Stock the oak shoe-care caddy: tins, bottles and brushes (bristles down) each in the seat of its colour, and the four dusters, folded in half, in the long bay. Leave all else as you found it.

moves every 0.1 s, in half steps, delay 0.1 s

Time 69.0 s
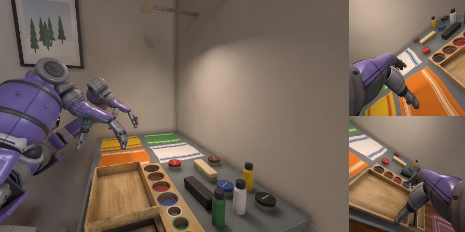C510 R446547364500600500596500528096t515488623i521606624m504606625r487607622e415552306 L436552447500600500404500473096t515512623i521394624m504394625r487393622e382543497

hold
R500496500 L500496500
R498488499e498488499 L498486499e509500496
R496476499e496476499 L496474499e512494493
R496464499e494466498 L496466499e508482492
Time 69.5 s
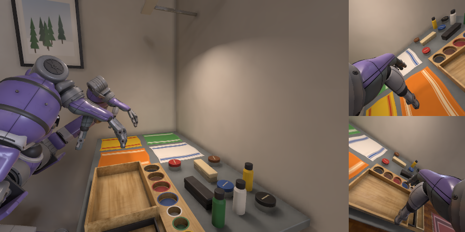C510 R446545364500600500596500528096t515488623i521606624m504606625r487607622e415551306 L436550447500600500404500473096t515512623i521394624m504394625r487393622e383543496

R498454499501500498500e493458502 L498456499e505472491
R500446500e496454507 L500446500501500498500e504464487
R500448500e498456508 L500448500e501464488
R500458500e496460505 L500456500e498464493
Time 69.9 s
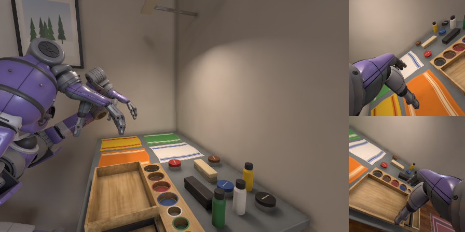C510 R445534364501600500596499528096t515488623i521606624m504606625r487607622e413543307 L436539447501600500404501472096t515512623i521394624m504394625r487393622e384537494

R500460500e496460501 L500460500e495462495
R500460500e496460501 L500460500e495462495
R500458500e494458500 L500458500e493460494
R500462500e496462501 L500462500e495464495
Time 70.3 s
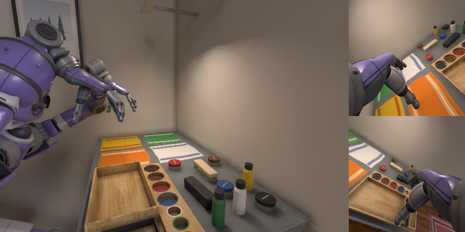C510 R445525364501600500596499528096t515488623i521606624m504606625r487607622e413534307 L436530447501600500404501472096t515512623i521394624m504394625r487393622e383529492

R500458500e497460503 L500458500e496462493
R500456500e495458503 L500458500e495460495
R500458500e495458503 L500460500e495460495
R502460501e495460503 L502460501e495462495
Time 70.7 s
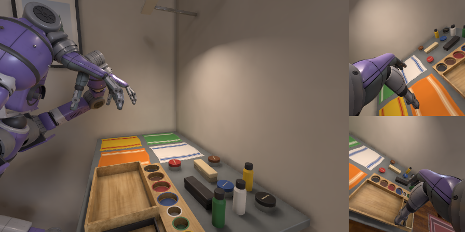C510 R445516364501600500596499528096t515488623i521606624m504606625r487607622e412525308 L435521447501600500404501472096t515512623i521394624m504394625r487393622e382521491

R502464501e498464501 L502464501e497466495
R502458501e497460503 L502458501e496460493
R500460500e497460503 L500458500e496462493
R500464500e498464501 L500464500e497466495
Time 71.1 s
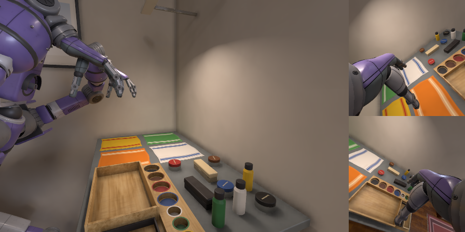C510 R446507364501600500596499528096t515488623i521606624m504606625r487607622e411516309 L436513447501600500404501472096t515512623i521394624m504394625r487393622e381513490

R502460501e497460503 L502460501e497462495
R502460501e497458503 L502460501e497462495
R502464501e496460501 L502464501e497464497
R502474501e495468496 L502474501499500502500e496470499
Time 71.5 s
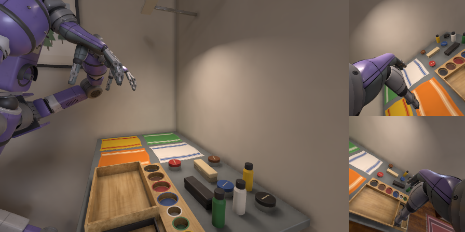C510 R446499364501600500596499528096t515488623i521606624m504606625r487607622e410508309 L436504447501600500404501473096t515512623i521394624m504394625r487393622e381505489

R502488501499500502500e499486498 L502490501
R502496501e500494500
hold
hold
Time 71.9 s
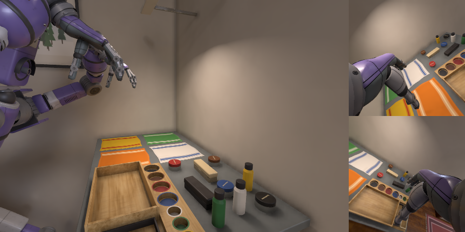C510 R446497364500600500596500528096t515488623i521606624m504606625r487607622e410504309 L436502447500600500404500473096t515512623i521394624m504394625r487393622e380501489

hold
L500498500
E500507
E501529
E502560
E502587
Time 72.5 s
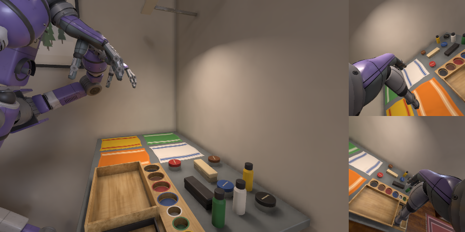C510 R446497364500600500596500528096t515488623i521606624m504606625r487607622e410504309 L436502447500600500404500473096t515512623i521394624m504394625r487393622e380501489

E502596
E502583
E501554
hold
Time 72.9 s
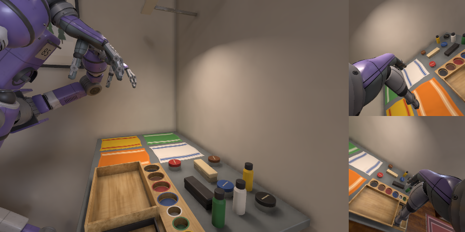C510 R446497364500600500596500528096t515488623i521606624m504606625r487607622e410504309 L436502447500600500404500473096t515512623i521394624m504394625r487393622e380501489

hold
hold
hold
hold
hold
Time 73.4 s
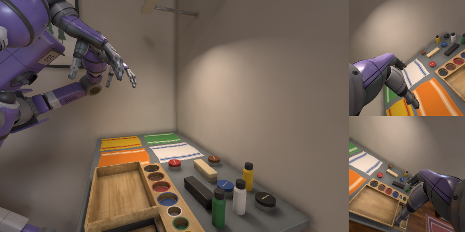C510 R446497364500600500596500528096t515488623i521606624m504606625r487607622e410504309 L436502447500600500404500473096t515512623i521394624m504394625r487393622e380501489

B501500500
B509498501
B522496503
B536494504
B548492505
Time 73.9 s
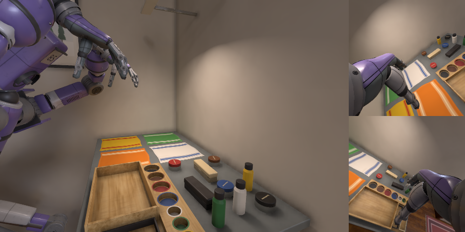C510 R451496365500600500596500528096t515488623i521606624m504606625r487607622e414504309 L441501448500600500404500472096t515512623i521394624m504394625r487393622e384501489

B557490506
B561490507
B559490507
B556490507
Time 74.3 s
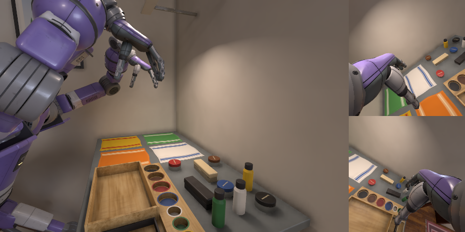C510 R477497370500600500595500530096t515488623i521606624m504606625r487607622e438504314 L465502453500600500405500470096t515512623i521394624m504394625r487393622e405501493

B548491506
B537494504
B522496502
B509499501
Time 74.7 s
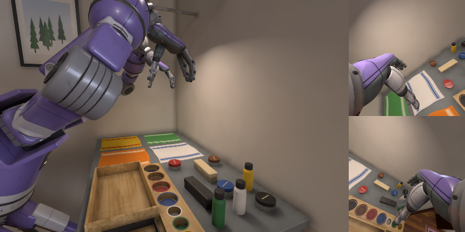C510 R497497375499600500595501531096t515488623i521606624m504606625r487607622e460504318 L484502458499600500405499469096t515512623i521394624m504394625r487393622e424501497

hold
hold
hold
hold
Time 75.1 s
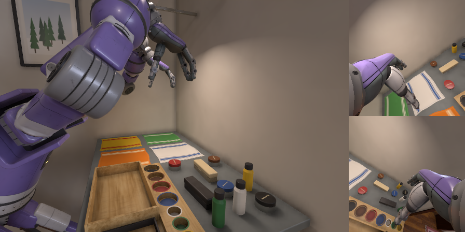C510 R496497375500600500595500531096t515488623i521606624m504606625r487607622e463504319 L484502458500600500405500469096t515512623i521394624m504394625r487393622e426501497

hold
hold
hold
E491500
E468500
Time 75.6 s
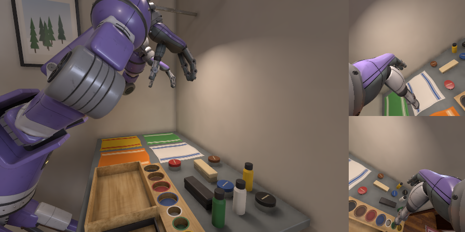C510 R497497375500600500595500531096t515488623i521606624m504606625r487607622e463504319 L484502458500600500405500469096t515512623i521394624m504394625r487393622e426501497

E443500
E431500
E443500
hold
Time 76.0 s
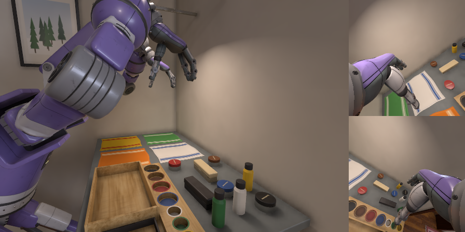C510 R497497375500600500595500531096t515488623i521606624m504606625r487607622e463504319 L484502458500600500405500469096t515512623i521394624m504394625r487393622e426501497

hold
hold
hold
hold
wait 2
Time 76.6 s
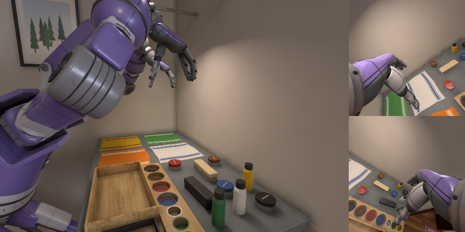C510 R497497375500600500595500531096t515488623i521606624m504606625r487607622e463504319 L484502458500600500405500469096t515512623i521394624m504394625r487393622e426501497

hold
Ri501500500r500489501
Ri502500500m501500500r500458494
Ri502500500m502500500r502437467
Rm502500500r503451448
Rr502480459
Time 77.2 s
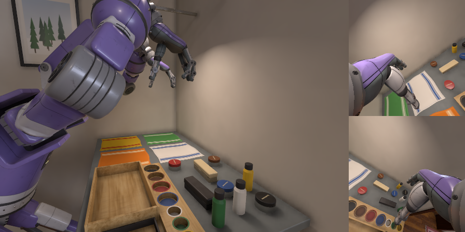C510 R497497375500600500595500531096t515488623i523605624m505606625r488560612e463504319 L484502458500600500405500469096t515512623i521394624m504394625r487393622e426501497

Rr501497481
Rr500499493
Ri500498501r500500495
R500504504500498500500t500506501i500492501m500494500
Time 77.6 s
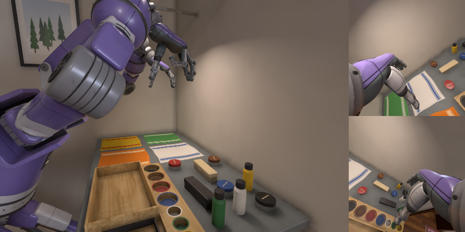C510 R497497375500600500595500531096t515488623i523606624m506606625r490539570e463504319 L484502458500600500405500469096t515512623i521394624m504394625r487393622e426501497

R500512510500496500500t500511501m500488500e498502496
R502526520500490500500t500508501m500489500e494502490
R501542530500484500500t500506500i501496500m500495500e496514486
R501556540500478500500t500504501i500497500
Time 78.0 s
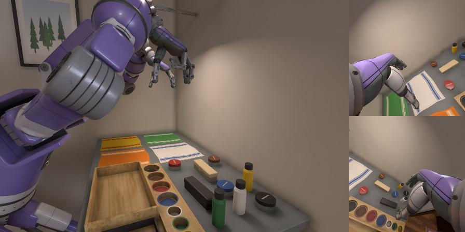C510 R497499378500600500594500535084t515497624i523597625m506596625r490540566e462504318 L484502458500600500405500469096t515512623i521394624m504394625r487393622e426501497

R501568550500474500500t500513501i500494501m500495500r500501498
R501572554500474500500t500502500i500499500m500499500r500501500
R501572554502474500500t500507500i500497500m500496500r500500499
R501570554502472500500t500494499i500501499m500501500r500500501
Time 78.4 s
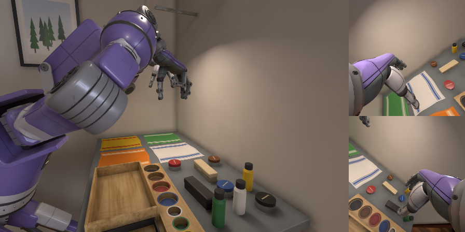C510 R497513388500600499586500551071t515506625i523592626m506592625r490541565e464511317 L484502458500600500405500469096t515512623i521394624m504394625r487393622e426501497

R501572552500472500500
R503572552500474500500m500502500
R503572554500474500500t500498500
R501570554502474500500
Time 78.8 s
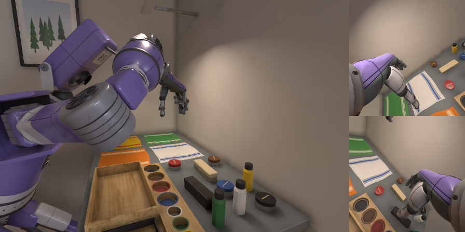C510 R498528399500600499574500567077t515501624i523593625m506593625r490541566e467519320 L484502458500600500405500469096t515512623i521394624m504394625r487393622e426501497

R501570554502472500500
R501572554500472500500
R503572552500474500500
R503572554502474500500
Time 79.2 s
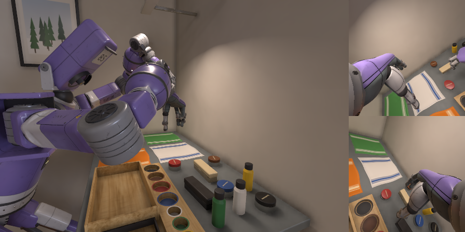C510 R498544411500600500559500581078t515500624i524593625m506593625r490541566e471527324 L484502458500600500405500469096t515512623i521394624m504394625r487393622e426501497

R501572554502472500500
R501568548500472500500
R501562542500472500500
R501564534500478500500
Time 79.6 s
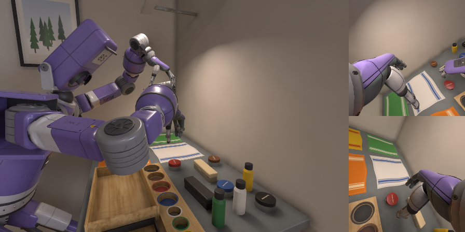C510 R498559422500600500542500591078t515500625i524593625m506593625r490541566e474535331 L484502458500600500405500469096t515512623i521394624m504394625r487393622e426501497

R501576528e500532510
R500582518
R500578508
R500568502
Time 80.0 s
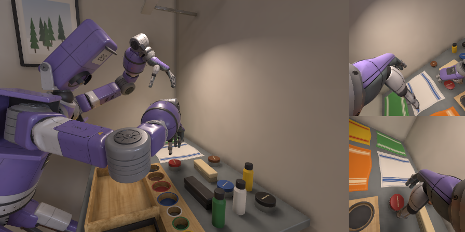C510 R499574428500600500533500595078t515500625i524593625m506593625r490541566e474542334 L484502458500600500405500469096t515512623i521394624m504394625r487393622e426501497

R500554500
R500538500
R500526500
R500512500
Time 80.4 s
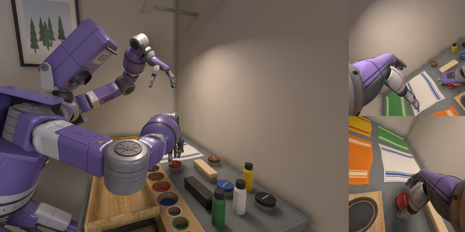C510 R499586428500600500533500595078t515500624i524593625m506593625r490541566e473548334 L484502458500600500405500469096t515512623i521394624m504394625r487393622e426501497

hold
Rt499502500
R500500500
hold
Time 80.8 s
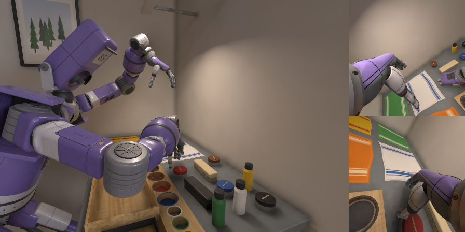C510 R499588428500600500533500594077t515501624i524593625m506593625r490541566e472549334 L484502458500600500405500469096t515512623i521394624m504394625r487393622e426501497

R500496500
R500490500
R500480500
R500470500
R502464494
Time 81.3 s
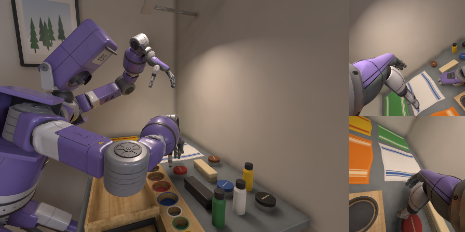C510 R499586428500600500533500594077t515501624i524593625m506593625r490541566e473548334 L484502458500600500405500469096t515512623i521394624m504394625r487393622e426501497

R506462484
R513470470
R517484458e491486468
R517498454e487490462
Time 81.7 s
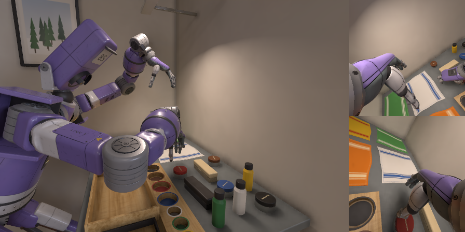C510 R500578425500600500533500594077t515501624i524593625m506593625r490541566e473545332 L484502458500600500405500469096t515512623i521394624m504394625r487393622e426501497

R517500454
R517506456
R517518460
R511530470502498500500
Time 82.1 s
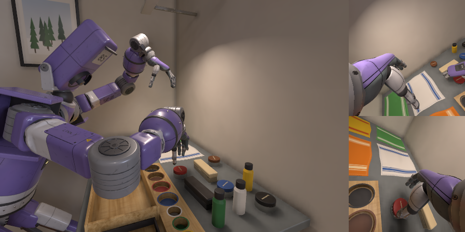C510 R503578415500600500533500594077t515501624i524593625m506593625r490541566e470543324 L484502458500600500405500469096t515512623i521394624m504394625r487393622e426501497

R506536486
R502536496
R500532500
R500522500
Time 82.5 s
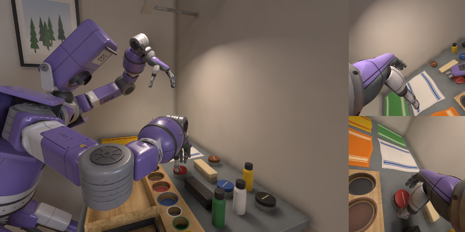C510 R505585411500600501532499595077t515501624i523593625m506593625r490541566e467546321 L484502458500600500405500469096t515512623i521394624m504394625r487393622e426501497

R500514500
R500508500
hold
hold
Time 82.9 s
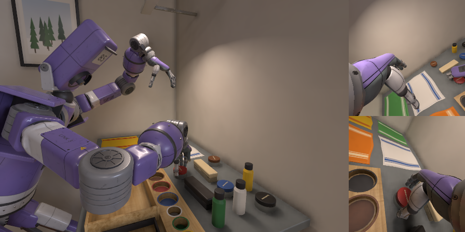C510 R505589411500600501532499595077t515501624i523593625m506593625r490541566e467548321 L484502458500600500405500469096t515512623i521394624m504394625r487393622e426501497

Rt500501500i500498500
Rt500505500i500493500m500495500
hold
Rt500505500i500493500m500495500
Rt500505500i500494500m500495500
Rt500505500i500494500m500495500
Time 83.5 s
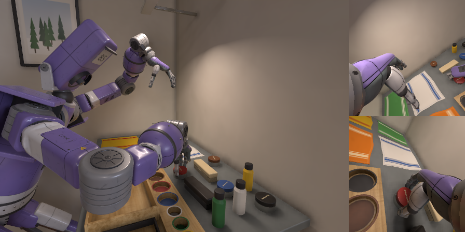C510 R505589411500600501532499595066t515505624i523586625m506588625r490541566e467548321 L484502458500600500405500469096t515512623i521394624m504394625r487393622e426501497

Rt500505500i500495500m500495500
Rt500504500i500495500m500495500
Rt500504500i500495500m500495500
Rt500499500i500501500m500495500
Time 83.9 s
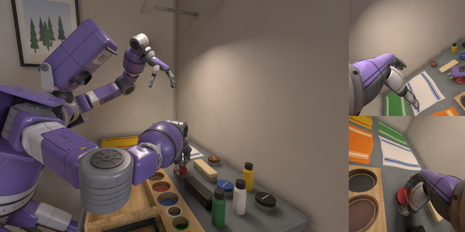C510 R505589411500600501532499595054t515511624i524579625m506582625r490541566e467548321 L484502458500600500405500469096t515512623i521394624m504394625r487393622e426501497

Rm500495500
Rt500503500i500499500m500499500
Rt501510499i500495500m500498499r500500498
Rt501516499i500492500m500496499r500500497
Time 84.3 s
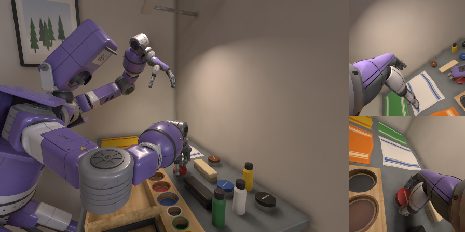C510 R505589411500600501532499595053t515510624i524579625m506578626r490541566e467548321 L484502458500600500405500469096t515512623i521394624m504394625r487393622e426501497

Rt501516498m500493498r500500497
Rt500516498i499491499m500492498r500500497
Rm500491498r500500497
Rr500500497
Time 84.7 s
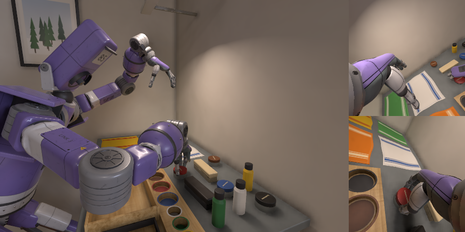C510 R505589411500600501532499595050t515513624i524578626m506579625r490541562e467548321 L484502458500600500405500469096t515512623i521394624m504394625r487393622e426501497

Rt501515498r500500497
hold
R500496500m500492498r500501497
R500490500
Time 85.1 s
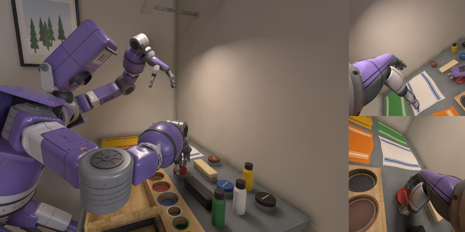C510 R505589411500600501532499595050t514512624i524577625m506578625r490541559e467548321 L484502458500600500405500469096t515512623i521394624m504394625r487393622e426501497

R500476500
R500462500t502516498r500501499
R498452498
R494444492
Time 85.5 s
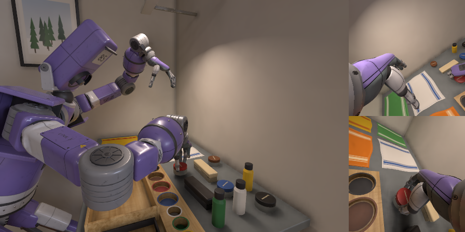C510 R505583411500600501532499595050t515512624i524577625m506578625r490542556e467546321 L484502458500600500405500469096t515512623i521394624m504394625r487393622e426501497

R487452478498502500500e494470480
R477466463
R471482453
R467494449
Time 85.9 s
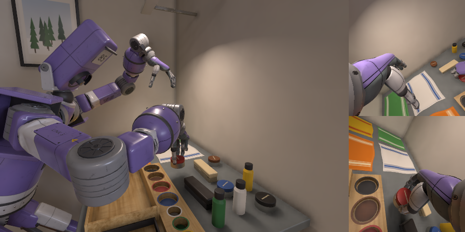C510 R501574406500600500533500594050t515512624i524577625m506578625r490542556e466541317 L484502458500600500405500469096t515512623i521394624m504394625r487393622e426501497

R467498447
R467500447
R469500447
R467502447
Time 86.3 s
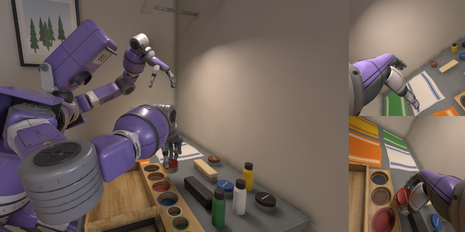C510 R494574394501600500533500594050t515512624i524577625m506578625r490542556e458539306 L484502458500600500405500469096t515512623i521394624m504394625r487393622e426501497

R471506453
R473516457
R483524470
R490528482
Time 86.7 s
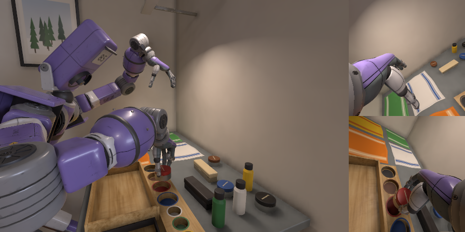C510 R488576385501600500533500594050t515512624i524577625m506578625r490542556e448537297 L484502458500600500405500469096t515512623i521394624m504394625r487393622e426501497

R496524492
R498518498
R500508500
hold
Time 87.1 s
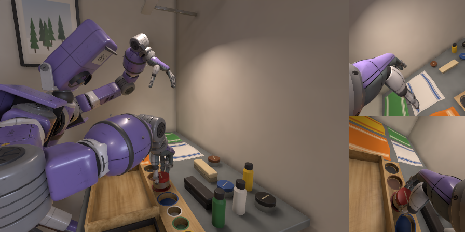C510 R487581383500600500533500595050t515512624i524577625m506578625r490542556e445537295 L484502458500600500405500469096t515512623i521394624m504394625r487393622e426501497

R500500500
hold
Rt500516499m500493499r500501499
R500502500
R502504498
R502506498
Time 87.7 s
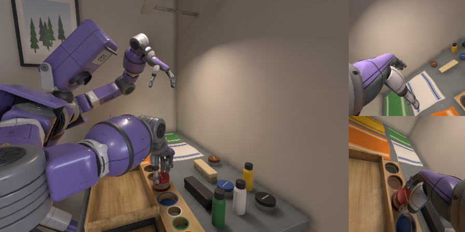C510 R487581383500600500533500595050t515512625i524577625m506578626r490543555e445537295 L484502458500600500405500469096t515512623i521394624m504394625r487393622e426501497

R500508500
R500510500
R500510500
R500510500
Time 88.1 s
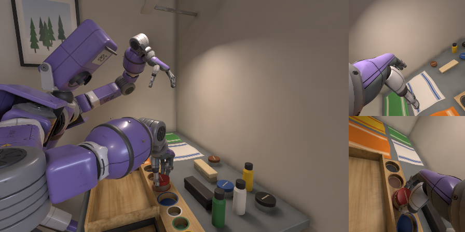C510 R488583383500600500533500595050t514513625i524577625m506578626r490543555e445537295 L484502458500600500405500469096t515512623i521394624m504394625r487393622e426501497

R500510500
R500510500
R500508500
R500510500
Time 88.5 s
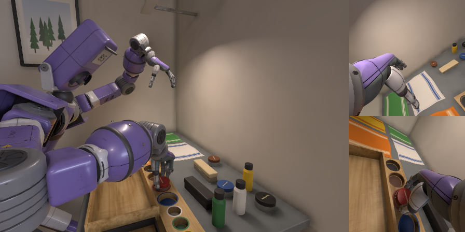C510 R488585383500600500533500595050t514513625i524577625m506578626r490543555e445538295 L484502458500600500405500469096t515512623i521394624m504394625r487393622e426501497

R500510500
R500508500
R500506500
hold
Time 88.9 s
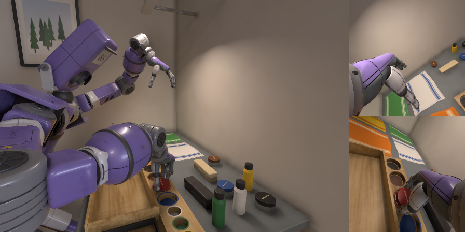C510 R488587383500600500533500595050t514512625i524577625m506578626r490543555e445538295 L484502458500600500405500469096t515512623i521394624m504394625r487393622e426501497

R500500500
hold
hold
Rt502516498
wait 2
Rt502513499i499493499m500494499
Rt500505500i500498500m500498500
Rt500499500i500501500m500501500
Rt500499500i500501500m500501500
Rt500499500i500502500m500502500
Rt500498500i500502500m500502500
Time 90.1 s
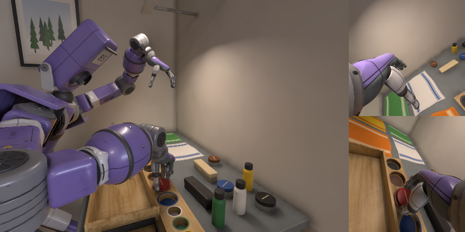C510 R488587383500600500533500595055t515510625i524580626m506580626r490543555e445538295 L484502458500600500405500469096t515512623i521394624m504394625r487393622e426501497

Rt500495500i500506500m500506500r500499501
Ri500506500m500506500r500498505
Rt500498500r500497506
Rr500498507
Rt500501500r500499505
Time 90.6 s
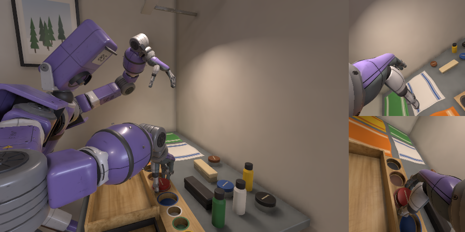C510 R488587383500600500533500595065t515506625i524586626m506586626r490541561e445538295 L484502458500600500405500469096t515512623i521394624m504394625r487393622e426501497

Rr500500504
hold
hold
R498490500500502500500t501496500i500504500m500504500
R500478500500506500500
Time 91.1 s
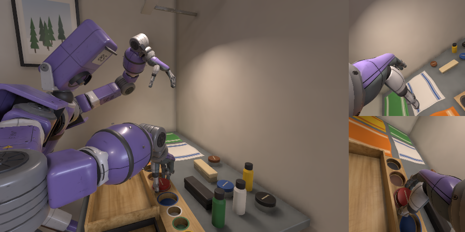C510 R488587383500600500533500595064t514507625i524586626m506586626r490540566e445538295 L484502458500600500405500469096t515512623i521394624m504394625r487393622e426501497

R502458500500510500500
R506442500500514500500
R528436501500516500500
R552442501500516500500
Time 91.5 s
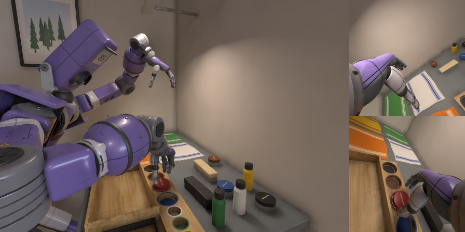C510 R488579383500600500539500592071t515503625i524590626m506590626r490540566e445537295 L484502458500600500405500469096t515512623i521394624m504394625r487393622e426501497

R574464502500514500500
R586486500500510500500
R592498500500506500500
R594500500500506498500
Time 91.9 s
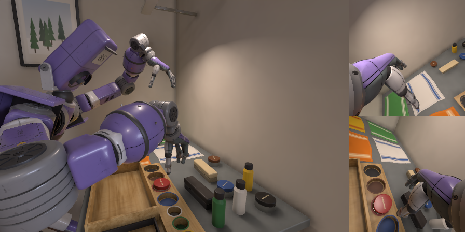C510 R502571383500600500548500588072t515503625i524590626m506590626r490540566e452538301 L484502458500600500405500469096t515512623i521394624m504394625r487393622e426501497

R592500500498506498500e539500541
R594500500498506498500e541500547
R592500502500506498500e539504551
R590504502500506498500e539504555
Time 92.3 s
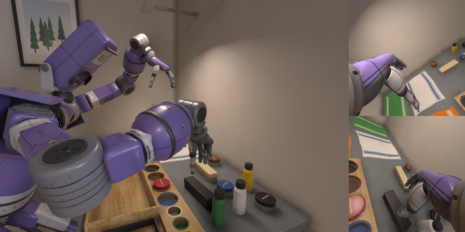C510 R522570383500600500552500586072t515503625i524590626m506590626r490540566e461539310 L484502458500600500405500469096t515512623i521394624m504394625r487393622e426501497

R584510500500506498500e537502555
R572520500498506498500e529504549
R552530499e517506534
R530536499500502498500
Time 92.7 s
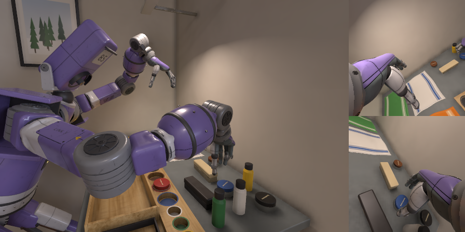C510 R540572383499600500555500583072t515503625i524590626m506590626r490540566e469540322 L484502458500600500405500469096t515512623i521394624m504394625r487393622e426501497

R514530498
R504520500
hold
R500502500
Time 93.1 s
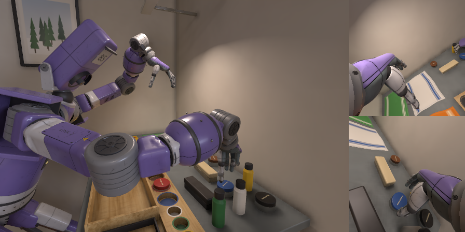C510 R544578383500600500556500583072t515503625i524590626m506590626r490540566e470542324 L484502458500600500405500469096t515512623i521394624m504394625r487393622e426501497

hold
hold
R500508500
R500518500
R502528500
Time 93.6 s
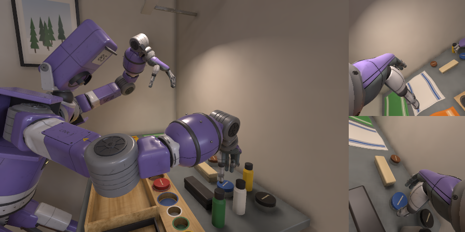C510 R544579383500600500556500583072t515503625i524590626m506590626r490540566e470542324 L484502458500600500405500469096t515512623i521394624m504394625r487393622e426501497

R502534500
R500534500
R500530500
R500522502
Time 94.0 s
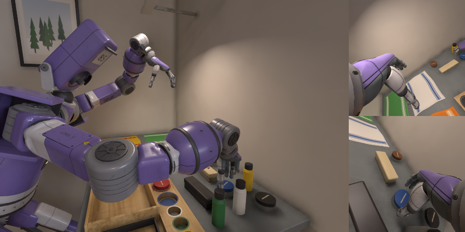C510 R544586383500600500556500583072t515503625i524590626m506590626r490540566e469545324 L484502458500600500405500469096t515512623i521394624m504394625r487393622e426501497

R500512502
R500506500
hold
hold
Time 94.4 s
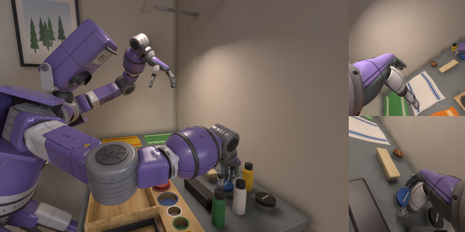C510 R544589383500600500556500583072t515503625i524590626m506590626r490540566e469546325 L484502458500600500405500469096t515512623i521394624m504394625r487393622e426501497

hold
Rt500503500i500496500m500495500
hold
Ri500496500m500495500
Rt499503500i500496500m500495500
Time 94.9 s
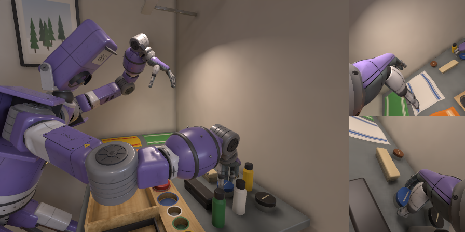C510 R544589383500600500556500583065t516505625i524586626m506586626r490540566e469546325 L484502458500600500405500469096t515512623i521394624m504394625r487393622e426501497

Ri500495500m500495500
Rt500503500i500495500m500495500
Ri500495500m500494500
Rt500503500i500495500m500494500
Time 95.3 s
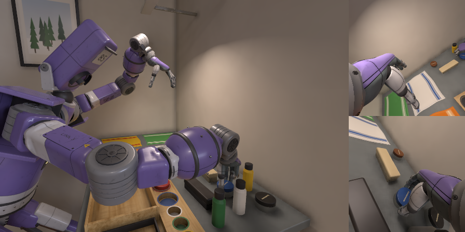C510 R544589383500600500556500583057t515508625i524580626m506580626r490540566e469546325 L484502458500600500405500469096t515512623i521394624m504394625r487393622e426501497

Rt500503500i500495500m500498500
Rt500498500i500495500
Rt500501500i500499500m500497499
Rt500508499i499497499m500494498r500500499
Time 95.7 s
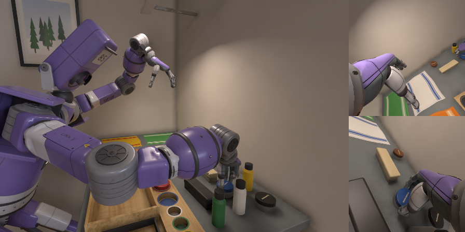C510 R544589383500600500556500583054t515508625i524576626m506577626r490540566e469546325 L484502458500600500405500469096t515512623i521394624m504394625r487393622e426501497

Rt501515499i499495499m500493498r500500497
Rt501516499i499494499m500493498
Rt501516498i499492499m500491498r500500497
Rr500500497
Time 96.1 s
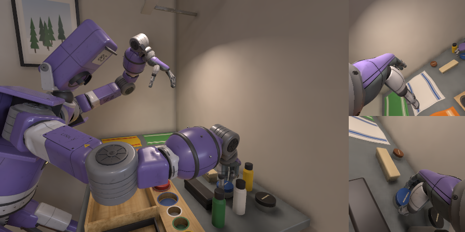C510 R544589383500600500556500583050t515510625i524576625m506575625r490540563e469546325 L484502458500600500405500469096t515512623i521394624m504394625r487393622e426501497

hold
Rr500501497
hold
R500496500
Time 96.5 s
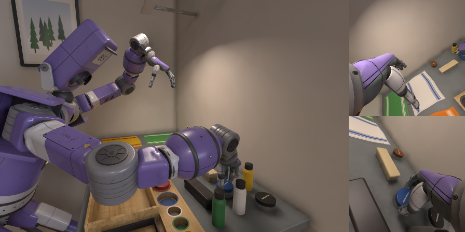C510 R544589383500600500556500583050t515510624i524575625m506575625r490541559e469546325 L484502458500600500405500469096t515512623i521394624m504394625r487393622e426501497

R500488500500498500500t500516499r500501498
R500474500500494500500
R500458500500492500500
R496442500500488500500r500501498
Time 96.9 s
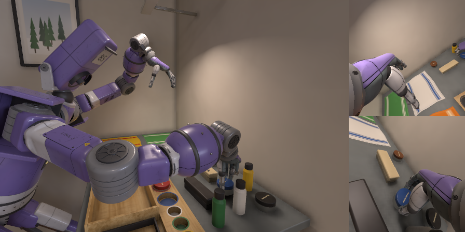C510 R544586383500600500554500584050t515510624i524575625m506575625r490542557e469545325 L484502458500600500405500469096t515512623i521394624m504394625r487393622e426501497

R492432498500486500500
R478440493500486500500
R458456485500488502500
R441474479500490502500e473488447
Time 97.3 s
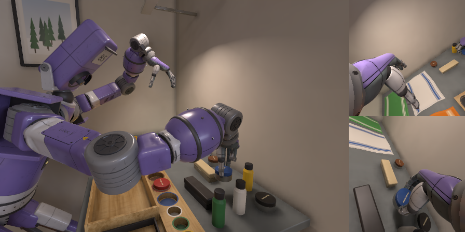C510 R541573382501600500545500589050t515510624i524575625m506575625r490543555e470541325 L484502458500600500405500469096t515512623i521394624m504394625r487393622e426501497

R433488476500492502500
R431498476500494500500
R431500478500496500500
R429500476500496502500
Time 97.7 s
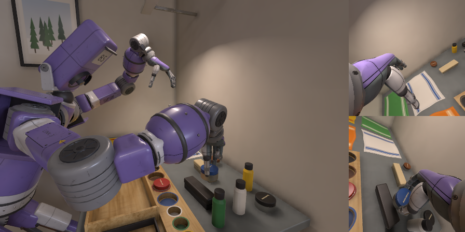C510 R527571377501600500540500591050t515510624i524575625m506575625r490543555e463540313 L484502458500600500405500469096t515512623i521394624m504394625r487393622e426501497

R431500476502494502500
R431502476502494502500
R431500478500494502500
R431500476500494502500
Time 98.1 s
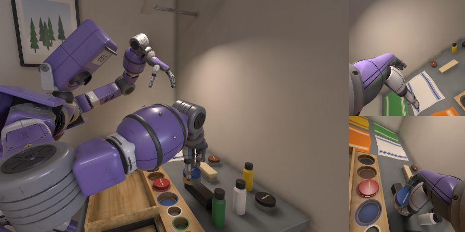C510 R512571372500600500537500593050t515510624i524575625m506575625r490543555e453539302 L484502458500600500405500469096t515512623i521394624m504394625r487393622e426501497

R431502476500494502500
R439514478500494502500
R450528483
R468538489
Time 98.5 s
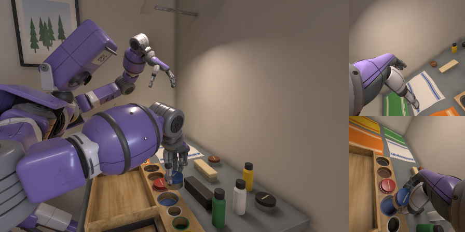C510 R498573368500600500533500594050t515510624i524575625m506575625r490543555e442535293 L484502458500600500405500469096t515512623i521394624m504394625r487393622e426501497

R484538496
R494532498
R498522500
R500512500
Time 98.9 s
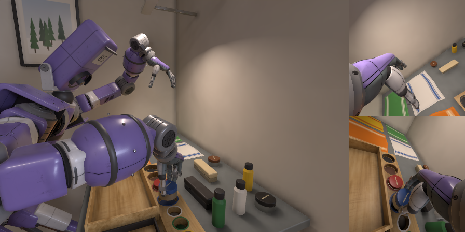C510 R494580367499600500533500594050t515510624i524575625m506575625r490543555e438534290 L484502458500600500405500469096t515512623i521394624m504394625r487393622e426501497

hold
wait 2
R500500500
R502504500
R502508500
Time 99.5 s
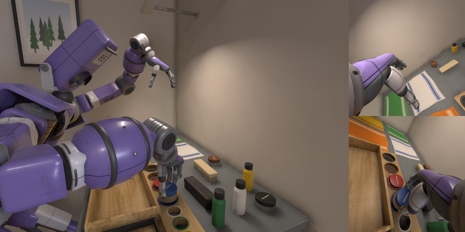C510 R494581367499600500533500594050t515510624i524575625m506575625r490543555e438534290 L484502458500600500405500469096t515512623i521394624m504394625r487393622e426501497

R502508500
R500508500
R500510500
R500510500
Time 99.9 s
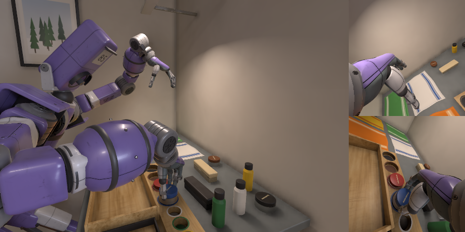C510 R495583367499600500533500594050t515510624i524575625m506575625r490543555e438534290 L484502458500600500405500469096t515512623i521394624m504394625r487393622e426501497

R500510500
R500510500
R500510500
R500510500
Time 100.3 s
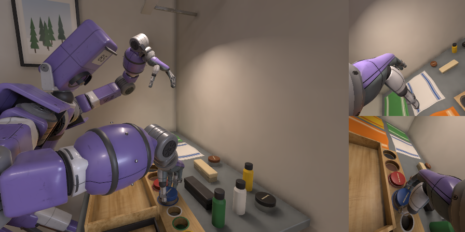C510 R495585367499600500533500594050t515510624i524575625m506575625r490543555e438535290 L484502458500600500405500469096t515512623i521394624m504394625r487393622e426501497

R500510500
R500508500
R500506500
hold
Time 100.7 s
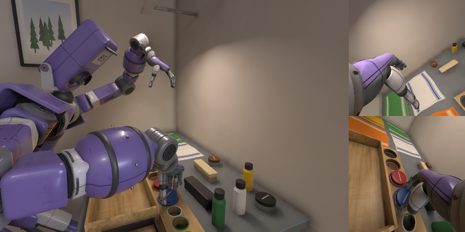C510 R495587367500600500533500594050t515509624i524575625m506575625r490543555e438535290 L484502458500600500405500469096t515512623i521394624m504394625r487393622e426501497

hold
R500500500
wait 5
Rt500511499i500496499m500495499
Rt500502500i500499500m500499500
Rt500499500i500501500m500501500
Rt500499500i500501500m500501500
Rt500498500i500502500m500502500
Rt500498500i500503500m500503500
Rt500496500i500508500m500508500r500499503
Rt500499500r500498506
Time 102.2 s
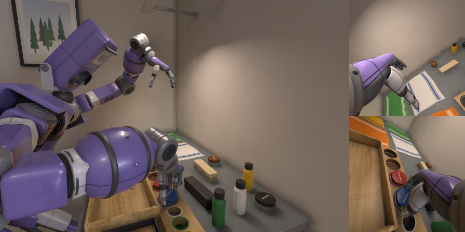C510 R495587367499600500533500594057t515506624i524578625m506579625r490543555e438535290 L484502458500600500405500469096t515512623i521394624m504394625r487393622e426501497

Rt500502500r500498508
Rt500504500r500499506
Rr500499504
hold
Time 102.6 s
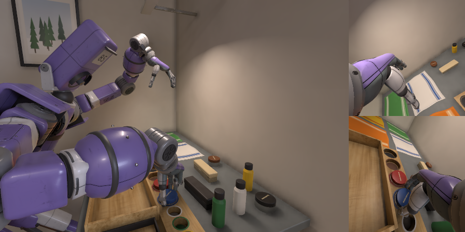C510 R495587367499600500533500594062t515507624i524584625m506584625r490541564e438535290 L484502458500600500405500469096t515512623i521394624m504394625r487393622e426501497

Rr500500502
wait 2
R500492498500502500500t500497500i500505500m500505500
R500480498500506500500t500495500i500506500m500506500
R500462500500514498500
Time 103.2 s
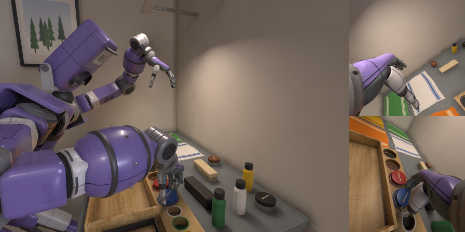C510 R495586367499600500534500594066t515506624i524587625m506587625r490540566e438535290 L484502458500600500405500469096t515512623i521394624m504394625r487393622e426501497

R500446502500520498500t500498500
R500430500500526500500
R500420500500530500500
R506422500500530500500
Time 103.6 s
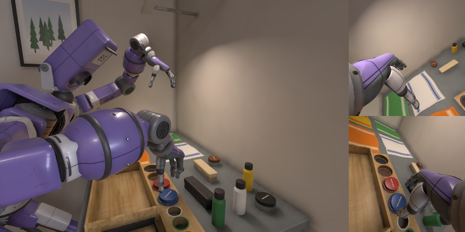C510 R495574367500600500549500587072t515503624i524590625m506590625r490540566e436532289 L484502458500600500405500469096t515512623i521394624m504394625r487393622e426501497

R518426498500530500500
R542444499500526500500
R566460500500524500500
R580482500500518500500
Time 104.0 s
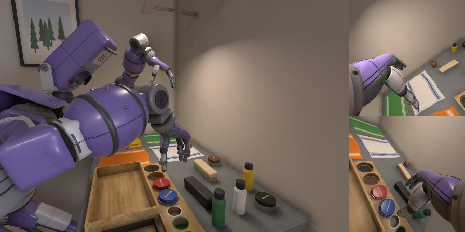C510 R501560366500600500566500575072t515503624i524590625m506590625r490540566e440532291 L484502458500600500405500469096t515512623i521394624m504394625r487393622e426501497

R586494500500514500500
R588500498500514500500e551512541
R590500498500514498500e549506543
R590500498500512498500
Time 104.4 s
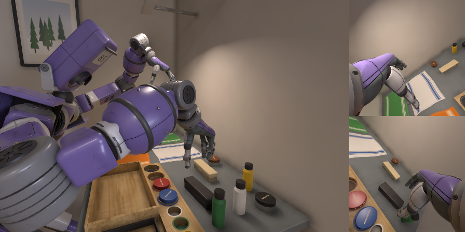C510 R519558366499600501574500567072t515503624i524590625m506590625r490540566e451536299 L484502458500600500405500469096t515512623i521394624m504394625r487393622e426501497

R588502500498512498500
R588502500498512498500
R588500498500512498500
R588500498500512498500
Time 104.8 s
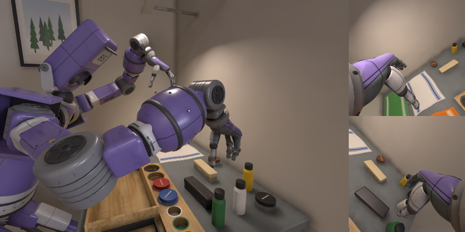C510 R538558366499600500580500561072t515503624i524590625m506590625r490540566e462537310 L484502458500600500405500469096t515512623i521394624m504394625r487393622e426501497

R590502498498514498500
R590502498498514498500
R588504498500512496500
R584518500500512496500
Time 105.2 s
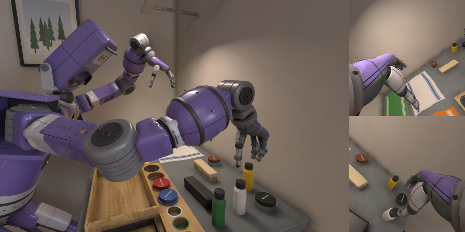C510 R556558365499600501585500552072t515503624i524590625m506590625r490540566e471535325 L484502458500600500405500469096t515512623i521394624m504394625r487393622e426501497

R574536500498510498500
R548556499498506498500
R522566499
R508564496
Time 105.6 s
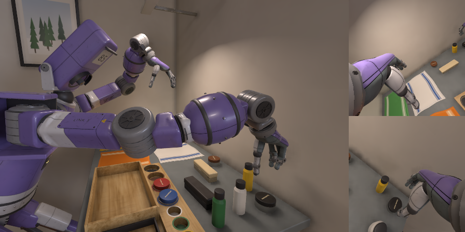C510 R569567366499600501588500547072t515503624i524590625m506590625r490540566e477531342 L484502458500600500405500469096t515512623i521394624m504394625r487393622e426501497

R504550496
R502532498
R500518500
R500510500
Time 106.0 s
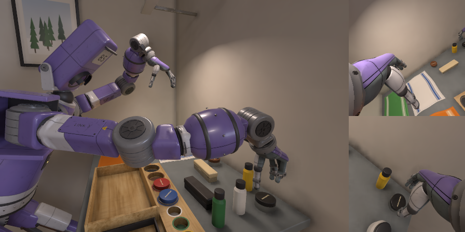C510 R569576365500600501588500547072t515503624i524590625m506590625r490540566e477536342 L484502458500600500405500469096t515512623i521394624m504394625r487393622e426501497

hold
hold
hold
R502508500
R502520500
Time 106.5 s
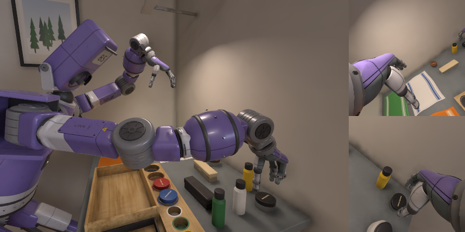C510 R570577365500600501588499547072t515503624i524590625m506590625r490540566e477537342 L484502458500600500405500469096t515512623i521394624m504394625r487393622e426501497

R500532500
R500540500
R502540500
R502534500
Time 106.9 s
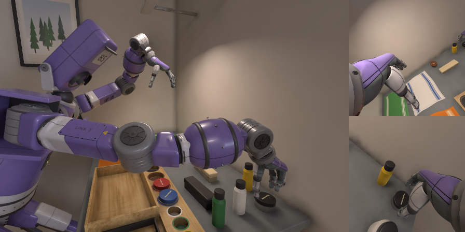C510 R570584365500600500588500547072t515503624i524590625m506590625r490540566e477540342 L484502458500600500405500469096t515512623i521394624m504394625r487393622e426501497

R500524500
R500516500
R500506500
hold
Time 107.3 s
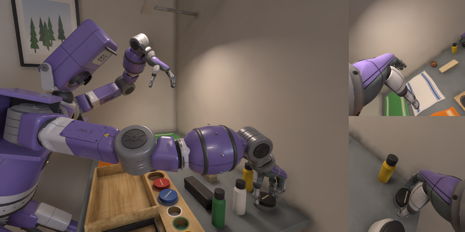C510 R570589365500600501588500547072t515503624i524590625m506590625r490540566e477542343 L484502458500600500405500469096t515512623i521394624m504394625r487393622e426501497

hold
Rt500503500i500497500m500497500
Rt500505500i500495500m500495500
Rt500505500i500495500m500495500
Rt500505500i500495500m500495500
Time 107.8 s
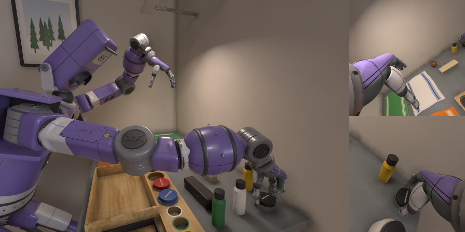C510 R570589365500600501588500547065t515507624i524586625m506587625r490540566e476542343 L484502458500600500405500469096t515512623i521394624m504394625r487393622e426501497

Rt500504500i500495500m500495500
Rt500504500i500495500m500495500
Rt500504500i500495500m500495500
Rt500504500i500495500m500495500
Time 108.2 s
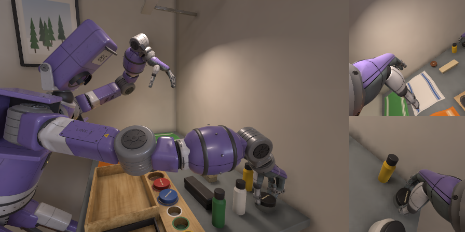C510 R570589365500600501588500547054t515511624i524580625m506581625r490540566e476542343 L484502458500600500405500469096t515512623i521394624m504394625r487393622e426501497

Rt500499500i500495500m501500500
Rt500503500i500499500m500499500
Rt501510499i499498500m500496499r500500498
Rt501516498i499495499m500493498r500500497
Rt501515498i499494499r500500497
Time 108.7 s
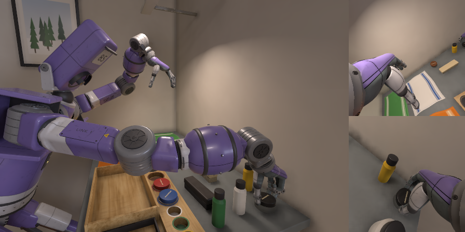C510 R570589365500600501588500547052t515512624i524578626m506579626r490540566e476542343 L484502458500600500405500469096t515512623i521394624m504394625r487393622e426501497

Rt501516498i499492499m500491498r500500497
Rr500500497
Rr500500497
Rr500500497
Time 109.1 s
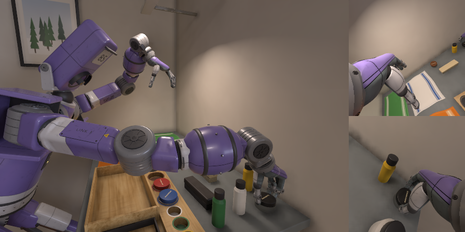C510 R570589365500600501588499547050t515513624i524578625m506579625r490540562e476542343 L484502458500600500405500469096t515512623i521394624m504394625r487393622e426501497

hold
R500492500t500515498r500501497
R500480500
R500458500e500476490
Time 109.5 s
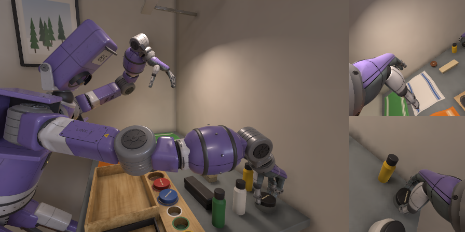C510 R570588365500600501588500547050t515513624i524578625m506578625r490541558e476542343 L484502458500600500405500469096t515512623i521394624m504394625r487393622e426501497

R500440500r500501499
R500422500
R500414500
R496412502
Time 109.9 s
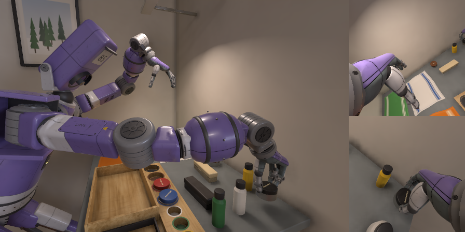C510 R570576365500600501588499547050t515513624i524578625m506578625r490542556e477536342 L484502458500600500405500469096t515512623i521394624m504394625r487393622e426501497

R492414504
R472432515500492500500
R449452527500484500500
R433480534498480500500
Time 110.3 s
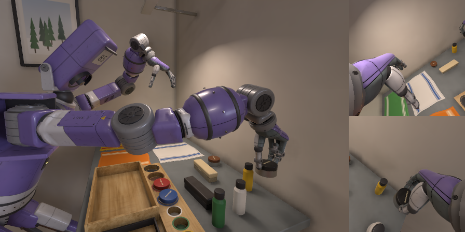C510 R567559367501600501587499549050t515513624i524578625m506578625r490542556e477529340 L484502458500600500405500469096t515512623i521394624m504394625r487393622e426501497

R423498540500478500500
R419508542500476502500e475528443
R419508542500474502500e479518453
R421508544500476502500
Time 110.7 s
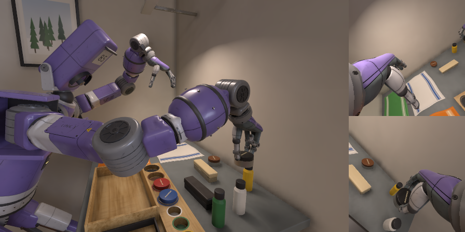C510 R552557375501600500578499562050t515513624i524578625m506578625r490542556e472535328 L484502458500600500405500469096t515512623i521394624m504394625r487393622e426501497

R421510544502476502500
R421510542502478502500
R419512542500480502500
R421514542500482502500
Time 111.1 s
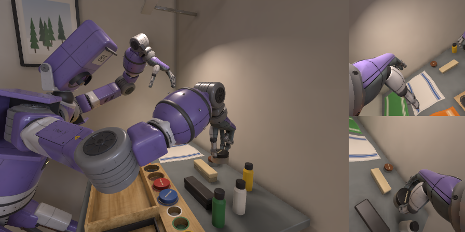C510 R536558384501600500567499574050t515513624i524578625m506578625r490542556e468539320 L484502458500600500405500469096t515512623i521394624m504394625r487393622e426501497

R423516542502484502500
R423518542502486502500
R423518542500486502500
R423516542500486502500e494506494
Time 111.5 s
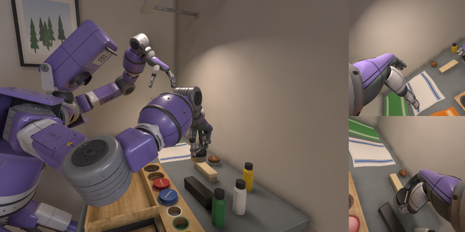C510 R519562393501600500558499582050t515513624i524578625m506578625r490542556e466542317 L484502458500600500405500469096t515512623i521394624m504394625r487393622e426501497

R423516542500486502500e496502496
R423516542500486502500
R423516542500486502500
R423516542500486502500
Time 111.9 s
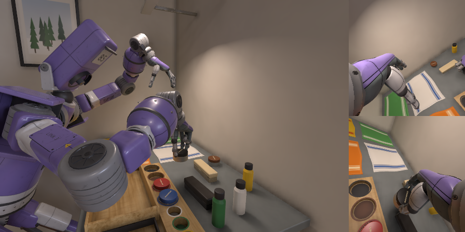C510 R503565402501600500549500587050t515513624i524578625m506578625r490542556e465543316 L484502458500600500405500469096t515512623i521394624m504394625r487393622e426501497

R423516540500486500500
R425516540500484500500
R427518540500484502500
R437530534500488502500
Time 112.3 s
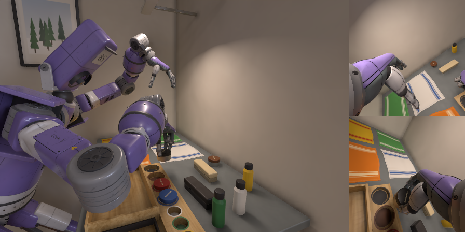C510 R486569411501600499539500592050t515513624i524578625m506578625r490542556e466546319 L484502458500600500405500469096t515512623i521394624m504394625r487393622e426501497

R451540527500492500500
R470542515
R486540508502498500500
R496532502
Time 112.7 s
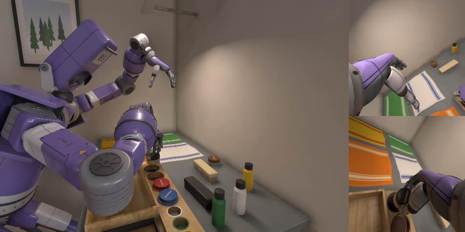C510 R476576417501600499533500594050t515513624i524578625m506578625r490542556e467550322 L484502458500600500405500469096t515512623i521394624m504394625r487393622e426501497

R500518500
R500508500
hold
hold
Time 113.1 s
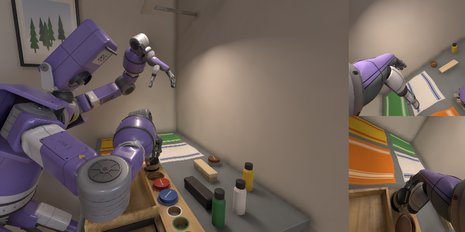C510 R475581417500600500533500594050t515513624i524578625m506578625r490542556e466553322 L484502458500600500405500469096t515512623i521394624m504394625r487393622e426501497

hold
R500502498
R498504498
R498506498
R498508498
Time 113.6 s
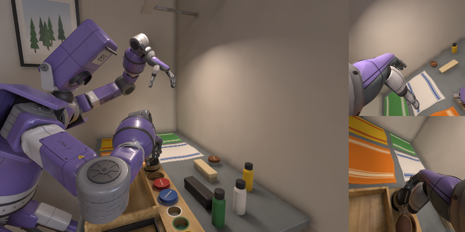C510 R475582417501600500533500594050t515513624i524578625m506578625r490542556e465553321 L484502458500600500405500469096t515512623i521394624m504394625r487393622e426501497

R500510498
R500512500
R500512500
R500512500
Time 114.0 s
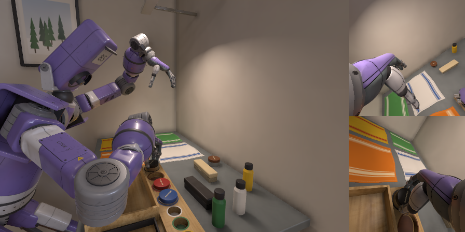C510 R475584416500600500533500594050t515513624i524578625m506578625r490542556e465554321 L484502458500600500405500469096t515512623i521394624m504394625r487393622e426501497

R500510500
R500510500
R500510500
R500508500
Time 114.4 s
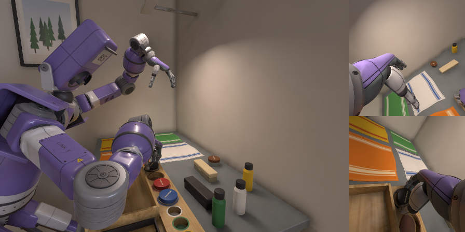C510 R475586416500600500533500594050t515513624i524578625m506578625r490542556e464555321 L484502458500600500405500469096t515512623i521394624m504394625r487393622e426501497

hold
hold
R500500500
Ri500493499m499493499r500501499
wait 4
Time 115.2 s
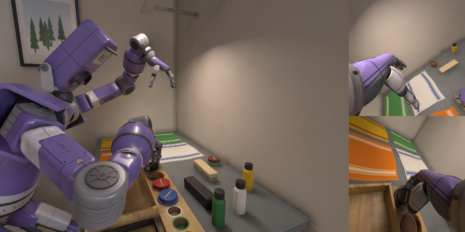C510 R475587416501600500533500594050t514513624i524578625m506579626r490543555e464555320 L484502458500600500405500469096t515512623i521394624m504394625r487393622e426501497

Rt500508500i500496500m500496500
Rt501500500i499500500m500499500
Rt500499500i500501500m500501500
Rt500499500i500502500m500502500
Rt500498500i500502500m500502500
Rt500498500i500503500m500503500
Rt500496500i500506500m500505500r500498504
Rt500498500r500497506
Rr500497507
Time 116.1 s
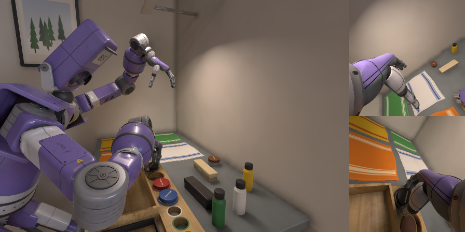C510 R475587416500600500533500594061t515508624i524584625m506584626r490542558e464555320 L484502458500600500405500469096t515512623i521394624m504394625r487393622e426501497

Rr500499506
Rr500500504
Rm501500500
Rr500500502
Rr500500501
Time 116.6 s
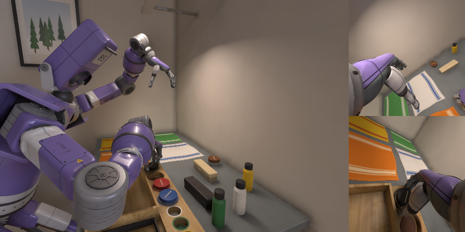C510 R475587416500600500533500594063t514508624i524586625m506585626r490540565e464555320 L484502458500600500405500469096t515512623i521394624m504394625r487393622e426501497

hold
R500496500t501497500i500503500m500503500
R500486500500504500500
R502468500500508500500t500498500
R506450500500512500500t500499500
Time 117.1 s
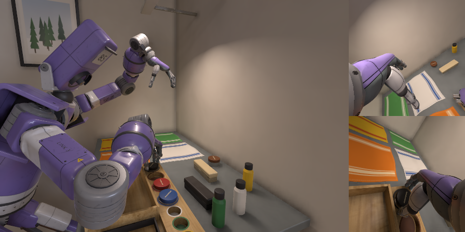C510 R475585416501600500535500594067t515505624i524588625m507588626r490540566e464555321 L484502458500600500405500469096t515512623i521394624m504394625r487393622e426501497

R520442506500516502500
R544446515500516502500
R565460522498514500500
R579480526498508500500
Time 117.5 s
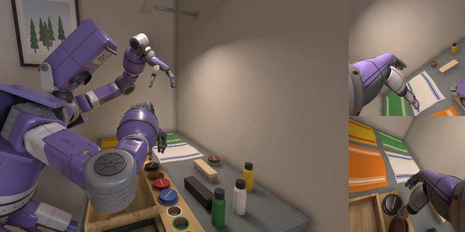C510 R481573418500600500545500589068t515505624i524588625m507588626r490540566e468551325 L484502458500600500405500469096t515512623i521394624m504394625r487393622e426501497

R585494528500506500500
R585500526
R585502526500504498500
R585502528500506498500e515490540
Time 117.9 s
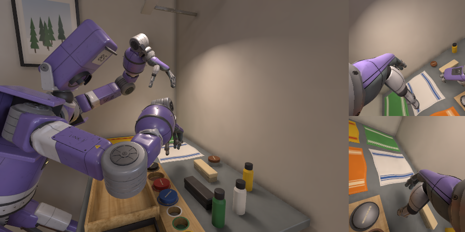C510 R499572424499600499548501588068t515505624i524588625m507588626r490540566e472549333 L484502458500600500405500469096t515512623i521394624m504394625r487393622e426501497

R587502528e515486544
R587502526500504498500
R587502526502504498500
R585502528500506498500
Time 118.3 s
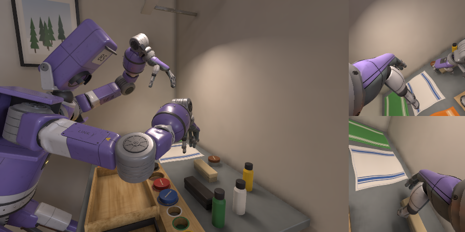C510 R518572430499600499551501586068t515505624i524588625m507588626r490540566e476547344 L484502458500600500405500469096t515512623i521394624m504394625r487393622e426501497

R587500528500506498500
R587500528
R583506526500504498500
R577514524500506498500
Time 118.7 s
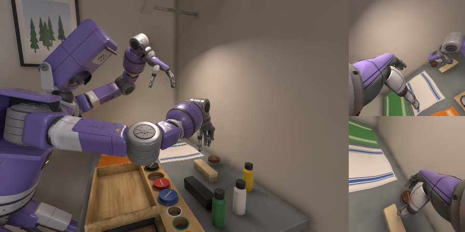C510 R536572435499600499554501584068t515505624i524588625m507588626r490540566e478543358 L484502458500600500405500469096t515512623i521394624m504394625r487393622e426501497

R560524517
R538532511
R520532506
R510526502
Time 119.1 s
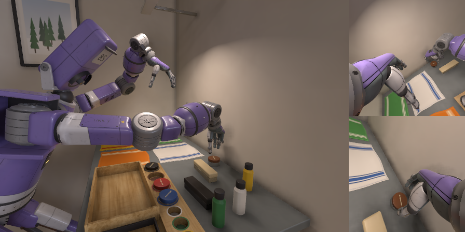C510 R547578439499600499556501583068t515505624i524588625m507588626r490540566e477539373 L484502458500600500405500469096t515512623i521394624m504394625r487393622e426501497

R504516500
hold
hold
R500500500
hold
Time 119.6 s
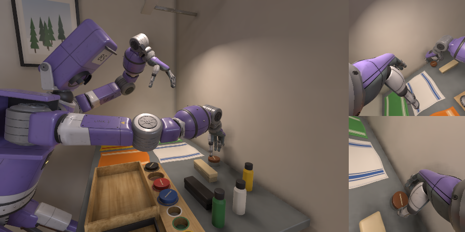C510 R547580439499600499556501583068t515505624i524588625m507588626r490540566e477540375 L484502458500600500405500469096t515512623i521394624m504394625r487393622e426501497

R500504500
R500510500
R500518502
R500528502
R500530502
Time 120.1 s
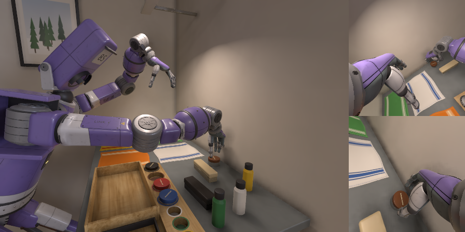C510 R547582439499600499556501583068t515505624i524588625m507588626r490540566e477541375 L484502458500600500405500469096t515512623i521394624m504394625r487393622e426501498

R500530500
R500520500
R500514500
R500508500
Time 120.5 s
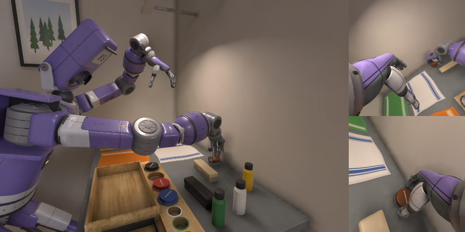C510 R547588439499600499556501583068t515505624i524588625m507588626r490540566e476543376 L484502458500600500405500469096t515512623i521394624m504394625r487393622e426501498

hold
hold
hold
Rt500505500i500495500m500495500
hold
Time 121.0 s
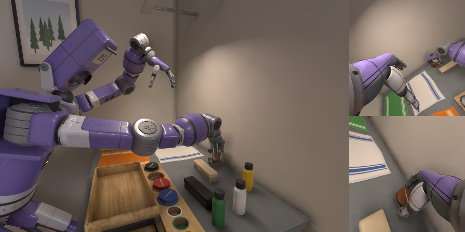C510 R547589439499600499556501583068t515505624i524588625m507588626r490540566e476544376 L484502458500600500405500469096t515512623i521394624m504394625r487393622e426501497

Rt500505500i500495500m500495500
Rt500505500i500495500m500495500
Rt500505500i500495500m500495500
Rt500504500i500495500m500494500
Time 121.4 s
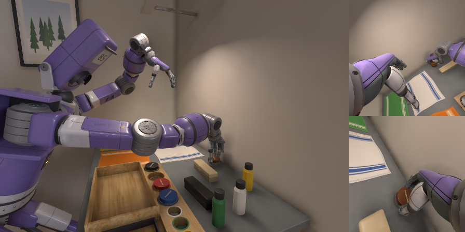C510 R547589439499600499556501583054t515511624i524581625m507581626r490540566e476544376 L484502458500600500405500469096t515512623i521394624m504394625r487393622e426501497

Rt500499500i500495500m500499500
Rt500505500i499498500m500498499
Rt500512499i499497499m500496498r500500497
Rt501517498i499495499m499493498
Rr500500497
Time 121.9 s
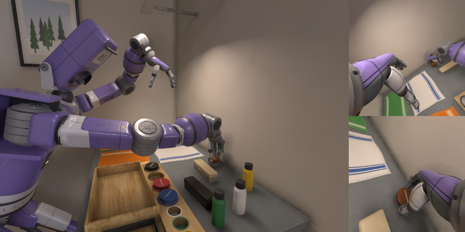C510 R547589439499600499556501583052t515512624i524579625m507579625r490540565e476544376 L484502458500600500405500469096t515512623i521394624m504394625r487393622e426501497

Rt501515498i500492499m500492498r500500497
hold
Rr500500497
hold
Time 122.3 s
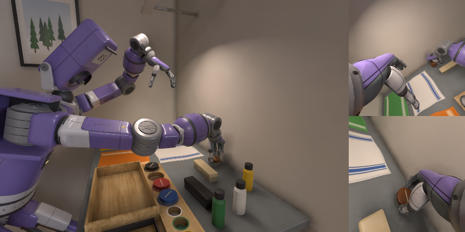C510 R547589439499600499556501583050t515513624i524579625m506579625r490540561e476544376 L484502458500600500405500469096t515512623i521394624m504394625r487393622e426501497

R500494500m499492499r500501497
R500486500
R500468500
R500450500r500501499
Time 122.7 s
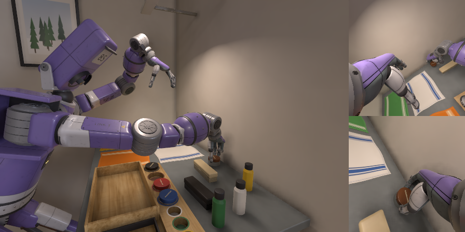C510 R547588439499600499556501583050t515513624i524579625m506579625r490541558e476543376 L484502458500600500405500469096t515512623i521394624m504394625r487393622e426501497

R494434496
R484422490e511472466
R467436479500498500500r500501499e512488438
R445460467500494500500
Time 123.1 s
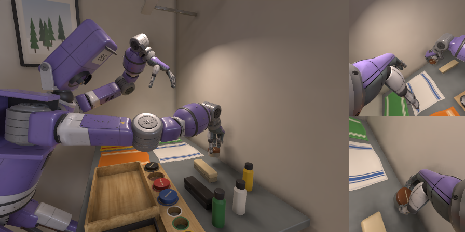C510 R546575438500600499556501583050t515513624i524579625m506579625r490542557e477539372 L484502458500600500405500469096t515512623i521394624m504394625r487393622e426501497

R429486456500492500500
R423498452502492502500
R421502452502492502500
R421502452500492502500
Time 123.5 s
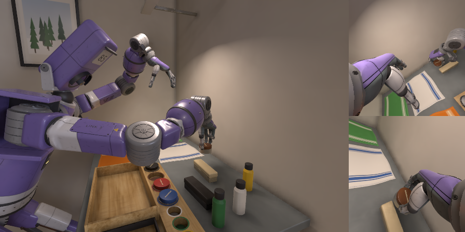C510 R532570430500600500552500585050t515513624i524578625m506579625r490543556e478543353 L484502458500600500405500469096t515512623i521394624m504394625r487393622e426501497

R421504452500492502500e480514419
R423502454500492502500
R423504454500492502500
R421502452500492502500
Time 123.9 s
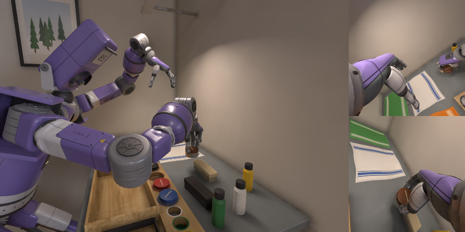C510 R516570420501600500547500588050t515513624i524578625m506579625r490543556e474546336 L484502458500600500405500469096t515512623i521394624m504394625r487393622e426501497

R421502452500492502500
R421502454500492502500
R423504454500492502500
R423504452500490502500
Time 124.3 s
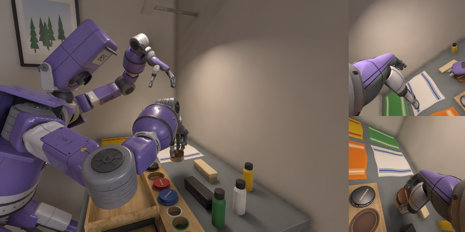C510 R499570411501600500542500591050t515513624i524578625m506579625r490543556e467548322 L484502458500600500405500469096t515512623i521394624m504394625r487393622e426501497

R429510456500492502500e460492437
R439524464500494502500e461490445
R457538475500494500500e465502457
R476542485e477508477
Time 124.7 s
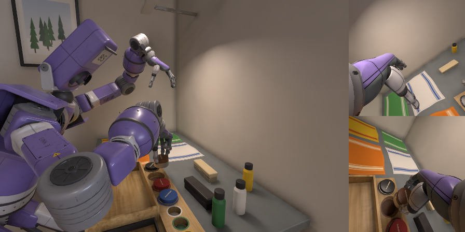C510 R484573402501600500537500593050t515513624i524578625m506579625r490543556e459546309 L484502458500600500405500469096t515512623i521394624m504394625r487393622e426501497

R490536494
R498526500500500502500
R500514500
R500506500
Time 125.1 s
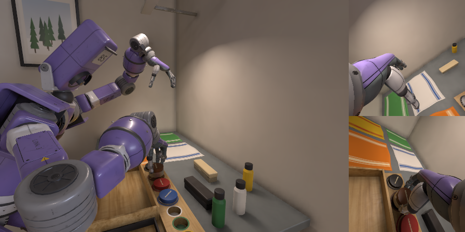C510 R481581400500600500536500593050t515513624i524578625m506579625r490543556e455548306 L484502458500600500405500469096t515512623i521394624m504394625r487393622e426501497

hold
hold
hold
R502500500
R502504500
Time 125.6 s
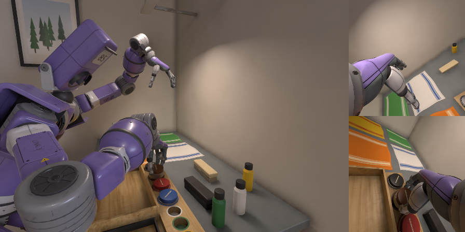C510 R481582400500600500536500593050t515513624i524578625m506579625r490543556e455548306 L484502458500600500405500469096t515512623i521394624m504394625r487393622e426501497

R500508500
R500510500t500515498i498492499m501492498
R500510500
R500510500
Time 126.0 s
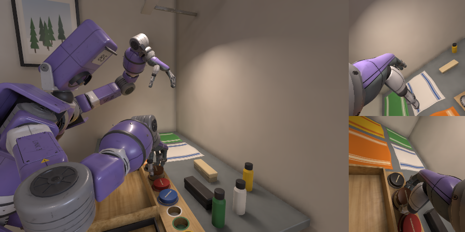C510 R481583400500600500536500593050t515513624i524578625m506579625r490543556e455549306 L484502458500600500405500469096t515512623i521394624m504394625r487393622e426501497

R500512500
R502498500
hold
hold
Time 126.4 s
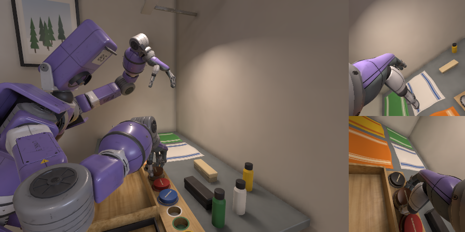C510 R481584400500600500536500593050t515513624i523578625m507578625r490543556e455549306 L484502458500600500405500469096t515512623i521394624m504394625r487393622e426501497

hold
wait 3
R500502498
R500506498
R500510500
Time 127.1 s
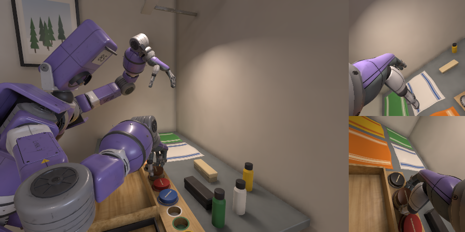C510 R481584400500600500536500593050t515513624i523578625m507578625r490543556e455549306 L484502458500600500405500469096t515512623i521394624m504394625r487393622e426501497

R500510500
R500510500
R502510500
R500510500
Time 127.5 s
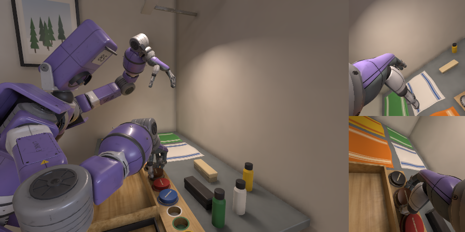C510 R481586400500600500536500593050t515513624i523578625m507578625r490543556e454550306 L484502458500600500405500469096t515512623i521394624m504394625r487393622e426501497

R500508500
R500506500
R500504500
R500504500
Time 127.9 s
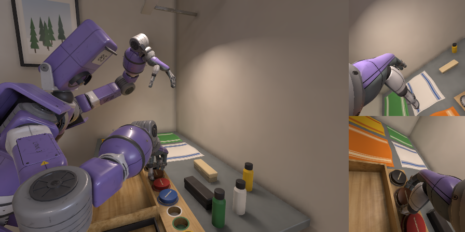C510 R481587400500600500536500593050t514513624i523578625m507579625r490543556e454551306 L484502458500600500405500469096t515512623i521394624m504394625r487393622e426501497

R500500500
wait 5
Rt501509500i500496500m500496500
Rt500501500i500499500m500499500
Rt500499500i500501500m500501500
Rt500499500i500502500m500501500
Rt500498500i500502500m500502500
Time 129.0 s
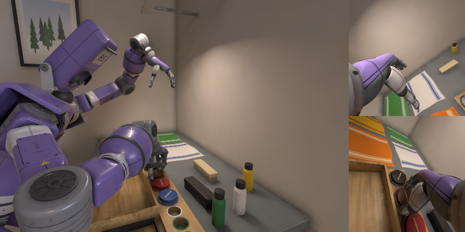C510 R481587400500600500536500593054t514511624i524579625m507580625r490543556e454551306 L484502458500600500405500469096t515512623i521394624m504394625r487393622e426501497

Rt500498500i500503500m500503500
Rt500496500i500505500m500505500r500499503
Rt500498500r500499505
Rr500499505
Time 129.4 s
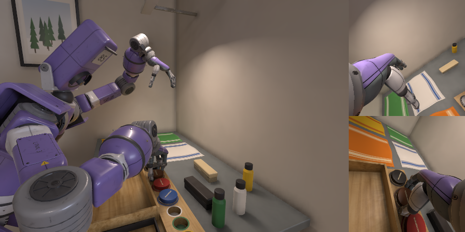C510 R481587400500600500536500593061t514508624i524584625m507584626r490542558e454551306 L484502458500600500405500469096t515512623i521394624m504394625r487393622e426501497

Rt501501500r500499506
Rr500499505
Rm499500500
hold
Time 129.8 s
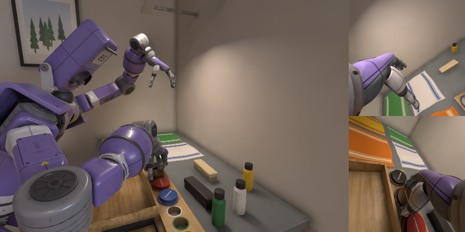C510 R481587400500600500536500593062t515508624i524585625m507585625r490541565e454551306 L484502458500600500405500469096t515512623i521394624m504394625r487393622e426501497

Rr500500501
hold
R500496500500502500500t500501500i500499500
R500490500500506500500t500505500i500497500m500497499r500500499
R500478500500510500500t500502500i500498500m500498500r500499500
R500462500500516500500t500503500i500498500
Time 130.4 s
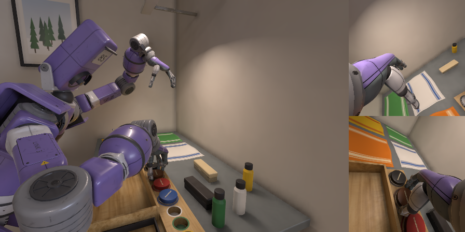C510 R481586400500600500538500593059t515510624i524584625m506585625r490541566e454550306 L484502458500600500405500469096t515512623i521394624m504394625r487393622e426501497

R500448500500524500500t500508500i500496500m500496500r500500499
R500436500500528500500t500501500i500499500m500499500r500501500
R500432500500530500500m500499500
R504432500500532500500r500500501
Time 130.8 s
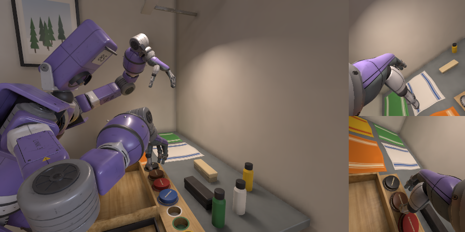C510 R481576399500600500552500585050t515515624i524580625m506581625r490540565e457548307 L484502458500600500405500469096t515512623i521394624m504394625r487393622e426501497

R514440492500532500500
R535450479500530500500
R555464467500526500500
R571482458500520500500
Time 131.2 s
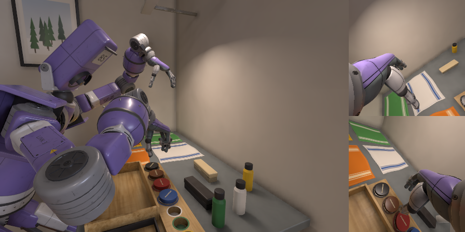C510 R485563398500600501570499571054t515512624i524581625m506582625r490540566e460543310 L484502458500600500405500469096t515512623i521394624m504394625r487393622e426501497

R579496454498516500500
R579500452498514500500
R579500454500514500500
R581500452500514498500e494492492
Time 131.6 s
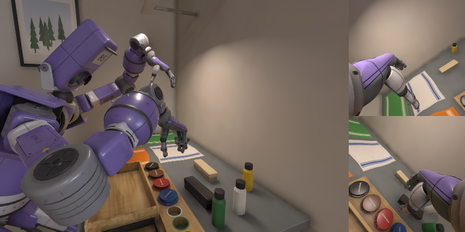C510 R500561388500600500579500561054t515512624i524581625m506582625r490540566e459542308 L484502458500600500405500469096t515512623i521394624m504394625r487393622e426501497

R577502454500514498500
R579500454500514498500
R581500454500514500500
R579500454500514500500
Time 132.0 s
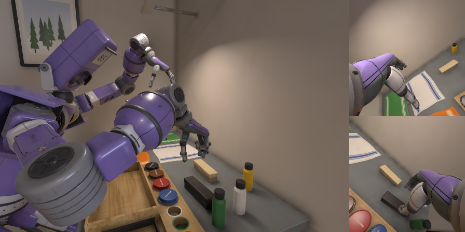C510 R517561378500600500585500553054t515512624i524581625m506582625r490540566e458541307 L484502458500600500405500469096t515512623i521394624m504394625r487393622e426501497

R579500454500516498500
R579500452498516498500
R577502454498516498500
R567506462500514500500
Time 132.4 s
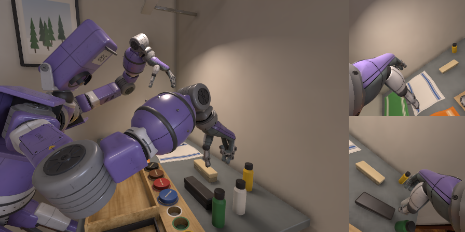C510 R534561368500600500590500543054t515512624i524581625m506582625r490540566e461541311 L484502458500600500405500469096t515512623i521394624m504394625r487393622e426501497

R555514469500512500500
R541524477
R524526487
R512522494
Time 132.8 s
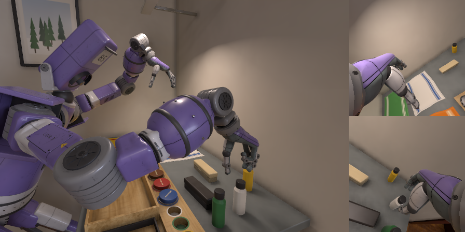C510 R546564361499600500593501536054t515512624i524581625m506582625r490540566e465541315 L484502458500600500405500469096t515512623i521394624m504394625r487393622e426501497

R502514498
R500508500
hold
hold
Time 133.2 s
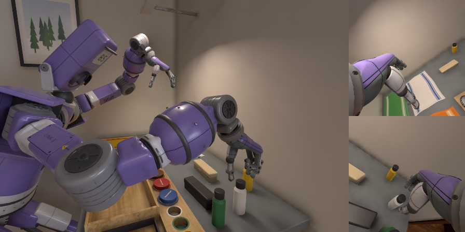C510 R548567360500600500593500536054t515512624i524581625m506582625r490540566e464543315 L484502458500600500405500469096t515512623i521394624m504394625r487393622e426501497

hold
R500506502
R500516502
R500526500
R500532500e492506492
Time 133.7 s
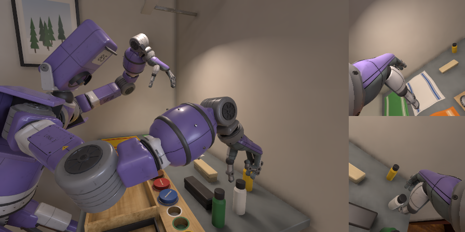C510 R548568360500600500593500536054t515512624i524581625m506582625r490540566e464543315 L484502458500600500405500469096t515512623i521394624m504394625r487393622e426501497

R500536500
R500534500
R500532500
R500528500
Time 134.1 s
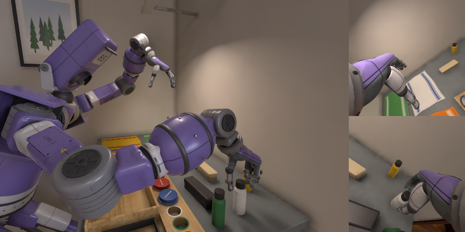C510 R548576360499600500593500536054t515512624i524581625m506582625r490540566e463545314 L484502458500600500405500469096t515512623i521394624m504394625r487393622e426501497

R500518500
R500512500
hold
R500502500
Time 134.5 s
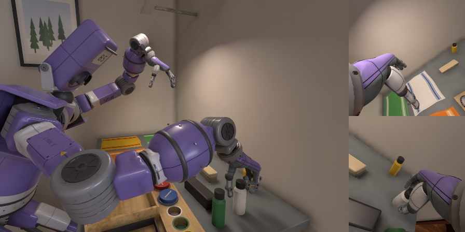C510 R548580360500600500593500536054t515512624i524581625m506582625r490540566e463547314 L484502458500600500405500469096t515512623i521394624m504394625r487393622e426501497

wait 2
Rt500505500i500495500m500495500
hold
Rt500505500i500495500m500495500
Rt500504500i500495500m500495500
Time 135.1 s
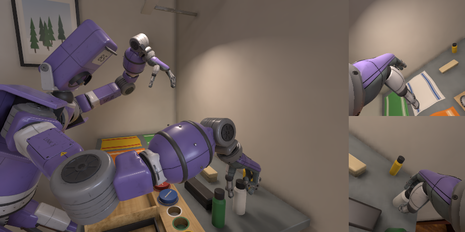C510 R548580360500600500593500536047t515516624i524578625m506578625r490540566e462547314 L484502458500600500405500469096t515512623i521394624m504394625r487393622e426501497

Rt500504500i500495500m500495500
Rt500504500i500495500m500495500
Rt500504500i500496500m500495500
Rt500504500i500496500m500495500
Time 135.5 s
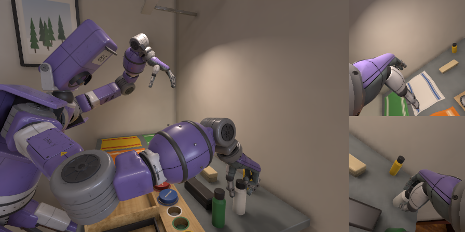C510 R548580360500600500593500536036t515520624i524572625m506572625r490540566e462547314 L484502458500600500405500469096t515512623i521394624m504394625r487393622e426501497

Rt500504500i500496500m500495500
Rt499500500i500496500m501500500
Rt500502500i500499500m500499500
Rt500507499i500499500m500497499r500500499
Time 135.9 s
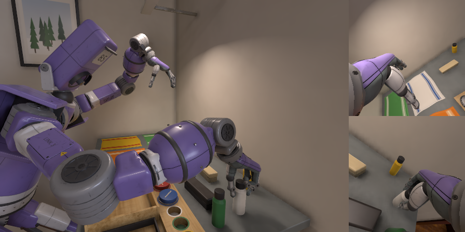C510 R548580360500600500593500536030t515522625i524568625m506568626r490540566e462547314 L484502458500600500405500469096t515512623i521394624m504394625r487393622e426501497

Rt501512498i499497499m500495498r500500497
Rt501513497i499495499m500494498
Rr500500497
Ri499494499m500493498r500500497
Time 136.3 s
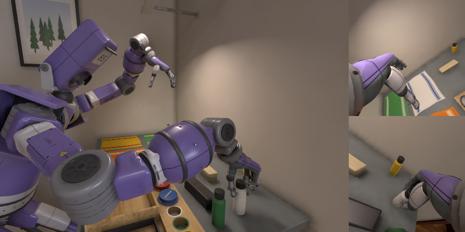C510 R548580360500600500593500536028t515524625i524568625m506568625r490540564e462547314 L484502458500600500405500469096t515512623i521394624m504394625r487393622e426501497

Rr500500497
Rr500500497
hold
R500496500t501512497r500501497
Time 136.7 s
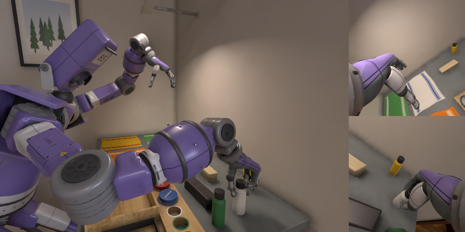C510 R548580360500600500593500536028t515524624i523567626m506567625r490540560e462547314 L484502458500600500405500469096t515512623i521394624m504394625r487393622e426501497

R500490500
R500478500
R500464500r500501499
R498450502
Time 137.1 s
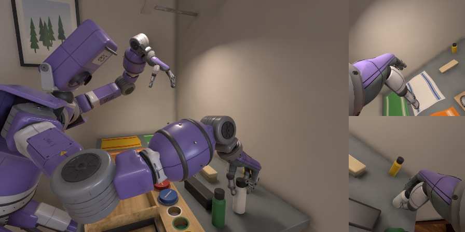C510 R548578360500600500593500536028t515524624i523567626m506567625r490541557e463546314 L484502458500600500405500469096t515512623i521394624m504394625r487393622e426501497

R494440502
R482444504
R466456507
R452472511i500494498r500501499
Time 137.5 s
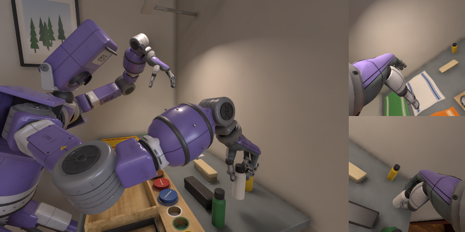C510 R546567361500600500593500536028t515524624i523567626m506567625r490542556e464542314 L484502458500600500405500469096t515512623i521394624m504394625r487393622e426501497

R444486515
R440498513500500500500
R436502510e469492463
R436500504
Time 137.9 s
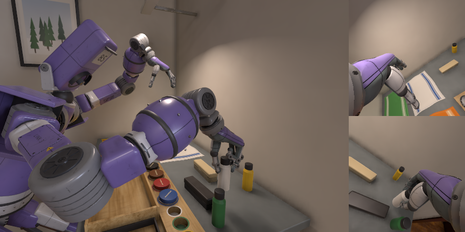C510 R535563363500600500593500536028t515524624i524567625m507567625r490543556e459542308 L484502458500600500405500469096t515512623i521394624m504394625r487393622e426501497

R436500494
R438500486
R441500479
R441498475
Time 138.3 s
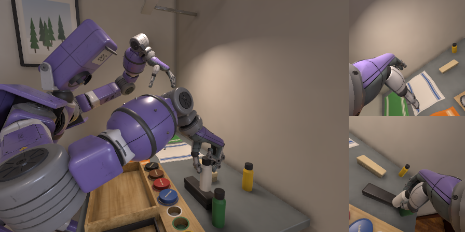C510 R521563363500600500593500536028t515524624i524567625m507567625r490543556e451539300 L484502458500600500405500469096t515512623i521394624m504394625r487393622e426501497

R443500473
R443500473500500500500
R443502473
R447512475
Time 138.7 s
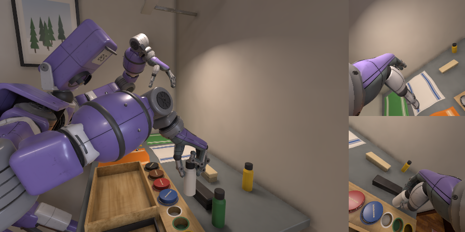C510 R509564357501600500593499536028t515524624i524567625m507567625r490543556e440533291 L484502458500600500405500469096t515512623i521394624m504394625r487393622e426501497

R458526481
R474532487
R488534494
R494528498
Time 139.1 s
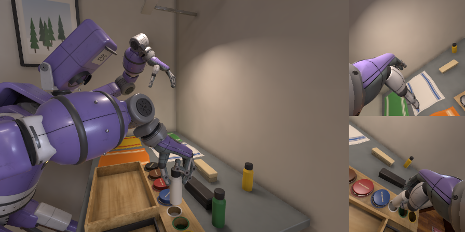C510 R500568353501600500593499536028t515524624i524567625m507567625r490543556e429526286 L484502458500600500405500469096t515512623i521394624m504394625r487393622e426501497

R500518500
R500510500
R500504500
Rt502512498m499493498
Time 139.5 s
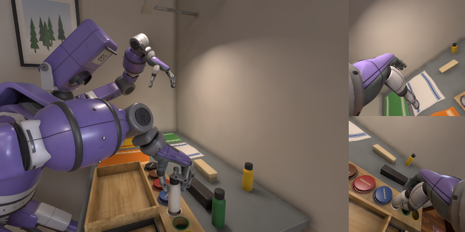C510 R499572353501600500593500536028t515524624i524567625m507567625r490543556e428526286 L484502458500600500405500469096t515512623i521394624m504394625r487393622e426501497

hold
hold
R500500498
R502502498
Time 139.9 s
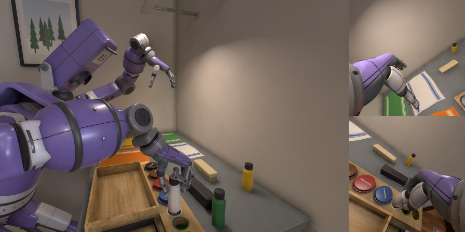C510 R499573353500600500593500536027t516524625i524567625m506566625r490543556e428526286 L484502458500600500405500469096t515512623i521394624m504394625r487393622e426501497

R502506498
R502506498
R500506498
R500508500
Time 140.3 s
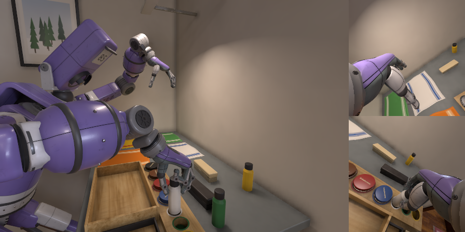C510 R499574352500600500593500536027t517524625i524567625m506566625r490543556e428526286 L484502458500600500405500469096t515512623i521394624m504394625r487393622e426501497

R500508500
R500508500
R500508500
R500508500t500513497m500494498
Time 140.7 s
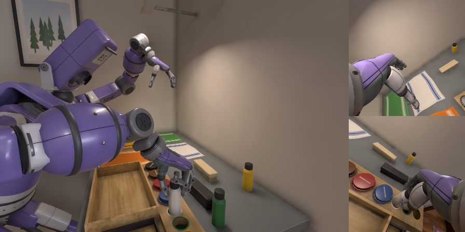C510 R499575352501600500593500536027t517524625i524567625m506566625r490543556e428526286 L484502458500600500405500469096t515512623i521394624m504394625r487393622e426501497

R500508500
R500508500
R500508500
R500508500
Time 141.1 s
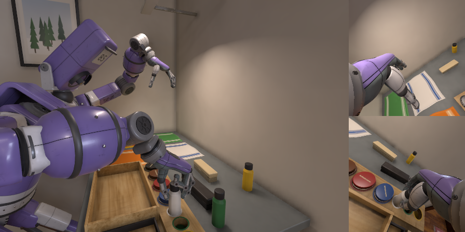C510 R499577352500600500593500536027t516524625i524567625m506566626r490543556e428526286 L484502458500600500405500469096t515512623i521394624m504394625r487393622e426501497

R500506500
R500506500
hold
hold
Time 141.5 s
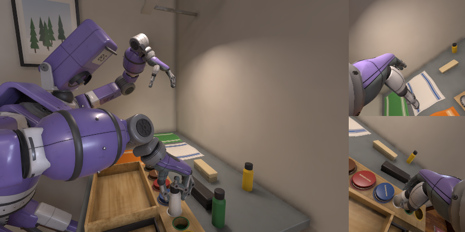C510 R499578352501600500593499536027t516524625i524567625m506566625r490543556e428526286 L484502458500600500405500469096t515512623i521394624m504394625r487393622e426501497

R500500500
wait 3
Rt499512497
hold
Rt500507499i499497500m500497499
Rt501501500i500499500m500499500
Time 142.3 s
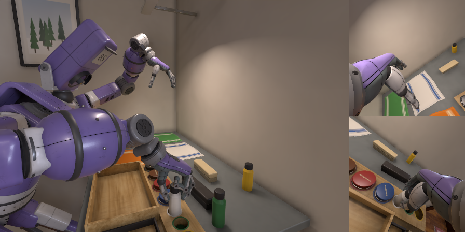C510 R499578352500600500593500536027t516524624i524567625m506566626r490543556e428526286 L484502458500600500405500469096t515512623i521394624m504394625r487393622e426501497

Rt501499500i500501500m500501500
Rt500499500i500502500m500502500
Rt500498500i500502500m500502500
Rt500498500i500503500m500503500
Rt500493500i500508500m500509500r500499503
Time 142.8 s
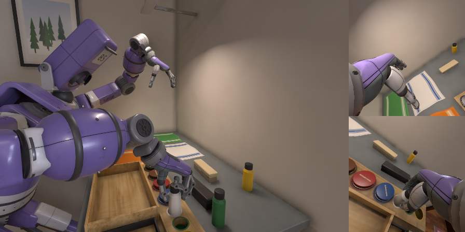C510 R499578352500600500593500536033t516521625i524569625m506569626r490543556e428526286 L484502458500600500405500469096t515512623i521394624m504394625r487393622e426501497

Rt499495500r500497506
Rr500497507
Rr500499506
Rr500500504
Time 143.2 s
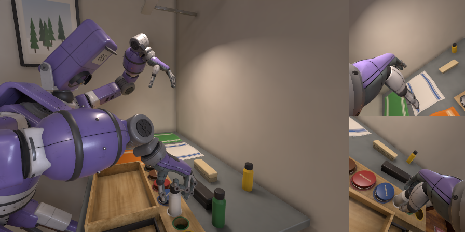C510 R499578352500600500593500536046t515516625i524577626m506578626r490540562e428526286 L484502458500600500405500469096t515512623i521394624m504394625r487393622e426501497

hold
Rr500500502
Rr500500501
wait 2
R500490500t500496500i500504500m500504500
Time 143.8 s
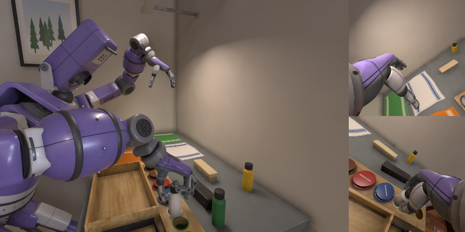C510 R499578352500600500593500536046t515516625i524577626m506578626r490540566e428526286 L484502458500600500405500469096t515512623i521394624m504394625r487393622e426501497

R498478500
R498460500
R502442500
R510428498
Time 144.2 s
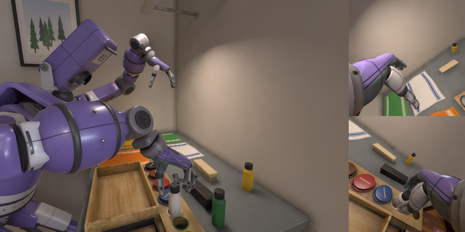C510 R499572352501600500593499536054t515512625i524581626m506582626r490540566e428525286 L484502458500600500405500469096t515512623i521394624m504394625r487393622e426501497

R522426497
R548446495
R572468492
R586488490
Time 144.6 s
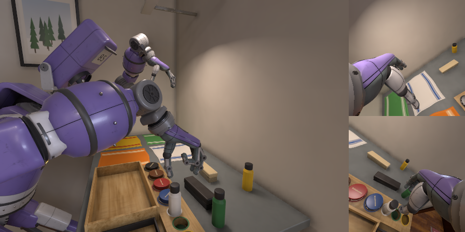C510 R506559351500600500593500536054t515512625i524581626m506582626r490540566e433529288 L484502458500600500405500469096t515512623i521394624m504394625r487393622e426501497

R588498490
R578512490
R568524492
R546534493
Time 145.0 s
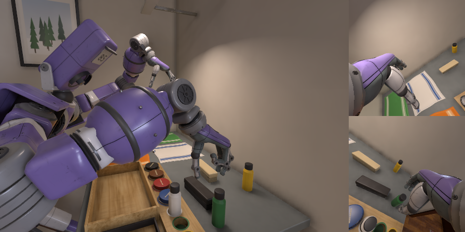C510 R524560349500600500593500536054t515512625i524581626m506582626r490540566e446537295 L484502458500600500405500469096t515512623i521394624m504394625r487393622e426501497

R524538497
R510530498
R502520500
hold
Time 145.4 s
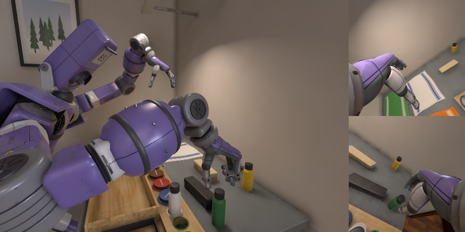C510 R529566348500600500593500536054t515512625i524581626m506582626r490540566e448540298 L484502458500600500405500469096t515512623i521394624m504394625r487393622e426501497

hold
hold
R500508500e498496498
R500516500e498496498
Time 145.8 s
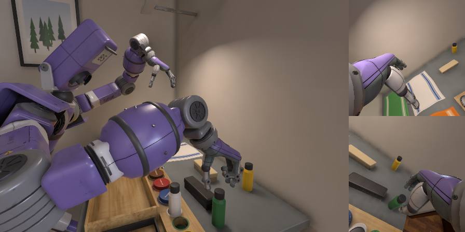C510 R529567348501600500593500536054t515512625i524581626m506582626r490540566e448540298 L484502458500600500405500469096t515512623i521394624m504394625r487393622e426501497

R500526500e494502496
R500534500e496506498
R500536500e496506498
R500534500e496504498
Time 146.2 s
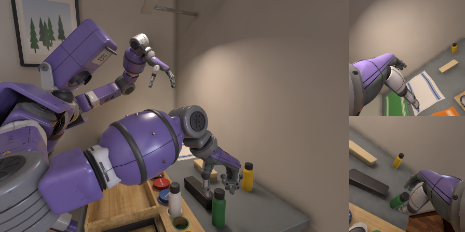C510 R529573348500600500593500536054t515512625i524581626m506582626r490540566e447541297 L484502458500600500405500469096t515512623i521394624m504394625r487393622e426501497

R500534500e496504498
R500528500
R500520500
R500512500
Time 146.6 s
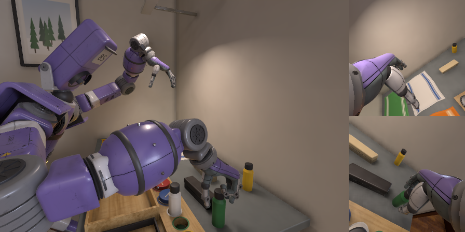C510 R529579349500600500593500536054t515512625i524581626m506582626r490540566e446542296 L484502458500600500405500469096t515512623i521394624m504394625r487393622e426501497

R500506500
hold
hold
Rt500506500i500495500m500494500
hold
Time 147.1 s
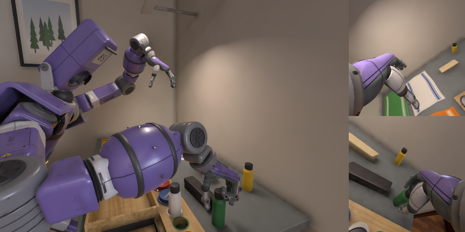C510 R529581349500600500593500536054t515512625i524581626m506581626r490540566e446542296 L484502458500600500405500469096t515512623i521394624m504394625r487393622e426501497

Rt500506500i500495500m500494500
Rt500505500i500494500m500494500
Rt500504500i500494500m500494500
Rt500504500i500494500m500494500
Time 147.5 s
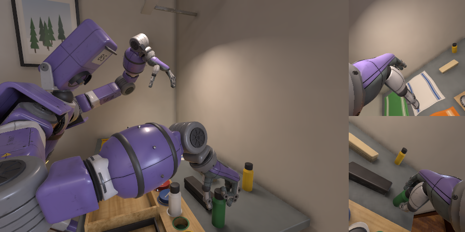C510 R529581349501600500593500536038t515520625i524573626m506573626r490540566e446542296 L484502458500600500405500469096t515512623i521394624m504394625r487393622e426501497

Rt500505500i500494500m500494500
Rt500505500i500494500m500494500
Rt500501500i500494500m500499500
Rt500505498i499498499m500497498
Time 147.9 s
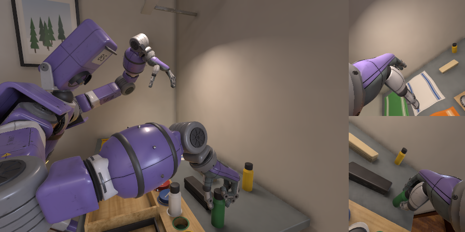C510 R529580349501600500593499536029t515522625i524567626m506567626r490540566e446542296 L484502458500600500405500469096t515512623i521394624m504394625r487393622e426501497

Rt501510498i499497499m500496498r500500498
Rt501515497i499496499m500494498r500500497
Rt501513497i499495498r500500497
Ri499493498m500493498r500500497
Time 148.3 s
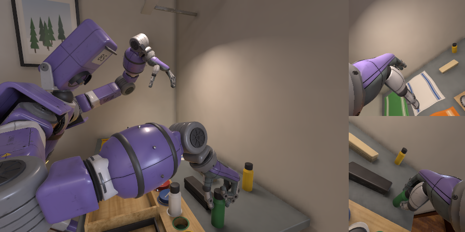C510 R529581349500600500593500536028t515524624i524567626m506567626r490540564e446542296 L484502458500600500405500469096t515512623i521394624m504394625r487393622e426501497

Rr500500497
Rr500500497
hold
R500496500i499494499m500494498r500501497
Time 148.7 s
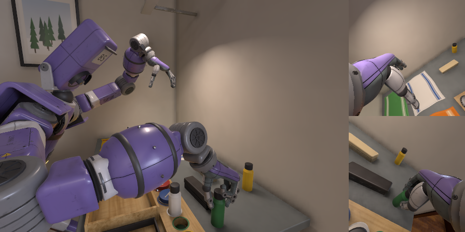C510 R529581349500600500593500536027t515524624i524566625m506566626r490540560e446542296 L484502458500600500405500469096t515512623i521394624m504394625r487393622e426501497

R500488500
R500474500
R500460500r500501498
R492448498
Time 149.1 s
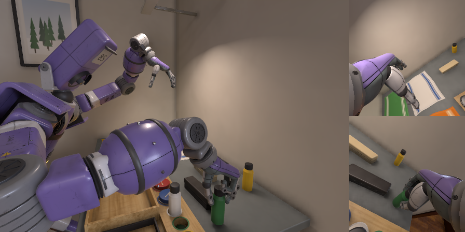C510 R529577348501600500593499536027t515524624i524566626m506566626r490541557e446542296 L484502458500600500405500469096t515512623i521394624m504394625r487393622e426501497

R480444496500500502500
R462454489
R446474485
R436490482
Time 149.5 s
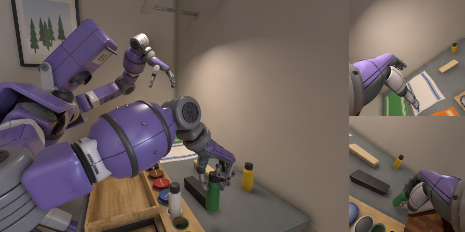C510 R523567347500600500593500536027t515524624i524566626m506566626r490542556e444538295 L484502458500600500405500469096t515512623i521394624m504394625r487393622e426501497

R434498482
R436502482
R440508483
R452518487
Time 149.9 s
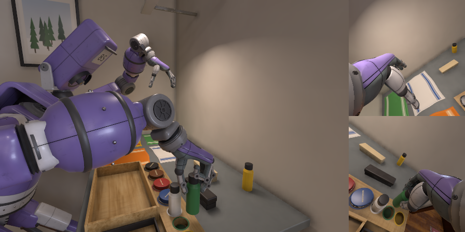C510 R510567343500600500593500536027t515524624i524566626m506566626r490542556e431528287 L484502458500600500405500469096t515512623i521394624m504394625r487393622e426501497

R470526491
R486524496
R494518498
R498510500
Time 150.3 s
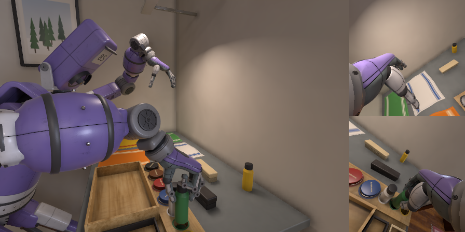C510 R504571342500600500593500536027t515524624i524566626m506566626r490542556e424521285 L484502458500600500405500469096t515512623i521394624m504394625r487393622e426501497

R500504500
hold
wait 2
R502502502
R502506502
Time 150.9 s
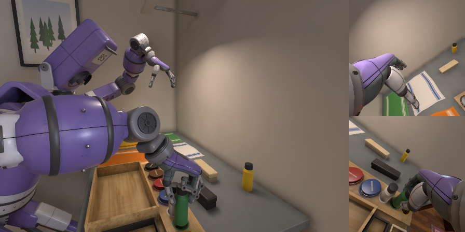C510 R504572342500600500593500536027t515524624i524566626m506566626r490542556e424521285 L484502458500600500405500469096t515512623i521394624m504394625r487393622e426501497

R500508500
R500508500
R500508500
R500510500
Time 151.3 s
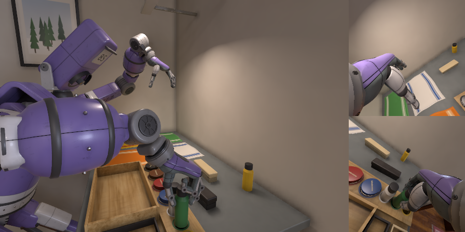C510 R504574342500600500593500536027t515524624i524566626m506566626r490542556e424521285 L484502458500600500405500469096t515512623i521394624m504394625r487393622e426501497

R500510500
R500508500
R500508500
R500508500
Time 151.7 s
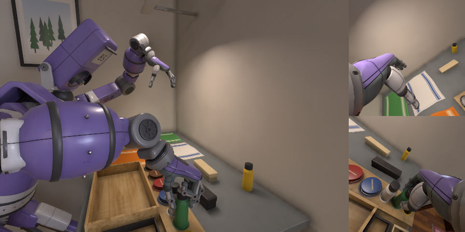C510 R504576342500600500593500536027t515524624i524566626m506566626r490542556e424521285 L484502458500600500405500469096t515512623i521394624m504394625r487393622e426501497

R500508500
R500508500
R500508500
R500508500
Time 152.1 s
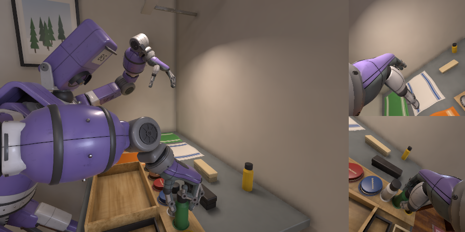C510 R504578342500600500593500536027t515524624i524566626m506566626r490542556e424521285 L484502458500600500405500469096t515512623i521394624m504394625r487393622e426501497

Rt500512498i499494498r500501500
R498504500
R500500500
hold
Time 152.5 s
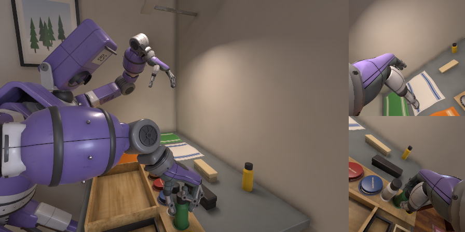C510 R504579342500600500593500536028t515523624i524566625m506566625r490543556e424521285 L484502458500600500405500469096t515512623i521394624m504394625r487393622e426501497

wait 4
Rt500508498i500497499m500497499
Rt500501500i500499500m500499500
Rt500499500i500501500m500501500
Rt500499500i500502500m500502500
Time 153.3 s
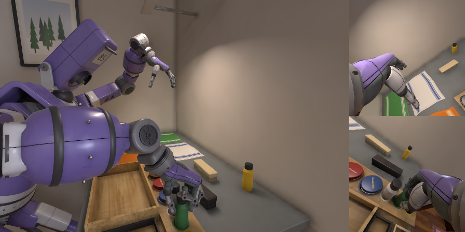C510 R504579342500600500593500536029t515523625i524566625m506567626r490543556e424521285 L484502458500600500405500469096t515512623i521394624m504394625r487393622e426501497

Rt500498500i500502500m500502500
Rt500498500i500503500m500503500
Rt500494500i500508500m500508500r500499503
Ri500508500m500508500r500499505
Rt500497500r500499505
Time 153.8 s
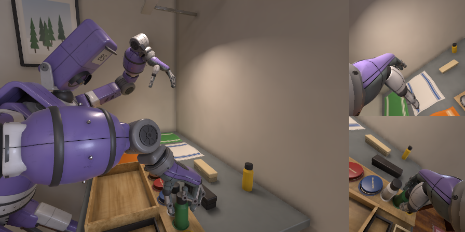C510 R504579342500600500593500536041t515517625i524573625m506574626r490542558e424521285 L484502458500600500405500469096t515512623i521394624m504394625r487393622e426501497

Rr500499505
Rt500501500r500499505
Rr500499504
hold
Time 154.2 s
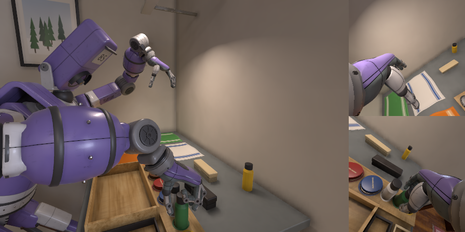C510 R504579342500600500593500536046t515516625i524577625m506577626r490541564e424521285 L484502458500600500405500469096t515512623i521394624m504394625r487393622e426501497

hold
R500490500t500498500i500502500m500502500
R500478500
R500458500
R500442500
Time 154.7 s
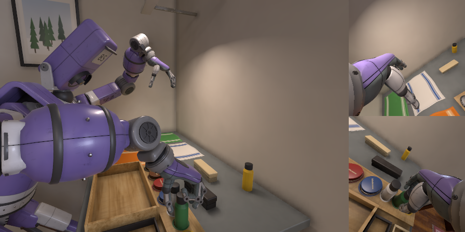C510 R504576342500600500593500536048t515515625i524578625m506579626r490540566e424521285 L484502458500600500405500469096t515512623i521394624m504394625r487393622e426501497

R508428506
R518424514
R539442529
R559472541
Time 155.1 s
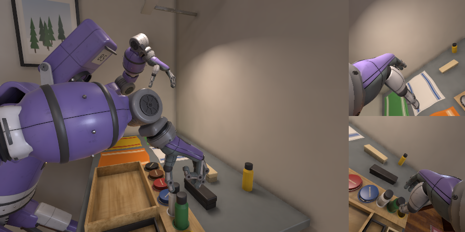C510 R506562343500600500593500536049t515515625i524579625m506579626r490540566e427523285 L484502458500600500405500469096t515512623i521394624m504394625r487393622e426501497

R569490552
R573498556e594562566
R573500556
R571500556
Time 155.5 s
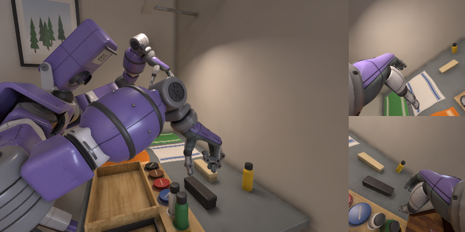C510 R519558353499600500593501536049t515515625i524579625m506579626r490540566e447539296 L484502458500600500405500469096t515512623i521394624m504394625r487393622e426501497

R571500554
R573502554
R573502556
R573502554
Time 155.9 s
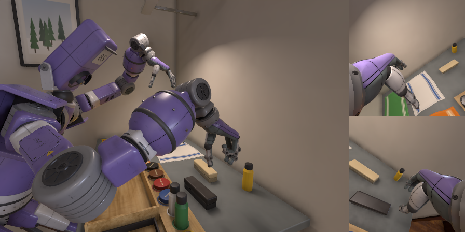C510 R534558365499600500593501536049t515515625i524579625m506579626r490540566e462544312 L484502458500600500405500469096t515512623i521394624m504394625r487393622e426501497

R571500552
R571500554
R573500554
R573502552
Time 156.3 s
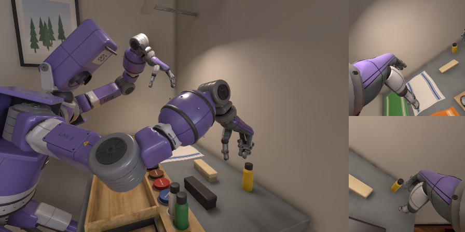C510 R550558376499600500593501536049t515515625i524579625m506579626r490540566e472542330 L484502458500600500405500469096t515512623i521394624m504394625r487393622e426501497

R565512548
R557522539
R539532525
R524538513
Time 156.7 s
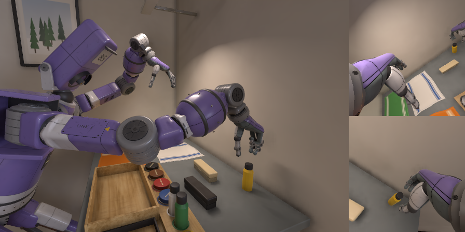C510 R563560387498600500593501536049t515515625i524579625m506579626r490540566e478536348 L484502458500600500405500469096t515512623i521394624m504394625r487393622e426501497

R512534502
R504522498
hold
hold
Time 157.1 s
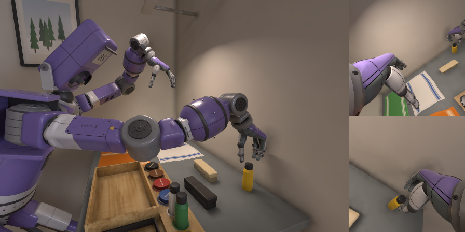C510 R566567388499600500593501536049t515515625i524579625m506579626r490540566e478538351 L484502458500600500405500469096t515512623i521394624m504394625r487393622e426501497

hold
hold
R502510500
R502518500
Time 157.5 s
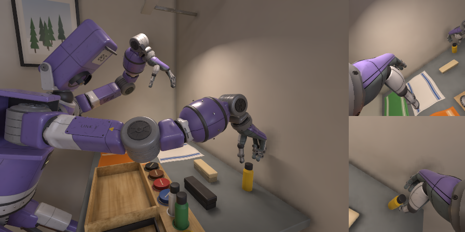C510 R566567388500600500593500536049t515515625i524579625m506579626r490540566e478538351 L484502458500600500405500469096t515512623i521394624m504394625r487393622e426501497

R500526500
R500532500
R500536500
R500538502
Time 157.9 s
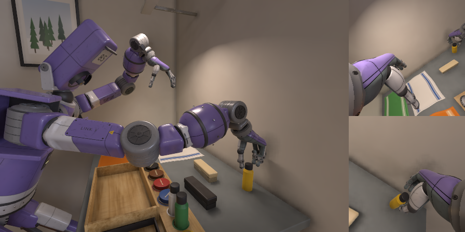C510 R566573388500600500593500536049t515515625i524579625m506579626r490540566e478541350 L484502458500600500405500469096t515512623i521394624m504394625r487393622e426501497

R500532500
R500528500e498508494
R500520500
R500512500
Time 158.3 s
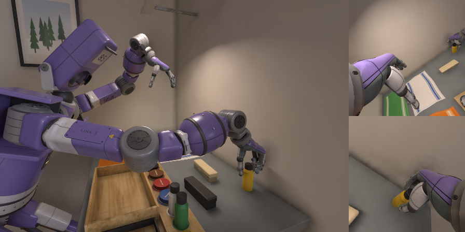C510 R566580388500600500593500536049t515515625i524579625m506579626r490540566e477544350 L484502458500600500405500469096t515512623i521394624m504394625r487393622e426501497

hold
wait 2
Rt500506500i500495500m500494500
hold
Rt500506500i500495500m500494500
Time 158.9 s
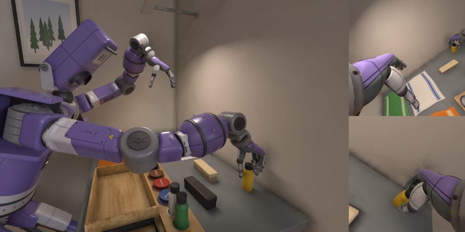C510 R566581388500600500593500536047t515516625i524578625m506578626r490540566e477545349 L484502458500600500405500469096t515512623i521394624m504394625r487393622e426501497

Rt500505500i500495500m500494500
Rt500505500i500495500m500494500
Rt500505500i500495500m500494500
Rt500501499i500495500m500499499
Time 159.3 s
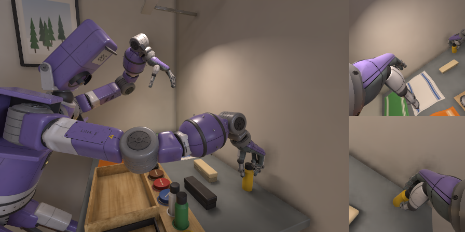C510 R566581388500600500593500536032t515523625i524570625m506569626r490540566e477545349 L484502458500600500405500469096t515512623i521394624m504394625r487393622e426501497

Ri500495500
Rt500505499i499499500m500497499
Rt501511498i499498499m500494499r500500499
Rt501510499i499499499m500495499r500500497
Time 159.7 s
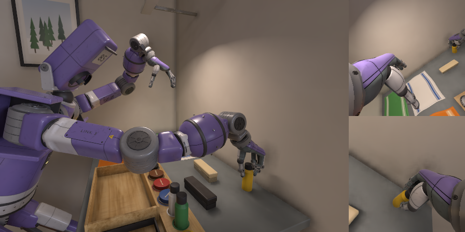C510 R566581388500600500593500536030t515522624i524567626m506568625r490540566e477545349 L484502458500600500405500469096t515512623i521394624m504394625r487393622e426501497

Rt501510499i499497499
Rt501510498i499496499m500495498r500500497
Rm500494498r500500497
hold
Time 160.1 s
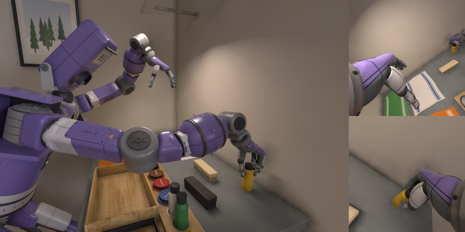C510 R566581388500600500593500536028t515524625i523568625m506568626r490541563e477545349 L484502458500600500405500469096t515512623i521394624m504394625r487393622e426501497

Rt500510498r500500497
hold
R500496500i500495499r500501497
R500490500
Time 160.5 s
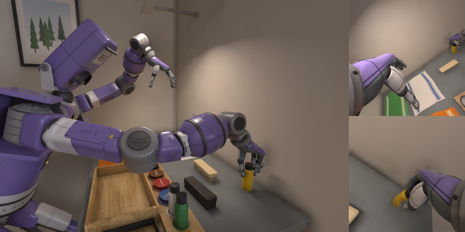C510 R566581388500600500593500536028t515524624i523568625m506567625r490541559e477545349 L484502458500600500405500469096t515512623i521394624m504394625r487393622e426501497

R500476500t500511498r500501498
R500462500m500493498r500501499
R498448498r500501499
R494442492t500513497i499495499r500501499
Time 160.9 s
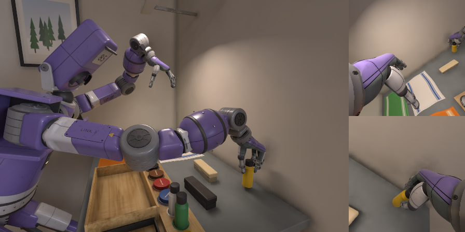C510 R566576388500600500593500536028t515524625i524568625m506567625r490542556e477542350 L484502458500600500405500469096t515512623i521394624m504394625r487393622e426501497

R485448480
R475466463
R467482449
R463492445
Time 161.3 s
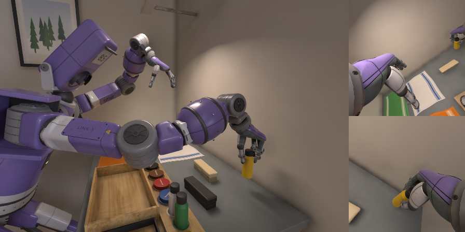C510 R563566384500600500593500536028t515525625i524568625m506567626r490543556e477540344 L484502458500600500405500469096t515512623i521394624m504394625r487393622e426501497

R461500447
R461500445
R461500445
R461500447e470502437
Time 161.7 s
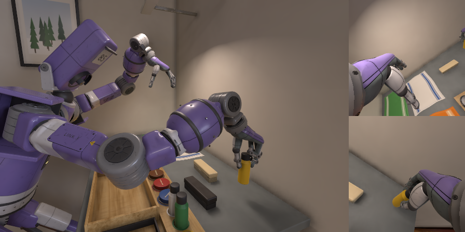C510 R555565372500600500593500536028t515525625i524568625m506567626r490543555e472544330 L484502458500600500405500469096t515512623i521394624m504394625r487393622e426501497

R463500447e466502439
R463500445
R461502445
R463500447
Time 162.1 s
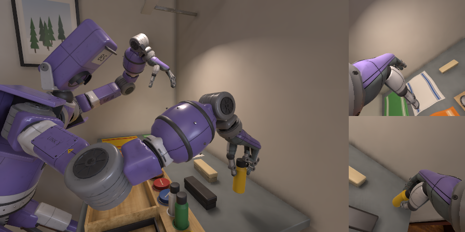C510 R547565361500600500593500536028t515525625i524568625m506567626r490543555e465545317 L484502458500600500405500469096t515512623i521394624m504394625r487393622e426501497

R463500447
R461498445t501512497m500492497
R461498447
R459500449
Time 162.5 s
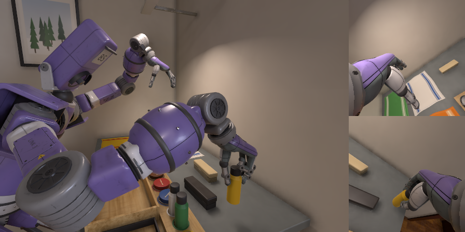C510 R539565349500600500593500536028t515525625i524568625m506567626r490543555e456544306 L484502458500600500405500469096t515512623i521394624m504394625r487393622e426501498

R455500451
R451500459
R445498465
R441500473
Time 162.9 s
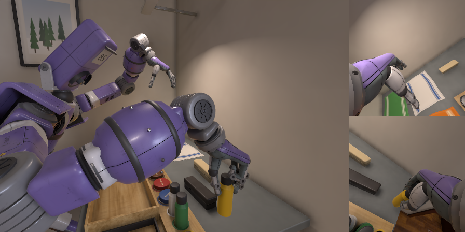C510 R529565339500600500593500536028t515524624i524567625m506567625r490543555e445540295 L484502458500600500405500469096t515512623i521394624m504394625r487393622e426501497

R439500474
R439500478
R441506479
R450518483e440438485
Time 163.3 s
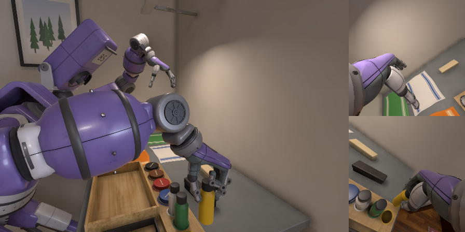C510 R516565334500600500593500536028t515524624i524567625m506567625r490543555e430526287 L484502458500600500405500469096t515512623i521394624m504394625r487393622e426501497

R464526487e462462493
R480530492e476480495
R490526496e490494498
R496520500e500502500
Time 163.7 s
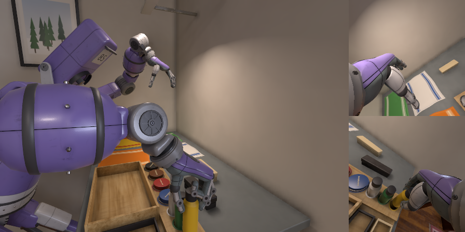C510 R508570331500600500593500536028t515524624i524567625m506567625r490543555e421516285 L484502458500600500405500469096t515512623i521394624m504394625r487393622e426501497

R500508500
hold
hold
hold
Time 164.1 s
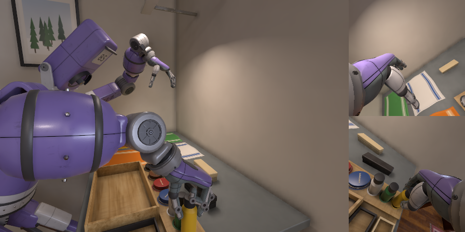C510 R507573331500600500593500536028t515524624i524567625m506567625r490543555e421516285 L484502458500600500405500469096t515512623i521394624m504394625r487393622e426501497

R502502500
R502504500
R502506498
R502506500
R500508500
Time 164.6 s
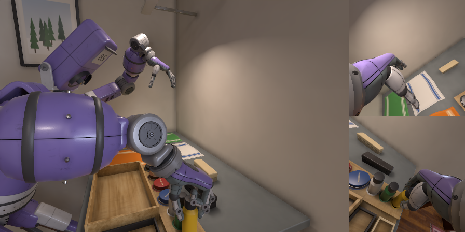C510 R508574331500600500593500536028t515524624i524567625m506567625r490543555e421517285 L484502458500600500405500469096t515512623i521394624m504394625r487393622e426501497

R500508500
R500508500
R500508500
R500508500
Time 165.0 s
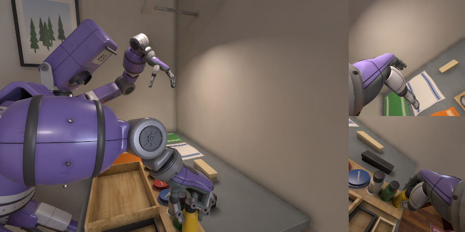C510 R508576331500600500593500536028t515524624i524567625m506567625r490543555e421517285 L484502458500600500405500469096t515512623i521394624m504394625r487393622e426501497

R500508500
R500508500
R500508500
R500508500
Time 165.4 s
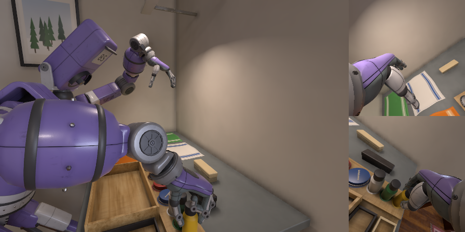C510 R508577331500600500593500536028t515524624i524567625m506567625r490543555e422517285 L484502458500600500405500469096t515512623i521394624m504394625r487393622e426501497

R500508500
R500506500
R500504500
R498504500
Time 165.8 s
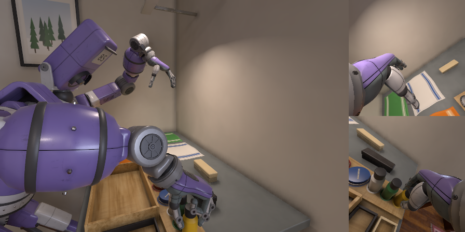C510 R508579331500600500593500536028t515524624i524567625m506567625r490543555e422518285 L484502458500600500405500469096t515512623i521394624m504394625r487393622e426501497

R500504500
hold
R500500500
hold
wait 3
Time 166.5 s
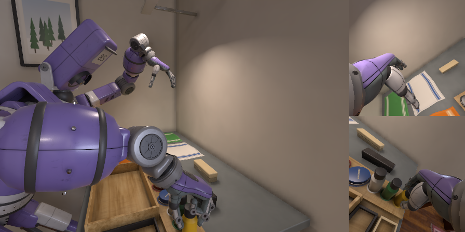C510 R508579331500600500593500536028t515524625i524567626m506567625r490543555e422517285 L484502458500600500405500469096t515512623i521394624m504394625r487393622e426501497

hold
Rt500509499i500497500m499494498
Rt500503500i500499500m500498500
Rt500499500i500501500m500501500
hold
Rt500499500i500502500m500502500
Rt500498500i500503500m500502500
Rt500495500i500506500m500507500r500499502
Rt500494500i500507500m500508500r500499505
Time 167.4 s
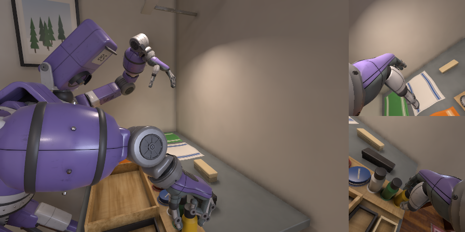C510 R508579331500600500593500536034t515521625i524571626m506570625r490543556e422517285 L484502458500600500405500469096t515512623i521394624m504394625r487393622e426501497

Rr500497506
Rt500498500r500498506
Rr500499505
Rr500500504
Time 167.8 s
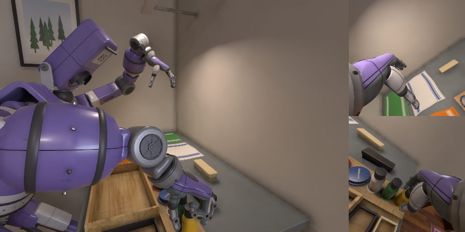C510 R508579331500600500593500536046t515516625i524577626m506577625r490540563e422517285 L484502458500600500405500469096t515512623i521394624m504394625r487393622e426501497

hold
hold
R500490500t500498500i500503500m500502500
R500478500t500493500i500508500m500508500
R500456500t500493500
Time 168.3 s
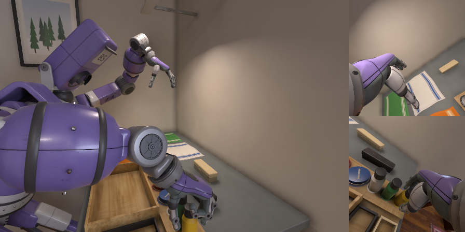C510 R508578331500600500593500536047t515516625i524577626m506578625r490540566e422517285 L484502458500600500405500469096t515512623i521394624m504394625r487393622e426501497

R500438500
R502424506500502500500
R506418518
R511442546
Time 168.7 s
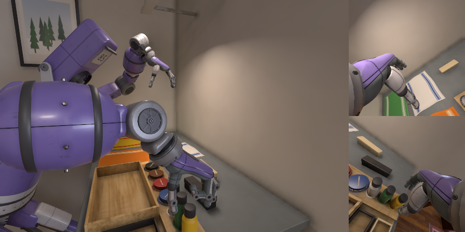C510 R508566331500600500594500535061t514509625i524584626m506585625r490540566e421516285 L484502458500600500405500469096t515512623i521394624m504394625r487393622e426501497

R518468572
R524490585500502500500
R526500591e599598552
R526502593e594580564
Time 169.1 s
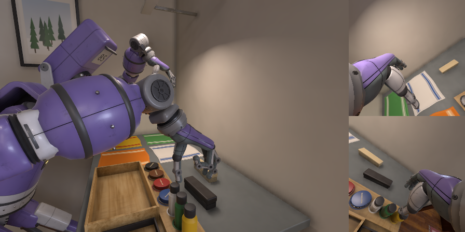C510 R511557344500600500594500535061t514509625i524585626m506585625r490540566e435531288 L484502458500600500405500469096t515512623i521394624m504394625r487393622e426501497

R524502591
R524504591
R524506591
R524512589
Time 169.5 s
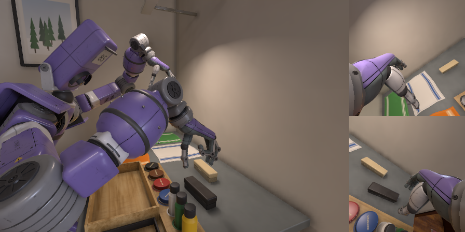C510 R517558364500600500594500534061t515509625i524585626m506585625r490540566e453545303 L484502458500600500405500469096t515512623i521394624m504394625r487393622e426501497

R524516591
R524520587
R526524587
R524526585502502498500
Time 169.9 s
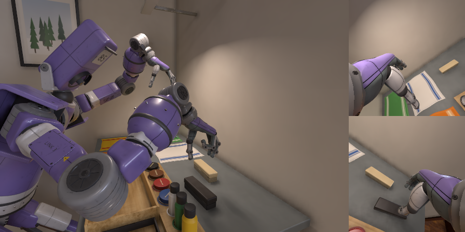C510 R522561383500600500594500534061t515509625i524585626m506585625r490540566e465550319 L484502458500600500405500469096t515512623i521394624m504394625r487393622e426501497

R524524587
R524524585
R524526585
R520534577
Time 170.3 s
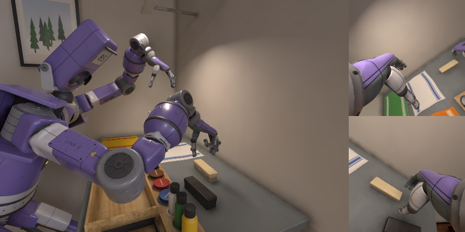C510 R528566401500600501594500533061t515509625i524585626m506585625r490540566e472553334 L484502458500600500405500469096t515512623i521394624m504394625r487393622e426501497

R516540562
R511542540e501510528
R507542522
R504532508
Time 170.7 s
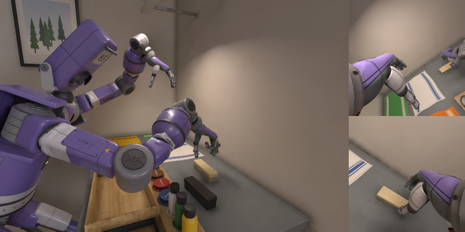C510 R531574414500600500594500533061t515509625i524585626m506585625r490540566e474555345 L484502458500600500405500469096t515512623i521394624m504394625r487393622e426501497

R500522502500500500500
R500508500
hold
hold
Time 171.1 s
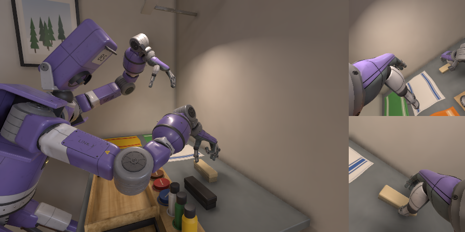C510 R532579416500600500594500533061t515509625i524585626m506585625r490540566e473557346 L484502458500600500405500469096t515512623i521394624m504394625r487393622e426501498

R500508498
R500516498
R500526500
R500532500
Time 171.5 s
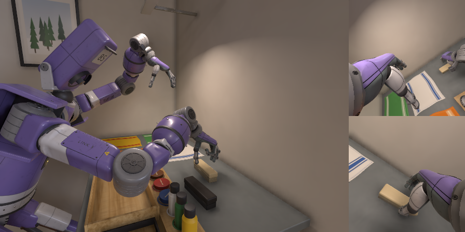C510 R532581415500600500594500533061t515509625i524585626m506585625r490540566e472558345 L484502458500600500405500469096t515512623i521394624m504394625r487393622e426501498

R500532500
R500528498
R500520500
R500512500
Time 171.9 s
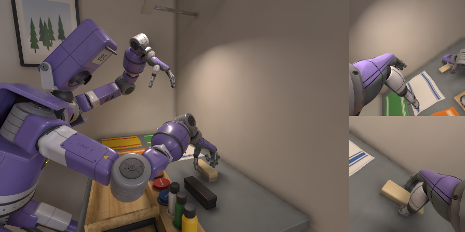C510 R532588415500600500594500533061t515509625i524585626m506585625r490540566e471561345 L484502458500600500405500469096t515512623i521394624m504394625r487393622e426501498

R500506500
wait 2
Rt500502500i500498500m500497500
Rt500504500i500496500m500495500
Ri500496500m500495500
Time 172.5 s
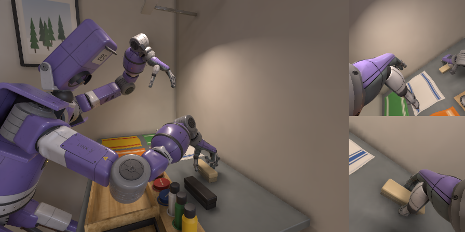C510 R532589415500600501594499533060t515509625i524584626m506585625r490540566e471562345 L484502458500600500405500469096t515512623i521394624m504394625r487393622e426501498

Rt500503500i500495500m500495500
Rt500503500i500495500m500495500
Rt500503500i500495500m500495500
Rt500504500i500494500m500495500
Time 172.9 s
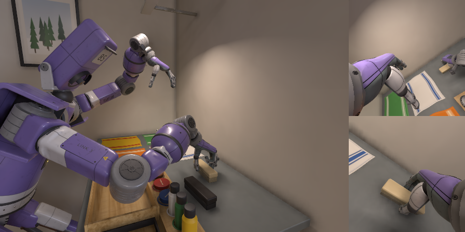C510 R532589415500600501594499533049t515513625i524578626m506578625r490540566e471562345 L484502458500600500405500469096t515512623i521394624m504394625r487393622e426501497

Rt500504500i500494500m500495500
Rt500505500i500494500m500495500
Rt500505500i500494500m500494500
Rt500502500i499498500m500499500
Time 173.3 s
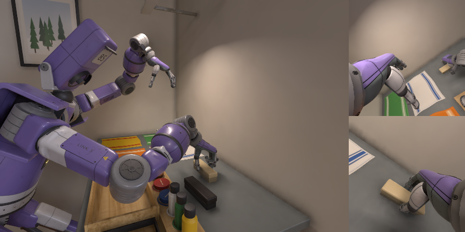C510 R532589415500600501594499533039t515517625i524571626m506572626r490540566e471562345 L484502458500600500405500469096t515512623i521394624m504394625r487393622e426501498

Rt501509499i499496499m500497499r500500499
Rt501516497i499494498m500495498r500500497
Rt502520496i499491498m500492497
Rt502518496i499491498r500500497
Rt502519496i499489498m499490497r500500497
Rt501519496
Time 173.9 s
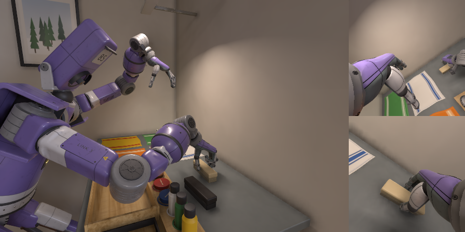C510 R532589415500600501594499533036t515519625i524570626m507570625r490540563e471562345 L484502458500600500405500469096t515512623i521394624m504394625r487393622e426501497

Rr500500497
hold
Rm500491497r500501497
R500492500
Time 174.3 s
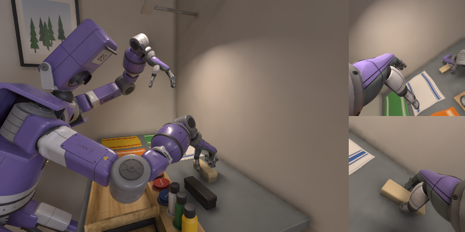C510 R532589415500600501594499533036t515519625i524570626m506570625r490540559e471562345 L484502458500600500405500469096t515512623i521394624m504394625r487393622e426501498

R500480500
R500460500r500501499
R500444500
R498428496
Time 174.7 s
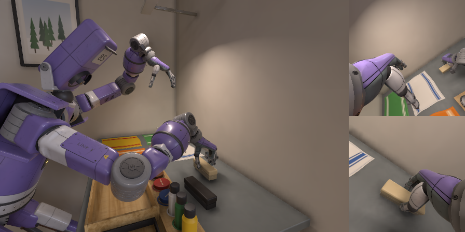C510 R532585415500600500594500533036t515519625i524570626m506570625r490541557e472560345 L484502458500600500405500469096t515512623i521394624m504394625r487393622e426501498

R492426492r500501499e514462496
R486436482500492500500
R481450474500482500500
R475462465500474500500
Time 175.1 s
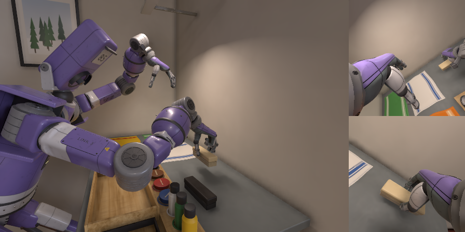C510 R530570413501600501594499535036t515519625i524570626m506570625r490543556e474553344 L484502458500600500405500469096t515512623i521394624m504394625r487393622e426501497

R471470459500470502500
R467470455500470502500
R465470453500470500500
R465472455498470500500
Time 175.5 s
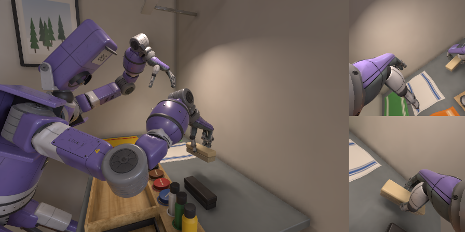C510 R524563405500600501584499554036t515519625i524570626m506570625r490543556e472551334 L484502458500600500405500469096t515512623i521394624m504394625r487393622e426501497

R467472453498470502500
R465474449500470502500
R463478445500472502500
R462484437500472500500
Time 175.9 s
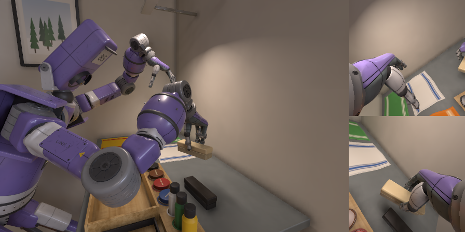C510 R517557395500600500570500571036t515519625i524570626m506570625r490543556e468549324 L484502458500600500405500469096t515512623i521394624m504394625r487393622e426501497

R460488431500474500500
R460496429500476502500
R462500427500478502500
R464502427500478502500
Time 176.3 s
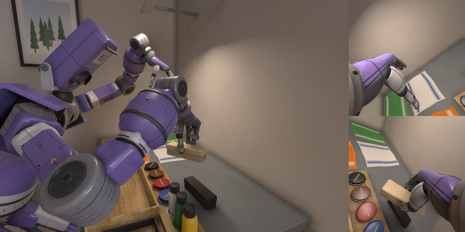C510 R508555381501600500555499583036t515519625i524570626m506570625r490543556e460548310 L484502458500600500405500469096t515512623i521394624m504394625r487393622e426501497

R462502427500478502500
R462502427500478502500e436468438
R464502429500480500500e433454442
R462502427500480500500e423434442
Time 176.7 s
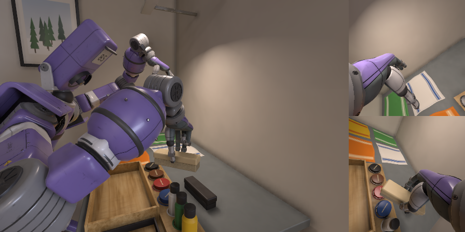C510 R500555365500600501541499591036t515519625i524570626m506570625r490543556e447543297 L484502458500600500405500469096t515512623i521394624m504394625r487393622e426501497

R462502429498478502500e413402448
R462502429498476502500e411368462
R462502429500476500500e420382480
R464508431500474500500e436424490
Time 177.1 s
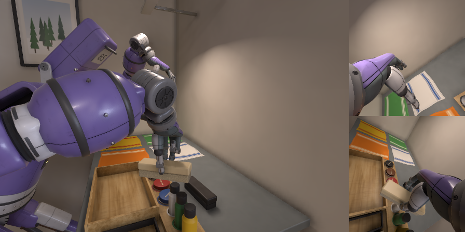C510 R492556350500600500526500597036t515519625i524570626m506570625r490543556e429523286 L484502458500600500405500469096t515512623i521394624m504394625r487393622e426501498

R468512437500472500500
R471522447500470502500
R477524453500470500500
R479526457500470500500
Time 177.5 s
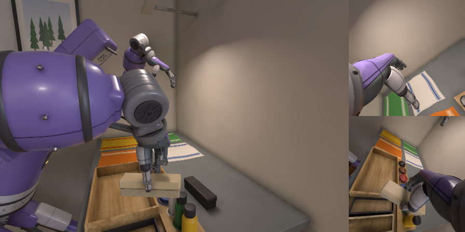C510 R484558337500600500506500600036t515519625i524570626m506570625r490543556e419512285 L484502458500600500405500469096t515512623i521394624m504394625r487393622e426501498

R479526459498470500500
R479524463498470502500
R479526463498470502500
R483526470500470500500
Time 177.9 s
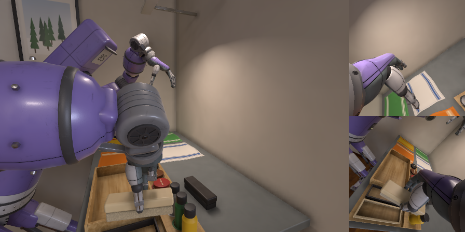C510 R480564328500600500484500599036t515519625i524570626m506570625r490543556e418512285 L484502458500600500405500469096t515512623i521394624m504394625r487393622e426501497

R487526474500472500500
R489536478498480500500
R489548480498490500500
R492550486
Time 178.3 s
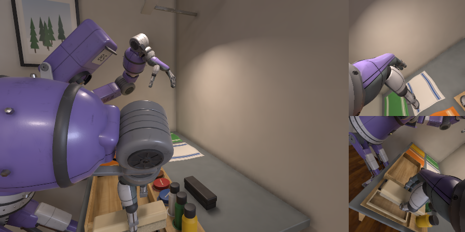C510 R477570323500600500466500594036t515519625i524570626m506570625r490543556e419514285 L484502458500600500405500469096t515512623i521394624m504394625r487393622e426501497

R496542492
R498528498
R500516500
R500508500
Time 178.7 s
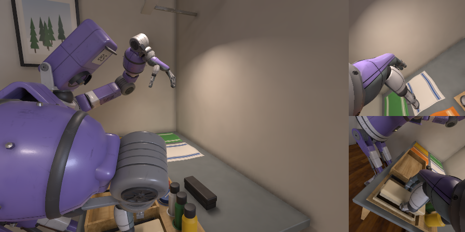C510 R476579320500600500464500593036t515519625i524570626m506570625r490543556e419514284 L484502458500600500405500469096t515512623i521394624m504394625r487393622e426501497

hold
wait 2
R500500500
R502504500
R502508500
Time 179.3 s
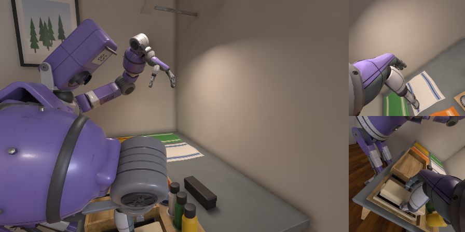C510 R476580320500600500464500593036t515519625i524570626m506570625r490543556e419515284 L484502458500600500405500469096t515512623i521394624m504394625r487393622e426501497

R500510500
R500510500
R500510500
R500510500
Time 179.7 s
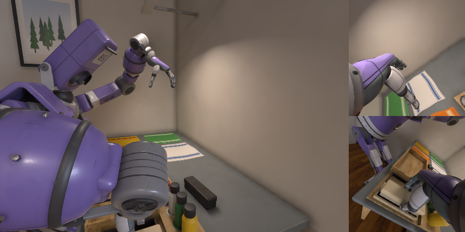C510 R476582320500600500464500593036t515519625i524570626m506570625r490543556e420515284 L484502458500600500405500469096t515512623i521394624m504394625r487393622e426501497

R500510500
R500510500
R500510500
R500508500
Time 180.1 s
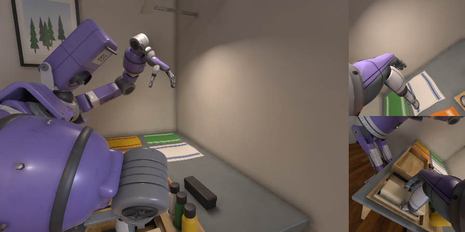C510 R476585320500600500464500593036t515519625i524570626m506570625r490543556e420516284 L484502458500600500405500469096t515512623i521394624m504394625r487393622e426501497

R500508500
R500508500
R500508500
hold
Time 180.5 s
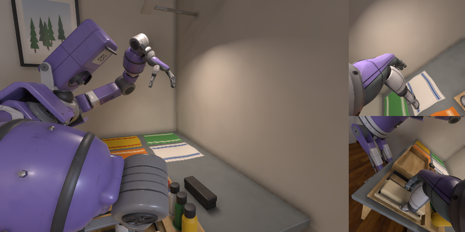C510 R476587320500600500464500593036t515519625i524570626m506570625r490543556e421516284 L484502458500600500405500469096t515512623i521394624m504394625r487393622e426501497

hold
R500500500
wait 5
Rt501511499i499494499m500495499
Rt500501500i500499500m500499500
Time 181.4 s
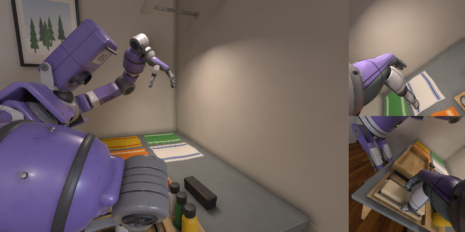C510 R476587320500600500464500593036t515519625i524570626m506570625r490543556e421517284 L484502458500600500405500469096t515512623i521394624m504394625r487393622e426501497

Rt500499500i500501500m500501500
Rt500499500i500502500m500502500
Rt500499500i500502500m500502500
Rt500498500i500503500m500503500
Rt500494500i500509500m500508500r500499503
Rt500496499i500508499r500499505
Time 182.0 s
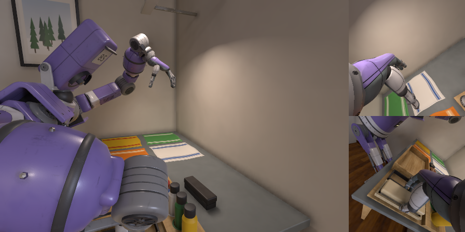C510 R476587320500600500464500593043t514515625i524574626m506574626r490543556e421516284 L484502458500600500405500469096t515512623i521394624m504394625r487393622e426501497

Rt500499499r500499506
Rr500499506
Rr500499505
hold
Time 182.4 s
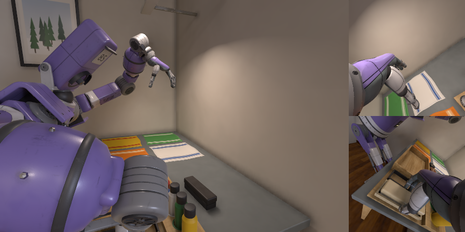C510 R476587320500600500464500593052t515513624i524581625m506580626r490541563e421516284 L484502458500600500405500469096t515512623i521394624m504394625r487393622e426501497

hold
R500492500t500495500i500504500m500505499
R500478500i500505500
R500458502
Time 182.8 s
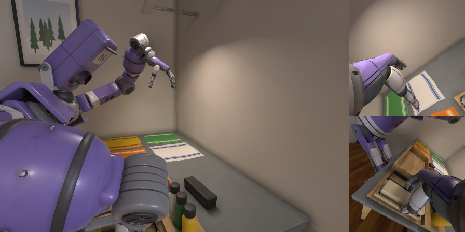C510 R476586320500600500464500593057t514511624i524583625m506583625r490541565e421516284 L484502458500600500405500469096t515512623i521394624m504394625r487393622e426501497

R500444504
R504440512500506502500
R509440522500512500500r500500501
R511454530500520500500
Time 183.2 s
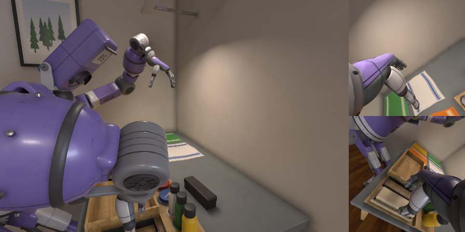C510 R476574322500600500467500594061t514509624i524585625m506585625r490541566e419514284 L484502458500600500405500469096t515512623i521394624m504394625r487393622e426501497

R511466534500526500500
R511474538502530500500
R513476542502532500500
R515476544500532500500
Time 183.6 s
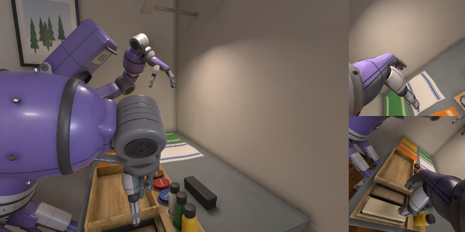C510 R479567330500600500486500599062t514508624i524585625m506585625r490541566e417512285 L484502458500600500405500469096t515512623i521394624m504394625r487393622e426501497

R517478544500530500500
R521480549502530500500
R525482549502530500500
R531488551500530500500
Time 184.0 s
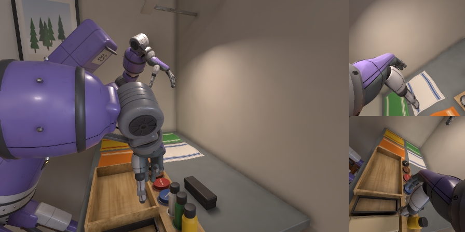C510 R483562340499600500508500600062t514508624i524585625m506585625r490541566e418511285 L484502458500600500405500469096t515512623i521394624m504394625r487393622e426501497

R537492555500530500500
R543498559500530500500
R547500559500530500500
R547500559500530498500e577630524
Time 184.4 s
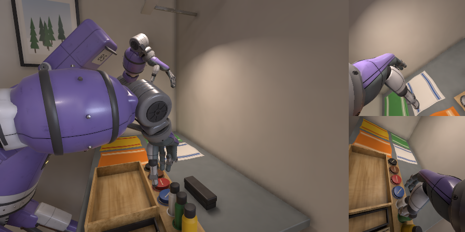C510 R491561351499600499530501595062t514508624i524585625m506585625r490541566e425517286 L484502458500600500405500469096t515512623i521394624m504394625r487393622e426501497

R549500557502532498500e581638542
R549500555500532498500
R545504553500532500500
R541508545500532500500
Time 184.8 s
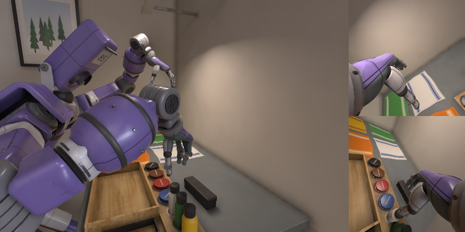C510 R501561363499600500551500586062t514508624i524586625m506585625r490541566e442542293 L484502458500600500405500469096t515512623i521394624m504394625r487393622e426501497

R539512537500530500500
R535516531500530498500
R533520527500530498500
R531520523500530498500
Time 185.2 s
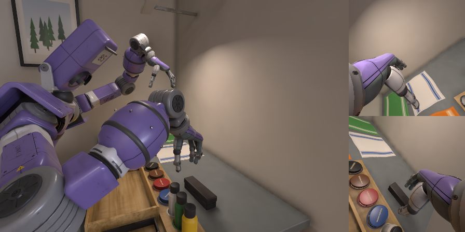C510 R509564371499600500569500572062t514508624i524586625m506585625r490541566e451549302 L484502458500600500405500469096t515512623i521394624m504394625r487393622e426501497

R532520519500530500500
R528522517500532500500
R524522515500530500500
R520526512500524498500
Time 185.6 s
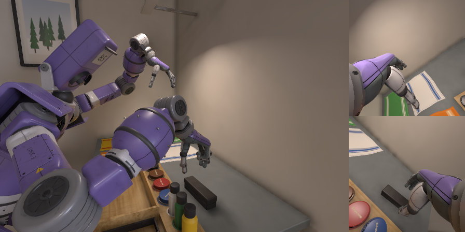C510 R516568375499600500584500555062t514508624i524586625m506585625r490541566e455552307 L484502458500600500405500469096t515512623i521394624m504394625r487393622e426501497

R518532512500518498500
R514538510500510500500
R510538506
R506530502
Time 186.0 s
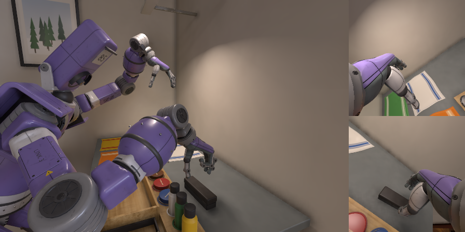C510 R519575377499600501589500545062t514508624i524586625m506585625r490541566e456556310 L484502458500600500405500469096t515512623i521394624m504394625r487393622e426501497

R502520502
R500510500
hold
hold
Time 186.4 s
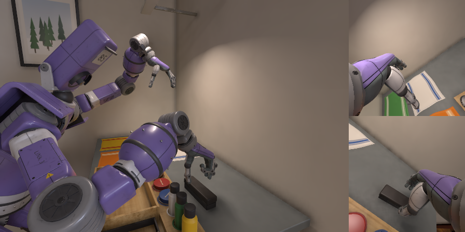C510 R520579378499600501589500545062t514508624i524586625m506585625r490541566e456558311 L484502458500600500405500469096t515512623i521394624m504394625r487393622e426501497

hold
R502506500
R502514500
R502524500
R500530500
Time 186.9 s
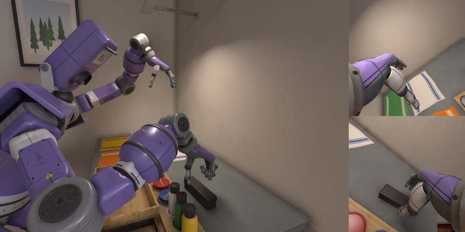C510 R520581378500600501589500545062t514508624i524586625m506585625r490541566e455558311 L484502458500600500405500469096t515512623i521394624m504394625r487393622e426501497

R500530500
R500526500
R500520500
R500512500
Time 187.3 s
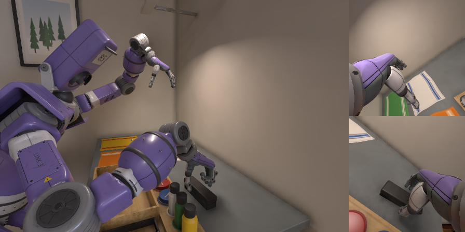C510 R520587377499600501589500545062t514508624i524586625m506585625r490541566e454560310 L484502458500600500405500469096t515512623i521394624m504394625r487393622e426501497

R500506500
hold
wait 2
Rt501506500i500494500m500495500
hold
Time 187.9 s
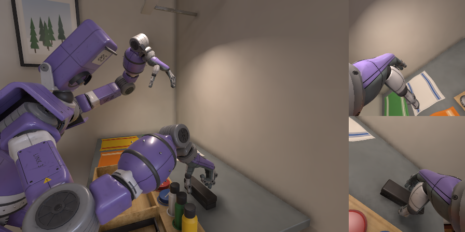C510 R520588378499600501589500545062t514508624i524586625m506585625r490541566e453561310 L484502458500600500405500469096t515512623i521394624m504394625r487393622e426501497

Rt500506500i500494500m500495500
Rt500504500i500495500m500496500
Rt500504500i500495500m500496500
Rt500503500i500495500m500496500
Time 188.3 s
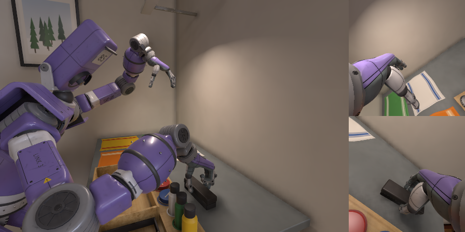C510 R520588378499600501589500545048t515515624i524578625m506579625r490541566e453561310 L484502458500600500405500469096t515512623i521394624m504394625r487393622e426501497

Rt500504500i500495500m500496500
Ri500495500m500496500
Rt500504500i499500500m500496500
Rt500499500m500496500
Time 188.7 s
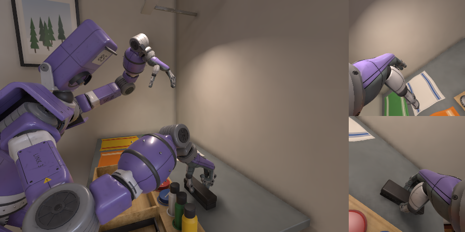C510 R520588378499600501589500545039t515519624i524573625m506574625r490541566e453561310 L484502458500600500405500469096t515512623i521394624m504394625r487393622e426501497

Rt500500501i500499500m500501500
Rt500507499i500495499m500498499r500500499
Rt501515498i499493499m500495499r500500497
Rt501518496i499491498m500492498
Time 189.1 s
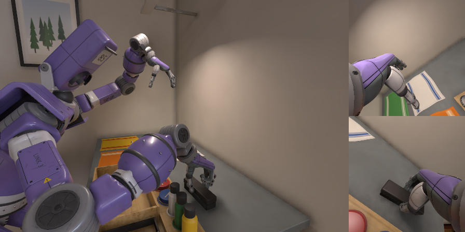C510 R520588378499600501589500545039t515519625i524572625m506573625r490541566e453561310 L484502458500600500405500469096t515512623i521394624m504394625r487393622e426501497

Rr500500497
Rt501517496i499490498m500491497r500500497
Rr500500497
Rr500500497
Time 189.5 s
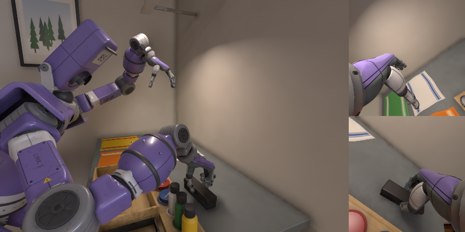C510 R520588378499600501589500545036t515521624i524572625m507572625r490541562e453561310 L484502458500600500405500469096t515512623i521394624m504394625r487393622e426501497

hold
R500496500t502517496m499492498r500501497
R500488500
R500472500
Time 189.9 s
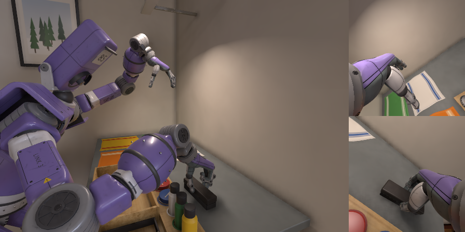C510 R520588377499600501589500545036t515520624i524571625m507571625r490541559e453561310 L484502458500600500405500469096t515512623i521394624m504394625r487393622e426501497

R500454500r500501498
R500438500
R498428500
R494428498500496500500
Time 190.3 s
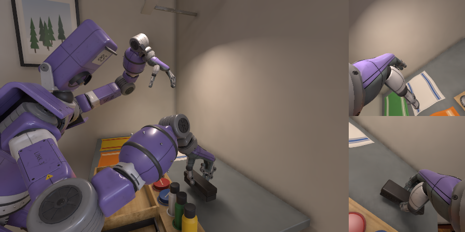C510 R520579377500600501589500545036t515520624i523571625m506571625r490542556e456558311 L484502458500600500405500469096t515512623i521394624m504394625r487393622e426501497

R492442496500488500500
R490454494500480500500
R490464492500474500500
R488468492500472500500
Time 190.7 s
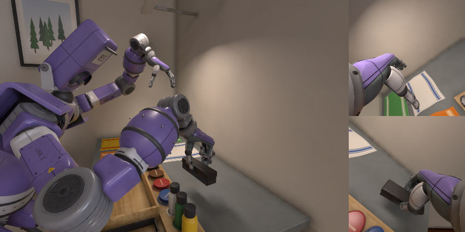C510 R518566377500600500585500552036t515520624i523571625m506571625r490542556e458553311 L484502458500600500405500469096t515512623i521394624m504394625r487393622e426501497

R486472492500472500500
R484472492500472500500
R482474488500472500500
R478474483500472500500e492484486
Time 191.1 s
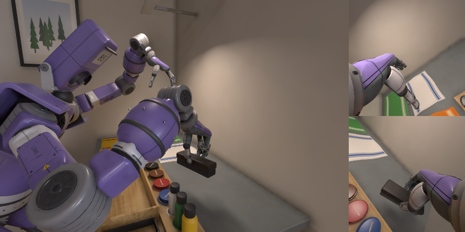C510 R516560375500600500573500569036t515520624i523571625m506571625r490542556e458551310 L484502458500600500405500469096t515512623i521394624m504394625r487393622e426501497

R475478479500472500500e488482482
R467482473500472500500
R457490463500474502500
R449494455500476502500
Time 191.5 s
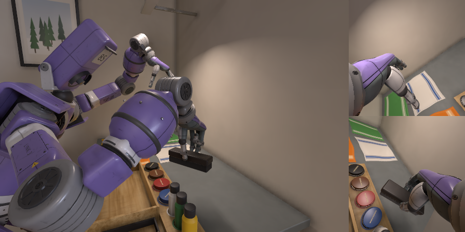C510 R510555371500600500557500582036t515520624i523571625m506571625r490542556e455547305 L484502458500600500405500469096t515512623i521394624m504394625r487393622e426501498

R445498449500476500500
R443502447500478500500
R445502449500478502500e422436438
R447502455498480502500e411382442
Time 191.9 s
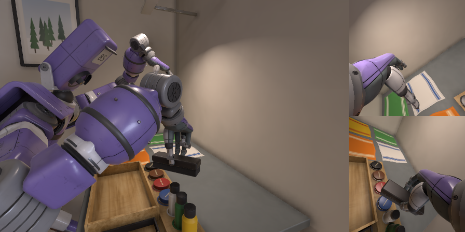C510 R499555360500600500542500591036t515520624i523571625m506571625r490542556e443542294 L484502458500600500405500469096t515512623i521394624m504394625r487393622e426501498

R453500459498482500500e407346460
R457500461500484500500t500517497r500501500e420368482
R457502459502484502500e434420492
R451502451502480502500
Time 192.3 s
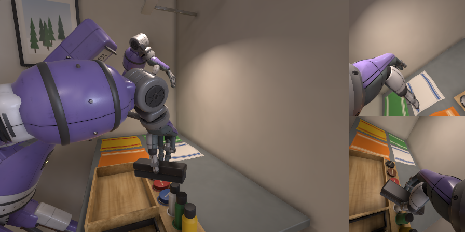C510 R488555351500600499528501596036t515520624i523571625m506571625r490543556e425516286 L484502458500600500405500469096t515512623i521394624m504394625r487393622e426501498

R449504453500478500500
R453512459500474500500
R465518467500472500500
R475522473498472502500
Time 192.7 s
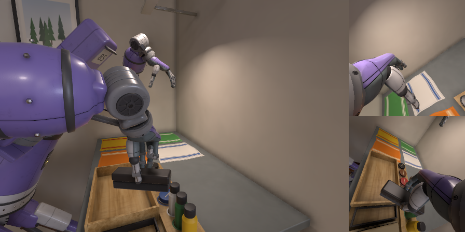C510 R478556342501600500513500599036t514520624i523571625m506571625r490543556e413508285 L484502458500600500405500469096t515512623i521394624m504394625r487393622e426501498

R480524482498470502500
R484524488498472500500t502518496
R488526490500472500500
R490526490500472502500
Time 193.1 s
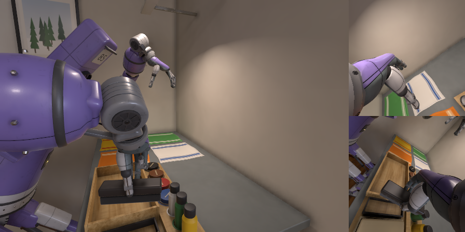C510 R473561338500600500492500600036t514520624i523571625m506571625r490543556e412509284 L484502458500600500405500469096t515512623i521394624m504394625r487393622e426501498

R492526492500470502500
R494526494498472500500
R494530494498476500500
R492540494500484500500
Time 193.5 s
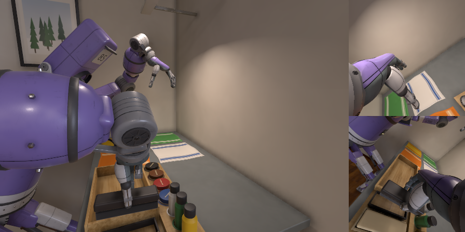C510 R472567336500600500471500596036t514520624i523571625m506571625r490543556e416513284 L484502458500600500405500469096t515512623i521394624m504394625r487393622e426501498

R494544494
R496542496500498500500
R498534498
R498524500
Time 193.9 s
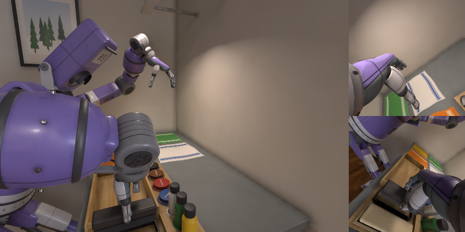C510 R470576335500600500464500593036t514520624i523571625m506571625r490543556e418514284 L484502458500600500405500469096t515512623i521394624m504394625r487393622e426501498

R500512500
hold
hold
hold
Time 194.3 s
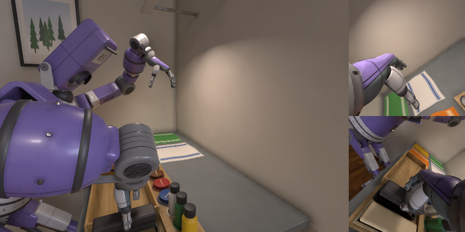C510 R470579335500600500464500593036t514520624i523571625m506571625r490543556e418515284 L484502458500600500405500469096t515512623i521394624m504394625r487393622e426501498

hold
R498502500500502500500
R498504500
R498506500
R500506500
R500506500
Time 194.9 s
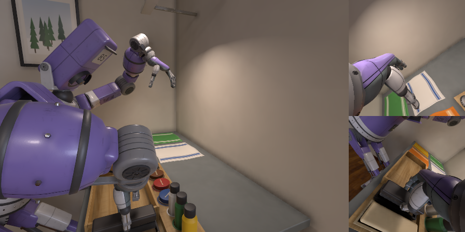C510 R470580335500600500465500594036t514520624i523571625m506571625r490543556e418515284 L484502458500600500405500469096t515512623i521394624m504394625r487393622e426501498

R500506500
R500506500
R500506500t503518496
R500506500
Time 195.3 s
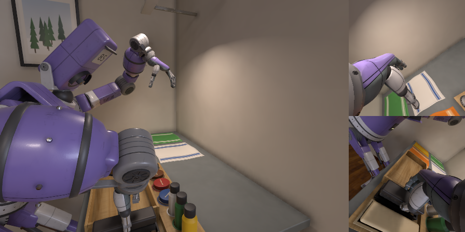C510 R470581335500600500465500594036t514520624i523571625m506571625r490543556e418515284 L484502458500600500405500469096t515512623i521394624m504394625r487393622e426501498

R500506500
R500504500
hold
R500500500
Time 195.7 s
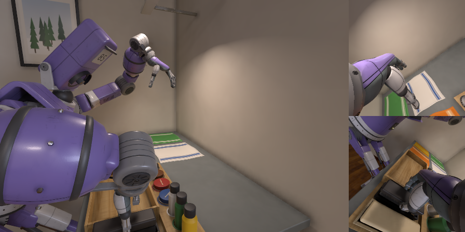C510 R470582335500600500465500594036t515520624i523571625m506571625r490543556e418515284 L484502458500600500405500469096t515512623i521394624m504394625r487393622e426501498

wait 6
Rt501517496i499492498m500493498
Rt500508498i500496499m500497499
R500498500t500499500i501500500m499500500
Ri500501500m500501500
R500496500t500499500i500502500m500502500
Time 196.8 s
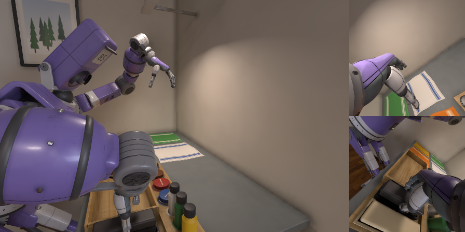C510 R470582335500600500465500594038t515518624i524572625m506572625r490543556e418515284 L484502458500600500405500469096t515512623i521394624m504394625r487393622e426501498

Rt500499500i499502500m500502500
Rt500497500i500504500m500504500r500499502
Ri500505500m500505500r500499505
Rr500499505
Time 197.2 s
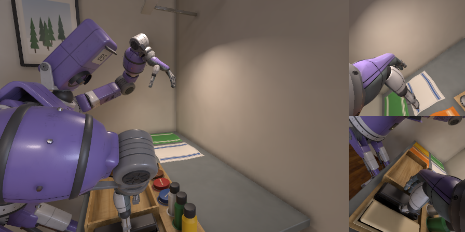C510 R470582335500600500465500594044t515516624i523574625m506575625r490543557e418515284 L484502458500600500405500469096t515512623i521394624m504394625r487393622e426501498

Ri500504500r500499505
Ri500504500r500499505
Ri500504501r500498504
Ri501504501r500499503
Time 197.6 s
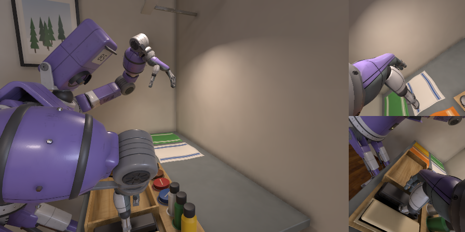C510 R470582334500600500465500594047t515515624i523576625m506578625r490541564e418515284 L484502458500600500405500469096t515512623i521394624m504394625r487393622e426501498

Ri501505501
R500502500
hold
R500500500 L500496500
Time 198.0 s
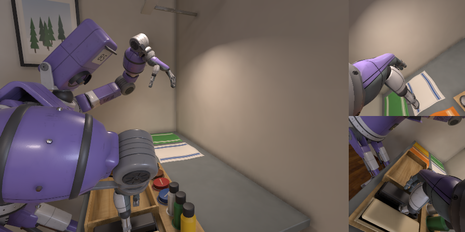C510 R470582334500600500465500594048t515515624i524578626m506578625r490540566e418515284 L484502458500600500405500469096t515512623i521394624m504394625r487393622e426501498

R500490500e498486500 L498486500e500488498
R500472500500500498500i500504500e498472500 L498470500e498474496
R500458500i500500499e496462498 L498456500500500498500e496462494
R500448500i500498499e496462498 L498448500e498456492
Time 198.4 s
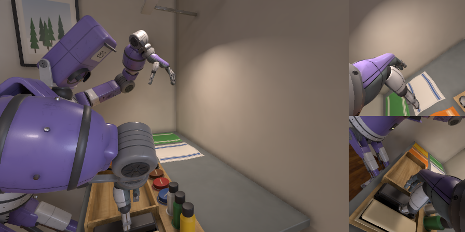C510 R470577334501600500465500594050t515515624i524581626m506578625r490540566e418512284 L484497458500600500405500469096t515512623i521394624m504394625r487393622e426498497

R500448500i500497500e496460498 L498448498e496454492
R500454500e498462498 L500454498e496456492
R500462500e498466498 L500460500e498462494
R502458500e498464498 L500458500e498462494
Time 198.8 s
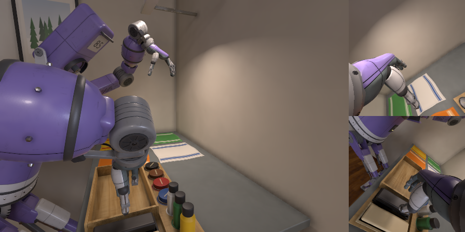C510 R470567335501600500465500594048t515515624i524578625m506578625r490540566e417504284 L483487458500600500405500469096t515512623i521394624m504394625r487393622e425489495

R500460500e498466498 L500460500e496464496
R500460502500500500500e498468498 L500460500e496462494
R500462500e498468498 L500460500e496464494
R500466500e500470498 L500466500e498470496
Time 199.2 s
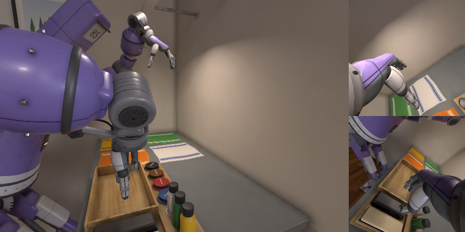C510 R470558335501600500465500594048t515515624i524578625m506578625r490540566e417497283 L483478458500600500405500469096t515512623i521394624m504394625r487393622e425480494

R500466500e500468498 L502466500e498468496
R500470500e502468498 L504474502e496470498
R498486500500500502500e504478498 L504492502500500502500e498484500
R500498500e504490500 L504502502
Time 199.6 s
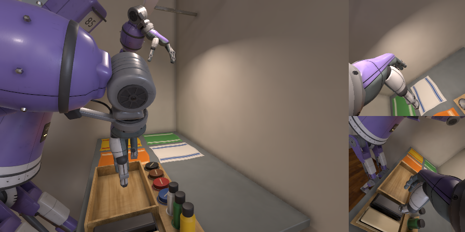C510 R470552335501600500465500594048t515515624i524578625m506578625r490540566e417490283 L484471458500600500405500469096t515512623i521394624m504394625r487393622e424473493

L502504500
hold
hold
hold
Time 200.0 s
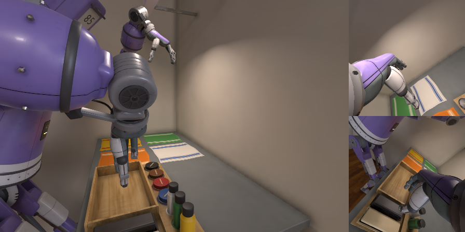C510 R470552335500600500465500594048t515515624i524578625m506578625r490540566e418489283 L484472458500600500405500469096t515512623i521394624m504394625r487393622e424474493

B496498503
B486491512
B473483524
B464478531
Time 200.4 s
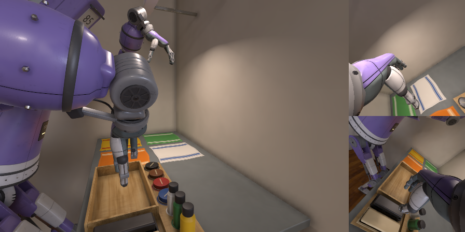C510 R470552335500600500463500593048t515515624i524578625m506578625r490540566e418489282 L481473459499600499406499467096t515512623i521394624m504394625r487393622e421473492

B463477531
B473483523
B487492511
hold
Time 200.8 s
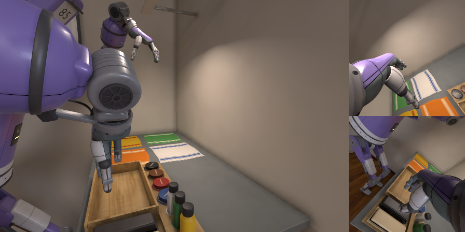C510 R463552329501600500456500590048t515515624i524578625m506578625r490540566e417489274 L464471453500600500409500459096t515512623i521394624m504394625r487393622e403473483

hold
hold
hold
hold
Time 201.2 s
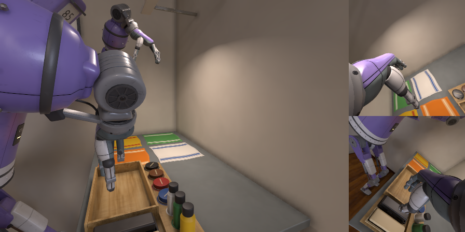C510 R464552330500600500456500590048t515515624i524578625m506578625r490540566e417489273 L465472454500600500409500459096t515512623i521394624m504394625r487393622e402473483

hold
hold
hold
hold
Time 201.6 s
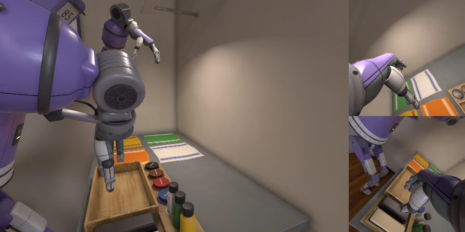C510 R464552330500600500456500590048t515515624i524578625m506578625r490540566e417489273 L465472454500600500409500459096t515512623i521394624m504394625r487393622e402473483

E502501
E517509
E539523
E557534
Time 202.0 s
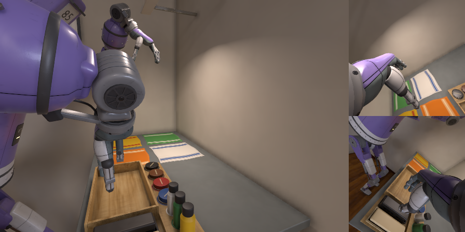C510 R464552330500600500456500590048t515515624i524578625m506578625r490540566e417489273 L465472454500600500409500459096t515512623i521394624m504394625r487393622e402473483

L500500500 E555533
hold
hold
hold
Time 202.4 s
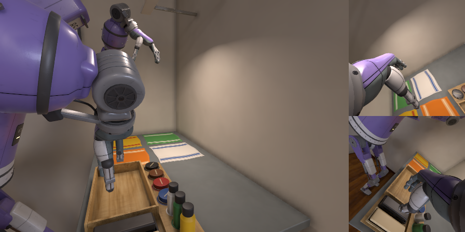C510 R464552330500600500456500590048t515515624i524578625m506578625r490540566e417489273 L465472454500600500409500459096t515512623i521394624m504394625r487393622e402473483

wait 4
Ri500501500
Rt500495501i499507501m500503501r500499503
Rt500486501i499515501m500512501r500497519
Rt500479499i498522499m499521501r498519546
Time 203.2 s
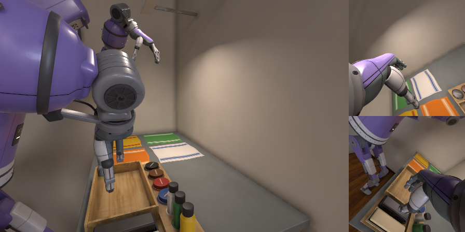C510 R464552330500600500456500590055t515512625i523583626m506580626r490539569e417489273 L465472454500600500409500459096t515512623i521394624m504394625r487393622e402473483

Rt500479498i498519498m498523500r496552551
Rm498516499r498566531
Ri499504499
hold
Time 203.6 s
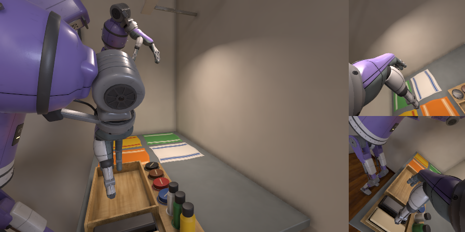C510 R464552330500600500456500590096t515489623i521605624m504605626r487595624e417489273 L465472454500600500409500459096t515512623i521394624m504394625r487393622e402473483

Rr500506498
R499500504t500509501i500496501m500496500r500497499 L499502502t500496501i500504501m500504500r500505500
R500502511500504500500t500514501i500490501m500490500r500491500 L497508503t500490501i500510501m500510500r500510500
R499504525500510500500t500515501i500488501m500488500r500488500 L493520508t500489501i500512501m500512500r500512500e484506519
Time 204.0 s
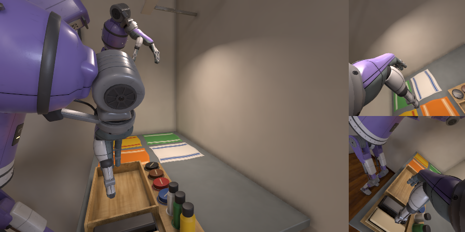C510 R464552330500600500456500590094t515493624i521602625m504604625r488603622e417489273 L465472454500600500409500459096t515509624i521398625m504396625r488397622e402474483

R496506543500516500500t500513500i500488500m500488500r500488500 L486534514500502500500t500487500i500512500m500512500r500512500e470508533
R494506560500522500500t500513500i500489500m500488500r500489500 L481546521t500488500i500511500m500512500r500512500e462514541
R494506571500526500500t500507500i500489500m500488500r500488500 L478556524500502500500t500488500i500511500m500512500r500512500e455516544
R493508577500530500500t500506500i500489500m500488500r500489500 L478562524500502500500t500489500i500511500m500512500r500511500e442512548
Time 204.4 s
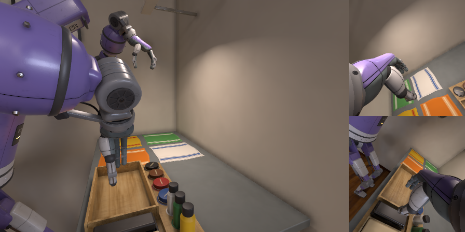C510 R463553340500600499468500595061t515511624i521586626m504587625r488587622e418490274 L462480457500600500408500460065t515493624i521414626m504413625r488413622e397476489

R492510581501530498500t500504500i500496500m500495500r500495500 L475564525499504502500i500503500m500501500r500505500e441514546
R493510583501532498500i500496500m500496500r500497500 L475564527t500501500i500501500m500501500r500501500e450524540
R492510581502532501500m500499500 L475564525500502500500t500498500i500502500m500503500r500502500e458534537
R492510581502530501500t500499500i500499500m500499500 L477566525500502500500t500490499i500508499m500505499
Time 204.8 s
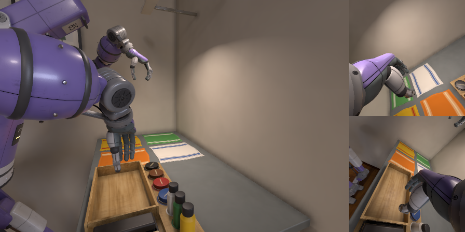C510 R461555358500600499491501600048t515515624i521578626m504579625r488579622e423496275 L457494463500600500407500462052t515486624i521420626m504419625r488420622e386479498

R492508581500530500500t500503500i500498500m500499500r500499500 L475564525t500499500i500501500m500501500r500501500
R493508583500532500500t500501500i500500499 L475562527500504500500t500501500i500499500m500501500r500501500
R493510583502532501500 L475564527
R493510583503532499500i500501500 L475566525
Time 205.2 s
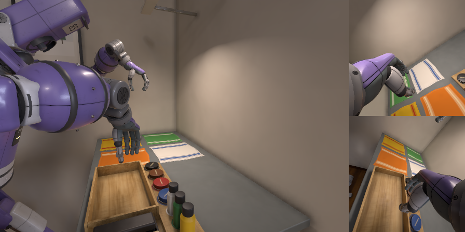C510 R460557375500600499513501599045t515517624i521577625m504578625r488578622e431509281 L452508468500600501407500464046t515483624i521423625m504422625r488422622e377488505

R493510579501532498500 L475564525498502499500
R490510574500532500500 L475564525498504499500
R486512568500532500500 L475564525500504500500
R484514562500532500500 L476566523
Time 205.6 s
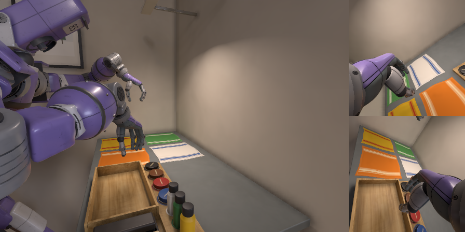C510 R458560391500600500535500594046t515517624i521578625m504578625r488578622e441524294 L446522473500600500406500466046t515484624i521422625m504423625r488422622e367496509

R480518557501532498500 L476566518500502500500
R480518552501530498500 L475568514500504500500
R478518550500530500500e513542570 L475568509
R477518547500530500500e509540575 L474568505499504502500
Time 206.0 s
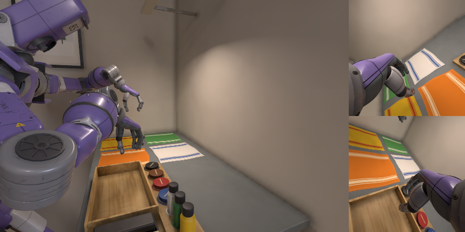C510 R454563403500600500556500583046t515517624i521578625m504578625r488578622e446536309 L441536477500600500405500468046t515484624i521422625m504423625r488422622e357502511

R477520549500532500500e505542579 L475568503
R477522549500532500500 L476570501500504500500
R477518549500530500500 L476568501501504498500
R475518548500530500500 L474570501500504500500
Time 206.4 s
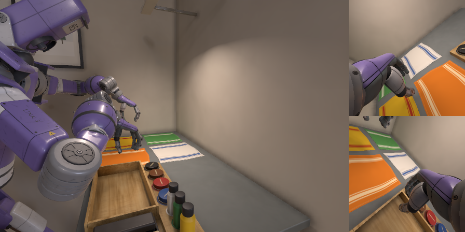C510 R449567414500600500573500568046t515517624i521578625m504578625r488578622e447545326 L436551478500600500404500471046t515484624i521422625m504423625r488422622e349506511

R477518549500530500500 L475568499500504500500
R477520547500530500500 L475570499500504500500
R479520541498530499500 L477568499500504500500
R481522538501528498500 L478570500500504500500
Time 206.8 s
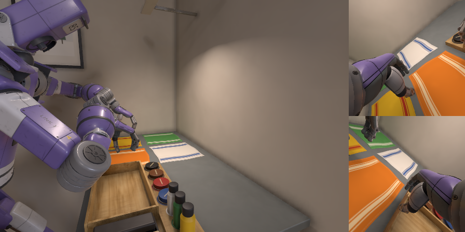C510 R444571424499600500587501550046t515517624i521578625m504578625r488578622e444552343 L430566478500600500403500474046t515484624i521422625m504423625r488422622e343509510

R483526532501526498500 L482570502
R487538527500520500500 L485568500500502500500
R489554523e482514512 L489564500
R494562515e486512497 L494558500
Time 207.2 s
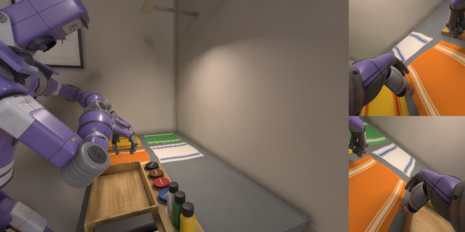C510 R441578431500600500594500534046t515517624i521578625m504578625r488578622e439557354 L427580478500600500403500476046t515484624i521422625m504423625r488422622e340513510

R498556506e487512489 L498548499
R499544502e490510487 L501538498
R500528500 L502522501
R500516500 L500512500
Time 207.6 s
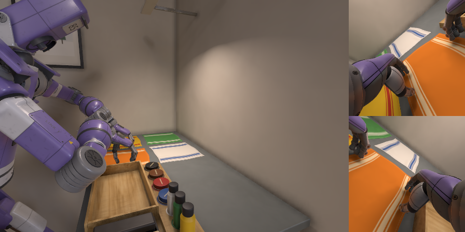C510 R440589432500600500594500534046t515517624i521578625m504578625r488578622e437559353 L426590478500600500403500476046t515484624i521422625m504423625r488422622e341517509

R500508500
L500502500
hold
hold
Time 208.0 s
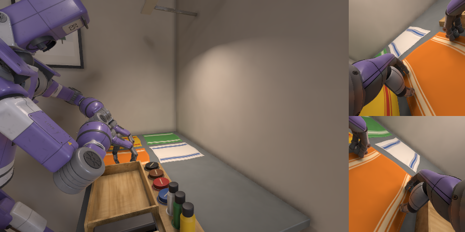C510 R440591432500600500594500534046t515517624i521578625m504578625r488578622e436560352 L426591478500600500403500476046t515484624i521422625m504423625r488422622e341518509

R500502500 L500502500
R500508500 L500508500
R501514498 L500514500
R501514498 L500514500
R500510500 L500510500
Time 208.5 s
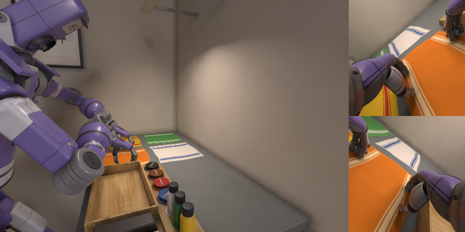C510 R441592432500600500594500534046t515517624i521578625m504578625r488578622e436560351 L426592478500600500403500476046t515484624i521422625m504423625r488422622e341519508

R499506502 L500506500
R498506499 L500506500
R498506499
L500506500
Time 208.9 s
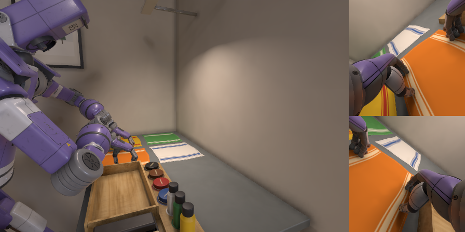C510 R441594432500600500594500534046t515517624i521578625m504578625r488578622e435560351 L426594478500600500403500476046t515484624i521423625m504423625r488422622e341519508

L500504500
R500504500
hold
Rt500499500m501499500 Lm500499501
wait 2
Rt500504500i500496500m500496500r500495500 Lt500495500i500504500m500504500r500505500
Ri500495500m500495500 Li500505500m500505500
Rt500505500i500495500r500495500 Li500505500r500505500
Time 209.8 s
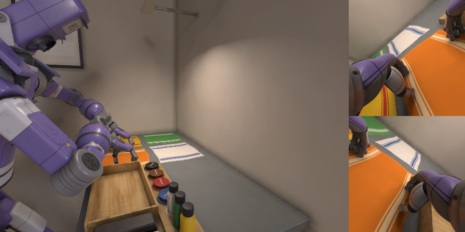C510 R441594432500600500594500534044t515517624i521575625m504577625r488575622e435560351 L427594478500600501403500476044t515483624i521425625m504424625r488425622e341519508

Rt500505500i500495500m500495500r500495500 Lt500495500i500505500m500505500r500505500
Ri500495500m500495500r500495500 Li500505500m500501500r500505500
R500502500t500506500i500495500m500495500r500495500 L497504501t500495500i500505500r500505500
Ri500494500m500495500r500495500 Lt500495500i500505500r500505500
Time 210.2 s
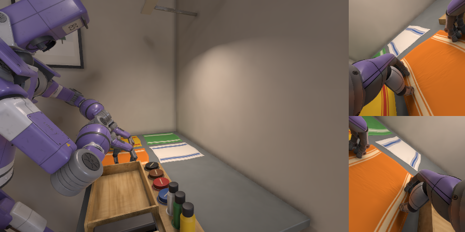C510 R440594432500600500594500534038t515519625i521570626m504573625r488569622e435560351 L427594478500600501403501476037t515480625i521431625m504425626r488431622e342519508

R500504500t500506500i500494500m500495500r500495500 Lt500494500i500505500m500501500r500505500
Rt500507500i500494500m500495500r500495500 Lt500493500i500505500r500505500
Ri500493500m500495500r500494500 Lt500492500i500505500r500505500
Rt500503499i500493499m500495500r500494500 L499502502t500497499i500505500r500505500
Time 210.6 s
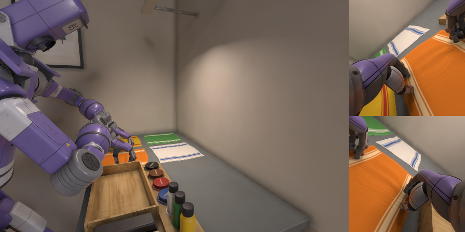C510 R440594432500600500594500535029t515521625i521564626m504566625r488562622e435560351 L426594477500600500403500476032t515478625i521438625m504424626r488438622e341519508

Ri500492499m500495500r500494500 Li500505500r500505500
R501502498i500492499m500495500r500494500 L502504501i500505500r500505500
Ri500498499m500494500r500494500 Li500506500r500505500
R498504499m500494500r500494500 Li500506500r500506500
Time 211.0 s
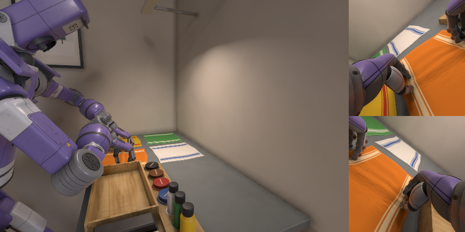C510 R441594432500600500594500534020t515524624i521558626m504560626r488555622e435560351 L427594478500600500403500476027t515476624i521443626m504426625r488444622e341519508

Rm500494500r500494500 Li500508499r500506500
Rm500494499r500495500 Li500509498r500506500
R498504499m500494499 Lt500495500i500506498m500502500r500494500
Rm500495500 Lt501486497i499508497m500505499r500493499
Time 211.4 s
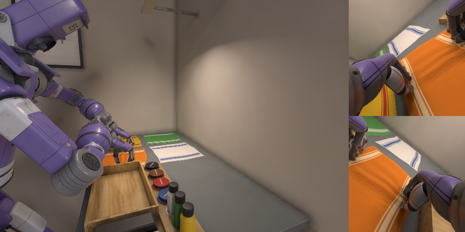C510 R441594432500600500594500534017t515524624i521559625m504553625r488548622e435560351 L427594478500600500403500476022t515475624i521450625m504425625r488451622e341519508

Rm500495500 Lt502478494i499510496m500508498
Rm500495500 Lt502479493i499509496m500510498r500501500
Rt501510499i500496499m500498499r500503500 Lt502482494i499509496
Rt502519495i500491497m500497497r500502500 L499502502m500505499r500503500
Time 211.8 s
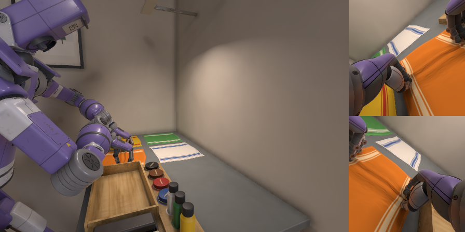C510 R441594432500600500594500534014t515524624i521559625m504549626r488547622e435560351 L426594478500600500403500476004t514463622i521456624m504433624r488445622e341519508

Rt502526492i499487495m501494496r500501500 L500504500t503483494i499511495m500504499r500503500
Rt502519494 Lm500504500
Ri499493498r500499500 Lt504483494r500502500
R500502500m500494498r500498500
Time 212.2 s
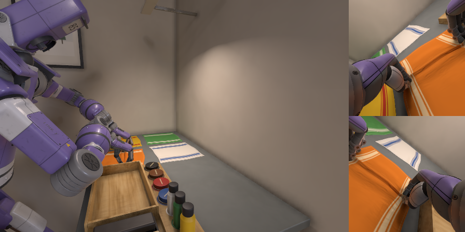C510 R440594432500600500594500534000t516538622i520552623m505548624r488549622e435560351 L426594477500600500403500476001t512462622i519455624m504437624r488449622e342520508

R500504500t501515494i500491497m500492497 L499504502t505483494r500501500
Lm500503500r500501500
R500504500t501516494i500491497
Lr500501500
Rt501517494i499491496 Lt505483493
Ri499491496 Lm500502499
R500502500
Ri499490496
Rt501518493
L497504501
R500504500
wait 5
R500502500
hold
R500504500
hold
hold
hold
hold
R500500500 L497502501
R500498500 L497498501
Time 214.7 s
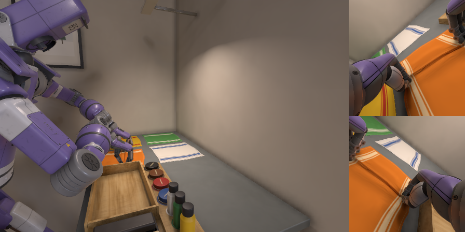C510 R441594432500600500594500534000t516537623i521551624m505547625r488547622e435560351 L427594478500600500403500476000t511460622i519455624m504439623r488451621e342520508

R500492500 L497492501
R500486500 L500486500
R500480500 L502480501
R500482500 L503480499t504499502i502499500m500500502r500502500
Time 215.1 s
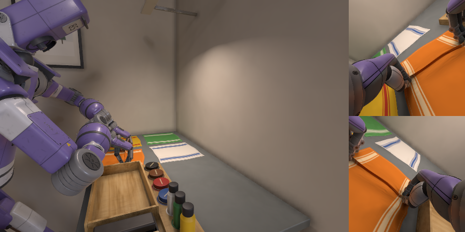C510 R440592432500600500594500534000t516538623i521551624m505547625r488547622e435560351 L426592478500600500403500476000t511460622i519455624m504440623r488451621e341519508

R500490500
Lt503497502m500502502
Lt502494500m500504500
L500500500t502492499m500505500
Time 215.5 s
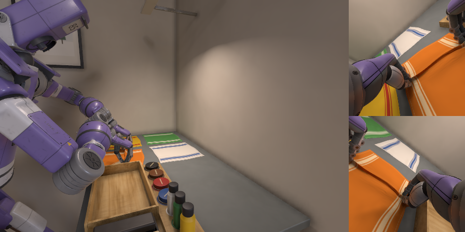C510 R440590432500600500594500534000t516538623i521551624m505547625r488547622e436560352 L426590478500600500403500476000t513462625i521454624m504441625r488453621e341518509

Lt502491499m500505500
Lm500504500
R500504500 L500504500m500505500
R500510500 L502510501m500505500
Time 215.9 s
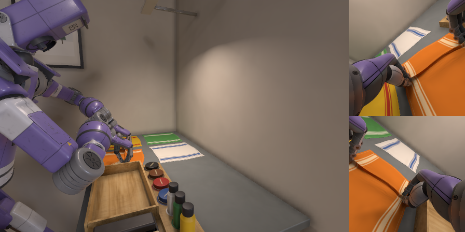C510 R440590432500600500594500534000t516538623i521551624m505547625r488547622e436560352 L426590478500600500403500476000t513460626i521453625m504447625r488453621e341518509

R500516500 L504514501i500501500m500505500
R501518498 L504516501t503488497i499504499m500501499
R501516498 L502514501t504479493i499509496m501503498
R500514500 L502512501t505471489i498514494m501505497
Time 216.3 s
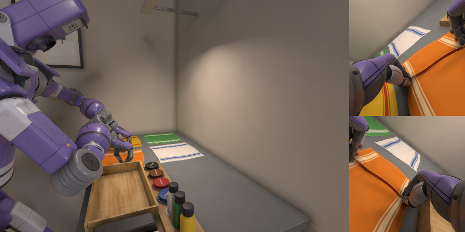C510 R441593432500600500594500534000t516538623i521551624m505547625r488547622e435560351 L427592478500600500403500476000t513458626i521452625m504450625r488453621e342519508

R499508502 L499506502t505471488
R499506502 L499504504
Li498514493
R500504500 L499504504
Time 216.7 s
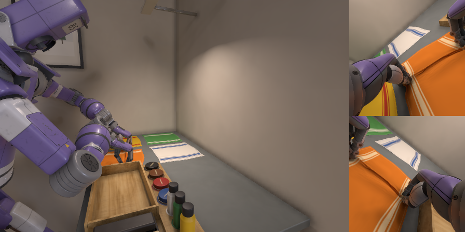C510 R441594432500600500594500534000t516538623i521551624m505547625r488547622e434561351 L428592477500600500403500476000t512454625i521452625m504448626r488453621e342519508

R500502500 L497504503
hold
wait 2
Rt501515495i499493497m499496498r499503500 Lt505481492i499511495m500506496r499497501
Rt500500499i500507500m499511500r499515502 Lt504502499i500493501m500491500r499488502
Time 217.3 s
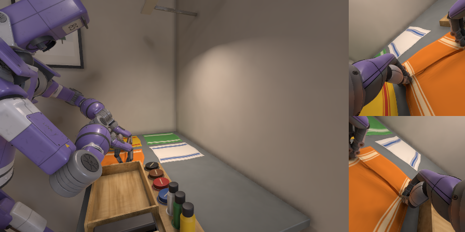C510 R441594432500600500594500534000t516538623i521551624m505547625r488547622e435561351 L428592478500600500403501476000t512453624i521452625m504447626r488453621e342519508

Rt499483501i500518501m499524501r499526502 Lt504522502i500475502m500478500r499472501
R500502500t499476502i500521501m500528502r499531500 Lt502536501i498468501m500476501r500474500
Rt499479502i500523501m500522500r501519498 Lt501532500i498479499m501486499r501484499
Rt500487500i500519500m501521499r501508498 Lt500517499i499487499m501491499r501490499
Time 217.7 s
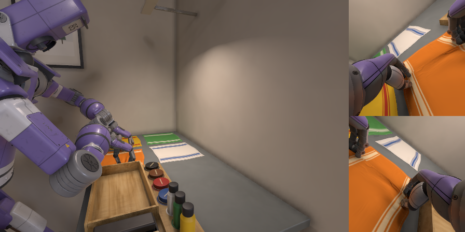C510 R440594432500600500594500534025t515525624i521566625m504565625r486572624e434561351 L427593478500600500403500476027t515471625i522431627m503427627r486428623e342519508

Rt500492500i500513499m501516499 Li500495500r501494499
Rt500494500m500506500 Li500497500
Rm499497501
Rt500501500i500499500m499501501r500499500
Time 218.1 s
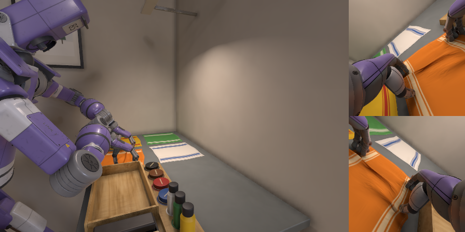C510 R441594432500600500594500534055t515514624i521585625m505585624r487580622e435561351 L427593478500600500403500476054t515488624i521419626m504419626r488418622e342519508

Rt501509500i500494501m500500501
Rt501518498i500490500m500498500 L500502500
Rt502524496i500487500m500495500
R500502500t501516497m500494500r500498500 L500504500
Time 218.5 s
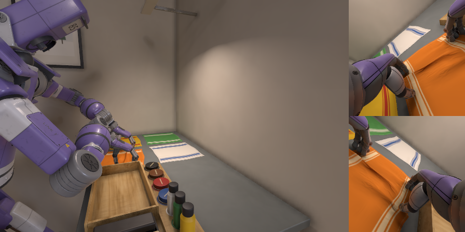C510 R440594432500600500594500534045t515521624i521580625m504584625r487579622e435561351 L427593478500600500403500476054t515488624i521418625m504419626r488418622e342519508

Rt500504500i500496500m500493500r500495500 L500504500
Rt499478503i500507500m500496500r500501500 L500504500
hold
L500502500
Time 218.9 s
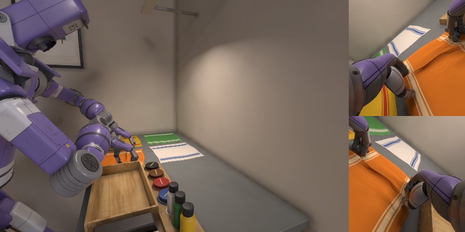C510 R441594432500600500594500534031t516530623i521573625m504580625r487577622e435561351 L427594478500600500403500476054t515488624i521418625m504419626r488418622e342520508

Rt499493500m500498500 L500504500
Rt499496500m500497500
L500504500m499500500
hold
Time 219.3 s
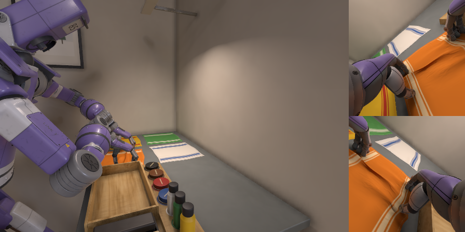C510 R441594432500600500594500534050t515514624i521579625m504580625r487580622e435561351 L427594478500600500403500476054t515488624i521418625m504419625r488418622e342520508

Lm499499500
hold
Ri500500501 Lm500499500
Rt500499501
L498502499
Li500501500
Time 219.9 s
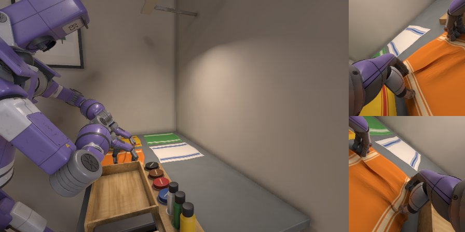C510 R441594432500600500594500534051t515514625i521579626m504580625r487580622e435561351 L427594478500600500403500476054t515488624i521418625m504419625r488418622e342520508

Rt500499500 Lm500499501
Rt500499500m500499501
hold
Ri500500499
Rm499500500
hold
Rt500500499
R500500500499500502500m500501500 L500498500499500502500
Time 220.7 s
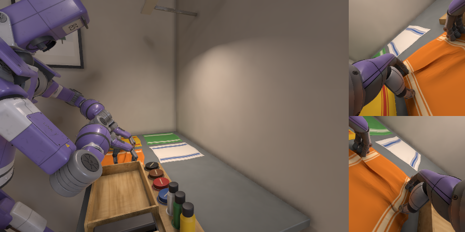C510 R440594432500600500594500535049t515514625i521579625m504578625r487580622e435561351 L427594478500600501403500476054t515488624i521419625m504419625r488418622e342520508

R500492500499500504500 L502490501499500504500
R503482499497502507500 L504478501497498507500
R507472503496502509500 L506466502496498509500
R513472505496502511500 L511466504497498512500m500501500
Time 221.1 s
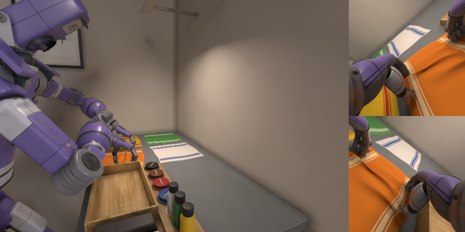C510 R441591432496600499594504534050t515514624i521579625m504579625r487580622e435561352 L428591478497600499403496475054t515488624i521419625m504418626r488418622e343519509

R520476508496502511500 L522472509497500514500
R529484509496502511500 L532482511496500511500
R532494511496500511500 L538490513496498509500
R532502511498500510500 L538502513498498510500
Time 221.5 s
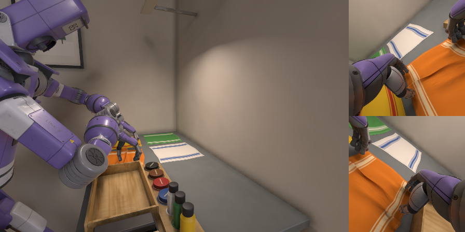C510 R445587433488599496594513533050t515514624i521579625m504579625r487580622e437558355 L432586480488599497404488475054t515488624i521419625m504419626r488418622e348518509

R531510510499502508500 L536514512499500508500
R523518507 L527522508498500506500
R513522505499500502500 L516528504
R506520502 L506526502
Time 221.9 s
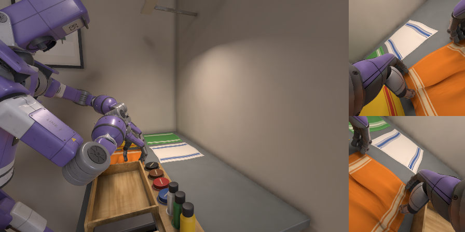C510 R451590435483598495593518532050t515514624i521579625m504579625r487580622e438557357 L439589482483598495405482475054t515488624i521419625m504419626r488418622e355520508

R502514501 L500518500
R500508500 L500510500
R500504500
hold
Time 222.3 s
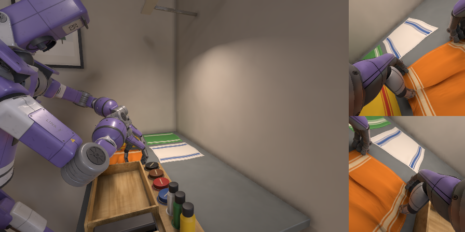C510 R451592435483598494593518532050t515514624i521579625m504579625r487580622e438557356 L439592482483598495405482475054t515488624i521419625m504419626r488418622e357522507

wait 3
L499502502
R500502500
L498504499
R500504500 Lm500500499
Ri500500501m500501500 Li500499500
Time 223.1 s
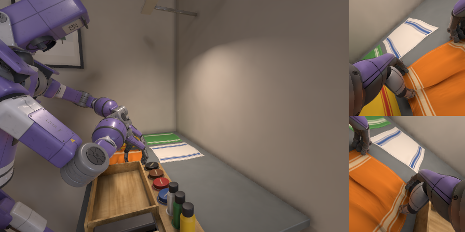C510 R451592435483598495593518532050t515514624i521579625m504579625r487580622e438558356 L439592482483598495405482474054t515488624i521419625m504419626r488418622e356522507

hold
Rm501502500
L500504500
hold
Ri501501500
Rm499500500
L502502501
R504504501i500502500 L504502501i501499500
R510502502 L507502503
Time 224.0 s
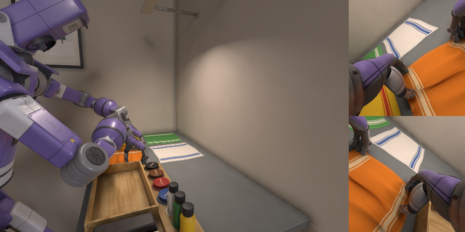C510 R451592435483598495593517532050t515514624i521579625m504580625r487580622e438558356 L439592482483598495405483474054t515488624i521419625m504419625r488418622e356522507

R514502503 L513502505
R517504505 L517502505m500499501
R517504505i500504500 L517502505m500499501
R517504505 L517504505i500496501
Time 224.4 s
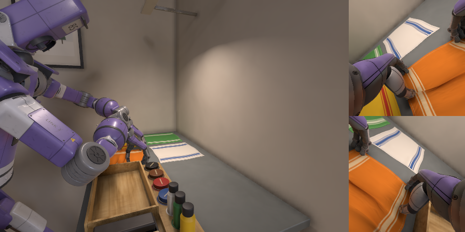C510 R453593436483598495593518532048t515514624i521577625m504579625r487580622e438557356 L441593482483598495405482474052t515488624i522421625m504420625r488418622e358523507

R519504505i500506501 L517504505
R519504505m501502501 L517504505i500494501m500497501
R519504505i500507501 L517504505m500496501
R519506505i501508500 L519504505i500491500
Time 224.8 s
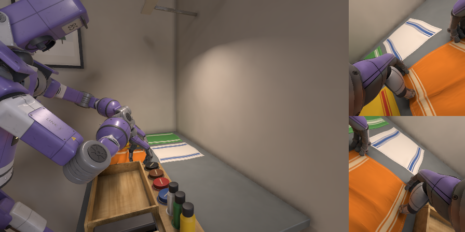C510 R456593437483598495593518532048t515514624i521576625m504578625r487580622e439556357 L444593483483598495405482474051t515488624i521423626m504421625r488418622e361523506

R521506506i501509501m500503501 L519504507
R520506504i501510501 L517504507i500491500m500495501
R516504502 L513504505i500491500
Ri500511500m500504501 L510504502
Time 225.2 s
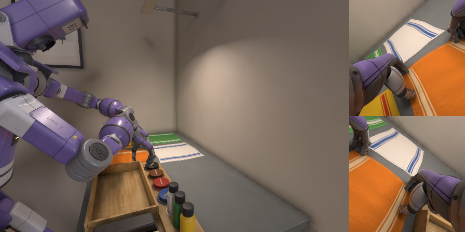C510 R460592438483598495593518532048t515514624i521576626m504578625r487580622e440555358 L447592484483598495405483474053t515488624i521420625m504420625r488418622e363524506

R508506501 Lm500496500
Ri500510499m499504500 L504506501m500496500
hold
Ri500509500
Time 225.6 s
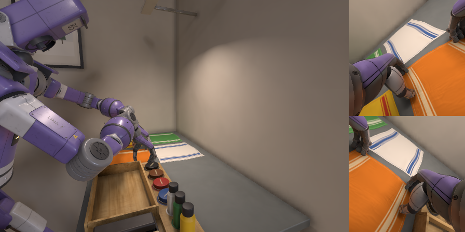C510 R461592438483598495593518532050t515514624i521580625m504579626r487580622e440555358 L449592484483598495405483474055t515488624i521418626m504418625r488418622e364524505

Ri500507500
hold
R503500499499500497500 L500500500501500498500i500495499
R501490498500500494500i500506501 L498490499502500494500
R493478497504500491500i500503501 L490478498504500491500m500499500
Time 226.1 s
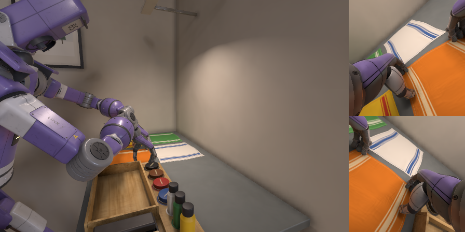C510 R461592438485599495593516532054t515514624i521585625m504582625r487580622e440555358 L448592484485599495405484474057t515488624i521414625m504416625r488418622e363524506

R475470492505500487500i500495500m500498500 L475470492505500487500i500503501m500502500
R459478488503500486500i500493500 L462476487503500486500i500505501m500503500
R451490487502500490500i500494500m500497500 L455488484502500490500
R451498487503500493500i500497500 L450498485502500494500
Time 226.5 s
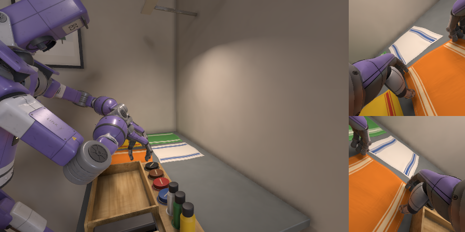C510 R455587437494600498594507533052t515514624i521581626m504581626r487580622e439556356 L443587483494600498404493474055t515488624i521417626m504418626r488418622e356522507

R450500485502500494500 L448502484502500494500i500501500
R453500484500500496500e490510494 L454500486502500494500
R458500488501500496500e491508496 L458500488501500496500
R467500491501500496500e491508496 L468502489499500497500
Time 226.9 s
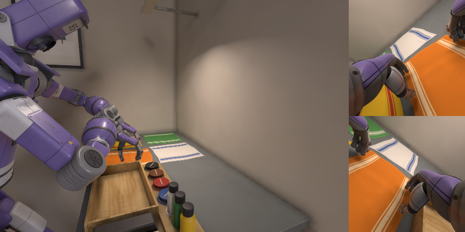C510 R445587434498600499595502533050t515514624i521579626m504579626r487580622e436559354 L433587480498600500403498474054t515488624i521418626m504418626r488418622e346520508

R479502494e494506500 L479502494499500497500
R488502497 L488502497
hold
L500500500
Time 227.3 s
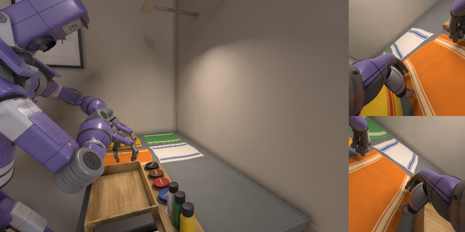C510 R441587432500600500595501532050t515514624i521579626m504579626r487580622e435561354 L429587478500600500403500474054t515488624i521418626m504418626r488418622e341519509

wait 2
Lt500501500i500499500m500501499
Lt500506501i499493501m500511495r500506498
Lt500514501i497484501m501529479r500527487
Lt500520499i495481499m502534461r501538468
Lt500517498i495485497m501523459r502530454
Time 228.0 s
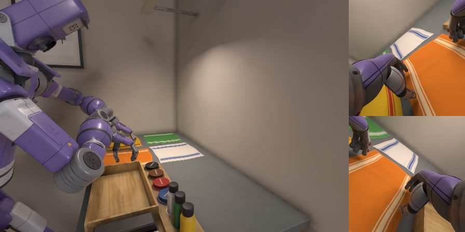C510 R441587432499600499595501532050t515514624i521579626m504579626r487580622e435561354 L429587479500600500403500474058t515495625i520409627m505434617r487430618e341519509

Lt500510498m501508477r502514464
Lt500504499m501503491
Lm500500495r501501493
Lr500499495
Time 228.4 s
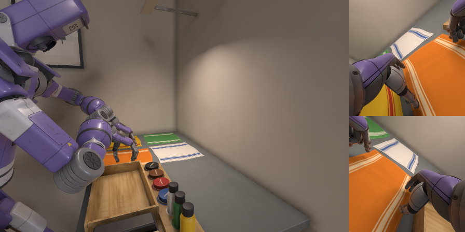C510 R441587433499600499595501532050t515514624i521579626m504579626r487580622e435561354 L429587479500600500403500474071t515512623i515395624m506457578r490460571e341519509

hold
Rt500500501
Rt500496501i499505501m501494497r500498499
Rt500488501i497515501m501478485r501482492
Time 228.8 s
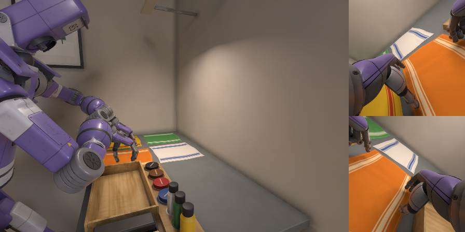C510 R441587433499600499595501532051t515513624i521580626m504579625r487580622e435561354 L429587479500600500403500474072t515512623i515394623m506456574r490459566e341519509

Rt500481500i495518500m502468466r502466474
Rt500480498i495516498m502474460r502467456
Rt500486498i497512497m502488471r503481459
hold
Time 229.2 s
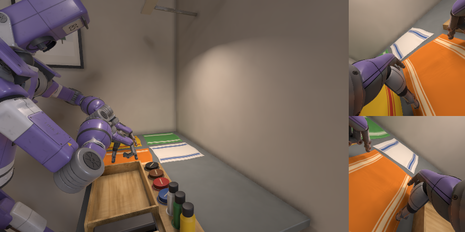C510 R441587432499600499595501532065t515492624i516601625m506544586r490542584e435561354 L429587479500600500403500474072t515512623i515394623m506456574r490459566e341519509

Ri500503499m500499494
Rm500500495r500500495
Rr500501496
hold
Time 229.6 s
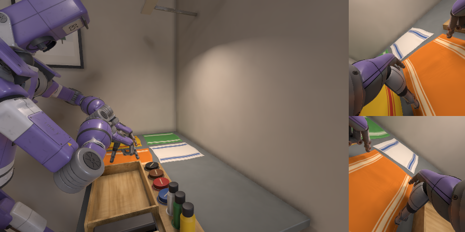C510 R441587432499600499595501532071t515488623i515606624m506543575r490540568e435561354 L429587479500600500403500474072t515512623i515394623m506456574r490459566e341519509

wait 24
Rt501509501i500496501 Lt500496501i500511502
Rt501515502i500490502 L500502500t500490501i500517502
R501502498t500515501i500488501 L500504500t500489501i500516501
R501504498501502498500t500512500i500487500 L499504502t500487500i500512500
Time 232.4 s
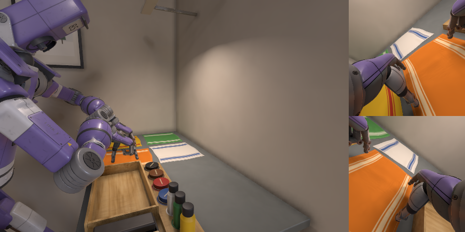C510 R441587432499600499595501532060t515497624i515600625m506543574r490540566e435561354 L429587479500600500403500474061t515507624i515405625m506456574r490459566e341519509

R501506496t500511500i500489500 L501504503t500488500i500511500
R501508496t500512500i500488500 L501506503t500488500i500510500
R501508496t500505500i500489500 L500508500t500488500i500505500
R501506498500502500500t500503500i500495500 L500508500t500498500i500502500
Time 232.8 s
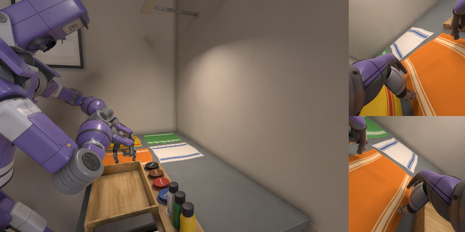C510 R441588432500600500595500532036t515512625i515584626m506543574r490540566e434561353 L429588479500600500403500474038t515491624i515421625m506456574r490459566e342519508

R503506499t500502500i500497500 L501506503t500492500i501510499m500500498r500500498
R503506499 L501506503t500498500i500502500m501500500r500501500
R503506497i500496500 L501506503t500501500m500500501
R501506496500502500500t500508499i500490499m500500498r500500498 L500506500t500499500r500500501
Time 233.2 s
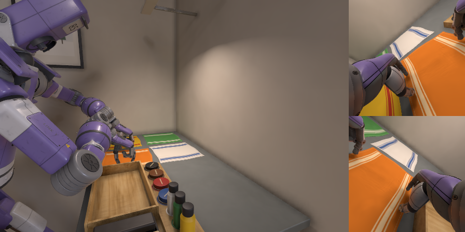C510 R442590431500600500595500531029t515516625i515577626m506543574r490540566e434561352 L429590479500600500403500474026t515483625i516428625m506457573r490460565e342520508

R501506498t500501500i499500500m500501500r500500499 L500506500t500499500
R501506498i500503500r500500501 L501506503t500498500i500499500
R501506496m500500501r500500501 L501506503
R503506497500502500500 L501506503
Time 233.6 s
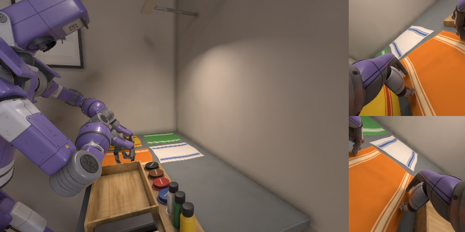C510 R442591431500600500595500530026t515518625i515575625m506544574r490540565e434562352 L429591480500600500403500474028t515483625i515424625m506457575r490460566e342520508

R503506499 L502506501
R501504498 L501504503
L499504502
R501502498
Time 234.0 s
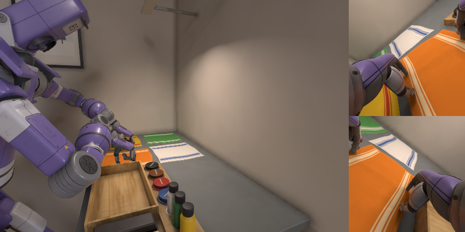C510 R443592430500600500596500529027t515517625i515576625m506543574r490540566e433562351 L429592480500600500403500474028t515483625i515424625m506457575r490460566e342521508

hold
hold
hold
R500502500501500498500 L500502500501502498500
R500506500501500496500 L500506500501502496500
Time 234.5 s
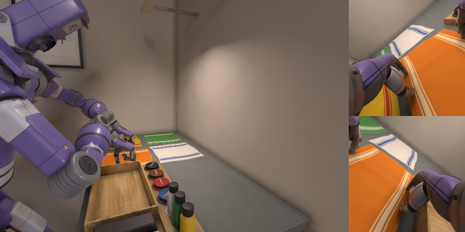C510 R443592430500600500596500529027t515517625i515576625m506543574r490540566e433562351 L429592480500600500403500474028t515483625i515424625m506457575r490460566e342521508

R498510499 L500510500
R500510500 L500510500
R500506500 L500508500
R500506500
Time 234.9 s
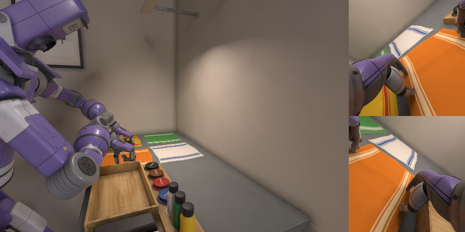C510 R443594430502600501596498529027t515517625i515576625m506543574r490540566e433562350 L429594480501600501403501475028t515483625i515424625m506457575r490460566e342521508

hold
L500504500
R500504500
R500502500
L500502500t501499500
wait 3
Rt501506500i500495500 Lt501495500i500505500
Rt500506500
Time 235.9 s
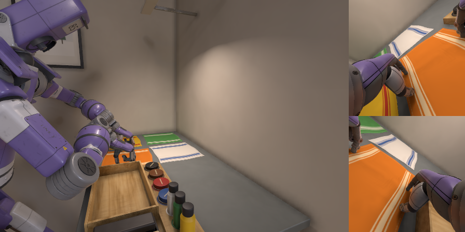C510 R443594430502600500596498529027t515518625i515576625m506543574r490540566e433562350 L429594480501600500403501475028t515483624i515424625m506457575r490460566e342522508

R502502501500500500500 Li500505500
Rt500506500i499495500 Lt501494500i500505500
Rt501506500i500495500 L502504501i500506500
Rt501502499i500495500 Lt501498500i500506500
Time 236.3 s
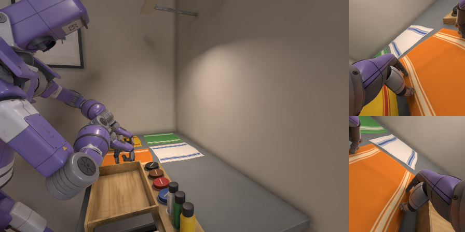C510 R442594430501600500596499529023t514519625i515570625m506543574r490540566e433562350 L429594480501600500403501475024t515482625i515429626m506457574r490460566e342521508

Ri500495500 Li500506500
Ri500495500 L501502503i500506500
Rt500501500i500495500 Li500507500
Rt500501500i500494500 Li500508499
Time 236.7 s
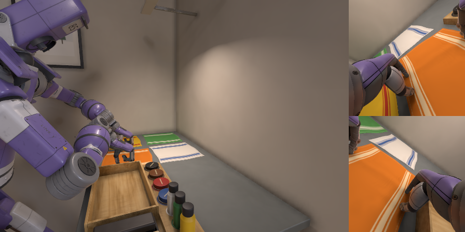C510 R443594430501600500596499529019t515519624i515564626m506543574r490540566e433562350 L429594480501600500403501475022t515482625i515434626m506457574r490460566e342521508

R500504500i500494500 L500504500i501509499
Ri501494500 Li501508499
Ri501494500 Li501506500
R503502499i501494499 Li501505500
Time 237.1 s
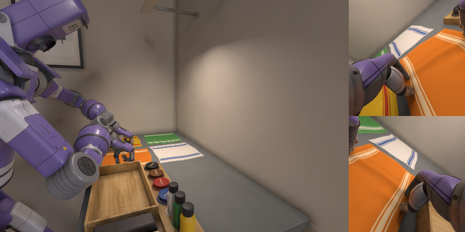C510 R442594430501600501596499529016t515519624i516558626m506543574r490540566e433562350 L429594480501600500403501475016t515481625i516444626m506457575r490460566e342521508

Ri501493499 Li501505499
Ri501494499 Li501506498
R500504500i501495499 Lt500492499
Rt500507499i500495498 Lt501484497i502510496m500500497r500500498
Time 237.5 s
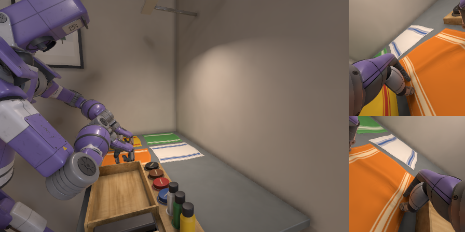C510 R443594430501600501596499529013t515519624i517552626m506543574r490540566e433562350 L429594480501600500403501475013t515481625i517451625m506457575r490460566e342521508

Rt501516497i502488495m500500498r500500498 Lt502475494i503517492r500500497
Rt502524494i504481491m500500497r500500497 Lt502476493i503517491m500500497r500500497
Rt502524494i503483491m500500497r500500497 L500500500i502513493m500500497r500500497
Rm500500497r500500497 Lt502484495m501500497r500500497
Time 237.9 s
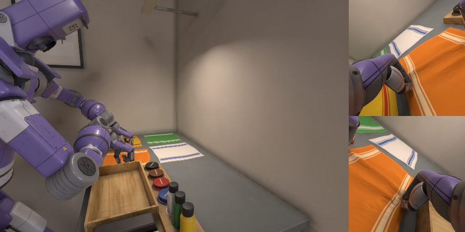C510 R443594430501600500596499529000t515528623i518541622m506543572r490540564e433563350 L429594480501600500403501475000t515468623i519459621m506456572r490460563e342522508

Ri502489494m500500497r500500497 Lt501499502i499494503m500500504r500500504
Rt502518494i502488493m500500497r500500497 Lt501498502m500500505
Rt503520494i503487492m500500497r500501497 Lt501495501
R500498500i503487492m500500497r500501497 L500496500t501500501i497482503
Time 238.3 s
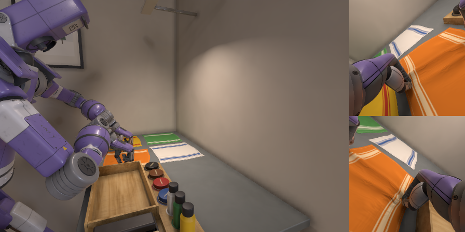C510 R443594430501600500596499529000t514531623i519539621m506544568r490540560e433563350 L429594480501600500403501475000t514467624i518454624m506457573r490460565e342522508

R500490500t504520494m500500497r500501497 L500488500t501507500i497481502
R502484501t504520493m500500497r500501498 L502480501t500514500i498478500
R500482500m500501498 L500476500t500515500i500483499
R500484500m500501498r500501499 L498480499
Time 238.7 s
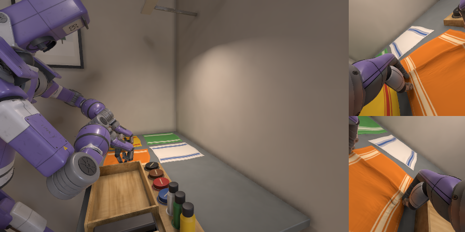C510 R443592430502600500596498529000t512533623i519539621m507544565r490542557e433562350 L429591480501600501403501475012t515473625i515435626m506456574r490460566e341520508

R500486500m500501499r500501499 L500484500i500495500
R500490500 L502490501
Ri502490494 L500496500
hold
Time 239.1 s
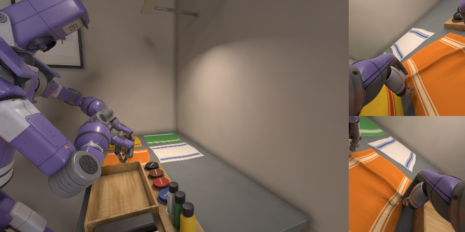C510 R443589430502600500596498529000t512533623i519539621m506545563r490543556e434562351 L429588480501600501403501475028t515483625i515424626m506456574r490460566e341519508

R500500500t504516495i502491496 L500500500
Rt504514496i501494497m500500501
Rt504502500i499514504m499495513r500500501
Rt501478504i500543507m498511545r500499504
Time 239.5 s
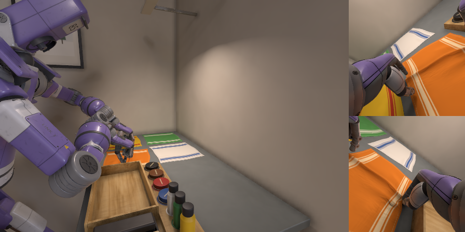C510 R443589430502600500596498529000t512533623i519540622m506544564r490543556e434562351 L429588480501600500403501475028t515483625i515424626m506456574r490460566e341519508

Rt501458501i505560502m499542557r500497506
Rt501460499i505548497m500559542r500498507
Ri505524495m501544516r500499507
Rt501489498i502509498m501521502
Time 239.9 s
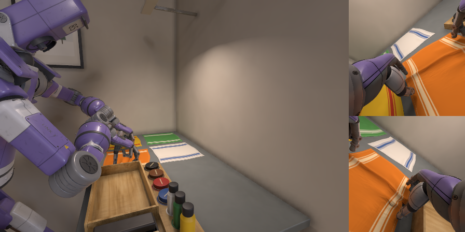C510 R443589430502600500596498529086t514494625i522602625m505589625r490540563e434562351 L429588480501600500403501475028t515483625i515424626m506456574r490460566e341519508

Rm501512500r500500502
Ri500500501
Ri500499500
Lt500501500i500498500m500500501
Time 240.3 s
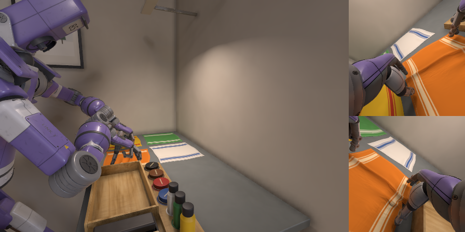C510 R443589430502600500596498529096t515487622i524606624m506606625r490540566e434562351 L429588480501600500403501475028t515483625i515424626m506456574r490460566e341519508

Lt500508501i501490501m499499513
Lt500518501i504480501m499488534
Lt500525499i506479500m499458546
Lt500521497i503483498m500446534
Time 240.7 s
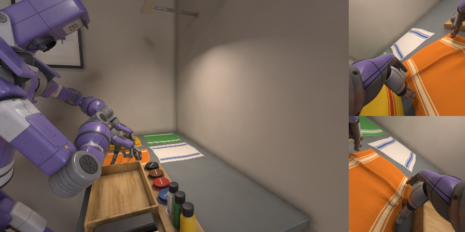C510 R443589430502600500596498529096t515487622i523602626m506606625r490540566e434562351 L429588480501600500403501475052t515496626i518408627m505451601r490460566e341519508

Li504490497m501454514
Lm501475502
Li503497499m501489499
Rt500505502i500502499m500499500 Lt500499500i501499500m501498499
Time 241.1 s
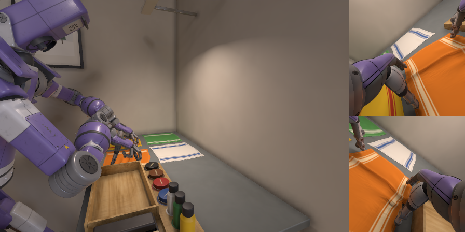C510 R443589430502600500596498529096t515487622i523602626m506606625r490540566e434562351 L429588480501600500403501475096t515512623i523398625m506396626r490460566e341519508

R502498501t500510502i500497500m500494500 L502498501t500494501i501504500m500507499
R504496501499500502500t500514501i501492499m500488500 L506496502499500504500t500489501i500510500m500512500
R507494503498500506500t500511500i501494499m500488500 L514496503498500506500t500485501i500511500m500513500
R514490503497500507500t500509499i500495498m500488500 L519494505499500508500t500487500i500510499m500512500
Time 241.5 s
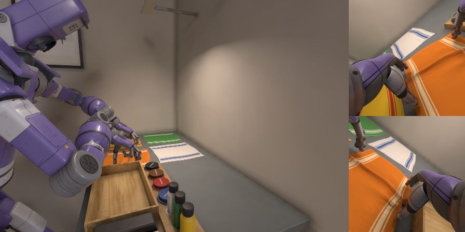C510 R443589430500600500596500529080t515500625i524593627m506597625r490540566e434562351 L430587480500600500403500475084t515503624i523406626m506404625r490460566e341519508

R517490505498500510500m500495500 L523494507498500510500t500495500i500501500m500503500r500500499
R517490505498500510500t500503500i500496500m500495500 L526494506496500509500t500487500i500506500m500507500r500500498
R519492505497500507500t500504500i500499500m500499500 L528494505496500509500t500496500i500502500m500501500r500501500
R521494506497500507500t500508500i500497500m500497500r500500499 L528496505499498508500t500490500i500506500m500504500r500500499
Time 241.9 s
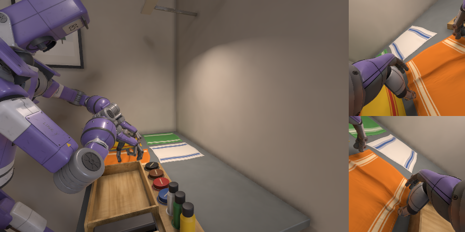C510 R446586431494600498595507529067t515507624i524589625m506588625r490540566e435560353 L435586481493600498404493475061t515489624i523413626m506413625r490460565e347520508

R523498507497500507500t500501500i500499500m500499500r500499500 L531500504499498508500t500504500i501500500m500499500r500500501
R525498508499500508500t500497500i500497500m500499500r500500501 L531502504498500506500t500505500i500499500
R526502506499500508500i500498500m500499500r500500501 L530502505498500506500m500499500
R524506505496500509500 L528504505500500506500
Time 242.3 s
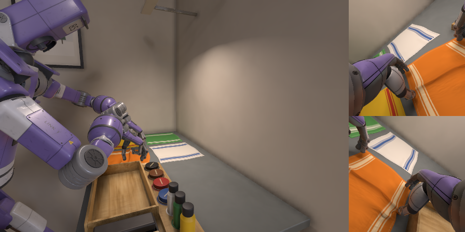C510 R451586433488599497595513529063t515509624i523587625m506587625r490540566e437558355 L441586482488599497404487474063t515491624i524414625m506413625r490460566e354522508

R521510506497500507500 L527508502500500506500
R519514505499500504500 L523514502498500506500
R512518503 L516518502
R507520503 L510520502
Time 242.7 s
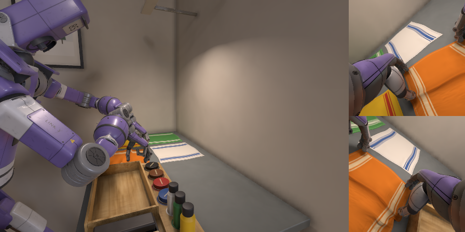C510 R455588433483598495594518529064t515507624i523586625m506586625r490540567e438557356 L446588483483598495405482475064t515492624i523414625m506413625r490460566e361524506

R504516501 L504518500
R500510500 L502512501
R500506500 L500506500
hold
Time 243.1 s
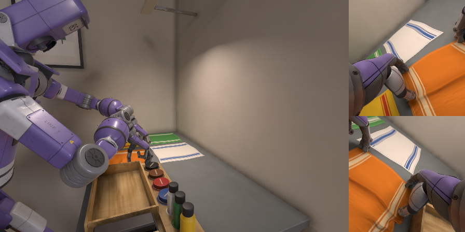C510 R456591434484599495594517529064t515507624i523586625m506586625r490540567e437558355 L447591483483598495405483475064t515492624i523414625m506413625r490460566e362525505

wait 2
R498502499 L500502500
R498504499 L500504500
R500504500 L500504500
R500504500
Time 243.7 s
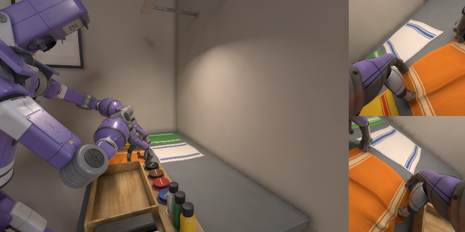C510 R456592434484599495594517529064t515507624i523586625m506586625r490540567e437558355 L447592483483598495405483475064t515492624i523414625m506413625r490460566e362526505

L498502499
Rm500501500 L498504499
hold
Ri500501500
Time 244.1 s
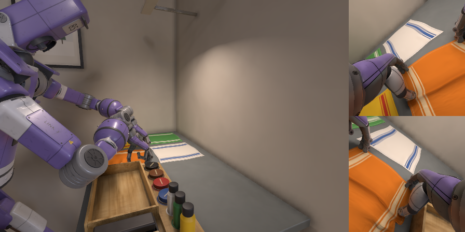C510 R456592434484599495594517529063t515507624i523586625m506586625r490540567e437558355 L447592483484599495405483475064t515492624i523414625m506413625r490460566e362526505

hold
Ri501501500 Li501500500m500501500
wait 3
R504502501 L502504501
R508502501 L504502501
R514502503 L506502502m500500501
R517502505 L508502501
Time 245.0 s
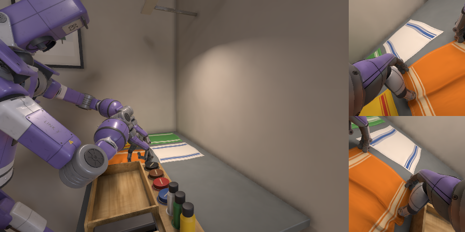C510 R457592434484599495594517529062t515507624i524585625m506585625r490540567e437558355 L447592483484599495405483475063t515493624i524415625m506414625r490460566e362526505

R519502505i500503500m501502501 L510502502
R519504505i500504500 L509502504i500498500
R521504506m500503501 L509502504m500497500
R521504506i500505500 L510502502i500497500m500496500
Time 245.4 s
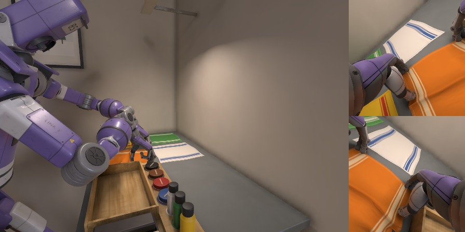C510 R460592435484599495594517529061t515507624i524583625m507584625r490540567e438557356 L449592483483599495405483475062t515493624i524416625m506416625r490460566e363526505

R521504506i500506500m500505501 L512502503
R519504505m500506501 L511502504i500496500m500496500
R518504503i500507500 L509502504
R514504501m500507500 L507502503i500495500m501496500
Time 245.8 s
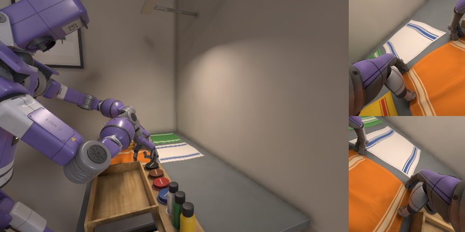C510 R463592436484599495594517529062t515507624i523584625m506584625r490540567e439556357 L450592484483599495405483475063t515493624i524416625m506415625r490460566e365526504

R510504502
Ri501506500m500507500 Li500495500
Li500495500m500497501
Ri501506500
R504502500m500504501 L502500501i500495500
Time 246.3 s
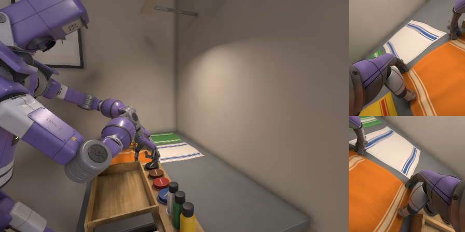C510 R464592436484599495594517529065t515507624i524586626m506588625r490540567e439556358 L451592484484599495405483475064t515493624i523414626m507413625r490460566e365527504

R503492499501500496500m500503501 L499490502502500494500m500498500
R495482496504500491500m500502501 L494482500504500489500
R473480492504500489500i500499500m500498500 L474480494504500489500i500502500m499501500
R453486488503500488500i500496499m500496499 L456486487504500489500i500503500m500502500
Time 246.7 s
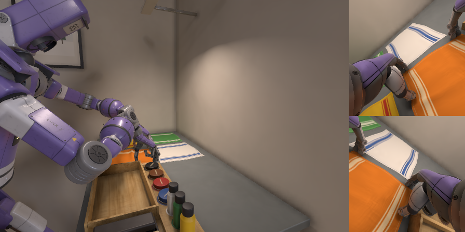C510 R464590436488599497595512529069t515507624i524591626m506591626r490540567e439556357 L450590484489599497404488475067t515493624i524410626m507411625r490460566e363526505

R445494487501500492500i500496500 L446494485502500490500i500503500m500502500
R446500485502500494500 L444500484500500494500
R446504485501500496500i500499500m500499500 L446504485501500496500i500501500
R448506486500500496500e485512490 L448506486501500496500
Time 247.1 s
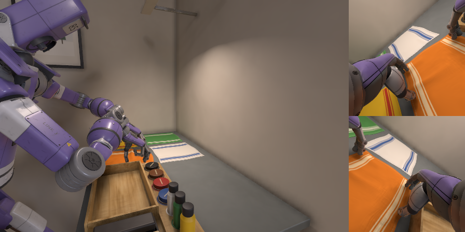C510 R452589433494600499595506529065t515507624i524587625m506587625r490540567e436560354 L439589481495600499404495474065t515493624i524413626m507413626r490460566e352524507

R455512489501500496500e487510490 L455512489501500496500
R465518491501500496500 L465518491
R481518495 L481518495
R492514499 L492514499500500500500
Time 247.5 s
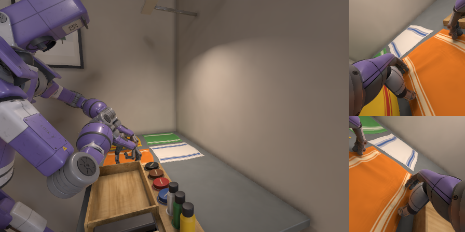C510 R444591431497600499596503529064t515507624i524586625m506586625r490540567e432563351 L430591479497600500403497474065t515493624i523413626m507413626r490460566e344523508

L500510500
R500504500
hold
hold
L498500499
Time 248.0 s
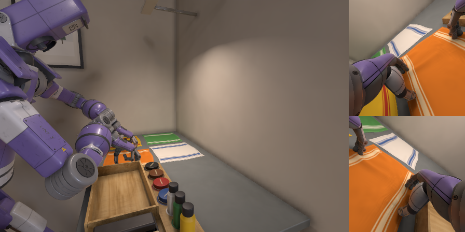C510 R443593431497600499596503530064t515507624i524586625m506586625r490540567e431563351 L430593479497600500403497474065t515493624i523413626m507413626r490460566e343523507

R496502499 L496502499
R493504497 L492504499
R494504498 L494504498
R498504499 L498504499
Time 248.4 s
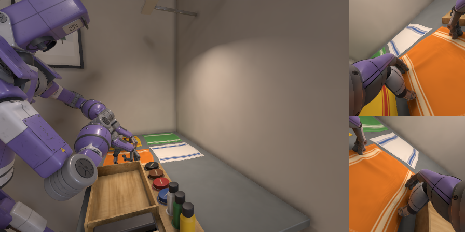C510 R442593430497600499596503529064t515507624i524586625m506586625r490540567e431564351 L429593478497600500403497474065t515493624i523413626m507413626r490460566e343523507

R500504500 L500504500
R500504500 L500504500
hold
L500504500
Rm500500501
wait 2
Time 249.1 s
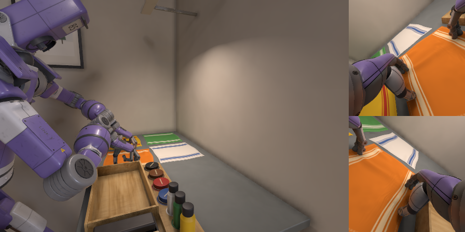C510 R442594430498600500596502529064t515507624i524586625m506586625r490540567e431564350 L429594478498600500403498474064t515493624i523414626m506414625r490460566e343523507

Rt500504500i500496500m500497500 Lt500497500i500503500m500503500
R500502500t500506500i500494500m500495500 Lt500495500i500504500m500505500
Rt500506500i500494500 Li500504500
Rt500505500i500495500m500495500 L498502499t500495500i500505500m500505500
Rt500504500i500495500m500495500 Lt500496500i500505500m500505500
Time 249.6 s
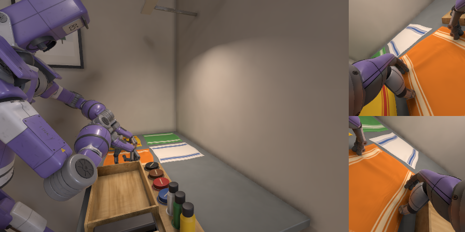C510 R443594430498600499596502529054t515513624i524580625m506585625r490540567e431564350 L429594478498600500403498474057t515488624i523417626m506416625r490460566e343523507

Rt500504500i500495500m500495500 Lt500496500i500505500m500505500
Rt500504500i500495500m500495500 Lt500496500i500505500m500505500
Rt500504500i500495500m500495500 Lt500496500i500505500m500505500
Rt500503500i500495500m500495500 Lt500496500i500505500m500505500
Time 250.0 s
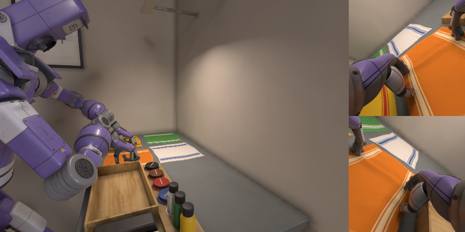C510 R443594430498600499596502529045t515518624i524574625m506582625r490540567e431564350 L429594478498600500403498474048t515483624i524421626m506420625r490460566e343523507

Rt500503500i500496500m500495500 Lt500496500i500506500m500505500
Rt500503500i500496500m500495500 Lt500496500m500505500
Rt500503500i500496500m500495500 Lt500496500i500506500m500505500
Rt500503500i500496500m500495500 Lt500496500i500507500m500505500
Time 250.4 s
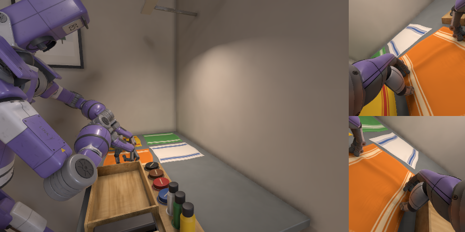C510 R443594430498600499596502529037t515521624i524568625m506579625r490540567e431564350 L429594478498600500403498474038t515479624i524425626m506426625r490460566e343523507

Rt500503500i500495500m500495500 Lt500496500i500507499m500505500
Rt500504500i500495500m500495500 Lt500496500i500508499m500505500
Ri500495500m500494500 Lt500496500i500508499m500505500
Rt500504500i500495500 Lt499496500m500505500
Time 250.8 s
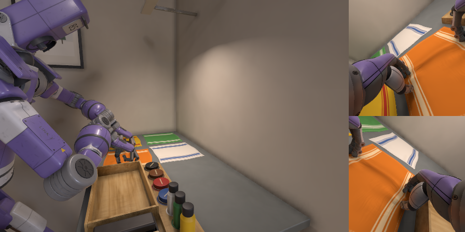C510 R443593430498600499596502529029t515525624i524563625m506576626r490540567e431564350 L429594478498600500403498474028t516474625i524431626m506432626r490460566e343523507

Rt500504500i500495500m500494500 Lt499496500i500505500m500506500
R497502501t500504500i500494500m500494500 Lt500496500i500505500m500506500
Rt500504500i499494500m500494500 Lt500496500i500505500m500506500
Rt499504500i499494499m500494499 Lt500495500i499505500m500506499
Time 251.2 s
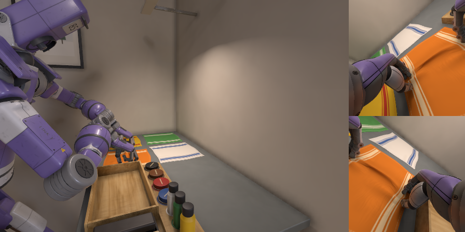C510 R442593430498600499596502529019t516530624i524557626m507571626r490540567e431564350 L429594478497600500403498474017t515469625i524438625m507437626r490460566e343523507

R498502499t499504500i500494499m500493499 Lt500495500i499505500m500507499
Rt500504500i500495500 Lt500495500i500506500m500506500
Rt500504500i500496500m500495500 Lt500495500i500507500m500505500
Rt500504500i500496499m500495500 Lt500495500i500508499m500505500
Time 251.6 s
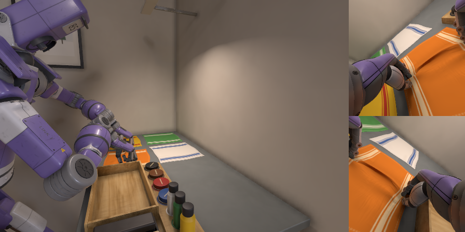C510 R442594430497600499596503530008t515534624i524550626m507565625r490540567e431564351 L429594478498600500403498474005t515463625i524442626m507444626r490460566e343523507

Rt500504500m500495500 L498502499t500494500i499503499m500506500
Rt500505500m500494500 Lt500493499m500506499
Rt500505500m500494500 Lt500494499i499501499
Rt500506500m500493500 L500502500t501490496i499507498m499505497r500500499
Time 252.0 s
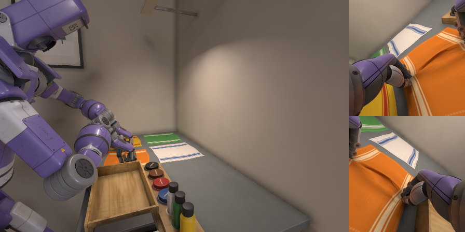C510 R442593430498600499596503530001t515538625i524548625m507561626r490540567e431564351 L429593478497600500403497474000t515461626i524445626m507447627r490460566e343523507

Rt500507500m499498499 Lt501483494i498510497m498508495r500500497
Rt500508499 Lt502479491i497512496m498510494
Rt501507498i499499500m499494498r500500499 L500500500t502479492r500500497
Rt502514495i498495498m500488496r500500497 Lr500500497
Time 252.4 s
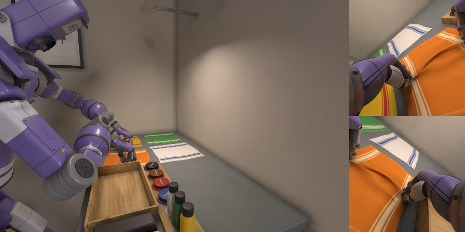C510 R442593430497600499595503530000t514541626i525549625m506561627r490540567e431564351 L429593478497600500403497474000t514461625i523447626m506448626r490460563e343523507

R500502500t502520493i496491497m499485495
Rt502521492i496491496m499487495r500500497 Lr500500497
Rr500500497
R501502498r500500497 Lr500499497
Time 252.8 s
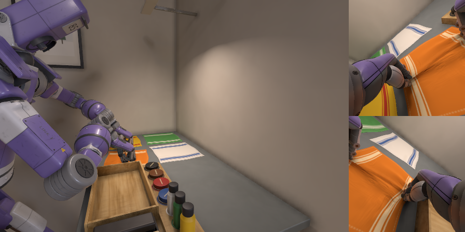C510 R442593430497600499595503530000t513543625i522546624m506557626r490540563e431564351 L429593478497600500403497474000t514462625i523447626m506448626r490460560e343523507

Rr500500497
Rr500501497 Lr500499498
Rr500501497 Lr500499499
L500502500r500499499
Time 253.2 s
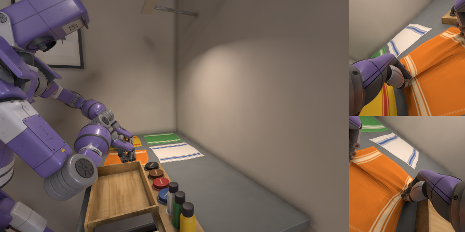C510 R442593430497600499595503530000t513543625i522546624m506557626r490541559e431564351 L429593478497600500403497474000t514462625i523447626m506448626r490459557e342523507

Rr500501498 Lr500499499
Lr500499499
Rr500501499
Rr500501499
hold
R500500500 L499500502
R500496500 L499498502
R501492498 L500492500
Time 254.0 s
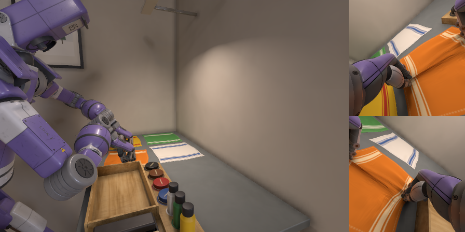C510 R442593430497600499595503530000t513543625i522546624m506557626r490543556e431564351 L429593478497600500403497474000t514462625i523447626m506448626r490457556e342523507

R501488498 L500486500
R500484500 L500482500
R499480502 L500480500
R500480500 L502480501
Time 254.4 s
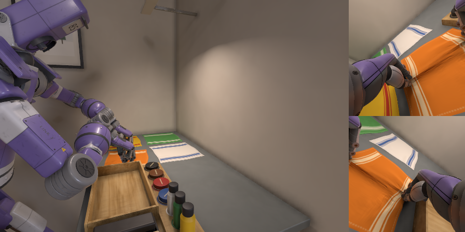C510 R442591430497600499595503530000t513543625i522546624m506557626r490543556e431563351 L429591478497600500403497474000t514462625i523447626m506448626r490457556e342522508

R500482500 L500482500
R500480500 L500482500
R502480501 L500480500
R502482501 L500480500
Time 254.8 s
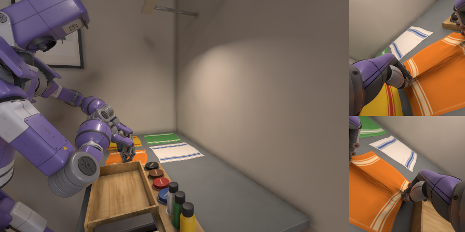C510 R442586430497600499596503530000t513543625i522546624m506557626r490543556e432563353 L429587478497600500403497474000t514462625i523447626m506448626r490457556e342520508

R500482500 L500482500
R500486500 L500486500
R500490500 L500490500
R500494500
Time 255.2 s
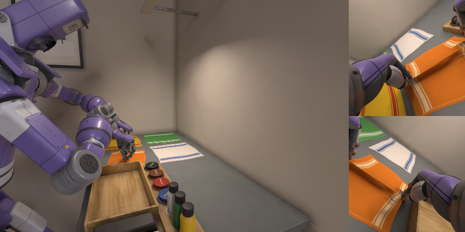C510 R442583430497600499596503529000t513543625i522546624m506557626r490543556e433562354 L429583478497600500403497474000t514462625i523447626m506448626r490457556e341519508

hold
hold
L500498500
R500496500 L500494500
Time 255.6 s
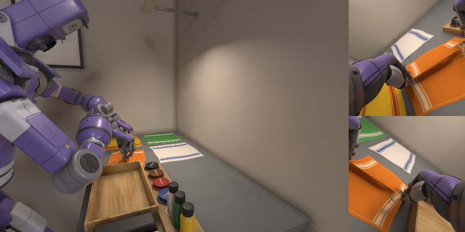C510 R442582430497600499596503529000t513543625i522546624m506557626r490543556e433562354 L429582478497600500403497474000t514462625i523447626m506448626r490457556e341519508

R500492500 L500490500
R500482500 L500482500
R500474500e517486511 L500476500499500497500
R499470502e548458508 L500470500
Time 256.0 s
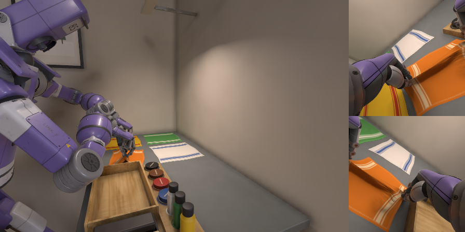C510 R442579430497600499596503530000t513543625i522546624m506557626r490543556e433561355 L429579478497600500403498474000t514462625i523447626m506448626r490457556e341518509

R500470500e572432507 L500470500
R503468499e569428506 L500468500
R503468499500498500500e555436507 L500468500
R502468501e540446507 L502468501
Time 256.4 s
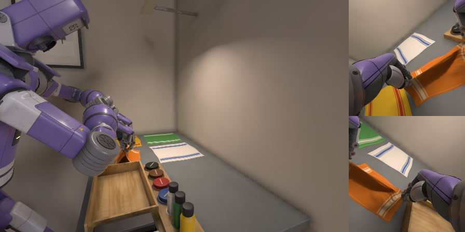C510 R442573430498600500596502529000t513543625i522546624m506557626r490543556e446550357 L429573478498600500403498474000t514462625i523447626m506448626r490457556e340515509

R503468499e534450507 L502468501
R504470500500500500500e527454508 L504468500
R506470500e523458507 L506468500501500498500
R506468500e519462507 L506470500
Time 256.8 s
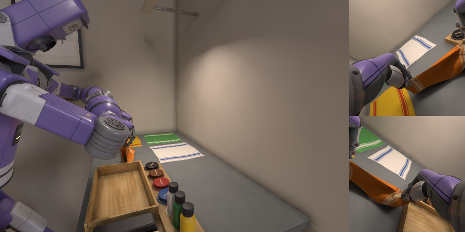C510 R443566430498600500595502530000t513543625i522546624m506557626r490543556e453539358 L429566478499600500403499474000t514462625i523447626m506448626r490457556e340513510

R506468500500498500500e517466507 L506470500
R508470501e514470503 L508470501
R510470502e514468503 L508470501
R512470503e514462501 L511470500
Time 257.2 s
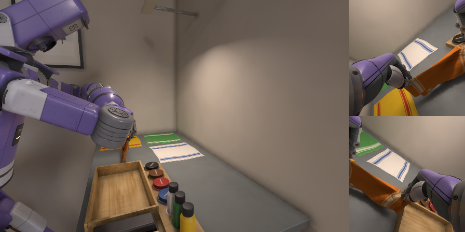C510 R445560430499600500595501531000t513543625i522546624m506557626r490543556e457532359 L431559479499600500403499474000t514462625i523447626m506448626r490457556e341512510

R513472501499498497500e517456500 L511470500501500498500
R513470501e518450498 L512470503
R511474500e516452498 L510474502
R508476501e512460496 L510476502
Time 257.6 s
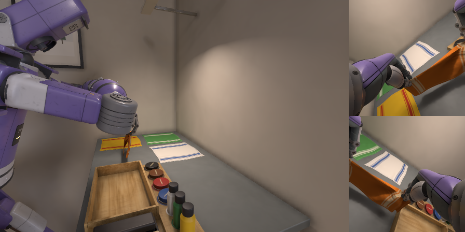C510 R447553431500600499595500532000t513543625i522546624m506557626r490543556e460523359 L433553479500600500403500474000t514462625i523447626m506448626r490457556e343511510

R506482500e508470497 L508482501
R506486500e506474496 L506486500
R504492500e506480496 L503492499498500499500
Re503488499
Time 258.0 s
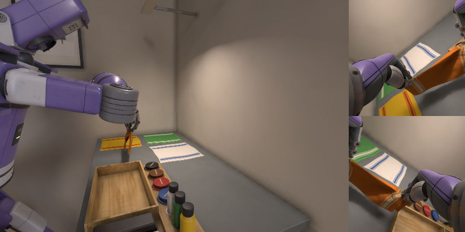C510 R449550431500600499595501532000t513543625i522546624m506557626r490543556e462515359 L435550479500600500403500474000t514462625i523447626m506448626r490457556e346510510

hold
hold
hold
hold
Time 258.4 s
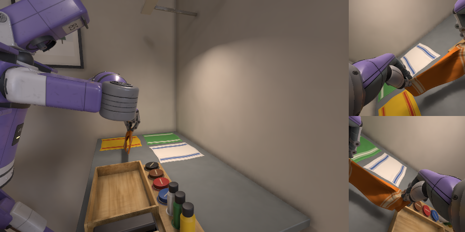C510 R449550431500600499595501532000t513543625i522546624m506557626r490543556e463514358 L435549479501600499403500474000t514462625i523447626m506448626r490457556e345510510

hold
hold
hold
hold
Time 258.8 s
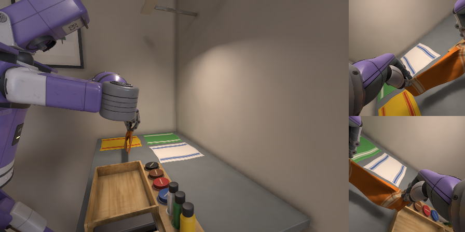C510 R449550431500600499595501532000t513543625i522546624m506557626r490543556e463514358 L435549479501600499403500474000t514462625i523447626m506448626r490457556e345510510

hold
hold
hold
hold
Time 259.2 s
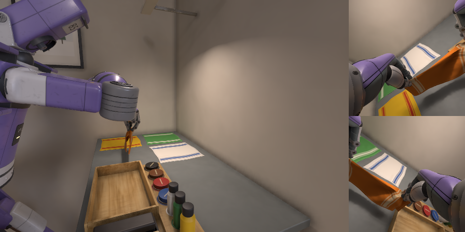C510 R449550431500600499595501532000t513543625i522545624m506557626r490543556e463514358 L435549479501600499403500474000t514462625i523447626m506448626r490457556e345510510

hold
hold
hold
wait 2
R501500496 L503500497
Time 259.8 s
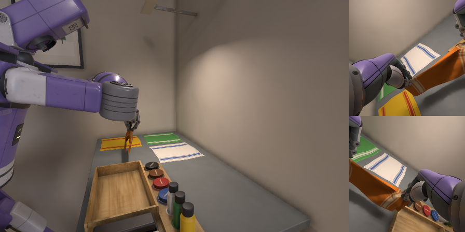C510 R449550431500600499595501532000t513543625i522545624m506557626r490543556e463514358 L435549479501600499403500474000t514462625i523447626m506448626r490457556e345510510

R503500493e506484490 L505500493
R508500486500498500500e508478480 L508500486
R511500478e510478469 L510500476
R517500468e508474458 L515500467
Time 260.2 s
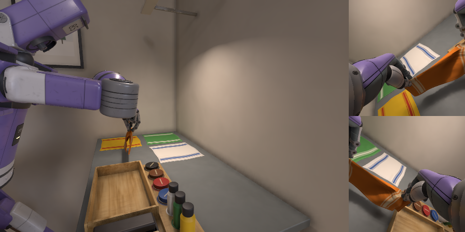C510 R450550429500600499595500532000t513543625i522545624m506557626r490543556e463511356 L436549477501600499403500474000t514462625i523447626m506448626r490457556e347511510

R522500461500498500500e508472447 L518500460500498500500
R524498456e506478440 L521500457
R523502451500498500500e502490434 L523502451
R525500452500498500500 L524500449
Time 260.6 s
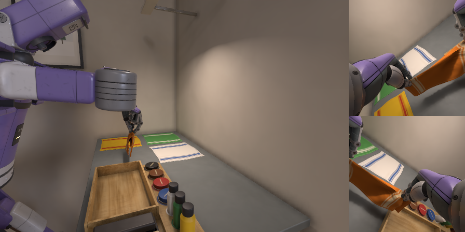C510 R454550421500600500594500534000t513543625i522546624m506557626r490543556e465506346 L439550469501600499404500473000t514462625i523447626m506448626r490457556e356514509

R525500452500498500500 L524500449502498501500
R526502450500498500500 L522502450
R526500450500498500500 L523500451
R525500452500498500500 L523502451e555506481
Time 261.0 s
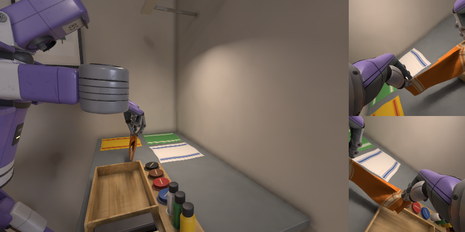C510 R459550411500600500594500535000t513543625i522546624m506557626r490543556e464506332 L444550458500600500404500472000t514462625i523447626m506448626r490457556e369517506

R525500452500498500500 L522502450
R525500452500498500500 L522500450
R526502450500498500500 L524500449500498500500
R525502452500498500500 L523500451
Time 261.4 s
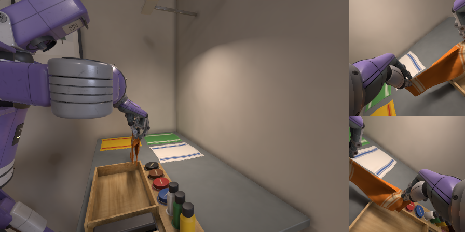C510 R464550400500600500593500537000t513543625i522546624m506557626r490543556e460506317 L449550448500600500404500472000t514462625i523447626m506448626r490457556e381519501

R525500452500498500500 L522500450
R525500452500498500500 L523500451
R526500450500498500500 L523500451
R526500450500498500500 L523502451500498500500e546498464
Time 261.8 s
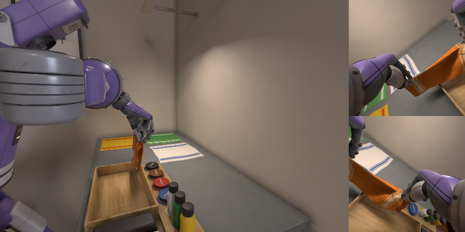C510 R470550390500600500592500538000t513543625i522546624m506557626r490543556e454505305 L454550437500600500404500471000t514462625i523447626m506448626r490457556e393521493

R525500452500498500500 L522502450
R525502452500498500500 L522500450
R526502450500498500500 L524500449
R526500450500498500500 L524500449500498500500
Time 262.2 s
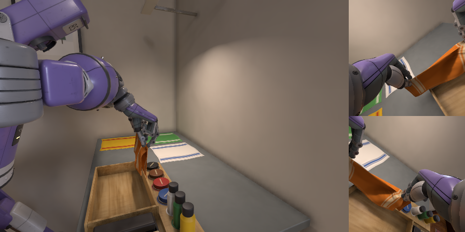C510 R475550380500600500592500540000t513543625i522546624m506557626r490543556e446504294 L459550427500600500404500471000t514462625i523447626m506448626r490457556e402521485

R525500452500498500500 L522502450
R525504452500496500500 L522506450e533496459
R523512453 L521512452e529486464
R517526462 L515526461e521486474
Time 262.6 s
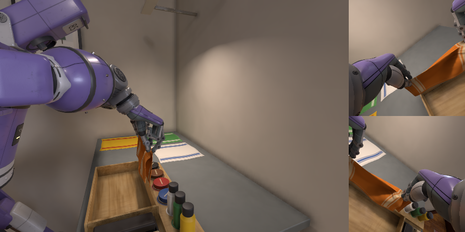C510 R481550369500600500591500542000t513543625i522546624m506557626r490543556e438502285 L464551416500600500405500470000t514462625i523447626m506448626r490457556e410521476

R510540474 L510538474e511502483
R503548486 L503548488498498499500e501518492
R500544496 L498544495
R498536499 L496536499
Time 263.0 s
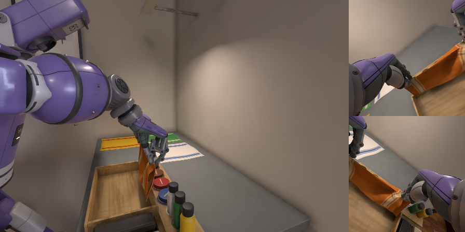C510 R483558363500600500591500542000t513543625i522546624m506557626r490543556e433503282 L466558410500600500405500469000t514462625i523447626m506448626r490457556e413521471

R496530499 L497530501
R498520499 L497522501
R500512500 L500512500
L500504500
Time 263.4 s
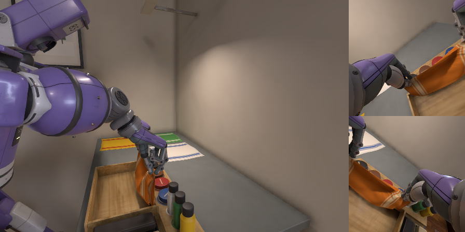C510 R483565363500600500591500542000t513543625i522546624m506557626r490543556e433504282 L465565410500600500405500469000t514462625i523447626m506448626r490457556e411525471

R500502500
hold
L500500500
hold
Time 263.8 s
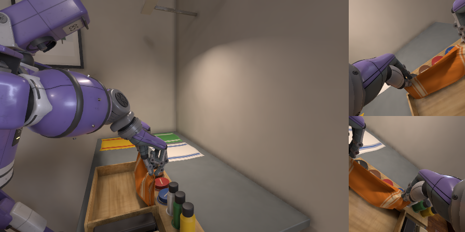C510 R483565363500600500591500542000t513543625i522546624m506557626r490543556e433505282 L465565410500600500405500469000t514462625i523447626m506448626r490457556e411525471

hold
hold
hold
hold
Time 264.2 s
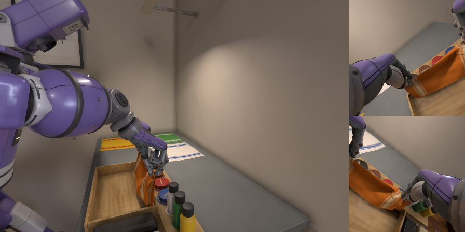C510 R483565363500600500591500542000t513543625i522546624m506557626r490543556e433505282 L465565410500600500405500469000t514462625i523447626m506448626r490457556e411525471

hold
hold
hold
R500502500 L500502500
R498506499 L498506499
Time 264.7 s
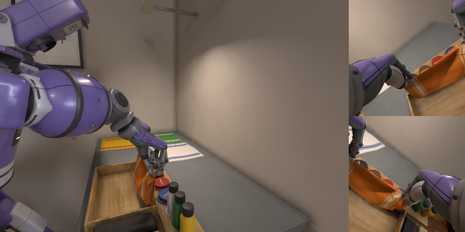C510 R483565363500600500591500542000t513543625i522546624m506557626r490543556e433505282 L465565410500600500405500469000t514462625i523447626m506448626r490457556e411525471

R496512499 L496512499
R494518498500498500500 L494518498
R491520496 L493520497502500501500
R487520495 L487520495
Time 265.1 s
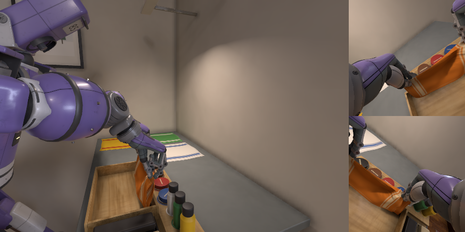C510 R482568362500600500590500543000t513543625i522546624m506557626r490543556e433505282 L464568409500600500405500469000t514462625i523447626m506448626r490457556e411526471

R481514493500498500500 L481514493
R478508491 L478510491
R476504490500496500500 L476506490
R476504490 L476504490
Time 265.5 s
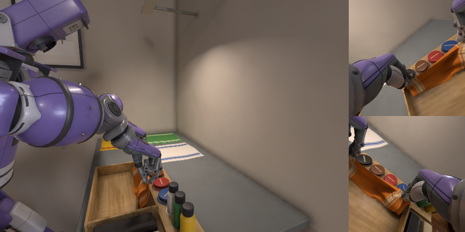C510 R478571361500600500590500544000t513543625i522546624m506557626r490543556e431505281 L460571408500600501405500469000t514462625i523447626m506448626r490457556e410529471

R476502490500496500500 L476502490e498500499
R476502490 L476502490
R476504490500498500500 L476502490
R476506490500496500500 L474506490
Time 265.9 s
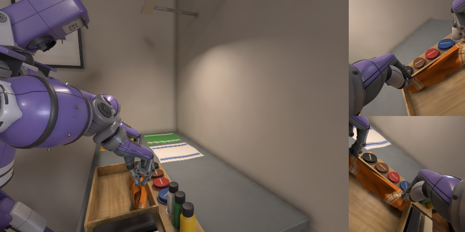C510 R472571359500600500589500546000t513543625i522546624m506557626r490543556e428503278 L455571406500600501405500469000t514462625i523447626m506448626r490457556e409529470

R478506491 L476506490
R478508491499496502500 L477508493
R478512491 L480512492
R478514491500496500500 L480514492
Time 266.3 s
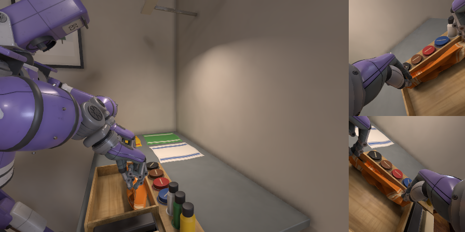C510 R468573357500600500588500548000t513543625i522546624m506557626r490543556e424502276 L450573404500600501405500469000t514462625i523447626m506448626r490457556e409532469

R480516492500496500500 L480516492
R481516493500496500500 L480516492
R481516493500496500500 L481516493
R481518493500496500500 L481518493e499506497
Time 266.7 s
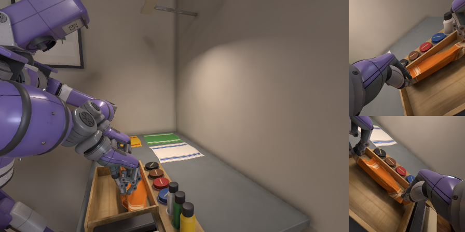C510 R463576355500600500586500551000t513543625i522546624m506557626r490543556e422501275 L446576402500600501405500469000t514462625i523447626m506448626r490457556e408534469

R483518493 L481518493
R483520493500498500500 L483518493
R483520493500498500500 L483520493
R483520495 L485520494
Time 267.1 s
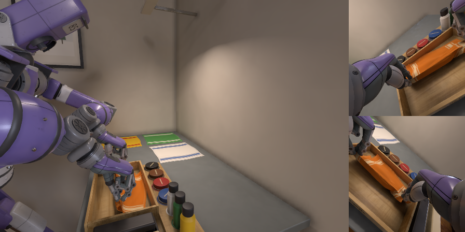C510 R460580354500600500585500552000t513543625i522546624m506557626r490543556e421501274 L442580401500600501405500469000t514462625i523447626m506448626r490457556e407536468

R483520495500498500500 L485520494
R485520494 L484520496
R487520495 L484520496
R487518495 L487518495
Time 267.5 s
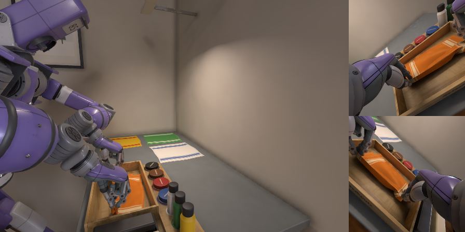C510 R456585353500600500585500553000t513543625i522546624m506557626r490543556e420501274 L439584400500600501405500469000t514462625i523447626m506448626r490457556e406539467

R491514496 L489516496
R493512497 L493512497
R494508498 L496508499
R496504499 L498504499
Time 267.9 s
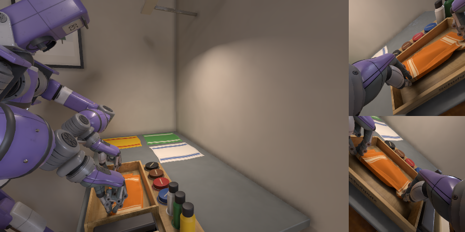C510 R454588352500600500585500553000t513543625i522546624m506557626r490543556e420502274 L437588399500600501405500469000t514462625i523447626m506448626r490457556e405542466

L498502499
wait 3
Rt504517493i499496498m500491495r500500501 Lt502482493i499508497m500507496r500500501
Rt503504497i501506501m500499497r500499504 Lt502494497i500499499m501498498r500502504
Rt502489500i502516502m500507499r500498508 Lt501507499i500489500m501489500r500503507
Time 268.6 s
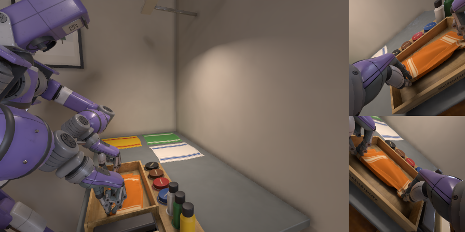C510 R454588352500600500585500553000t513543625i522546624m506557626r490543556e420502274 L436588399500600501405500469000t514462625i523447626m506448626r490457556e404542466

Rt502484500i502520502m500510500r500500507 Lt500512500i500485501m500486500r500501505
Rt502483500m500510501r500499505 Lt500514501i500488500m500488501r500501506
Rt500491500i500509499m500505500r500499503 Lt500508500i500495499m500494500
Rt500497500 Lt500502500m500499500
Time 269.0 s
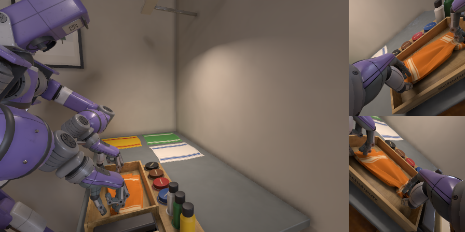C510 R454588352500600500585500553021t515529625i524564626m506566625r490542564e420502274 L436588399500600501405500469023t515471625i524433626m507434625r490460563e404542466

hold
hold
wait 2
L500498500
R500498500
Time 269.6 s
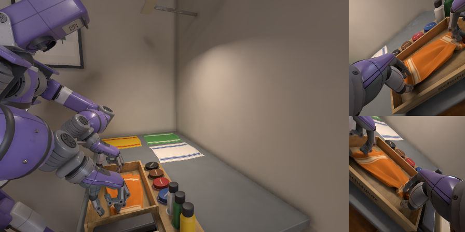C510 R454588352500600500585500553026t515526625i524567625m506568625r490540566e420502274 L436588399500600501405500469026t515474625i524433625m507433625r490460566e404542466

L502498501
R502498501 L502498501
R502498501
L500498500
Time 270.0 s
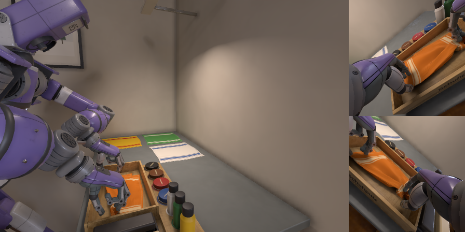C510 R454587352500600500585500553026t515526625i524567625m506568625r490540566e420502274 L437587399500600501405500469026t515474625i524433625m507433625r490460566e404542466

hold
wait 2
R504496501 L502496501
R507490503 L506490502
R513482505 L513482505
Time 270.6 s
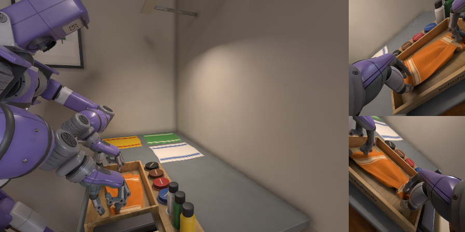C510 R454587352500600500585500553026t515526625i524567625m506568625r490540566e420502274 L437587399500600501405500469026t515474625i524433625m507433625r490460566e405542466

R517478507 L518476509498500499500e509480510
R522472509 L522470511
R526466510 L525466512
R529466509499502502500 L527466513
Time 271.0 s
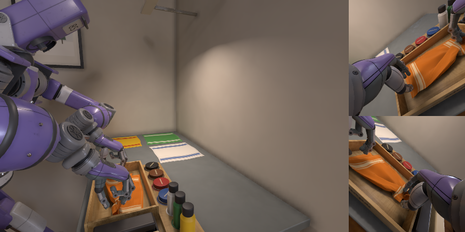C510 R458582353500600500585500553027t515526625i524567625m506568625r490540566e420501274 L440582400500600500405500469026t515474625i524433625m507433625r490460566e406538468

R531466510500504500500 L527466513
R528468511502504501500 L526468515
R524472510500504500500 L525472514
R520478508 L520478510
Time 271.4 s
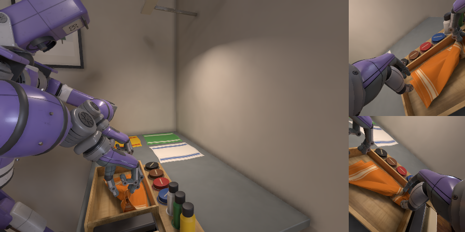C510 R464575356500600500586500552027t515526625i524567625m506568625r490540566e421501275 L446575403500600500405500469026t515474625i524433625m507433625r490460566e408534470

R517480507500502500500 L516482508
R511488504 L511488504
R506492502 L507494503
L502498501
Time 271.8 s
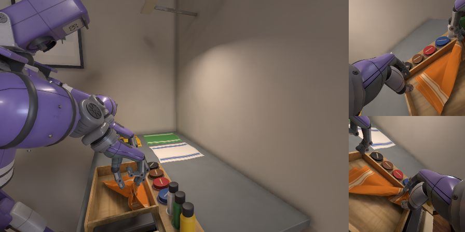C510 R468571357499600500586500550027t515526625i524567625m506568625r490540566e423501275 L449571405500600500405500469026t515474625i524433625m507433625r490460566e408531471

Le501492503
hold
hold
hold
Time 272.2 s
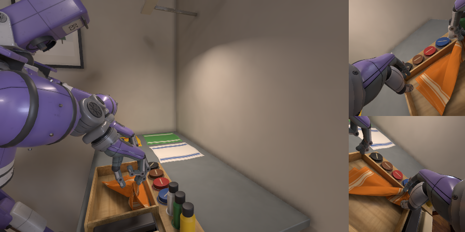C510 R468570357500600500586500550027t515526625i524567625m506568625r490540566e423501276 L450570405500600500405500469026t515474625i524433625m507433625r490460566e409530471

L500500500
Lt500494500i500504500m500505500
R498502499 L499502497
R493502495497500501500 L494504493499500502500i500504500m500505500
R488504493497502503500 L489506489499500504500t500498499i500500501m500501499
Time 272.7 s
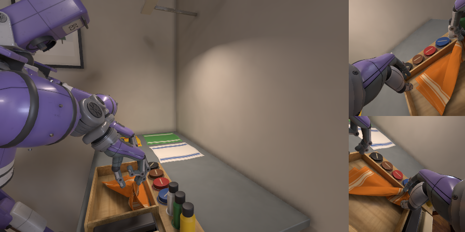C510 R468571357500600500586500550027t515526625i524567625m506568625r490540566e423501276 L450571405500600500405500469018t515469625i524435625m507437625r490460566e409530471

R483504493498502506500 L488506487498500506500t500494498i500502499m500503499r500499499
R480506492497500507500 L484510485497500507500t500499500i500502500m500501500r500500501
R480510490495500507500 L485510483497500507500t500498500r500500501
R480512490495500507500 L483510483497498507500t501495498i500504499m500502499r500500498
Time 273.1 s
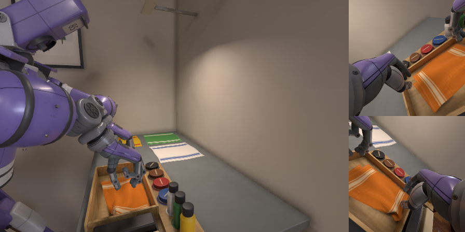C510 R464572355496600498587504550027t515526625i524567625m506568625r490540566e422500275 L447572402496600498405496469011t515465624i524438625m507440625r490460565e409532469

R482514491495500507500 L483510483500498506500t500502500i500501500m500500501r500499500
R481516493495500507500 L483512483500500506500m500499500r500500501
R483518493495500507500 L485514483497500507500e504504489
R485518494497500507500 L485514483497498507500e507498492
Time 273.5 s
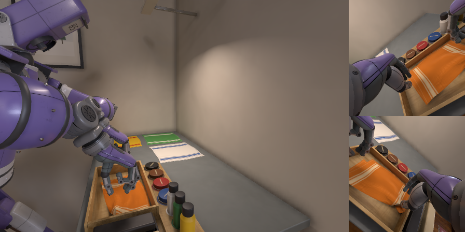C510 R460575353491599495586510549027t515526625i524567625m506568625r490540566e422500275 L443575399491600497406491468011t515466624i524439625m507440625r490459566e409535466

R486520492498500506500 L487514484497498507500e508496490
R486520492496500505500 L487516484497498507500e506496491
R487522495496500505500 L488518487498498506500e504500491
R489522496498500506500 L490520487498500506500
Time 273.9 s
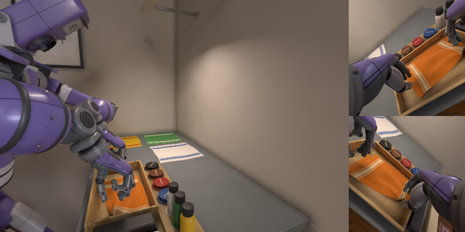C510 R456579352487599492586515549027t515526625i524567625m506568625r490540566e422501275 L440578395486599495407485467013t515467624i524439625m507439625r490460566e411534464

R491524496498500506500 L490522487498500506500
R491524496496500505500 L492522488498498506500
R493524497 L494522489498498506500
R493520497499500502500 L495520491
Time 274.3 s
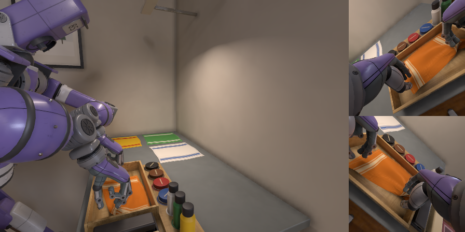C510 R454584351483598490585520549027t515526625i524567625m506568625r490540566e424503276 L438582392482598493408481467013t515467624i524439625m507439625r490460566e410536462

R494518500 L496518494
R496516500 L497516497
R496512499 L499512497
L499508497
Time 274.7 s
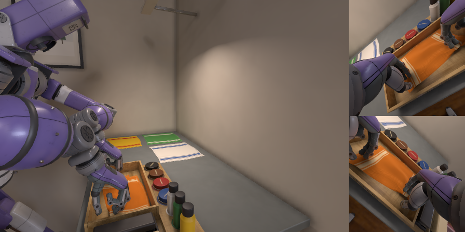C510 R453588351482598490585521549027t515526625i524567625m506568625r490540566e424504276 L437586391480598493408479467013t515467624i524439625m507439625r490460566e409539461

R501504498 L501504498
R500502500 L500502500
hold
hold
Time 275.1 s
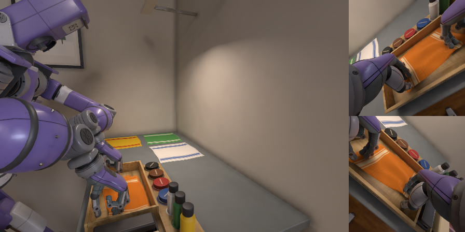C510 R452589350482598490585521549027t515526625i524567625m506568625r490540566e425504276 L437587391481598493408479467013t515467624i524439625m507439625r490460566e409539460

hold
R502498501
R504494500501500498500
R508488501
R510482502501500498500
R511478504501500496500
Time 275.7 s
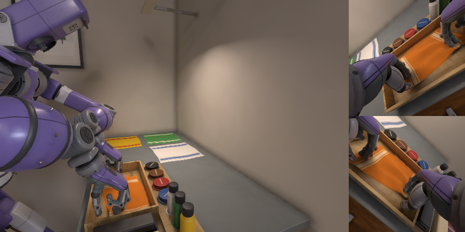C510 R453588350483598490585520549027t515526625i524567625m506568625r490540566e424504276 L437587391481598493408479467013t515467624i524439625m507439625r490460566e409539460

R511476504503500497500
R514478503503500497500
R512480503
R510482502501500498500
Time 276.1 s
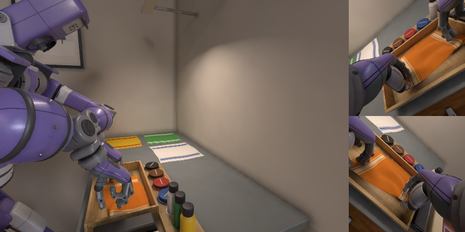C510 R456583351485598492585517549027t515526625i524567625m506568625r490540566e423502276 L437587391481598493408479467013t515467624i524439625m507439625r490460566e409539460

R507486503501500498500
R506490502
hold
R502498501
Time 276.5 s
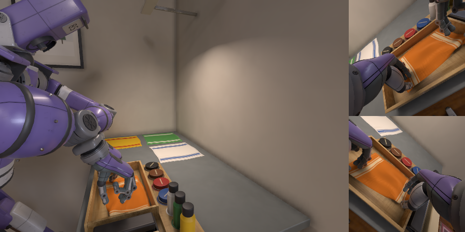C510 R458580352486599492586516549027t515526625i524567625m506568625r490540566e423502275 L437587391481598493408479467013t515467624i524439625m507439625r490460566e409539460

hold
R500500500501500498500
hold
hold
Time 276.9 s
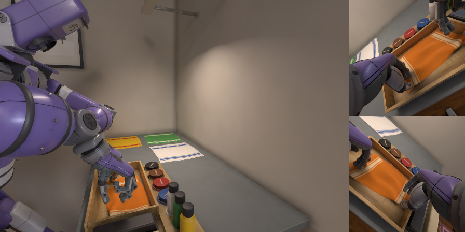C510 R458579352487599492586515549027t515526625i524567625m506568625r490540566e423501275 L437587391481598493408479467013t515467624i524439625m507439625r490460566e409539460

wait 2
L499502502
L498502506
L496502509
L496502511
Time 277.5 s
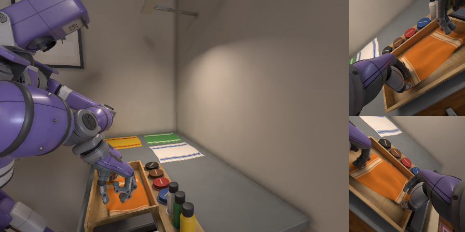C510 R458580352487599492586515549027t515526625i524567625m506568625r490540566e423501275 L436588392481598493408479467013t515467624i524439625m507439625r490460566e409539461

L496502511
L495502513
L496502511
L497502512
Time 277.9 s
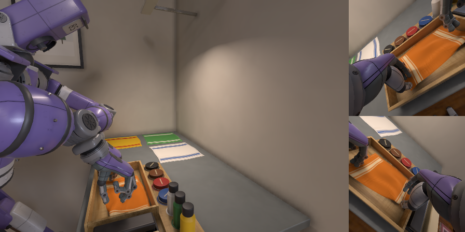C510 R458580352487599492586515549027t515526625i524567625m506568625r490540566e423501275 L435588394481598493408479467013t515467624i524439625m507439625r490460566e408539463

L497502512
L496502509
L498502506
L499502504
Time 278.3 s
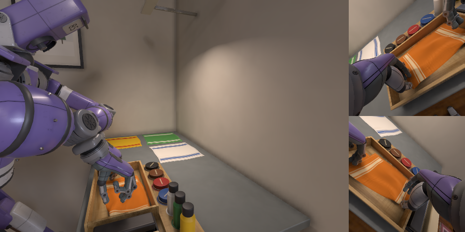C510 R458580352487599492586515549027t515526625i524567625m506568625r490540566e423501275 L435589396481598493408479467013t515467624i524439625m507439625r490460566e406540466

L499502504
hold
hold
hold
L501500496
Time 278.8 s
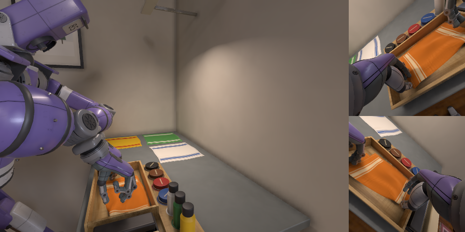C510 R458580352487599492586515549027t515526625i524567625m506568625r490540566e423501275 L434589397481598493408479467013t515467624i524439625m507439625r490460566e406540466

L504498495
L509496493
L513496490
L514498486
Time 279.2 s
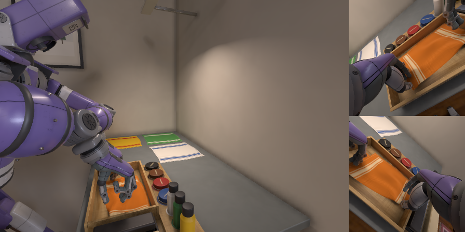C510 R458580352487599492586515549027t515526625i524567625m506568625r490540566e423501275 L436588396481598493408479467013t515467624i524439625m507439625r490460566e407540465

L514502486
L511506489
L507508492
L504506495
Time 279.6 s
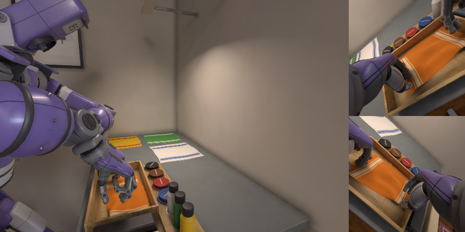C510 R458580352487599492586515549027t515526625i524567625m506568625r490540566e423501275 L438589393480598493408479467013t515467624i524439625m507439625r490460566e408540462

L503504499
L500502500
L500502500
hold
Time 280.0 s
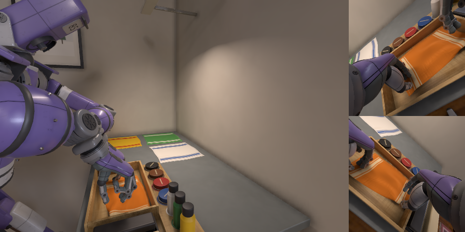C510 R458580352487599492586515549027t515526625i524567625m506568625r490540566e423501275 L439590393481598493408479467013t515467624i524439625m507439625r490460566e408540462

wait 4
L500502500
hold
L498502499
L498502499
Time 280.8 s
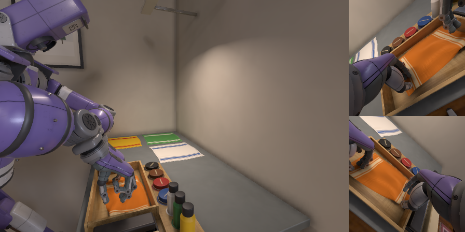C510 R458580352487599492586515549027t515526625i524567625m506568625r490540566e423501275 L439590392481598493408479467013t515467624i524439625m507439625r490460566e408540462

L500502500
L500502500
hold
hold
hold
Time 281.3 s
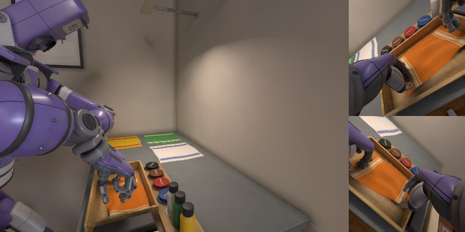C510 R458580352487599492586515549027t515526625i524567625m506568625r490540566e423501275 L438591392481598493408479467013t515467624i524439625m507439625r490460566e408540462

hold
L500502500
L500504500
hold
L500502500
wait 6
L499502502
L499502504
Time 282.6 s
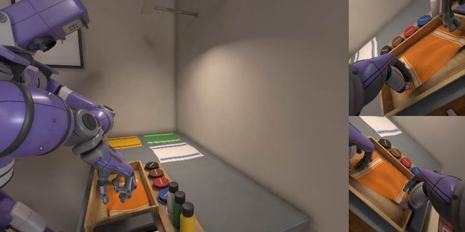C510 R458580352487599492586515549027t515526625i524567625m506568625r490540566e423501275 L439591392481598493408479467013t515467624i524439625m507439625r490460566e408541461

L497502507
L496502509m500500501
L496500511
L495502513
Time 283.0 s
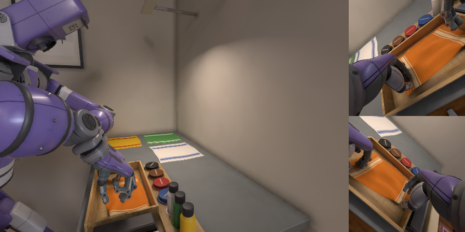C510 R458580352487599492586515549027t515526625i524567625m506568625r490540566e423501275 L438591394481598493408479467013t515467624i524440625m507439625r490460566e407541463

L495502513
L496502511
L496502511i501498501
L496502509m499499501
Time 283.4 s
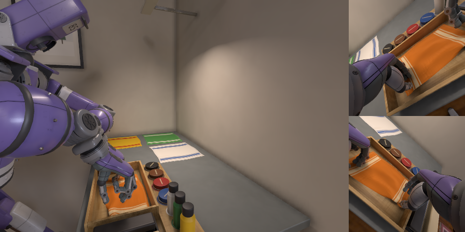C510 R458580352487599492586515549027t515526625i524567625m506568625r490540566e423501275 L437591396481598493408479467012t515467624i524440625m507440625r490460566e406541465

L497502507
L498502506m500498500
L498502506m500498500
Li500498500
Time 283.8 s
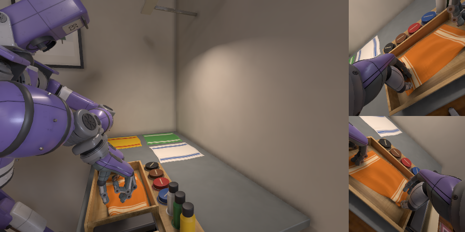C510 R458580352487599492586515549027t515526625i524567625m506568625r490540566e423501275 L437591398481598493408479467013t515467624i524440626m506440625r490460566e405541467

hold
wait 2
L502500501
Li499498501m501499501
L504502501
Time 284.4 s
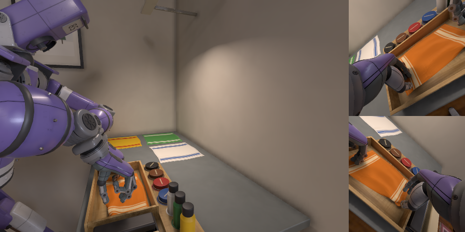C510 R458580352487599492586515549027t515526625i524567625m506568625r490540566e423501275 L436591398481598493408479467013t515467624i524439625m506439625r490460566e405541467

L506502502
L507502503
L508502501i501498500
L506502500
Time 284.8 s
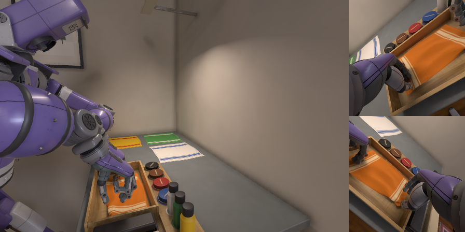C510 R458579352487599492586515549027t515526625i524567625m506568625r490540566e423501275 L437591398481598493408479467013t515467624i523439626m507439625r490460566e405540467

L504502501
hold
L502502501m500499501
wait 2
L500500500
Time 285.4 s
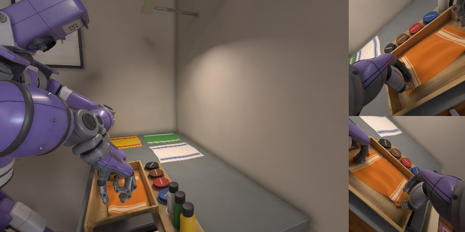C510 R458580352487599492586515549027t515526625i524567625m506568625r490540566e423501275 L438591399481598493408479467013t515467624i524439625m507440625r490460566e405540467

L502498501501500498500m499498500
L502494501501500496500m499498500
L501490503501500496500i500500501
L500488504502500494500i500501500
L502488507503500493500m501501500
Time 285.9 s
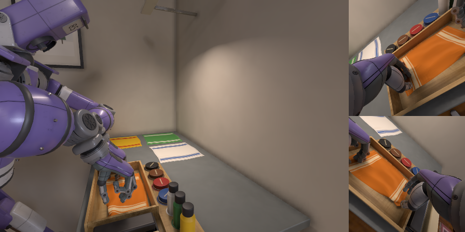C510 R458580352487599492586515549027t515526625i524567625m506568625r490540566e423501275 L439590399482598494408481467015t515467624i524438626m506438626r490460566e405540467

L503492510503500493500
L505496510504500491500
L506500513504500491500
L506500513504500491500
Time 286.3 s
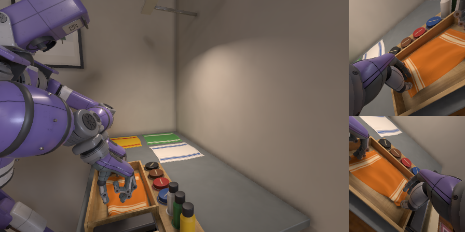C510 R458580352487599492586515549027t515526625i524567625m506568625r490540566e423501275 L439588401489599496407488466014t515467624i524439625m507439626r490460566e405539469

L506500513504500491500
L504500512503500493500
L503500510502500494500
L503500508502500494500
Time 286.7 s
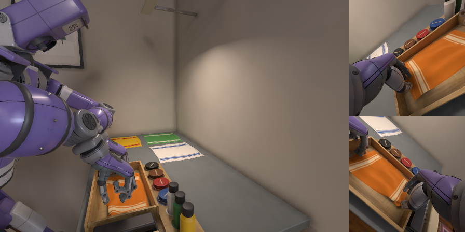C510 R458580352487599492586515549027t515526625i524567625m506568625r490540566e423501275 L441588404495600498406494466013t515467624i524439625m507439626r490460566e404539470

L502500505
L501500503501500498500
hold
hold
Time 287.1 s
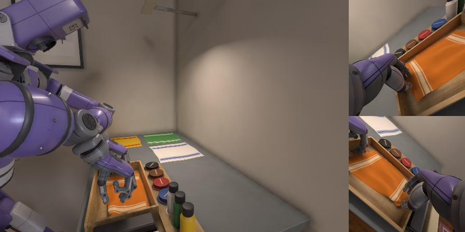C510 R458580352487599492586515549027t515526625i524567625m506568625r490540566e423501275 L441588405497600499406497466013t515467624i524439625m507439626r490460566e404538471

Lt507501501i499496500m499496500
hold
Lt506501500i499495500m498496499
Lt505500500i498495500m499496499
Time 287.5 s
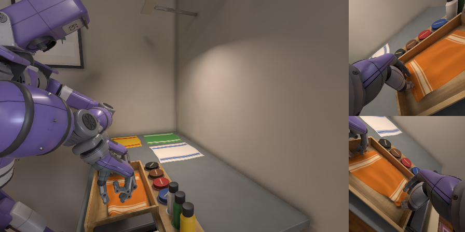C510 R458580352487599492586515549027t515526625i524567625m506568625r490540566e423501275 L441588405498600499406498466018t521468625i523435625m506436625r490460566e404538471

Lt505500500i498494501m499496500
Lt505500500i498494501m499495501
Lt504500500i499494501m500495501
Lt504500500i500495500m500495500
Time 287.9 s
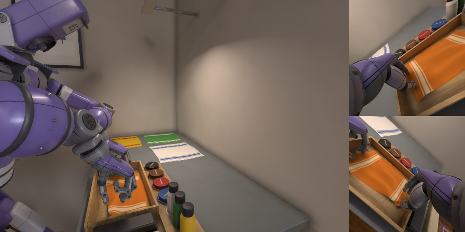C510 R458580352487599492586515549027t515526625i524567625m506568625r490540566e423501275 L441588405498600499406498466025t527469625i521428626m504430625r490460566e404538471

Lt503500500i500496500m500495500
Lt503500500i500496500m500495500
Lt503500499i500496499m500494500
Lt503500499i500496499m500494500
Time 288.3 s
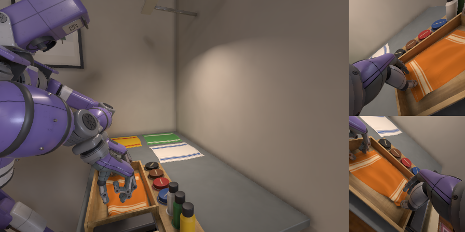C510 R458580352487599492586515549027t515526625i524567625m506568625r490540566e423501275 L441588405498600499406498466031t531469625i521422626m504424626r490460566e404538471

Lt503501500i500495500m500494500
Li500493500m500494500
Lt502500500m500494500
Lt502500500
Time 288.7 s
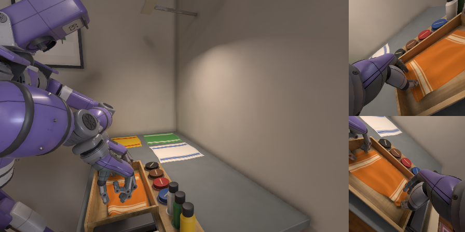C510 R458580352487599492586515549027t515526625i524567625m506568625r490540566e423501275 L441588405498600499406498466039t535470624i521415626m504416626r490460566e404538471

Lt502500500
Lt502500500
L499502502t502500499
L499504502t502500499
L499506502t502500499
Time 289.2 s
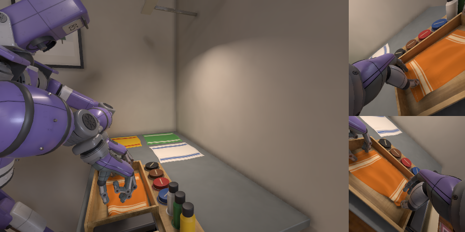C510 R458580352487599492586515549027t515526625i524567625m506568625r490540566e423501275 L441588405498600499406498466041t538469624i521414626m504413625r490460566e404538471

L502508501t502500500
L502510501501500498500t502500500
L501510503t502500500
L499508502t502500500
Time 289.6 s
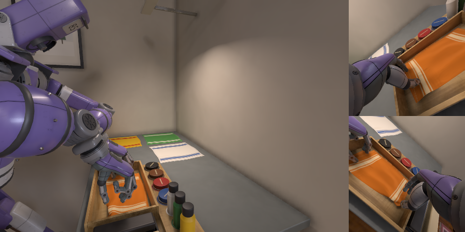C510 R458580352487599492586515549027t515526625i524567625m506568625r490540566e423501275 L442590405498600500406498466041t540470623i521414626m504413625r490460566e403539471

L499506502t502500500
L500504500t502500499
L500504500t502500499
Lt502500499
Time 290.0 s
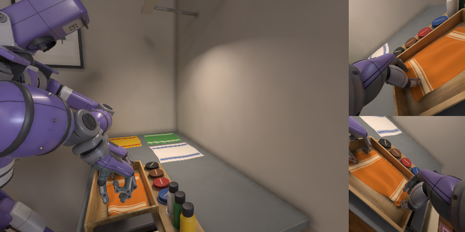C510 R458580352487599492586515549027t515526625i524567625m506568625r490540566e423501275 L442591406499600500406499466041t543469623i521414626m504413625r490460566e402540472

Lt502500500
Lt502500500
Lt502500500
Lt502500499
hold
hold
L500502500
L500500500
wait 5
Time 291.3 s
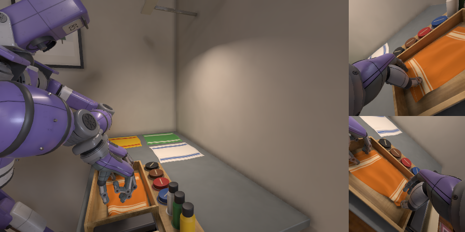C510 R458580352487599492586515549027t515526625i524567625m506568625r490540566e423501275 L441591406499600500406499466041t547470621i521414626m504413625r490460566e402540472

Lr499500496
hold
Lr499500496
Lr500501497
hold
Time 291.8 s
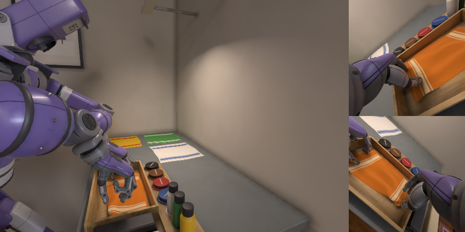C510 R458580352487599492586515549027t515526625i524567625m506568625r490540566e423501275 L441591406498600500406498466041t547470621i521414626m504413625r489460562e402540472

Lr501502498
Lr501502498
hold
hold
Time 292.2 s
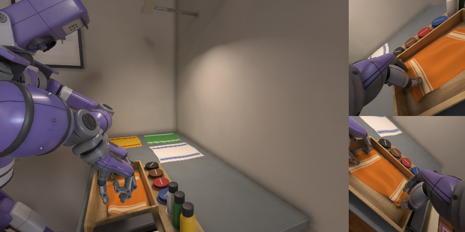C510 R458580352487599492586515549027t515526625i524567625m506568625r490540566e423501275 L441591406498600500406498466041t547470621i521414626m504413625r490462559e402540472

L500502500
L501504498
L501504498
hold
L500504500
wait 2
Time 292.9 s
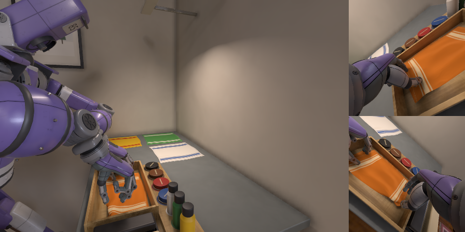C510 R458580352487599492586515549027t515526625i524567625m506568625r490540566e423501275 L442592406499600500406499466041t547470621i520414626m504413625r490462559e402540471

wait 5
Li501508500
Li502503501
Li502503501
Li501503501
Li501504501
Li501505501
Li501506500
Li500507500
hold
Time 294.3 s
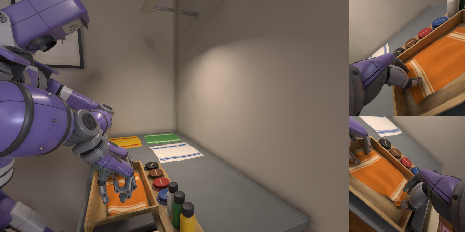C510 R458580352487599492586515549027t515526625i524567625m506568625r490540566e423501275 L442591406500600500406500466038t547469621i522420627m504413625r490462559e402540471

Li500506500
Li500506500
Li500506500
Li500506500
Li500506500
Li499507499
Li499507499
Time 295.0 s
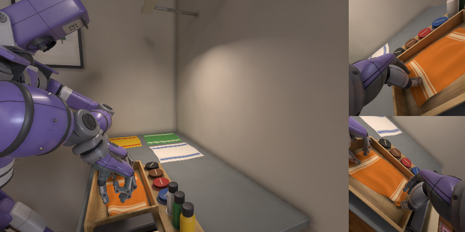C510 R458580352487599492586515549027t515526625i524567625m506568625r490540566e423501275 L442591406500600500406500466036t547469621i522425627m504413625r490462559e402540471

Li499506499
Li500505500
Li500505500
Li500505500
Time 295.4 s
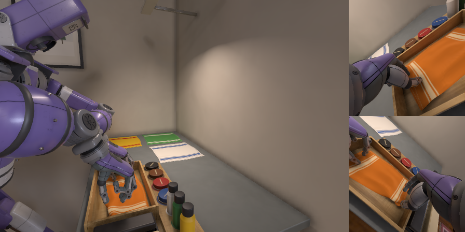C510 R458580352487599492586515549027t515526625i524567625m506568625r490540566e423501275 L442591406499600500406499466033t547469621i521430627m504413625r490462559e402540471

Li500506499
R502498501 L500506500i500506499
R502496501 L502506501i500506499
R505494504 L506504502i500505499
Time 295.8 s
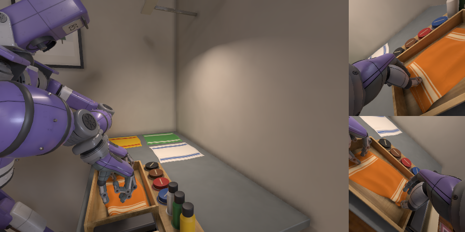C510 R458579352487599492586515549027t515526625i524567625m506568625r490540566e423501275 L442591406499600500406499466030t547469621i521436626m504413625r490462559e402540471

R507490505 L509502504
R508486507501500498500 L513496505
R510482508 L513488505
R513478510501502498500 L510478502499500502500
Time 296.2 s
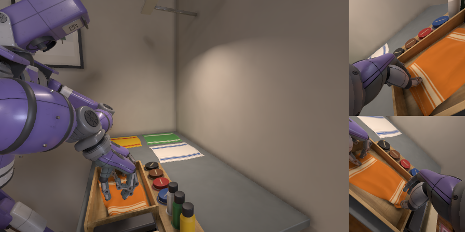C510 R459577353488599492586515549027t515526625i524567625m506568625r490540566e423501276 L444591406498600500406498466028t547469621i521441625m504413625r490462559e403539472

R515476510503502499500 L506472500
R513476510503500499500 L504470500
R513478510501500498500 L504470501
R513478511501500498500 L506472502
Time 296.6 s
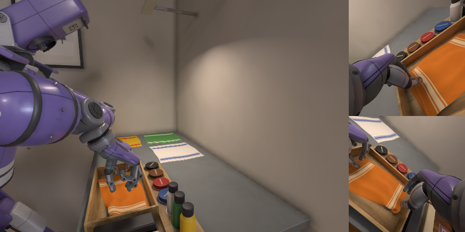C510 R462572355489599494586513549027t515526625i524567625m506568625r490540566e424501276 L446586407498600499406498466028t547469621i521441625m504413625r490462559e404537472

R515476512501500498500 L507472505e509480504
R513478510501500498500 L507474505
R510482508501500498500 L506478507
R509488506 L503484503
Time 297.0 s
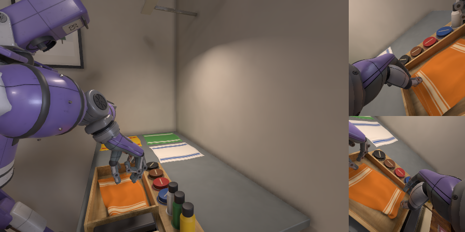C510 R465568357490599494587512549027t515526625i524567625m506568625r490540566e426502277 L447580407498600499406498466028t547469621i521441625m504413625r490462559e406534473

R505492504501502498500 L501490503
hold
hold
hold
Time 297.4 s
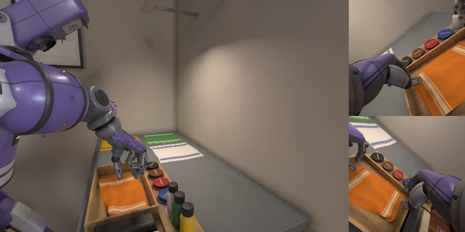C510 R466566358491599495587510548027t515526625i524567625m506568625r490540566e426502277 L447578408498600499406498466028t547469621i521441625m504413625r490462559e406533473

R502500507t500495500i500506500m500505500 L503500508t471511503i502484500m502512500r500497507
R506500517t500489500i500511500m500511500 L506498517t470517503i502481500m502506500
R512498535t500485500i500515500m500515500 L510494534t476520501i502478500m501498500
R519498550501502498500t500486500i500513500m500513500 L516492547t491514500i501486500
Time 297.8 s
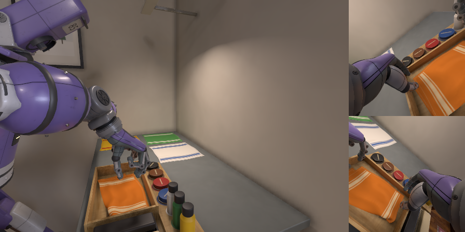C510 R467566360491599495587510548037t515521625i524573625m506573625r490540566e428503278 L448577410498600500406498466040t524479625i523428625m506421626r490460564e405532475

R523496563 L521490562500498500500r500500501
R524496570503502497500 L522488569
R525496572503502497500 L523488572e469472546
R526494575501504496500 L525488574e469470546
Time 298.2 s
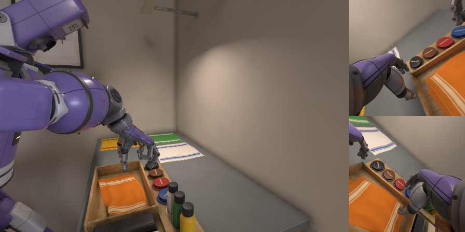C510 R471565372492600496588509547063t515508625i524586625m506586625r490540566e439509288 L452575422498600499406497465064t516493625i524414625m506414626r490460566e400529483

R526494575e554520571 L523488573e467474541
R525496572501502498500e548514570 L522488571500498500500
R526498575501502496500e542514573 L525486572
R525502572501504496500 L524492570
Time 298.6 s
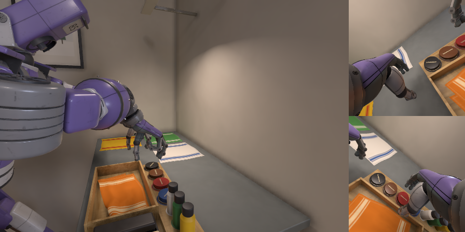C510 R477564388494600497589507545064t515507625i524586625m506586625r490540566e451514302 L457573437498600499406498465064t515493625i524414625m506414626r490460566e393523492

R529506574 L527494573
R528514571501502498500 L526502570
R528518571501504498500 L529508569
R529520569 L530512570
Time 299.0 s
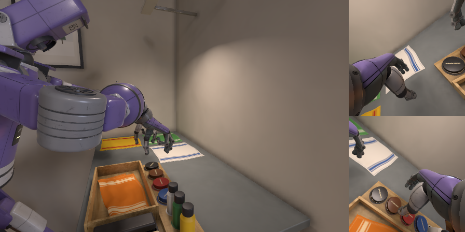C510 R483565403495600498590506543064t515507625i524586625m506586625r490540566e458518318 L463572452497600499407497464064t515493625i524414625m506414626r490460566e387520498

R529524569503504499500 L530514570
R528524571 L530514570e491492507
R526524570501504498500 L531516568e496492505
R529522569 L533514569
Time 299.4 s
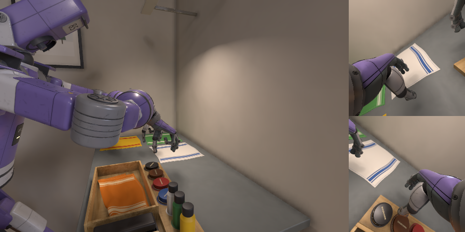C510 R489570418495600499591505541064t515507625i524586625m506586625r490540566e461522333 L469575467497600499407497464064t515493625i524414625m506414626r490460566e384519500

R529522569501504496500e501504574 L530514570
R529520569 L531512568
R529520569501502496500 L532512566
R529524569501504498500 L531516568
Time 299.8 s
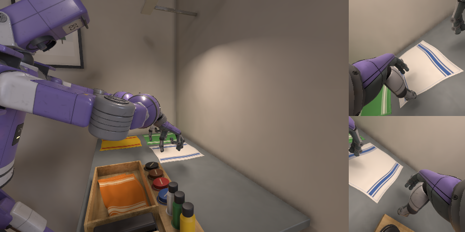C510 R495574433496600499592504539064t515507625i524586625m506586625r490540566e461523349 L476577482497600499407497464064t515493625i524414625m506414626r490460566e384518500

R527528569 L531518568
R526532566503504499500 L531522564
R524538554 L530530555
R521544545 L527538545
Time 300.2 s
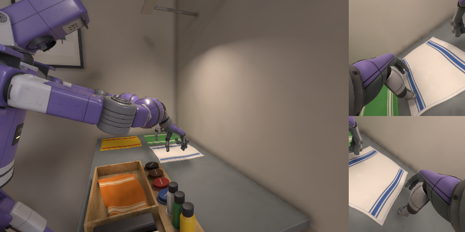C510 R501580448497600499593503536064t515507625i524586625m506586625r490540566e458525366 L483581496497600499407497464064t515493625i524414625m506414626r490460566e387520497

R517542533501500498500 L521538530
R511534521 L514532518
R508524512 L509522510
R506514507 L506514507
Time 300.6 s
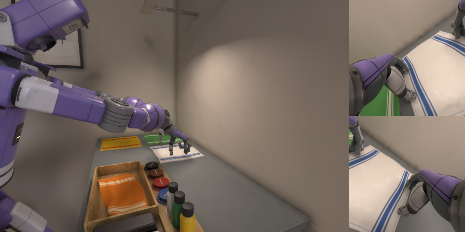C510 R505589455497600499593503536064t515507625i524586625m506586625r490540566e452527379 L488589503497600499407497464064t515493625i524414625m506414626r490460566e393523492

R503506503
hold
hold
hold
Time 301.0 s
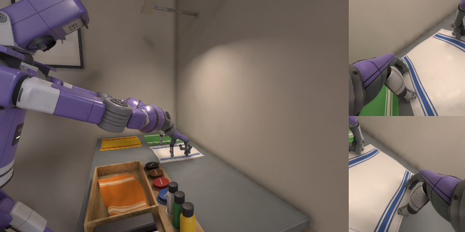C510 R506591456497600500593503536064t515507625i524586625m506586625r490540566e450527381 L488591504498600499407498464064t515493625i524414625m506414626r490460566e394524491

R500504500 L500502500
R502506501 L500506500
R503508503 L501508498
R503510503501500498500 L499510497
R502510501 L499510497
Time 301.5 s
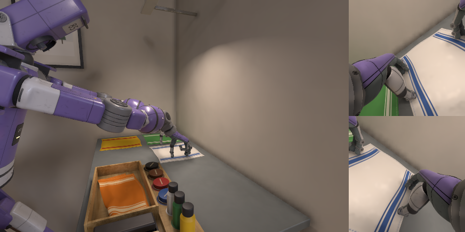C510 R506592456497600500593503536064t515507625i524586625m506586625r490540566e450527382 L488592504498600499407498464064t515493625i524414625m506414626r490460566e394524491

R504508500 L499508497
R504506501 L501504498
R502504501498500499500 L500504500
R500502500
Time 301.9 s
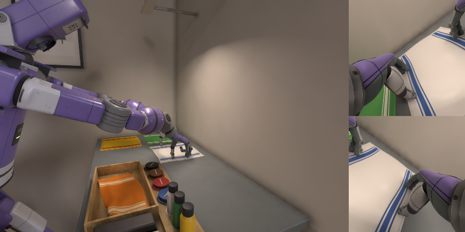C510 R507593457498600500593502536064t515507625i524586625m506586625r490540566e449528383 L488593503498600500407498464064t515493625i524414625m506414626r490460566e394525490

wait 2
Rm500501500
R500502500 Lm501499500
L500502500
R500502500m500501501 L500504500
hold
R500504500 Lm500499500
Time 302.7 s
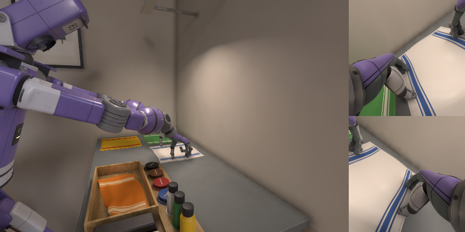C510 R507594457499600499593501536064t515507625i524586625m506586625r490540566e448528384 L488594503498600500407498464064t515493625i524414625m507414625r490460566e394525490

hold
hold
R500502500
hold
Lm500499500
hold
Rm500502500
hold
Li500499500
L500504500
R500504500 Lm499499501
hold
hold
Rm500502501
Lm500498501
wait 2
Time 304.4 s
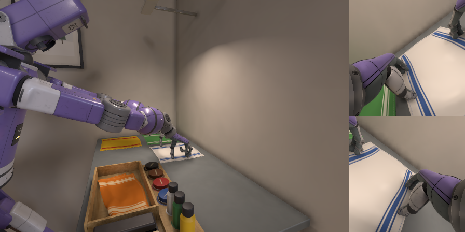C510 R507594457499600499593501536064t515507625i524586625m506586625r490540566e448528384 L488594503498600500407498464065t515493625i524413625m506414625r490460566e394525490

Rt500504500i500494500m500495500 Lt500497500i500505500m501505500
hold
Rt500504500i500495500 Lt500497500i500505500m500505500
Rt500504500i500495500m500495500 Lt500497500i500505500m500505500
Rt500504500i500495500 L498506499t500497500i500505500m500505500
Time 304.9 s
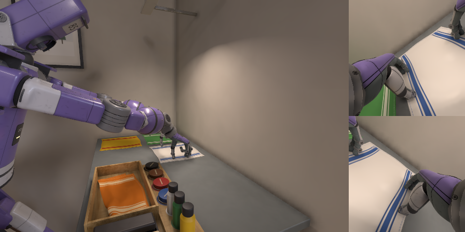C510 R507594457499600499593501536056t515511625i524580625m506585625r490540566e448528384 L488594503498600500407498464058t516490625i524419625m506415625r490460566e394525490

Rt500504500i500495500 Lt499497500i500505500
Rt500504500i500495500m500495500 L498504499t499496500i500505500m500501500
Rt500504500i500495500m500499500 Li500505500m499500500
Rt500504500i500495500m500499500 Lt500496500i500505500m499500500
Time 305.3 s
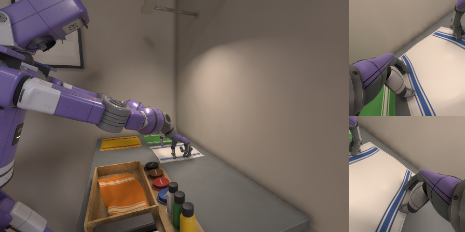C510 R507594457499600499593501536048t515516625i524573625m506584625r490540566e448528384 L488594503498600500407498464051t515486625i524425625m506416625r490460566e394525490

Rt500504500i500495500 Lt500496500i500505500m500501500
Rt500504500i500495500m500500501 Lt500496500i500506500m501500500
Rt500504500i500495500 Lt500495500i500506500
R498506499t500504500i500494500 Lt500495499i500507499
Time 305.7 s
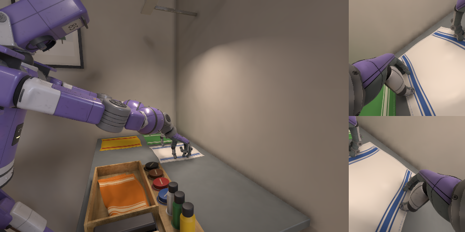C510 R507594457499600499593501536041t515521625i524568626m506585625r490540566e448528384 L488594503498600500407498464045t515482625i524429626m506415625r490460566e394525490

Rt500504500i500495500 Lt500495499i500508499
R500504500t500505500i500495500 L498504499500500500500t500496500i499507500
Rt500505500i500494500 Lt500497500i500505500
Rt500505500i500494500 L500504500t500497500i500505500
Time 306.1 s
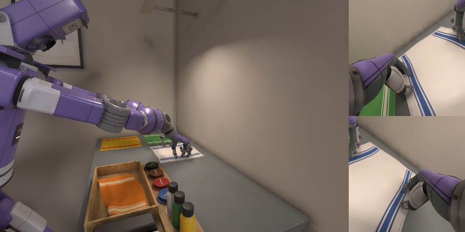C510 R507594457499600499593501536032t515526625i524561626m506585625r490540566e448528384 L488594503499600500407499464035t515476624i524436626m507415625r490460566e394526490

Rt500505500i500494500 Lt500497500i500507499
Rt500504500i500494500 Lt500497500
Rt500504500i499493500 Lt500497500i499507499
Rt499505500i499492499 Lt500497500
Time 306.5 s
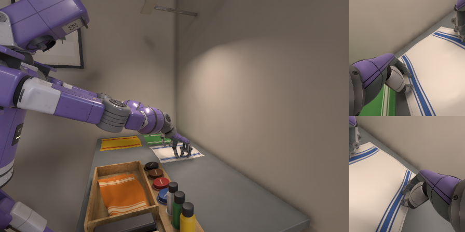C510 R507594457499600499593501536024t516531625i525556627m506584626r490540566e448528384 L488594503499600500407499464028t515472624i524443625m507415625r490460566e394526490

R498504499t499505500i499491498m500501500 Lt500497500i500504500
Rt500505500 Lt500497500i500504500
Rt500505500 L500506500t500497500i500504500
Rt500505500 Lt500497500i500504500
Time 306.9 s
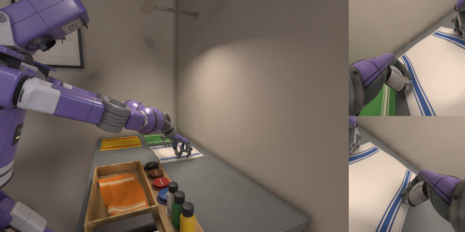C510 R507594457499600499593501536014t515536625i524547625m506585625r490540566e448528384 L488594503499600500407499464022t515469624i524448625m507415625r490460566e394526490

Rt500506499 L498504499t500496500i500504499
R500504500t500509499 Li500504499
Lt500496500
L500506500t500496500
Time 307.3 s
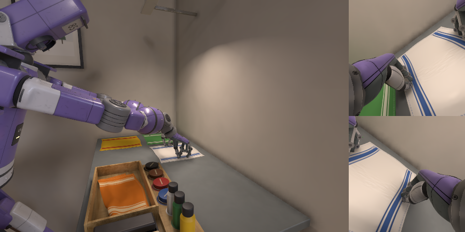C510 R507594457499600499593501536012t514540626i524548625m506585625r490540566e448528384 L488594503499600500407499464017t516466624i524453625m507415625r490460566e394526490

Rt501506498i499499500m500498500 Lt499496500
Rt501512495i498495498m500494499r500500498 Lt500494500
Rt502517493i497492497m500491499r500500497 Lt500494499
Rt503518492i497491496m500491498r500500497 L500506500i499501499m500502500
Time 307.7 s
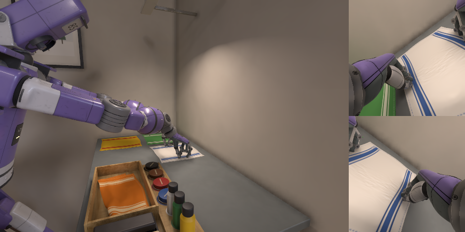C510 R507594457499600499593501536007t513544624i524548625m506583625r490540565e448528384 L488594503498600500407499464015t515464626i524453625m507415625r490460566e394526490

R500504500t504515494m500494499r500500497 L500504500t501487496i498504499m500506500r500500498
Rr500500497 Lt501481493i497507497m499509499r500500497
R500500500t503495503i501500500m500497501r500500504 L500500500t502482493i497508497m499510499r500500497
R500500500 Lr500500497
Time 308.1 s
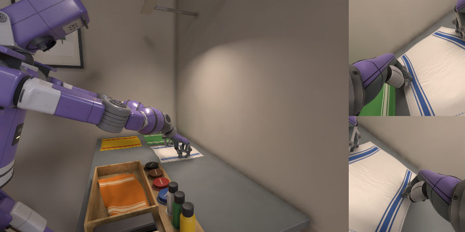C510 R507594457499600499593501536000t512552621i523546624m506577624r490540561e448528384 L488594503498600500407498464005t513456623i524452625m506420625r490460564e394526490

Rm500497501 Lr500500497
Rm500496501 Lr500500497
Rt502499501 Lr500500497
Rm500495500 Lt504490496m500501500r500499497
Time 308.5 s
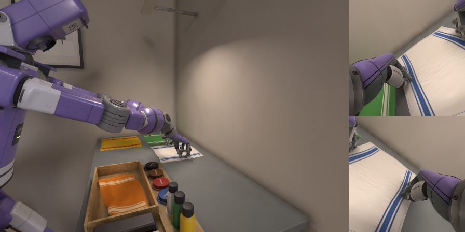C510 R507594457499600499593501536000t513548623i524547624m506576625r490540566e448528384 L488594503498600500407498464000t512452621i523454624m506425624r490460560e394526490

Ri499502501m500494500 Lr500499497
Lt503505503i501496501m501503501r500501508
Rt503500500i499500500m500499499 Li501495501
Rt503507498i499496498m500495498r500500499 Li501496501m500503501r500500507
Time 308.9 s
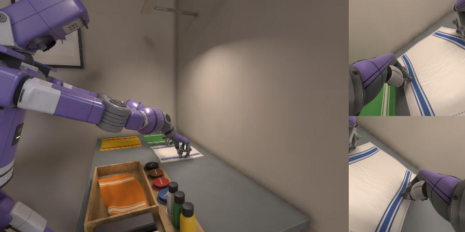C510 R507594457499600499593501536000t512549624i524549625m506573626r490540566e448528384 L488594503498600500407498464000t512454623i523453624m506427625r490460562e394525490

Rt504513495i498493497m500493497r500500497 Lt503499501i501500500m500504500
Rt504516494i497492497m500491498 Lt503498501m500505500
Rt504509496i498496498m500496499 Lt503510501i502487501m500512500
R500498500t503486504i502511503m500509502r500500501 L500498500t503519500i501481501m500503500
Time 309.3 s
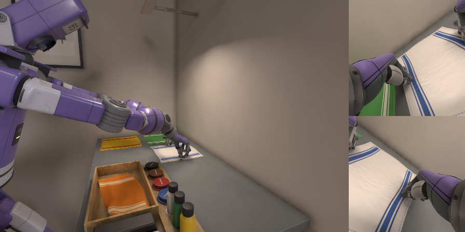C510 R507594457499600499593502536000t512554622i524548625m506566623r490540563e448528384 L488594503498600500407498464000t512454624i524453625m506432625r490460566e394525490

R500496500499500502500t501463504i502532502m500520502r500500502 L502496501499500502500t503517500i500479501m500494500
R502492501t501454502i502538501m500523501r500500503e506486502 L502492501t501521500i500479500m500485500
R502492501499500504500t502466500i499538497 L502492501499500502500t500520500i499480500m500483500
R506494500t502479498i497525495m500507500r500500501 L503494503499500504500t500521500i499481500m500483500
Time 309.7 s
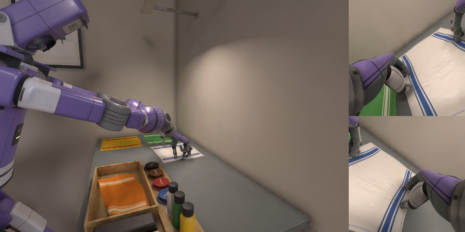C510 R507593457498600499593503536053t513515626i525580627m506588625r490540566e449527384 L488593503497600499407497464037t515478625i524427626m506425625r490460566e394525490

R506496502500500504500i498508498 L507496503499500504500t500517500i499485500m500486500
R508498501499500504500i500499500 L509498504499500504500
R507500503499500504500 L509500504499500504500
R505502504i501498501 L507502503499500504500
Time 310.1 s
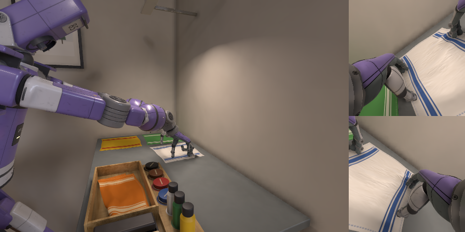C510 R508592457495600498593506536075t515502625i523593624m506592625r490540566e448525387 L490592504495600498407494464074t515498625i523409626m506409625r490460566e397524488

R504506501499500502500 L504504501
L502504501
hold
L500502500
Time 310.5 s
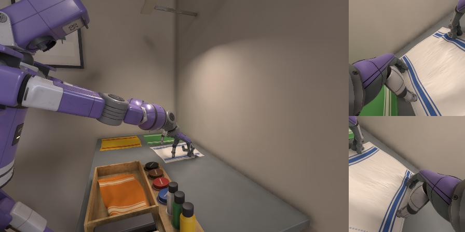C510 R509593457493600497593507536075t515502625i524592625m506592625r490540566e445524391 L491592504493600498407493464075t515499625i523408626m506409625r490460566e399524486

hold
hold
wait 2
R500502500501502498500
R500502500501502496500
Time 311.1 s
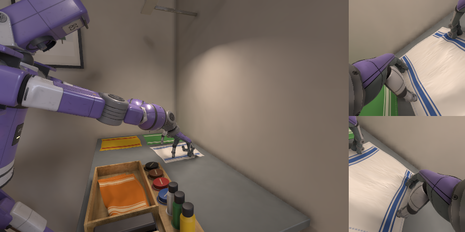C510 R509593457494600497593507536075t515502625i524592625m506592625r490540566e445524391 L491592504493600498407493464075t515499625i523408626m506409625r490460566e399524486

R498502499502500494500
R498502499503500493500
R498504499503500493500
R498502499503500493500
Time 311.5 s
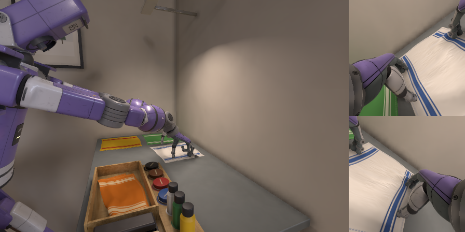C510 R509593457497600499594503535075t515502625i524592625m506592625r490540566e447525387 L491592504493600498407493464075t515499625i523408626m506409625r490460566e399524486

R498502499503500493500
R498502499503500493500
R500502500
R500502500501500498500
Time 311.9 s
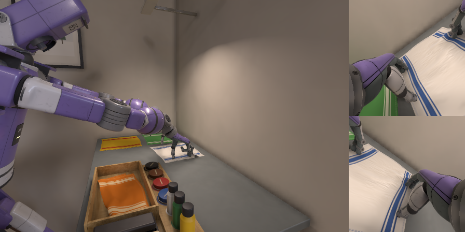C510 R509593457503600501594497535075t515502625i524592625m506592625r490540566e449527383 L491592504493600498407493464075t515499625i523408626m506409625r490460566e399524486

hold
hold
Rt500501500
hold
Rt499501500
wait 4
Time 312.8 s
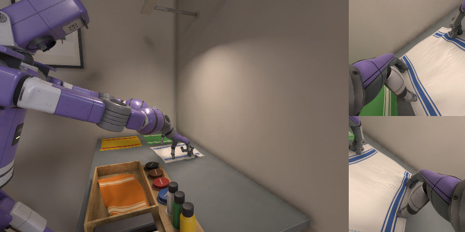C510 R509594457504600501594496535075t515502624i524592625m506592625r490540566e449527383 L491592504493600498407493464075t515499625i523408626m506409625r490460566e399524486

hold
R500502500
hold
R496502499
R493502497
R491504496
R489504496
R484504496
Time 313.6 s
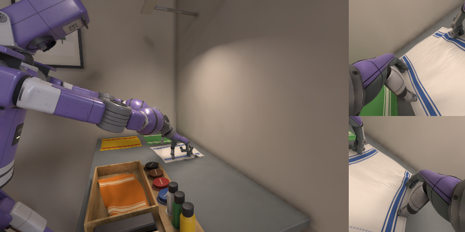C510 R508593457504600501594496535071t515505625i524592625m506592625r490540566e450528381 L491592504493600498407493464075t515499625i523408626m506409625r490460566e399524486

R484504496t500495499
R487504495t500494499
R487504495t501493499
R486502497t500493500
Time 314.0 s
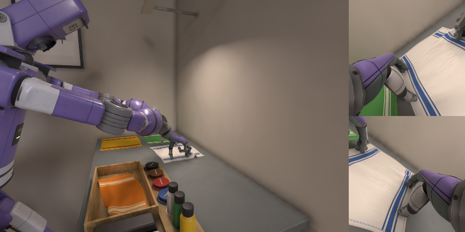C510 R505593456504600501594496535071t515506624i524592625m506592625r490540566e451529379 L491593504493600498407493464075t515499625i523408626m506409625r490460566e399524486

R490502498t501492500
R493502497
hold
hold
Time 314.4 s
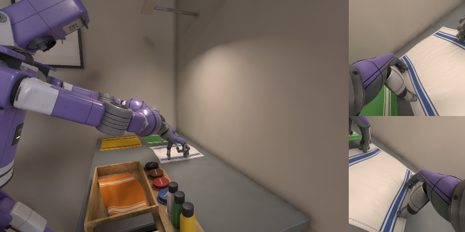C510 R503594455504600501594496535075t515501624i524592625m506592625r490540566e452529377 L491592504493600498407493464075t515499625i523408626m506409625r490460566e399524486

R497502501
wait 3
R500496500
R499494502499498502500
R501488503t500499500
R505484504499498504500t500503500
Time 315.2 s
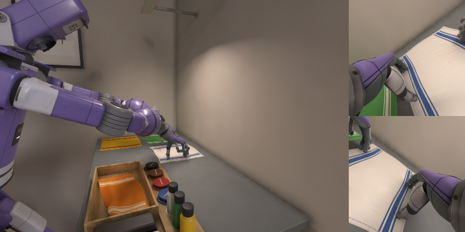C510 R503593455503600501593497536078t515498624i524592625m506592625r490540566e452529376 L491593504493600498407493464075t515499625i523408626m506409625r490460566e399524486

R513488505498500506500
R519494507497500507500t500503500
R521500506497500507500
R519500507498500506500
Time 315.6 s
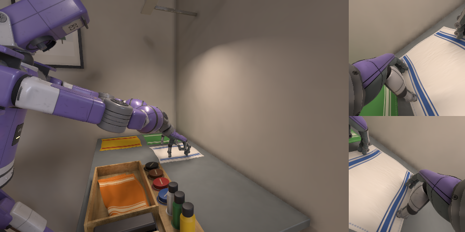C510 R505591456499600499593501536075t516501624i524592625m506592625r490540566e451527380 L491592504493600498407493464075t515499625i523408626m506409625r490460566e399524486

R515502506498500506500
R511506504
R506508500499500504500
R503506499
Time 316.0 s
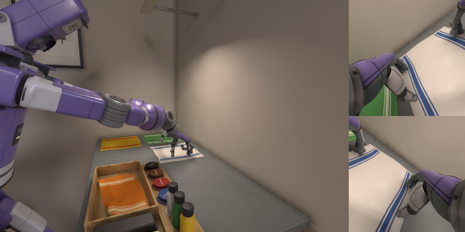C510 R508591457495600498593505536075t516502624i524592625m506592625r490540566e447525387 L491592504493600498407493464075t515499625i523408626m506409625r490460566e399524486

R500502500
R500502500
hold
hold
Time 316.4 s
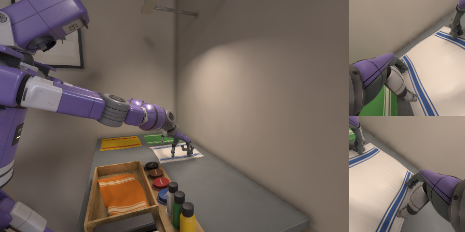C510 R508592457494600498593507536075t516502624i524592625m506592625r490540566e446524389 L491592504493600498407493464075t515499625i523408626m506409625r490460566e399524486

hold
R500502500 L499502497
R501504498 L498504495
R501504498 L498504495
R501502498
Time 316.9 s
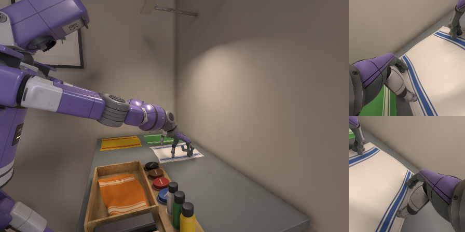C510 R508593457494600498593507536075t516502624i524592625m506592625r490540566e446525389 L490593503493600498407493464075t515499625i523408626m506409625r490460566e399524486

R501502498 L499502497
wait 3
R500502500
L500502500
hold
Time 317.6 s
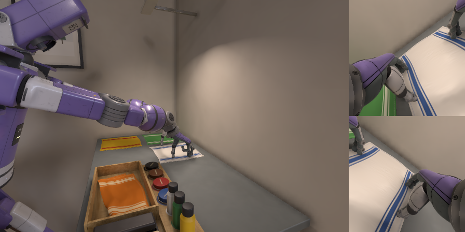C510 R508593457494600498593506536075t516502624i524592625m507591625r490540566e446525389 L490593503494600498407493464076t515499625i523408626m506408625r490460566e399525487

Rm499501500 L500504500
R500504500
L498502499
hold
Rm500501501
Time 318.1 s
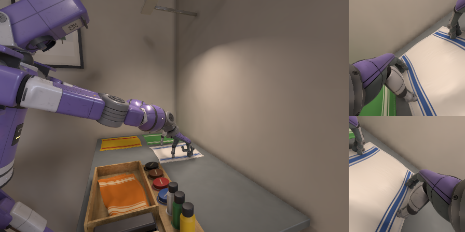C510 R508593457494600498593506536075t516502624i524592625m506591625r490540566e446525389 L490593503494600498407494464076t515499625i523408626m506407625r490460566e399525487

R499502497
hold
hold
Lm500502500
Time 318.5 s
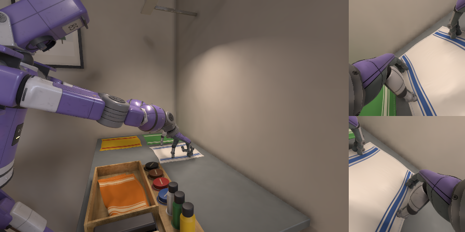C510 R508593457495600498593506536075t516502624i524592625m506592625r490540566e446525389 L490593503494600498407494464076t515499625i523408626m506407625r490460566e398525487

hold
R499502497 L499502497
R495502496 L493502495
R491502494m500501500 L489502496
R487502495 L487502495
R485502494m500498500 L487502495
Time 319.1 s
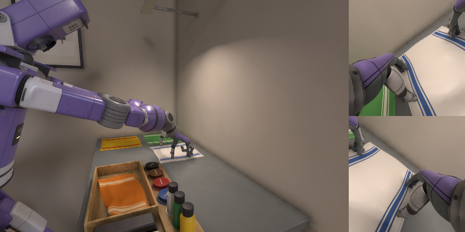C510 R507593456495600498593506536076t516502624i524592625m506595625r490540566e448526386 L489593503494600498407494464076t515499625i523408626m506407625r490460566e397525488

R483502493m500497500 L485502494m500503501
R486500492m500496500 L485502494
R485500494m500496500 L484502496m500504501
R487502495m500496500 L485502494m500506500
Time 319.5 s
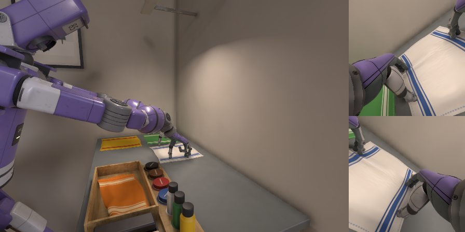C510 R504593455494600498593506536076t516502624i524592625m506594625r490540566e450527381 L486593501494600498407494464077t515499625i523408626m506406626r490460566e394525491

R487502495 L485502494
R487500495 L487502495
R489500496 L490502498i500502500
R493502497 L492500499
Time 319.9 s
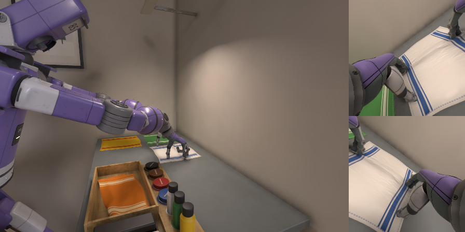C510 R502593454494600498593506536075t516502624i524592625m507592625r490540566e452528378 L484593500494600498407494464075t515499625i523407626m506411626r490460566e391525493

R496502499m499498501 L494500498m500500499
R496502499 L496502499
Ri499500500 Lm500499500
hold
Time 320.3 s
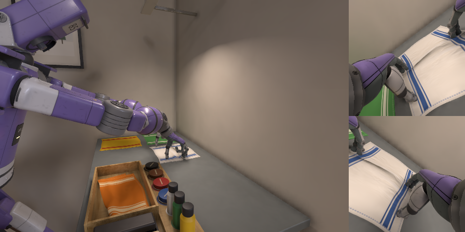C510 R500593454494600498593506536075t516502624i524592625m506592626r490540566e452528377 L482593500494600498407493464074t515499625i523408626m506410625r490460566e390525494

hold
Ri500499500m500498500 Lm500499501
hold
R500500500501502498500 L500498500501500496500m500498500
R500498500502502494500m500499500 L500498500501500492500
R498496499503500493500 L498496499502500490500
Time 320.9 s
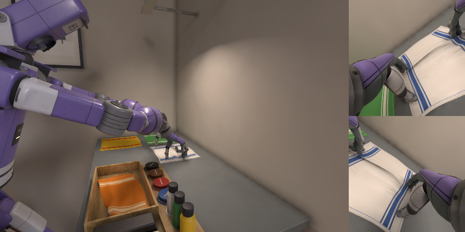C510 R500593454495600498593505536074t516502624i523592625m506591625r490540566e452529377 L482593500495600498407494464075t515499625i523409626m506409626r490460566e389525494

R498494499504500491500m500501500 L498494499504500489500
R498496499504500489500 L498496499505500487500
R498500499505500487500 L496500499505500487500
R496502499505500487500m500501500 L496500499505500487500
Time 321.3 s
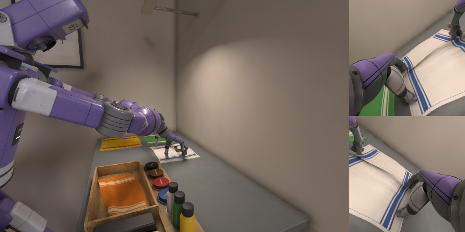C510 R500592454502600501593498536074t516502624i523592625m506591626r490540566e453530373 L482592500503600501407503464076t515499625i523409626m507408625r490460566e385526496

R497502497505500487500 L498500499504500489500
R498502499504500489500 L499500497504500489500
R498502499503500493500 L498500499504500491500
R498502499502500494500
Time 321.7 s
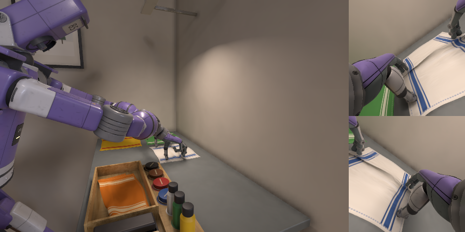C510 R500592453511599504593488535075t516502624i523592625m506592625r490540566e453532370 L482592500512599504407512464076t515499625i523409626m507408625r490460566e381528497

L500502500501500498500
hold
Rt499500500
L500500500
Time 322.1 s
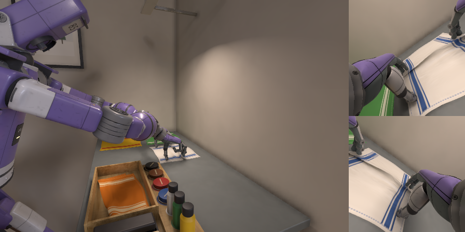C510 R500592453514599505592485535075t516502624i523592625m506592625r490540566e453532370 L482592500514599505408515465076t515499625i523409626m507408625r490460566e380529498

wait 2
R500502500 L500502500t500499499
hold
L500504500
hold
R502504501 L500504500t500500501
Rt498500500
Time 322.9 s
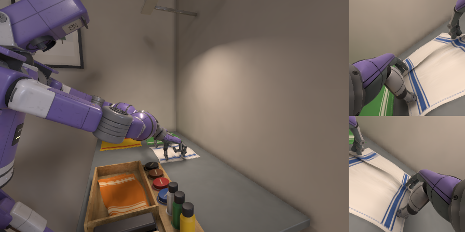C510 R500592453514599505592485535075t515502624i523592625m506592625r490540566e453532370 L482592500514599505408515465075t515498624i523409626m507408625r490460566e380529498

R500502500 Lt501500501
Rt499500501
hold
hold
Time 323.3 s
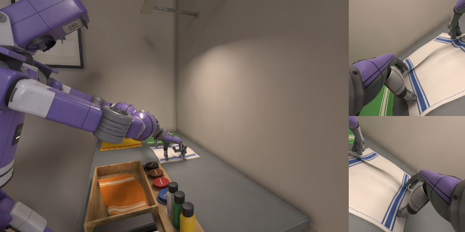C510 R500592454513599505593486535074t515502625i523592625m506592625r490540566e453532370 L482592500514599505408515465075t514498625i523409626m507408625r490460566e380529498

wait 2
Rt499499499
R499502497 L498504499
R495502496 L494504498
R493502495 L491504496t502501499
R489502496 L487504495
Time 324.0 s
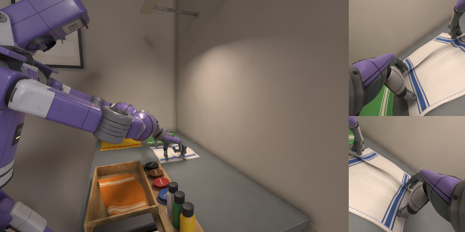C510 R500592453514599505593486535073t515503625i523592625m506592625r490540566e453532369 L481592500514599505408515465074t515497625i523409626m507408625r490460566e380529498

R485504494 L483504493t502504499
R484504496t499496499 L481504493t501505500
R485504494t500495499 L481506495t501505500
R483504493t500493499 L483506493t500506500
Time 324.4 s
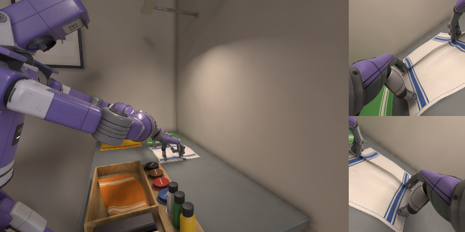C510 R497592452514599505592485535071t514506624i523592625m506592625r490540566e453533368 L479592498514599505408515465072t516495624i523409626m507408625r490460566e377529499

R485504494t501493500 L483506495
R486504497t500492500 L484508496t500509499
R488504497 L486508497
R490504498t501492499 L489506496t499509499
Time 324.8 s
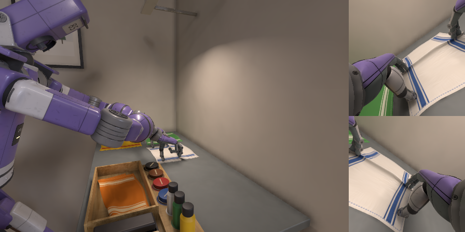C510 R494592451514599505592485535072t514504624i523592625m506592625r490540566e454534366 L476592497514599505408515465072t516495625i523409626m507408625r490460566e374530500

R492504499t501492499 L491506496t499510499
Lt499510499
hold
Lt500509499
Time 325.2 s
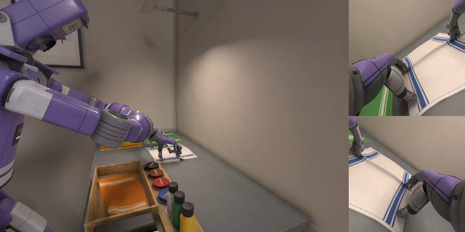C510 R493592451514599505592485535075t514502624i523592625m506592625r490540566e454534365 L474592497514599505408515465075t515498624i523409626m507408625r490460566e373530500

hold
Rt501493500
Rt502493500
hold
R498500499 L497502501499500502500
R500498500499500504500t501499500i500497501m500498500 L499500502498500506500
R505496504499500508500t500507501i500495501m500496500r500500498 L503496503497500507500
R510496506498500510500t500515500i500493500m500494499r500500497 L509496504496500509500t500495501i500501500m500502500
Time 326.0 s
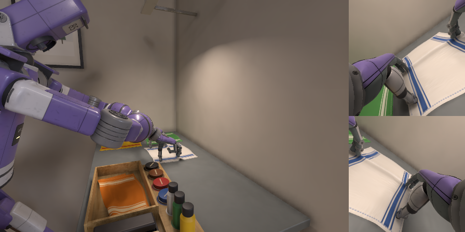C510 R493592451512599504593487535078t516498625i523591625m506591625r490540566e454534365 L474592497512599504407513464081t515504624i523409626m507408625r490460566e374529500

R514498508495500513500t500517500i500493500m500493499r500500497 L515500506495500513500t500487502i500504500m500504500r500500498
R516502508495500513500t499496499i500505499m500504500r500500502 L517504507494500515500t500482502i500506501m500507500r500500497
R516502508495500513500 L516502508495500513500t500500499i501500500m500501500r500501500
R511504504495500513500r500500502 L511504504496500511500t500505499i500496500m500496500r500500502
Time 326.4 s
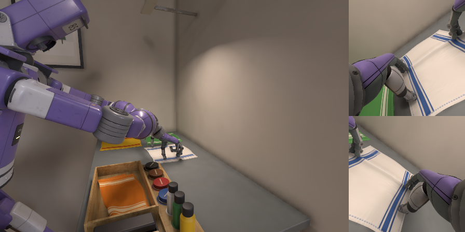C510 R496592452504600502593496536058t516512625i523585626m506586625r490540564e454532369 L476592498503600501407503464066t515494625i523412626m506412625r490460565e379527499

R507504503496500511500i500504500m500504500 L507502503496500511500r500500502
R506504502496500509500m500502500 L504502501496500509500
R503502503498500506500 L504500500498500506500
Ri501500500
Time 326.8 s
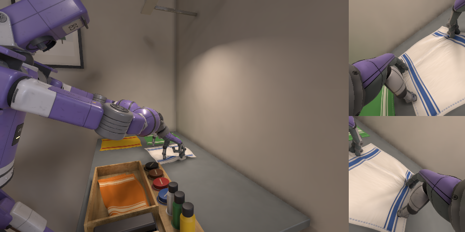C510 R497592453495600498593505536075t515502624i523593625m506592625r490540566e453530373 L478593498495600498407495464075t515498624i524409626m507408625r490460566e384526497

R500500500m500499500
Ri500499500
Rm501499500
R500502500499500502500
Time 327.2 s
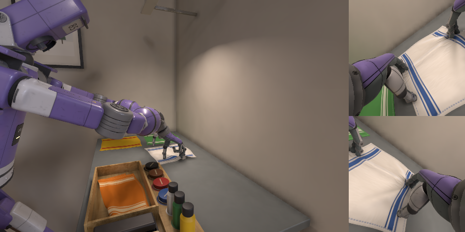C510 R497592453494600498593506535075t515502624i524592625m506592625r490540566e453530374 L478593498494600497407494464075t515498624i523409626m507408625r490460566e385526496

hold
hold
Rm500499501
R500500500t500505500i500493500m500494500 Lt500494500i500504500m500506500
R502500501t500511500i500488500m500488500 L504502501t500489500i500509500m500511500
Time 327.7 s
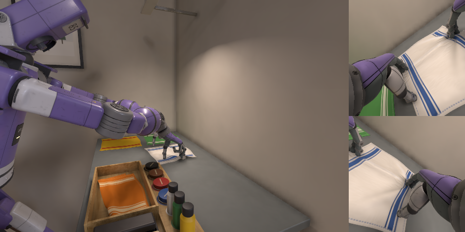C510 R497592453494600498593507535074t515502624i524592625m507592625r490540566e453530374 L478593498494600497407494464075t515498624i523409626m507408625r490460566e385526496

R506500502t500511500i500487500m500488500 L506502502t500488500i500510500m500512500
R506502502500498500500t500511500i500487500m500488500 L506500500t500489500i500510500m500512500
R506500502t500510500i500488500m500488500 L506500500t500490500i500511500m500512500
R506500502501500498500t500509500i500495500m500495500 L506500502t500491500i500511500m500505500
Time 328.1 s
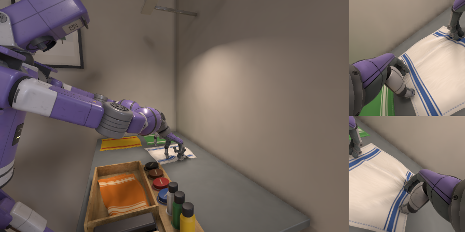C510 R498593453494600498593507536045t515516625i524575625m506576625r490540566e452530375 L479593499494600497407494464047t515484624i523421626m506424625r490460566e386526496

R507500503t500502500i500496500m500495500 L506500502t500498500i500506500m500505500
R506502502t500503500 L506500502t500497500i500504500
R506500502i500499500m500498500 L506500500t500499500i500503500m500501500
R506500502t501508499i499496500m500496499r500500498 L506500500t500492499i500506499m500503499r500500498
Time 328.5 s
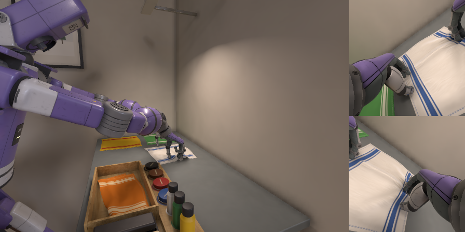C510 R499593454495600498593506536033t515522625i524570625m506570625r490540566e452530376 L480593499494600497407494464033t515478625i523430626m506430625r490460566e387526495

R506500502t500502500i500499500m500499500r500499500 L506500500503500499500t500499500i500502500m500501500r499500500
R506500502r500500501 L507502503t500499500i500498500r500500501
R506500502501500498500m500502500r500500501 L506502502r500500501
R506500502i500501500m500501500 L506500502
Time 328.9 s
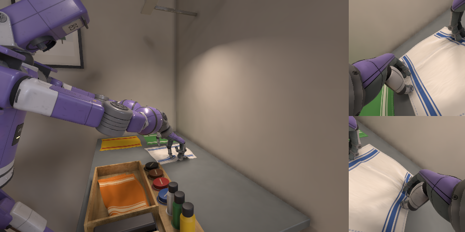C510 R501592454495600498593506536028t515525624i524569625m506568625r490540566e452529377 L482593499495600499407495464029t515475624i523432626m506431625r490460566e388526494

R506502502 L506500500
R507500503 L506500500
R506500502 L506500502
hold
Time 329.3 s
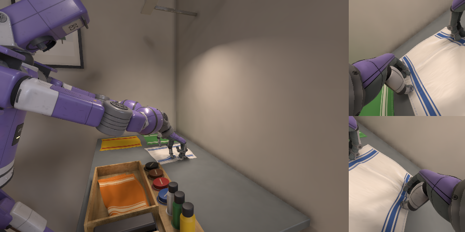C510 R502593455495600498593505536030t515524625i524569625m506569625r490540566e451529378 L483593500495600499407495464029t515475624i523431626m506431625r490460566e389526493

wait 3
R500502500 L500502500
L500502500501500498500
R500504500
R500504500499500497500 L498502499
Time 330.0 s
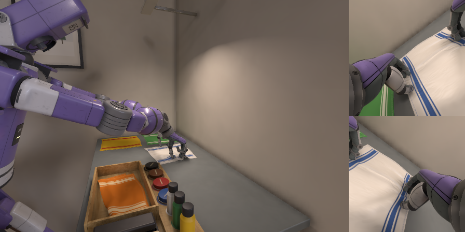C510 R502593455495600498593505536030t515524625i524569625m506569625r490540566e451529378 L483593500495600499407495464029t515475624i523431626m506431625r490460566e390527493

R500504500 L498502499498500499500
R500504500 L500502500
hold
hold
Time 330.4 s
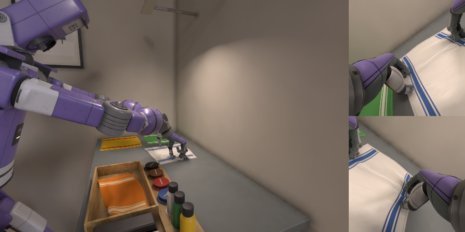C510 R502593455497600498593504536029t515524625i524569625m506569625r490540566e451529379 L483594500496600498407496464029t515475624i523431626m506431625r490460566e389527493

hold
Rm500501501
L500502500
hold
R500502500 L500504500
Rm500502500 Lm500499500
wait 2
R500502500
Rm499501501
Li501499499
hold
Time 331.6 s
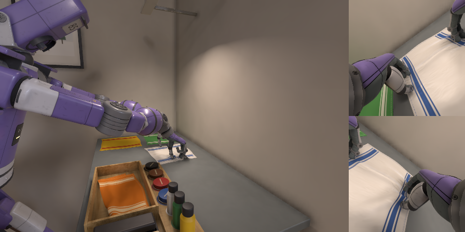C510 R502594455497600498593504536030t515524625i524569625m506569625r490540566e451529379 L483594500496600498407496464029t515475624i524431625m506431625r490460566e389527493

Li501499500
Lm500498501
Rm500502501 L498502499i500500501
L496502499500500500500
L494504498i499500500
R499502497 L491504496i499501500
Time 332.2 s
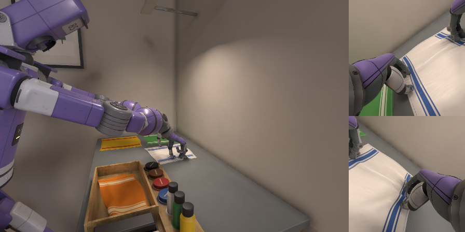C510 R502593455497600498593504536030t515524625i524569625m506569625r490540566e451529379 L483594499497600498407496464031t515475624i524430626m506430625r490460566e389527493

Rm501502501 L489502496
Rm501501500 L489504496m499502500
R498502499 L489504496
L488504497m500504500
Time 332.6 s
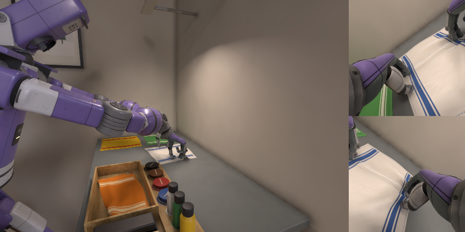C510 R502593454497600498593504536030t515524625i524569625m507570625r490540566e451530378 L481594499497600498407497464031t515475624i523431626m506427626r490460566e387527495

L488502497
R498500499 L488504497m500505499
L491504496m500505499
R498502499m499499500 L494502498
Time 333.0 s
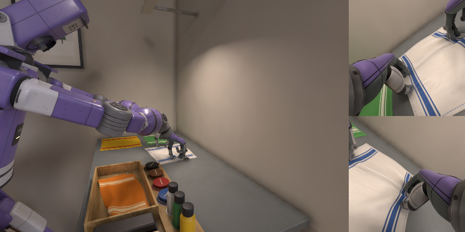C510 R502593454497600498593504536031t515524625i524569625m507571626r490540566e451530378 L479594498497600498407496464030t515475624i523431626m506429626r490460566e385527496

Rm499498500 L496502499m500504499
R500502500 L496502500
hold
Rm500498500 Lm500499500
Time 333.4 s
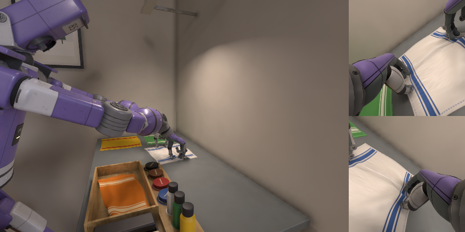C510 R502593454497600498593504536030t515524625i524569625m506570626r490540566e451530378 L478594498497600498407496464029t515475624i523430626m506433625r490460566e384527496

Rm500498500 L500502500i500502499m500497500
hold
L500498500t500506500i501496499m500493500
Rm500498500 L500496500t500511500i501489500m500489501
L502494501503500499500t500514500i500484500m500485500
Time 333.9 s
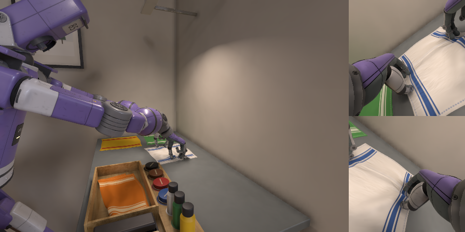C510 R502593454497600498593504536030t515524625i524569625m506570626r490540566e451530378 L478594498496600498407496464032t515477624i524429625m506430625r490460566e384527496

Rm500497499 L504494501i500490500m500490500
L506496500i499496500
L508502501501500498500
hold
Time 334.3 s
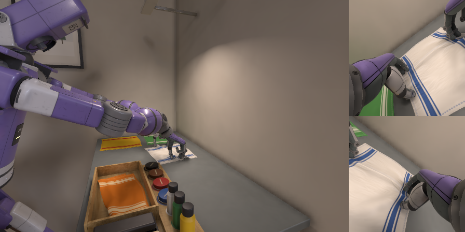C510 R502594454497600498593504536029t515524625i524570625m506568625r490540566e451530378 L479593498497600499407497464059t515490624i524415625m506416625r490460566e384527496

L502506501
Rm500501500
hold
Ri500499500m500502501
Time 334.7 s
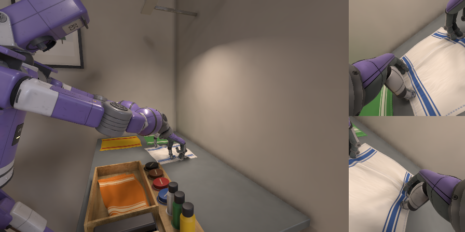C510 R502594454497600498593504536029t515524625i524570625m506568625r490540566e451530378 L480594498497600500407498464060t515490624i523415625m506416625r490460566e385528496

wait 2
Rm500501500
L500504500
hold
Rm500501500 L500504500
Rm500501500
hold
Rm500501501 L498504499
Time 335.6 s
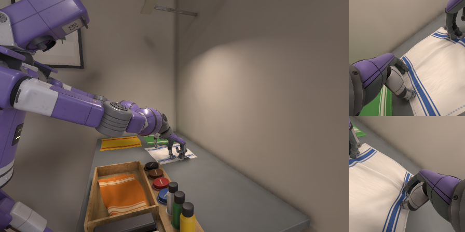C510 R502594454497600498593504536030t515524625i524569625m506569625r490540566e451530378 L480594498498600500407498464060t515490624i523416625m506416625r490460566e385528496

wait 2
L500504500i501500501m500500501
Rm501501500
hold
Li501500500
hold
L498504499
L494504498
Rm500501501 L493504497i500500499
L491504496m501500500
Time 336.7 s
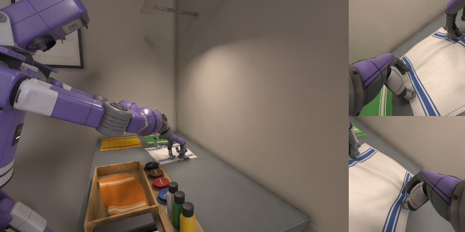C510 R501594454497600498593504536030t515524625i524569625m507569625r490540566e451530378 L479594498498600500407498464060t515491624i524416626m506415626r490460566e384528496

Rm499501501 L489504496m501502500
Rm499502500 L487504495
L489504496m500504500
L491504496m500505500
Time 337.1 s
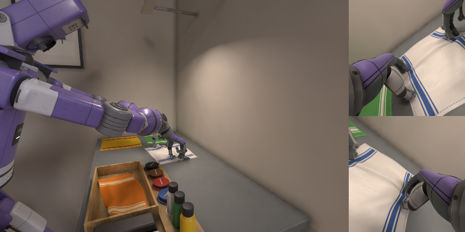C510 R501593454497600498593504536029t515524625i524569625m506569625r490540566e451530378 L478594497498600500407498464062t515491624i524416625m507413626r490460566e383528497

L491504496
Ri500501500 L492504499m500505500
L494504500m500505499
Rm501501501
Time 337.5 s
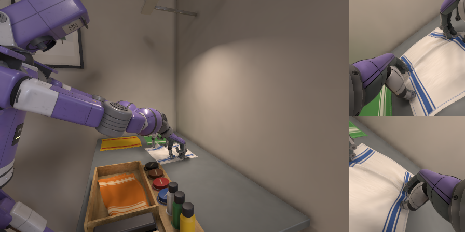C510 R501594454497600498593504536030t515524625i524569625m506570625r490540566e451530378 L476594496498600500407498464061t515491624i524416625m507414626r490460566e381528497

Lm499505499
Rm501500501
Lm499503500
Li499500501
Rm500501500
Lm500502501
hold
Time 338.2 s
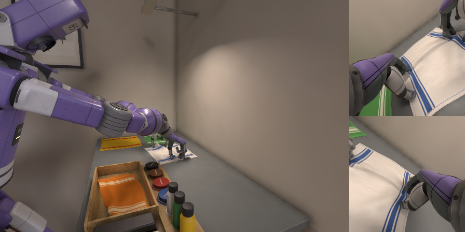C510 R502593454497600498593504536030t515524625i524570625m507569625r490540566e451530378 L476594496498600500407498464059t515491624i524416626m506418625r490460566e381528498

R500500500t500499500i500501500m500502500 L499504502m500500501
R500498500t500493500i500507500m499508500
R500494500502500501500t500488500i500512500m499516500 Lm500499500
R502492501t500487500i500512500m500516500 Lm500498500
R504492500503500499500m500507500 Li500499499
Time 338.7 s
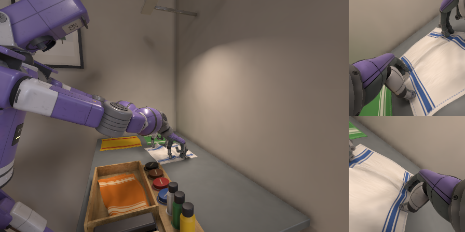C510 R501593454496600499593504536049t515516625i524579625m506581625r490540566e451530377 L476594496498600500407498464059t515491624i524416626m506418625r490460566e381528498

R506498502 Lm500497500
R504506501501500498500m500498500
R502510501
Lm500497501
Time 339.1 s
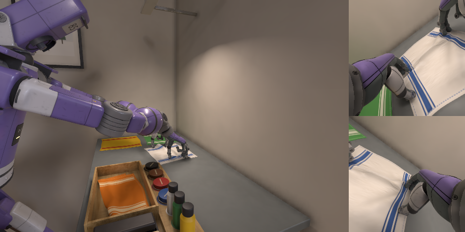C510 R502593454497600500593503536059t515509625i524584625m506585625r490540566e451530377 L476594496498600500407498464059t515491624i524415625m506417625r490460566e381528498

Li500500501
R500502500 Lm500496501
hold
Li500501500m500496501
hold
Lm500496501
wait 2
R502502501 Lm500495501
R502504501m501501500
L499502502
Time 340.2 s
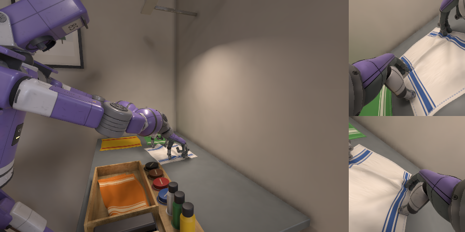C510 R502593454498600500593502536059t515509625i524584625m506584625r490540566e451530377 L476594496498600500407498464060t515491624i524416626m506416625r490460566e381528498

hold
Rm500501500
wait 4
R500502500m500502501
R498502499
R496502499 L500504500
R494504498 L496502499
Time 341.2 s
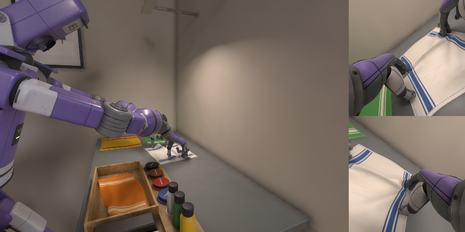C510 R502593454498600500593502536060t515509625i524584625m507585625r490540566e451530377 L475594496498600500407498464060t515491624i524416626m507416625r490460566e381528498

R492504499m499500500 L494502500
R488504497 L494504500
R487504495 L493504497
R487504495m500497500 L491504496
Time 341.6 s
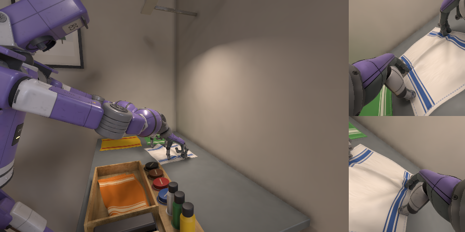C510 R501593454498600500593502536062t515509625i524585625m506587625r490540566e452531375 L475594496498600500407498464061t515491624i524416626m507412626r490460566e380528498

R487504495m500497500 L491504496m499502500
R487504495m500497500 L491504496m499504500
R489502496 L492502499m499507500
R490504498m501497500 L492502499m500508499
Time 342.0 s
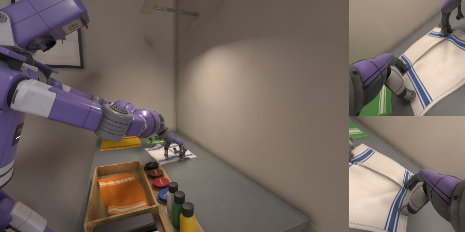C510 R498593453498600500593502536061t515509625i524585625m506586625r490540566e452532373 L473594495498600500407498464063t515491624i524416626m506409626r490460566e378528499

R493504497 Lm500508499
Ri500499500 Lm500506499
R496502499m500497500 L498502499m500505500
Rm500496500
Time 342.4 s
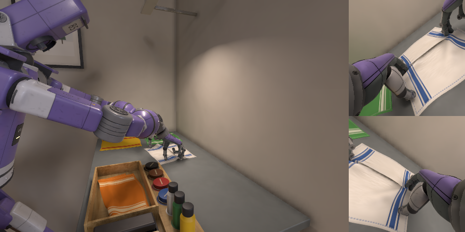C510 R497593452498600500593502536061t515509625i524584625m507585625r490540566e453532372 L472594495498600500407498464060t515491624i524416626m506417625r490460566e377528499

Lm501499501
Li500501500m501498500
Lm501497500
Rt500504500i500495500m500494500 L503502499t500495500i500505500m500505500
R501500503 L504498500m500505500
R503498503t500504500i500495500 L506498502t500495500
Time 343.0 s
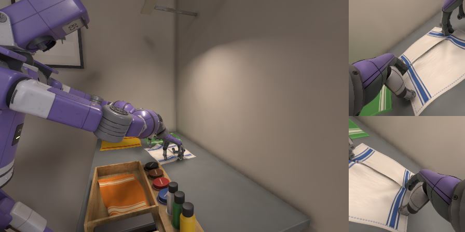C510 R497593452498600500593502536058t515510625i524583625m507583626r490540566e453532372 L472594495498600500407498464058t515490624i524416626m507418625r490460566e377528499

R506498502t500504500i500495500m500494500 L506498502t500496500i500505500m500505500
R506500502t500504500i500495500m500494500 L507498503t500496500i500505500m500505500
R506500502t500504500i500495500m500494500 L507498503t500496500i500505500m500505500
R507500503t500504500i500495500m500494500 L506500502t500496500i500505500m500505500
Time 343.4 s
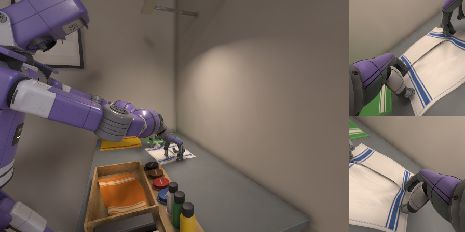C510 R498593453497600499593503536046t515515625i524577625m507576626r490540566e452532373 L473593495497600500407498464045t515484624i524422626m506425625r490460566e378528499

R507500503t500504500i500495500m500494500 L506500502t500496500i500506500m500504500
R506500502t500505500i500495500m500494500 L506500502t500496500i500506500m500505500
R506500502t500505500i500495500m500494500 L506500502t500496500i500506500m500505500
R506500502t500505500i500495500m500494500 L506502502t500496500i500506500m500505500
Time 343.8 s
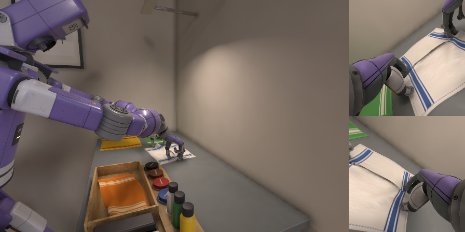C510 R499593453497600499593503536034t515520625i524571625m507568626r490540566e452531374 L474593496497600499407497464034t515479624i524430626m506431625r490460566e380528498

R506500502t500505500i500495500m500494500 L506502502t500495500i500506500m500505500
R506502502t500506500i500495500m500494500 L506500502t500495500i500506500m500505500
R506502502t500506500i500494500m500494500 L507500503t500495500i500506500m500505500
R506500502t500506500i500494500m500494500 L507500503t500495500i500506500m500505500
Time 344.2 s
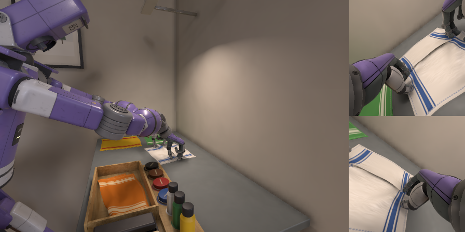C510 R501593454497600499593503536021t515527625i524565626m507561626r490540566e452531375 L475593496497600500407497464021t515473625i524437626m506438625r490460566e381528498

R506500502t500506500i500494500m500494500 L506502502t500495500i500506500m500505500
R506502502t500506499i500493499m500493499 L506500502t500495500i500507500m500505500
R506502502t500506499i499493499m500493499 L506500502t500495500i500507500m500505500
R504502501t500505500i499494500m500494500 Lt500494500i499507499m500505500
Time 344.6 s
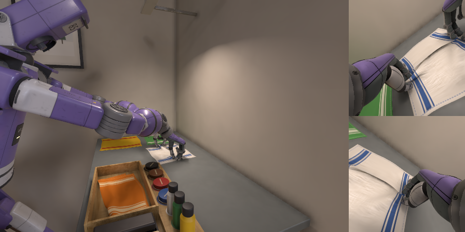C510 R502593454498600500593502536006t515534625i524558626m507553626r490540566e451531376 L477594497498600500407498464009t515468625i524444626m506444625r490460566e382528497

Ri499494500m499494499 L502502501t500493500i499508498m500505500
R500502500t500501499i500493499 Lt500497499m500506500
Rt500506499i500495499 Lt500494498i499502499m500502499
Rt500512497i499496498m499494497r500500499 Lt500487496i498504498m499504497r500500499
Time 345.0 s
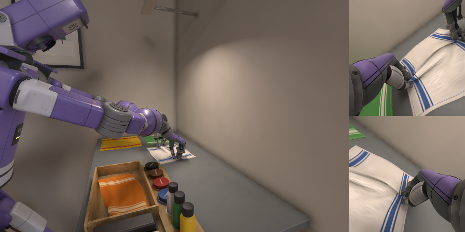C510 R502593454498600500593502536002t515533626i524552626m506549627r490540566e451530377 L477593497498600500407498464001t516466626i524451625m507449626r490460566e382528497

Rt501518495i498495498m499492496r500500497 Lt501480494i498507497m499506496r500500497
Rt502521492i497493496m499490494 Lt502477492i497509496m499508495
Ri498493497r500500497 Lm499508496r500500497
Rr500500497 Lr500500497
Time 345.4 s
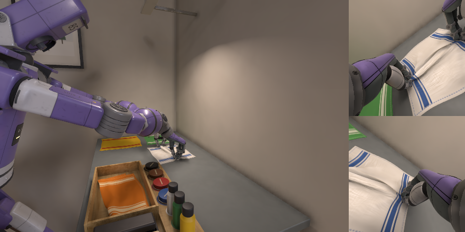C510 R502593454498600500593502536000t515537625i523548625m506549626r490540564e451530377 L477594497498600500407498464000t515464625i524451625m506450625r490460564e382528497

Rr500500497 Li497510496r500500497
Rr500500497 Lr500500497
Rr500501497 Lr500499497
Rr500501497 Lr500499497
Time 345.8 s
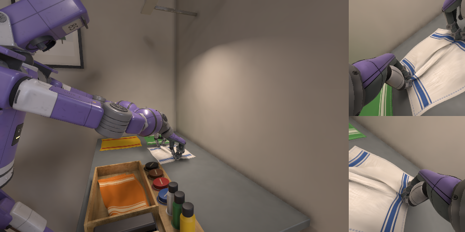C510 R502593454498600500593502536000t516538625i523546624m507549626r490540560e451530377 L477594497498600499407498464000t515464625i524451625m506450625r490460560e382528497

hold
R502502501r500501498 L502500501r500499498
hold
R500498500r500501499 L502498501r500499499
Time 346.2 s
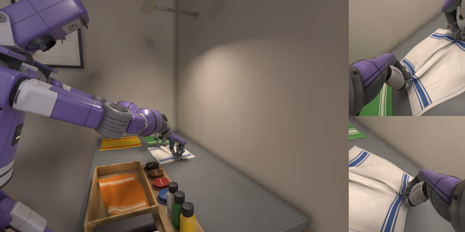C510 R502593454498600500593502536000t516538625i523545623m507549626r490541557e451530377 L477593497498600500407497464000t515464625i524451625m506451625r490459557e382528497

R500494500r500501499 L500494500r500499499
R500490500 L500488500
R500488500 L502486501
R498484499 L502484501
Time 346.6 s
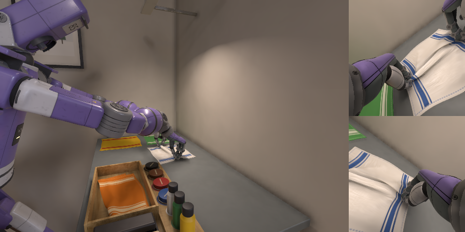C510 R502592454497600499593503536000t516538624i523545623m507549626r490543555e451530377 L477592497497600500407497464000t515464625i524451625m506451625r490457556e382528497

R498484499 L500484500
R498482499 L500484500
R498484499 L500484500
R500482500 L500482500
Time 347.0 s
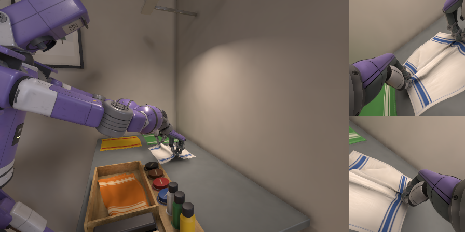C510 R502589454498600500593502536000t516538624i523546624m507549626r490543555e452529375 L478589497498600500407498464000t515464625i524451625m506451625r490457555e382526498

R500484500 L500482500
R498482499 L502482501
R498482499 L502482501
R500484500 L500486500
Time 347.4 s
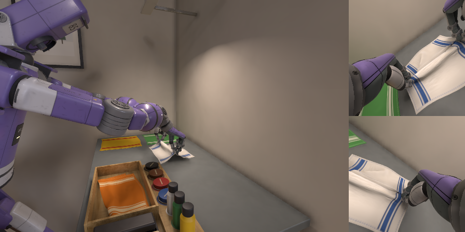C510 R502585454498600500593502536000t516538624i523546624m507549626r490543555e453528375 L478585497498600500407498464000t515464625i524451625m506451625r490457555e382525498

R500488500 L500488500
hold
hold
L500500500
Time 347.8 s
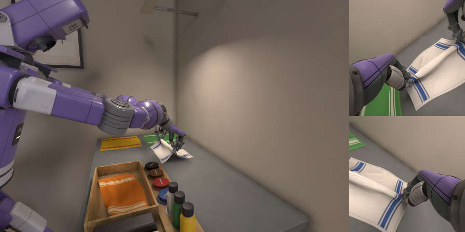C510 R502582454498600500593502536000t516538624i523546624m507549626r490543555e454527374 L478582497498600500407498464000t515464625i524451625m506451625r490457555e382524499

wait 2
R498498499
R498494499 L500496500
R500488500 L500488500
R501478498 L500476500
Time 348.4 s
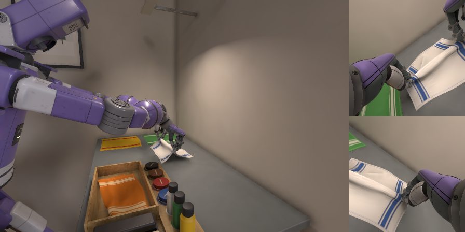C510 R501581454498600500593502536000t516538624i523546624m507549626r490543555e454527374 L478582497498600500407498464000t515464625i524451625m506451625r490457555e382524499

R499468497e512480492 L500468500
R497458497e513476490 L501460498e499476508
R495452496 L501454498
R495450496500498500500 L501450498
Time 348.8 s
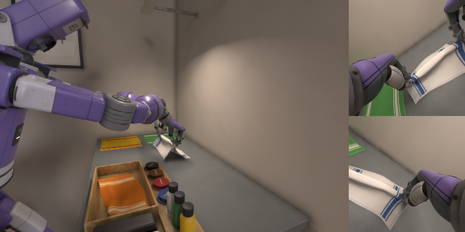C510 R501574454498600500593502536000t516538624i523546624m507549626r490543555e456523372 L478574497498600500407498464000t515464625i524451625m506451625r490457555e382521500

R496452494 L500454496
R496452488 L499452491
R494454483 L497454486498500499500
R492458476498498499500 L498456478498502499500
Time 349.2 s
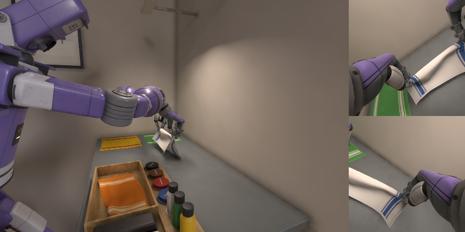C510 R500564452498600500593502537000t516538624i523546624m507549626r490543555e458519370 L478564496498600499407498464000t515464625i524451625m506451625r490457555e382517501

R492462471 L498462473
R493466463 L498464467
R494468461 L498468463
R492472460e512486458 L496472460
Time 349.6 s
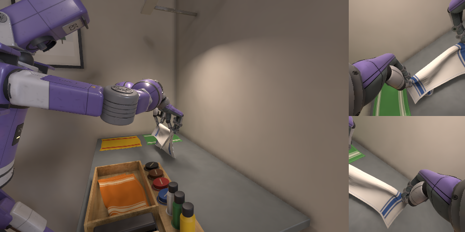C510 R498556445499600499593502538000t516538624i523546624m507549626r490543555e461517363 L477556490498600499406498465000t515464625i524451625m506451625r490457555e382514502

R493474458499498502500 L495472459500502500500
R491478458 L495474459e507486498
R491476458500498500500 L495478457e510486497
R492480456 L496482455
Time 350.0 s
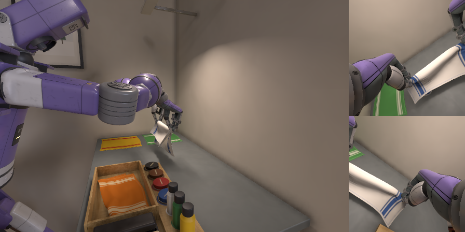C510 R496550436498600499592502538000t516538624i523546624m507549626r490543555e463515354 L476550481498600499406498466000t515464625i524451625m506451625r490457555e384512501

R492486454 L494486455
R492488454 L494486455500502500500
R491492451 L495490453
R491496451 L495496453
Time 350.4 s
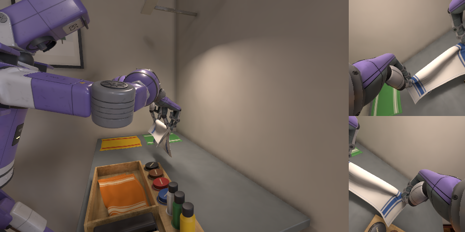C510 R495547426499600499592502539000t516538624i523546624m507549626r490543555e464514344 L475547471498600499406498466000t515464625i524451625m506451625r490457555e386510500

R491498451500498500500 L493498452
R491500451 L493500452
R491500451 L493500452500502500500
R492500450 L494500450
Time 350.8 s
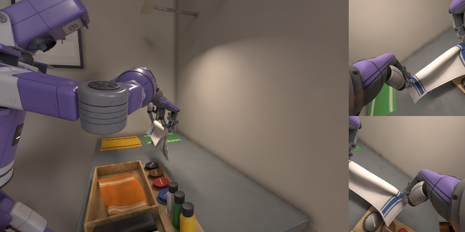C510 R493547416499600499592501540000t516538624i523546624m507549626r490543555e463515334 L473547461498600499406498466000t515464625i524451625m506451625r490457555e390511498

R492500450e490494449 L494500450e518498486
R493500452e487492450 L496500451e520496487
R493500452e486494449 L495500453501500498500
R491502451500498500500 L493502452
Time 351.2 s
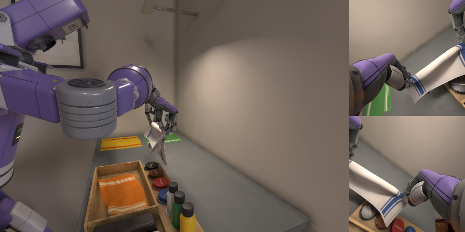C510 R491547405499600499592501540000t516538624i523546624m507549626r490543555e460514323 L472547450499600499406499467000t515464625i524451625m506451625r490457555e394511495

R491500451 L493500452
R492500450 L494500450500502500500
R491500451 L493500452
R491500451 L493500452
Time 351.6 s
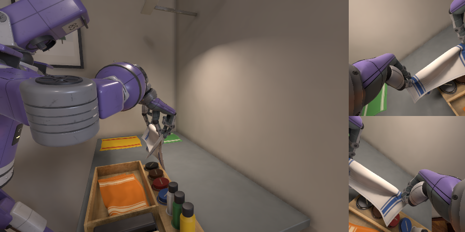C510 R489547395499600500591501541000t516538624i523546624m507549626r490543555e456513312 L471547440500600500405500468000t515464625i524451625m506451625r490457555e399512491

R491500451 L494500450
R492500450 L494500450
R492500450500498500500 L494500450
R491500451 L493500452500502500500
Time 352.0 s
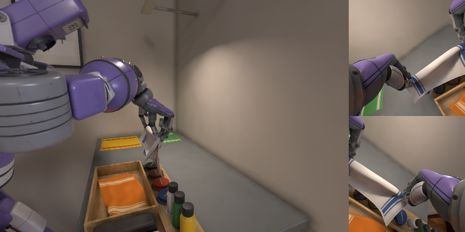C510 R487547384499600500591501541000t516538624i523546624m507549626r490543555e451512302 L469547430500600500405500468000t515464625i524451625m506451625r490457555e404512485

R492500450 L493500452e525496473
R492500450 L493500452e524494471
R491500451 L495498453e525498469
R492498454 L495498453e522500470
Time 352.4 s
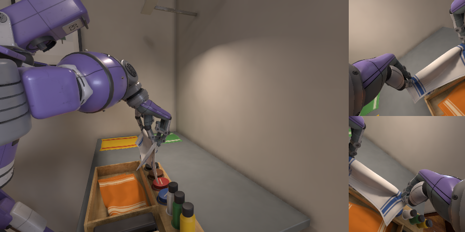C510 R485547374499600500591501541000t516538624i523546624m507549626r490543555e444509292 L468547420500600500405500469000t515464625i524451625m506451625r490457555e409512480

R493502458500498500500 L495502459e520502471
R494498465 L496498466
R495500474 L497500475
R498500484 L498502482e508494490
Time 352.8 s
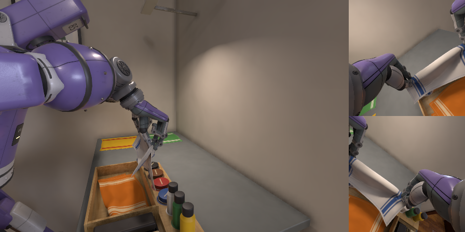C510 R484547365500600500591500542000t516538624i523546624m507549626r490543555e436505284 L467547412500600500405500469000t515464625i524451625m506451625r490457555e414512473

R500500489 L500502489e505484498
L500500496e502488501
hold
hold
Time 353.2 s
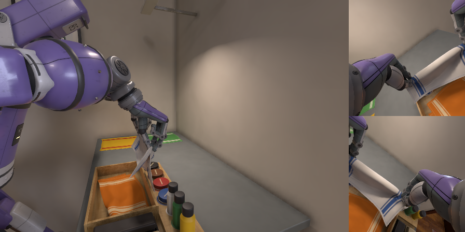C510 R483547363500600500591500542000t516538624i523546624m507549626r490543555e434504283 L466547410500600500405500469000t515464625i524451625m506451625r490457555e415510472

hold
hold
hold
hold
hold
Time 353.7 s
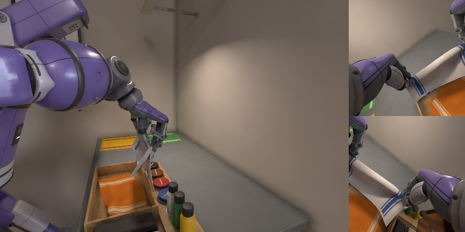C510 R483547364500600500591501542000t516538624i523546624m507549626r490543555e434504283 L466547410500600500405500469000t515464625i524451625m506451625r490457555e415510472

hold
B495500500
B482500500
B468500500
R490496494501500498500 L491494496501502498500 B462500500
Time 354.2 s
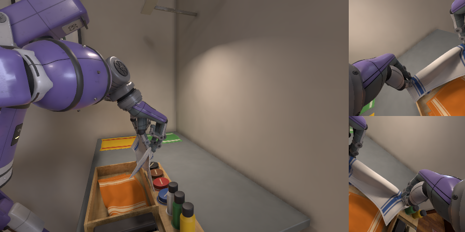C510 R482547363499600500591501542000t516538624i523546624m507549626r490543555e431504281 L465547409499600500405499469000t515464625i524451625m506451625r490457555e412510471

B469500500
R502502501 B484500500
L511506504
hold
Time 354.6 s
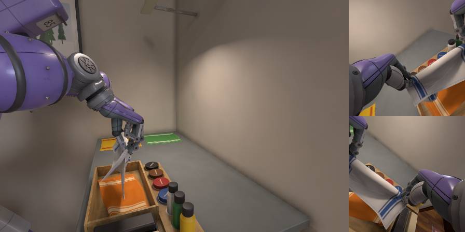C510 R468546356500600500591499542000t516538624i523546624m507549626r490543555e419504276 L451546403501600500405501470000t515464625i524451625m506451625r490457555e400510466

hold
hold
hold
R502500501
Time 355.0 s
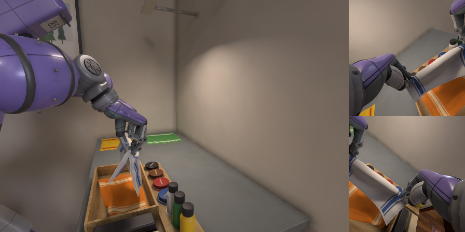C510 R470547357500600500591500542000t516538624i523546624m507549626r490543555e420504276 L453547404500600500405500470000t515464625i524451625m506451625r490457555e401510466

hold
hold
hold
hold
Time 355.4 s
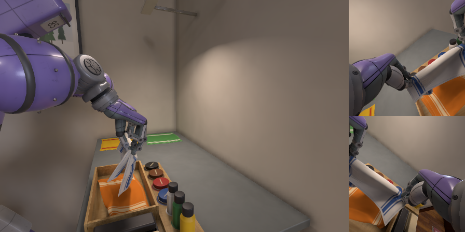C510 R470547357500600500591500542000t516538624i523546624m507549626r490543555e420504276 L453547404500600500405500470000t515464625i524451625m506451625r490457555e401510466

hold
hold
hold
hold
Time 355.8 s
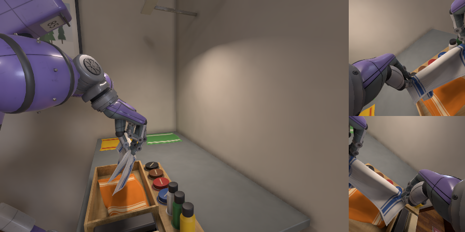C510 R470547357500600500591500542000t516538624i523546624m507549626r490543555e420504276 L453547404500600500405500470000t515464625i524451625m506451625r490457555e401510466

hold
hold
hold
hold
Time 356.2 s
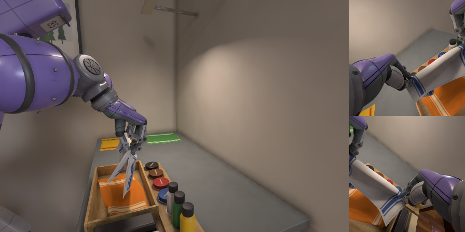C510 R470547357500600500591500542000t516538624i523546624m507549626r490543555e420504276 L453547404500600500405500470000t515464625i524451625m506451625r490457555e401510466

hold
hold
hold
hold
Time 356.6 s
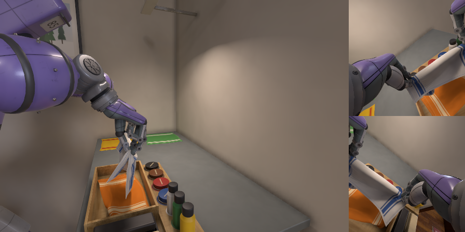C510 R470547357500600500591500542000t516538624i523546624m507549626r490543555e420504276 L453547404500600500405500470000t515464625i524451625m506451625r490457555e401510466

hold
hold
hold
hold
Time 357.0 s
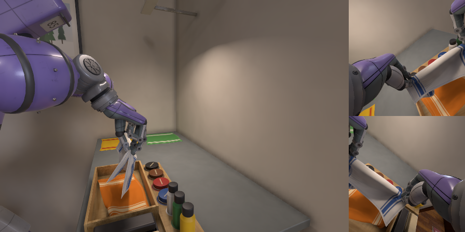C510 R470547357500600500591500542000t516538624i523546624m507549626r490543555e420504276 L453547404500600500405500470000t515464625i524451625m506451625r490457555e401510466

hold
hold
hold
hold
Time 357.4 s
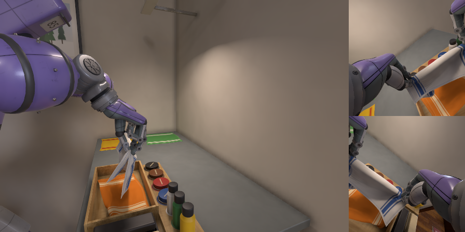C510 R470547357500600500591500542000t516538624i523546624m507549626r490543555e420504276 L453547404500600500405500470000t515464625i524451625m506451625r490457555e401510466

hold
hold
R496500499499500502500 L496500499499500502500
R491502496 L491502496
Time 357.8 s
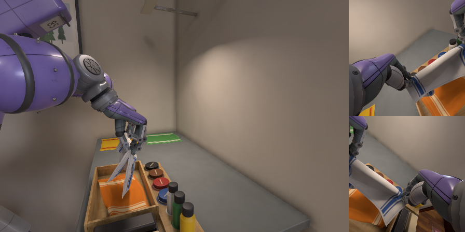C510 R470547357500600500591500542000t516538624i523546624m507549626r490543555e420504276 L453547404500600500405500470000t515464625i524451625m506451625r490457555e401510466

R481502495498500506500 L481504495498500506500e499492502
R471504491497500507500 L471504491497498507500e501476503
R466504489494500509500 L464504488498498510500e503468503
R460508486493500512500 L460506486497498512500e503470503
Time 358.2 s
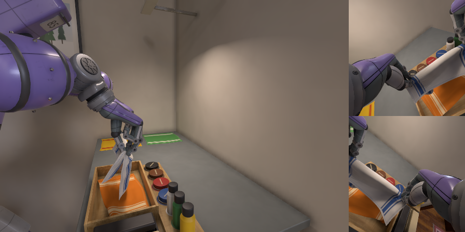C510 R466547356496600499591504542000t516538624i523546624m507549626r490543555e419503275 L449547402497600498405496469000t515464625i524451625m506451625r490457555e401508466

R460506486495500513500 L460506486495498513500e502482501
R458506486495500513500 L459506488495498513500e500484500
R458510486493500512500 L458510488497500514500e500482500
R462514487494500510500 L462512487497500514500e501492498
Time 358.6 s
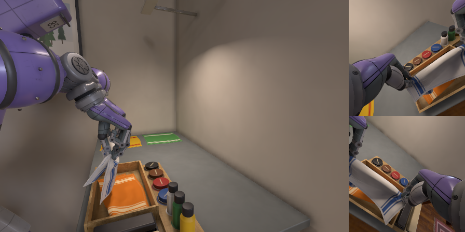C510 R457549353488599495590513542000t516538624i523546624m507549626r490543555e416502274 L440549399488599496406487468000t515464625i524451625m506450625r490457555e401504466

R466516489496500511500 L465514486496500511500e501506496
R468514488496500511500 L468516488496500509500e501512498
R474512490496500509500 L474514490496500509500
R480510492497500507500 L480510492497500507500
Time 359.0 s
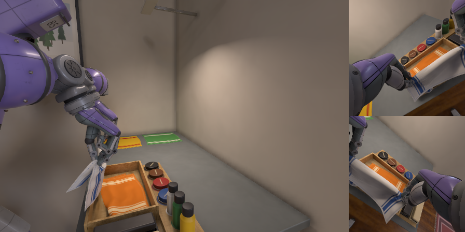C510 R449552350480598491589522541000t516538624i523546624m507549626r490543555e414500272 L432552397480598493408479468000t515464625i524451625m506450625r490457555e402503466

R487508495 L487506495498500506500
R493504497499500502500 L493504497
R496502499 L496502499
hold
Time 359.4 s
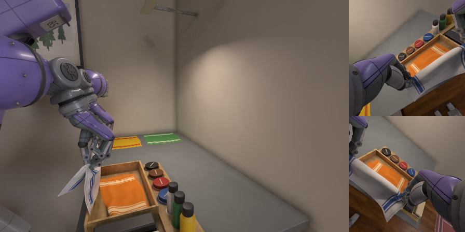C510 R446553349477597490588525541000t516538624i523546624m507549626r490543555e413500271 L428553395476597491409474469000t515464625i524451625m506450625r490457555e402505466

hold
hold
hold
hold
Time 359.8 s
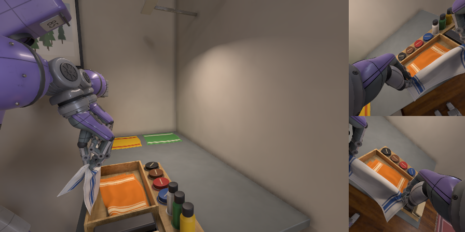C510 R445553349477597489588526541000t516538624i523546624m507549626r490543555e413500271 L428553395476597492409474469000t515464625i524451625m506450625r490457555e402505466

hold
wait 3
L506500502
R501500503497500501500 L509502504499500502500
R501502503 L514502503
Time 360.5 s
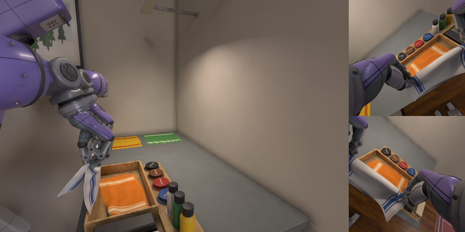C510 R445553349477597489588526541000t516538624i523546624m507549626r490543555e413500271 L429553395476597492409474469000t515464625i524451625m506450625r490457555e402505466

R503504503499500504500 L517504505499502502500
R502504501499502504500 L519504505499502502500
R502504501 L519504507499502504500
R502504501499502502500 L517504507
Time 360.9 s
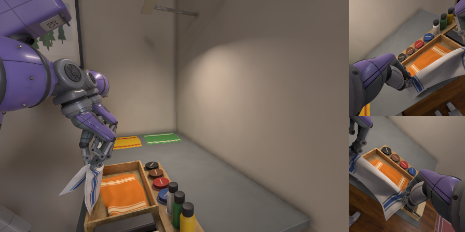C510 R446554349475596488587528540000t516538624i523546624m507549626r490543555e415501273 L432554396474596491409473470000t515464625i524451625m506450625r490457555e401506466

R502508501 L515508506
R500512500499500502500 L509512504500500500500
R500516500 L504516501
R500518500 L500518500
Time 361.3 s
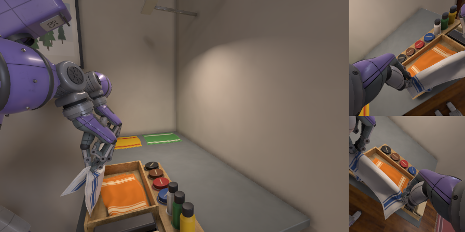C510 R446555350473596488587529539000t516538624i523546624m507549626r490543555e415502273 L435556397473596491409471470000t515464625i524451625m506450625r490457555e401507466

R498520499 L500520500
R498520499 L500520500
R498520499 L498520499
R500520500 L498518499
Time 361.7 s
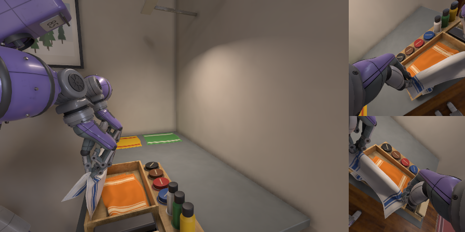C510 R446560349473596488587529539000t516538624i523546624m507549626r490543555e415502273 L435560397473596491409471470000t515464625i524451625m506450625r490457555e401509466

R502518501 L500518500
R506514502 L502516501
R510512502 L502512501
R514510503 L504508501
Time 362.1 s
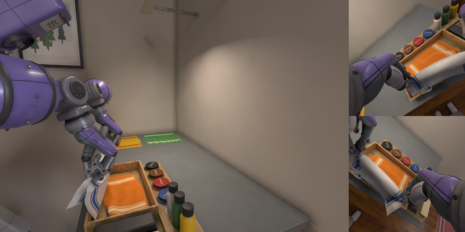C510 R446563350473596488587529539000t516538624i523546624m507549626r490543555e416503273 L435564397473596491409471470000t515464625i524451625m506450625r490457555e400511466

R517508507501500498500 L505508504500498500500
R519506507 L505506504
R519506507 L506506502501498498500e502494501
R517504507 L506506502
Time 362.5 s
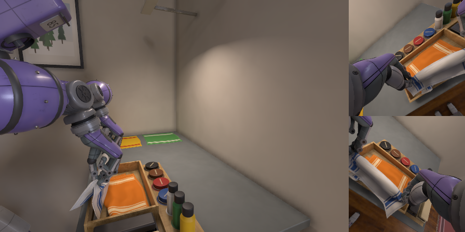C510 R450565351474596488587529539000t516538624i523546624m507549626r490543555e418505275 L436565398473596491409471470000t515464625i524451625m506450625r490457555e400512466

R517504507501500498500 L506506502
R519506507 L506506502
R517508505501500498500 L504506501
R515510506 L504510501501498498500
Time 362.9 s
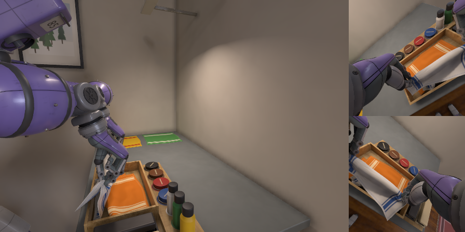C510 R453566352475596488588528539000t516538624i523546624m507549626r490543555e420507276 L437567398473596491409472469000t515464625i524451625m506450625r490457555e400512466

R513512505501500498500 L504512501
R513514505 L504514501501500498500
R513514505501500498500 L504514501501500498500
R513514505501500498500 L504514501501498498500
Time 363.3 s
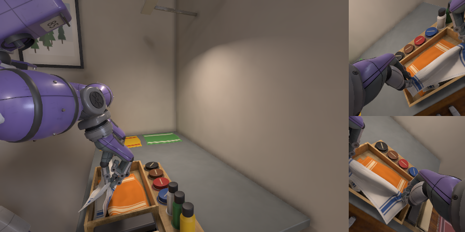C510 R457569353476596489588527539000t516538624i523546624m507549626r490543555e421509278 L438569399475596491409473468000t515464625i524451625m506450625r490457555e400513466

R513514505501500496500 L504514501501498498500
R511514504 L504514501
R511514504 L504512501501500498500
R509512504501500498500 L502512501
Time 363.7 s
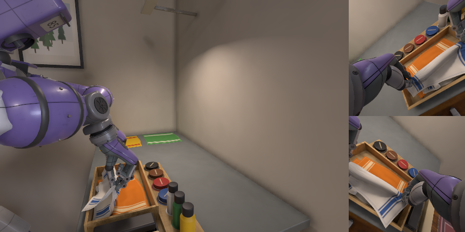C510 R459572354477597489588525540000t516538624i523546624m507549626r490543555e422510279 L439572399476597492409474467000t515464625i524451625m506450625r490457555e400515466

R507510503 L502510501501498498500
hold
hold
hold
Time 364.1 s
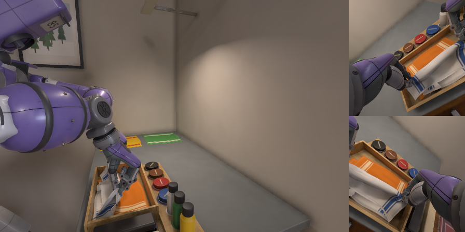C510 R461574355478597490588524540000t516538624i523546624m507549626r490543555e423512280 L439574399477597492409475466000t515464625i524451625m506450625r490457555e400516466

hold
R503504499 L503504499499500497500
R506506496503500499500 L506506496500500496500
R506508496503500497500 L508510497501502496500
R507510494502502494500 L509512495502502494500
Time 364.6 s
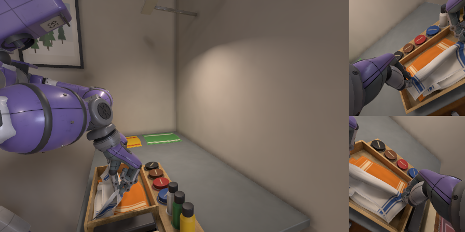C510 R462575354479597491589523540000t516538624i523546624m507549626r490543555e423512279 L440575399479597492408477467000t515464625i524451625m506450625r490457555e400516465

R506512496502502494500 L510512497502500494500
R507512498502500494500 L511512500502500494500
R508512501503500493500 L510512502502500494500
R507512503503502493500 L512512503503500493500
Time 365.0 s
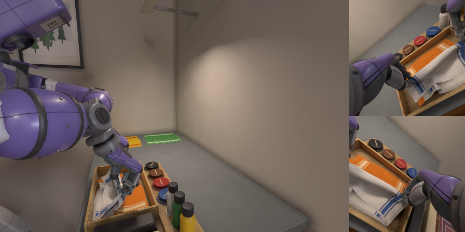C510 R463577354483598492590519540000t516538624i523546624m507549626r490543555e422512279 L442577399483598494407481467000t515464625i524451625m506450625r490457555e400517464

R506512502505502493500 L511512504503500493500
R506514502502500494500 L511512504503500493500
R506512502502500494500 L511512504501500492500
R507512503503502493500 L511512504501500492500
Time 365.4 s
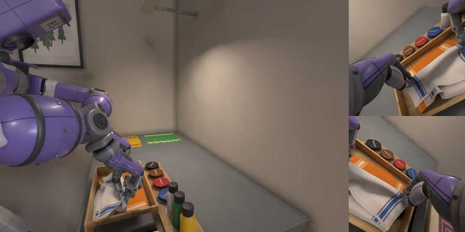C510 R465580355487599494591514539000t516538624i523546624m507549626r490543555e421512278 L445580399488599496407487467000t515464625i524451625m506450625r490457555e400519464

R506514502503502493500 L510514506502500494500
R506514502503502493500 L509514504502500494500
R506514502503502493500 L507514503503500493500e501502496
R506514502502500494500 L507514503503500493500e501500496
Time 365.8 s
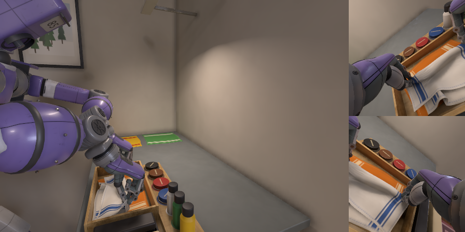C510 R466583355493600497592508538000t516538624i523546624m507549626r490543555e421514278 L447583400493600497406492466000t515464625i524451625m506450625r490457555e400520464

R506514502502500494500 L507514503502500494500
R506514502504502495500 L507514503502500494500
R504514500502502494500 L507512503502500494500
R503510499 L504510501501500496500
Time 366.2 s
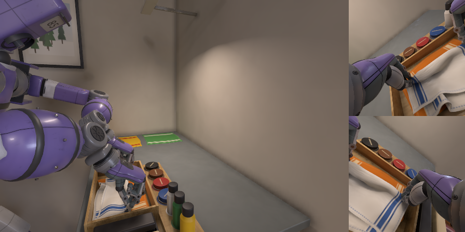C510 R468586356496600499593504537000t516538624i523546624m507549626r490543555e421515279 L449586401497600499406497466000t515464625i524451625m506450625r490457555e400521463

R502506501501500496500 L502506501
L500502500501500498500
R500500500500500500500
hold
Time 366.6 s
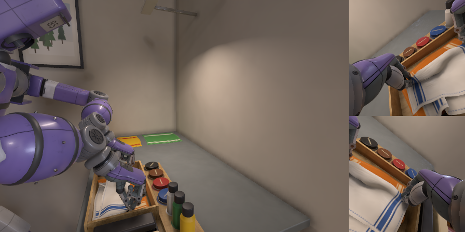C510 R468587356499600500593501537000t516538624i523546624m507549626r490543555e420516279 L450587401499600500406499466000t515464625i524451625m506451625r490457555e400522463

hold
Ri498496498 L504500500t502479493
R502500501t501512496i500502500m499496497r500499503 L506500502t501486495i499503498m500502498r500501502
R504500501501500498500t500499499i502513502m499508499r500499505 L506500502t500499498i500492500m501491499r500501505
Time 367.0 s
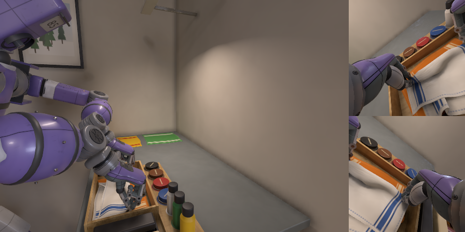C510 R468587356498600499593502537000t516538624i522546624m507549626r490543555e421516279 L450587401499600500406499466000t515464625i524451625m506450625r490457556e400522462

R504500501t499490500i502517502m499517500r500496507 L507500503t500508499i501485501m501485500r500504507
R504500501t499487501m499516500r500498507 L507498503501498498500t500511500i500484500m500485500r500503507
R506500502501500498500t499490501i499509500m500510500r500499506 L507498503m500491501r500501506
R506498502m500503500r500501503 L509498504i499496500r500499503
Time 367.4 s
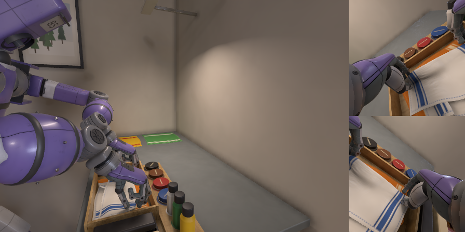C510 R469587356499600500593501537020t515529624i524563626m506566626r490539564e421516279 L451587402500600500406500466021t515471624i524435625m506435625r490461564e400522462

R504498501t500499500 L509498504t500501500
R504498501i500501500m500499500 L507498503m500501500
R504496501 L507498503
R504496501 L507496503
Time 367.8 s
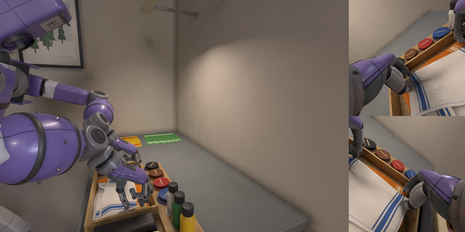C510 R470587356500600500593500537024t515527625i523566625m506567626r490540566e421516279 L453586403500600500406500466025t515473624i523433626m506434625r490460566e400522462

R504494501 L506494502
R504494501 L506494502
R502492501 L506492502
R502492501 L506492502
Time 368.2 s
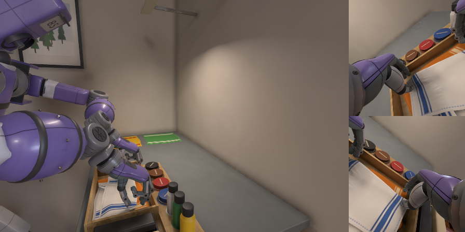C510 R471585357500600500593500537024t515527625i523566625m506566625r490540566e421516279 L455585403500600500406500465024t515473624i523433626m506434625r490460566e400521462

R502492501 L506492502
R502492501 L506492502
R502492501 L506492502
R500492500 L504494501
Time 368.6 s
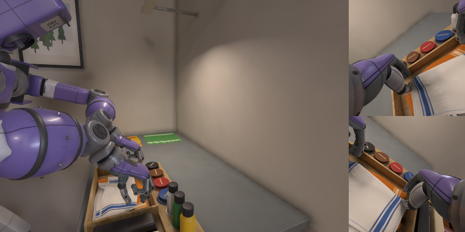C510 R471584357500600500593500537024t515527625i523566625m506566625r490540566e421516279 L456583404500600500406500466024t515473624i523433626m506434625r490460566e400520463

R500494500 L504494501
R500494500 L504492501
R500492500 L502492501
R500490500 L500492500
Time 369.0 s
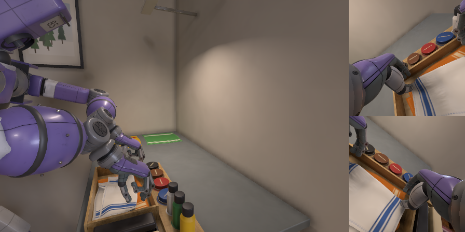C510 R471582357500600500593500537024t515527625i523566625m506566625r490540566e421515279 L457582404500600500406500465024t515473624i523433626m506434625r490460566e401519463

R500490500 L500490500e504488501
R500492500 L500490500
R502492501 L500490500
R502490501 L500492500
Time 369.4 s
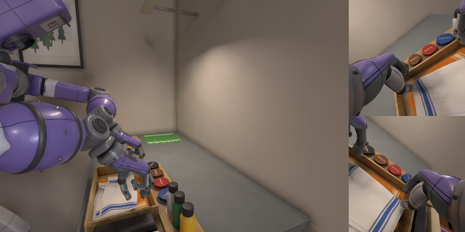C510 R471580357500600500593500537024t515527625i523566625m506566625r490540566e421514279 L457580404500600500406500466024t515473624i523433626m506434625r490460566e401517463

R500490500 L502492501
R501494498 L500494500
R500496500 L500494500
R500496500
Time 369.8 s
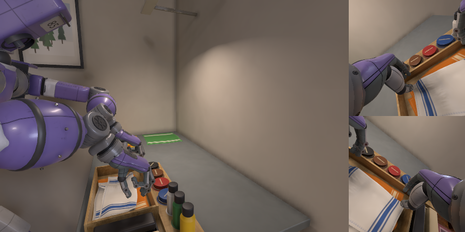C510 R471579357500600500593500537024t515527625i523566625m506566625r490540566e421514279 L457579404500600500406500466024t515473624i523433626m506434625r490460566e401517463

hold
hold
hold
R500498500 L499500497t500496500i500506499m500505500
R500494500 L496500494
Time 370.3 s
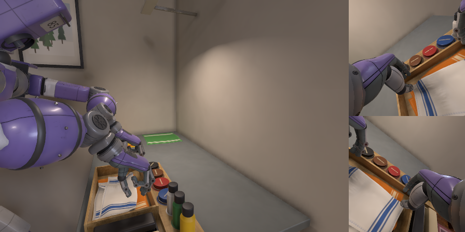C510 R471578357500600500593500537024t515527625i523566625m506566625r490540566e421514279 L457578404500600500406500465024t515473624i523434626m506434625r490460566e401517463

R501488498 L490500487499500502500t500496500i500505500m500505500
R500484496499500502500 L486500482499500504500t500497500i500504500m500505500
R500478494 L482500476499500504500t500497500i500504500m500505500
R500476494499500502500 L481500473499500504500t500497500i500504500
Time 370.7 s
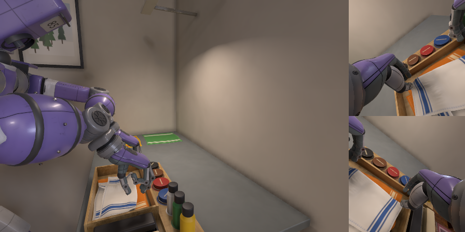C510 R471575356499600500593501537024t515527625i523566625m506566625r490540566e421513278 L454578401498600499406498465012t515468624i523441625m506441625r490460566e402517462

R502474494 L481500473498500506500t500496500
R502474494499500502500 L481502473t500496500
R500474494 L481502473499500504500t500499500m500501500e508500484
R500474494499500502500e499482497 L483502472499500504500t500494498i500504499m500504499r500500499e509498482
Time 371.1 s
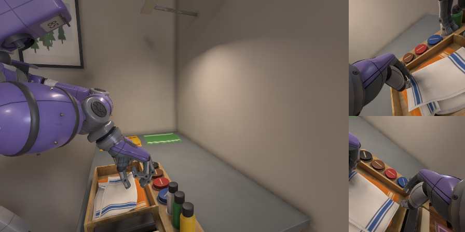C510 R472570355498600499593502537024t515527625i523566625m506566625r490540566e420510277 L450578395495600498406495465005t515464624i523444625m506444625r490460566e403518459

R503474493499500502500 L486504471499500504500t500499500i500501500m500501500r500500501
R504474491499500502500 L486508471498500506500t500495499i500502499m500502499r500500499
R503480486 L488510470t499502501i500498500m500498500r500500501
R505484483499500502500 L490508470499500504500t500501501m500498501
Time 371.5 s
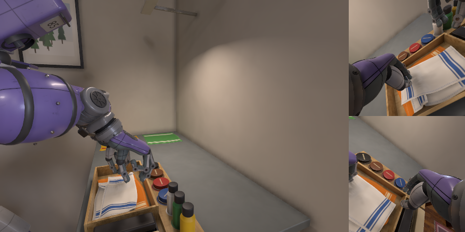C510 R472564353497600499593503537024t515527625i523566625m506566625r490540566e419507276 L447579389492600497407491466000t515460623i523446625m506446624r490460565e405519455

R507488477 L489510468499500504500m500498501
R508492475499500502500 L488510470499500504500
R508492475 L489510468499500504500e502520473
R508494475499500502500 L490510470e495532474
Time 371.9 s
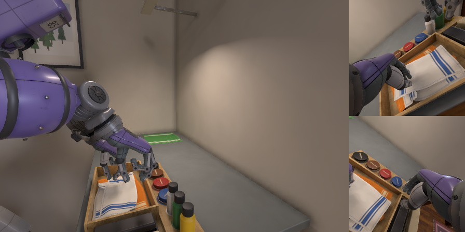C510 R473562348496600498593505537024t515527625i523566625m506566625r490540566e417504274 L444581382489599496407489466003t515462624i523444625m506444625r490460566e406522449

R508494475 L489514472499500502500e491542475
R508494475499500502500 L492520477499500504500e487544478
R507494477499500502500 L491526484e488540482
R506494479 L495524491e489532489
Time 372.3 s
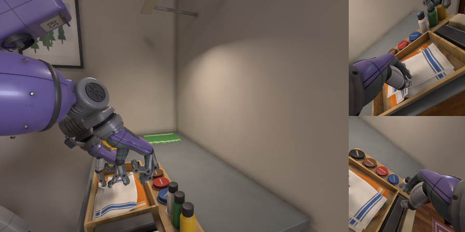C510 R475561343494600498593506537024t515527625i523566625m506566625r490540566e414502272 L442585377487599495407486466003t515462624i523444625m506444625r490460566e404530444

R504496484499500502500 L496522494e490528494
R503496486 L497518497e490522494
R504498491 L498512499e493514497
R502500494 L500508500
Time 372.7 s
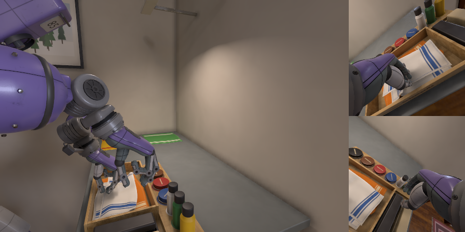C510 R476559339494600498593507537024t515527625i523566625m506566625r490540566e412501271 L441589375487599495407486466003t515462624i523444625m506444625r490460566e402535442

L500504500
hold
hold
L499500502
L499500504
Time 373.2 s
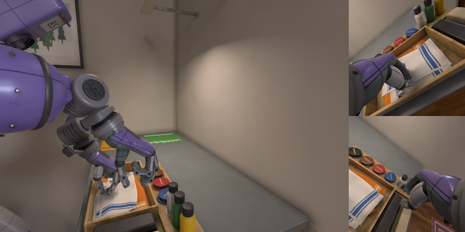C510 R476560339493600498593507537024t515527625i523566625m506566625r490540566e412500271 L441590375487599495407486466003t515462624i523444625m506444625r490460566e401536442

L496500509
L495500513
L494500515
L493500517
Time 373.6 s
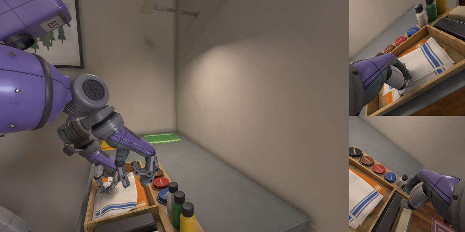C510 R476560339493600498593507537024t515527625i523566625m506566625r490540566e412500271 L440590378487599495407486466003t515462624i523444625m506444625r490460566e401537444

L493500519
L493500519
L493500519
L493500519
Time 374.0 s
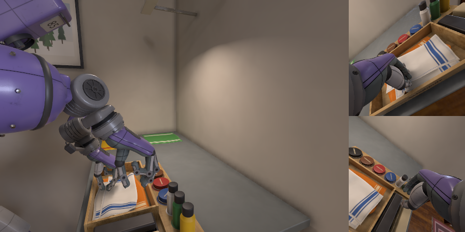C510 R476560339493600498593507537024t515527625i523566625m506566625r490540566e412500271 L439590381487599495407486466003t515462624i523444625m506444625r490460566e399537448

L493500519
L493500519
L493500519
L493500519
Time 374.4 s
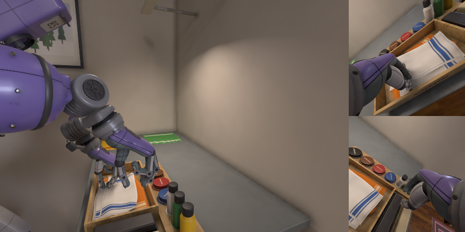C510 R476560339493600498593507537024t515527625i523566625m506566625r490540566e412500271 L437590385487599495407486466003t515462624i523444625m506444625r490460566e398537452

L495500519e495492517
L493500519
L493500519
L493502519
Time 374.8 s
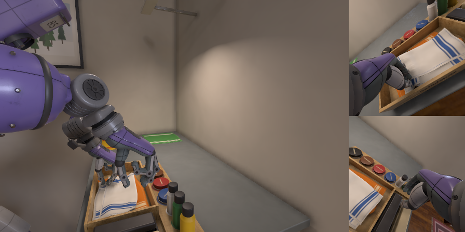C510 R476560339494600498593507537024t515527625i523566625m506566625r490540566e412500271 L436590389487599495407486466003t515462624i523444625m506444625r490460566e397536456

L493500519
L493500517
L493500517
L494500515
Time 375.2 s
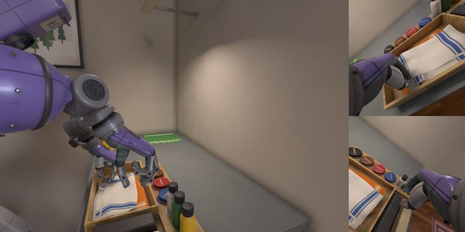C510 R476560339493600498593507537024t515527625i523566625m506566625r490540566e412500271 L434590393487599495407486466003t515462624i523444625m506444625r490460566e395536459

L497500514
L497500512
L497500507
hold
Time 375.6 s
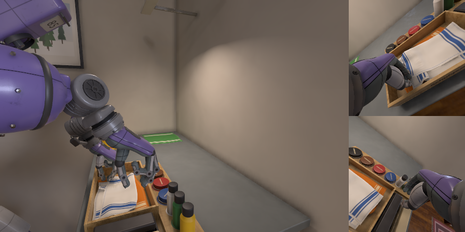C510 R476560339493600498593507537024t515527625i523566625m506566625r490540566e412500271 L433590396487599495407486466003t515462624i523444625m506444625r490460566e393536462

L499500502
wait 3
R497502501 L500500500501500498500t500506500i500494501m500494500
R495504507501500498500 L502498501t500512500i500489501m500489500
R489508511501500496500 L503496499501500496500i500490500m500490500
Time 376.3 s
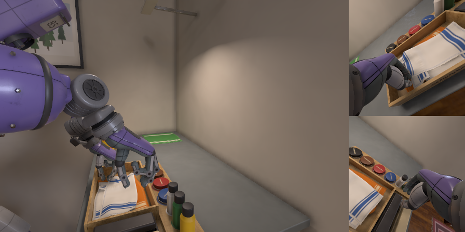C510 R476560339494600498593507537024t515527625i523566625m506566625r490540566e412500271 L433590396488599495407487466005t515463624i523443625m506443625r490460566e393536463

R485510518501500496500 L505492498502500494500
R480512522502500494500 L505492498503500493500
R480514524503500493500 L507490498503500493500
R477516525503500493500 L507492498505500493500
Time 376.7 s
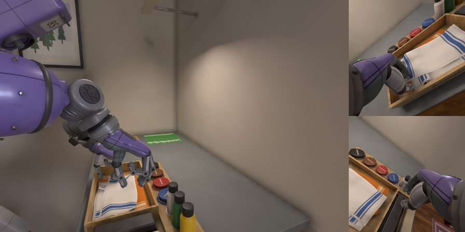C510 R473562343497600499593504537024t515527625i523566625m506566625r490540566e412501271 L434589396491600496407491465026t515473624i523433625m506433625r490460566e393536462

R477516525503500493500 L508492497505500493500
R477516525503500493500 L506494496503500493500e509492495
R478518524502500494500 L505496498503500493500
R479522520503500493500 L503498497503500493500
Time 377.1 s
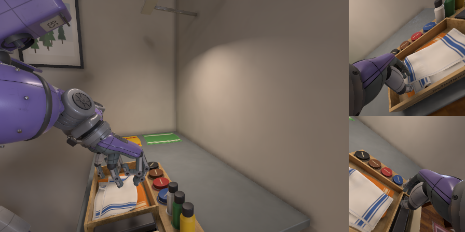C510 R468565348502600501593497537024t515527625i523566625m506566625r490540566e413502271 L436587396497600499406497465026t515474624i523433625m506433625r490460566e395535461

R481526516503500493500 L503498497503500493500
R483532510503500493500 L503500497503500493500
R484534507503500493500 L504500495504500491500
R485534505504500491500 L504500495503500493500
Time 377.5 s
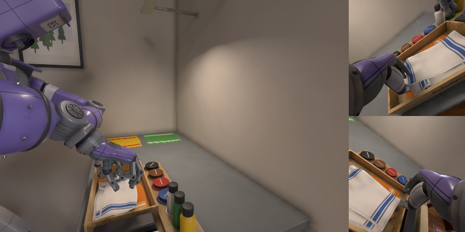C510 R464571352508600503593492537024t515527625i523566625m506566625r490540566e414505272 L437587395502600501406503465026t515474624i523433625m506433625r490460566e395535460

R485534505504500491500 L503500497503500493500
R485534505503500493500 L503502497503500493500
R488536504503500493500 L503502497501500492500
R493536502 L503504497503500493500
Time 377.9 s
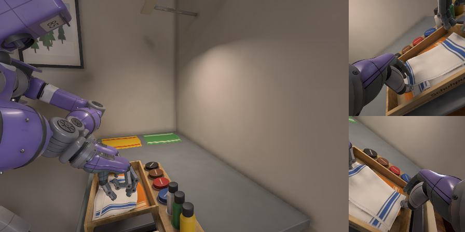C510 R462578353514599505592485537024t515527625i523566625m506566625r490540566e414507273 L438587394508600504407509465026t515474624i523433625m506433625r490460566e396535458

R496536500 L501506498503500493500
R500534500 L501508496503500493500
R500532500 L501512496502500494500
R500528500 L501514498502500494500
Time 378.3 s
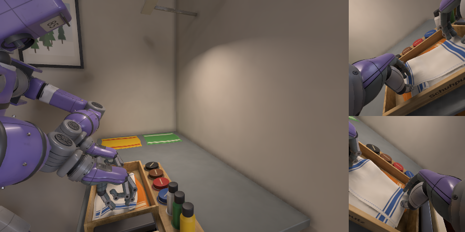C510 R461585353516599506591483537024t515527625i523566625m506566625r490540566e415511274 L439588394514599505407515466026t515474624i523433625m506433625r490460566e396536457

R500520500 L500512500
R500512500
R500508500 L500504500
hold
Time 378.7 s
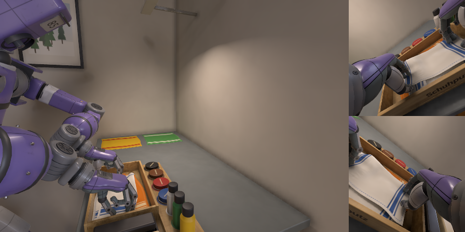C510 R461590353516599506591483537024t515527625i523566625m506566625r490540566e416514275 L439590394516599506408517466026t515474624i523433625m506433625r490460566e396538456

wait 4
L502502501
hold
Lt499500500
L500502500
Rt500499500
hold
hold
hold
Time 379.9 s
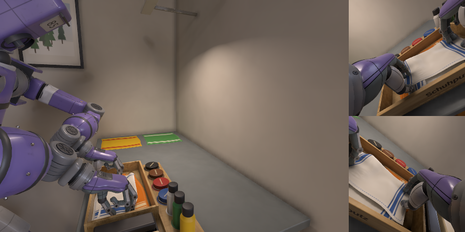C510 R460590353516599506591483537023t515527624i523566625m506566625r490540566e416514275 L439591394516599506408517466026t515474624i523433625m506433625r490460566e395538456

Lt500501500
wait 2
L501502503
hold
L499500504
L497500507
L497502512501500498500
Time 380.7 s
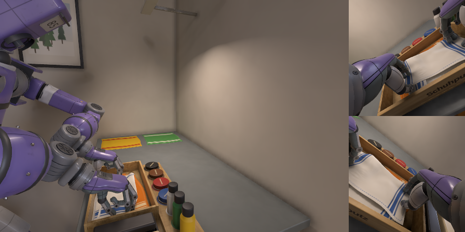C510 R460590353516599506591483537023t515527624i523566625m506566625r490540566e416514275 L439591394516599506408517466026t515474624i523433625m506433625r490460566e395538457

L497502512
Rt500499501 L497500512t499501500
L497502514
L497502514t498501500
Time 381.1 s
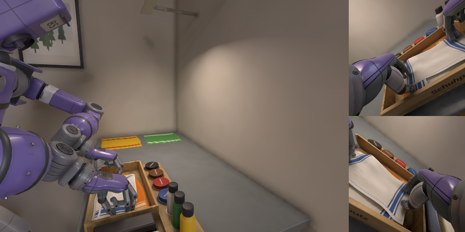C510 R460590353516599506591483537023t515528624i523566625m506566625r490540566e416514275 L438590397517598506408518466026t516474624i523433625m506433625r490460566e394538459

Rt500498500 L497502514
L497500514
L497502512
L498502510t498501501
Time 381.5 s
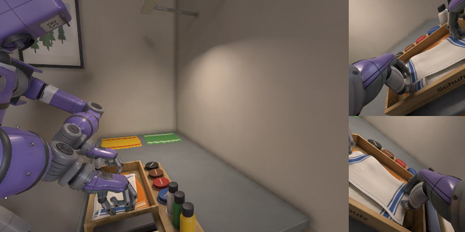C510 R461590353516599506591483537024t515527624i523566625m506566625r490540566e416514275 L437590400517598506408518466026t515474624i523433625m506433625r490460566e393537462

L497500507t498501501
L499502508
L500502506
hold
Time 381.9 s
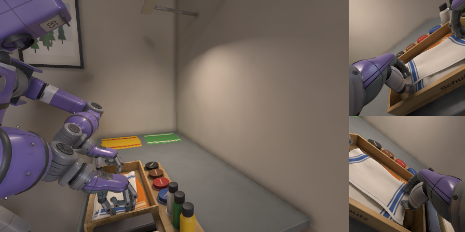C510 R461590353516599506591483537024t515527624i523566625m506566625r490540566e416514275 L437590401517598506408518466025t515473625i523433625m506433625r490460566e392537463

Lt498502500
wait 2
R501498498 L500498500
R503494499 L502494501499500502500t498502500
R502486501499500502500 L502486501
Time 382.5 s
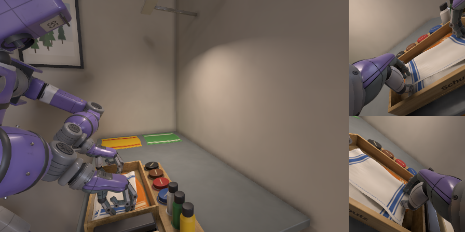C510 R461590353516599506592483537024t515527624i523566625m506566625r490540566e416514275 L437590401516598506408518466026t514474625i523433625m506433625r490460566e392537464

R502476501500500504500 L502480501499500504500t500500499
R502468501500500506500t500501500 L503472499499500504500t501499500
R502464501498498506500 L502470501499500504500
R503462503498498506500 L503470503498500506500t501499500
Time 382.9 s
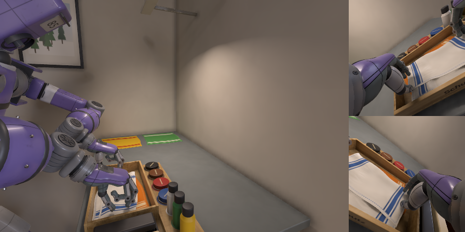C510 R461584353513599505592486537025t515526625i523566625m506566625r490540566e415511274 L437585401514599505407515466027t514474624i523433625m506433625r490460566e392535464

R505464504497500507500 L503470508498500506500
R509466510497500507500 L504472512498500506500e503478514
R510466513497500507500 L502474518498500506500e502476518
R511468515496500509500 L503476520498500506500
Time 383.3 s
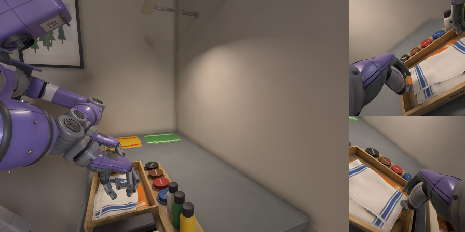C510 R462577355508600503592492538024t515527625i523566625m506566625r490540566e415509274 L438579403510599504407511465026t515473624i523433625m506433625r490460566e393532466

R509470514496500509500 L501478520498500506500
R509472514497500507500 L503480520498500506500
R508476512498500506500 L502484518
R507482509499500504500 L499488513499500502500
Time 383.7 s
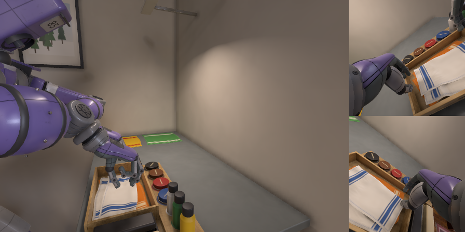C510 R464570358502600501593498538024t515527625i523566625m506566625r490540566e418509276 L438575408506600502406506465026t515473624i523433625m506433625r490460566e392528471

R504490506 L500494506499500502500
hold
hold
R501500498
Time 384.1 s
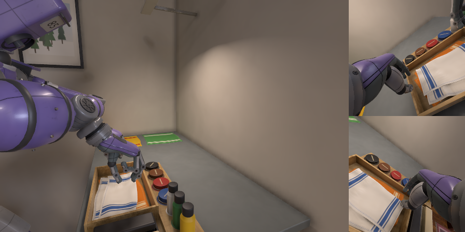C510 R465569359500600501593499538024t515527625i523566625m506566625r490540566e420510277 L438574409505600502406505465026t515473624i523433625m506433625r490460566e391527472

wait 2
R500500500
L499500504t500506500i500494500m500494500
L497500512t500512500i500489500m500488500
L494498526t500516500i500484500m500484500
L491498539t500517500i500483500m500483500
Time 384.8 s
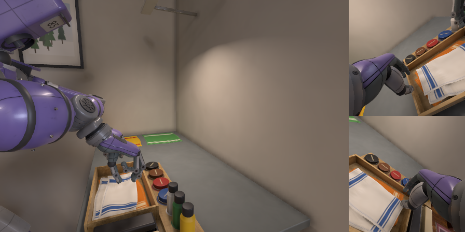C510 R465568358501600501593499538024t515527625i523566625m506566625r490540566e420509277 L438574410505600502406505465037t515479624i523427625m506427625r490460566e391527473

L486500552499500502500t500518500i500483500m500483500e463486546
L483500564t501518500i500483500m500483500e454482553
L484500569t501517499i500484499m500484500e446482554
L483500571e442482550
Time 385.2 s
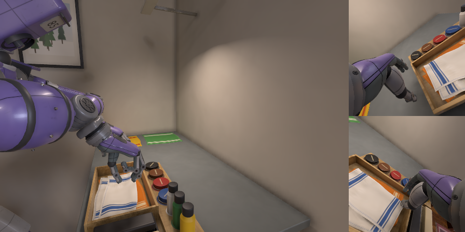C510 R465568359501600501593499538024t515527625i523566625m506566625r490540566e420509277 L435573421504600502406505465083t515502625i524404626m506404626r490460566e383525482

L483500571
L483500571499500502500
L483500571
L482498568
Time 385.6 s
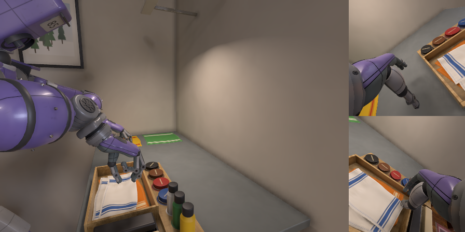C510 R465568359501600501593499538024t515527625i523566625m506566625r490540566e420509277 L432573436504600501406504465096t515512623i524394624m506394626r490460566e370521493

L482502568e436476533
L483506571
L484510573499500502500
L483514571
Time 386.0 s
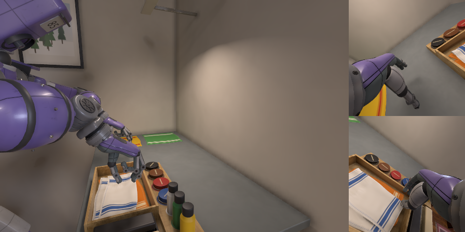C510 R465569359500600501593499538024t515527625i523566625m506566625r490540566e420510277 L428574450504600501406504465096t515512623i524394624m506394626r490460566e355517500

L484518569
L484518567
L484518567501500503500
L484518569
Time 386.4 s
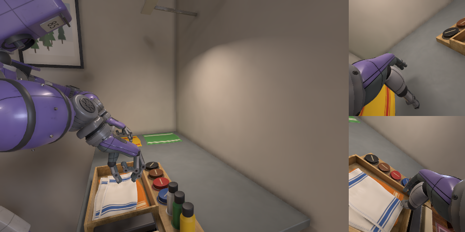C510 R465568359501600501593499538024t515527625i523566625m506566625r490540566e420510277 L425577465503600501406503465096t515512623i524394624m506394626r490460566e342514503

L484516569e458482503
L484518567e463482502
L484518567
L483522566499500502500
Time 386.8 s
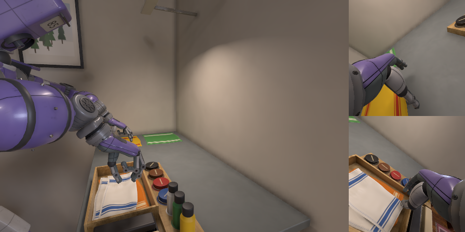C510 R465568359501600501593499538024t515527625i523566625m506566625r490540566e420509277 L421581480502600501406502465096t515512623i524394624m506394626r490460566e333511504

L484526562
L487534551
L491538539
L493534528
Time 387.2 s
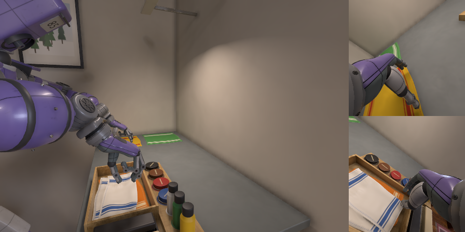C510 R465568359501600501593499538024t515527625i523566625m506566625r490540566e420510277 L418587493501600501406501465096t515512623i524394624m506394626r490460566e327510504

L495526517
L496516509
L499510504
hold
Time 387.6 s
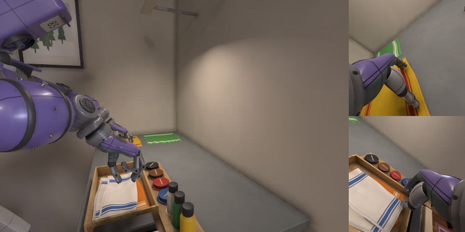C510 R465568359501600501593499538024t515527625i523566625m506566625r490540566e420510277 L417592497501600501406501465096t515512623i524394624m506394626r490460566e327511504

hold
L500500500
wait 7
L501502498
L501504496
L501506496
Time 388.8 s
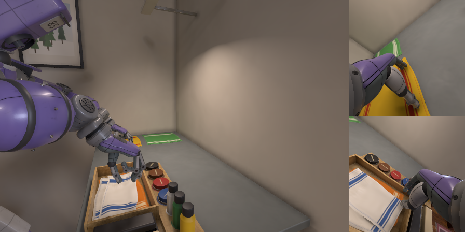C510 R465568359501600501593499538024t515527625i523566625m506566625r490540566e420510277 L417593497501600501406501465096t515512623i524394624m506394626r490460566e327512504

L501506498497498501500
L501504498
L501502498500500500500
hold
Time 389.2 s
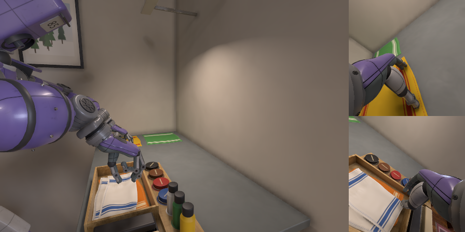C510 R465568359501600501593499538024t515527625i523566625m506566625r490540566e420510277 L417594497501600500407501464096t515512623i524394624m506394626r490460566e328512504

hold
Lm500499500
hold
L500502500
L500504500
L500506500m501499499
hold
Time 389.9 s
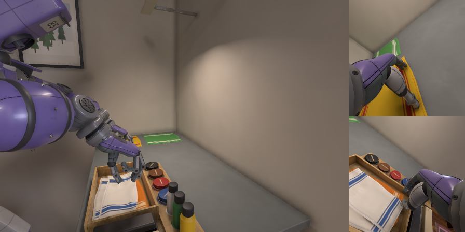C510 R465568358501600501593499538024t515527625i523566625m506566625r490540566e420510277 L417594497501600500406501465096t516512623i524394624m506394625r490460566e328512504

hold
Lm501499500
Lt499500500
Lm501499501
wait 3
L501506496m501498500
L504506491
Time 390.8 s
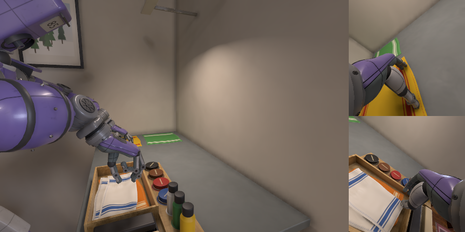C510 R464568358501600501593499538024t515527625i523566625m506566625r490540566e420510277 L417594497501600500407501464096t515512623i524394624m506394625r490460566e328512504

L506506485t499499500
L508506480
L508506475t502499500
L509504471t503499501m503500500
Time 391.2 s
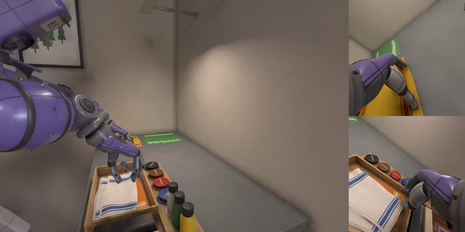C510 R464568359501600501593499538024t515527625i523566625m506566625r490540566e420510277 L418594495501600501407502464096t512513622i524394624m505392625r490460566e329513504

L509504471t503499501m503501501
L511506472t503499501m503502501
L509506471t500501500
L509506471m503503501
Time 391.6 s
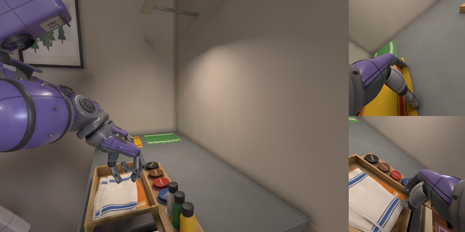C510 R465568359501600501593499538024t515527625i523566625m506566625r490540566e420510277 L420594490502600501407502464096t516511623i524394624m506391625r490460566e332515504

L509506471m503504501
L509506471
L510506469m503505501
L509506471
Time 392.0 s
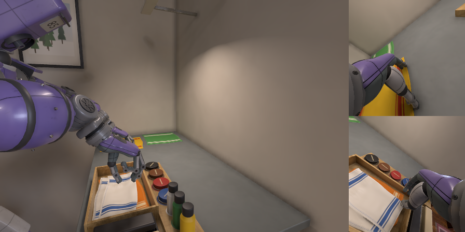C510 R465568359501600501593499538024t515527625i523566625m506566625r490540566e420510277 L422594485502600501407502464096t515513623i524394624m506391625r490460566e334517503

L509506471
L507506472m504505501
L505506476
L504506484
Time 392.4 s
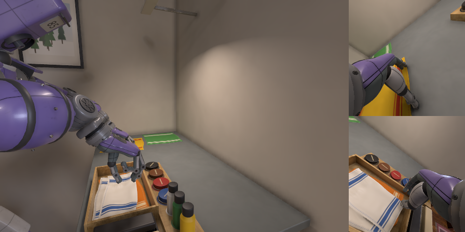C510 R465568359501600501593499538024t515527625i523566625m506566625r490540566e420510277 L424594480502600501407502464096t515512623i524394624m506393625r490460566e337518503

hold
hold
hold
L499498497500502500500t500493501i500509501m500507500
L500496496498504499500t500487501i500514501m500512500
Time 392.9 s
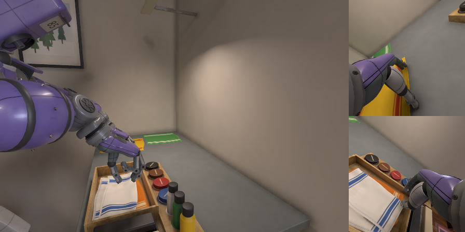C510 R464568359501600501593499538024t515527625i523566625m506566625r490540566e420510277 L424594479502600501407502464096t515513623i524394624m507394625r490460566e338519503

L502492501t500486501i500514500m499512500
L504486506500502500500t500490501i500510500m499512500
L508488514501502498500m500505500
L510494519m500505500
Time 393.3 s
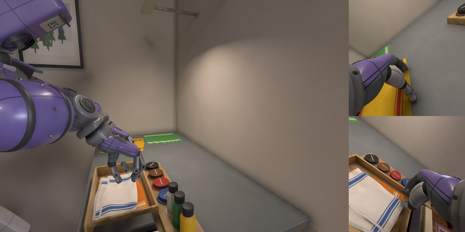C510 R465568359501600501593499538024t515527625i523566625m506566625r490540566e420510277 L425593478503600501406503466073t515498626i523411625m506408625r490460566e337518503

L509498521501500498500t500498498
L510498519501500496500t500503500i500502500m500503500r500500499
L510498519t500496500i500505500m500505499r500500498
L509498521501500498500t500497500i501500500m500501500r500499500
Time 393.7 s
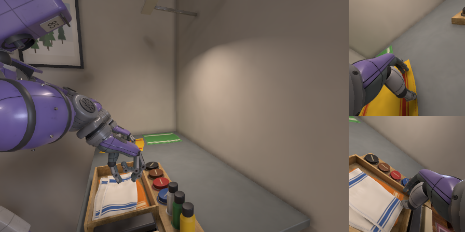C510 R465568359501600501593499538024t515527625i523566625m506566625r490540566e420509277 L427592482504600501406505466067t515496625i523414625m506413625r490460566e337517503

L511498521501500498500t500495500i500501500m500502500r500499500
L510500519501500496500t500501500i500498500m500498501r500500501
L508506514t500500499m500498500
L503512508i500498500
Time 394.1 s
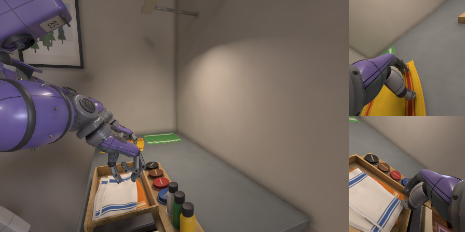C510 R465568359501600501593499538024t515527625i523566625m506566625r490540566e420510277 L429591487506600502406507466062t515493625i524415625m506416625r490459566e337517503

L501510503
L500506500
L500504500
hold
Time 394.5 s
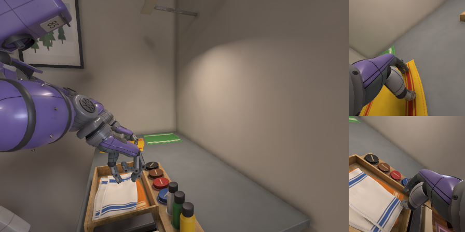C510 R465568359501600501593499538024t515527625i523566625m506566625r490540566e420510277 L429593488507600502406507466064t515493624i524414625m507414625r490460566e337518503

hold
Lt500500501
L500502500
L500504500
hold
L500504500
hold
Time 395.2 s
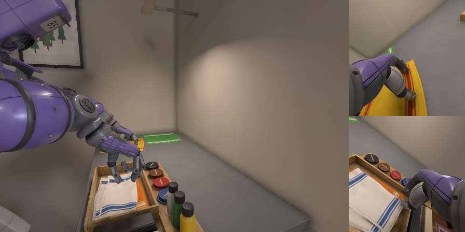C510 R465568359501600501593499538024t515527625i523566625m506566625r490540566e420510277 L430593488506600502406507466064t515493625i524414625m507414625r490460566e338518503

hold
L500502500
hold
Lt501500499
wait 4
L501502498
L503502493t501500501
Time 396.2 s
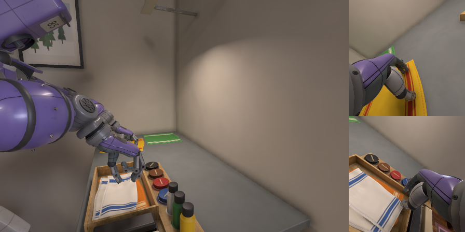C510 R465568359501600501593499538024t515527625i523566625m506566625r490540566e420510277 L430593488507600502406507466065t515493624i524414625m507414625r490460566e338518503

L506502485501500498500
L507502477501498496500t503499501
L510504469
L511504466t506499500
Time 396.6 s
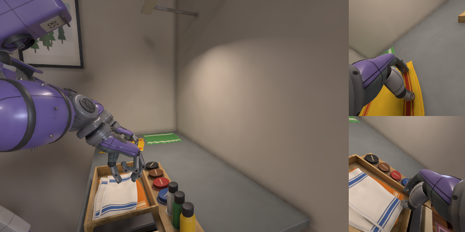C510 R465568359501600501593499538024t515527625i523566625m506566625r490540566e420509277 L431593485508600503406508466064t511493624i524414625m507414625r490460566e339519503

L513504467t507499500
L513502466t508499500
L513502466
L512502464t507500501
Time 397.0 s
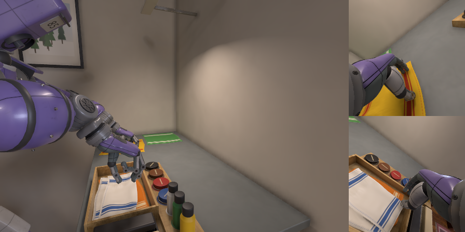C510 R465568359501600501593499538024t515527625i523566625m506566625r490540566e420510277 L433593478508600503406508466064t514492624i524414625m507414625r490460566e342521502

L511502466
L513502466
L513504466
L514504465
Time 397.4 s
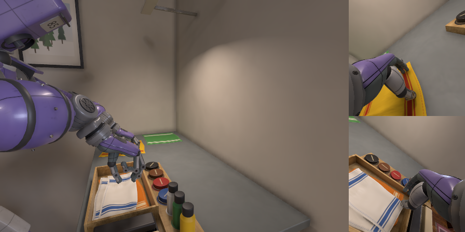C510 R465568359501600501593499538024t515527625i523566625m506566625r490540566e420510277 L436593472508600503406508466064t515493625i524414625m507414625r490460566e346524500

L512504464
L512502464
L511502466
L514502465t505500500
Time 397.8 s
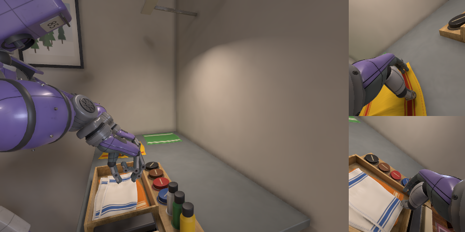C510 R465568359501600501593499538024t515527625i523566625m506566625r490540566e420510277 L438593465508600503406508466064t516493625i524414625m507414625r490460566e351527498

L513502466
L511502466
L511502466t503500499
L513502466
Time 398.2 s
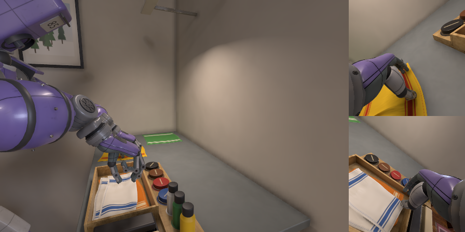C510 R465568359501600501593499538024t515527625i523566625m506566625r490540566e420510277 L440593459508600503406508466064t517492625i524414625m507414625r490460566e355529496

L513502466
L512502468t502500500
L512502468t501500500
L512502468t501500501
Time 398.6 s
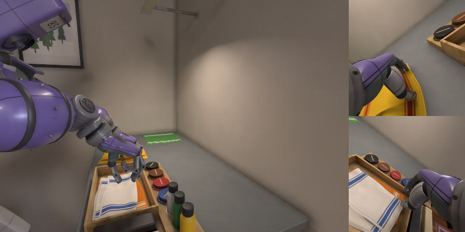C510 R465568359501600501593499538024t515527625i523566625m506566625r490540566e420510277 L443593452508600503406508466064t516493624i524414625m507414625r490460566e360532493

L512502470
L511502468
L511504468
L512504468
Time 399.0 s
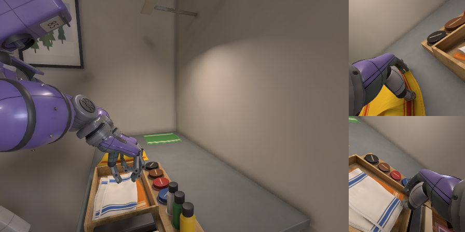C510 R465568359501600501593499538024t515527625i523566625m506566625r490540566e420510277 L445593445508600503406508466064t514493624i524414625m507414625r490460566e365535490

L512502470
L510502474t505500500
L507504481t505500500
L504502489
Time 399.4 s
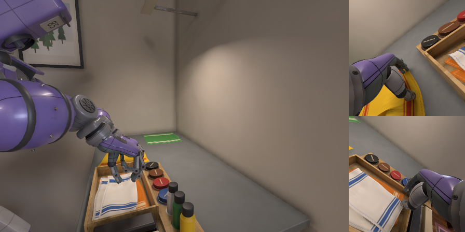C510 R465568359501600501593499538024t515527625i523566625m506566625r490540566e420510277 L447593440508600503406508466065t514493624i524414625m507414625r490460566e369537486

Lt505499500
hold
hold
R498500506t500495500i500505500m500506500 L500498500t504502500i500498500m500498500
R496500516t500489500i500511500m500511500 L500492500
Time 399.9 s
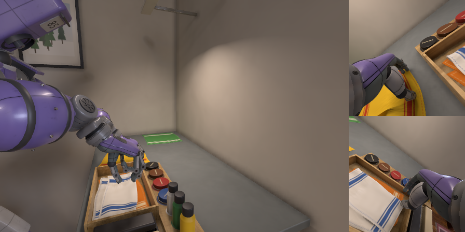C510 R465568359501600501593499538024t515527625i523566625m506566625r490540566e420510277 L448593439508600503406508466065t516493624i524414625m507414625r490460566e370537485

R491500529499500502500t500485500i500515500m500515500 L499480502499498502500
R486500542t500483500i500517500m500516500 L497470507t498501500
R483500555 L492464514499500504500t496500500
R480500561497502501500 L487466521
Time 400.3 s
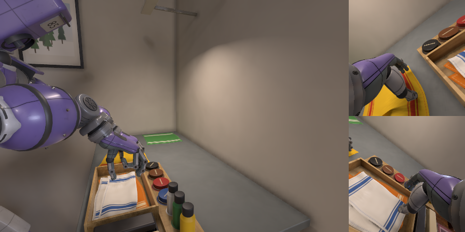C510 R462568365500600500593500538061t515509625i524585626m506585626r490540566e424513281 L447589440507600502407507465068t518495624i524412625m507412625r490460566e370536486

R479500565m500502500 L483472526499502504500
R480500561 L479482531
R480500563 L475486535499500504500e471476525
R480500563499502502500 L475490535e469476524
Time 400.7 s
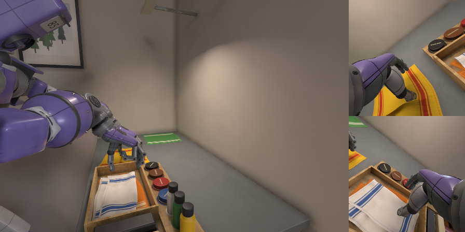C510 R458568379499600499593501537068t515505625i523588625m506588626r490540566e432522292 L443583446505600501406505466068t515495624i524412625m507412625r490460566e366532491

R478502562 L475492535
R478504562e529522569 L473492535501502503500
R477506560 L473490535499502504500
R477510560499500502500 L475490537
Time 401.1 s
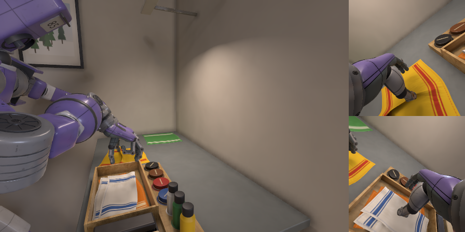C510 R454569392498600499593502536068t515505625i523588625m506588626r490540566e439528307 L438581453503600501406503466068t515495624i524412625m507412625r490460566e359527496

R477512560499502502500 L476490538499500502500
R477512560 L475492535
R475512559499500502500 L475494535499500502500
R475512559e504514566 L476498538499500504500
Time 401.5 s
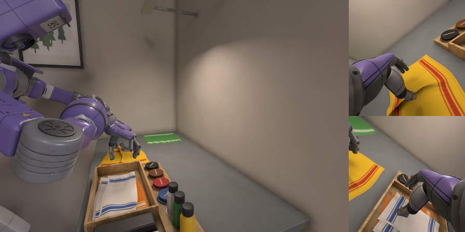C510 R448571405497600498594503535068t515505625i523588625m506588626r490540566e442533322 L432579461502600501406502466068t515495624i524412625m507412625r490460566e350524500

R475512559e502512565 L478498539
R475512559499502502500e498514566 L480500539
R475512559e495514567 L478504539
R475514559 L480504539
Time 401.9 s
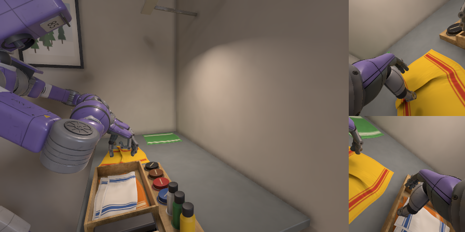C510 R443574418496600498594505534068t515505625i523588625m506588626r490540566e442537336 L428579469500600500406500466068t515495624i524412625m507412625r490460566e342520502

R476520555 L480506539499500502500
R479526554 L481504542
R482534547502502501500 L481504538
R485536539 L482504534
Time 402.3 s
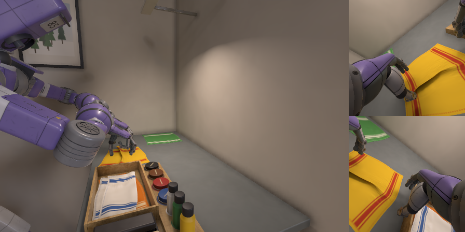C510 R438579429495600498594505534068t515505625i523588625m506588626r490540566e440540349 L424580478499600500406499466068t515495624i524412625m507412625r490460566e335517503

R488532530500502500500 L487504527
R491526522 L489502522
R494518515 L492502514
R497510507 L496502509499500502500
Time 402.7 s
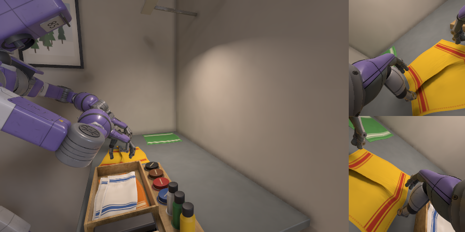C510 R436585435495600497594505533068t515505625i523588625m506588626r490540566e436543355 L421581483499600500406499466068t515495624i524412625m507412625r490460566e330515504

R499504504 L499502504
Re504494501
hold
hold
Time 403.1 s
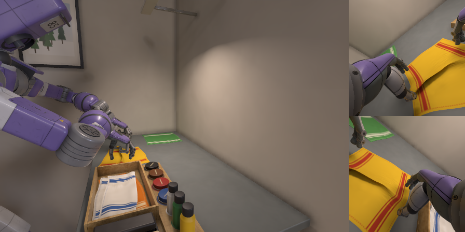C510 R436586436495600498594505533068t515505625i523588625m506588626r490540566e436543356 L420581484499600499406498466068t515495624i524412625m507412625r490460566e329514504

R500502500 L498502499
R500504500 L499506497
R499508502 L497514497500502500500
R499512502502502501500 L495518496
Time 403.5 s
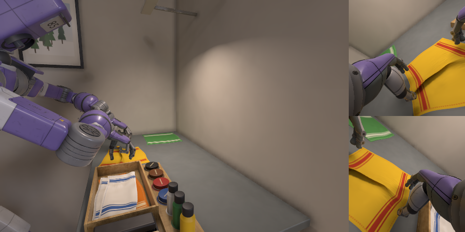C510 R436587436495600498594505533068t515505625i523588625m506588626r490540566e436543356 L420582484499600500406499467068t515495624i524412625m507412625r490460566e329515504

R499512502 L494520498
R500514500 L496522499
R499514502 L498522499
R499514502 L498524499e506502500
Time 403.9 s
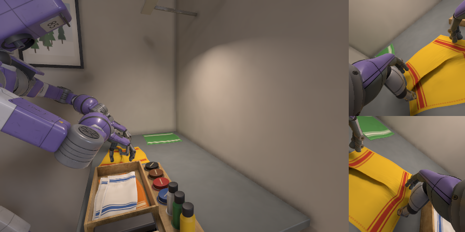C510 R436589437495600499595505532068t515505625i523588625m506588626r490540566e435544356 L419586483498600499406498467068t515495624i524412625m507412625r490460566e329516503

R500514500 L500522500
R501514498 L500520500
R502510501 L500518500
R500508500 L500516500
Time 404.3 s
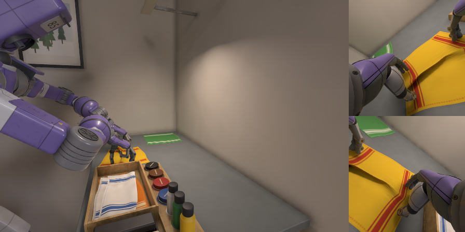C510 R436592437495600499595505532068t515505625i523588625m506588626r490540566e434545356 L419591483498600500406498467068t515495624i524412625m507412625r490460566e330517503

R500506500 L500510500
R500504500 L500506500
hold
hold
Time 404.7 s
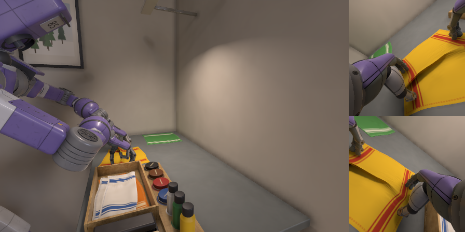C510 R436593437495600499595505532068t515505625i523588625m506588625r490540566e434546356 L419593483499600499405498467068t515495624i524412625m507412625r490460566e331518503

Rm500501500 L500500500
hold
hold
R500502500
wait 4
Rm501501500
R500502500
hold
Rm500502500
hold
hold
R500502500
R498502499
R496502499
R493502497m500501501
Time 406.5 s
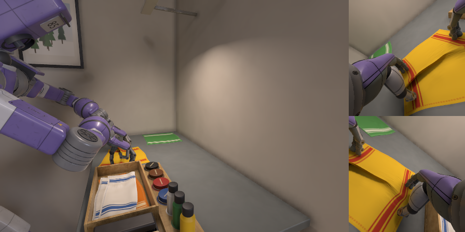C510 R435593437495600499595505532069t515505625i523588625m506589625r490540566e434546356 L419593483499600500406498467068t515495624i524412625m507412625r490460566e331518503

R489502496
R487502495
R484502496m500496500
R483502495m500495500
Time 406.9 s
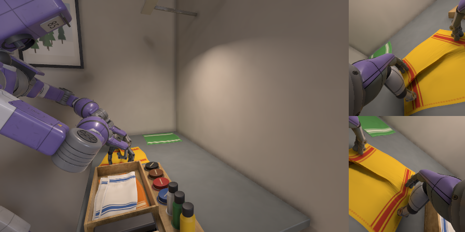C510 R434593436496600499595505532070t515505625i523588625m506593626r490540566e433547356 L419593483499600500406498467068t515495624i524412625m507412625r490460566e331518503

R483502493m500494500
R485502494m500494500
R489502496
R491500496m500495500
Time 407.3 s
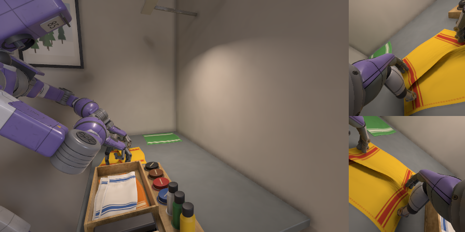C510 R430593435495600499595505532069t515505625i523588625m506590625r490540566e433548355 L419593483499600499406498467068t515495624i524412625m507412625r490460566e331518503

R493500497m500495500
R496502499
R497502501
Rm500498500
Rm500499500
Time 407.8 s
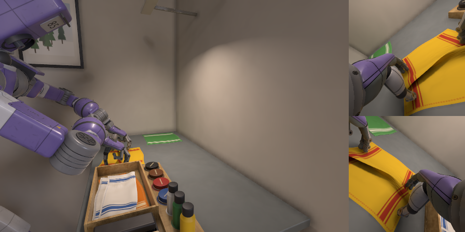C510 R429593435495600499595505532067t515505625i523588625m506587625r490540566e432548355 L419593483499600500406498467068t515495624i524412625m507412625r490460566e331518503

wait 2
Rm500499500 L500502500
L500504500
Rm500499500 L500506500
Rm500500501 L500506500
hold
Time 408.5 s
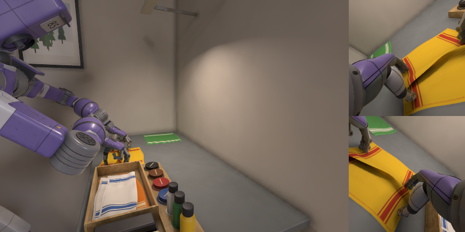C510 R429593435495600499595505532068t515505625i523588625m506587625r490540566e432548355 L419594483499600499406498467068t515495624i524412625m507412625r490460566e331519503

L500504500
Rm501500500
Lm500499501
Rm501501500
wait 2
R500502500m500501500 L498504499
R498500499 Lm500498501
R496500499 L496502500
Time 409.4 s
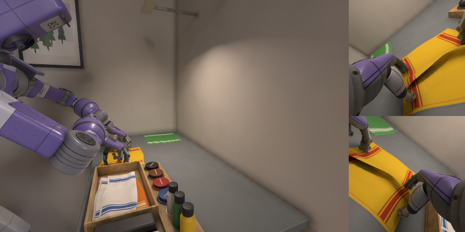C510 R429593434495600499595505532068t515505625i523588625m506588625r490540566e432548355 L419594483499600500406499467068t515495624i524412625m506412625r490460566e331519503

R494502498 L494502500
R493502497 L493504497
R489502496 L491504496
R489502496m500497500 L491502496
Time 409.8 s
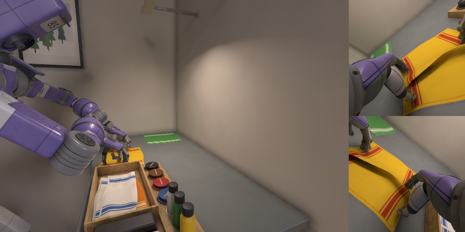C510 R428593434495600499595505532069t515505625i523588625m506591625r490540566e432549355 L418594483499600500405499467069t515495624i524412625m506409626r490460566e330518503

R491502496 L493504497
Rm500496500 L494504498m499504499
R496502500m500495500 L494502498m499505499
Lm500506499
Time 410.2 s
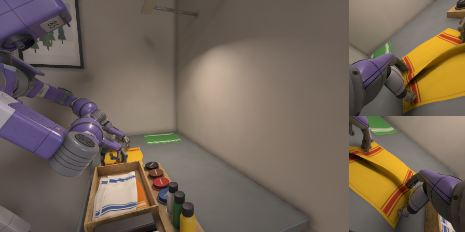C510 R426593433495600499595505532069t515505625i523588625m506591625r490540566e431549355 L417594483499600500405499467070t515495624i524412625m506408625r490460566e329518503

Rm500495500 Lm500505500
R498500499
hold
Lm500502500
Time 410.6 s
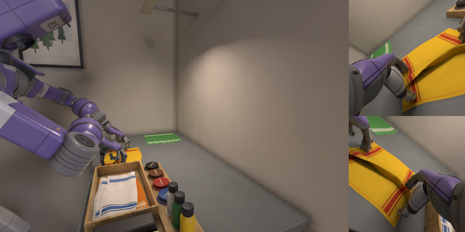C510 R426593433495600499595505532068t515505625i523588625m506587625r490540566e431549355 L417594482499600500405499467068t515495624i524412625m506412625r490460566e329518503

hold
Rm500499500
R502500501t500504500i500495500m500494500 L500500500t500494500i500505500m500506500
R504498501m500495500 L502496501m500505500
R506496502t500504500i500495500m500495500 L504494501t500494500i500505500m500505500
R506496502t500504500i500495500m500495500 L504496501t500495500i500505500m500505500
R506498502t500504500i500495500m500495500 L504500501t500496500i500505500m500505500
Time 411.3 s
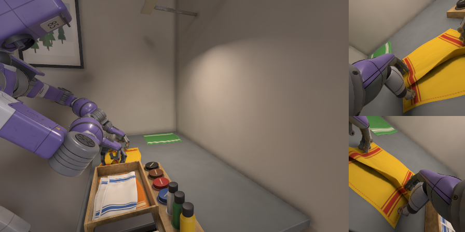C510 R426593434495600499595505532059t515509625i523583625m506582625r490540566e432549355 L417593483499600500406498467057t515489624i524417625m506417625r490460566e329518503

R506500502t500504500i500495500m500495500 L504500501t500496500i500505500m500505500
R506500500t500504500i500495500m500495500 L504500501t500496500i500505500m501505500
R506500500t500504500i500495500m500495500 L504500501t499496500i500505500m501505500
R506500502t500504500i500495500m500495500 L504500501t499496500i500505500m500505500
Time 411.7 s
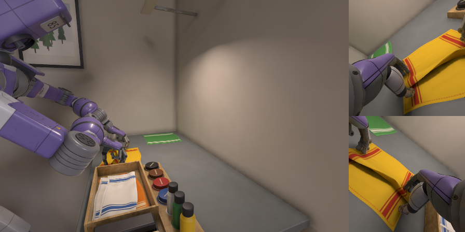C510 R427593434495600499595505532048t515513625i523577625m506575625r490540566e432549355 L418593483498600499406498467046t516484624i524423625m506424625r490460566e330518503

R506500502t500505500i500495500m500495500 L504500501t500496500i500505500m500505500
R506500502t500505500i500495500m500495500 L504500501t500496500i500505500m500505500
R506502502t500505500i500495500m500495500 L504500500t500496500i500505500m500505500
R506502502t500505500i500495500m500495500 L504500500t500496500i500505500m500505500
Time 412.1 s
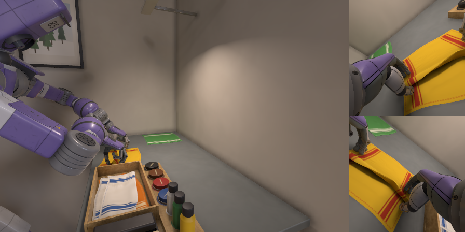C510 R429593434495600499595505532036t515519625i523571625m506569625r490540566e432548355 L419593483499600500406498467035t515479624i524430625m506430625r490460566e330518503

R506500502t500505500i500495500m500495500 L504500501t500496500i500505500m500505500
R506500502t500505500i500495500m500495500 L503500503t500496500i500505500m500505500
R506500502t500506500i500495500m500495500 L504500501t500496500i500505500m500505500
R506502502t500506500i500494500m500495500 L504500501t500496500i500506500m500505500
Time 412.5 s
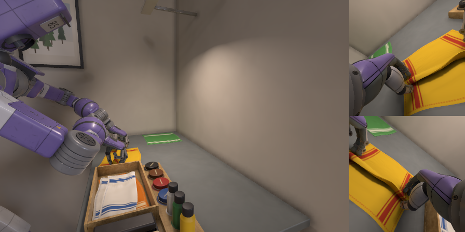C510 R430593435495600499595505532023t515525625i523564626m506562625r490540566e432548355 L419593483499600500405498467024t515475624i524436626m506437625r490460566e331518503

R506502502t499506500i500494500m500495500 L504500501t500495500i500506500m500505500
R506500502t499506500i500494500m500495500 L504502501t500495500i500506500m500505500
R506500502t500506500i500494500m500495500 L504502501t500495500i500506500m500505500
R506500500t500506500i500494500m500495500 Lt500495500i500506500m500505500
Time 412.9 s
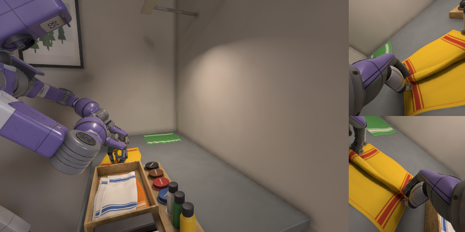C510 R431593435495600499595505532009t515532625i524557626m506556625r490540566e432548355 L420593484499600499406498467011t515469624i524443626m506443625r490460566e332519503

R506500500t500506500i500494500m500494500 L504500501t500495500i500506499m500505500
R506500502t500507499i500493498m500494499 Lt500495500i500507499m500505500
Rt500507499m500494499 Lt500494500m500506500
Rt501511497i499495498m499494497 Lt500496499i499502499m500502499
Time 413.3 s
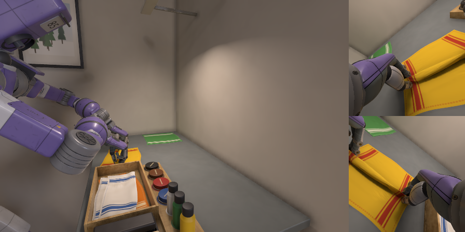C510 R432593436495600499595505532001t515535626i524550626m507552627r490540566e433548355 L421593484499600499406498467003t515466625i524449626m507448626r490460566e332519503

Rt501520494i497493497m498491495r500500497 Lt500488497i498505499m499505497r500500499
Rt502526491i497491496m498488493 Lt501481494i497508497m499509495r500500497
Rr500500497 Lt502477492i496511496m499511495
Ri497491496r500500497 Lr500500497
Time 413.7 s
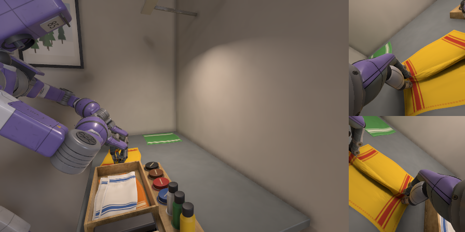C510 R432593436495600499595505532000t515535626i524548625m505551627r490540564e433548356 L421593484499600499406499467001t515466625i525450626m507449626r490460565e332519503

Lr500500497
Rr500500497 Lr500500497
Rr500501497 Lr500500497
Lr500499497
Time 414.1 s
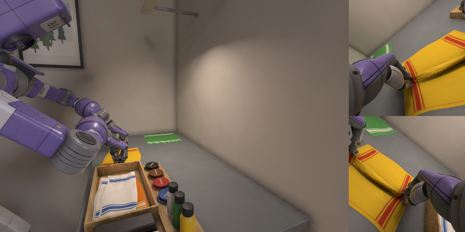C510 R432593436495600499595505532000t515535626i524548625m505550626r490540560e433548356 L421593484499600500406499467000t516466626i523451625m509450626r490460561e332519503

Rr500501498 Lr500499497
R501498498r500501498 L500500500
R501494498 L498494499r500499498
R502488501r500501499 L498488499
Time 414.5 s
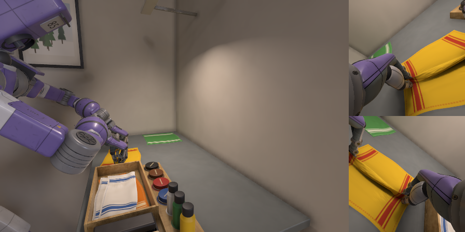C510 R432593436495600499595505532000t515535626i524548625m505550626r490542557e433548355 L421593484499600500406499467000t516466626i523451625m509450626r490459557e332519503

R502482501 L497482501m497510495r500499499
R502476501 L497478501
R503470499e512484503 L498472499r500499500
R502466501 L498466499
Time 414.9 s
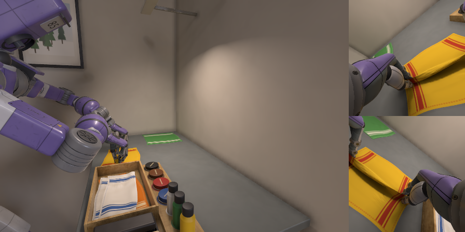C510 R433589436495600499595505532000t515535626i524548625m505550626r490543556e433547356 L421589484499600500405499467000t516466625i523451625m508451626r490457556e331517503

R504462500 L497460501499502502500
R504460501499498502500 L496458500
R504456501 L496456500
R504456501 L498456499
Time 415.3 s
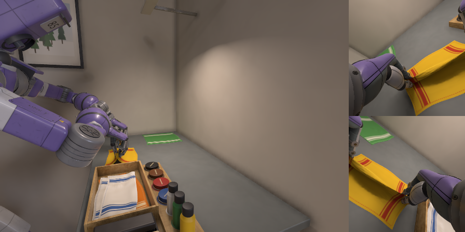C510 R433581436495600499594506532000t515535626i524548625m505550626r490543556e436543357 L420581484498600499405498468000t516466625i523451625m508451626r490457556e329514504

R504454500e514472508 L498454499
R504454500e521460506 L497454497499500502500
R506456496e525452503 L498456495
R506456491e527452498 L499458491
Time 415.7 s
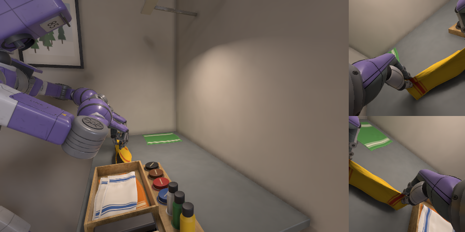C510 R434572436494600499594506533000t515535626i524548625m505550626r490543556e439537359 L419572483498600499405497468000t516466625i523451625m508451626r490457556e328511504

R508458486e526450493 L501458486499500502500
R507460481e527450487 L504460480500500504500
R510462476499498502500e525450480 L506462474500500504500
R509468471e524452473 L507468471499500504500
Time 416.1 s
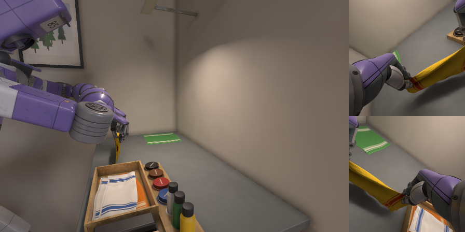C510 R436563433495600499594506533000t515535626i524548625m505550626r490543556e444527357 L419563480496600499405496468000t516466625i523451625m508451626r490457556e329509504

R511470468499498504500e521452468 L509470467499500504500
R509474465e518454464 L509474465499500504500
R510478463e515462463 L510480463
R512482459499498502500e510476459 L511482461499500504500
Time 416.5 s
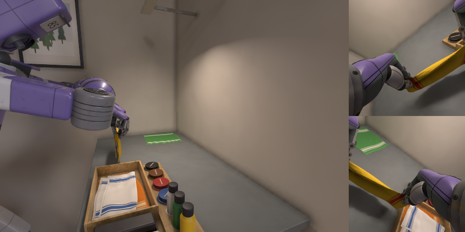C510 R437556427493600498594507534000t515535626i524548625m505550626r490543556e449517351 L421556473493600498406493468000t516466625i523451625m508451626r490457556e335508505

R512486458499498504500e507488455 L510486459
R514488458 L512488458499500504500
R512492458499500504500 L512492458e543498495
R512494458 L512496459499500502500
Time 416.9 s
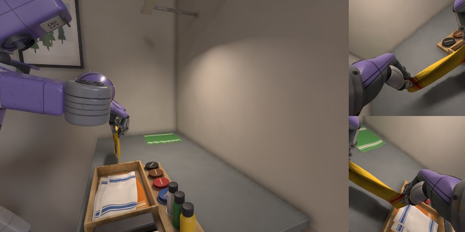C510 R440553418491600497593509535000t515535626i524548625m505550626r490543556e450513342 L423553465491600497406491468000t516466625i523451625m508451626r490457556e344509504

R513498456497498503500 L511498457499500502500
R513500456 L511500457499500504500
R515500456 L512500458
R513502456499500502500 L512502458499500502500
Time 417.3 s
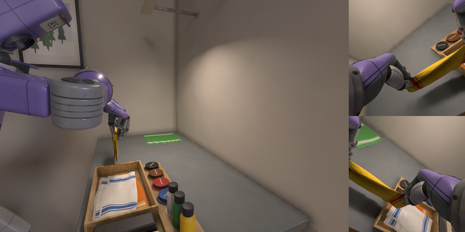C510 R442552409489599496593511535000t515535626i524548625m505550626r490543556e450513331 L425552455489599497406489468000t516466625i523451625m508451626r490457556e353510502

R513502456499498504500 L511502455499500502500
R512500458 L511500457499500502500
R512500458499500502500 L512500458499500502500
R512500458499500502500 L512500458499500502500e544498481
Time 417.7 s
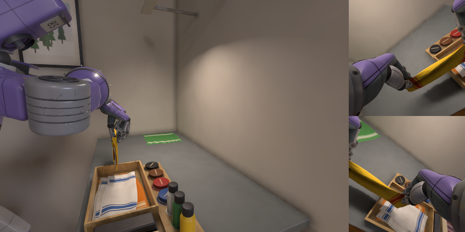C510 R445552400488599495592513536000t515535626i524548625m505550626r490543556e448513321 L428552446488599496406487468000t516466625i523451625m508451626r490457556e363511499

R513500456 L511500457499500502500
R513500456499498502500 L511500457499500502500
R513502456499498504500e482486448 L511502455
R512500458 L512502458499500502500
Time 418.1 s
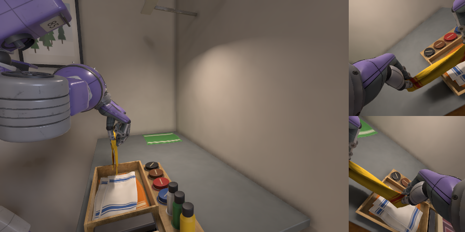C510 R448552390487599495592514536000t515535626i524548625m505550626r490543556e445512310 L430553437487599496406486468000t516466625i523451625m508451626r490457556e372512494

R512500458499500502500 L512500458499500504500
R513500456499500502500 L511500457
R513500456 L511500455499500502500
R513500456499498502500 L511502457499500502500
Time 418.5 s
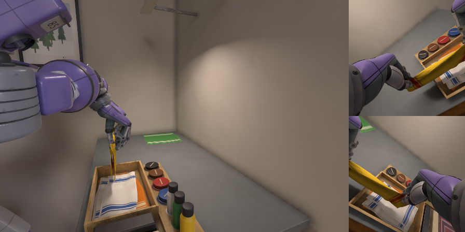C510 R450553381485599494592516537000t515535626i524548625m505550626r490543556e440509299 L433553427485599495407484468000t516466625i523451625m508451626r490457556e381513488

R512500458499498504500 L512500458e535496471
R513500456 L512500458499500502500
R513500456499500502500 L512500458
R512502458499498502500 L511502457499500502500
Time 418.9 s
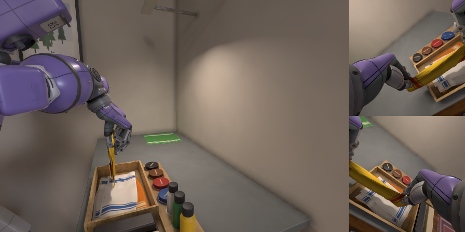C510 R453553372483598493591518537000t515535626i524548625m505550626r490543556e434507290 L435553418483598495407483468000t516466625i523451625m508451626r490457556e389513481

R512502458 L511500457
R513500456499500502500 L511500457499500502500
R513500456499500502500 L512500458499500502500e528488466
R512500459499500502500 L511500461e524476473
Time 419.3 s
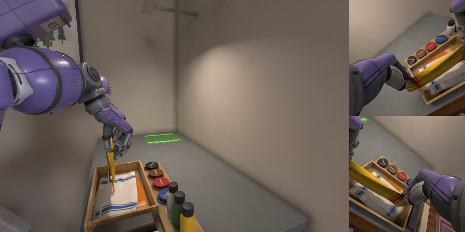C510 R455553363482598493590519538000t515535626i524548625m505550626r490543556e427505282 L437553409482598494407481468000t516466625i523451625m508451626r490457556e396513473

R511500466499500502500 L509500467499500502500e520474476
R508500473 L507500472
R505500481499498502500 L505502481
R503500486 L504500489
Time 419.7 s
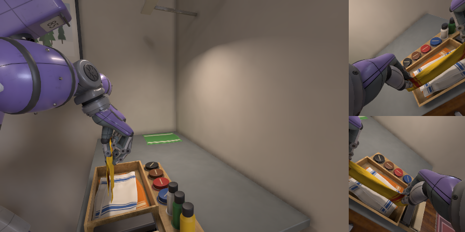C510 R457553355481598492590521538000t515535626i524548625m505550626r490543556e421503277 L439553401481598494407480468000t516466625i523451625m508451626r490457556e400509467

R503500493 L502500494
hold
hold
L500500500499500502500
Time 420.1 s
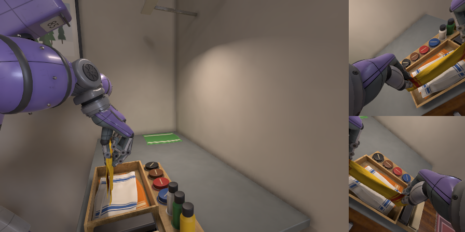C510 R458553353480598492590521539000t515535626i524548625m505550626r490543556e420502276 L440553399481598494407480468000t516466625i523451625m508451626r490457556e401509466

hold
hold
hold
hold
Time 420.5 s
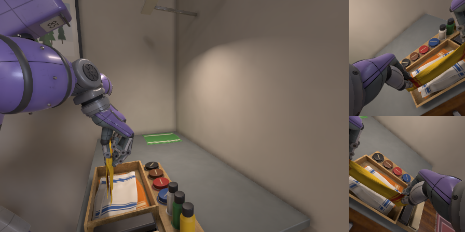C510 R458553353480598492590521539000t515535626i524548625m505550626r490543556e420502276 L440553399480598494408479468000t516466625i523451625m508451626r490457556e401509466

R496502499 L496502500
R493506497497500501500 L494504500497500501500
R489508496 L492506499
R486508497499500504500 L490508498499500504500
R487508495499500504500 L489508496e499498502
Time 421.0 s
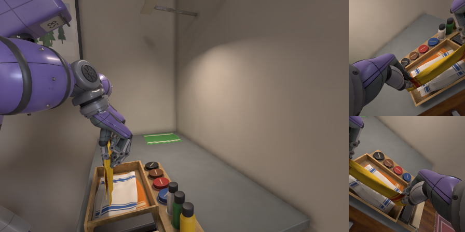C510 R456554353480598491590522538000t515535626i524548625m505550626r490543556e420502276 L439554399479598492408478468000t515466625i523451625m508451626r490457556e401510466

R485510494499498504500 L489510496499500504500e501488503
R485510494 L489508496e500486504
R486510497499500504500 L488510497499500504500e500488504
R487510495499500504500 L488510497499500504500e499496502
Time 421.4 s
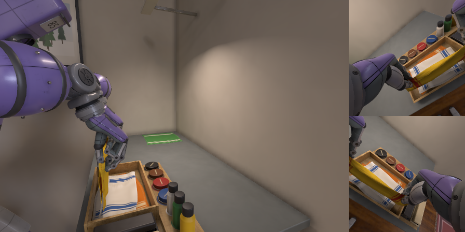C510 R453556352478597490589524539000t515535626i524548625m505550626r490543556e418502275 L436556398477597492408476469000t515466625i523451625m508451626r490457556e401509466

R487512495499500504500 L491512496499502504500
R489512496 L491512496
R491516496499500502500 L491514496499500502500
R491516496499500504500 L491516496499500504500
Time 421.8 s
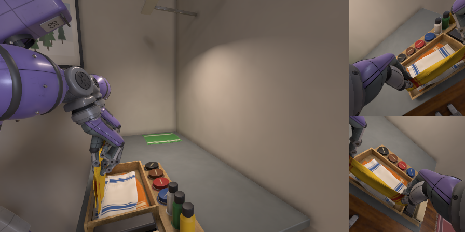C510 R450558351476596489588527539000t515535626i524548625m505550626r490543556e417502274 L434558397475596491409473469000t515466625i523451625m508451626r490457556e401509467

R491514496 L491516496
R493514497499500502500 L493516497499500502500
R494516498 L494516500
R496516499 L496516500
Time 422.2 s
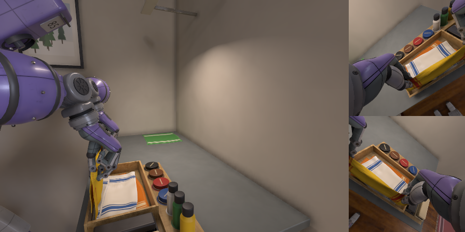C510 R449561350474596488588528538000t515535626i524548625m505550626r490543556e417503274 L432561397473596491409471470000t515466625i523451625m508451626r490457556e401511466

R496516499 L498516499
R499514497 L498514499
R500512500 L500510500
L500506500
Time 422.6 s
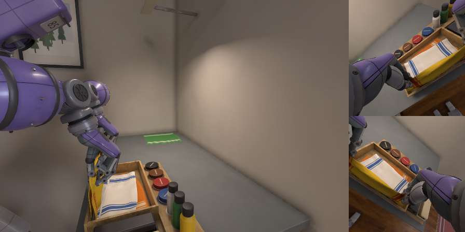C510 R448565350474596488588529538000t515535626i524548625m505550626r490543556e417503274 L431565396473596490409471470000t515466625i523451625m508451626r490457556e400513466

L500502500499500502500
hold
hold
hold
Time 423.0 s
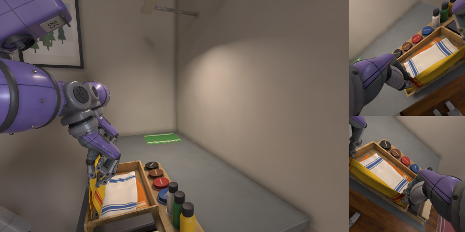C510 R448566350474596488588529538000t515535626i524548625m505550626r490543556e417504274 L431565396472596490409470470000t515466625i523451625m508451626r490457556e400514466

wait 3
R504502500 L504502501
R506504500 L507504503503500499500
R509504504500498500500 L509504504
R511504504 L509504504
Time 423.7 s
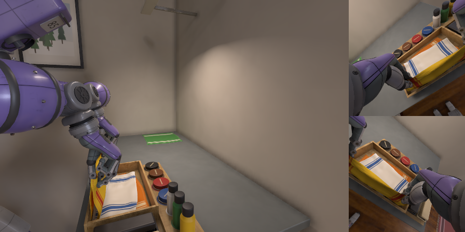C510 R449566350474596488588529538000t515535626i524548625m505550626r490543556e417504274 L432566397472596491409471469000t515466625i523451625m508451626r490457556e400514466

R511506504 L510506506501498498500
R512506503 L510506506
R512506503 L511506504
R509506504501500498500 L509508504501500498500
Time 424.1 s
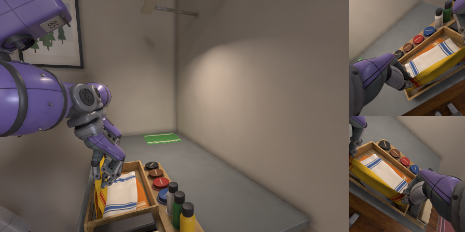C510 R451567351474596488588529539000t515535626i524548625m505550626r490543556e419505275 L434567398473596491409472468000t515466625i523451625m508451626r490457556e400514466

R509510504 L507510503
R509510504 L507510505
R509510504501500498500 L507510503
R507510503 L506510502501500498500
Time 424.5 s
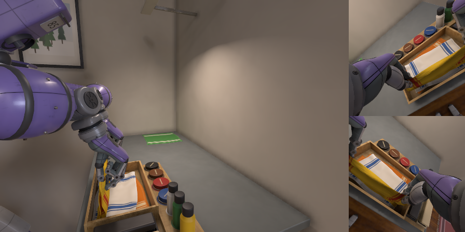C510 R453569352475596488588528539000t515535626i524548625m505550626r490543556e420506276 L436569398474596492409473468000t515466625i523451625m508451626r490457556e400515466

R506512500 L506510502
R506510500 L506510502
R507508503501498498500 L504510501501500498500
R506506502 L504508501
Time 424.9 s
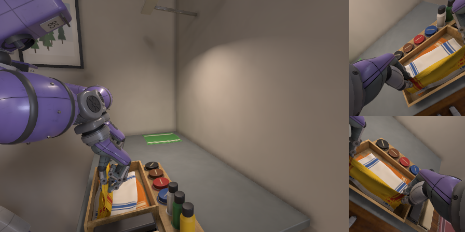C510 R455571352475596489588527539000t515535626i524548625m505550626r490543556e421507277 L437571399475596492409474468000t515466625i523451625m508451626r490457556e400516466

R502504501
R500502500
hold
hold
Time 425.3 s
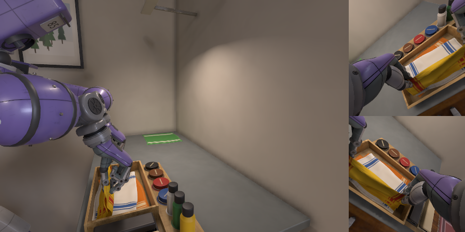C510 R455572353476596489588526540000t515535626i524548625m505550626r490543556e421507277 L438572399476597492409474468000t515466625i523451625m508451626r490457556e400517466

hold
R504500501 L503500503498500499500
R506500502503502499500 L507500505499500497500
R507500503503502497500 L511502504
R510500502501500496500 L511502504501500498500
R512500503501500496500 L513500505501500496500
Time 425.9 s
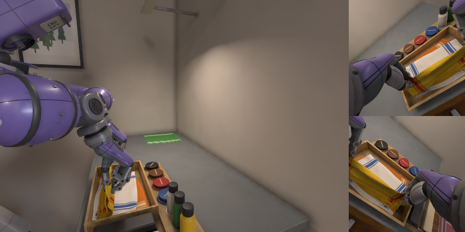C510 R456572353477597490588525539000t515535626i524548625m505550626r490543556e421507277 L439572400477597492408475468000t515466625i523451625m508451626r490457556e399517466

R511500504501500496500 L514500508e501490503
R509502504501500496500 L515500506501500496500
R509502504501500496500 L513500505
R508502501 L511500504501502496500
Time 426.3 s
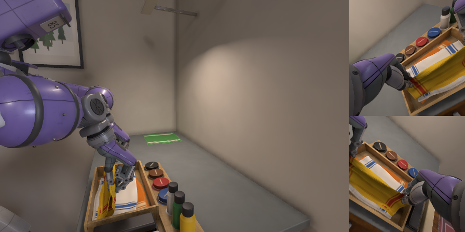C510 R459572354480597491589522540000t515535626i524548625m505550626r490543556e422508278 L442572401479597492408477468000t515466625i523451625m508451626r490457556e400515466

R506500502501500498500 L509500504
R504500501
hold
hold
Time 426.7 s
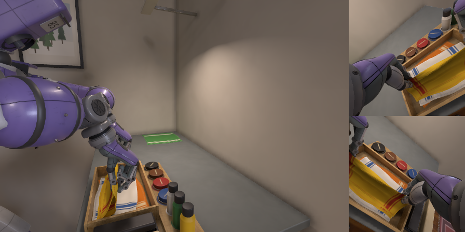C510 R460572355481598492589521540000t515535626i524548625m505550626r490543556e422508278 L444572401480598493407479469000t515466625i523451625m508451626r490457556e400515466

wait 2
R502502501501500498500 L503504503
R506506502 L506508502501498498500
R509510504501500496500 L507510503501498496500
R511510504502500494500 L509510504502498494500
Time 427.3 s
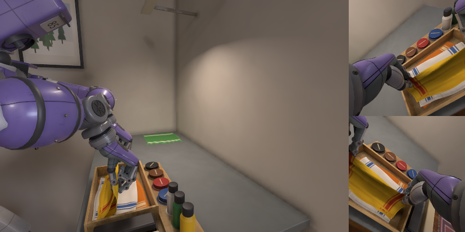C510 R461573355482598492590520540000t515535626i524548625m505550626r490543556e422508278 L445573402481598493407480468000t515466625i523451625m508451626r490457556e400516466

R509512504502500494500 L511512504500498494500
R511512504502500494500 L509514504500500494500
R511512504504500495500 L509514504502500494500
R511512504502500494500 L509512504502498494500
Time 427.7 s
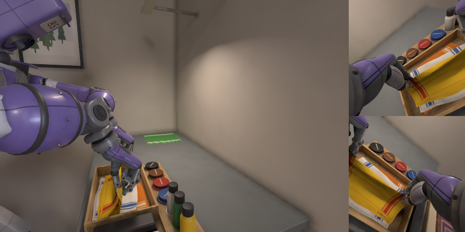C510 R463576356485599493590516540000t515535626i524548625m505550626r490543556e423510279 L447576402485599494407484467000t515466625i523451625m508451626r490457556e400517466

R509514504502500494500 L509514504502498494500
R507516503502502494500 L509514504503500493500
R507516503503502493500 L509514504503500493500
R507514503503502493500 L507514503503500493500
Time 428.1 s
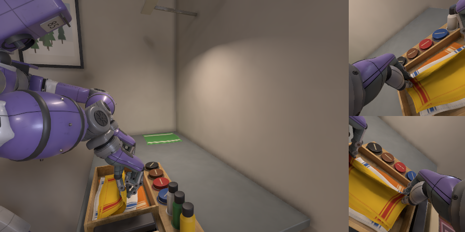C510 R465578357489599495591512540000t515535626i524548625m505550626r490543556e423511279 L449579403489599496407488466000t515466625i523451625m508451626r490457556e399519465

R507516503505502493500 L507516503503500493500
R507514503506502491500 L506516502503500493500
R506514502504502491500 L506516502503500493500
R506514502503502493500 L506514502503500493500
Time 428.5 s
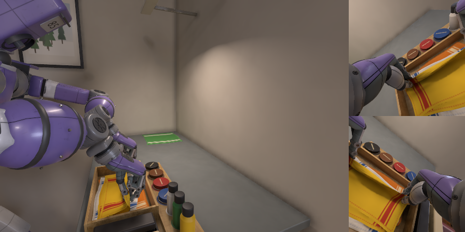C510 R467582357495600498592505539000t515535626i524548625m505550626r490543556e423512279 L451582404495600498406494466000t515466625i523451625m508451626r490457556e399521465

R506512502502502494500 L506512502503500493500
R504510500502502494500 L504510500502500494500
R503506499
L500502500
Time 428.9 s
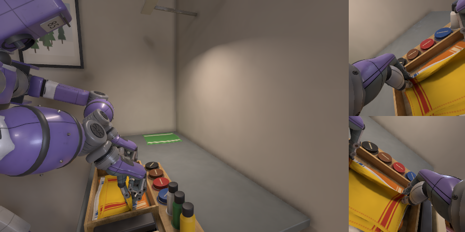C510 R468584358500600500593500537000t515535626i524548625m505550626r490543556e422514280 L452585404500600500406499466000t515466625i523451625m508451626r490457556e399523464

hold
hold
R502500501t502522492i497493497m501492495 L502500501t501480493i498508497m497507496
R504500501t501511496i499503500m501501498r500499504 L504500501t500491496i500498500m498498498r500502504
R506500502t501497498i501513502m501512499r500499505 L507500503t500503498i501487500m499487499r500503507e502492501
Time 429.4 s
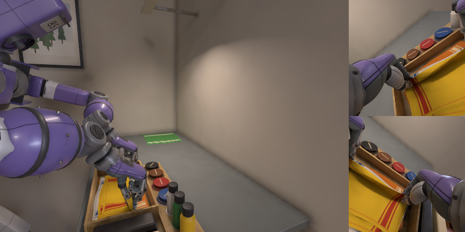C510 R469585358500600500593500537000t515535626i524548625m506551626r490543556e422514280 L453585404500600500406500466000t515466625i523451625m507451626r490457556e399523464

R506500502t500492499i501516501m500515500r500497507 L507500505501500498500t500507500i500488500m500484500r500501506
R506500502t500490499i500518500m500514500r500498507 L507498505t500510500i500484498m500486500r500501506
R505500504t500494500i500510499m500506500 L507498503t500506500i500491499m500494500
R505498504i500505499 L510498502t500502500i500496500
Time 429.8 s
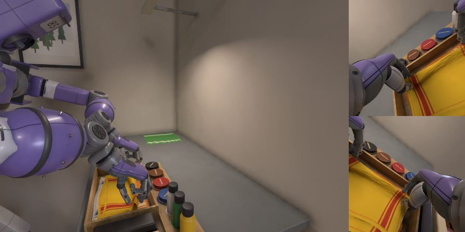C510 R470585358500600500593500537023t515528624i524565626m506566625r490540565e423514280 L454585405500600500406500466023t515472624i523435625m506434625r490460565e399522464

R506496502i500500499 L508498501
R506496502 L507496503
R504494501 L507494503
R504494501 L506494502
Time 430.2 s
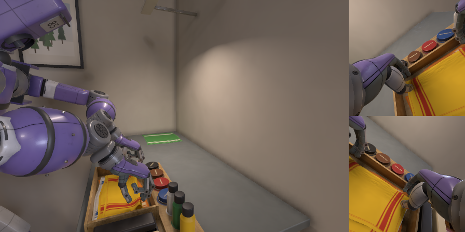C510 R471584359500600500593500537024t515527624i524566625m506567625r490540566e424514281 L456584405500600500406501466025t515473624i523434625m506434625r490460566e399521464

R502492501 L504492501
R502492501 L504492501
R502492501 L506492502
R502494501 L506492502
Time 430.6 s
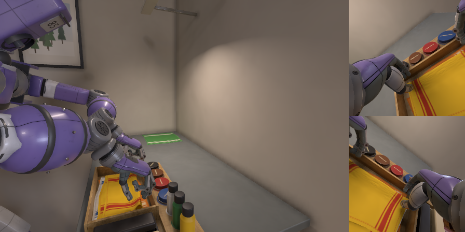C510 R472582359500600500593500537024t515527624i524566625m506567625r490540566e424514281 L457582406500600500406500466025t515473624i523434625m506434625r490460566e400520464

R502492501 L504490501
R502492501 L504492501
R502492501 L502492501
R500492500 L502492501
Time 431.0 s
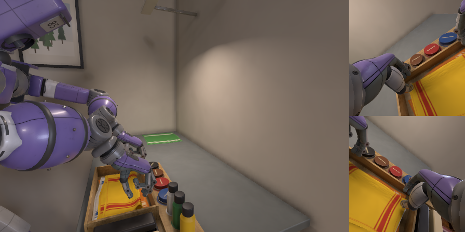C510 R472581359500600500593500537024t515527624i524566625m506567625r490540566e424513281 L458581406501600500406501466025t515473624i523434625m506434625r490460566e400520464

R500490500 L502492501
R500490500 L500490500
R500490500 L500490500
R500490500 L500490500
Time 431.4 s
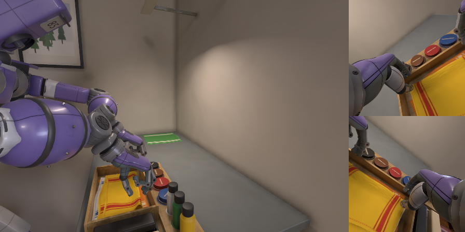C510 R472579359500600500593500537024t515527624i524566625m506567625r490540566e424513280 L458579406500600500406500466024t515473624i523434625m506434625r490460566e400519465

R502490501 L500490500
R500492500 L500490500
R500492500 L500492500
R500494500 L500494500
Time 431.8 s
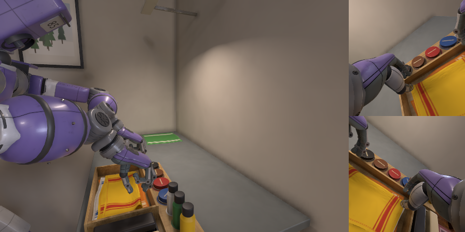C510 R472577359500600500593500537024t515527624i524566625m506567625r490540566e424512280 L458577406501600500406501466024t515473624i523434625m506434625r490460566e400518465

R500494500 L500496500
L500498500
hold
hold
R500496500t500494500i500506500m500506500 L498492506t500505500i500494500m500494500e500488506
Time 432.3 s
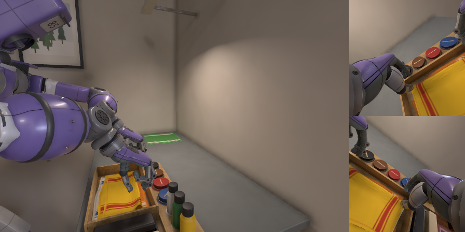C510 R472576359500600500593500537024t515527624i524566625m506567625r490540566e423512280 L458576406501600500406501466024t515473624i523434625m506434625r490460566e400517465

R499492502t500489500i500512500m500512500 L497482512t500511500i500489500m500489500
R497482503t500484500i500516500m500516500 L495464524t500516500i500485500m500485500
R496476505t500484500i500516500m500516500 L494454536501500498500t500515500i500486500m500486500
R497470507497500501500 L496452554
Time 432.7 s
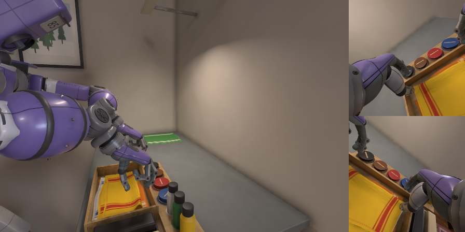C510 R472574360500600500593500537047t515516624i524578625m506578625r490540566e423511280 L458572409501600500406501466046t515483625i523423625m507423625r490460566e399514468

R497468512 L502460572501500498500e466470553
R500468517e513490510 L508478585e459476555
R502472522 L512494589501500498500e456488552
R506476528 L515504588e457496543
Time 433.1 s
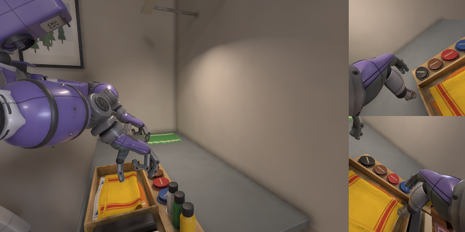C510 R471567362500600499593500537067t515506624i524588625m506588625r490540566e425510281 L458564423502600501406502466064t515493625i523414625m507414625r490460566e392509478

R507484531499500502500 L517506588501500498500e459496540
R511488532 L517504588
R513494533499500502500 L516504590501500498500
R514496536 L516504590
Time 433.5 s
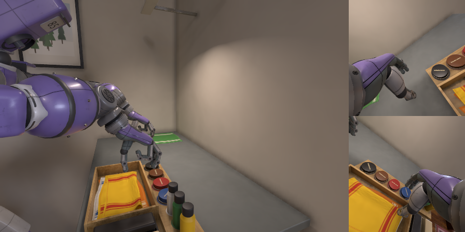C510 R473564368499600499593501537068t515505624i524588625m506588625r490540566e430511286 L461565442503600501406503466064t515493625i523414625m507414625r490460566e384508487

R514498536 L516506590501498498500
R515498534499500502500 L517504588e471496519
R515498534 L516504590501500496500e471490519
R512500535 L515504588
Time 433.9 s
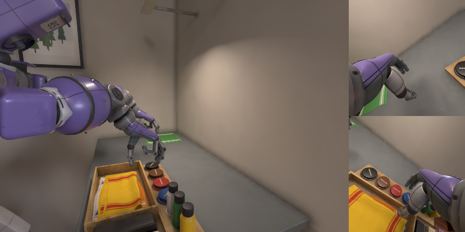C510 R476563375498600499593503537068t515505624i524588625m506588625r490540566e435513293 L465566461504600501406504465064t515493625i523414625m507414625r490460566e376508492

R512500535 L514506589
R514498536500502500500 L515506588501500498500
R514498536499502502500 L514510589
R515500534 L509518585501500498500
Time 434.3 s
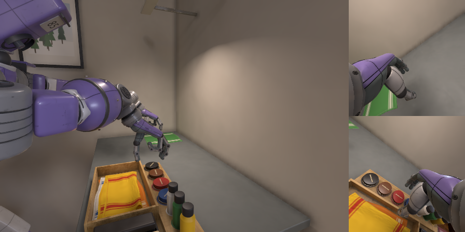C510 R479563383497600498593503537068t515505624i524588625m506588625r490540566e440515300 L468567480506600502406506466064t515493625i523414625m507414625r490460566e372507495

R515498534 L507524586
R513500533 L504532583501498498500e498510499
R512500535499500502500 L503536581501500496500e501512498
R511500532 L500536575
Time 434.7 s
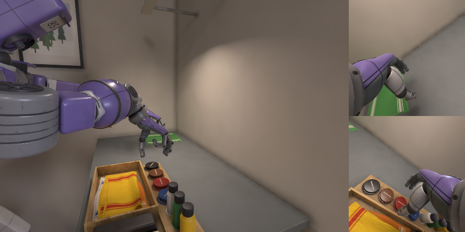C510 R482562390496600498593504536068t515505624i524588625m506588625r490540566e443516308 L470572498506600502406507466064t515493625i523414625m507414625r490460566e371509495

R512498530 L499534568
R510498523 L500526556501498498500
R508500518 L500522545
R504500512500500500500 L502514529
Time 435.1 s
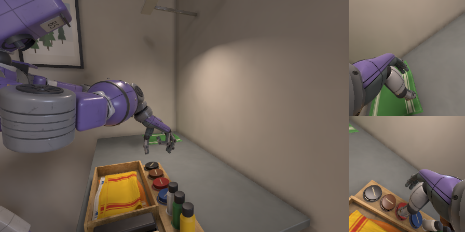C510 R484562396495600498593505536068t515505624i524588625m506588625r490540566e446517315 L470579513508600502406508466064t515493625i523414625m507414625r490460566e372513494

R503500508 L499510519
hold
hold
hold
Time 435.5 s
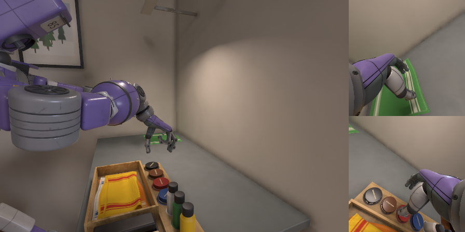C510 R485562398495600498593505536068t515505624i524588625m506588625r490540566e446517317 L470581517508600502407508465064t515493625i523414625m507414625r490460566e373515493

hold
B501500500
B510500500
B525500500
B539500500
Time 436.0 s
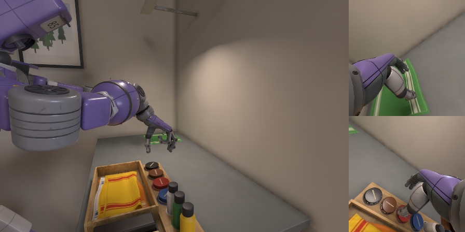C510 R485562399495600498593505536068t515505624i524588625m506588625r490540566e447517317 L471580517508600503407509465064t515493625i523414625m507414625r490460566e375515493

B547500500
B544500500
B532500500
hold
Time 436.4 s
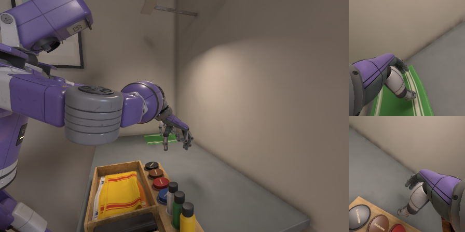C510 R503563406495600497593506536068t515505624i524588625m506588625r490540566e464517324 L489582525508600502407508465064t515493625i523414625m507414625r490460566e391515501

hold
hold
hold
hold
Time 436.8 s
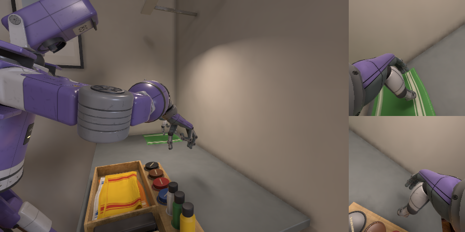C510 R505562407495600498593505536068t515505624i524588625m506588625r490540566e467517326 L490581526508600503407509465064t515493625i523414625m507414625r490460566e394515502

hold
hold
hold
L500504500
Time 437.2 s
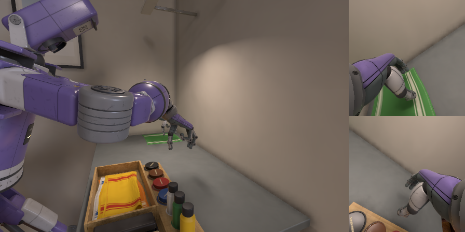C510 R505562407495600498593505536068t515505624i524588625m506588625r490540566e467517326 L491581526508600502407508465064t515493625i523414625m507414625r490460566e394515502

L503512499
L505522498500502500500
L506528496
L503534497500502500500
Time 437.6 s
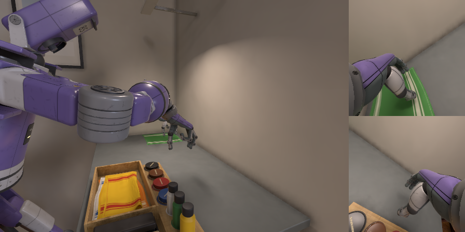C510 R505562407495600498593505536068t515505624i524588625m506588625r490540566e467517326 L491583526508600502406508466064t515493625i523414625m507414625r490460566e395516501

L505536498
L503532497502502501500
L503524499
L500516500501500498500
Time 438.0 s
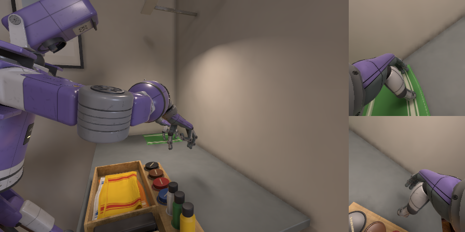C510 R505562407495600498593505536068t515505624i524588625m506588625r490540566e467517326 L492590525508600503406508467064t515493625i523414625m507414625r490460566e397521498

L500512500
L500504500
hold
hold
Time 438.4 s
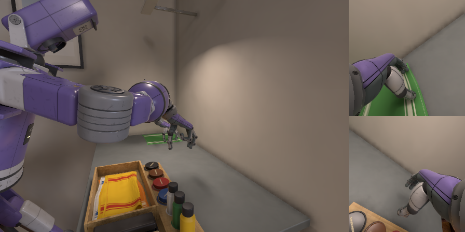C510 R505562407495600498593505536068t515505624i524588625m506588625r490540566e467517326 L492593525509600503406509467064t515493625i523414625m507414625r490460566e398522497

hold
L500502500
hold
L500504500
L502504501
hold
L500504500
Lt500499500
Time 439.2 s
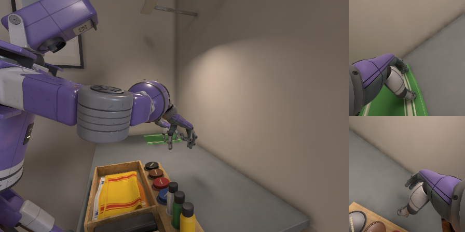C510 R505562407495600498593505536068t515505624i524588625m506588625r490540566e467517326 L492593525508600503406509467064t515493624i523414625m507414625r490460566e398522497

hold
Lt500499500
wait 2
L501504498t500498500
L501504496
L504504491
L507504483t502498500
L508504475
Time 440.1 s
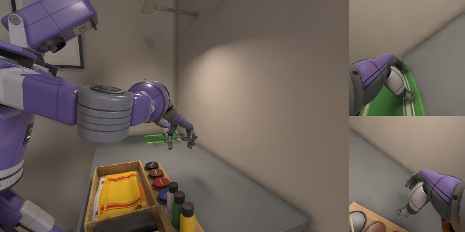C510 R505562407495600498593505536068t515505624i524588625m506588625r490540566e467517326 L493593524508600503406509467064t512493624i523414625m507414625r490460566e398522497

L510502469
L511502468t505500500
L511504466
L511504468t505501500
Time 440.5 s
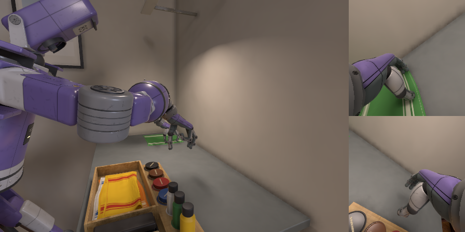C510 R505562407495600498593505536068t515505624i524588625m506588625r490540566e467517326 L495593518508600503406509468063t513491624i523414625m507414625r490460566e398522497

L511504468t505501501
L511504468t506501501
L511504466
L511504468
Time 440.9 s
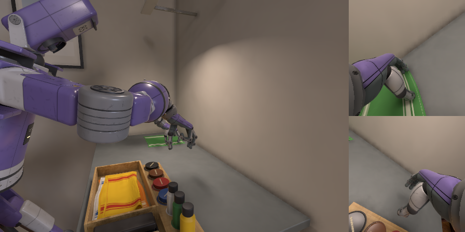C510 R505562407495600498593505536068t515505624i524588625m506588625r490540566e467517326 L497593511508600503406509468063t513492624i523414625m507414625r490460566e399522496

L511504468t507500500
L511504468
L511504466
L511504466
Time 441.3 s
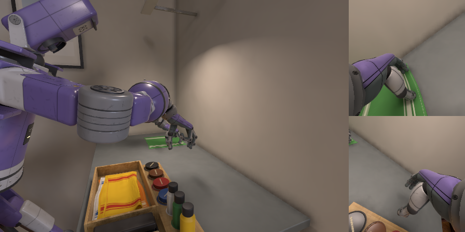C510 R505562407495600498593505536068t515505624i524588625m506588625r490540566e467517326 L498593505508600503406509468064t515492624i523414625m507414625r490460566e401522495

L511504468t505500501
L511504468
L511504466
L511504466
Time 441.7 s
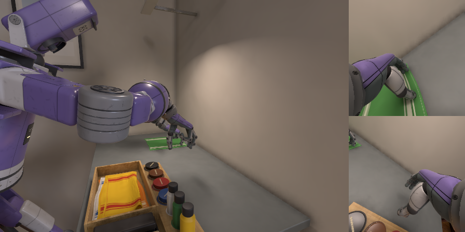C510 R505562407495600498593505536068t515505624i524588625m506588625r490540566e467517326 L501593499508600503406509468064t516493625i523414625m507414625r490460566e402523493

L511504468t504500500
L511504468
L511504468
L511504468
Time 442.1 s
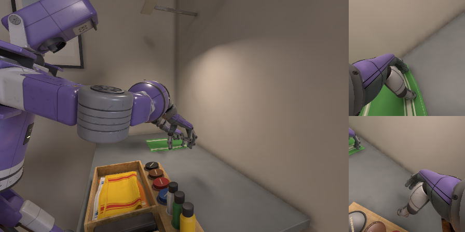C510 R505562407495600498593505536068t515505624i524588625m506588625r490540566e467517326 L503593492508600503406509468064t516493625i523414625m507414625r490460566e404524491

L511504468
L511504468
L511504468
L509504467t503500499
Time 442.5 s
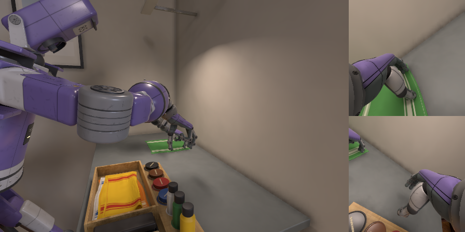C510 R505562407495600498593505536068t515505624i524588625m506588625r490540566e467517326 L505593486508600503406509468064t516493625i523414625m507414625r490460566e406525489

L509504465
L510504469
L510504469
L510504469
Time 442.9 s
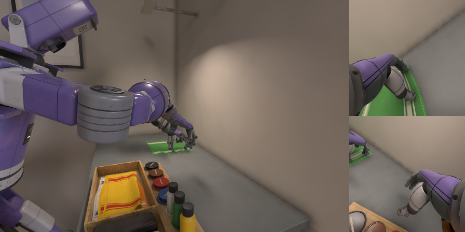C510 R505562407495600498593505536068t515505624i524588625m506588625r490540566e467517326 L507593479508600503406509468064t516493624i523414625m507414625r490460566e409526486

L511504468t503501501
L511504468t503501501
L511504468
L511504468
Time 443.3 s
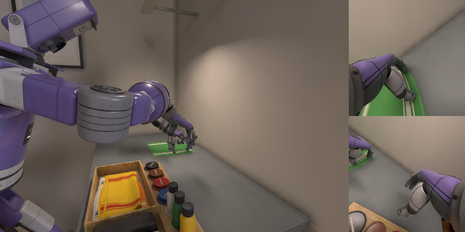C510 R505562407495600498593505536068t515505624i524588625m506588625r490540566e467517326 L509593473508600503406509468064t513493624i523414625m507414625r490460566e411526483

L510504469
L508504475t506499500
L506504479
L506502485
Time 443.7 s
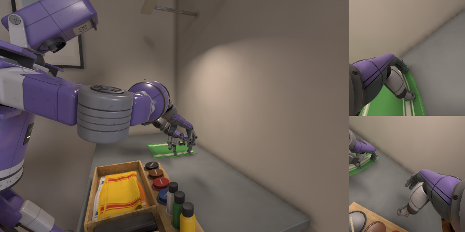C510 R505562407495600498593505536068t515505624i524588625m506588625r490540566e467517326 L510593467508600503406509468064t514493624i523414625m507414625r490460566e413527480

L504502489t506499501
hold
hold
L501504498
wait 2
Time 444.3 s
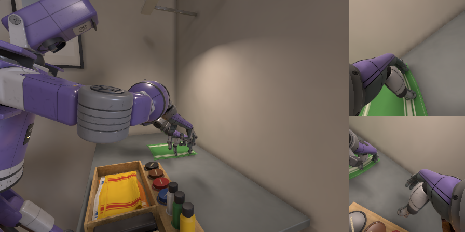C510 R505562407495600498593505536068t515505624i524588625m506588625r490540566e467517326 L511593466508600503406509468064t516493625i523414625m507414625r490460566e414527478

R502504507 L501498498t504502500i500498500m500498500
R503508514 L500488500499500502500
R504514527 L500472506499500504500t502503499i500498500
R505518541 L496460516499500504500t497501499
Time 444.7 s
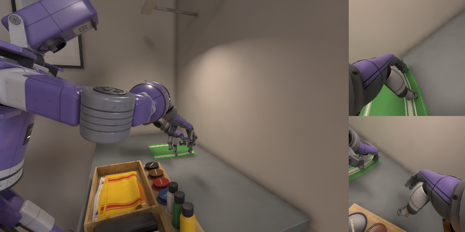C510 R506563409495600498593505536068t515505624i524588625m506588625r490540566e467518327 L511591465507600502406508468067t519494625i523413625m507412625r490460566e414527479

R504522555 L486460529498498506500t496500500
R504524562502502501500 L478468545498500506500
R500524565 L474478554499500504500
R495524567501502498500 L470486559499500504500e472484538
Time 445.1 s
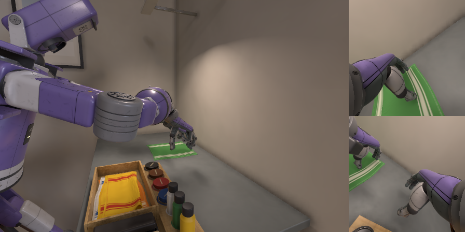C510 R507568421494600498593506536068t515505624i524588625m506588625r490540566e468520337 L508584472504600501406504468068t516495625i523412625m507412625r490460566e412523484

R493520566 L471488557499500504500e471484536
R493520566500502500500 L470488559499500504500e472486534
R493518566 L471492557499500504500
R493518566501502498500 L471496557499500504500
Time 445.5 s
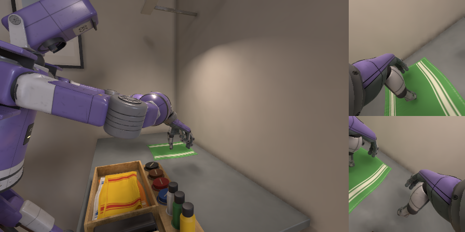C510 R505573435494600498594506534068t515505624i524588625m506588625r490540566e468523352 L501581485501600500406501467068t515495625i523412625m507412625r490460566e406520492

R491518565501502498500e489500567 L469502557499500504500
R491520565 L467508558499500504500
R494518564500502500500 L469510557499500504500
R492524564 L469514557498500506500
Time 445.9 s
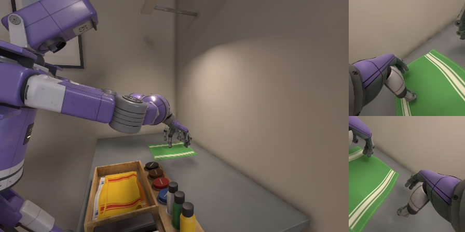C510 R504576449495600498594506533068t515505624i524588625m506588625r490540566e466524366 L495582497499600499405499467068t515495625i523412625m507412625r490460566e399519497

R492526559501502498500 L471514553
R494528549 L474512545499500504500
R495526539 L478510541
R497522529 L484508530499502502500
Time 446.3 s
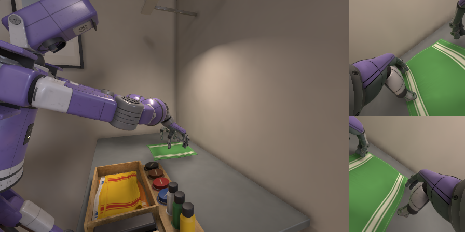C510 R503582461495600498595505532068t515505624i524588625m506588625r490540566e460525380 L489584508496600498406496468068t515495625i523412625m507412625r490460566e394519500

R498516521 L488506519
R499510513 L493504512
L498502506
hold
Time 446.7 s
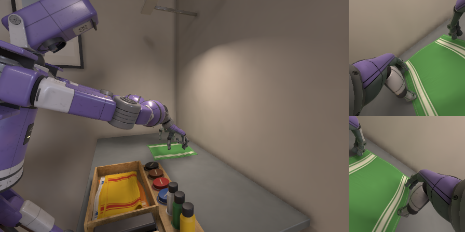C510 R502585465495600498595505532068t515505624i524588625m506588625r490540566e457526386 L486586512495600498405495468068t515495625i523412625m507412625r490460566e393520501

hold
hold
R499500502
hold
R499504502e502492501 L501504498
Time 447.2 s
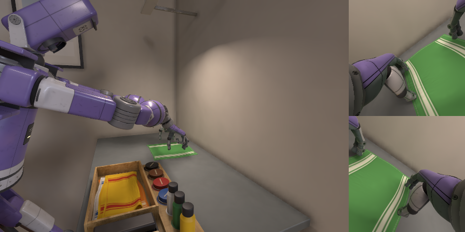C510 R502585465495600498595505532068t515505624i524588625m506588625r490540566e457526386 L486586512495600498405495468068t515495625i523412625m507412625r490460566e393520501

R500508500e503490503 L499508497e504496500
R500514500502502501500e500494504 L499514497
R500516500e499502504 L499514497
R499518502 L497518497
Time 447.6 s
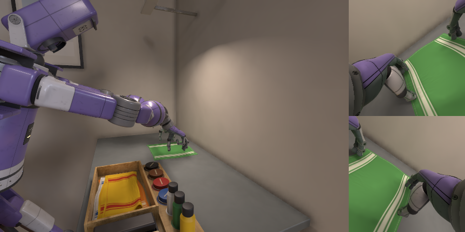C510 R502587465495600499595505532068t515505624i524588625m506588625r490540566e457524387 L486588511495600498405495468068t515495625i523412625m507412625r490460566e393520501

R499518502 L498516499501498503500
R500520500 L500516500
R501518498 L501516498500500500500
R500514500 L500514500
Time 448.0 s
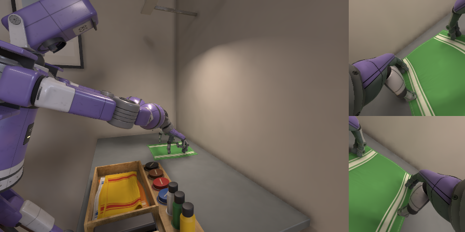C510 R502591465495600499595505532068t515505624i524588625m506588625r490540566e455526388 L486591511494600498406494468068t515495625i523412625m507412625r490460566e394521500

R499510502 L500510500
R500508500 L500506500
R500504500
hold
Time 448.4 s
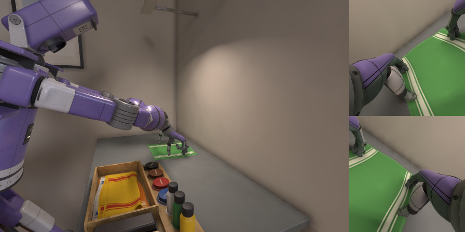C510 R502593465495600499595505532068t515505624i524588625m506588625r490540566e454527389 L486593511495600498405494468068t515495625i523412625m507412625r490460566e394522500

hold
L500502500
R500502500
L500504500
R500504500
L500504500
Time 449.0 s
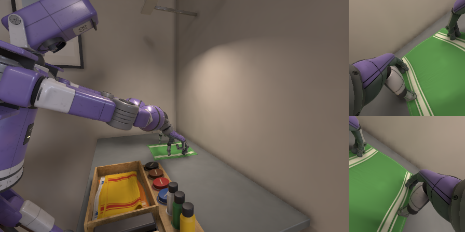C510 R502593465495600499595505532068t515505624i524588625m506588625r490540566e454527389 L486593511495600498405495468068t515495625i523412625m507412625r490460566e394523500

R500502500
Lm500499501
hold
hold
Lm500498501
Rm501500501
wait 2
R500504500499500502500 Lm500497500
R498502499 L498504499
R494502500 L494504498
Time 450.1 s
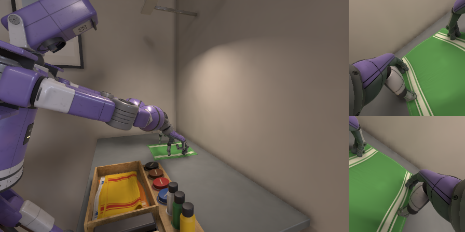C510 R502593465495600499595505531068t515505624i524588625m507588625r490540566e454527389 L486593511495600499405495468068t515495625i523412625m506413625r490460566e394523500

R490502498 L491502496
R486502497m500499500 L486502497
R484502496 L484502496
R485502494m499497499 L484502496m500502501
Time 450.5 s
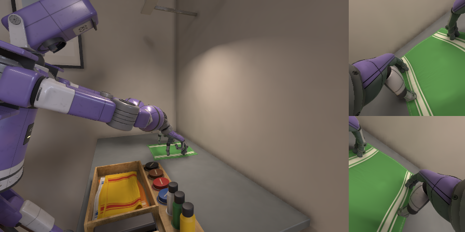C510 R501593465495600499595505531069t515505624i524588625m507591626r490540566e455528387 L485593510495600499405495468070t515495625i523412625m506408625r490460566e392523501

R483502493m499496499 L483502495m499504501
R485500494 L484504496
R487500495 L485504494m499506500
R489500496m500498500 L487502495m500507500
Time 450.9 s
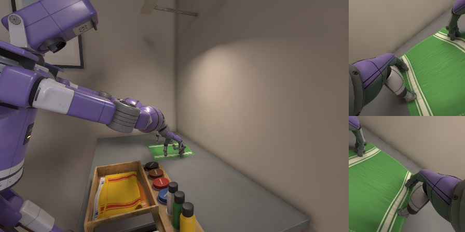C510 R497593464495600499595505532068t515505624i524588625m506588625r490540566e456529385 L482593509495600499405495468071t515495625i523412625m506407626r490460566e389522503

R490500498 L488502497m500508499
R494502500 L492502499
R496502499m500500501 L494502498m500505499
R498502499 Lm500503500
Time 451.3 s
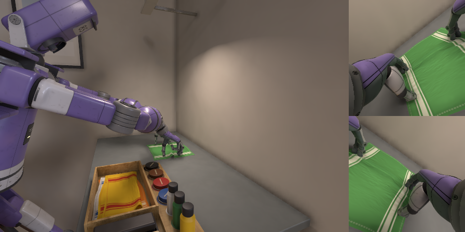C510 R495593463495600499595505531067t515505624i524588625m506587625r490540566e457529383 L479593509495600498405495468068t515495625i523411625m506413625r490460566e387522504

Lm500502500
Lm500501500
Lm500500501
Rm500501500
Lm500499500
R498502499 L497502501
R496502499 L496504500m500498500
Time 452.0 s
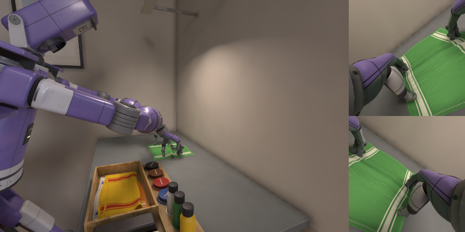C510 R495593463495600499595505532068t515505624i524588625m506588625r490540566e457529383 L479593508495600498405495468067t515495625i523411625m506414625r490460566e386522504

R493502497 L493502497
R491502496m500499500 L491502496
R489502496 L488504497m500499500
R488502497m500497500 L488504497
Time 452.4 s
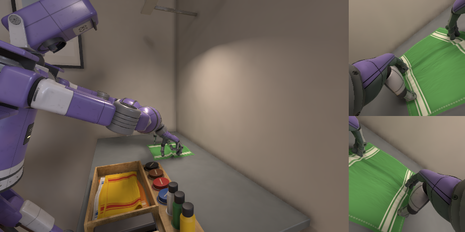C510 R494593462495600499595505531069t515505624i524588625m506591625r490540566e457530382 L478593508495600499405495468069t515495625i524410625m506411625r490460566e385522504

R488502497m500496500 L489504496i500503501m500501500
R490502498 L489502496
R493502497 L491504496
R494502498m500496500 L492504499i500504500m500502500
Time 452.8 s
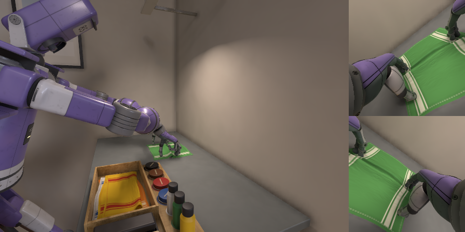C510 R492593462495600499595505532068t515505624i524588625m506590625r490540566e458530381 L476593507495600499405495468069t515495625i524411626m506410625r490460566e383522505

R496502499
R496502499
Lm499504501
hold
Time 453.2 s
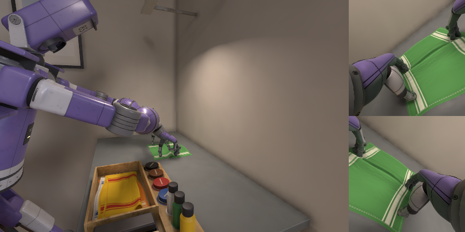C510 R491593462495600499595505532068t515505624i524588625m507589625r490540566e458531380 L475593507495600499405495468068t515495625i524413626m507410625r490460566e382522506

Li500500499
R500502500 Lm500505500
L496504499i500499500
R498502499m499496500 L494504498
R494502498m499496501 L493504497
R491502496 L491502496i500499500m499505499
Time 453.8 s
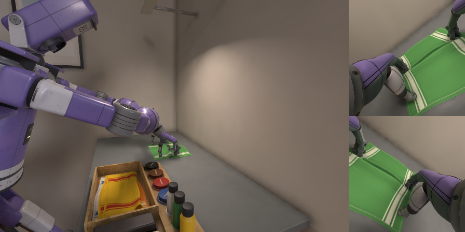C510 R491593462495600499595505532068t515505624i524588625m506588625r490540566e458531380 L475593507495600499405495468068t515495625i524412625m507411626r490460566e382522506

R491502496 L491502496
R493502497 L493504497
L496502499
Lm500502500
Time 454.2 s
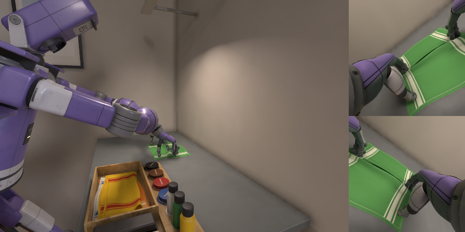C510 R489593461495600499595505532068t515505624i524588625m506588626r490540566e458531379 L473593506495600499405495468068t515495625i524411625m506413625r490460566e381522506

R498502499m500496499
hold
Lm500501501
Li500501500
Rm500499500
Rt500505500i500494500m500494500 L500502500t500496500i500506500m500506500
R504496501 L502500501m500505500
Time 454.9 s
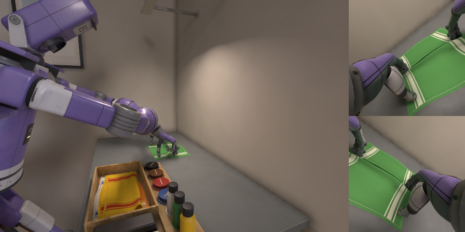C510 R489593461495600499595505532067t515505624i524588625m506586625r490540566e458531379 L473593506495600499405495468068t515495625i524412625m506413625r490460566e380522506

R506494502t500505500i500494500 L506500502t500496500i500505500m500505500
R507496503t500504500i500495500m500495500 L507498503t500496500i500505500m500505500
R507500503t500504500i500495500m500495500 L506498502t500496500i500505500m500505500
R507500503t500504500i500495500m500495500 L506500502t500496500i500505500m500505500
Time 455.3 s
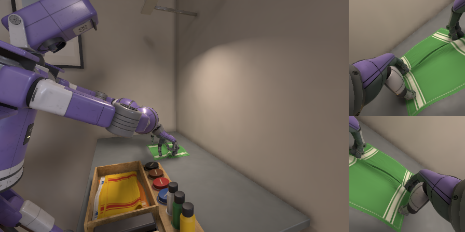C510 R490593461495600499595505531054t515511624i524581625m506580625r490540566e458531380 L474593507495600498405495468057t515490625i524419625m506418625r490460566e381522506

R506500502t500504500i500495500m500495500 L507500503t500496500i500505500m500505500
R506500502t500504500i500495500m500495500 L507500503t500496500i500505500m500505500
R507500503t500504500i500495500m500495500 L506500500t499496500i500505500m500505500
R507500503t500504500i500496500m500495500 L506500500t499496500i500505500m500505500
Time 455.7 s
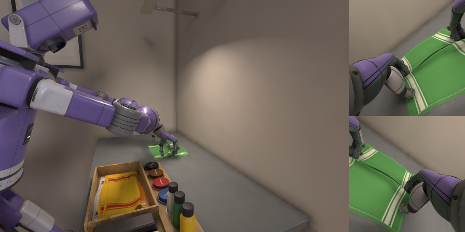C510 R491593462495600499595505532043t515516624i524575625m506573625r490540566e458530380 L475593507495600498405494468045t516485625i524425625m506424625r490460566e383522505

R506500502t500505500i500496500m500495500 L506500502t500495500i500505500m500505500
R507500503t500505500i500496500m500495500 L506502502t500495500i500505500m500505500
R507500503t500505500i500496500m500495500 L506502502t500495500i500505500m500505500
R506502502t500505500i500496500m500495500 L507502503t500495500i500505500m500506500
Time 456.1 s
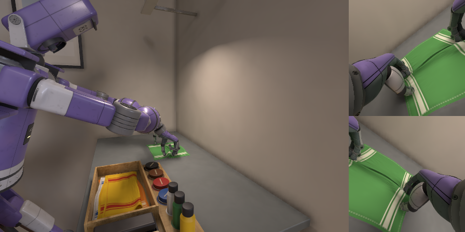C510 R493593462495600499595505531031t515521624i524569625m506566625r490540566e458530381 L476593508495600498405494468034t515480625i524432625m507430626r490460566e384522505

R506502500t500505500i500496500m500495500 L507500503t500494500i500505500m500506500
R506502502t500505500i500496500m500495500 L506500502t500494500i500505500m500506500
R507500503t500505500i500496500m500495500 L506502502t500494500i500505500m500506500
R507500503t500505500i500496500m500495500 L506502502t500494500i500505500m500506500
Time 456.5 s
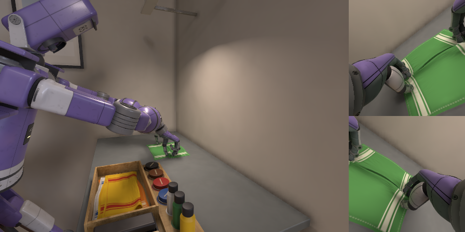C510 R494593463495600499595506531020t515527625i524564625m506560625r490540566e457530382 L478593508495600498405494468020t515473625i524438625m507437626r490460566e385523504

R508500501t500505500i500495500m500495500 L506500502t500494500i500505500m500506500
R506500502t500505500i500495500m500495500 L506502502t500494500i500505500m500506500
R506500502t500505500i500495500m500495500 L506502502t500494500i500505500m500507499
R507502503t499505500i500495500m500495500 L506502502t500494500i500506500m500507499
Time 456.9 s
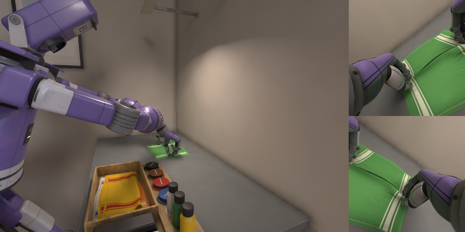C510 R496593463495600499595505532008t516533625i524558625m506554625r490540566e457530383 L479593509495600498405495468007t515466625i524444626m507444626r490460566e386523503

Rt499506500i500495500m500495500 L504502501t500493499i500506499m500507499
Rt499507499i500495500m500495499 L502502501t500492499i499506498m499507499
Rt500508500i500495500 Lt500492498i499504499m499504498
Rt500503499i500494499m500497499 Lt500485495i498507498m499507496r500500498
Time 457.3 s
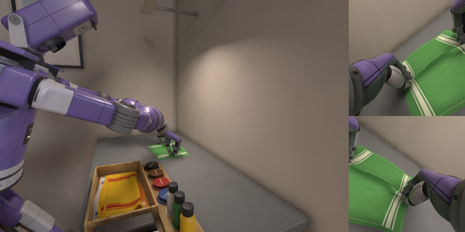C510 R496593464495600499595505532001t515536625i524553626m507551627r490540566e456529384 L480593509495600498405495468000t515464626i525449626m507448627r490460566e387523503

Rt500510497i499496498m499493497r500500499 Lt501479492i497510496m499510494r500500497
R503504499t501518494i497492497m498490495r500500497 Lt502477492i496510496r500500497
Rt501525491i497492496m498488493 Lm498511494r500500497
Rr500500497 Lr500500497
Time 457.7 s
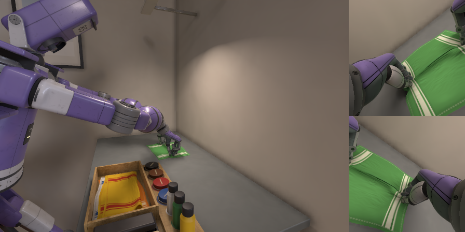C510 R496593464495600499595505532000t515536626i524549625m506550627r490540565e456529384 L480593509495600498405495468000t516462625i524450625m507449626r490460563e387523503

Rr500500497 Lr500500497
Rm501491495r500500497 Li498510496r500499497
Rr500500497 Lr500499497
Rr500501497
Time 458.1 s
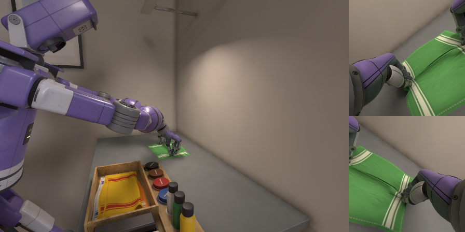C510 R496593464495600499595505532000t516537626i524548625m504547625r490540561e456529384 L480593509495600498405495468000t515462625i524450626m506448627r490460559e387523503

R500502500r500501497 L500500500r500499498
R500498500 L500498500
R500496500r500501498 L500496500r500499499
R500492500 L500490500r500499499
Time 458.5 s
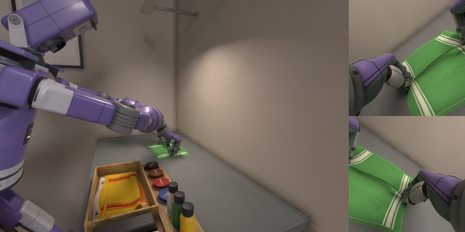C510 R496592464495600499595505532000t516537626i524548625m504547625r490541558e457529384 L480593509495600498405494468000t516461625i525450626m506448626r490458556e387523503

R498486499r500501499 L500486500
R496482499r500502499 L498482499
R496482499 L498482499
R496482499 L497480501
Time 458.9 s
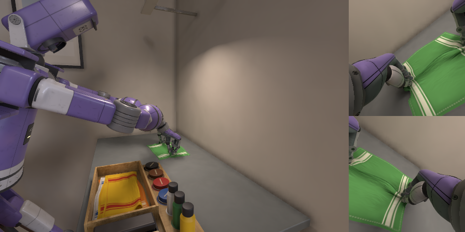C510 R496590463495600499595505532000t516537626i524548625m504547625r490542556e457528383 L480590509495600498405495468000t516461625i525450626m506449626r490457556e387522504

R496482499 L497480501
R496482499 L498480499
R496482499 L497482497
R496482499 L498480499
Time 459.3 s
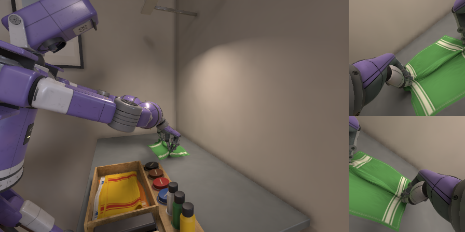C510 R495586463495600499595505532000t516537626i524548625m504547625r490543555e459527382 L479586509495600498405495468000t516461625i525450626m506449626r490457556e385520505

R496482500 L498480499
R496482499 L498482499
R498486499 L498488499
R500492500e504490500 L498492499
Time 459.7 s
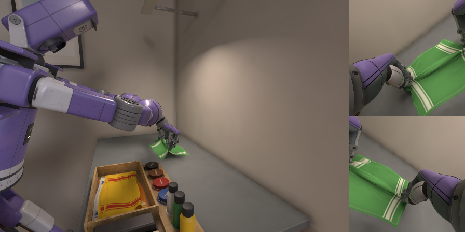C510 R494582463495600499595505532000t516538626i524548625m504547625r490543555e460526381 L479582508495600498405495468000t516461625i525450626m506449626r490457556e384518506

L500496500
hold
hold
hold
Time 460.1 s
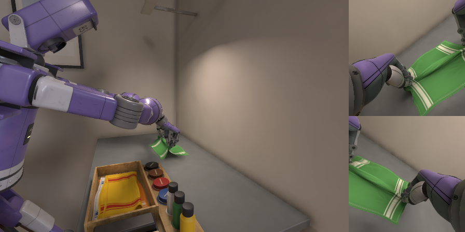C510 R494581463495600499595505531000t516538626i524548625m504547625r490543555e460524381 L479581508495600498405494468000t516461625i525450626m506449626r490457556e384518506

R498494499 L500496500
R498488499 L498490499
R500478500 L498478499
R498470499 L498468499e498480506
R499462497 L500460500
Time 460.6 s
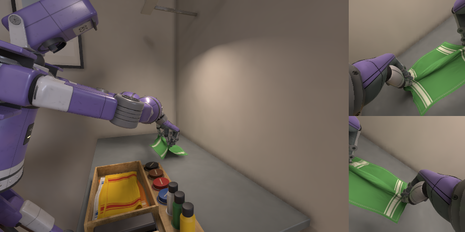C510 R494579463495600499595505532000t516538626i524548625m504547625r490543555e461524381 L479579508495600498405494468000t516461625i525450626m506449626r490457556e384517506

R499458497 L498458499
R498456499 L496458499
R498454499498498499500 L496454499
R497454497 L498454495
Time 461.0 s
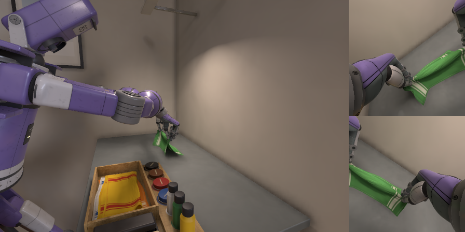C510 R494570463495600499595505532000t516538626i524548625m504547625r490543555e462520380 L478570508495600498405495468000t516461625i525450626m506449626r490457556e383513508

R497454492 L494454493
R492458488e511476489 L493456491
R490458487 L490458487
R487460484 L488460482
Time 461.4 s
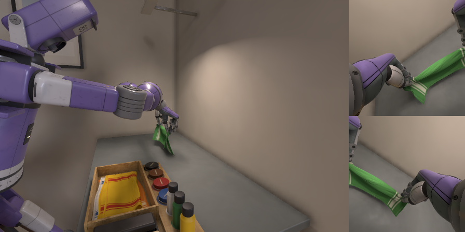C510 R493560461495600498594505532000t516538626i524548625m504547625r490543555e464515378 L477560507495600498405495468000t516461625i525450626m506449626r490457556e381509509

R486462482499498502500 L484462481
R485464479 L483464478499500502500
R484466476 L484466476
R482466476499500502500 L482468476e491480505
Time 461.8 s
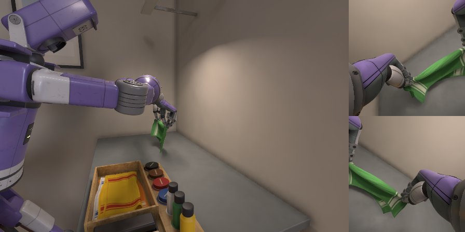C510 R490552457495600498594506533000t516538626i524548625m504547625r490543555e466512374 L474552503495600498405494468000t516461625i525450626m506449626r490457556e379506510

R482468476 L482468476
R482470476 L482468476499500502500
R485472479e507482481 L483472478
R488478482499498502500 L488478482
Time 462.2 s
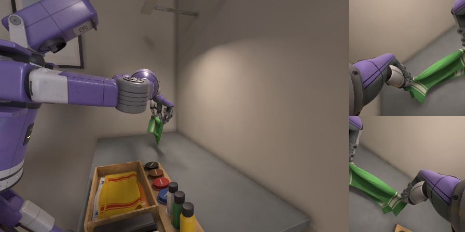C510 R486545452494600498594506533000t516538626i524548625m504547625r490543555e468510370 L470545498494600498405494468000t516461625i525450626m506449626r490457556e377503511

R490482487 L491482486
R493488491 L493488491
R496492494 L495494496
L498498499
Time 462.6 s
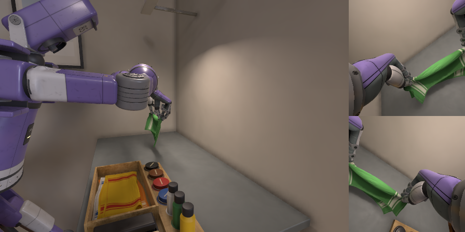C510 R483541449494600498594507534000t516538626i524548625m504547625r490543555e469507368 L468541494494600498405493468000t516461625i525450626m506449626r490457556e376501511

R500500500
hold
hold
hold
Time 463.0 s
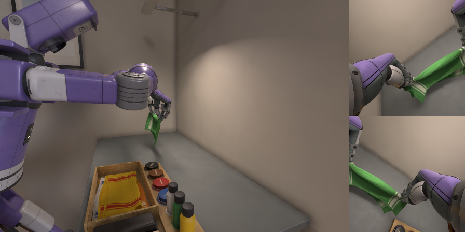C510 R483541449494600498594507534000t516538626i524548625m504547625r490543555e469507367 L467541494493600498406493468000t516461625i525450626m506449626r490457556e376501511

hold
hold
hold
hold
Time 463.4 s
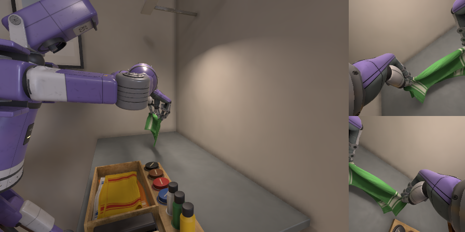C510 R483541449494600498594507534000t516538626i524548625m504547625r490543555e469507367 L467541494494600498406493468000t516461625i525450626m506449626r490457556e376501511

hold
hold
hold
hold
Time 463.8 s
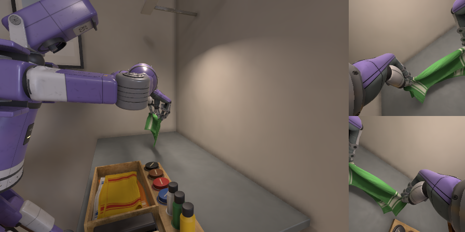C510 R483541449494600498594507534000t516538626i524548625m504547625r490543555e469507367 L467541494494600498406493468000t516461625i525450626m506449626r490457556e376501511

hold
hold
B492500500
B478500500
B462500500
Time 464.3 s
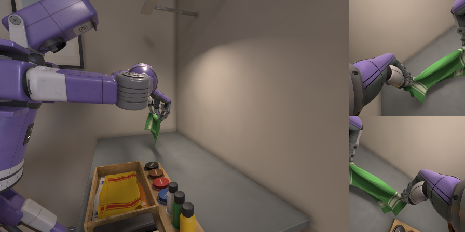C510 R483541449493600497594507534000t516538626i524548625m504547625r490543555e468507367 L467541494493600498406493468000t516461625i525450626m506449626r490457556e375501511

B454500500
B454500500
B465500500
B483500500
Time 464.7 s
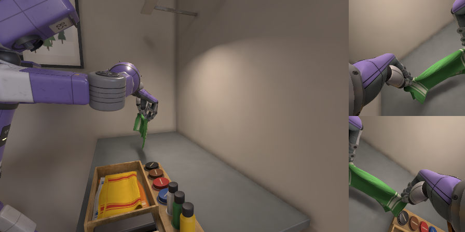C510 R466540441494600498594507534000t516538626i524548625m504547625r490543555e452507360 L450540487494600498405493468000t516461625i525450626m506449626r490457556e359501504

hold
hold
hold
hold
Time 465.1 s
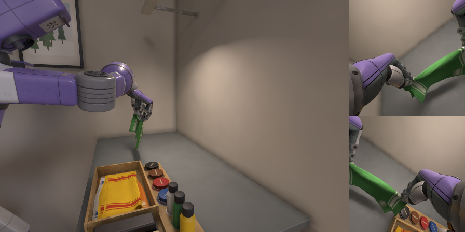C510 R463541440494600498594507534000t516538626i524548625m504547625r490543555e448507358 L447541485493600498406493468000t516461625i525450626m506449626r490457556e355501502

hold
hold
hold
hold
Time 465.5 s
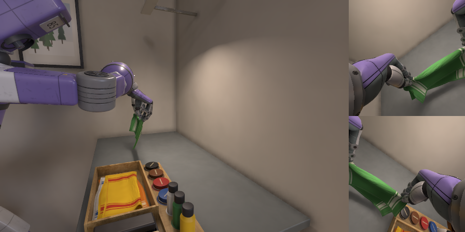C510 R463541440494600498594507534000t516538626i524548625m504547625r490543555e449507358 L447541485494600498406493468000t516461625i525450626m506449626r490457556e355501502

hold
hold
hold
hold
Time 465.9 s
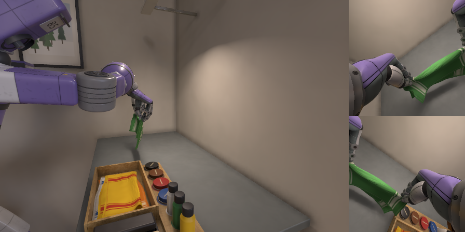C510 R463541440494600498594507534000t516538626i524548625m504547625r490543555e449507358 L447541485494600498406493468000t516461625i525450626m506449626r490457556e355501502

hold
hold
hold
hold
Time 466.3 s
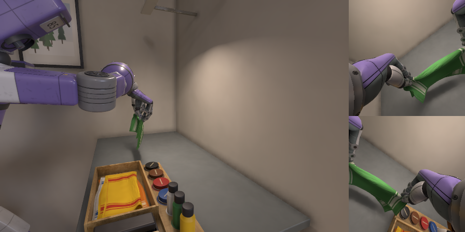C510 R463541440494600498594507534000t516538626i524548625m504547625r490543555e449507358 L447541485494600498406493468000t516461625i525450626m506449626r490457556e355501502

hold
hold
hold
hold
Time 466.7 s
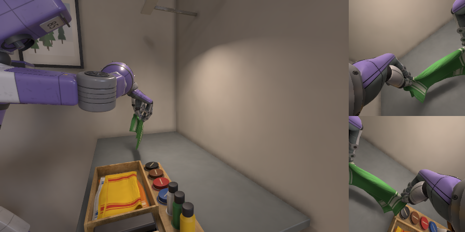C510 R463541440494600498594507534000t516538626i524548625m504547625r490543555e449507358 L447541485494600498406493468000t516461625i525450626m506449626r490457556e355501502

hold
hold
hold
hold
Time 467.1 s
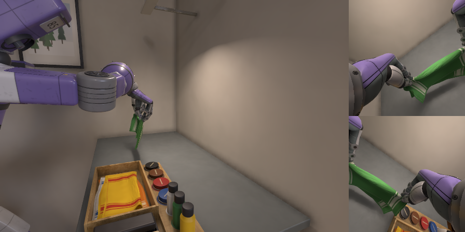C510 R463541440494600498594507534000t516538626i524548625m504547625r490543555e449507358 L447541485494600498406493468000t516461625i525450626m506449626r490457556e355501502

hold
hold
hold
hold
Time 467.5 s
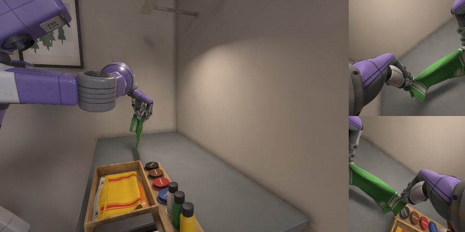C510 R463541440494600498594507534000t516538626i524548625m504547625r490543555e449507358 L447541485494600498406493468000t516461625i525450626m506449626r490457556e355501502

hold
hold
R498500493 L498500493
R500500485 L498502484
R499500474498500499500 L499504474498500499500
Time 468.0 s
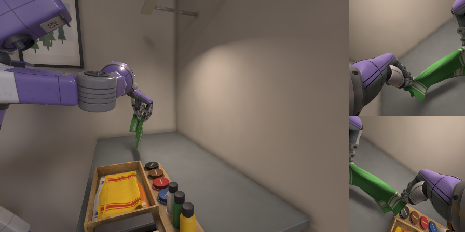C510 R462541439494600498594507534000t516538626i524548625m504547625r490543555e449507358 L446541484494600498406493468000t516461625i525450626m506449626r490457556e355501502

R500500468 L498504467
R498500463497500501500 L498504463497500501500
R496500455496500500500 L496506455496500500500
R497498454496498500500 L497506452496500500500
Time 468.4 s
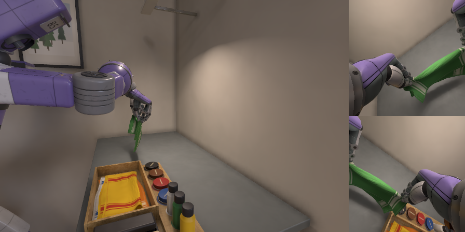C510 R462541431494600496594507534000t516538626i524548625m504547625r490543555e450508352 L446542477494600496406493468000t516461625i525450626m506449626r490457556e357502502

R497498452496498500500 L496506451496500500500
R498498450 L496504451
R496500451496500500500 L496506451497500501500
R496500451 L497506447496500500500
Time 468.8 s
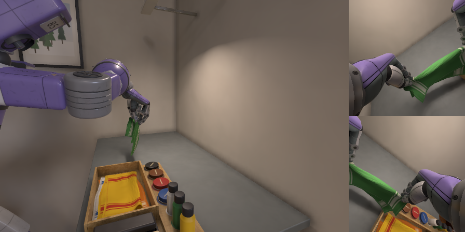C510 R461540421494600494593508535000t516538626i524548625m504547625r490543555e451509344 L445543466494600494406492468000t516461625i525450626m506449626r490457556e360503501

R496500449496500500500e500494455 L496506449e520498493
R498500450496498500500 L496506449496498499500e517498494
R497498452496498500500 L496506451496498500500
R496500451 L495508448496500500500
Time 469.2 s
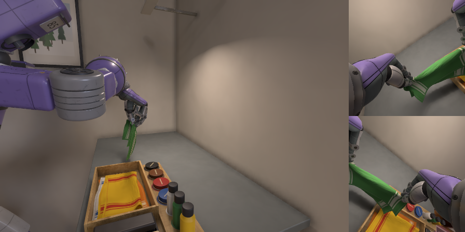C510 R461540410494599491593509535000t516538626i524549625m504547625r490543555e451508334 L444544455494599491406491467000t516461625i525450626m506449626r490457556e364503499

R497500452496500500500 L496506451
R498500450 L496506449496500500500
R498500450496500500500 L496506451
R496500449 L496506449496500500500
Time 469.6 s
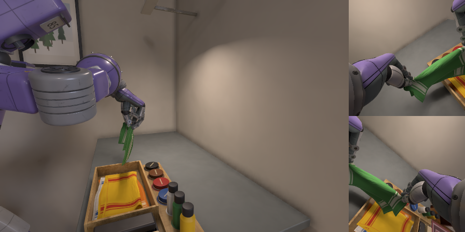C510 R460540400494599488593510535000t516538626i524549625m504547625r490543555e450508325 L443546445494599488406490468000t516461625i525450626m506449626r490457556e369504497

R496500451496498500500 L496508449
R497500452 L498508450498500499500
R500502451496498500500 L498508450498500499500e531500482
R500504451e483492450 L498510450496500500500
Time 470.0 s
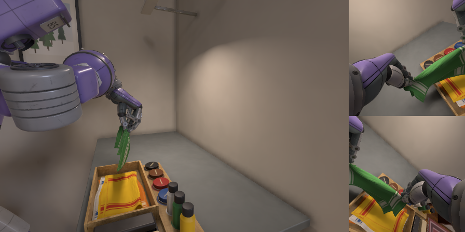C510 R459540389494599486593510536000t516538626i524549625m504547625r490543555e447508315 L442547434494599486406490468000t516461625i525450626m506449626r490457556e375506493

R500506451498500499500 L500510451
R500506451498498499500 L500512451498500499500
R500508451496498499500 L502512451498500499500
R502506451 L503512449496500499500
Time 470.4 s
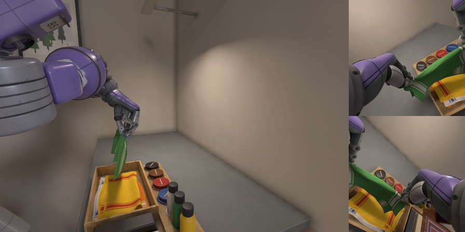C510 R459542378495599484592511537000t516538626i524549625m504547625r490543555e443507304 L442550423494599484406489468000t516461625i525450626m506449626r490457556e382507489

R502506451498498499500 L503512449
R500508451498498499500 L500512451498498499500
R500508451 L500510451498498499500
R501506453498498499500 L499512452498500499500
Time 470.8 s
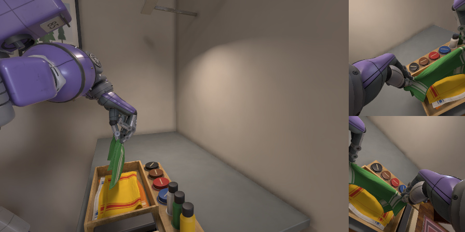C510 R459543368496598483592510538000t516538626i524549625m504547625r490543555e437507294 L443552413495598482406489467000t516461625i525450626m506449626r490457556e388510482

R500506455 L500512455498500499500e527504470
R500506461497498501500 L501510460498500499500
R500504468 L501506464498500499500
R499504474498500499500 L502506473498500499500
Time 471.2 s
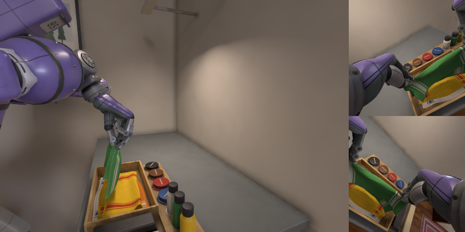C510 R459544359496598481592511539000t516538626i524549625m504547625r490543555e429505285 L443554403495598481406489468000t516461625i525450626m506449626r490457556e394511476

R501504481 L501506481
R500502489 L499504491
hold
hold
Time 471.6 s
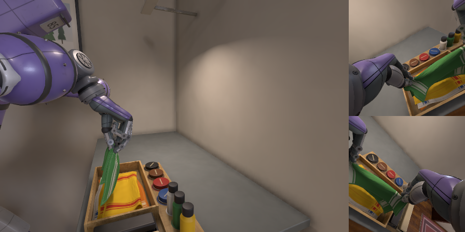C510 R459545355497598481592511539000t516538626i524549625m504547625r490543555e426504281 L443555400496598481406490467000t516461625i525450626m506449626r490457556e396512473

hold
hold
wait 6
R501504498 L498504499
R499508497 L497508497
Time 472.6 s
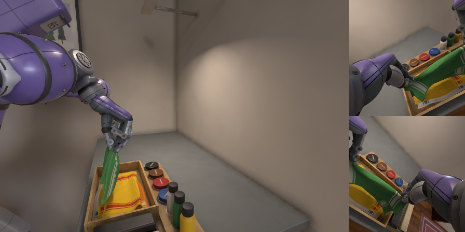C510 R459545355497598481592511539000t516538626i524549625m504547625r490543555e426504281 L443555400496598481406490468000t516461625i525450626m506449626r490457556e396512473

R499512497 L497514497
R497514497498498499500 L497516497
R497516497 L494516498
R496516499 L493516495498500499500
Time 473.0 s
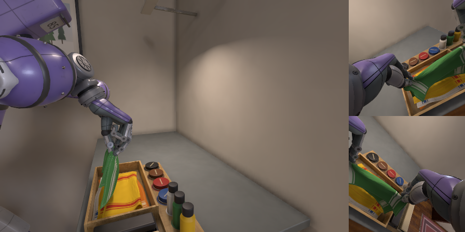C510 R459547355497598480591511539000t516538626i524549625m504547625r490543555e425505280 L442558399496598481406490468000t516461625i525450626m506449626r490457556e396514472

R494514498 L493516497
R494516498 L493516497
R494516498 L491516496
R493514497 L491516494
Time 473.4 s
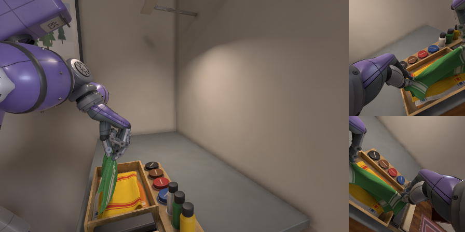C510 R458550354497598480591511539000t516538626i524549625m504547625r490543555e424505280 L441561399496598480406490468000t516461625i525450626m506449626r490457556e395516472

R494514498 L491514496
R496514499 L493512497
R501514498 L494512498502500501500
R504514500502500501500 L498508499504500501500
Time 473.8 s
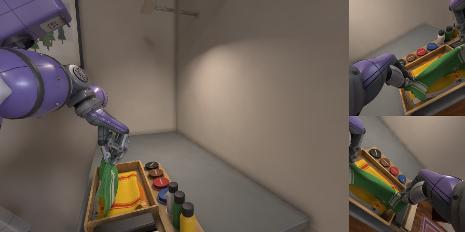C510 R457554354497598480591511539000t516538626i524549625m504547625r490543555e423506279 L439564398496598480406490468000t516461625i525450626m506449626r490457556e395518472

R508514501504500501500 L500504500
R510514502506500502500 L502504501504498501500e507492494
R512512503 L502504501506498502500
R512512503504498501500 L502502501
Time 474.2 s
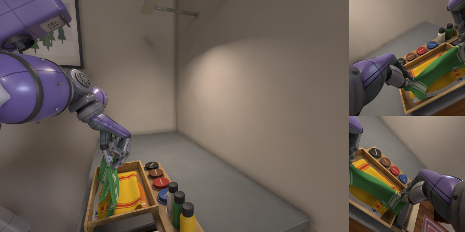C510 R458557354496598482591511540000t516538626i524549625m504547625r490543555e423506278 L439565398495598482406489467000t516461625i525450626m506449626r490457556e396518471

R509510504504498501500 L502502501504500501500
R507508503504500501500
L502500501502500501500
R502502501
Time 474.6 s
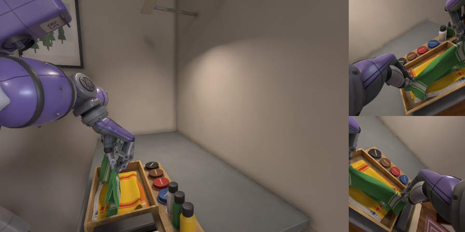C510 R460559355495599484591511540000t516538626i524549625m504547625r490543555e422507278 L439566398494599485406490466000t516461625i525450626m506449626r490457556e397517470

L500500500
hold
hold
hold
hold
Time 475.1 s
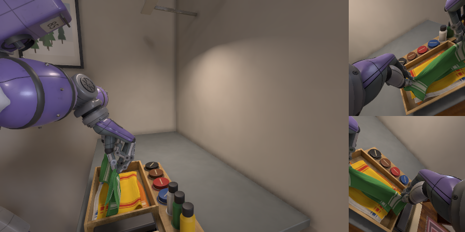C510 R461559355495599485591511540000t516538626i524549625m504547625r490543555e422507278 L439566398494599485406489466000t516461625i525450626m506449626r490457556e397517470

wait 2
R502502501502500501500 L500500500502500501500
R504506501 L502500501
R506508500504500501500 L502500501504498501500
R508510501506500502500 L503502499506498502500
R508510501 L503502499506500502500
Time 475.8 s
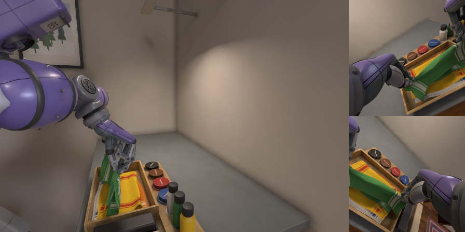C510 R461560355495599486591511541000t516538626i524549625m504547625r490543555e422507278 L439566398494599487407489466000t516461625i525450626m506449626r490457556e398517469

R507512503504500501500 L504500500506500502500
R506512502506500502500 L504500501
R503512499506500502500 L502500501504500501500
R499512497506502502500 L502502501506500502500
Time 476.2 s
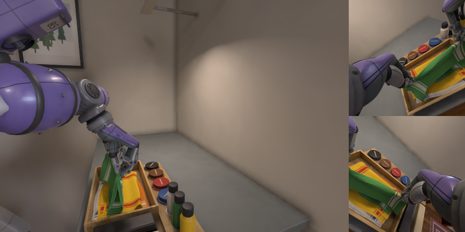C510 R463562356493599490591511541000t516538626i524549625m504547625r490543555e422507278 L440566398492599490407489465000t516461625i525450626m506449626r490457556e399516467

R495512496 L504502501506502502500
R493512495504500501500 L504502501504502501500
R491510496506500502500 L504500501504502501500
R491510496506500502500 L502500501506502502500
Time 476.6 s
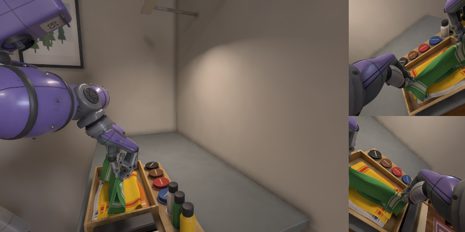C510 R462565355492599493591510541000t516538626i524549625m504547625r490543555e420507277 L440567399491599494407489465000t516461625i525450626m506449626r490457556e400516466

R491510494504500501500 L502502501
R491510494504500501500 L502502501504500501500
R491510494 L502502501504500501500
R493508497504500501500
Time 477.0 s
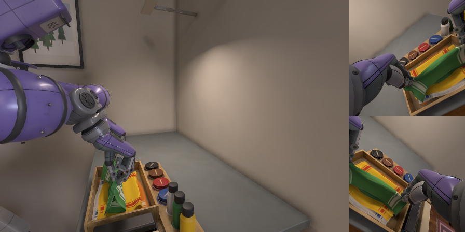C510 R460567354490599496591510541000t516538626i524549625m504547625r490543555e418506275 L441567399490599497407489466000t516461625i525450626m506449626r490457556e401515465

R493506497 L502500501502500501500
L502500501
hold
hold
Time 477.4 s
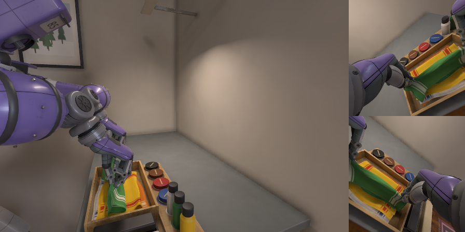C510 R459568354490599498591510541000t516538626i524549625m504547625r490543555e416506274 L441567399489599499407489466000t516461625i525450626m506449626r490457556e401515464

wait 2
R502502501 L504502501
R506502502 L507504503501502498500
R507504503500502500500 L511504504
R507504503 L513504505
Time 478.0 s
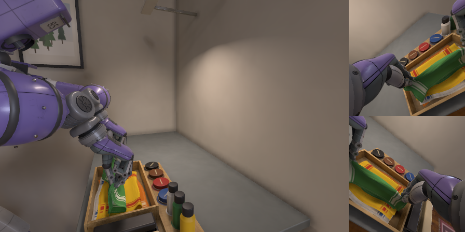C510 R459569354490599498591510541000t516538626i524549625m504547625r490543555e417506274 L442567399489599499406490466000t516461625i525450626m506449626r490457556e401515464

R507506503 L515504506
R509504504 L515504506500502500500
R509504504 L514506508
R509504504 L514506508
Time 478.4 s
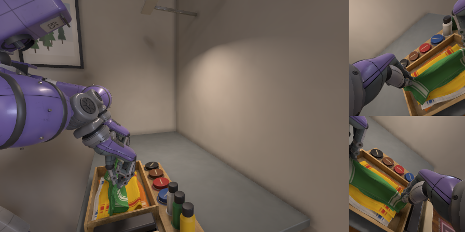C510 R461570355490599498591510540000t516538626i524549625m504547625r490543555e418507275 L445568401490599499406490467000t516461625i525450626m506449626r490457556e401515464

R509506504 L515506506
R509506504 L515506506498502499500
R509508504498502499500 L515508506
R509508504 L513508505e500496500
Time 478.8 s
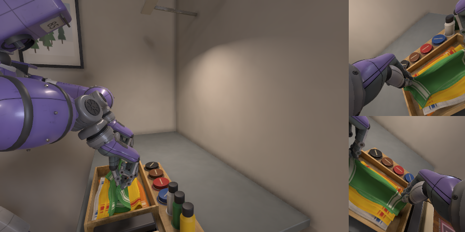C510 R463571356490599498591510540000t516538626i524549625m504547625r490543555e419508276 L448570402490599499406490468000t516461625i525450626m506449626r490457556e400516465

R509510504 L513510505501500498500
R509510504 L514510503
R509510504501500498500 L511512504501502498500
R509508504 L511512504
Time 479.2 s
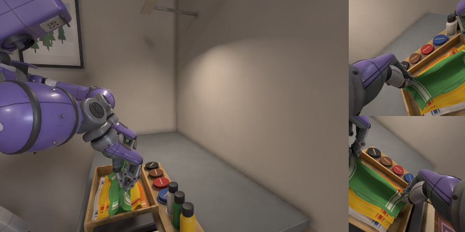C510 R465573356490599497591510540000t516538626i524549625m504547625r490543555e421509278 L451572403490600499406490468000t516461625i525450626m506449626r490457556e400516465

R507510503499502497500 L511512504
R507510503 L509510504498500499500
R507508503 L509508504
R506506502 L507506503
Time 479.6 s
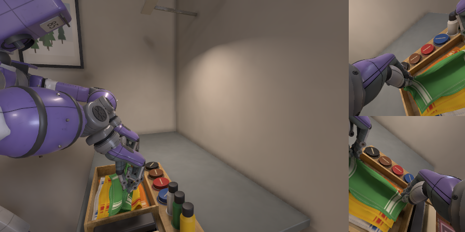C510 R467575357491600497592509539000t516538626i524549625m504547625r490543555e422511279 L453574404491600499405491469000t516461625i525450626m506449626r490457556e400517465

Re504494501 L504504501501502498500
hold
R502498501 L500500500500500500500
hold
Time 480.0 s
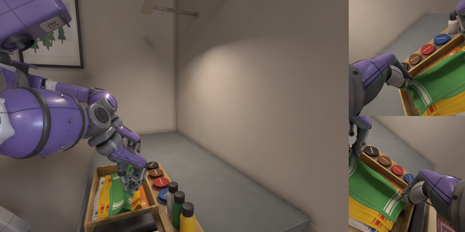C510 R468576357492600497592509539000t516538626i524549625m504547625r490543555e423510279 L454575404492600499405492470000t516461625i525450626m506449626r490457556e400518465

hold
R502502501 L502504501
R501504503501502498500 L504506501499500497500
R503508503500502496500 L506510502
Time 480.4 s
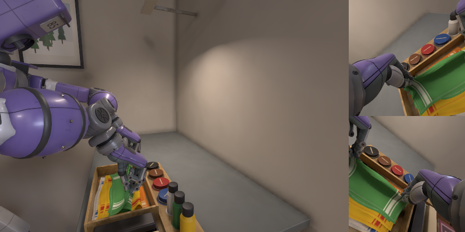C510 R468576357492600497592509539000t516538626i524549625m504547625r490543555e423511279 L455575404492600498405492470000t516461625i525450626m506449626r490457556e400518465

R506508502500500496500 L506512502500498496500
R506508502500500496500 L505514504500498496500
R506510502500502496500 L505514504500500496500
R506510502500502496500 L507514505500500496500
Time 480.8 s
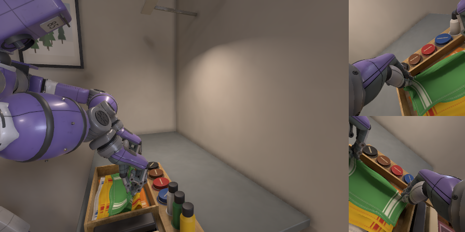C510 R469578358495600497592506538000t516538626i524549625m504547625r490543555e423512280 L456578405495600498405494469000t516461625i525450626m506449626r490457556e399519465

R506510502500500496500 L506514502500500496500
R504510501500500496500 L506514502500500496500
R504512501500500496500 L506514502500500496500
R506510502500500496500 L504514501500498496500
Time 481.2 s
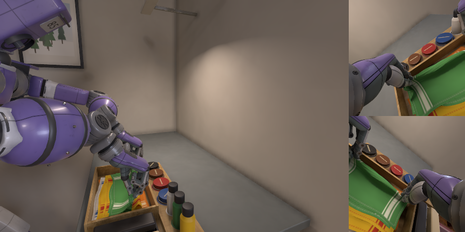C510 R470580358498600497593503537000t516538626i524549625m504547625r490543555e424513281 L457581405498600497405497469000t516461625i525450626m506449626r490457556e399521465

R503510503501500496500 L504514501
R504510501501500496500 L504512501499500497500e499500502
R502508501 L502510501
R502504501
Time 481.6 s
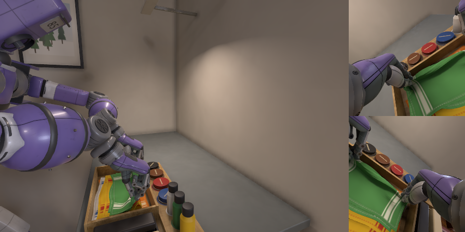C510 R471582359501600497593500537000t516538626i524549625m504547625r490543555e424514281 L458584406500600497405499469000t516461625i525450626m506449626r490457556e398523465

hold
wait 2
R500498500t501519493i498495498m501493496r500499501 L502498501501500498500t501482493i497508497m500508495r500500501
R502496501501500498500t500508496i499503499m502503498r500498504 L502496501t500494496i499498499m500499497r500501504
R504494500501500496500t499495498i501512501m502515500r500497509 L502494501501500496500t499506499i500489500m500490499r500503507
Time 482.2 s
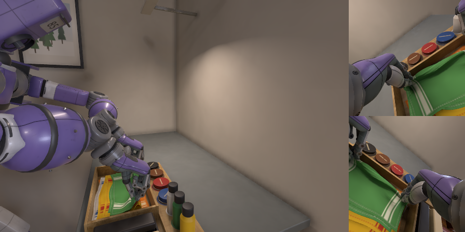C510 R471582359501600497593500537000t516538626i524549625m505547625r490543556e424515281 L458584406501600497405500469000t516461625i525450626m506448626r490457556e398523465

R503494499t499490499i500515500m501517500r500499507 L502492501t499511500i500486501m500487500r500501506
R502494501501500498500t498487501i500513500m500515501r500499506 L502492501503500497500t499513501i499487500m500488501r500501506
R504494501501500498500t499493501i499506500m500506501 L502490501t500507500m500494500
R504494501503500499500t500498500m500501500 L502490501i500498500m500499500
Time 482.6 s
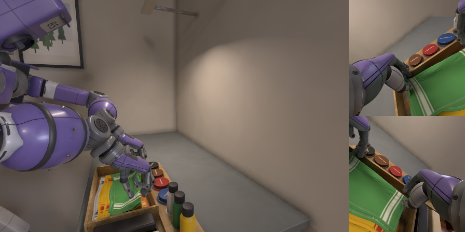C510 R472581359503600498593498537021t515529624i524565626m506566625r490540565e424514281 L459582406503600499405503469021t515471625i524436626m506435625r490460564e398522465

R502492501 L502490501501498498500r500500501
R500492500501500498500 L502490501i500501500
R502492501 L502490501
R502492501 L502492501
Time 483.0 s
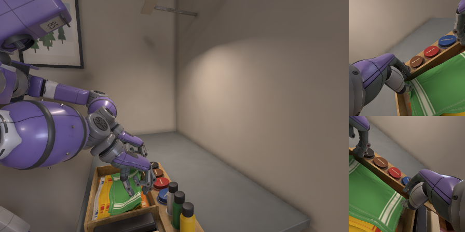C510 R472579359504600499593496537022t515528624i524565626m506565625r490540566e424514281 L459580406504600499405504468022t515472624i524435626m506435625r490460566e399521465

R500492500 L500492500
R500492500 L500492500502500501500
R500492500502500501500 L500490500
R500490500 L500490500
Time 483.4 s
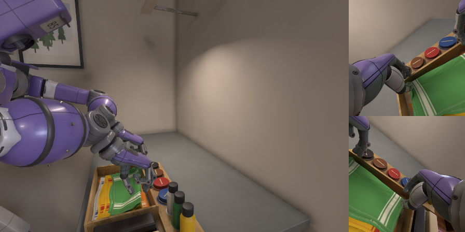C510 R473577359504600499593496537022t515528624i524565626m506565625r490540566e424513280 L459578406504600500405504468022t515472624i523435626m506435625r490460566e399520465

R500490500 L500490500
R502492501 L500492500
R502492501 L500492500
R500492500 L500490500
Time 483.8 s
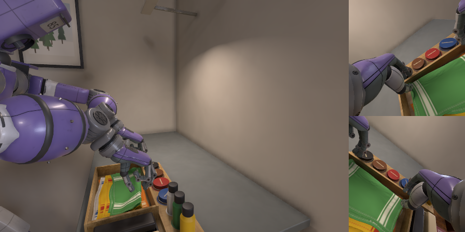C510 R473576359504600500593496537022t515528624i524565626m506565625r490540566e423512280 L459576406504600500405504468022t515472624i523435626m506435625r490460566e399520465

R500490500 L502490501
R501490498 L502490501
R503492499 L500490500
R502494501 L500492500
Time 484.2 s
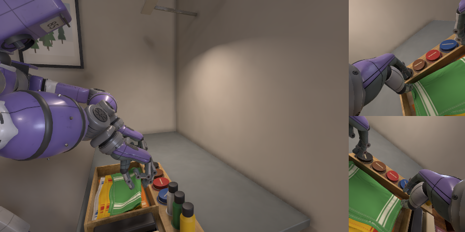C510 R473574359504600500593496537022t515528624i524565626m506565625r490540566e423512280 L460574406504600500405504468022t515472624i523435626m506435625r490460566e399519466

R500492500 L500492500
R500492500 L499492502
R500494500 L500494500
hold
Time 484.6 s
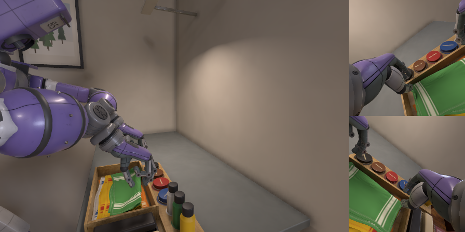C510 R473572359504600500593496537022t515528624i524565626m506565625r490540566e423511280 L459573406504600500405504468022t515472624i523435626m506435625r490460566e399518466

hold
L500500500
hold
Rt500497500i500502500m500503500 Lt500502500i500497500m500497500
R498496499t500492500i500508500m500508500 L497494501t500508500i500491500m500491500
R494488498t500487500i500513500m500513500 L494486504502498501500t500513500i500486500m500487500e501484503
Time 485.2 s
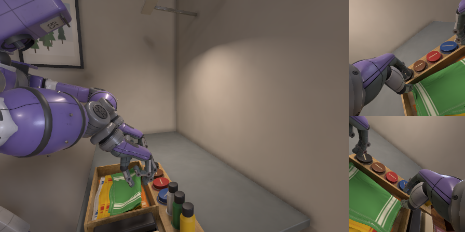C510 R473572359504600500593496537025t515527624i524567626m506567625r490540566e423511280 L460572406504600500405504468025t515473624i523433626m506433625r490460566e399518466

R491478494502500501500t500484500i500516500m500516500 L489472506t500516500i500484500m500484500
R488468493t500483500i500517499m500517500 L484460509501500503500t500517500i500483500m500483500
R484462487501500503500t500482500i500517499m500517500 L477456519t500518500i500483500m500483500
R481456482t500483500i500517500m500517500 L472454528501500503500t500517500i500483500m500483500
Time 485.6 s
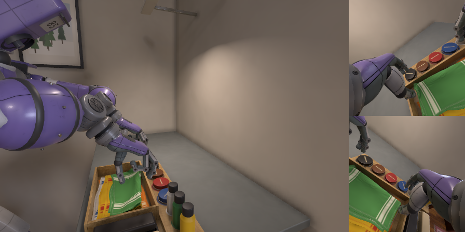C510 R471566358503600501593496537065t515507625i524587625m506587625r490540566e421509278 L457566408503600501405503468066t515493625i524412626m506412626r490460566e399514468

R484458474499500502500t500483498i500513500m500516500 L468462537t500516498i500487499m500484499
R485462466499500502500t500490498 L463470544499500502500i500492498e469478546
R488470459i500504499 L463480550499502502500i500496499m500495500e460482553
R492478456501502503500i500503499 L465486551e457490550
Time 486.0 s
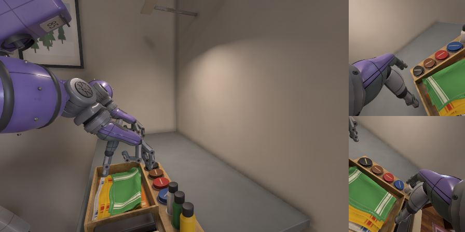C510 R467558352502600501593498537096t515489623i524603625m506606625r490540566e416503273 L450558416502600501405502467096t515511623i523398625m506394625r490460566e394509476

R496482451 L464488553499502502500e453490548
R496486449499500502500 L464490553e451488547
R496488449 L464490553
R496486449 L464488554502502501500
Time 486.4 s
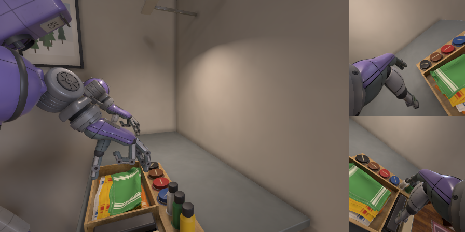C510 R466555342501600501593499537096t515488623i524606624m506606625r490540566e406497268 L442556428501600500405501469096t515512623i524394624m506393626r490460566e384507486

R496486449 L464488554
R496488449 L464490554499502502500
R496488449499502502500 L465490551
R496488449e455484489 L464488553e431486533
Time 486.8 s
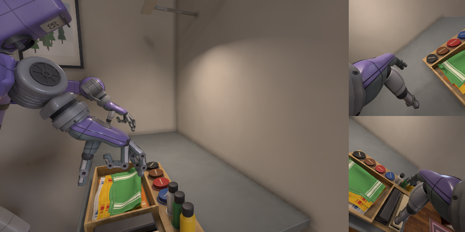C510 R465552331501600501593499537096t515488623i524606624m506606625r490540566e396492264 L434553439501600500405501470096t515512623i524394624m506393626r490460566e372506495

R496488449e456486491 L464488553501502503500e431484529
R496488451e458484492 L465490551e432488525
R496490451 L468490550500502500500e433490519
R496490455 L470490544
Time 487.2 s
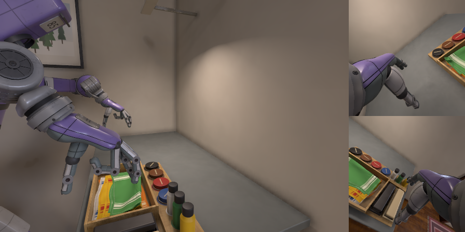C510 R464549320501600501593499536096t515488623i524606624m506606625r490540566e387488262 L427551450500600501404500471096t515512623i524394624m506393626r490460566e357503502

R497492464 L475492537
R498494471 L480494529
R500496483 L488496519
R501498487 L493498512
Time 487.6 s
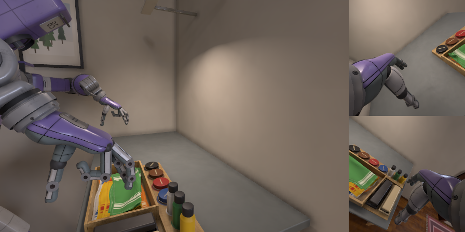C510 R464547313500600501593499536096t515488623i524606624m506606625r490540566e381485262 L422549457501600500404501472096t515512623i524394624m506393626r490460566e345502504

hold
L499500502
hold
hold
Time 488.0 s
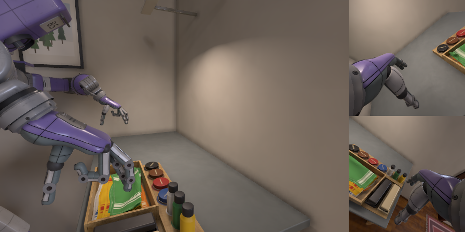C510 R464547312500600501593499536096t515488623i524606624m506606625r490540566e380485262 L421549459500600500404501472096t515512623i524394624m506393626r490460566e343502505

hold
hold
hold
hold
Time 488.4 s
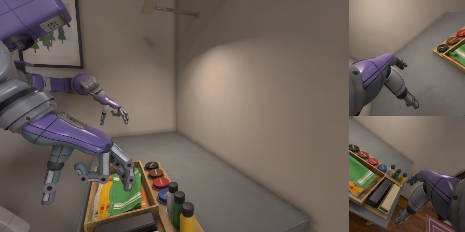C510 R464547312500600501593499536096t515488623i524606624m506606625r490540566e380485262 L421549459500600500404501472096t515512623i524394624m506393626r490460566e343502505

hold
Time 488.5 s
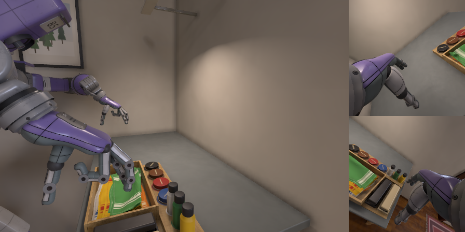C510 R464547312500600501593499536096t515488623i524606624m506606625r490540566e380485262 L421549459500600500404501472096t515512623i524394624m506393626r490460566e343502505

hold
hold
hold
hold
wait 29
done
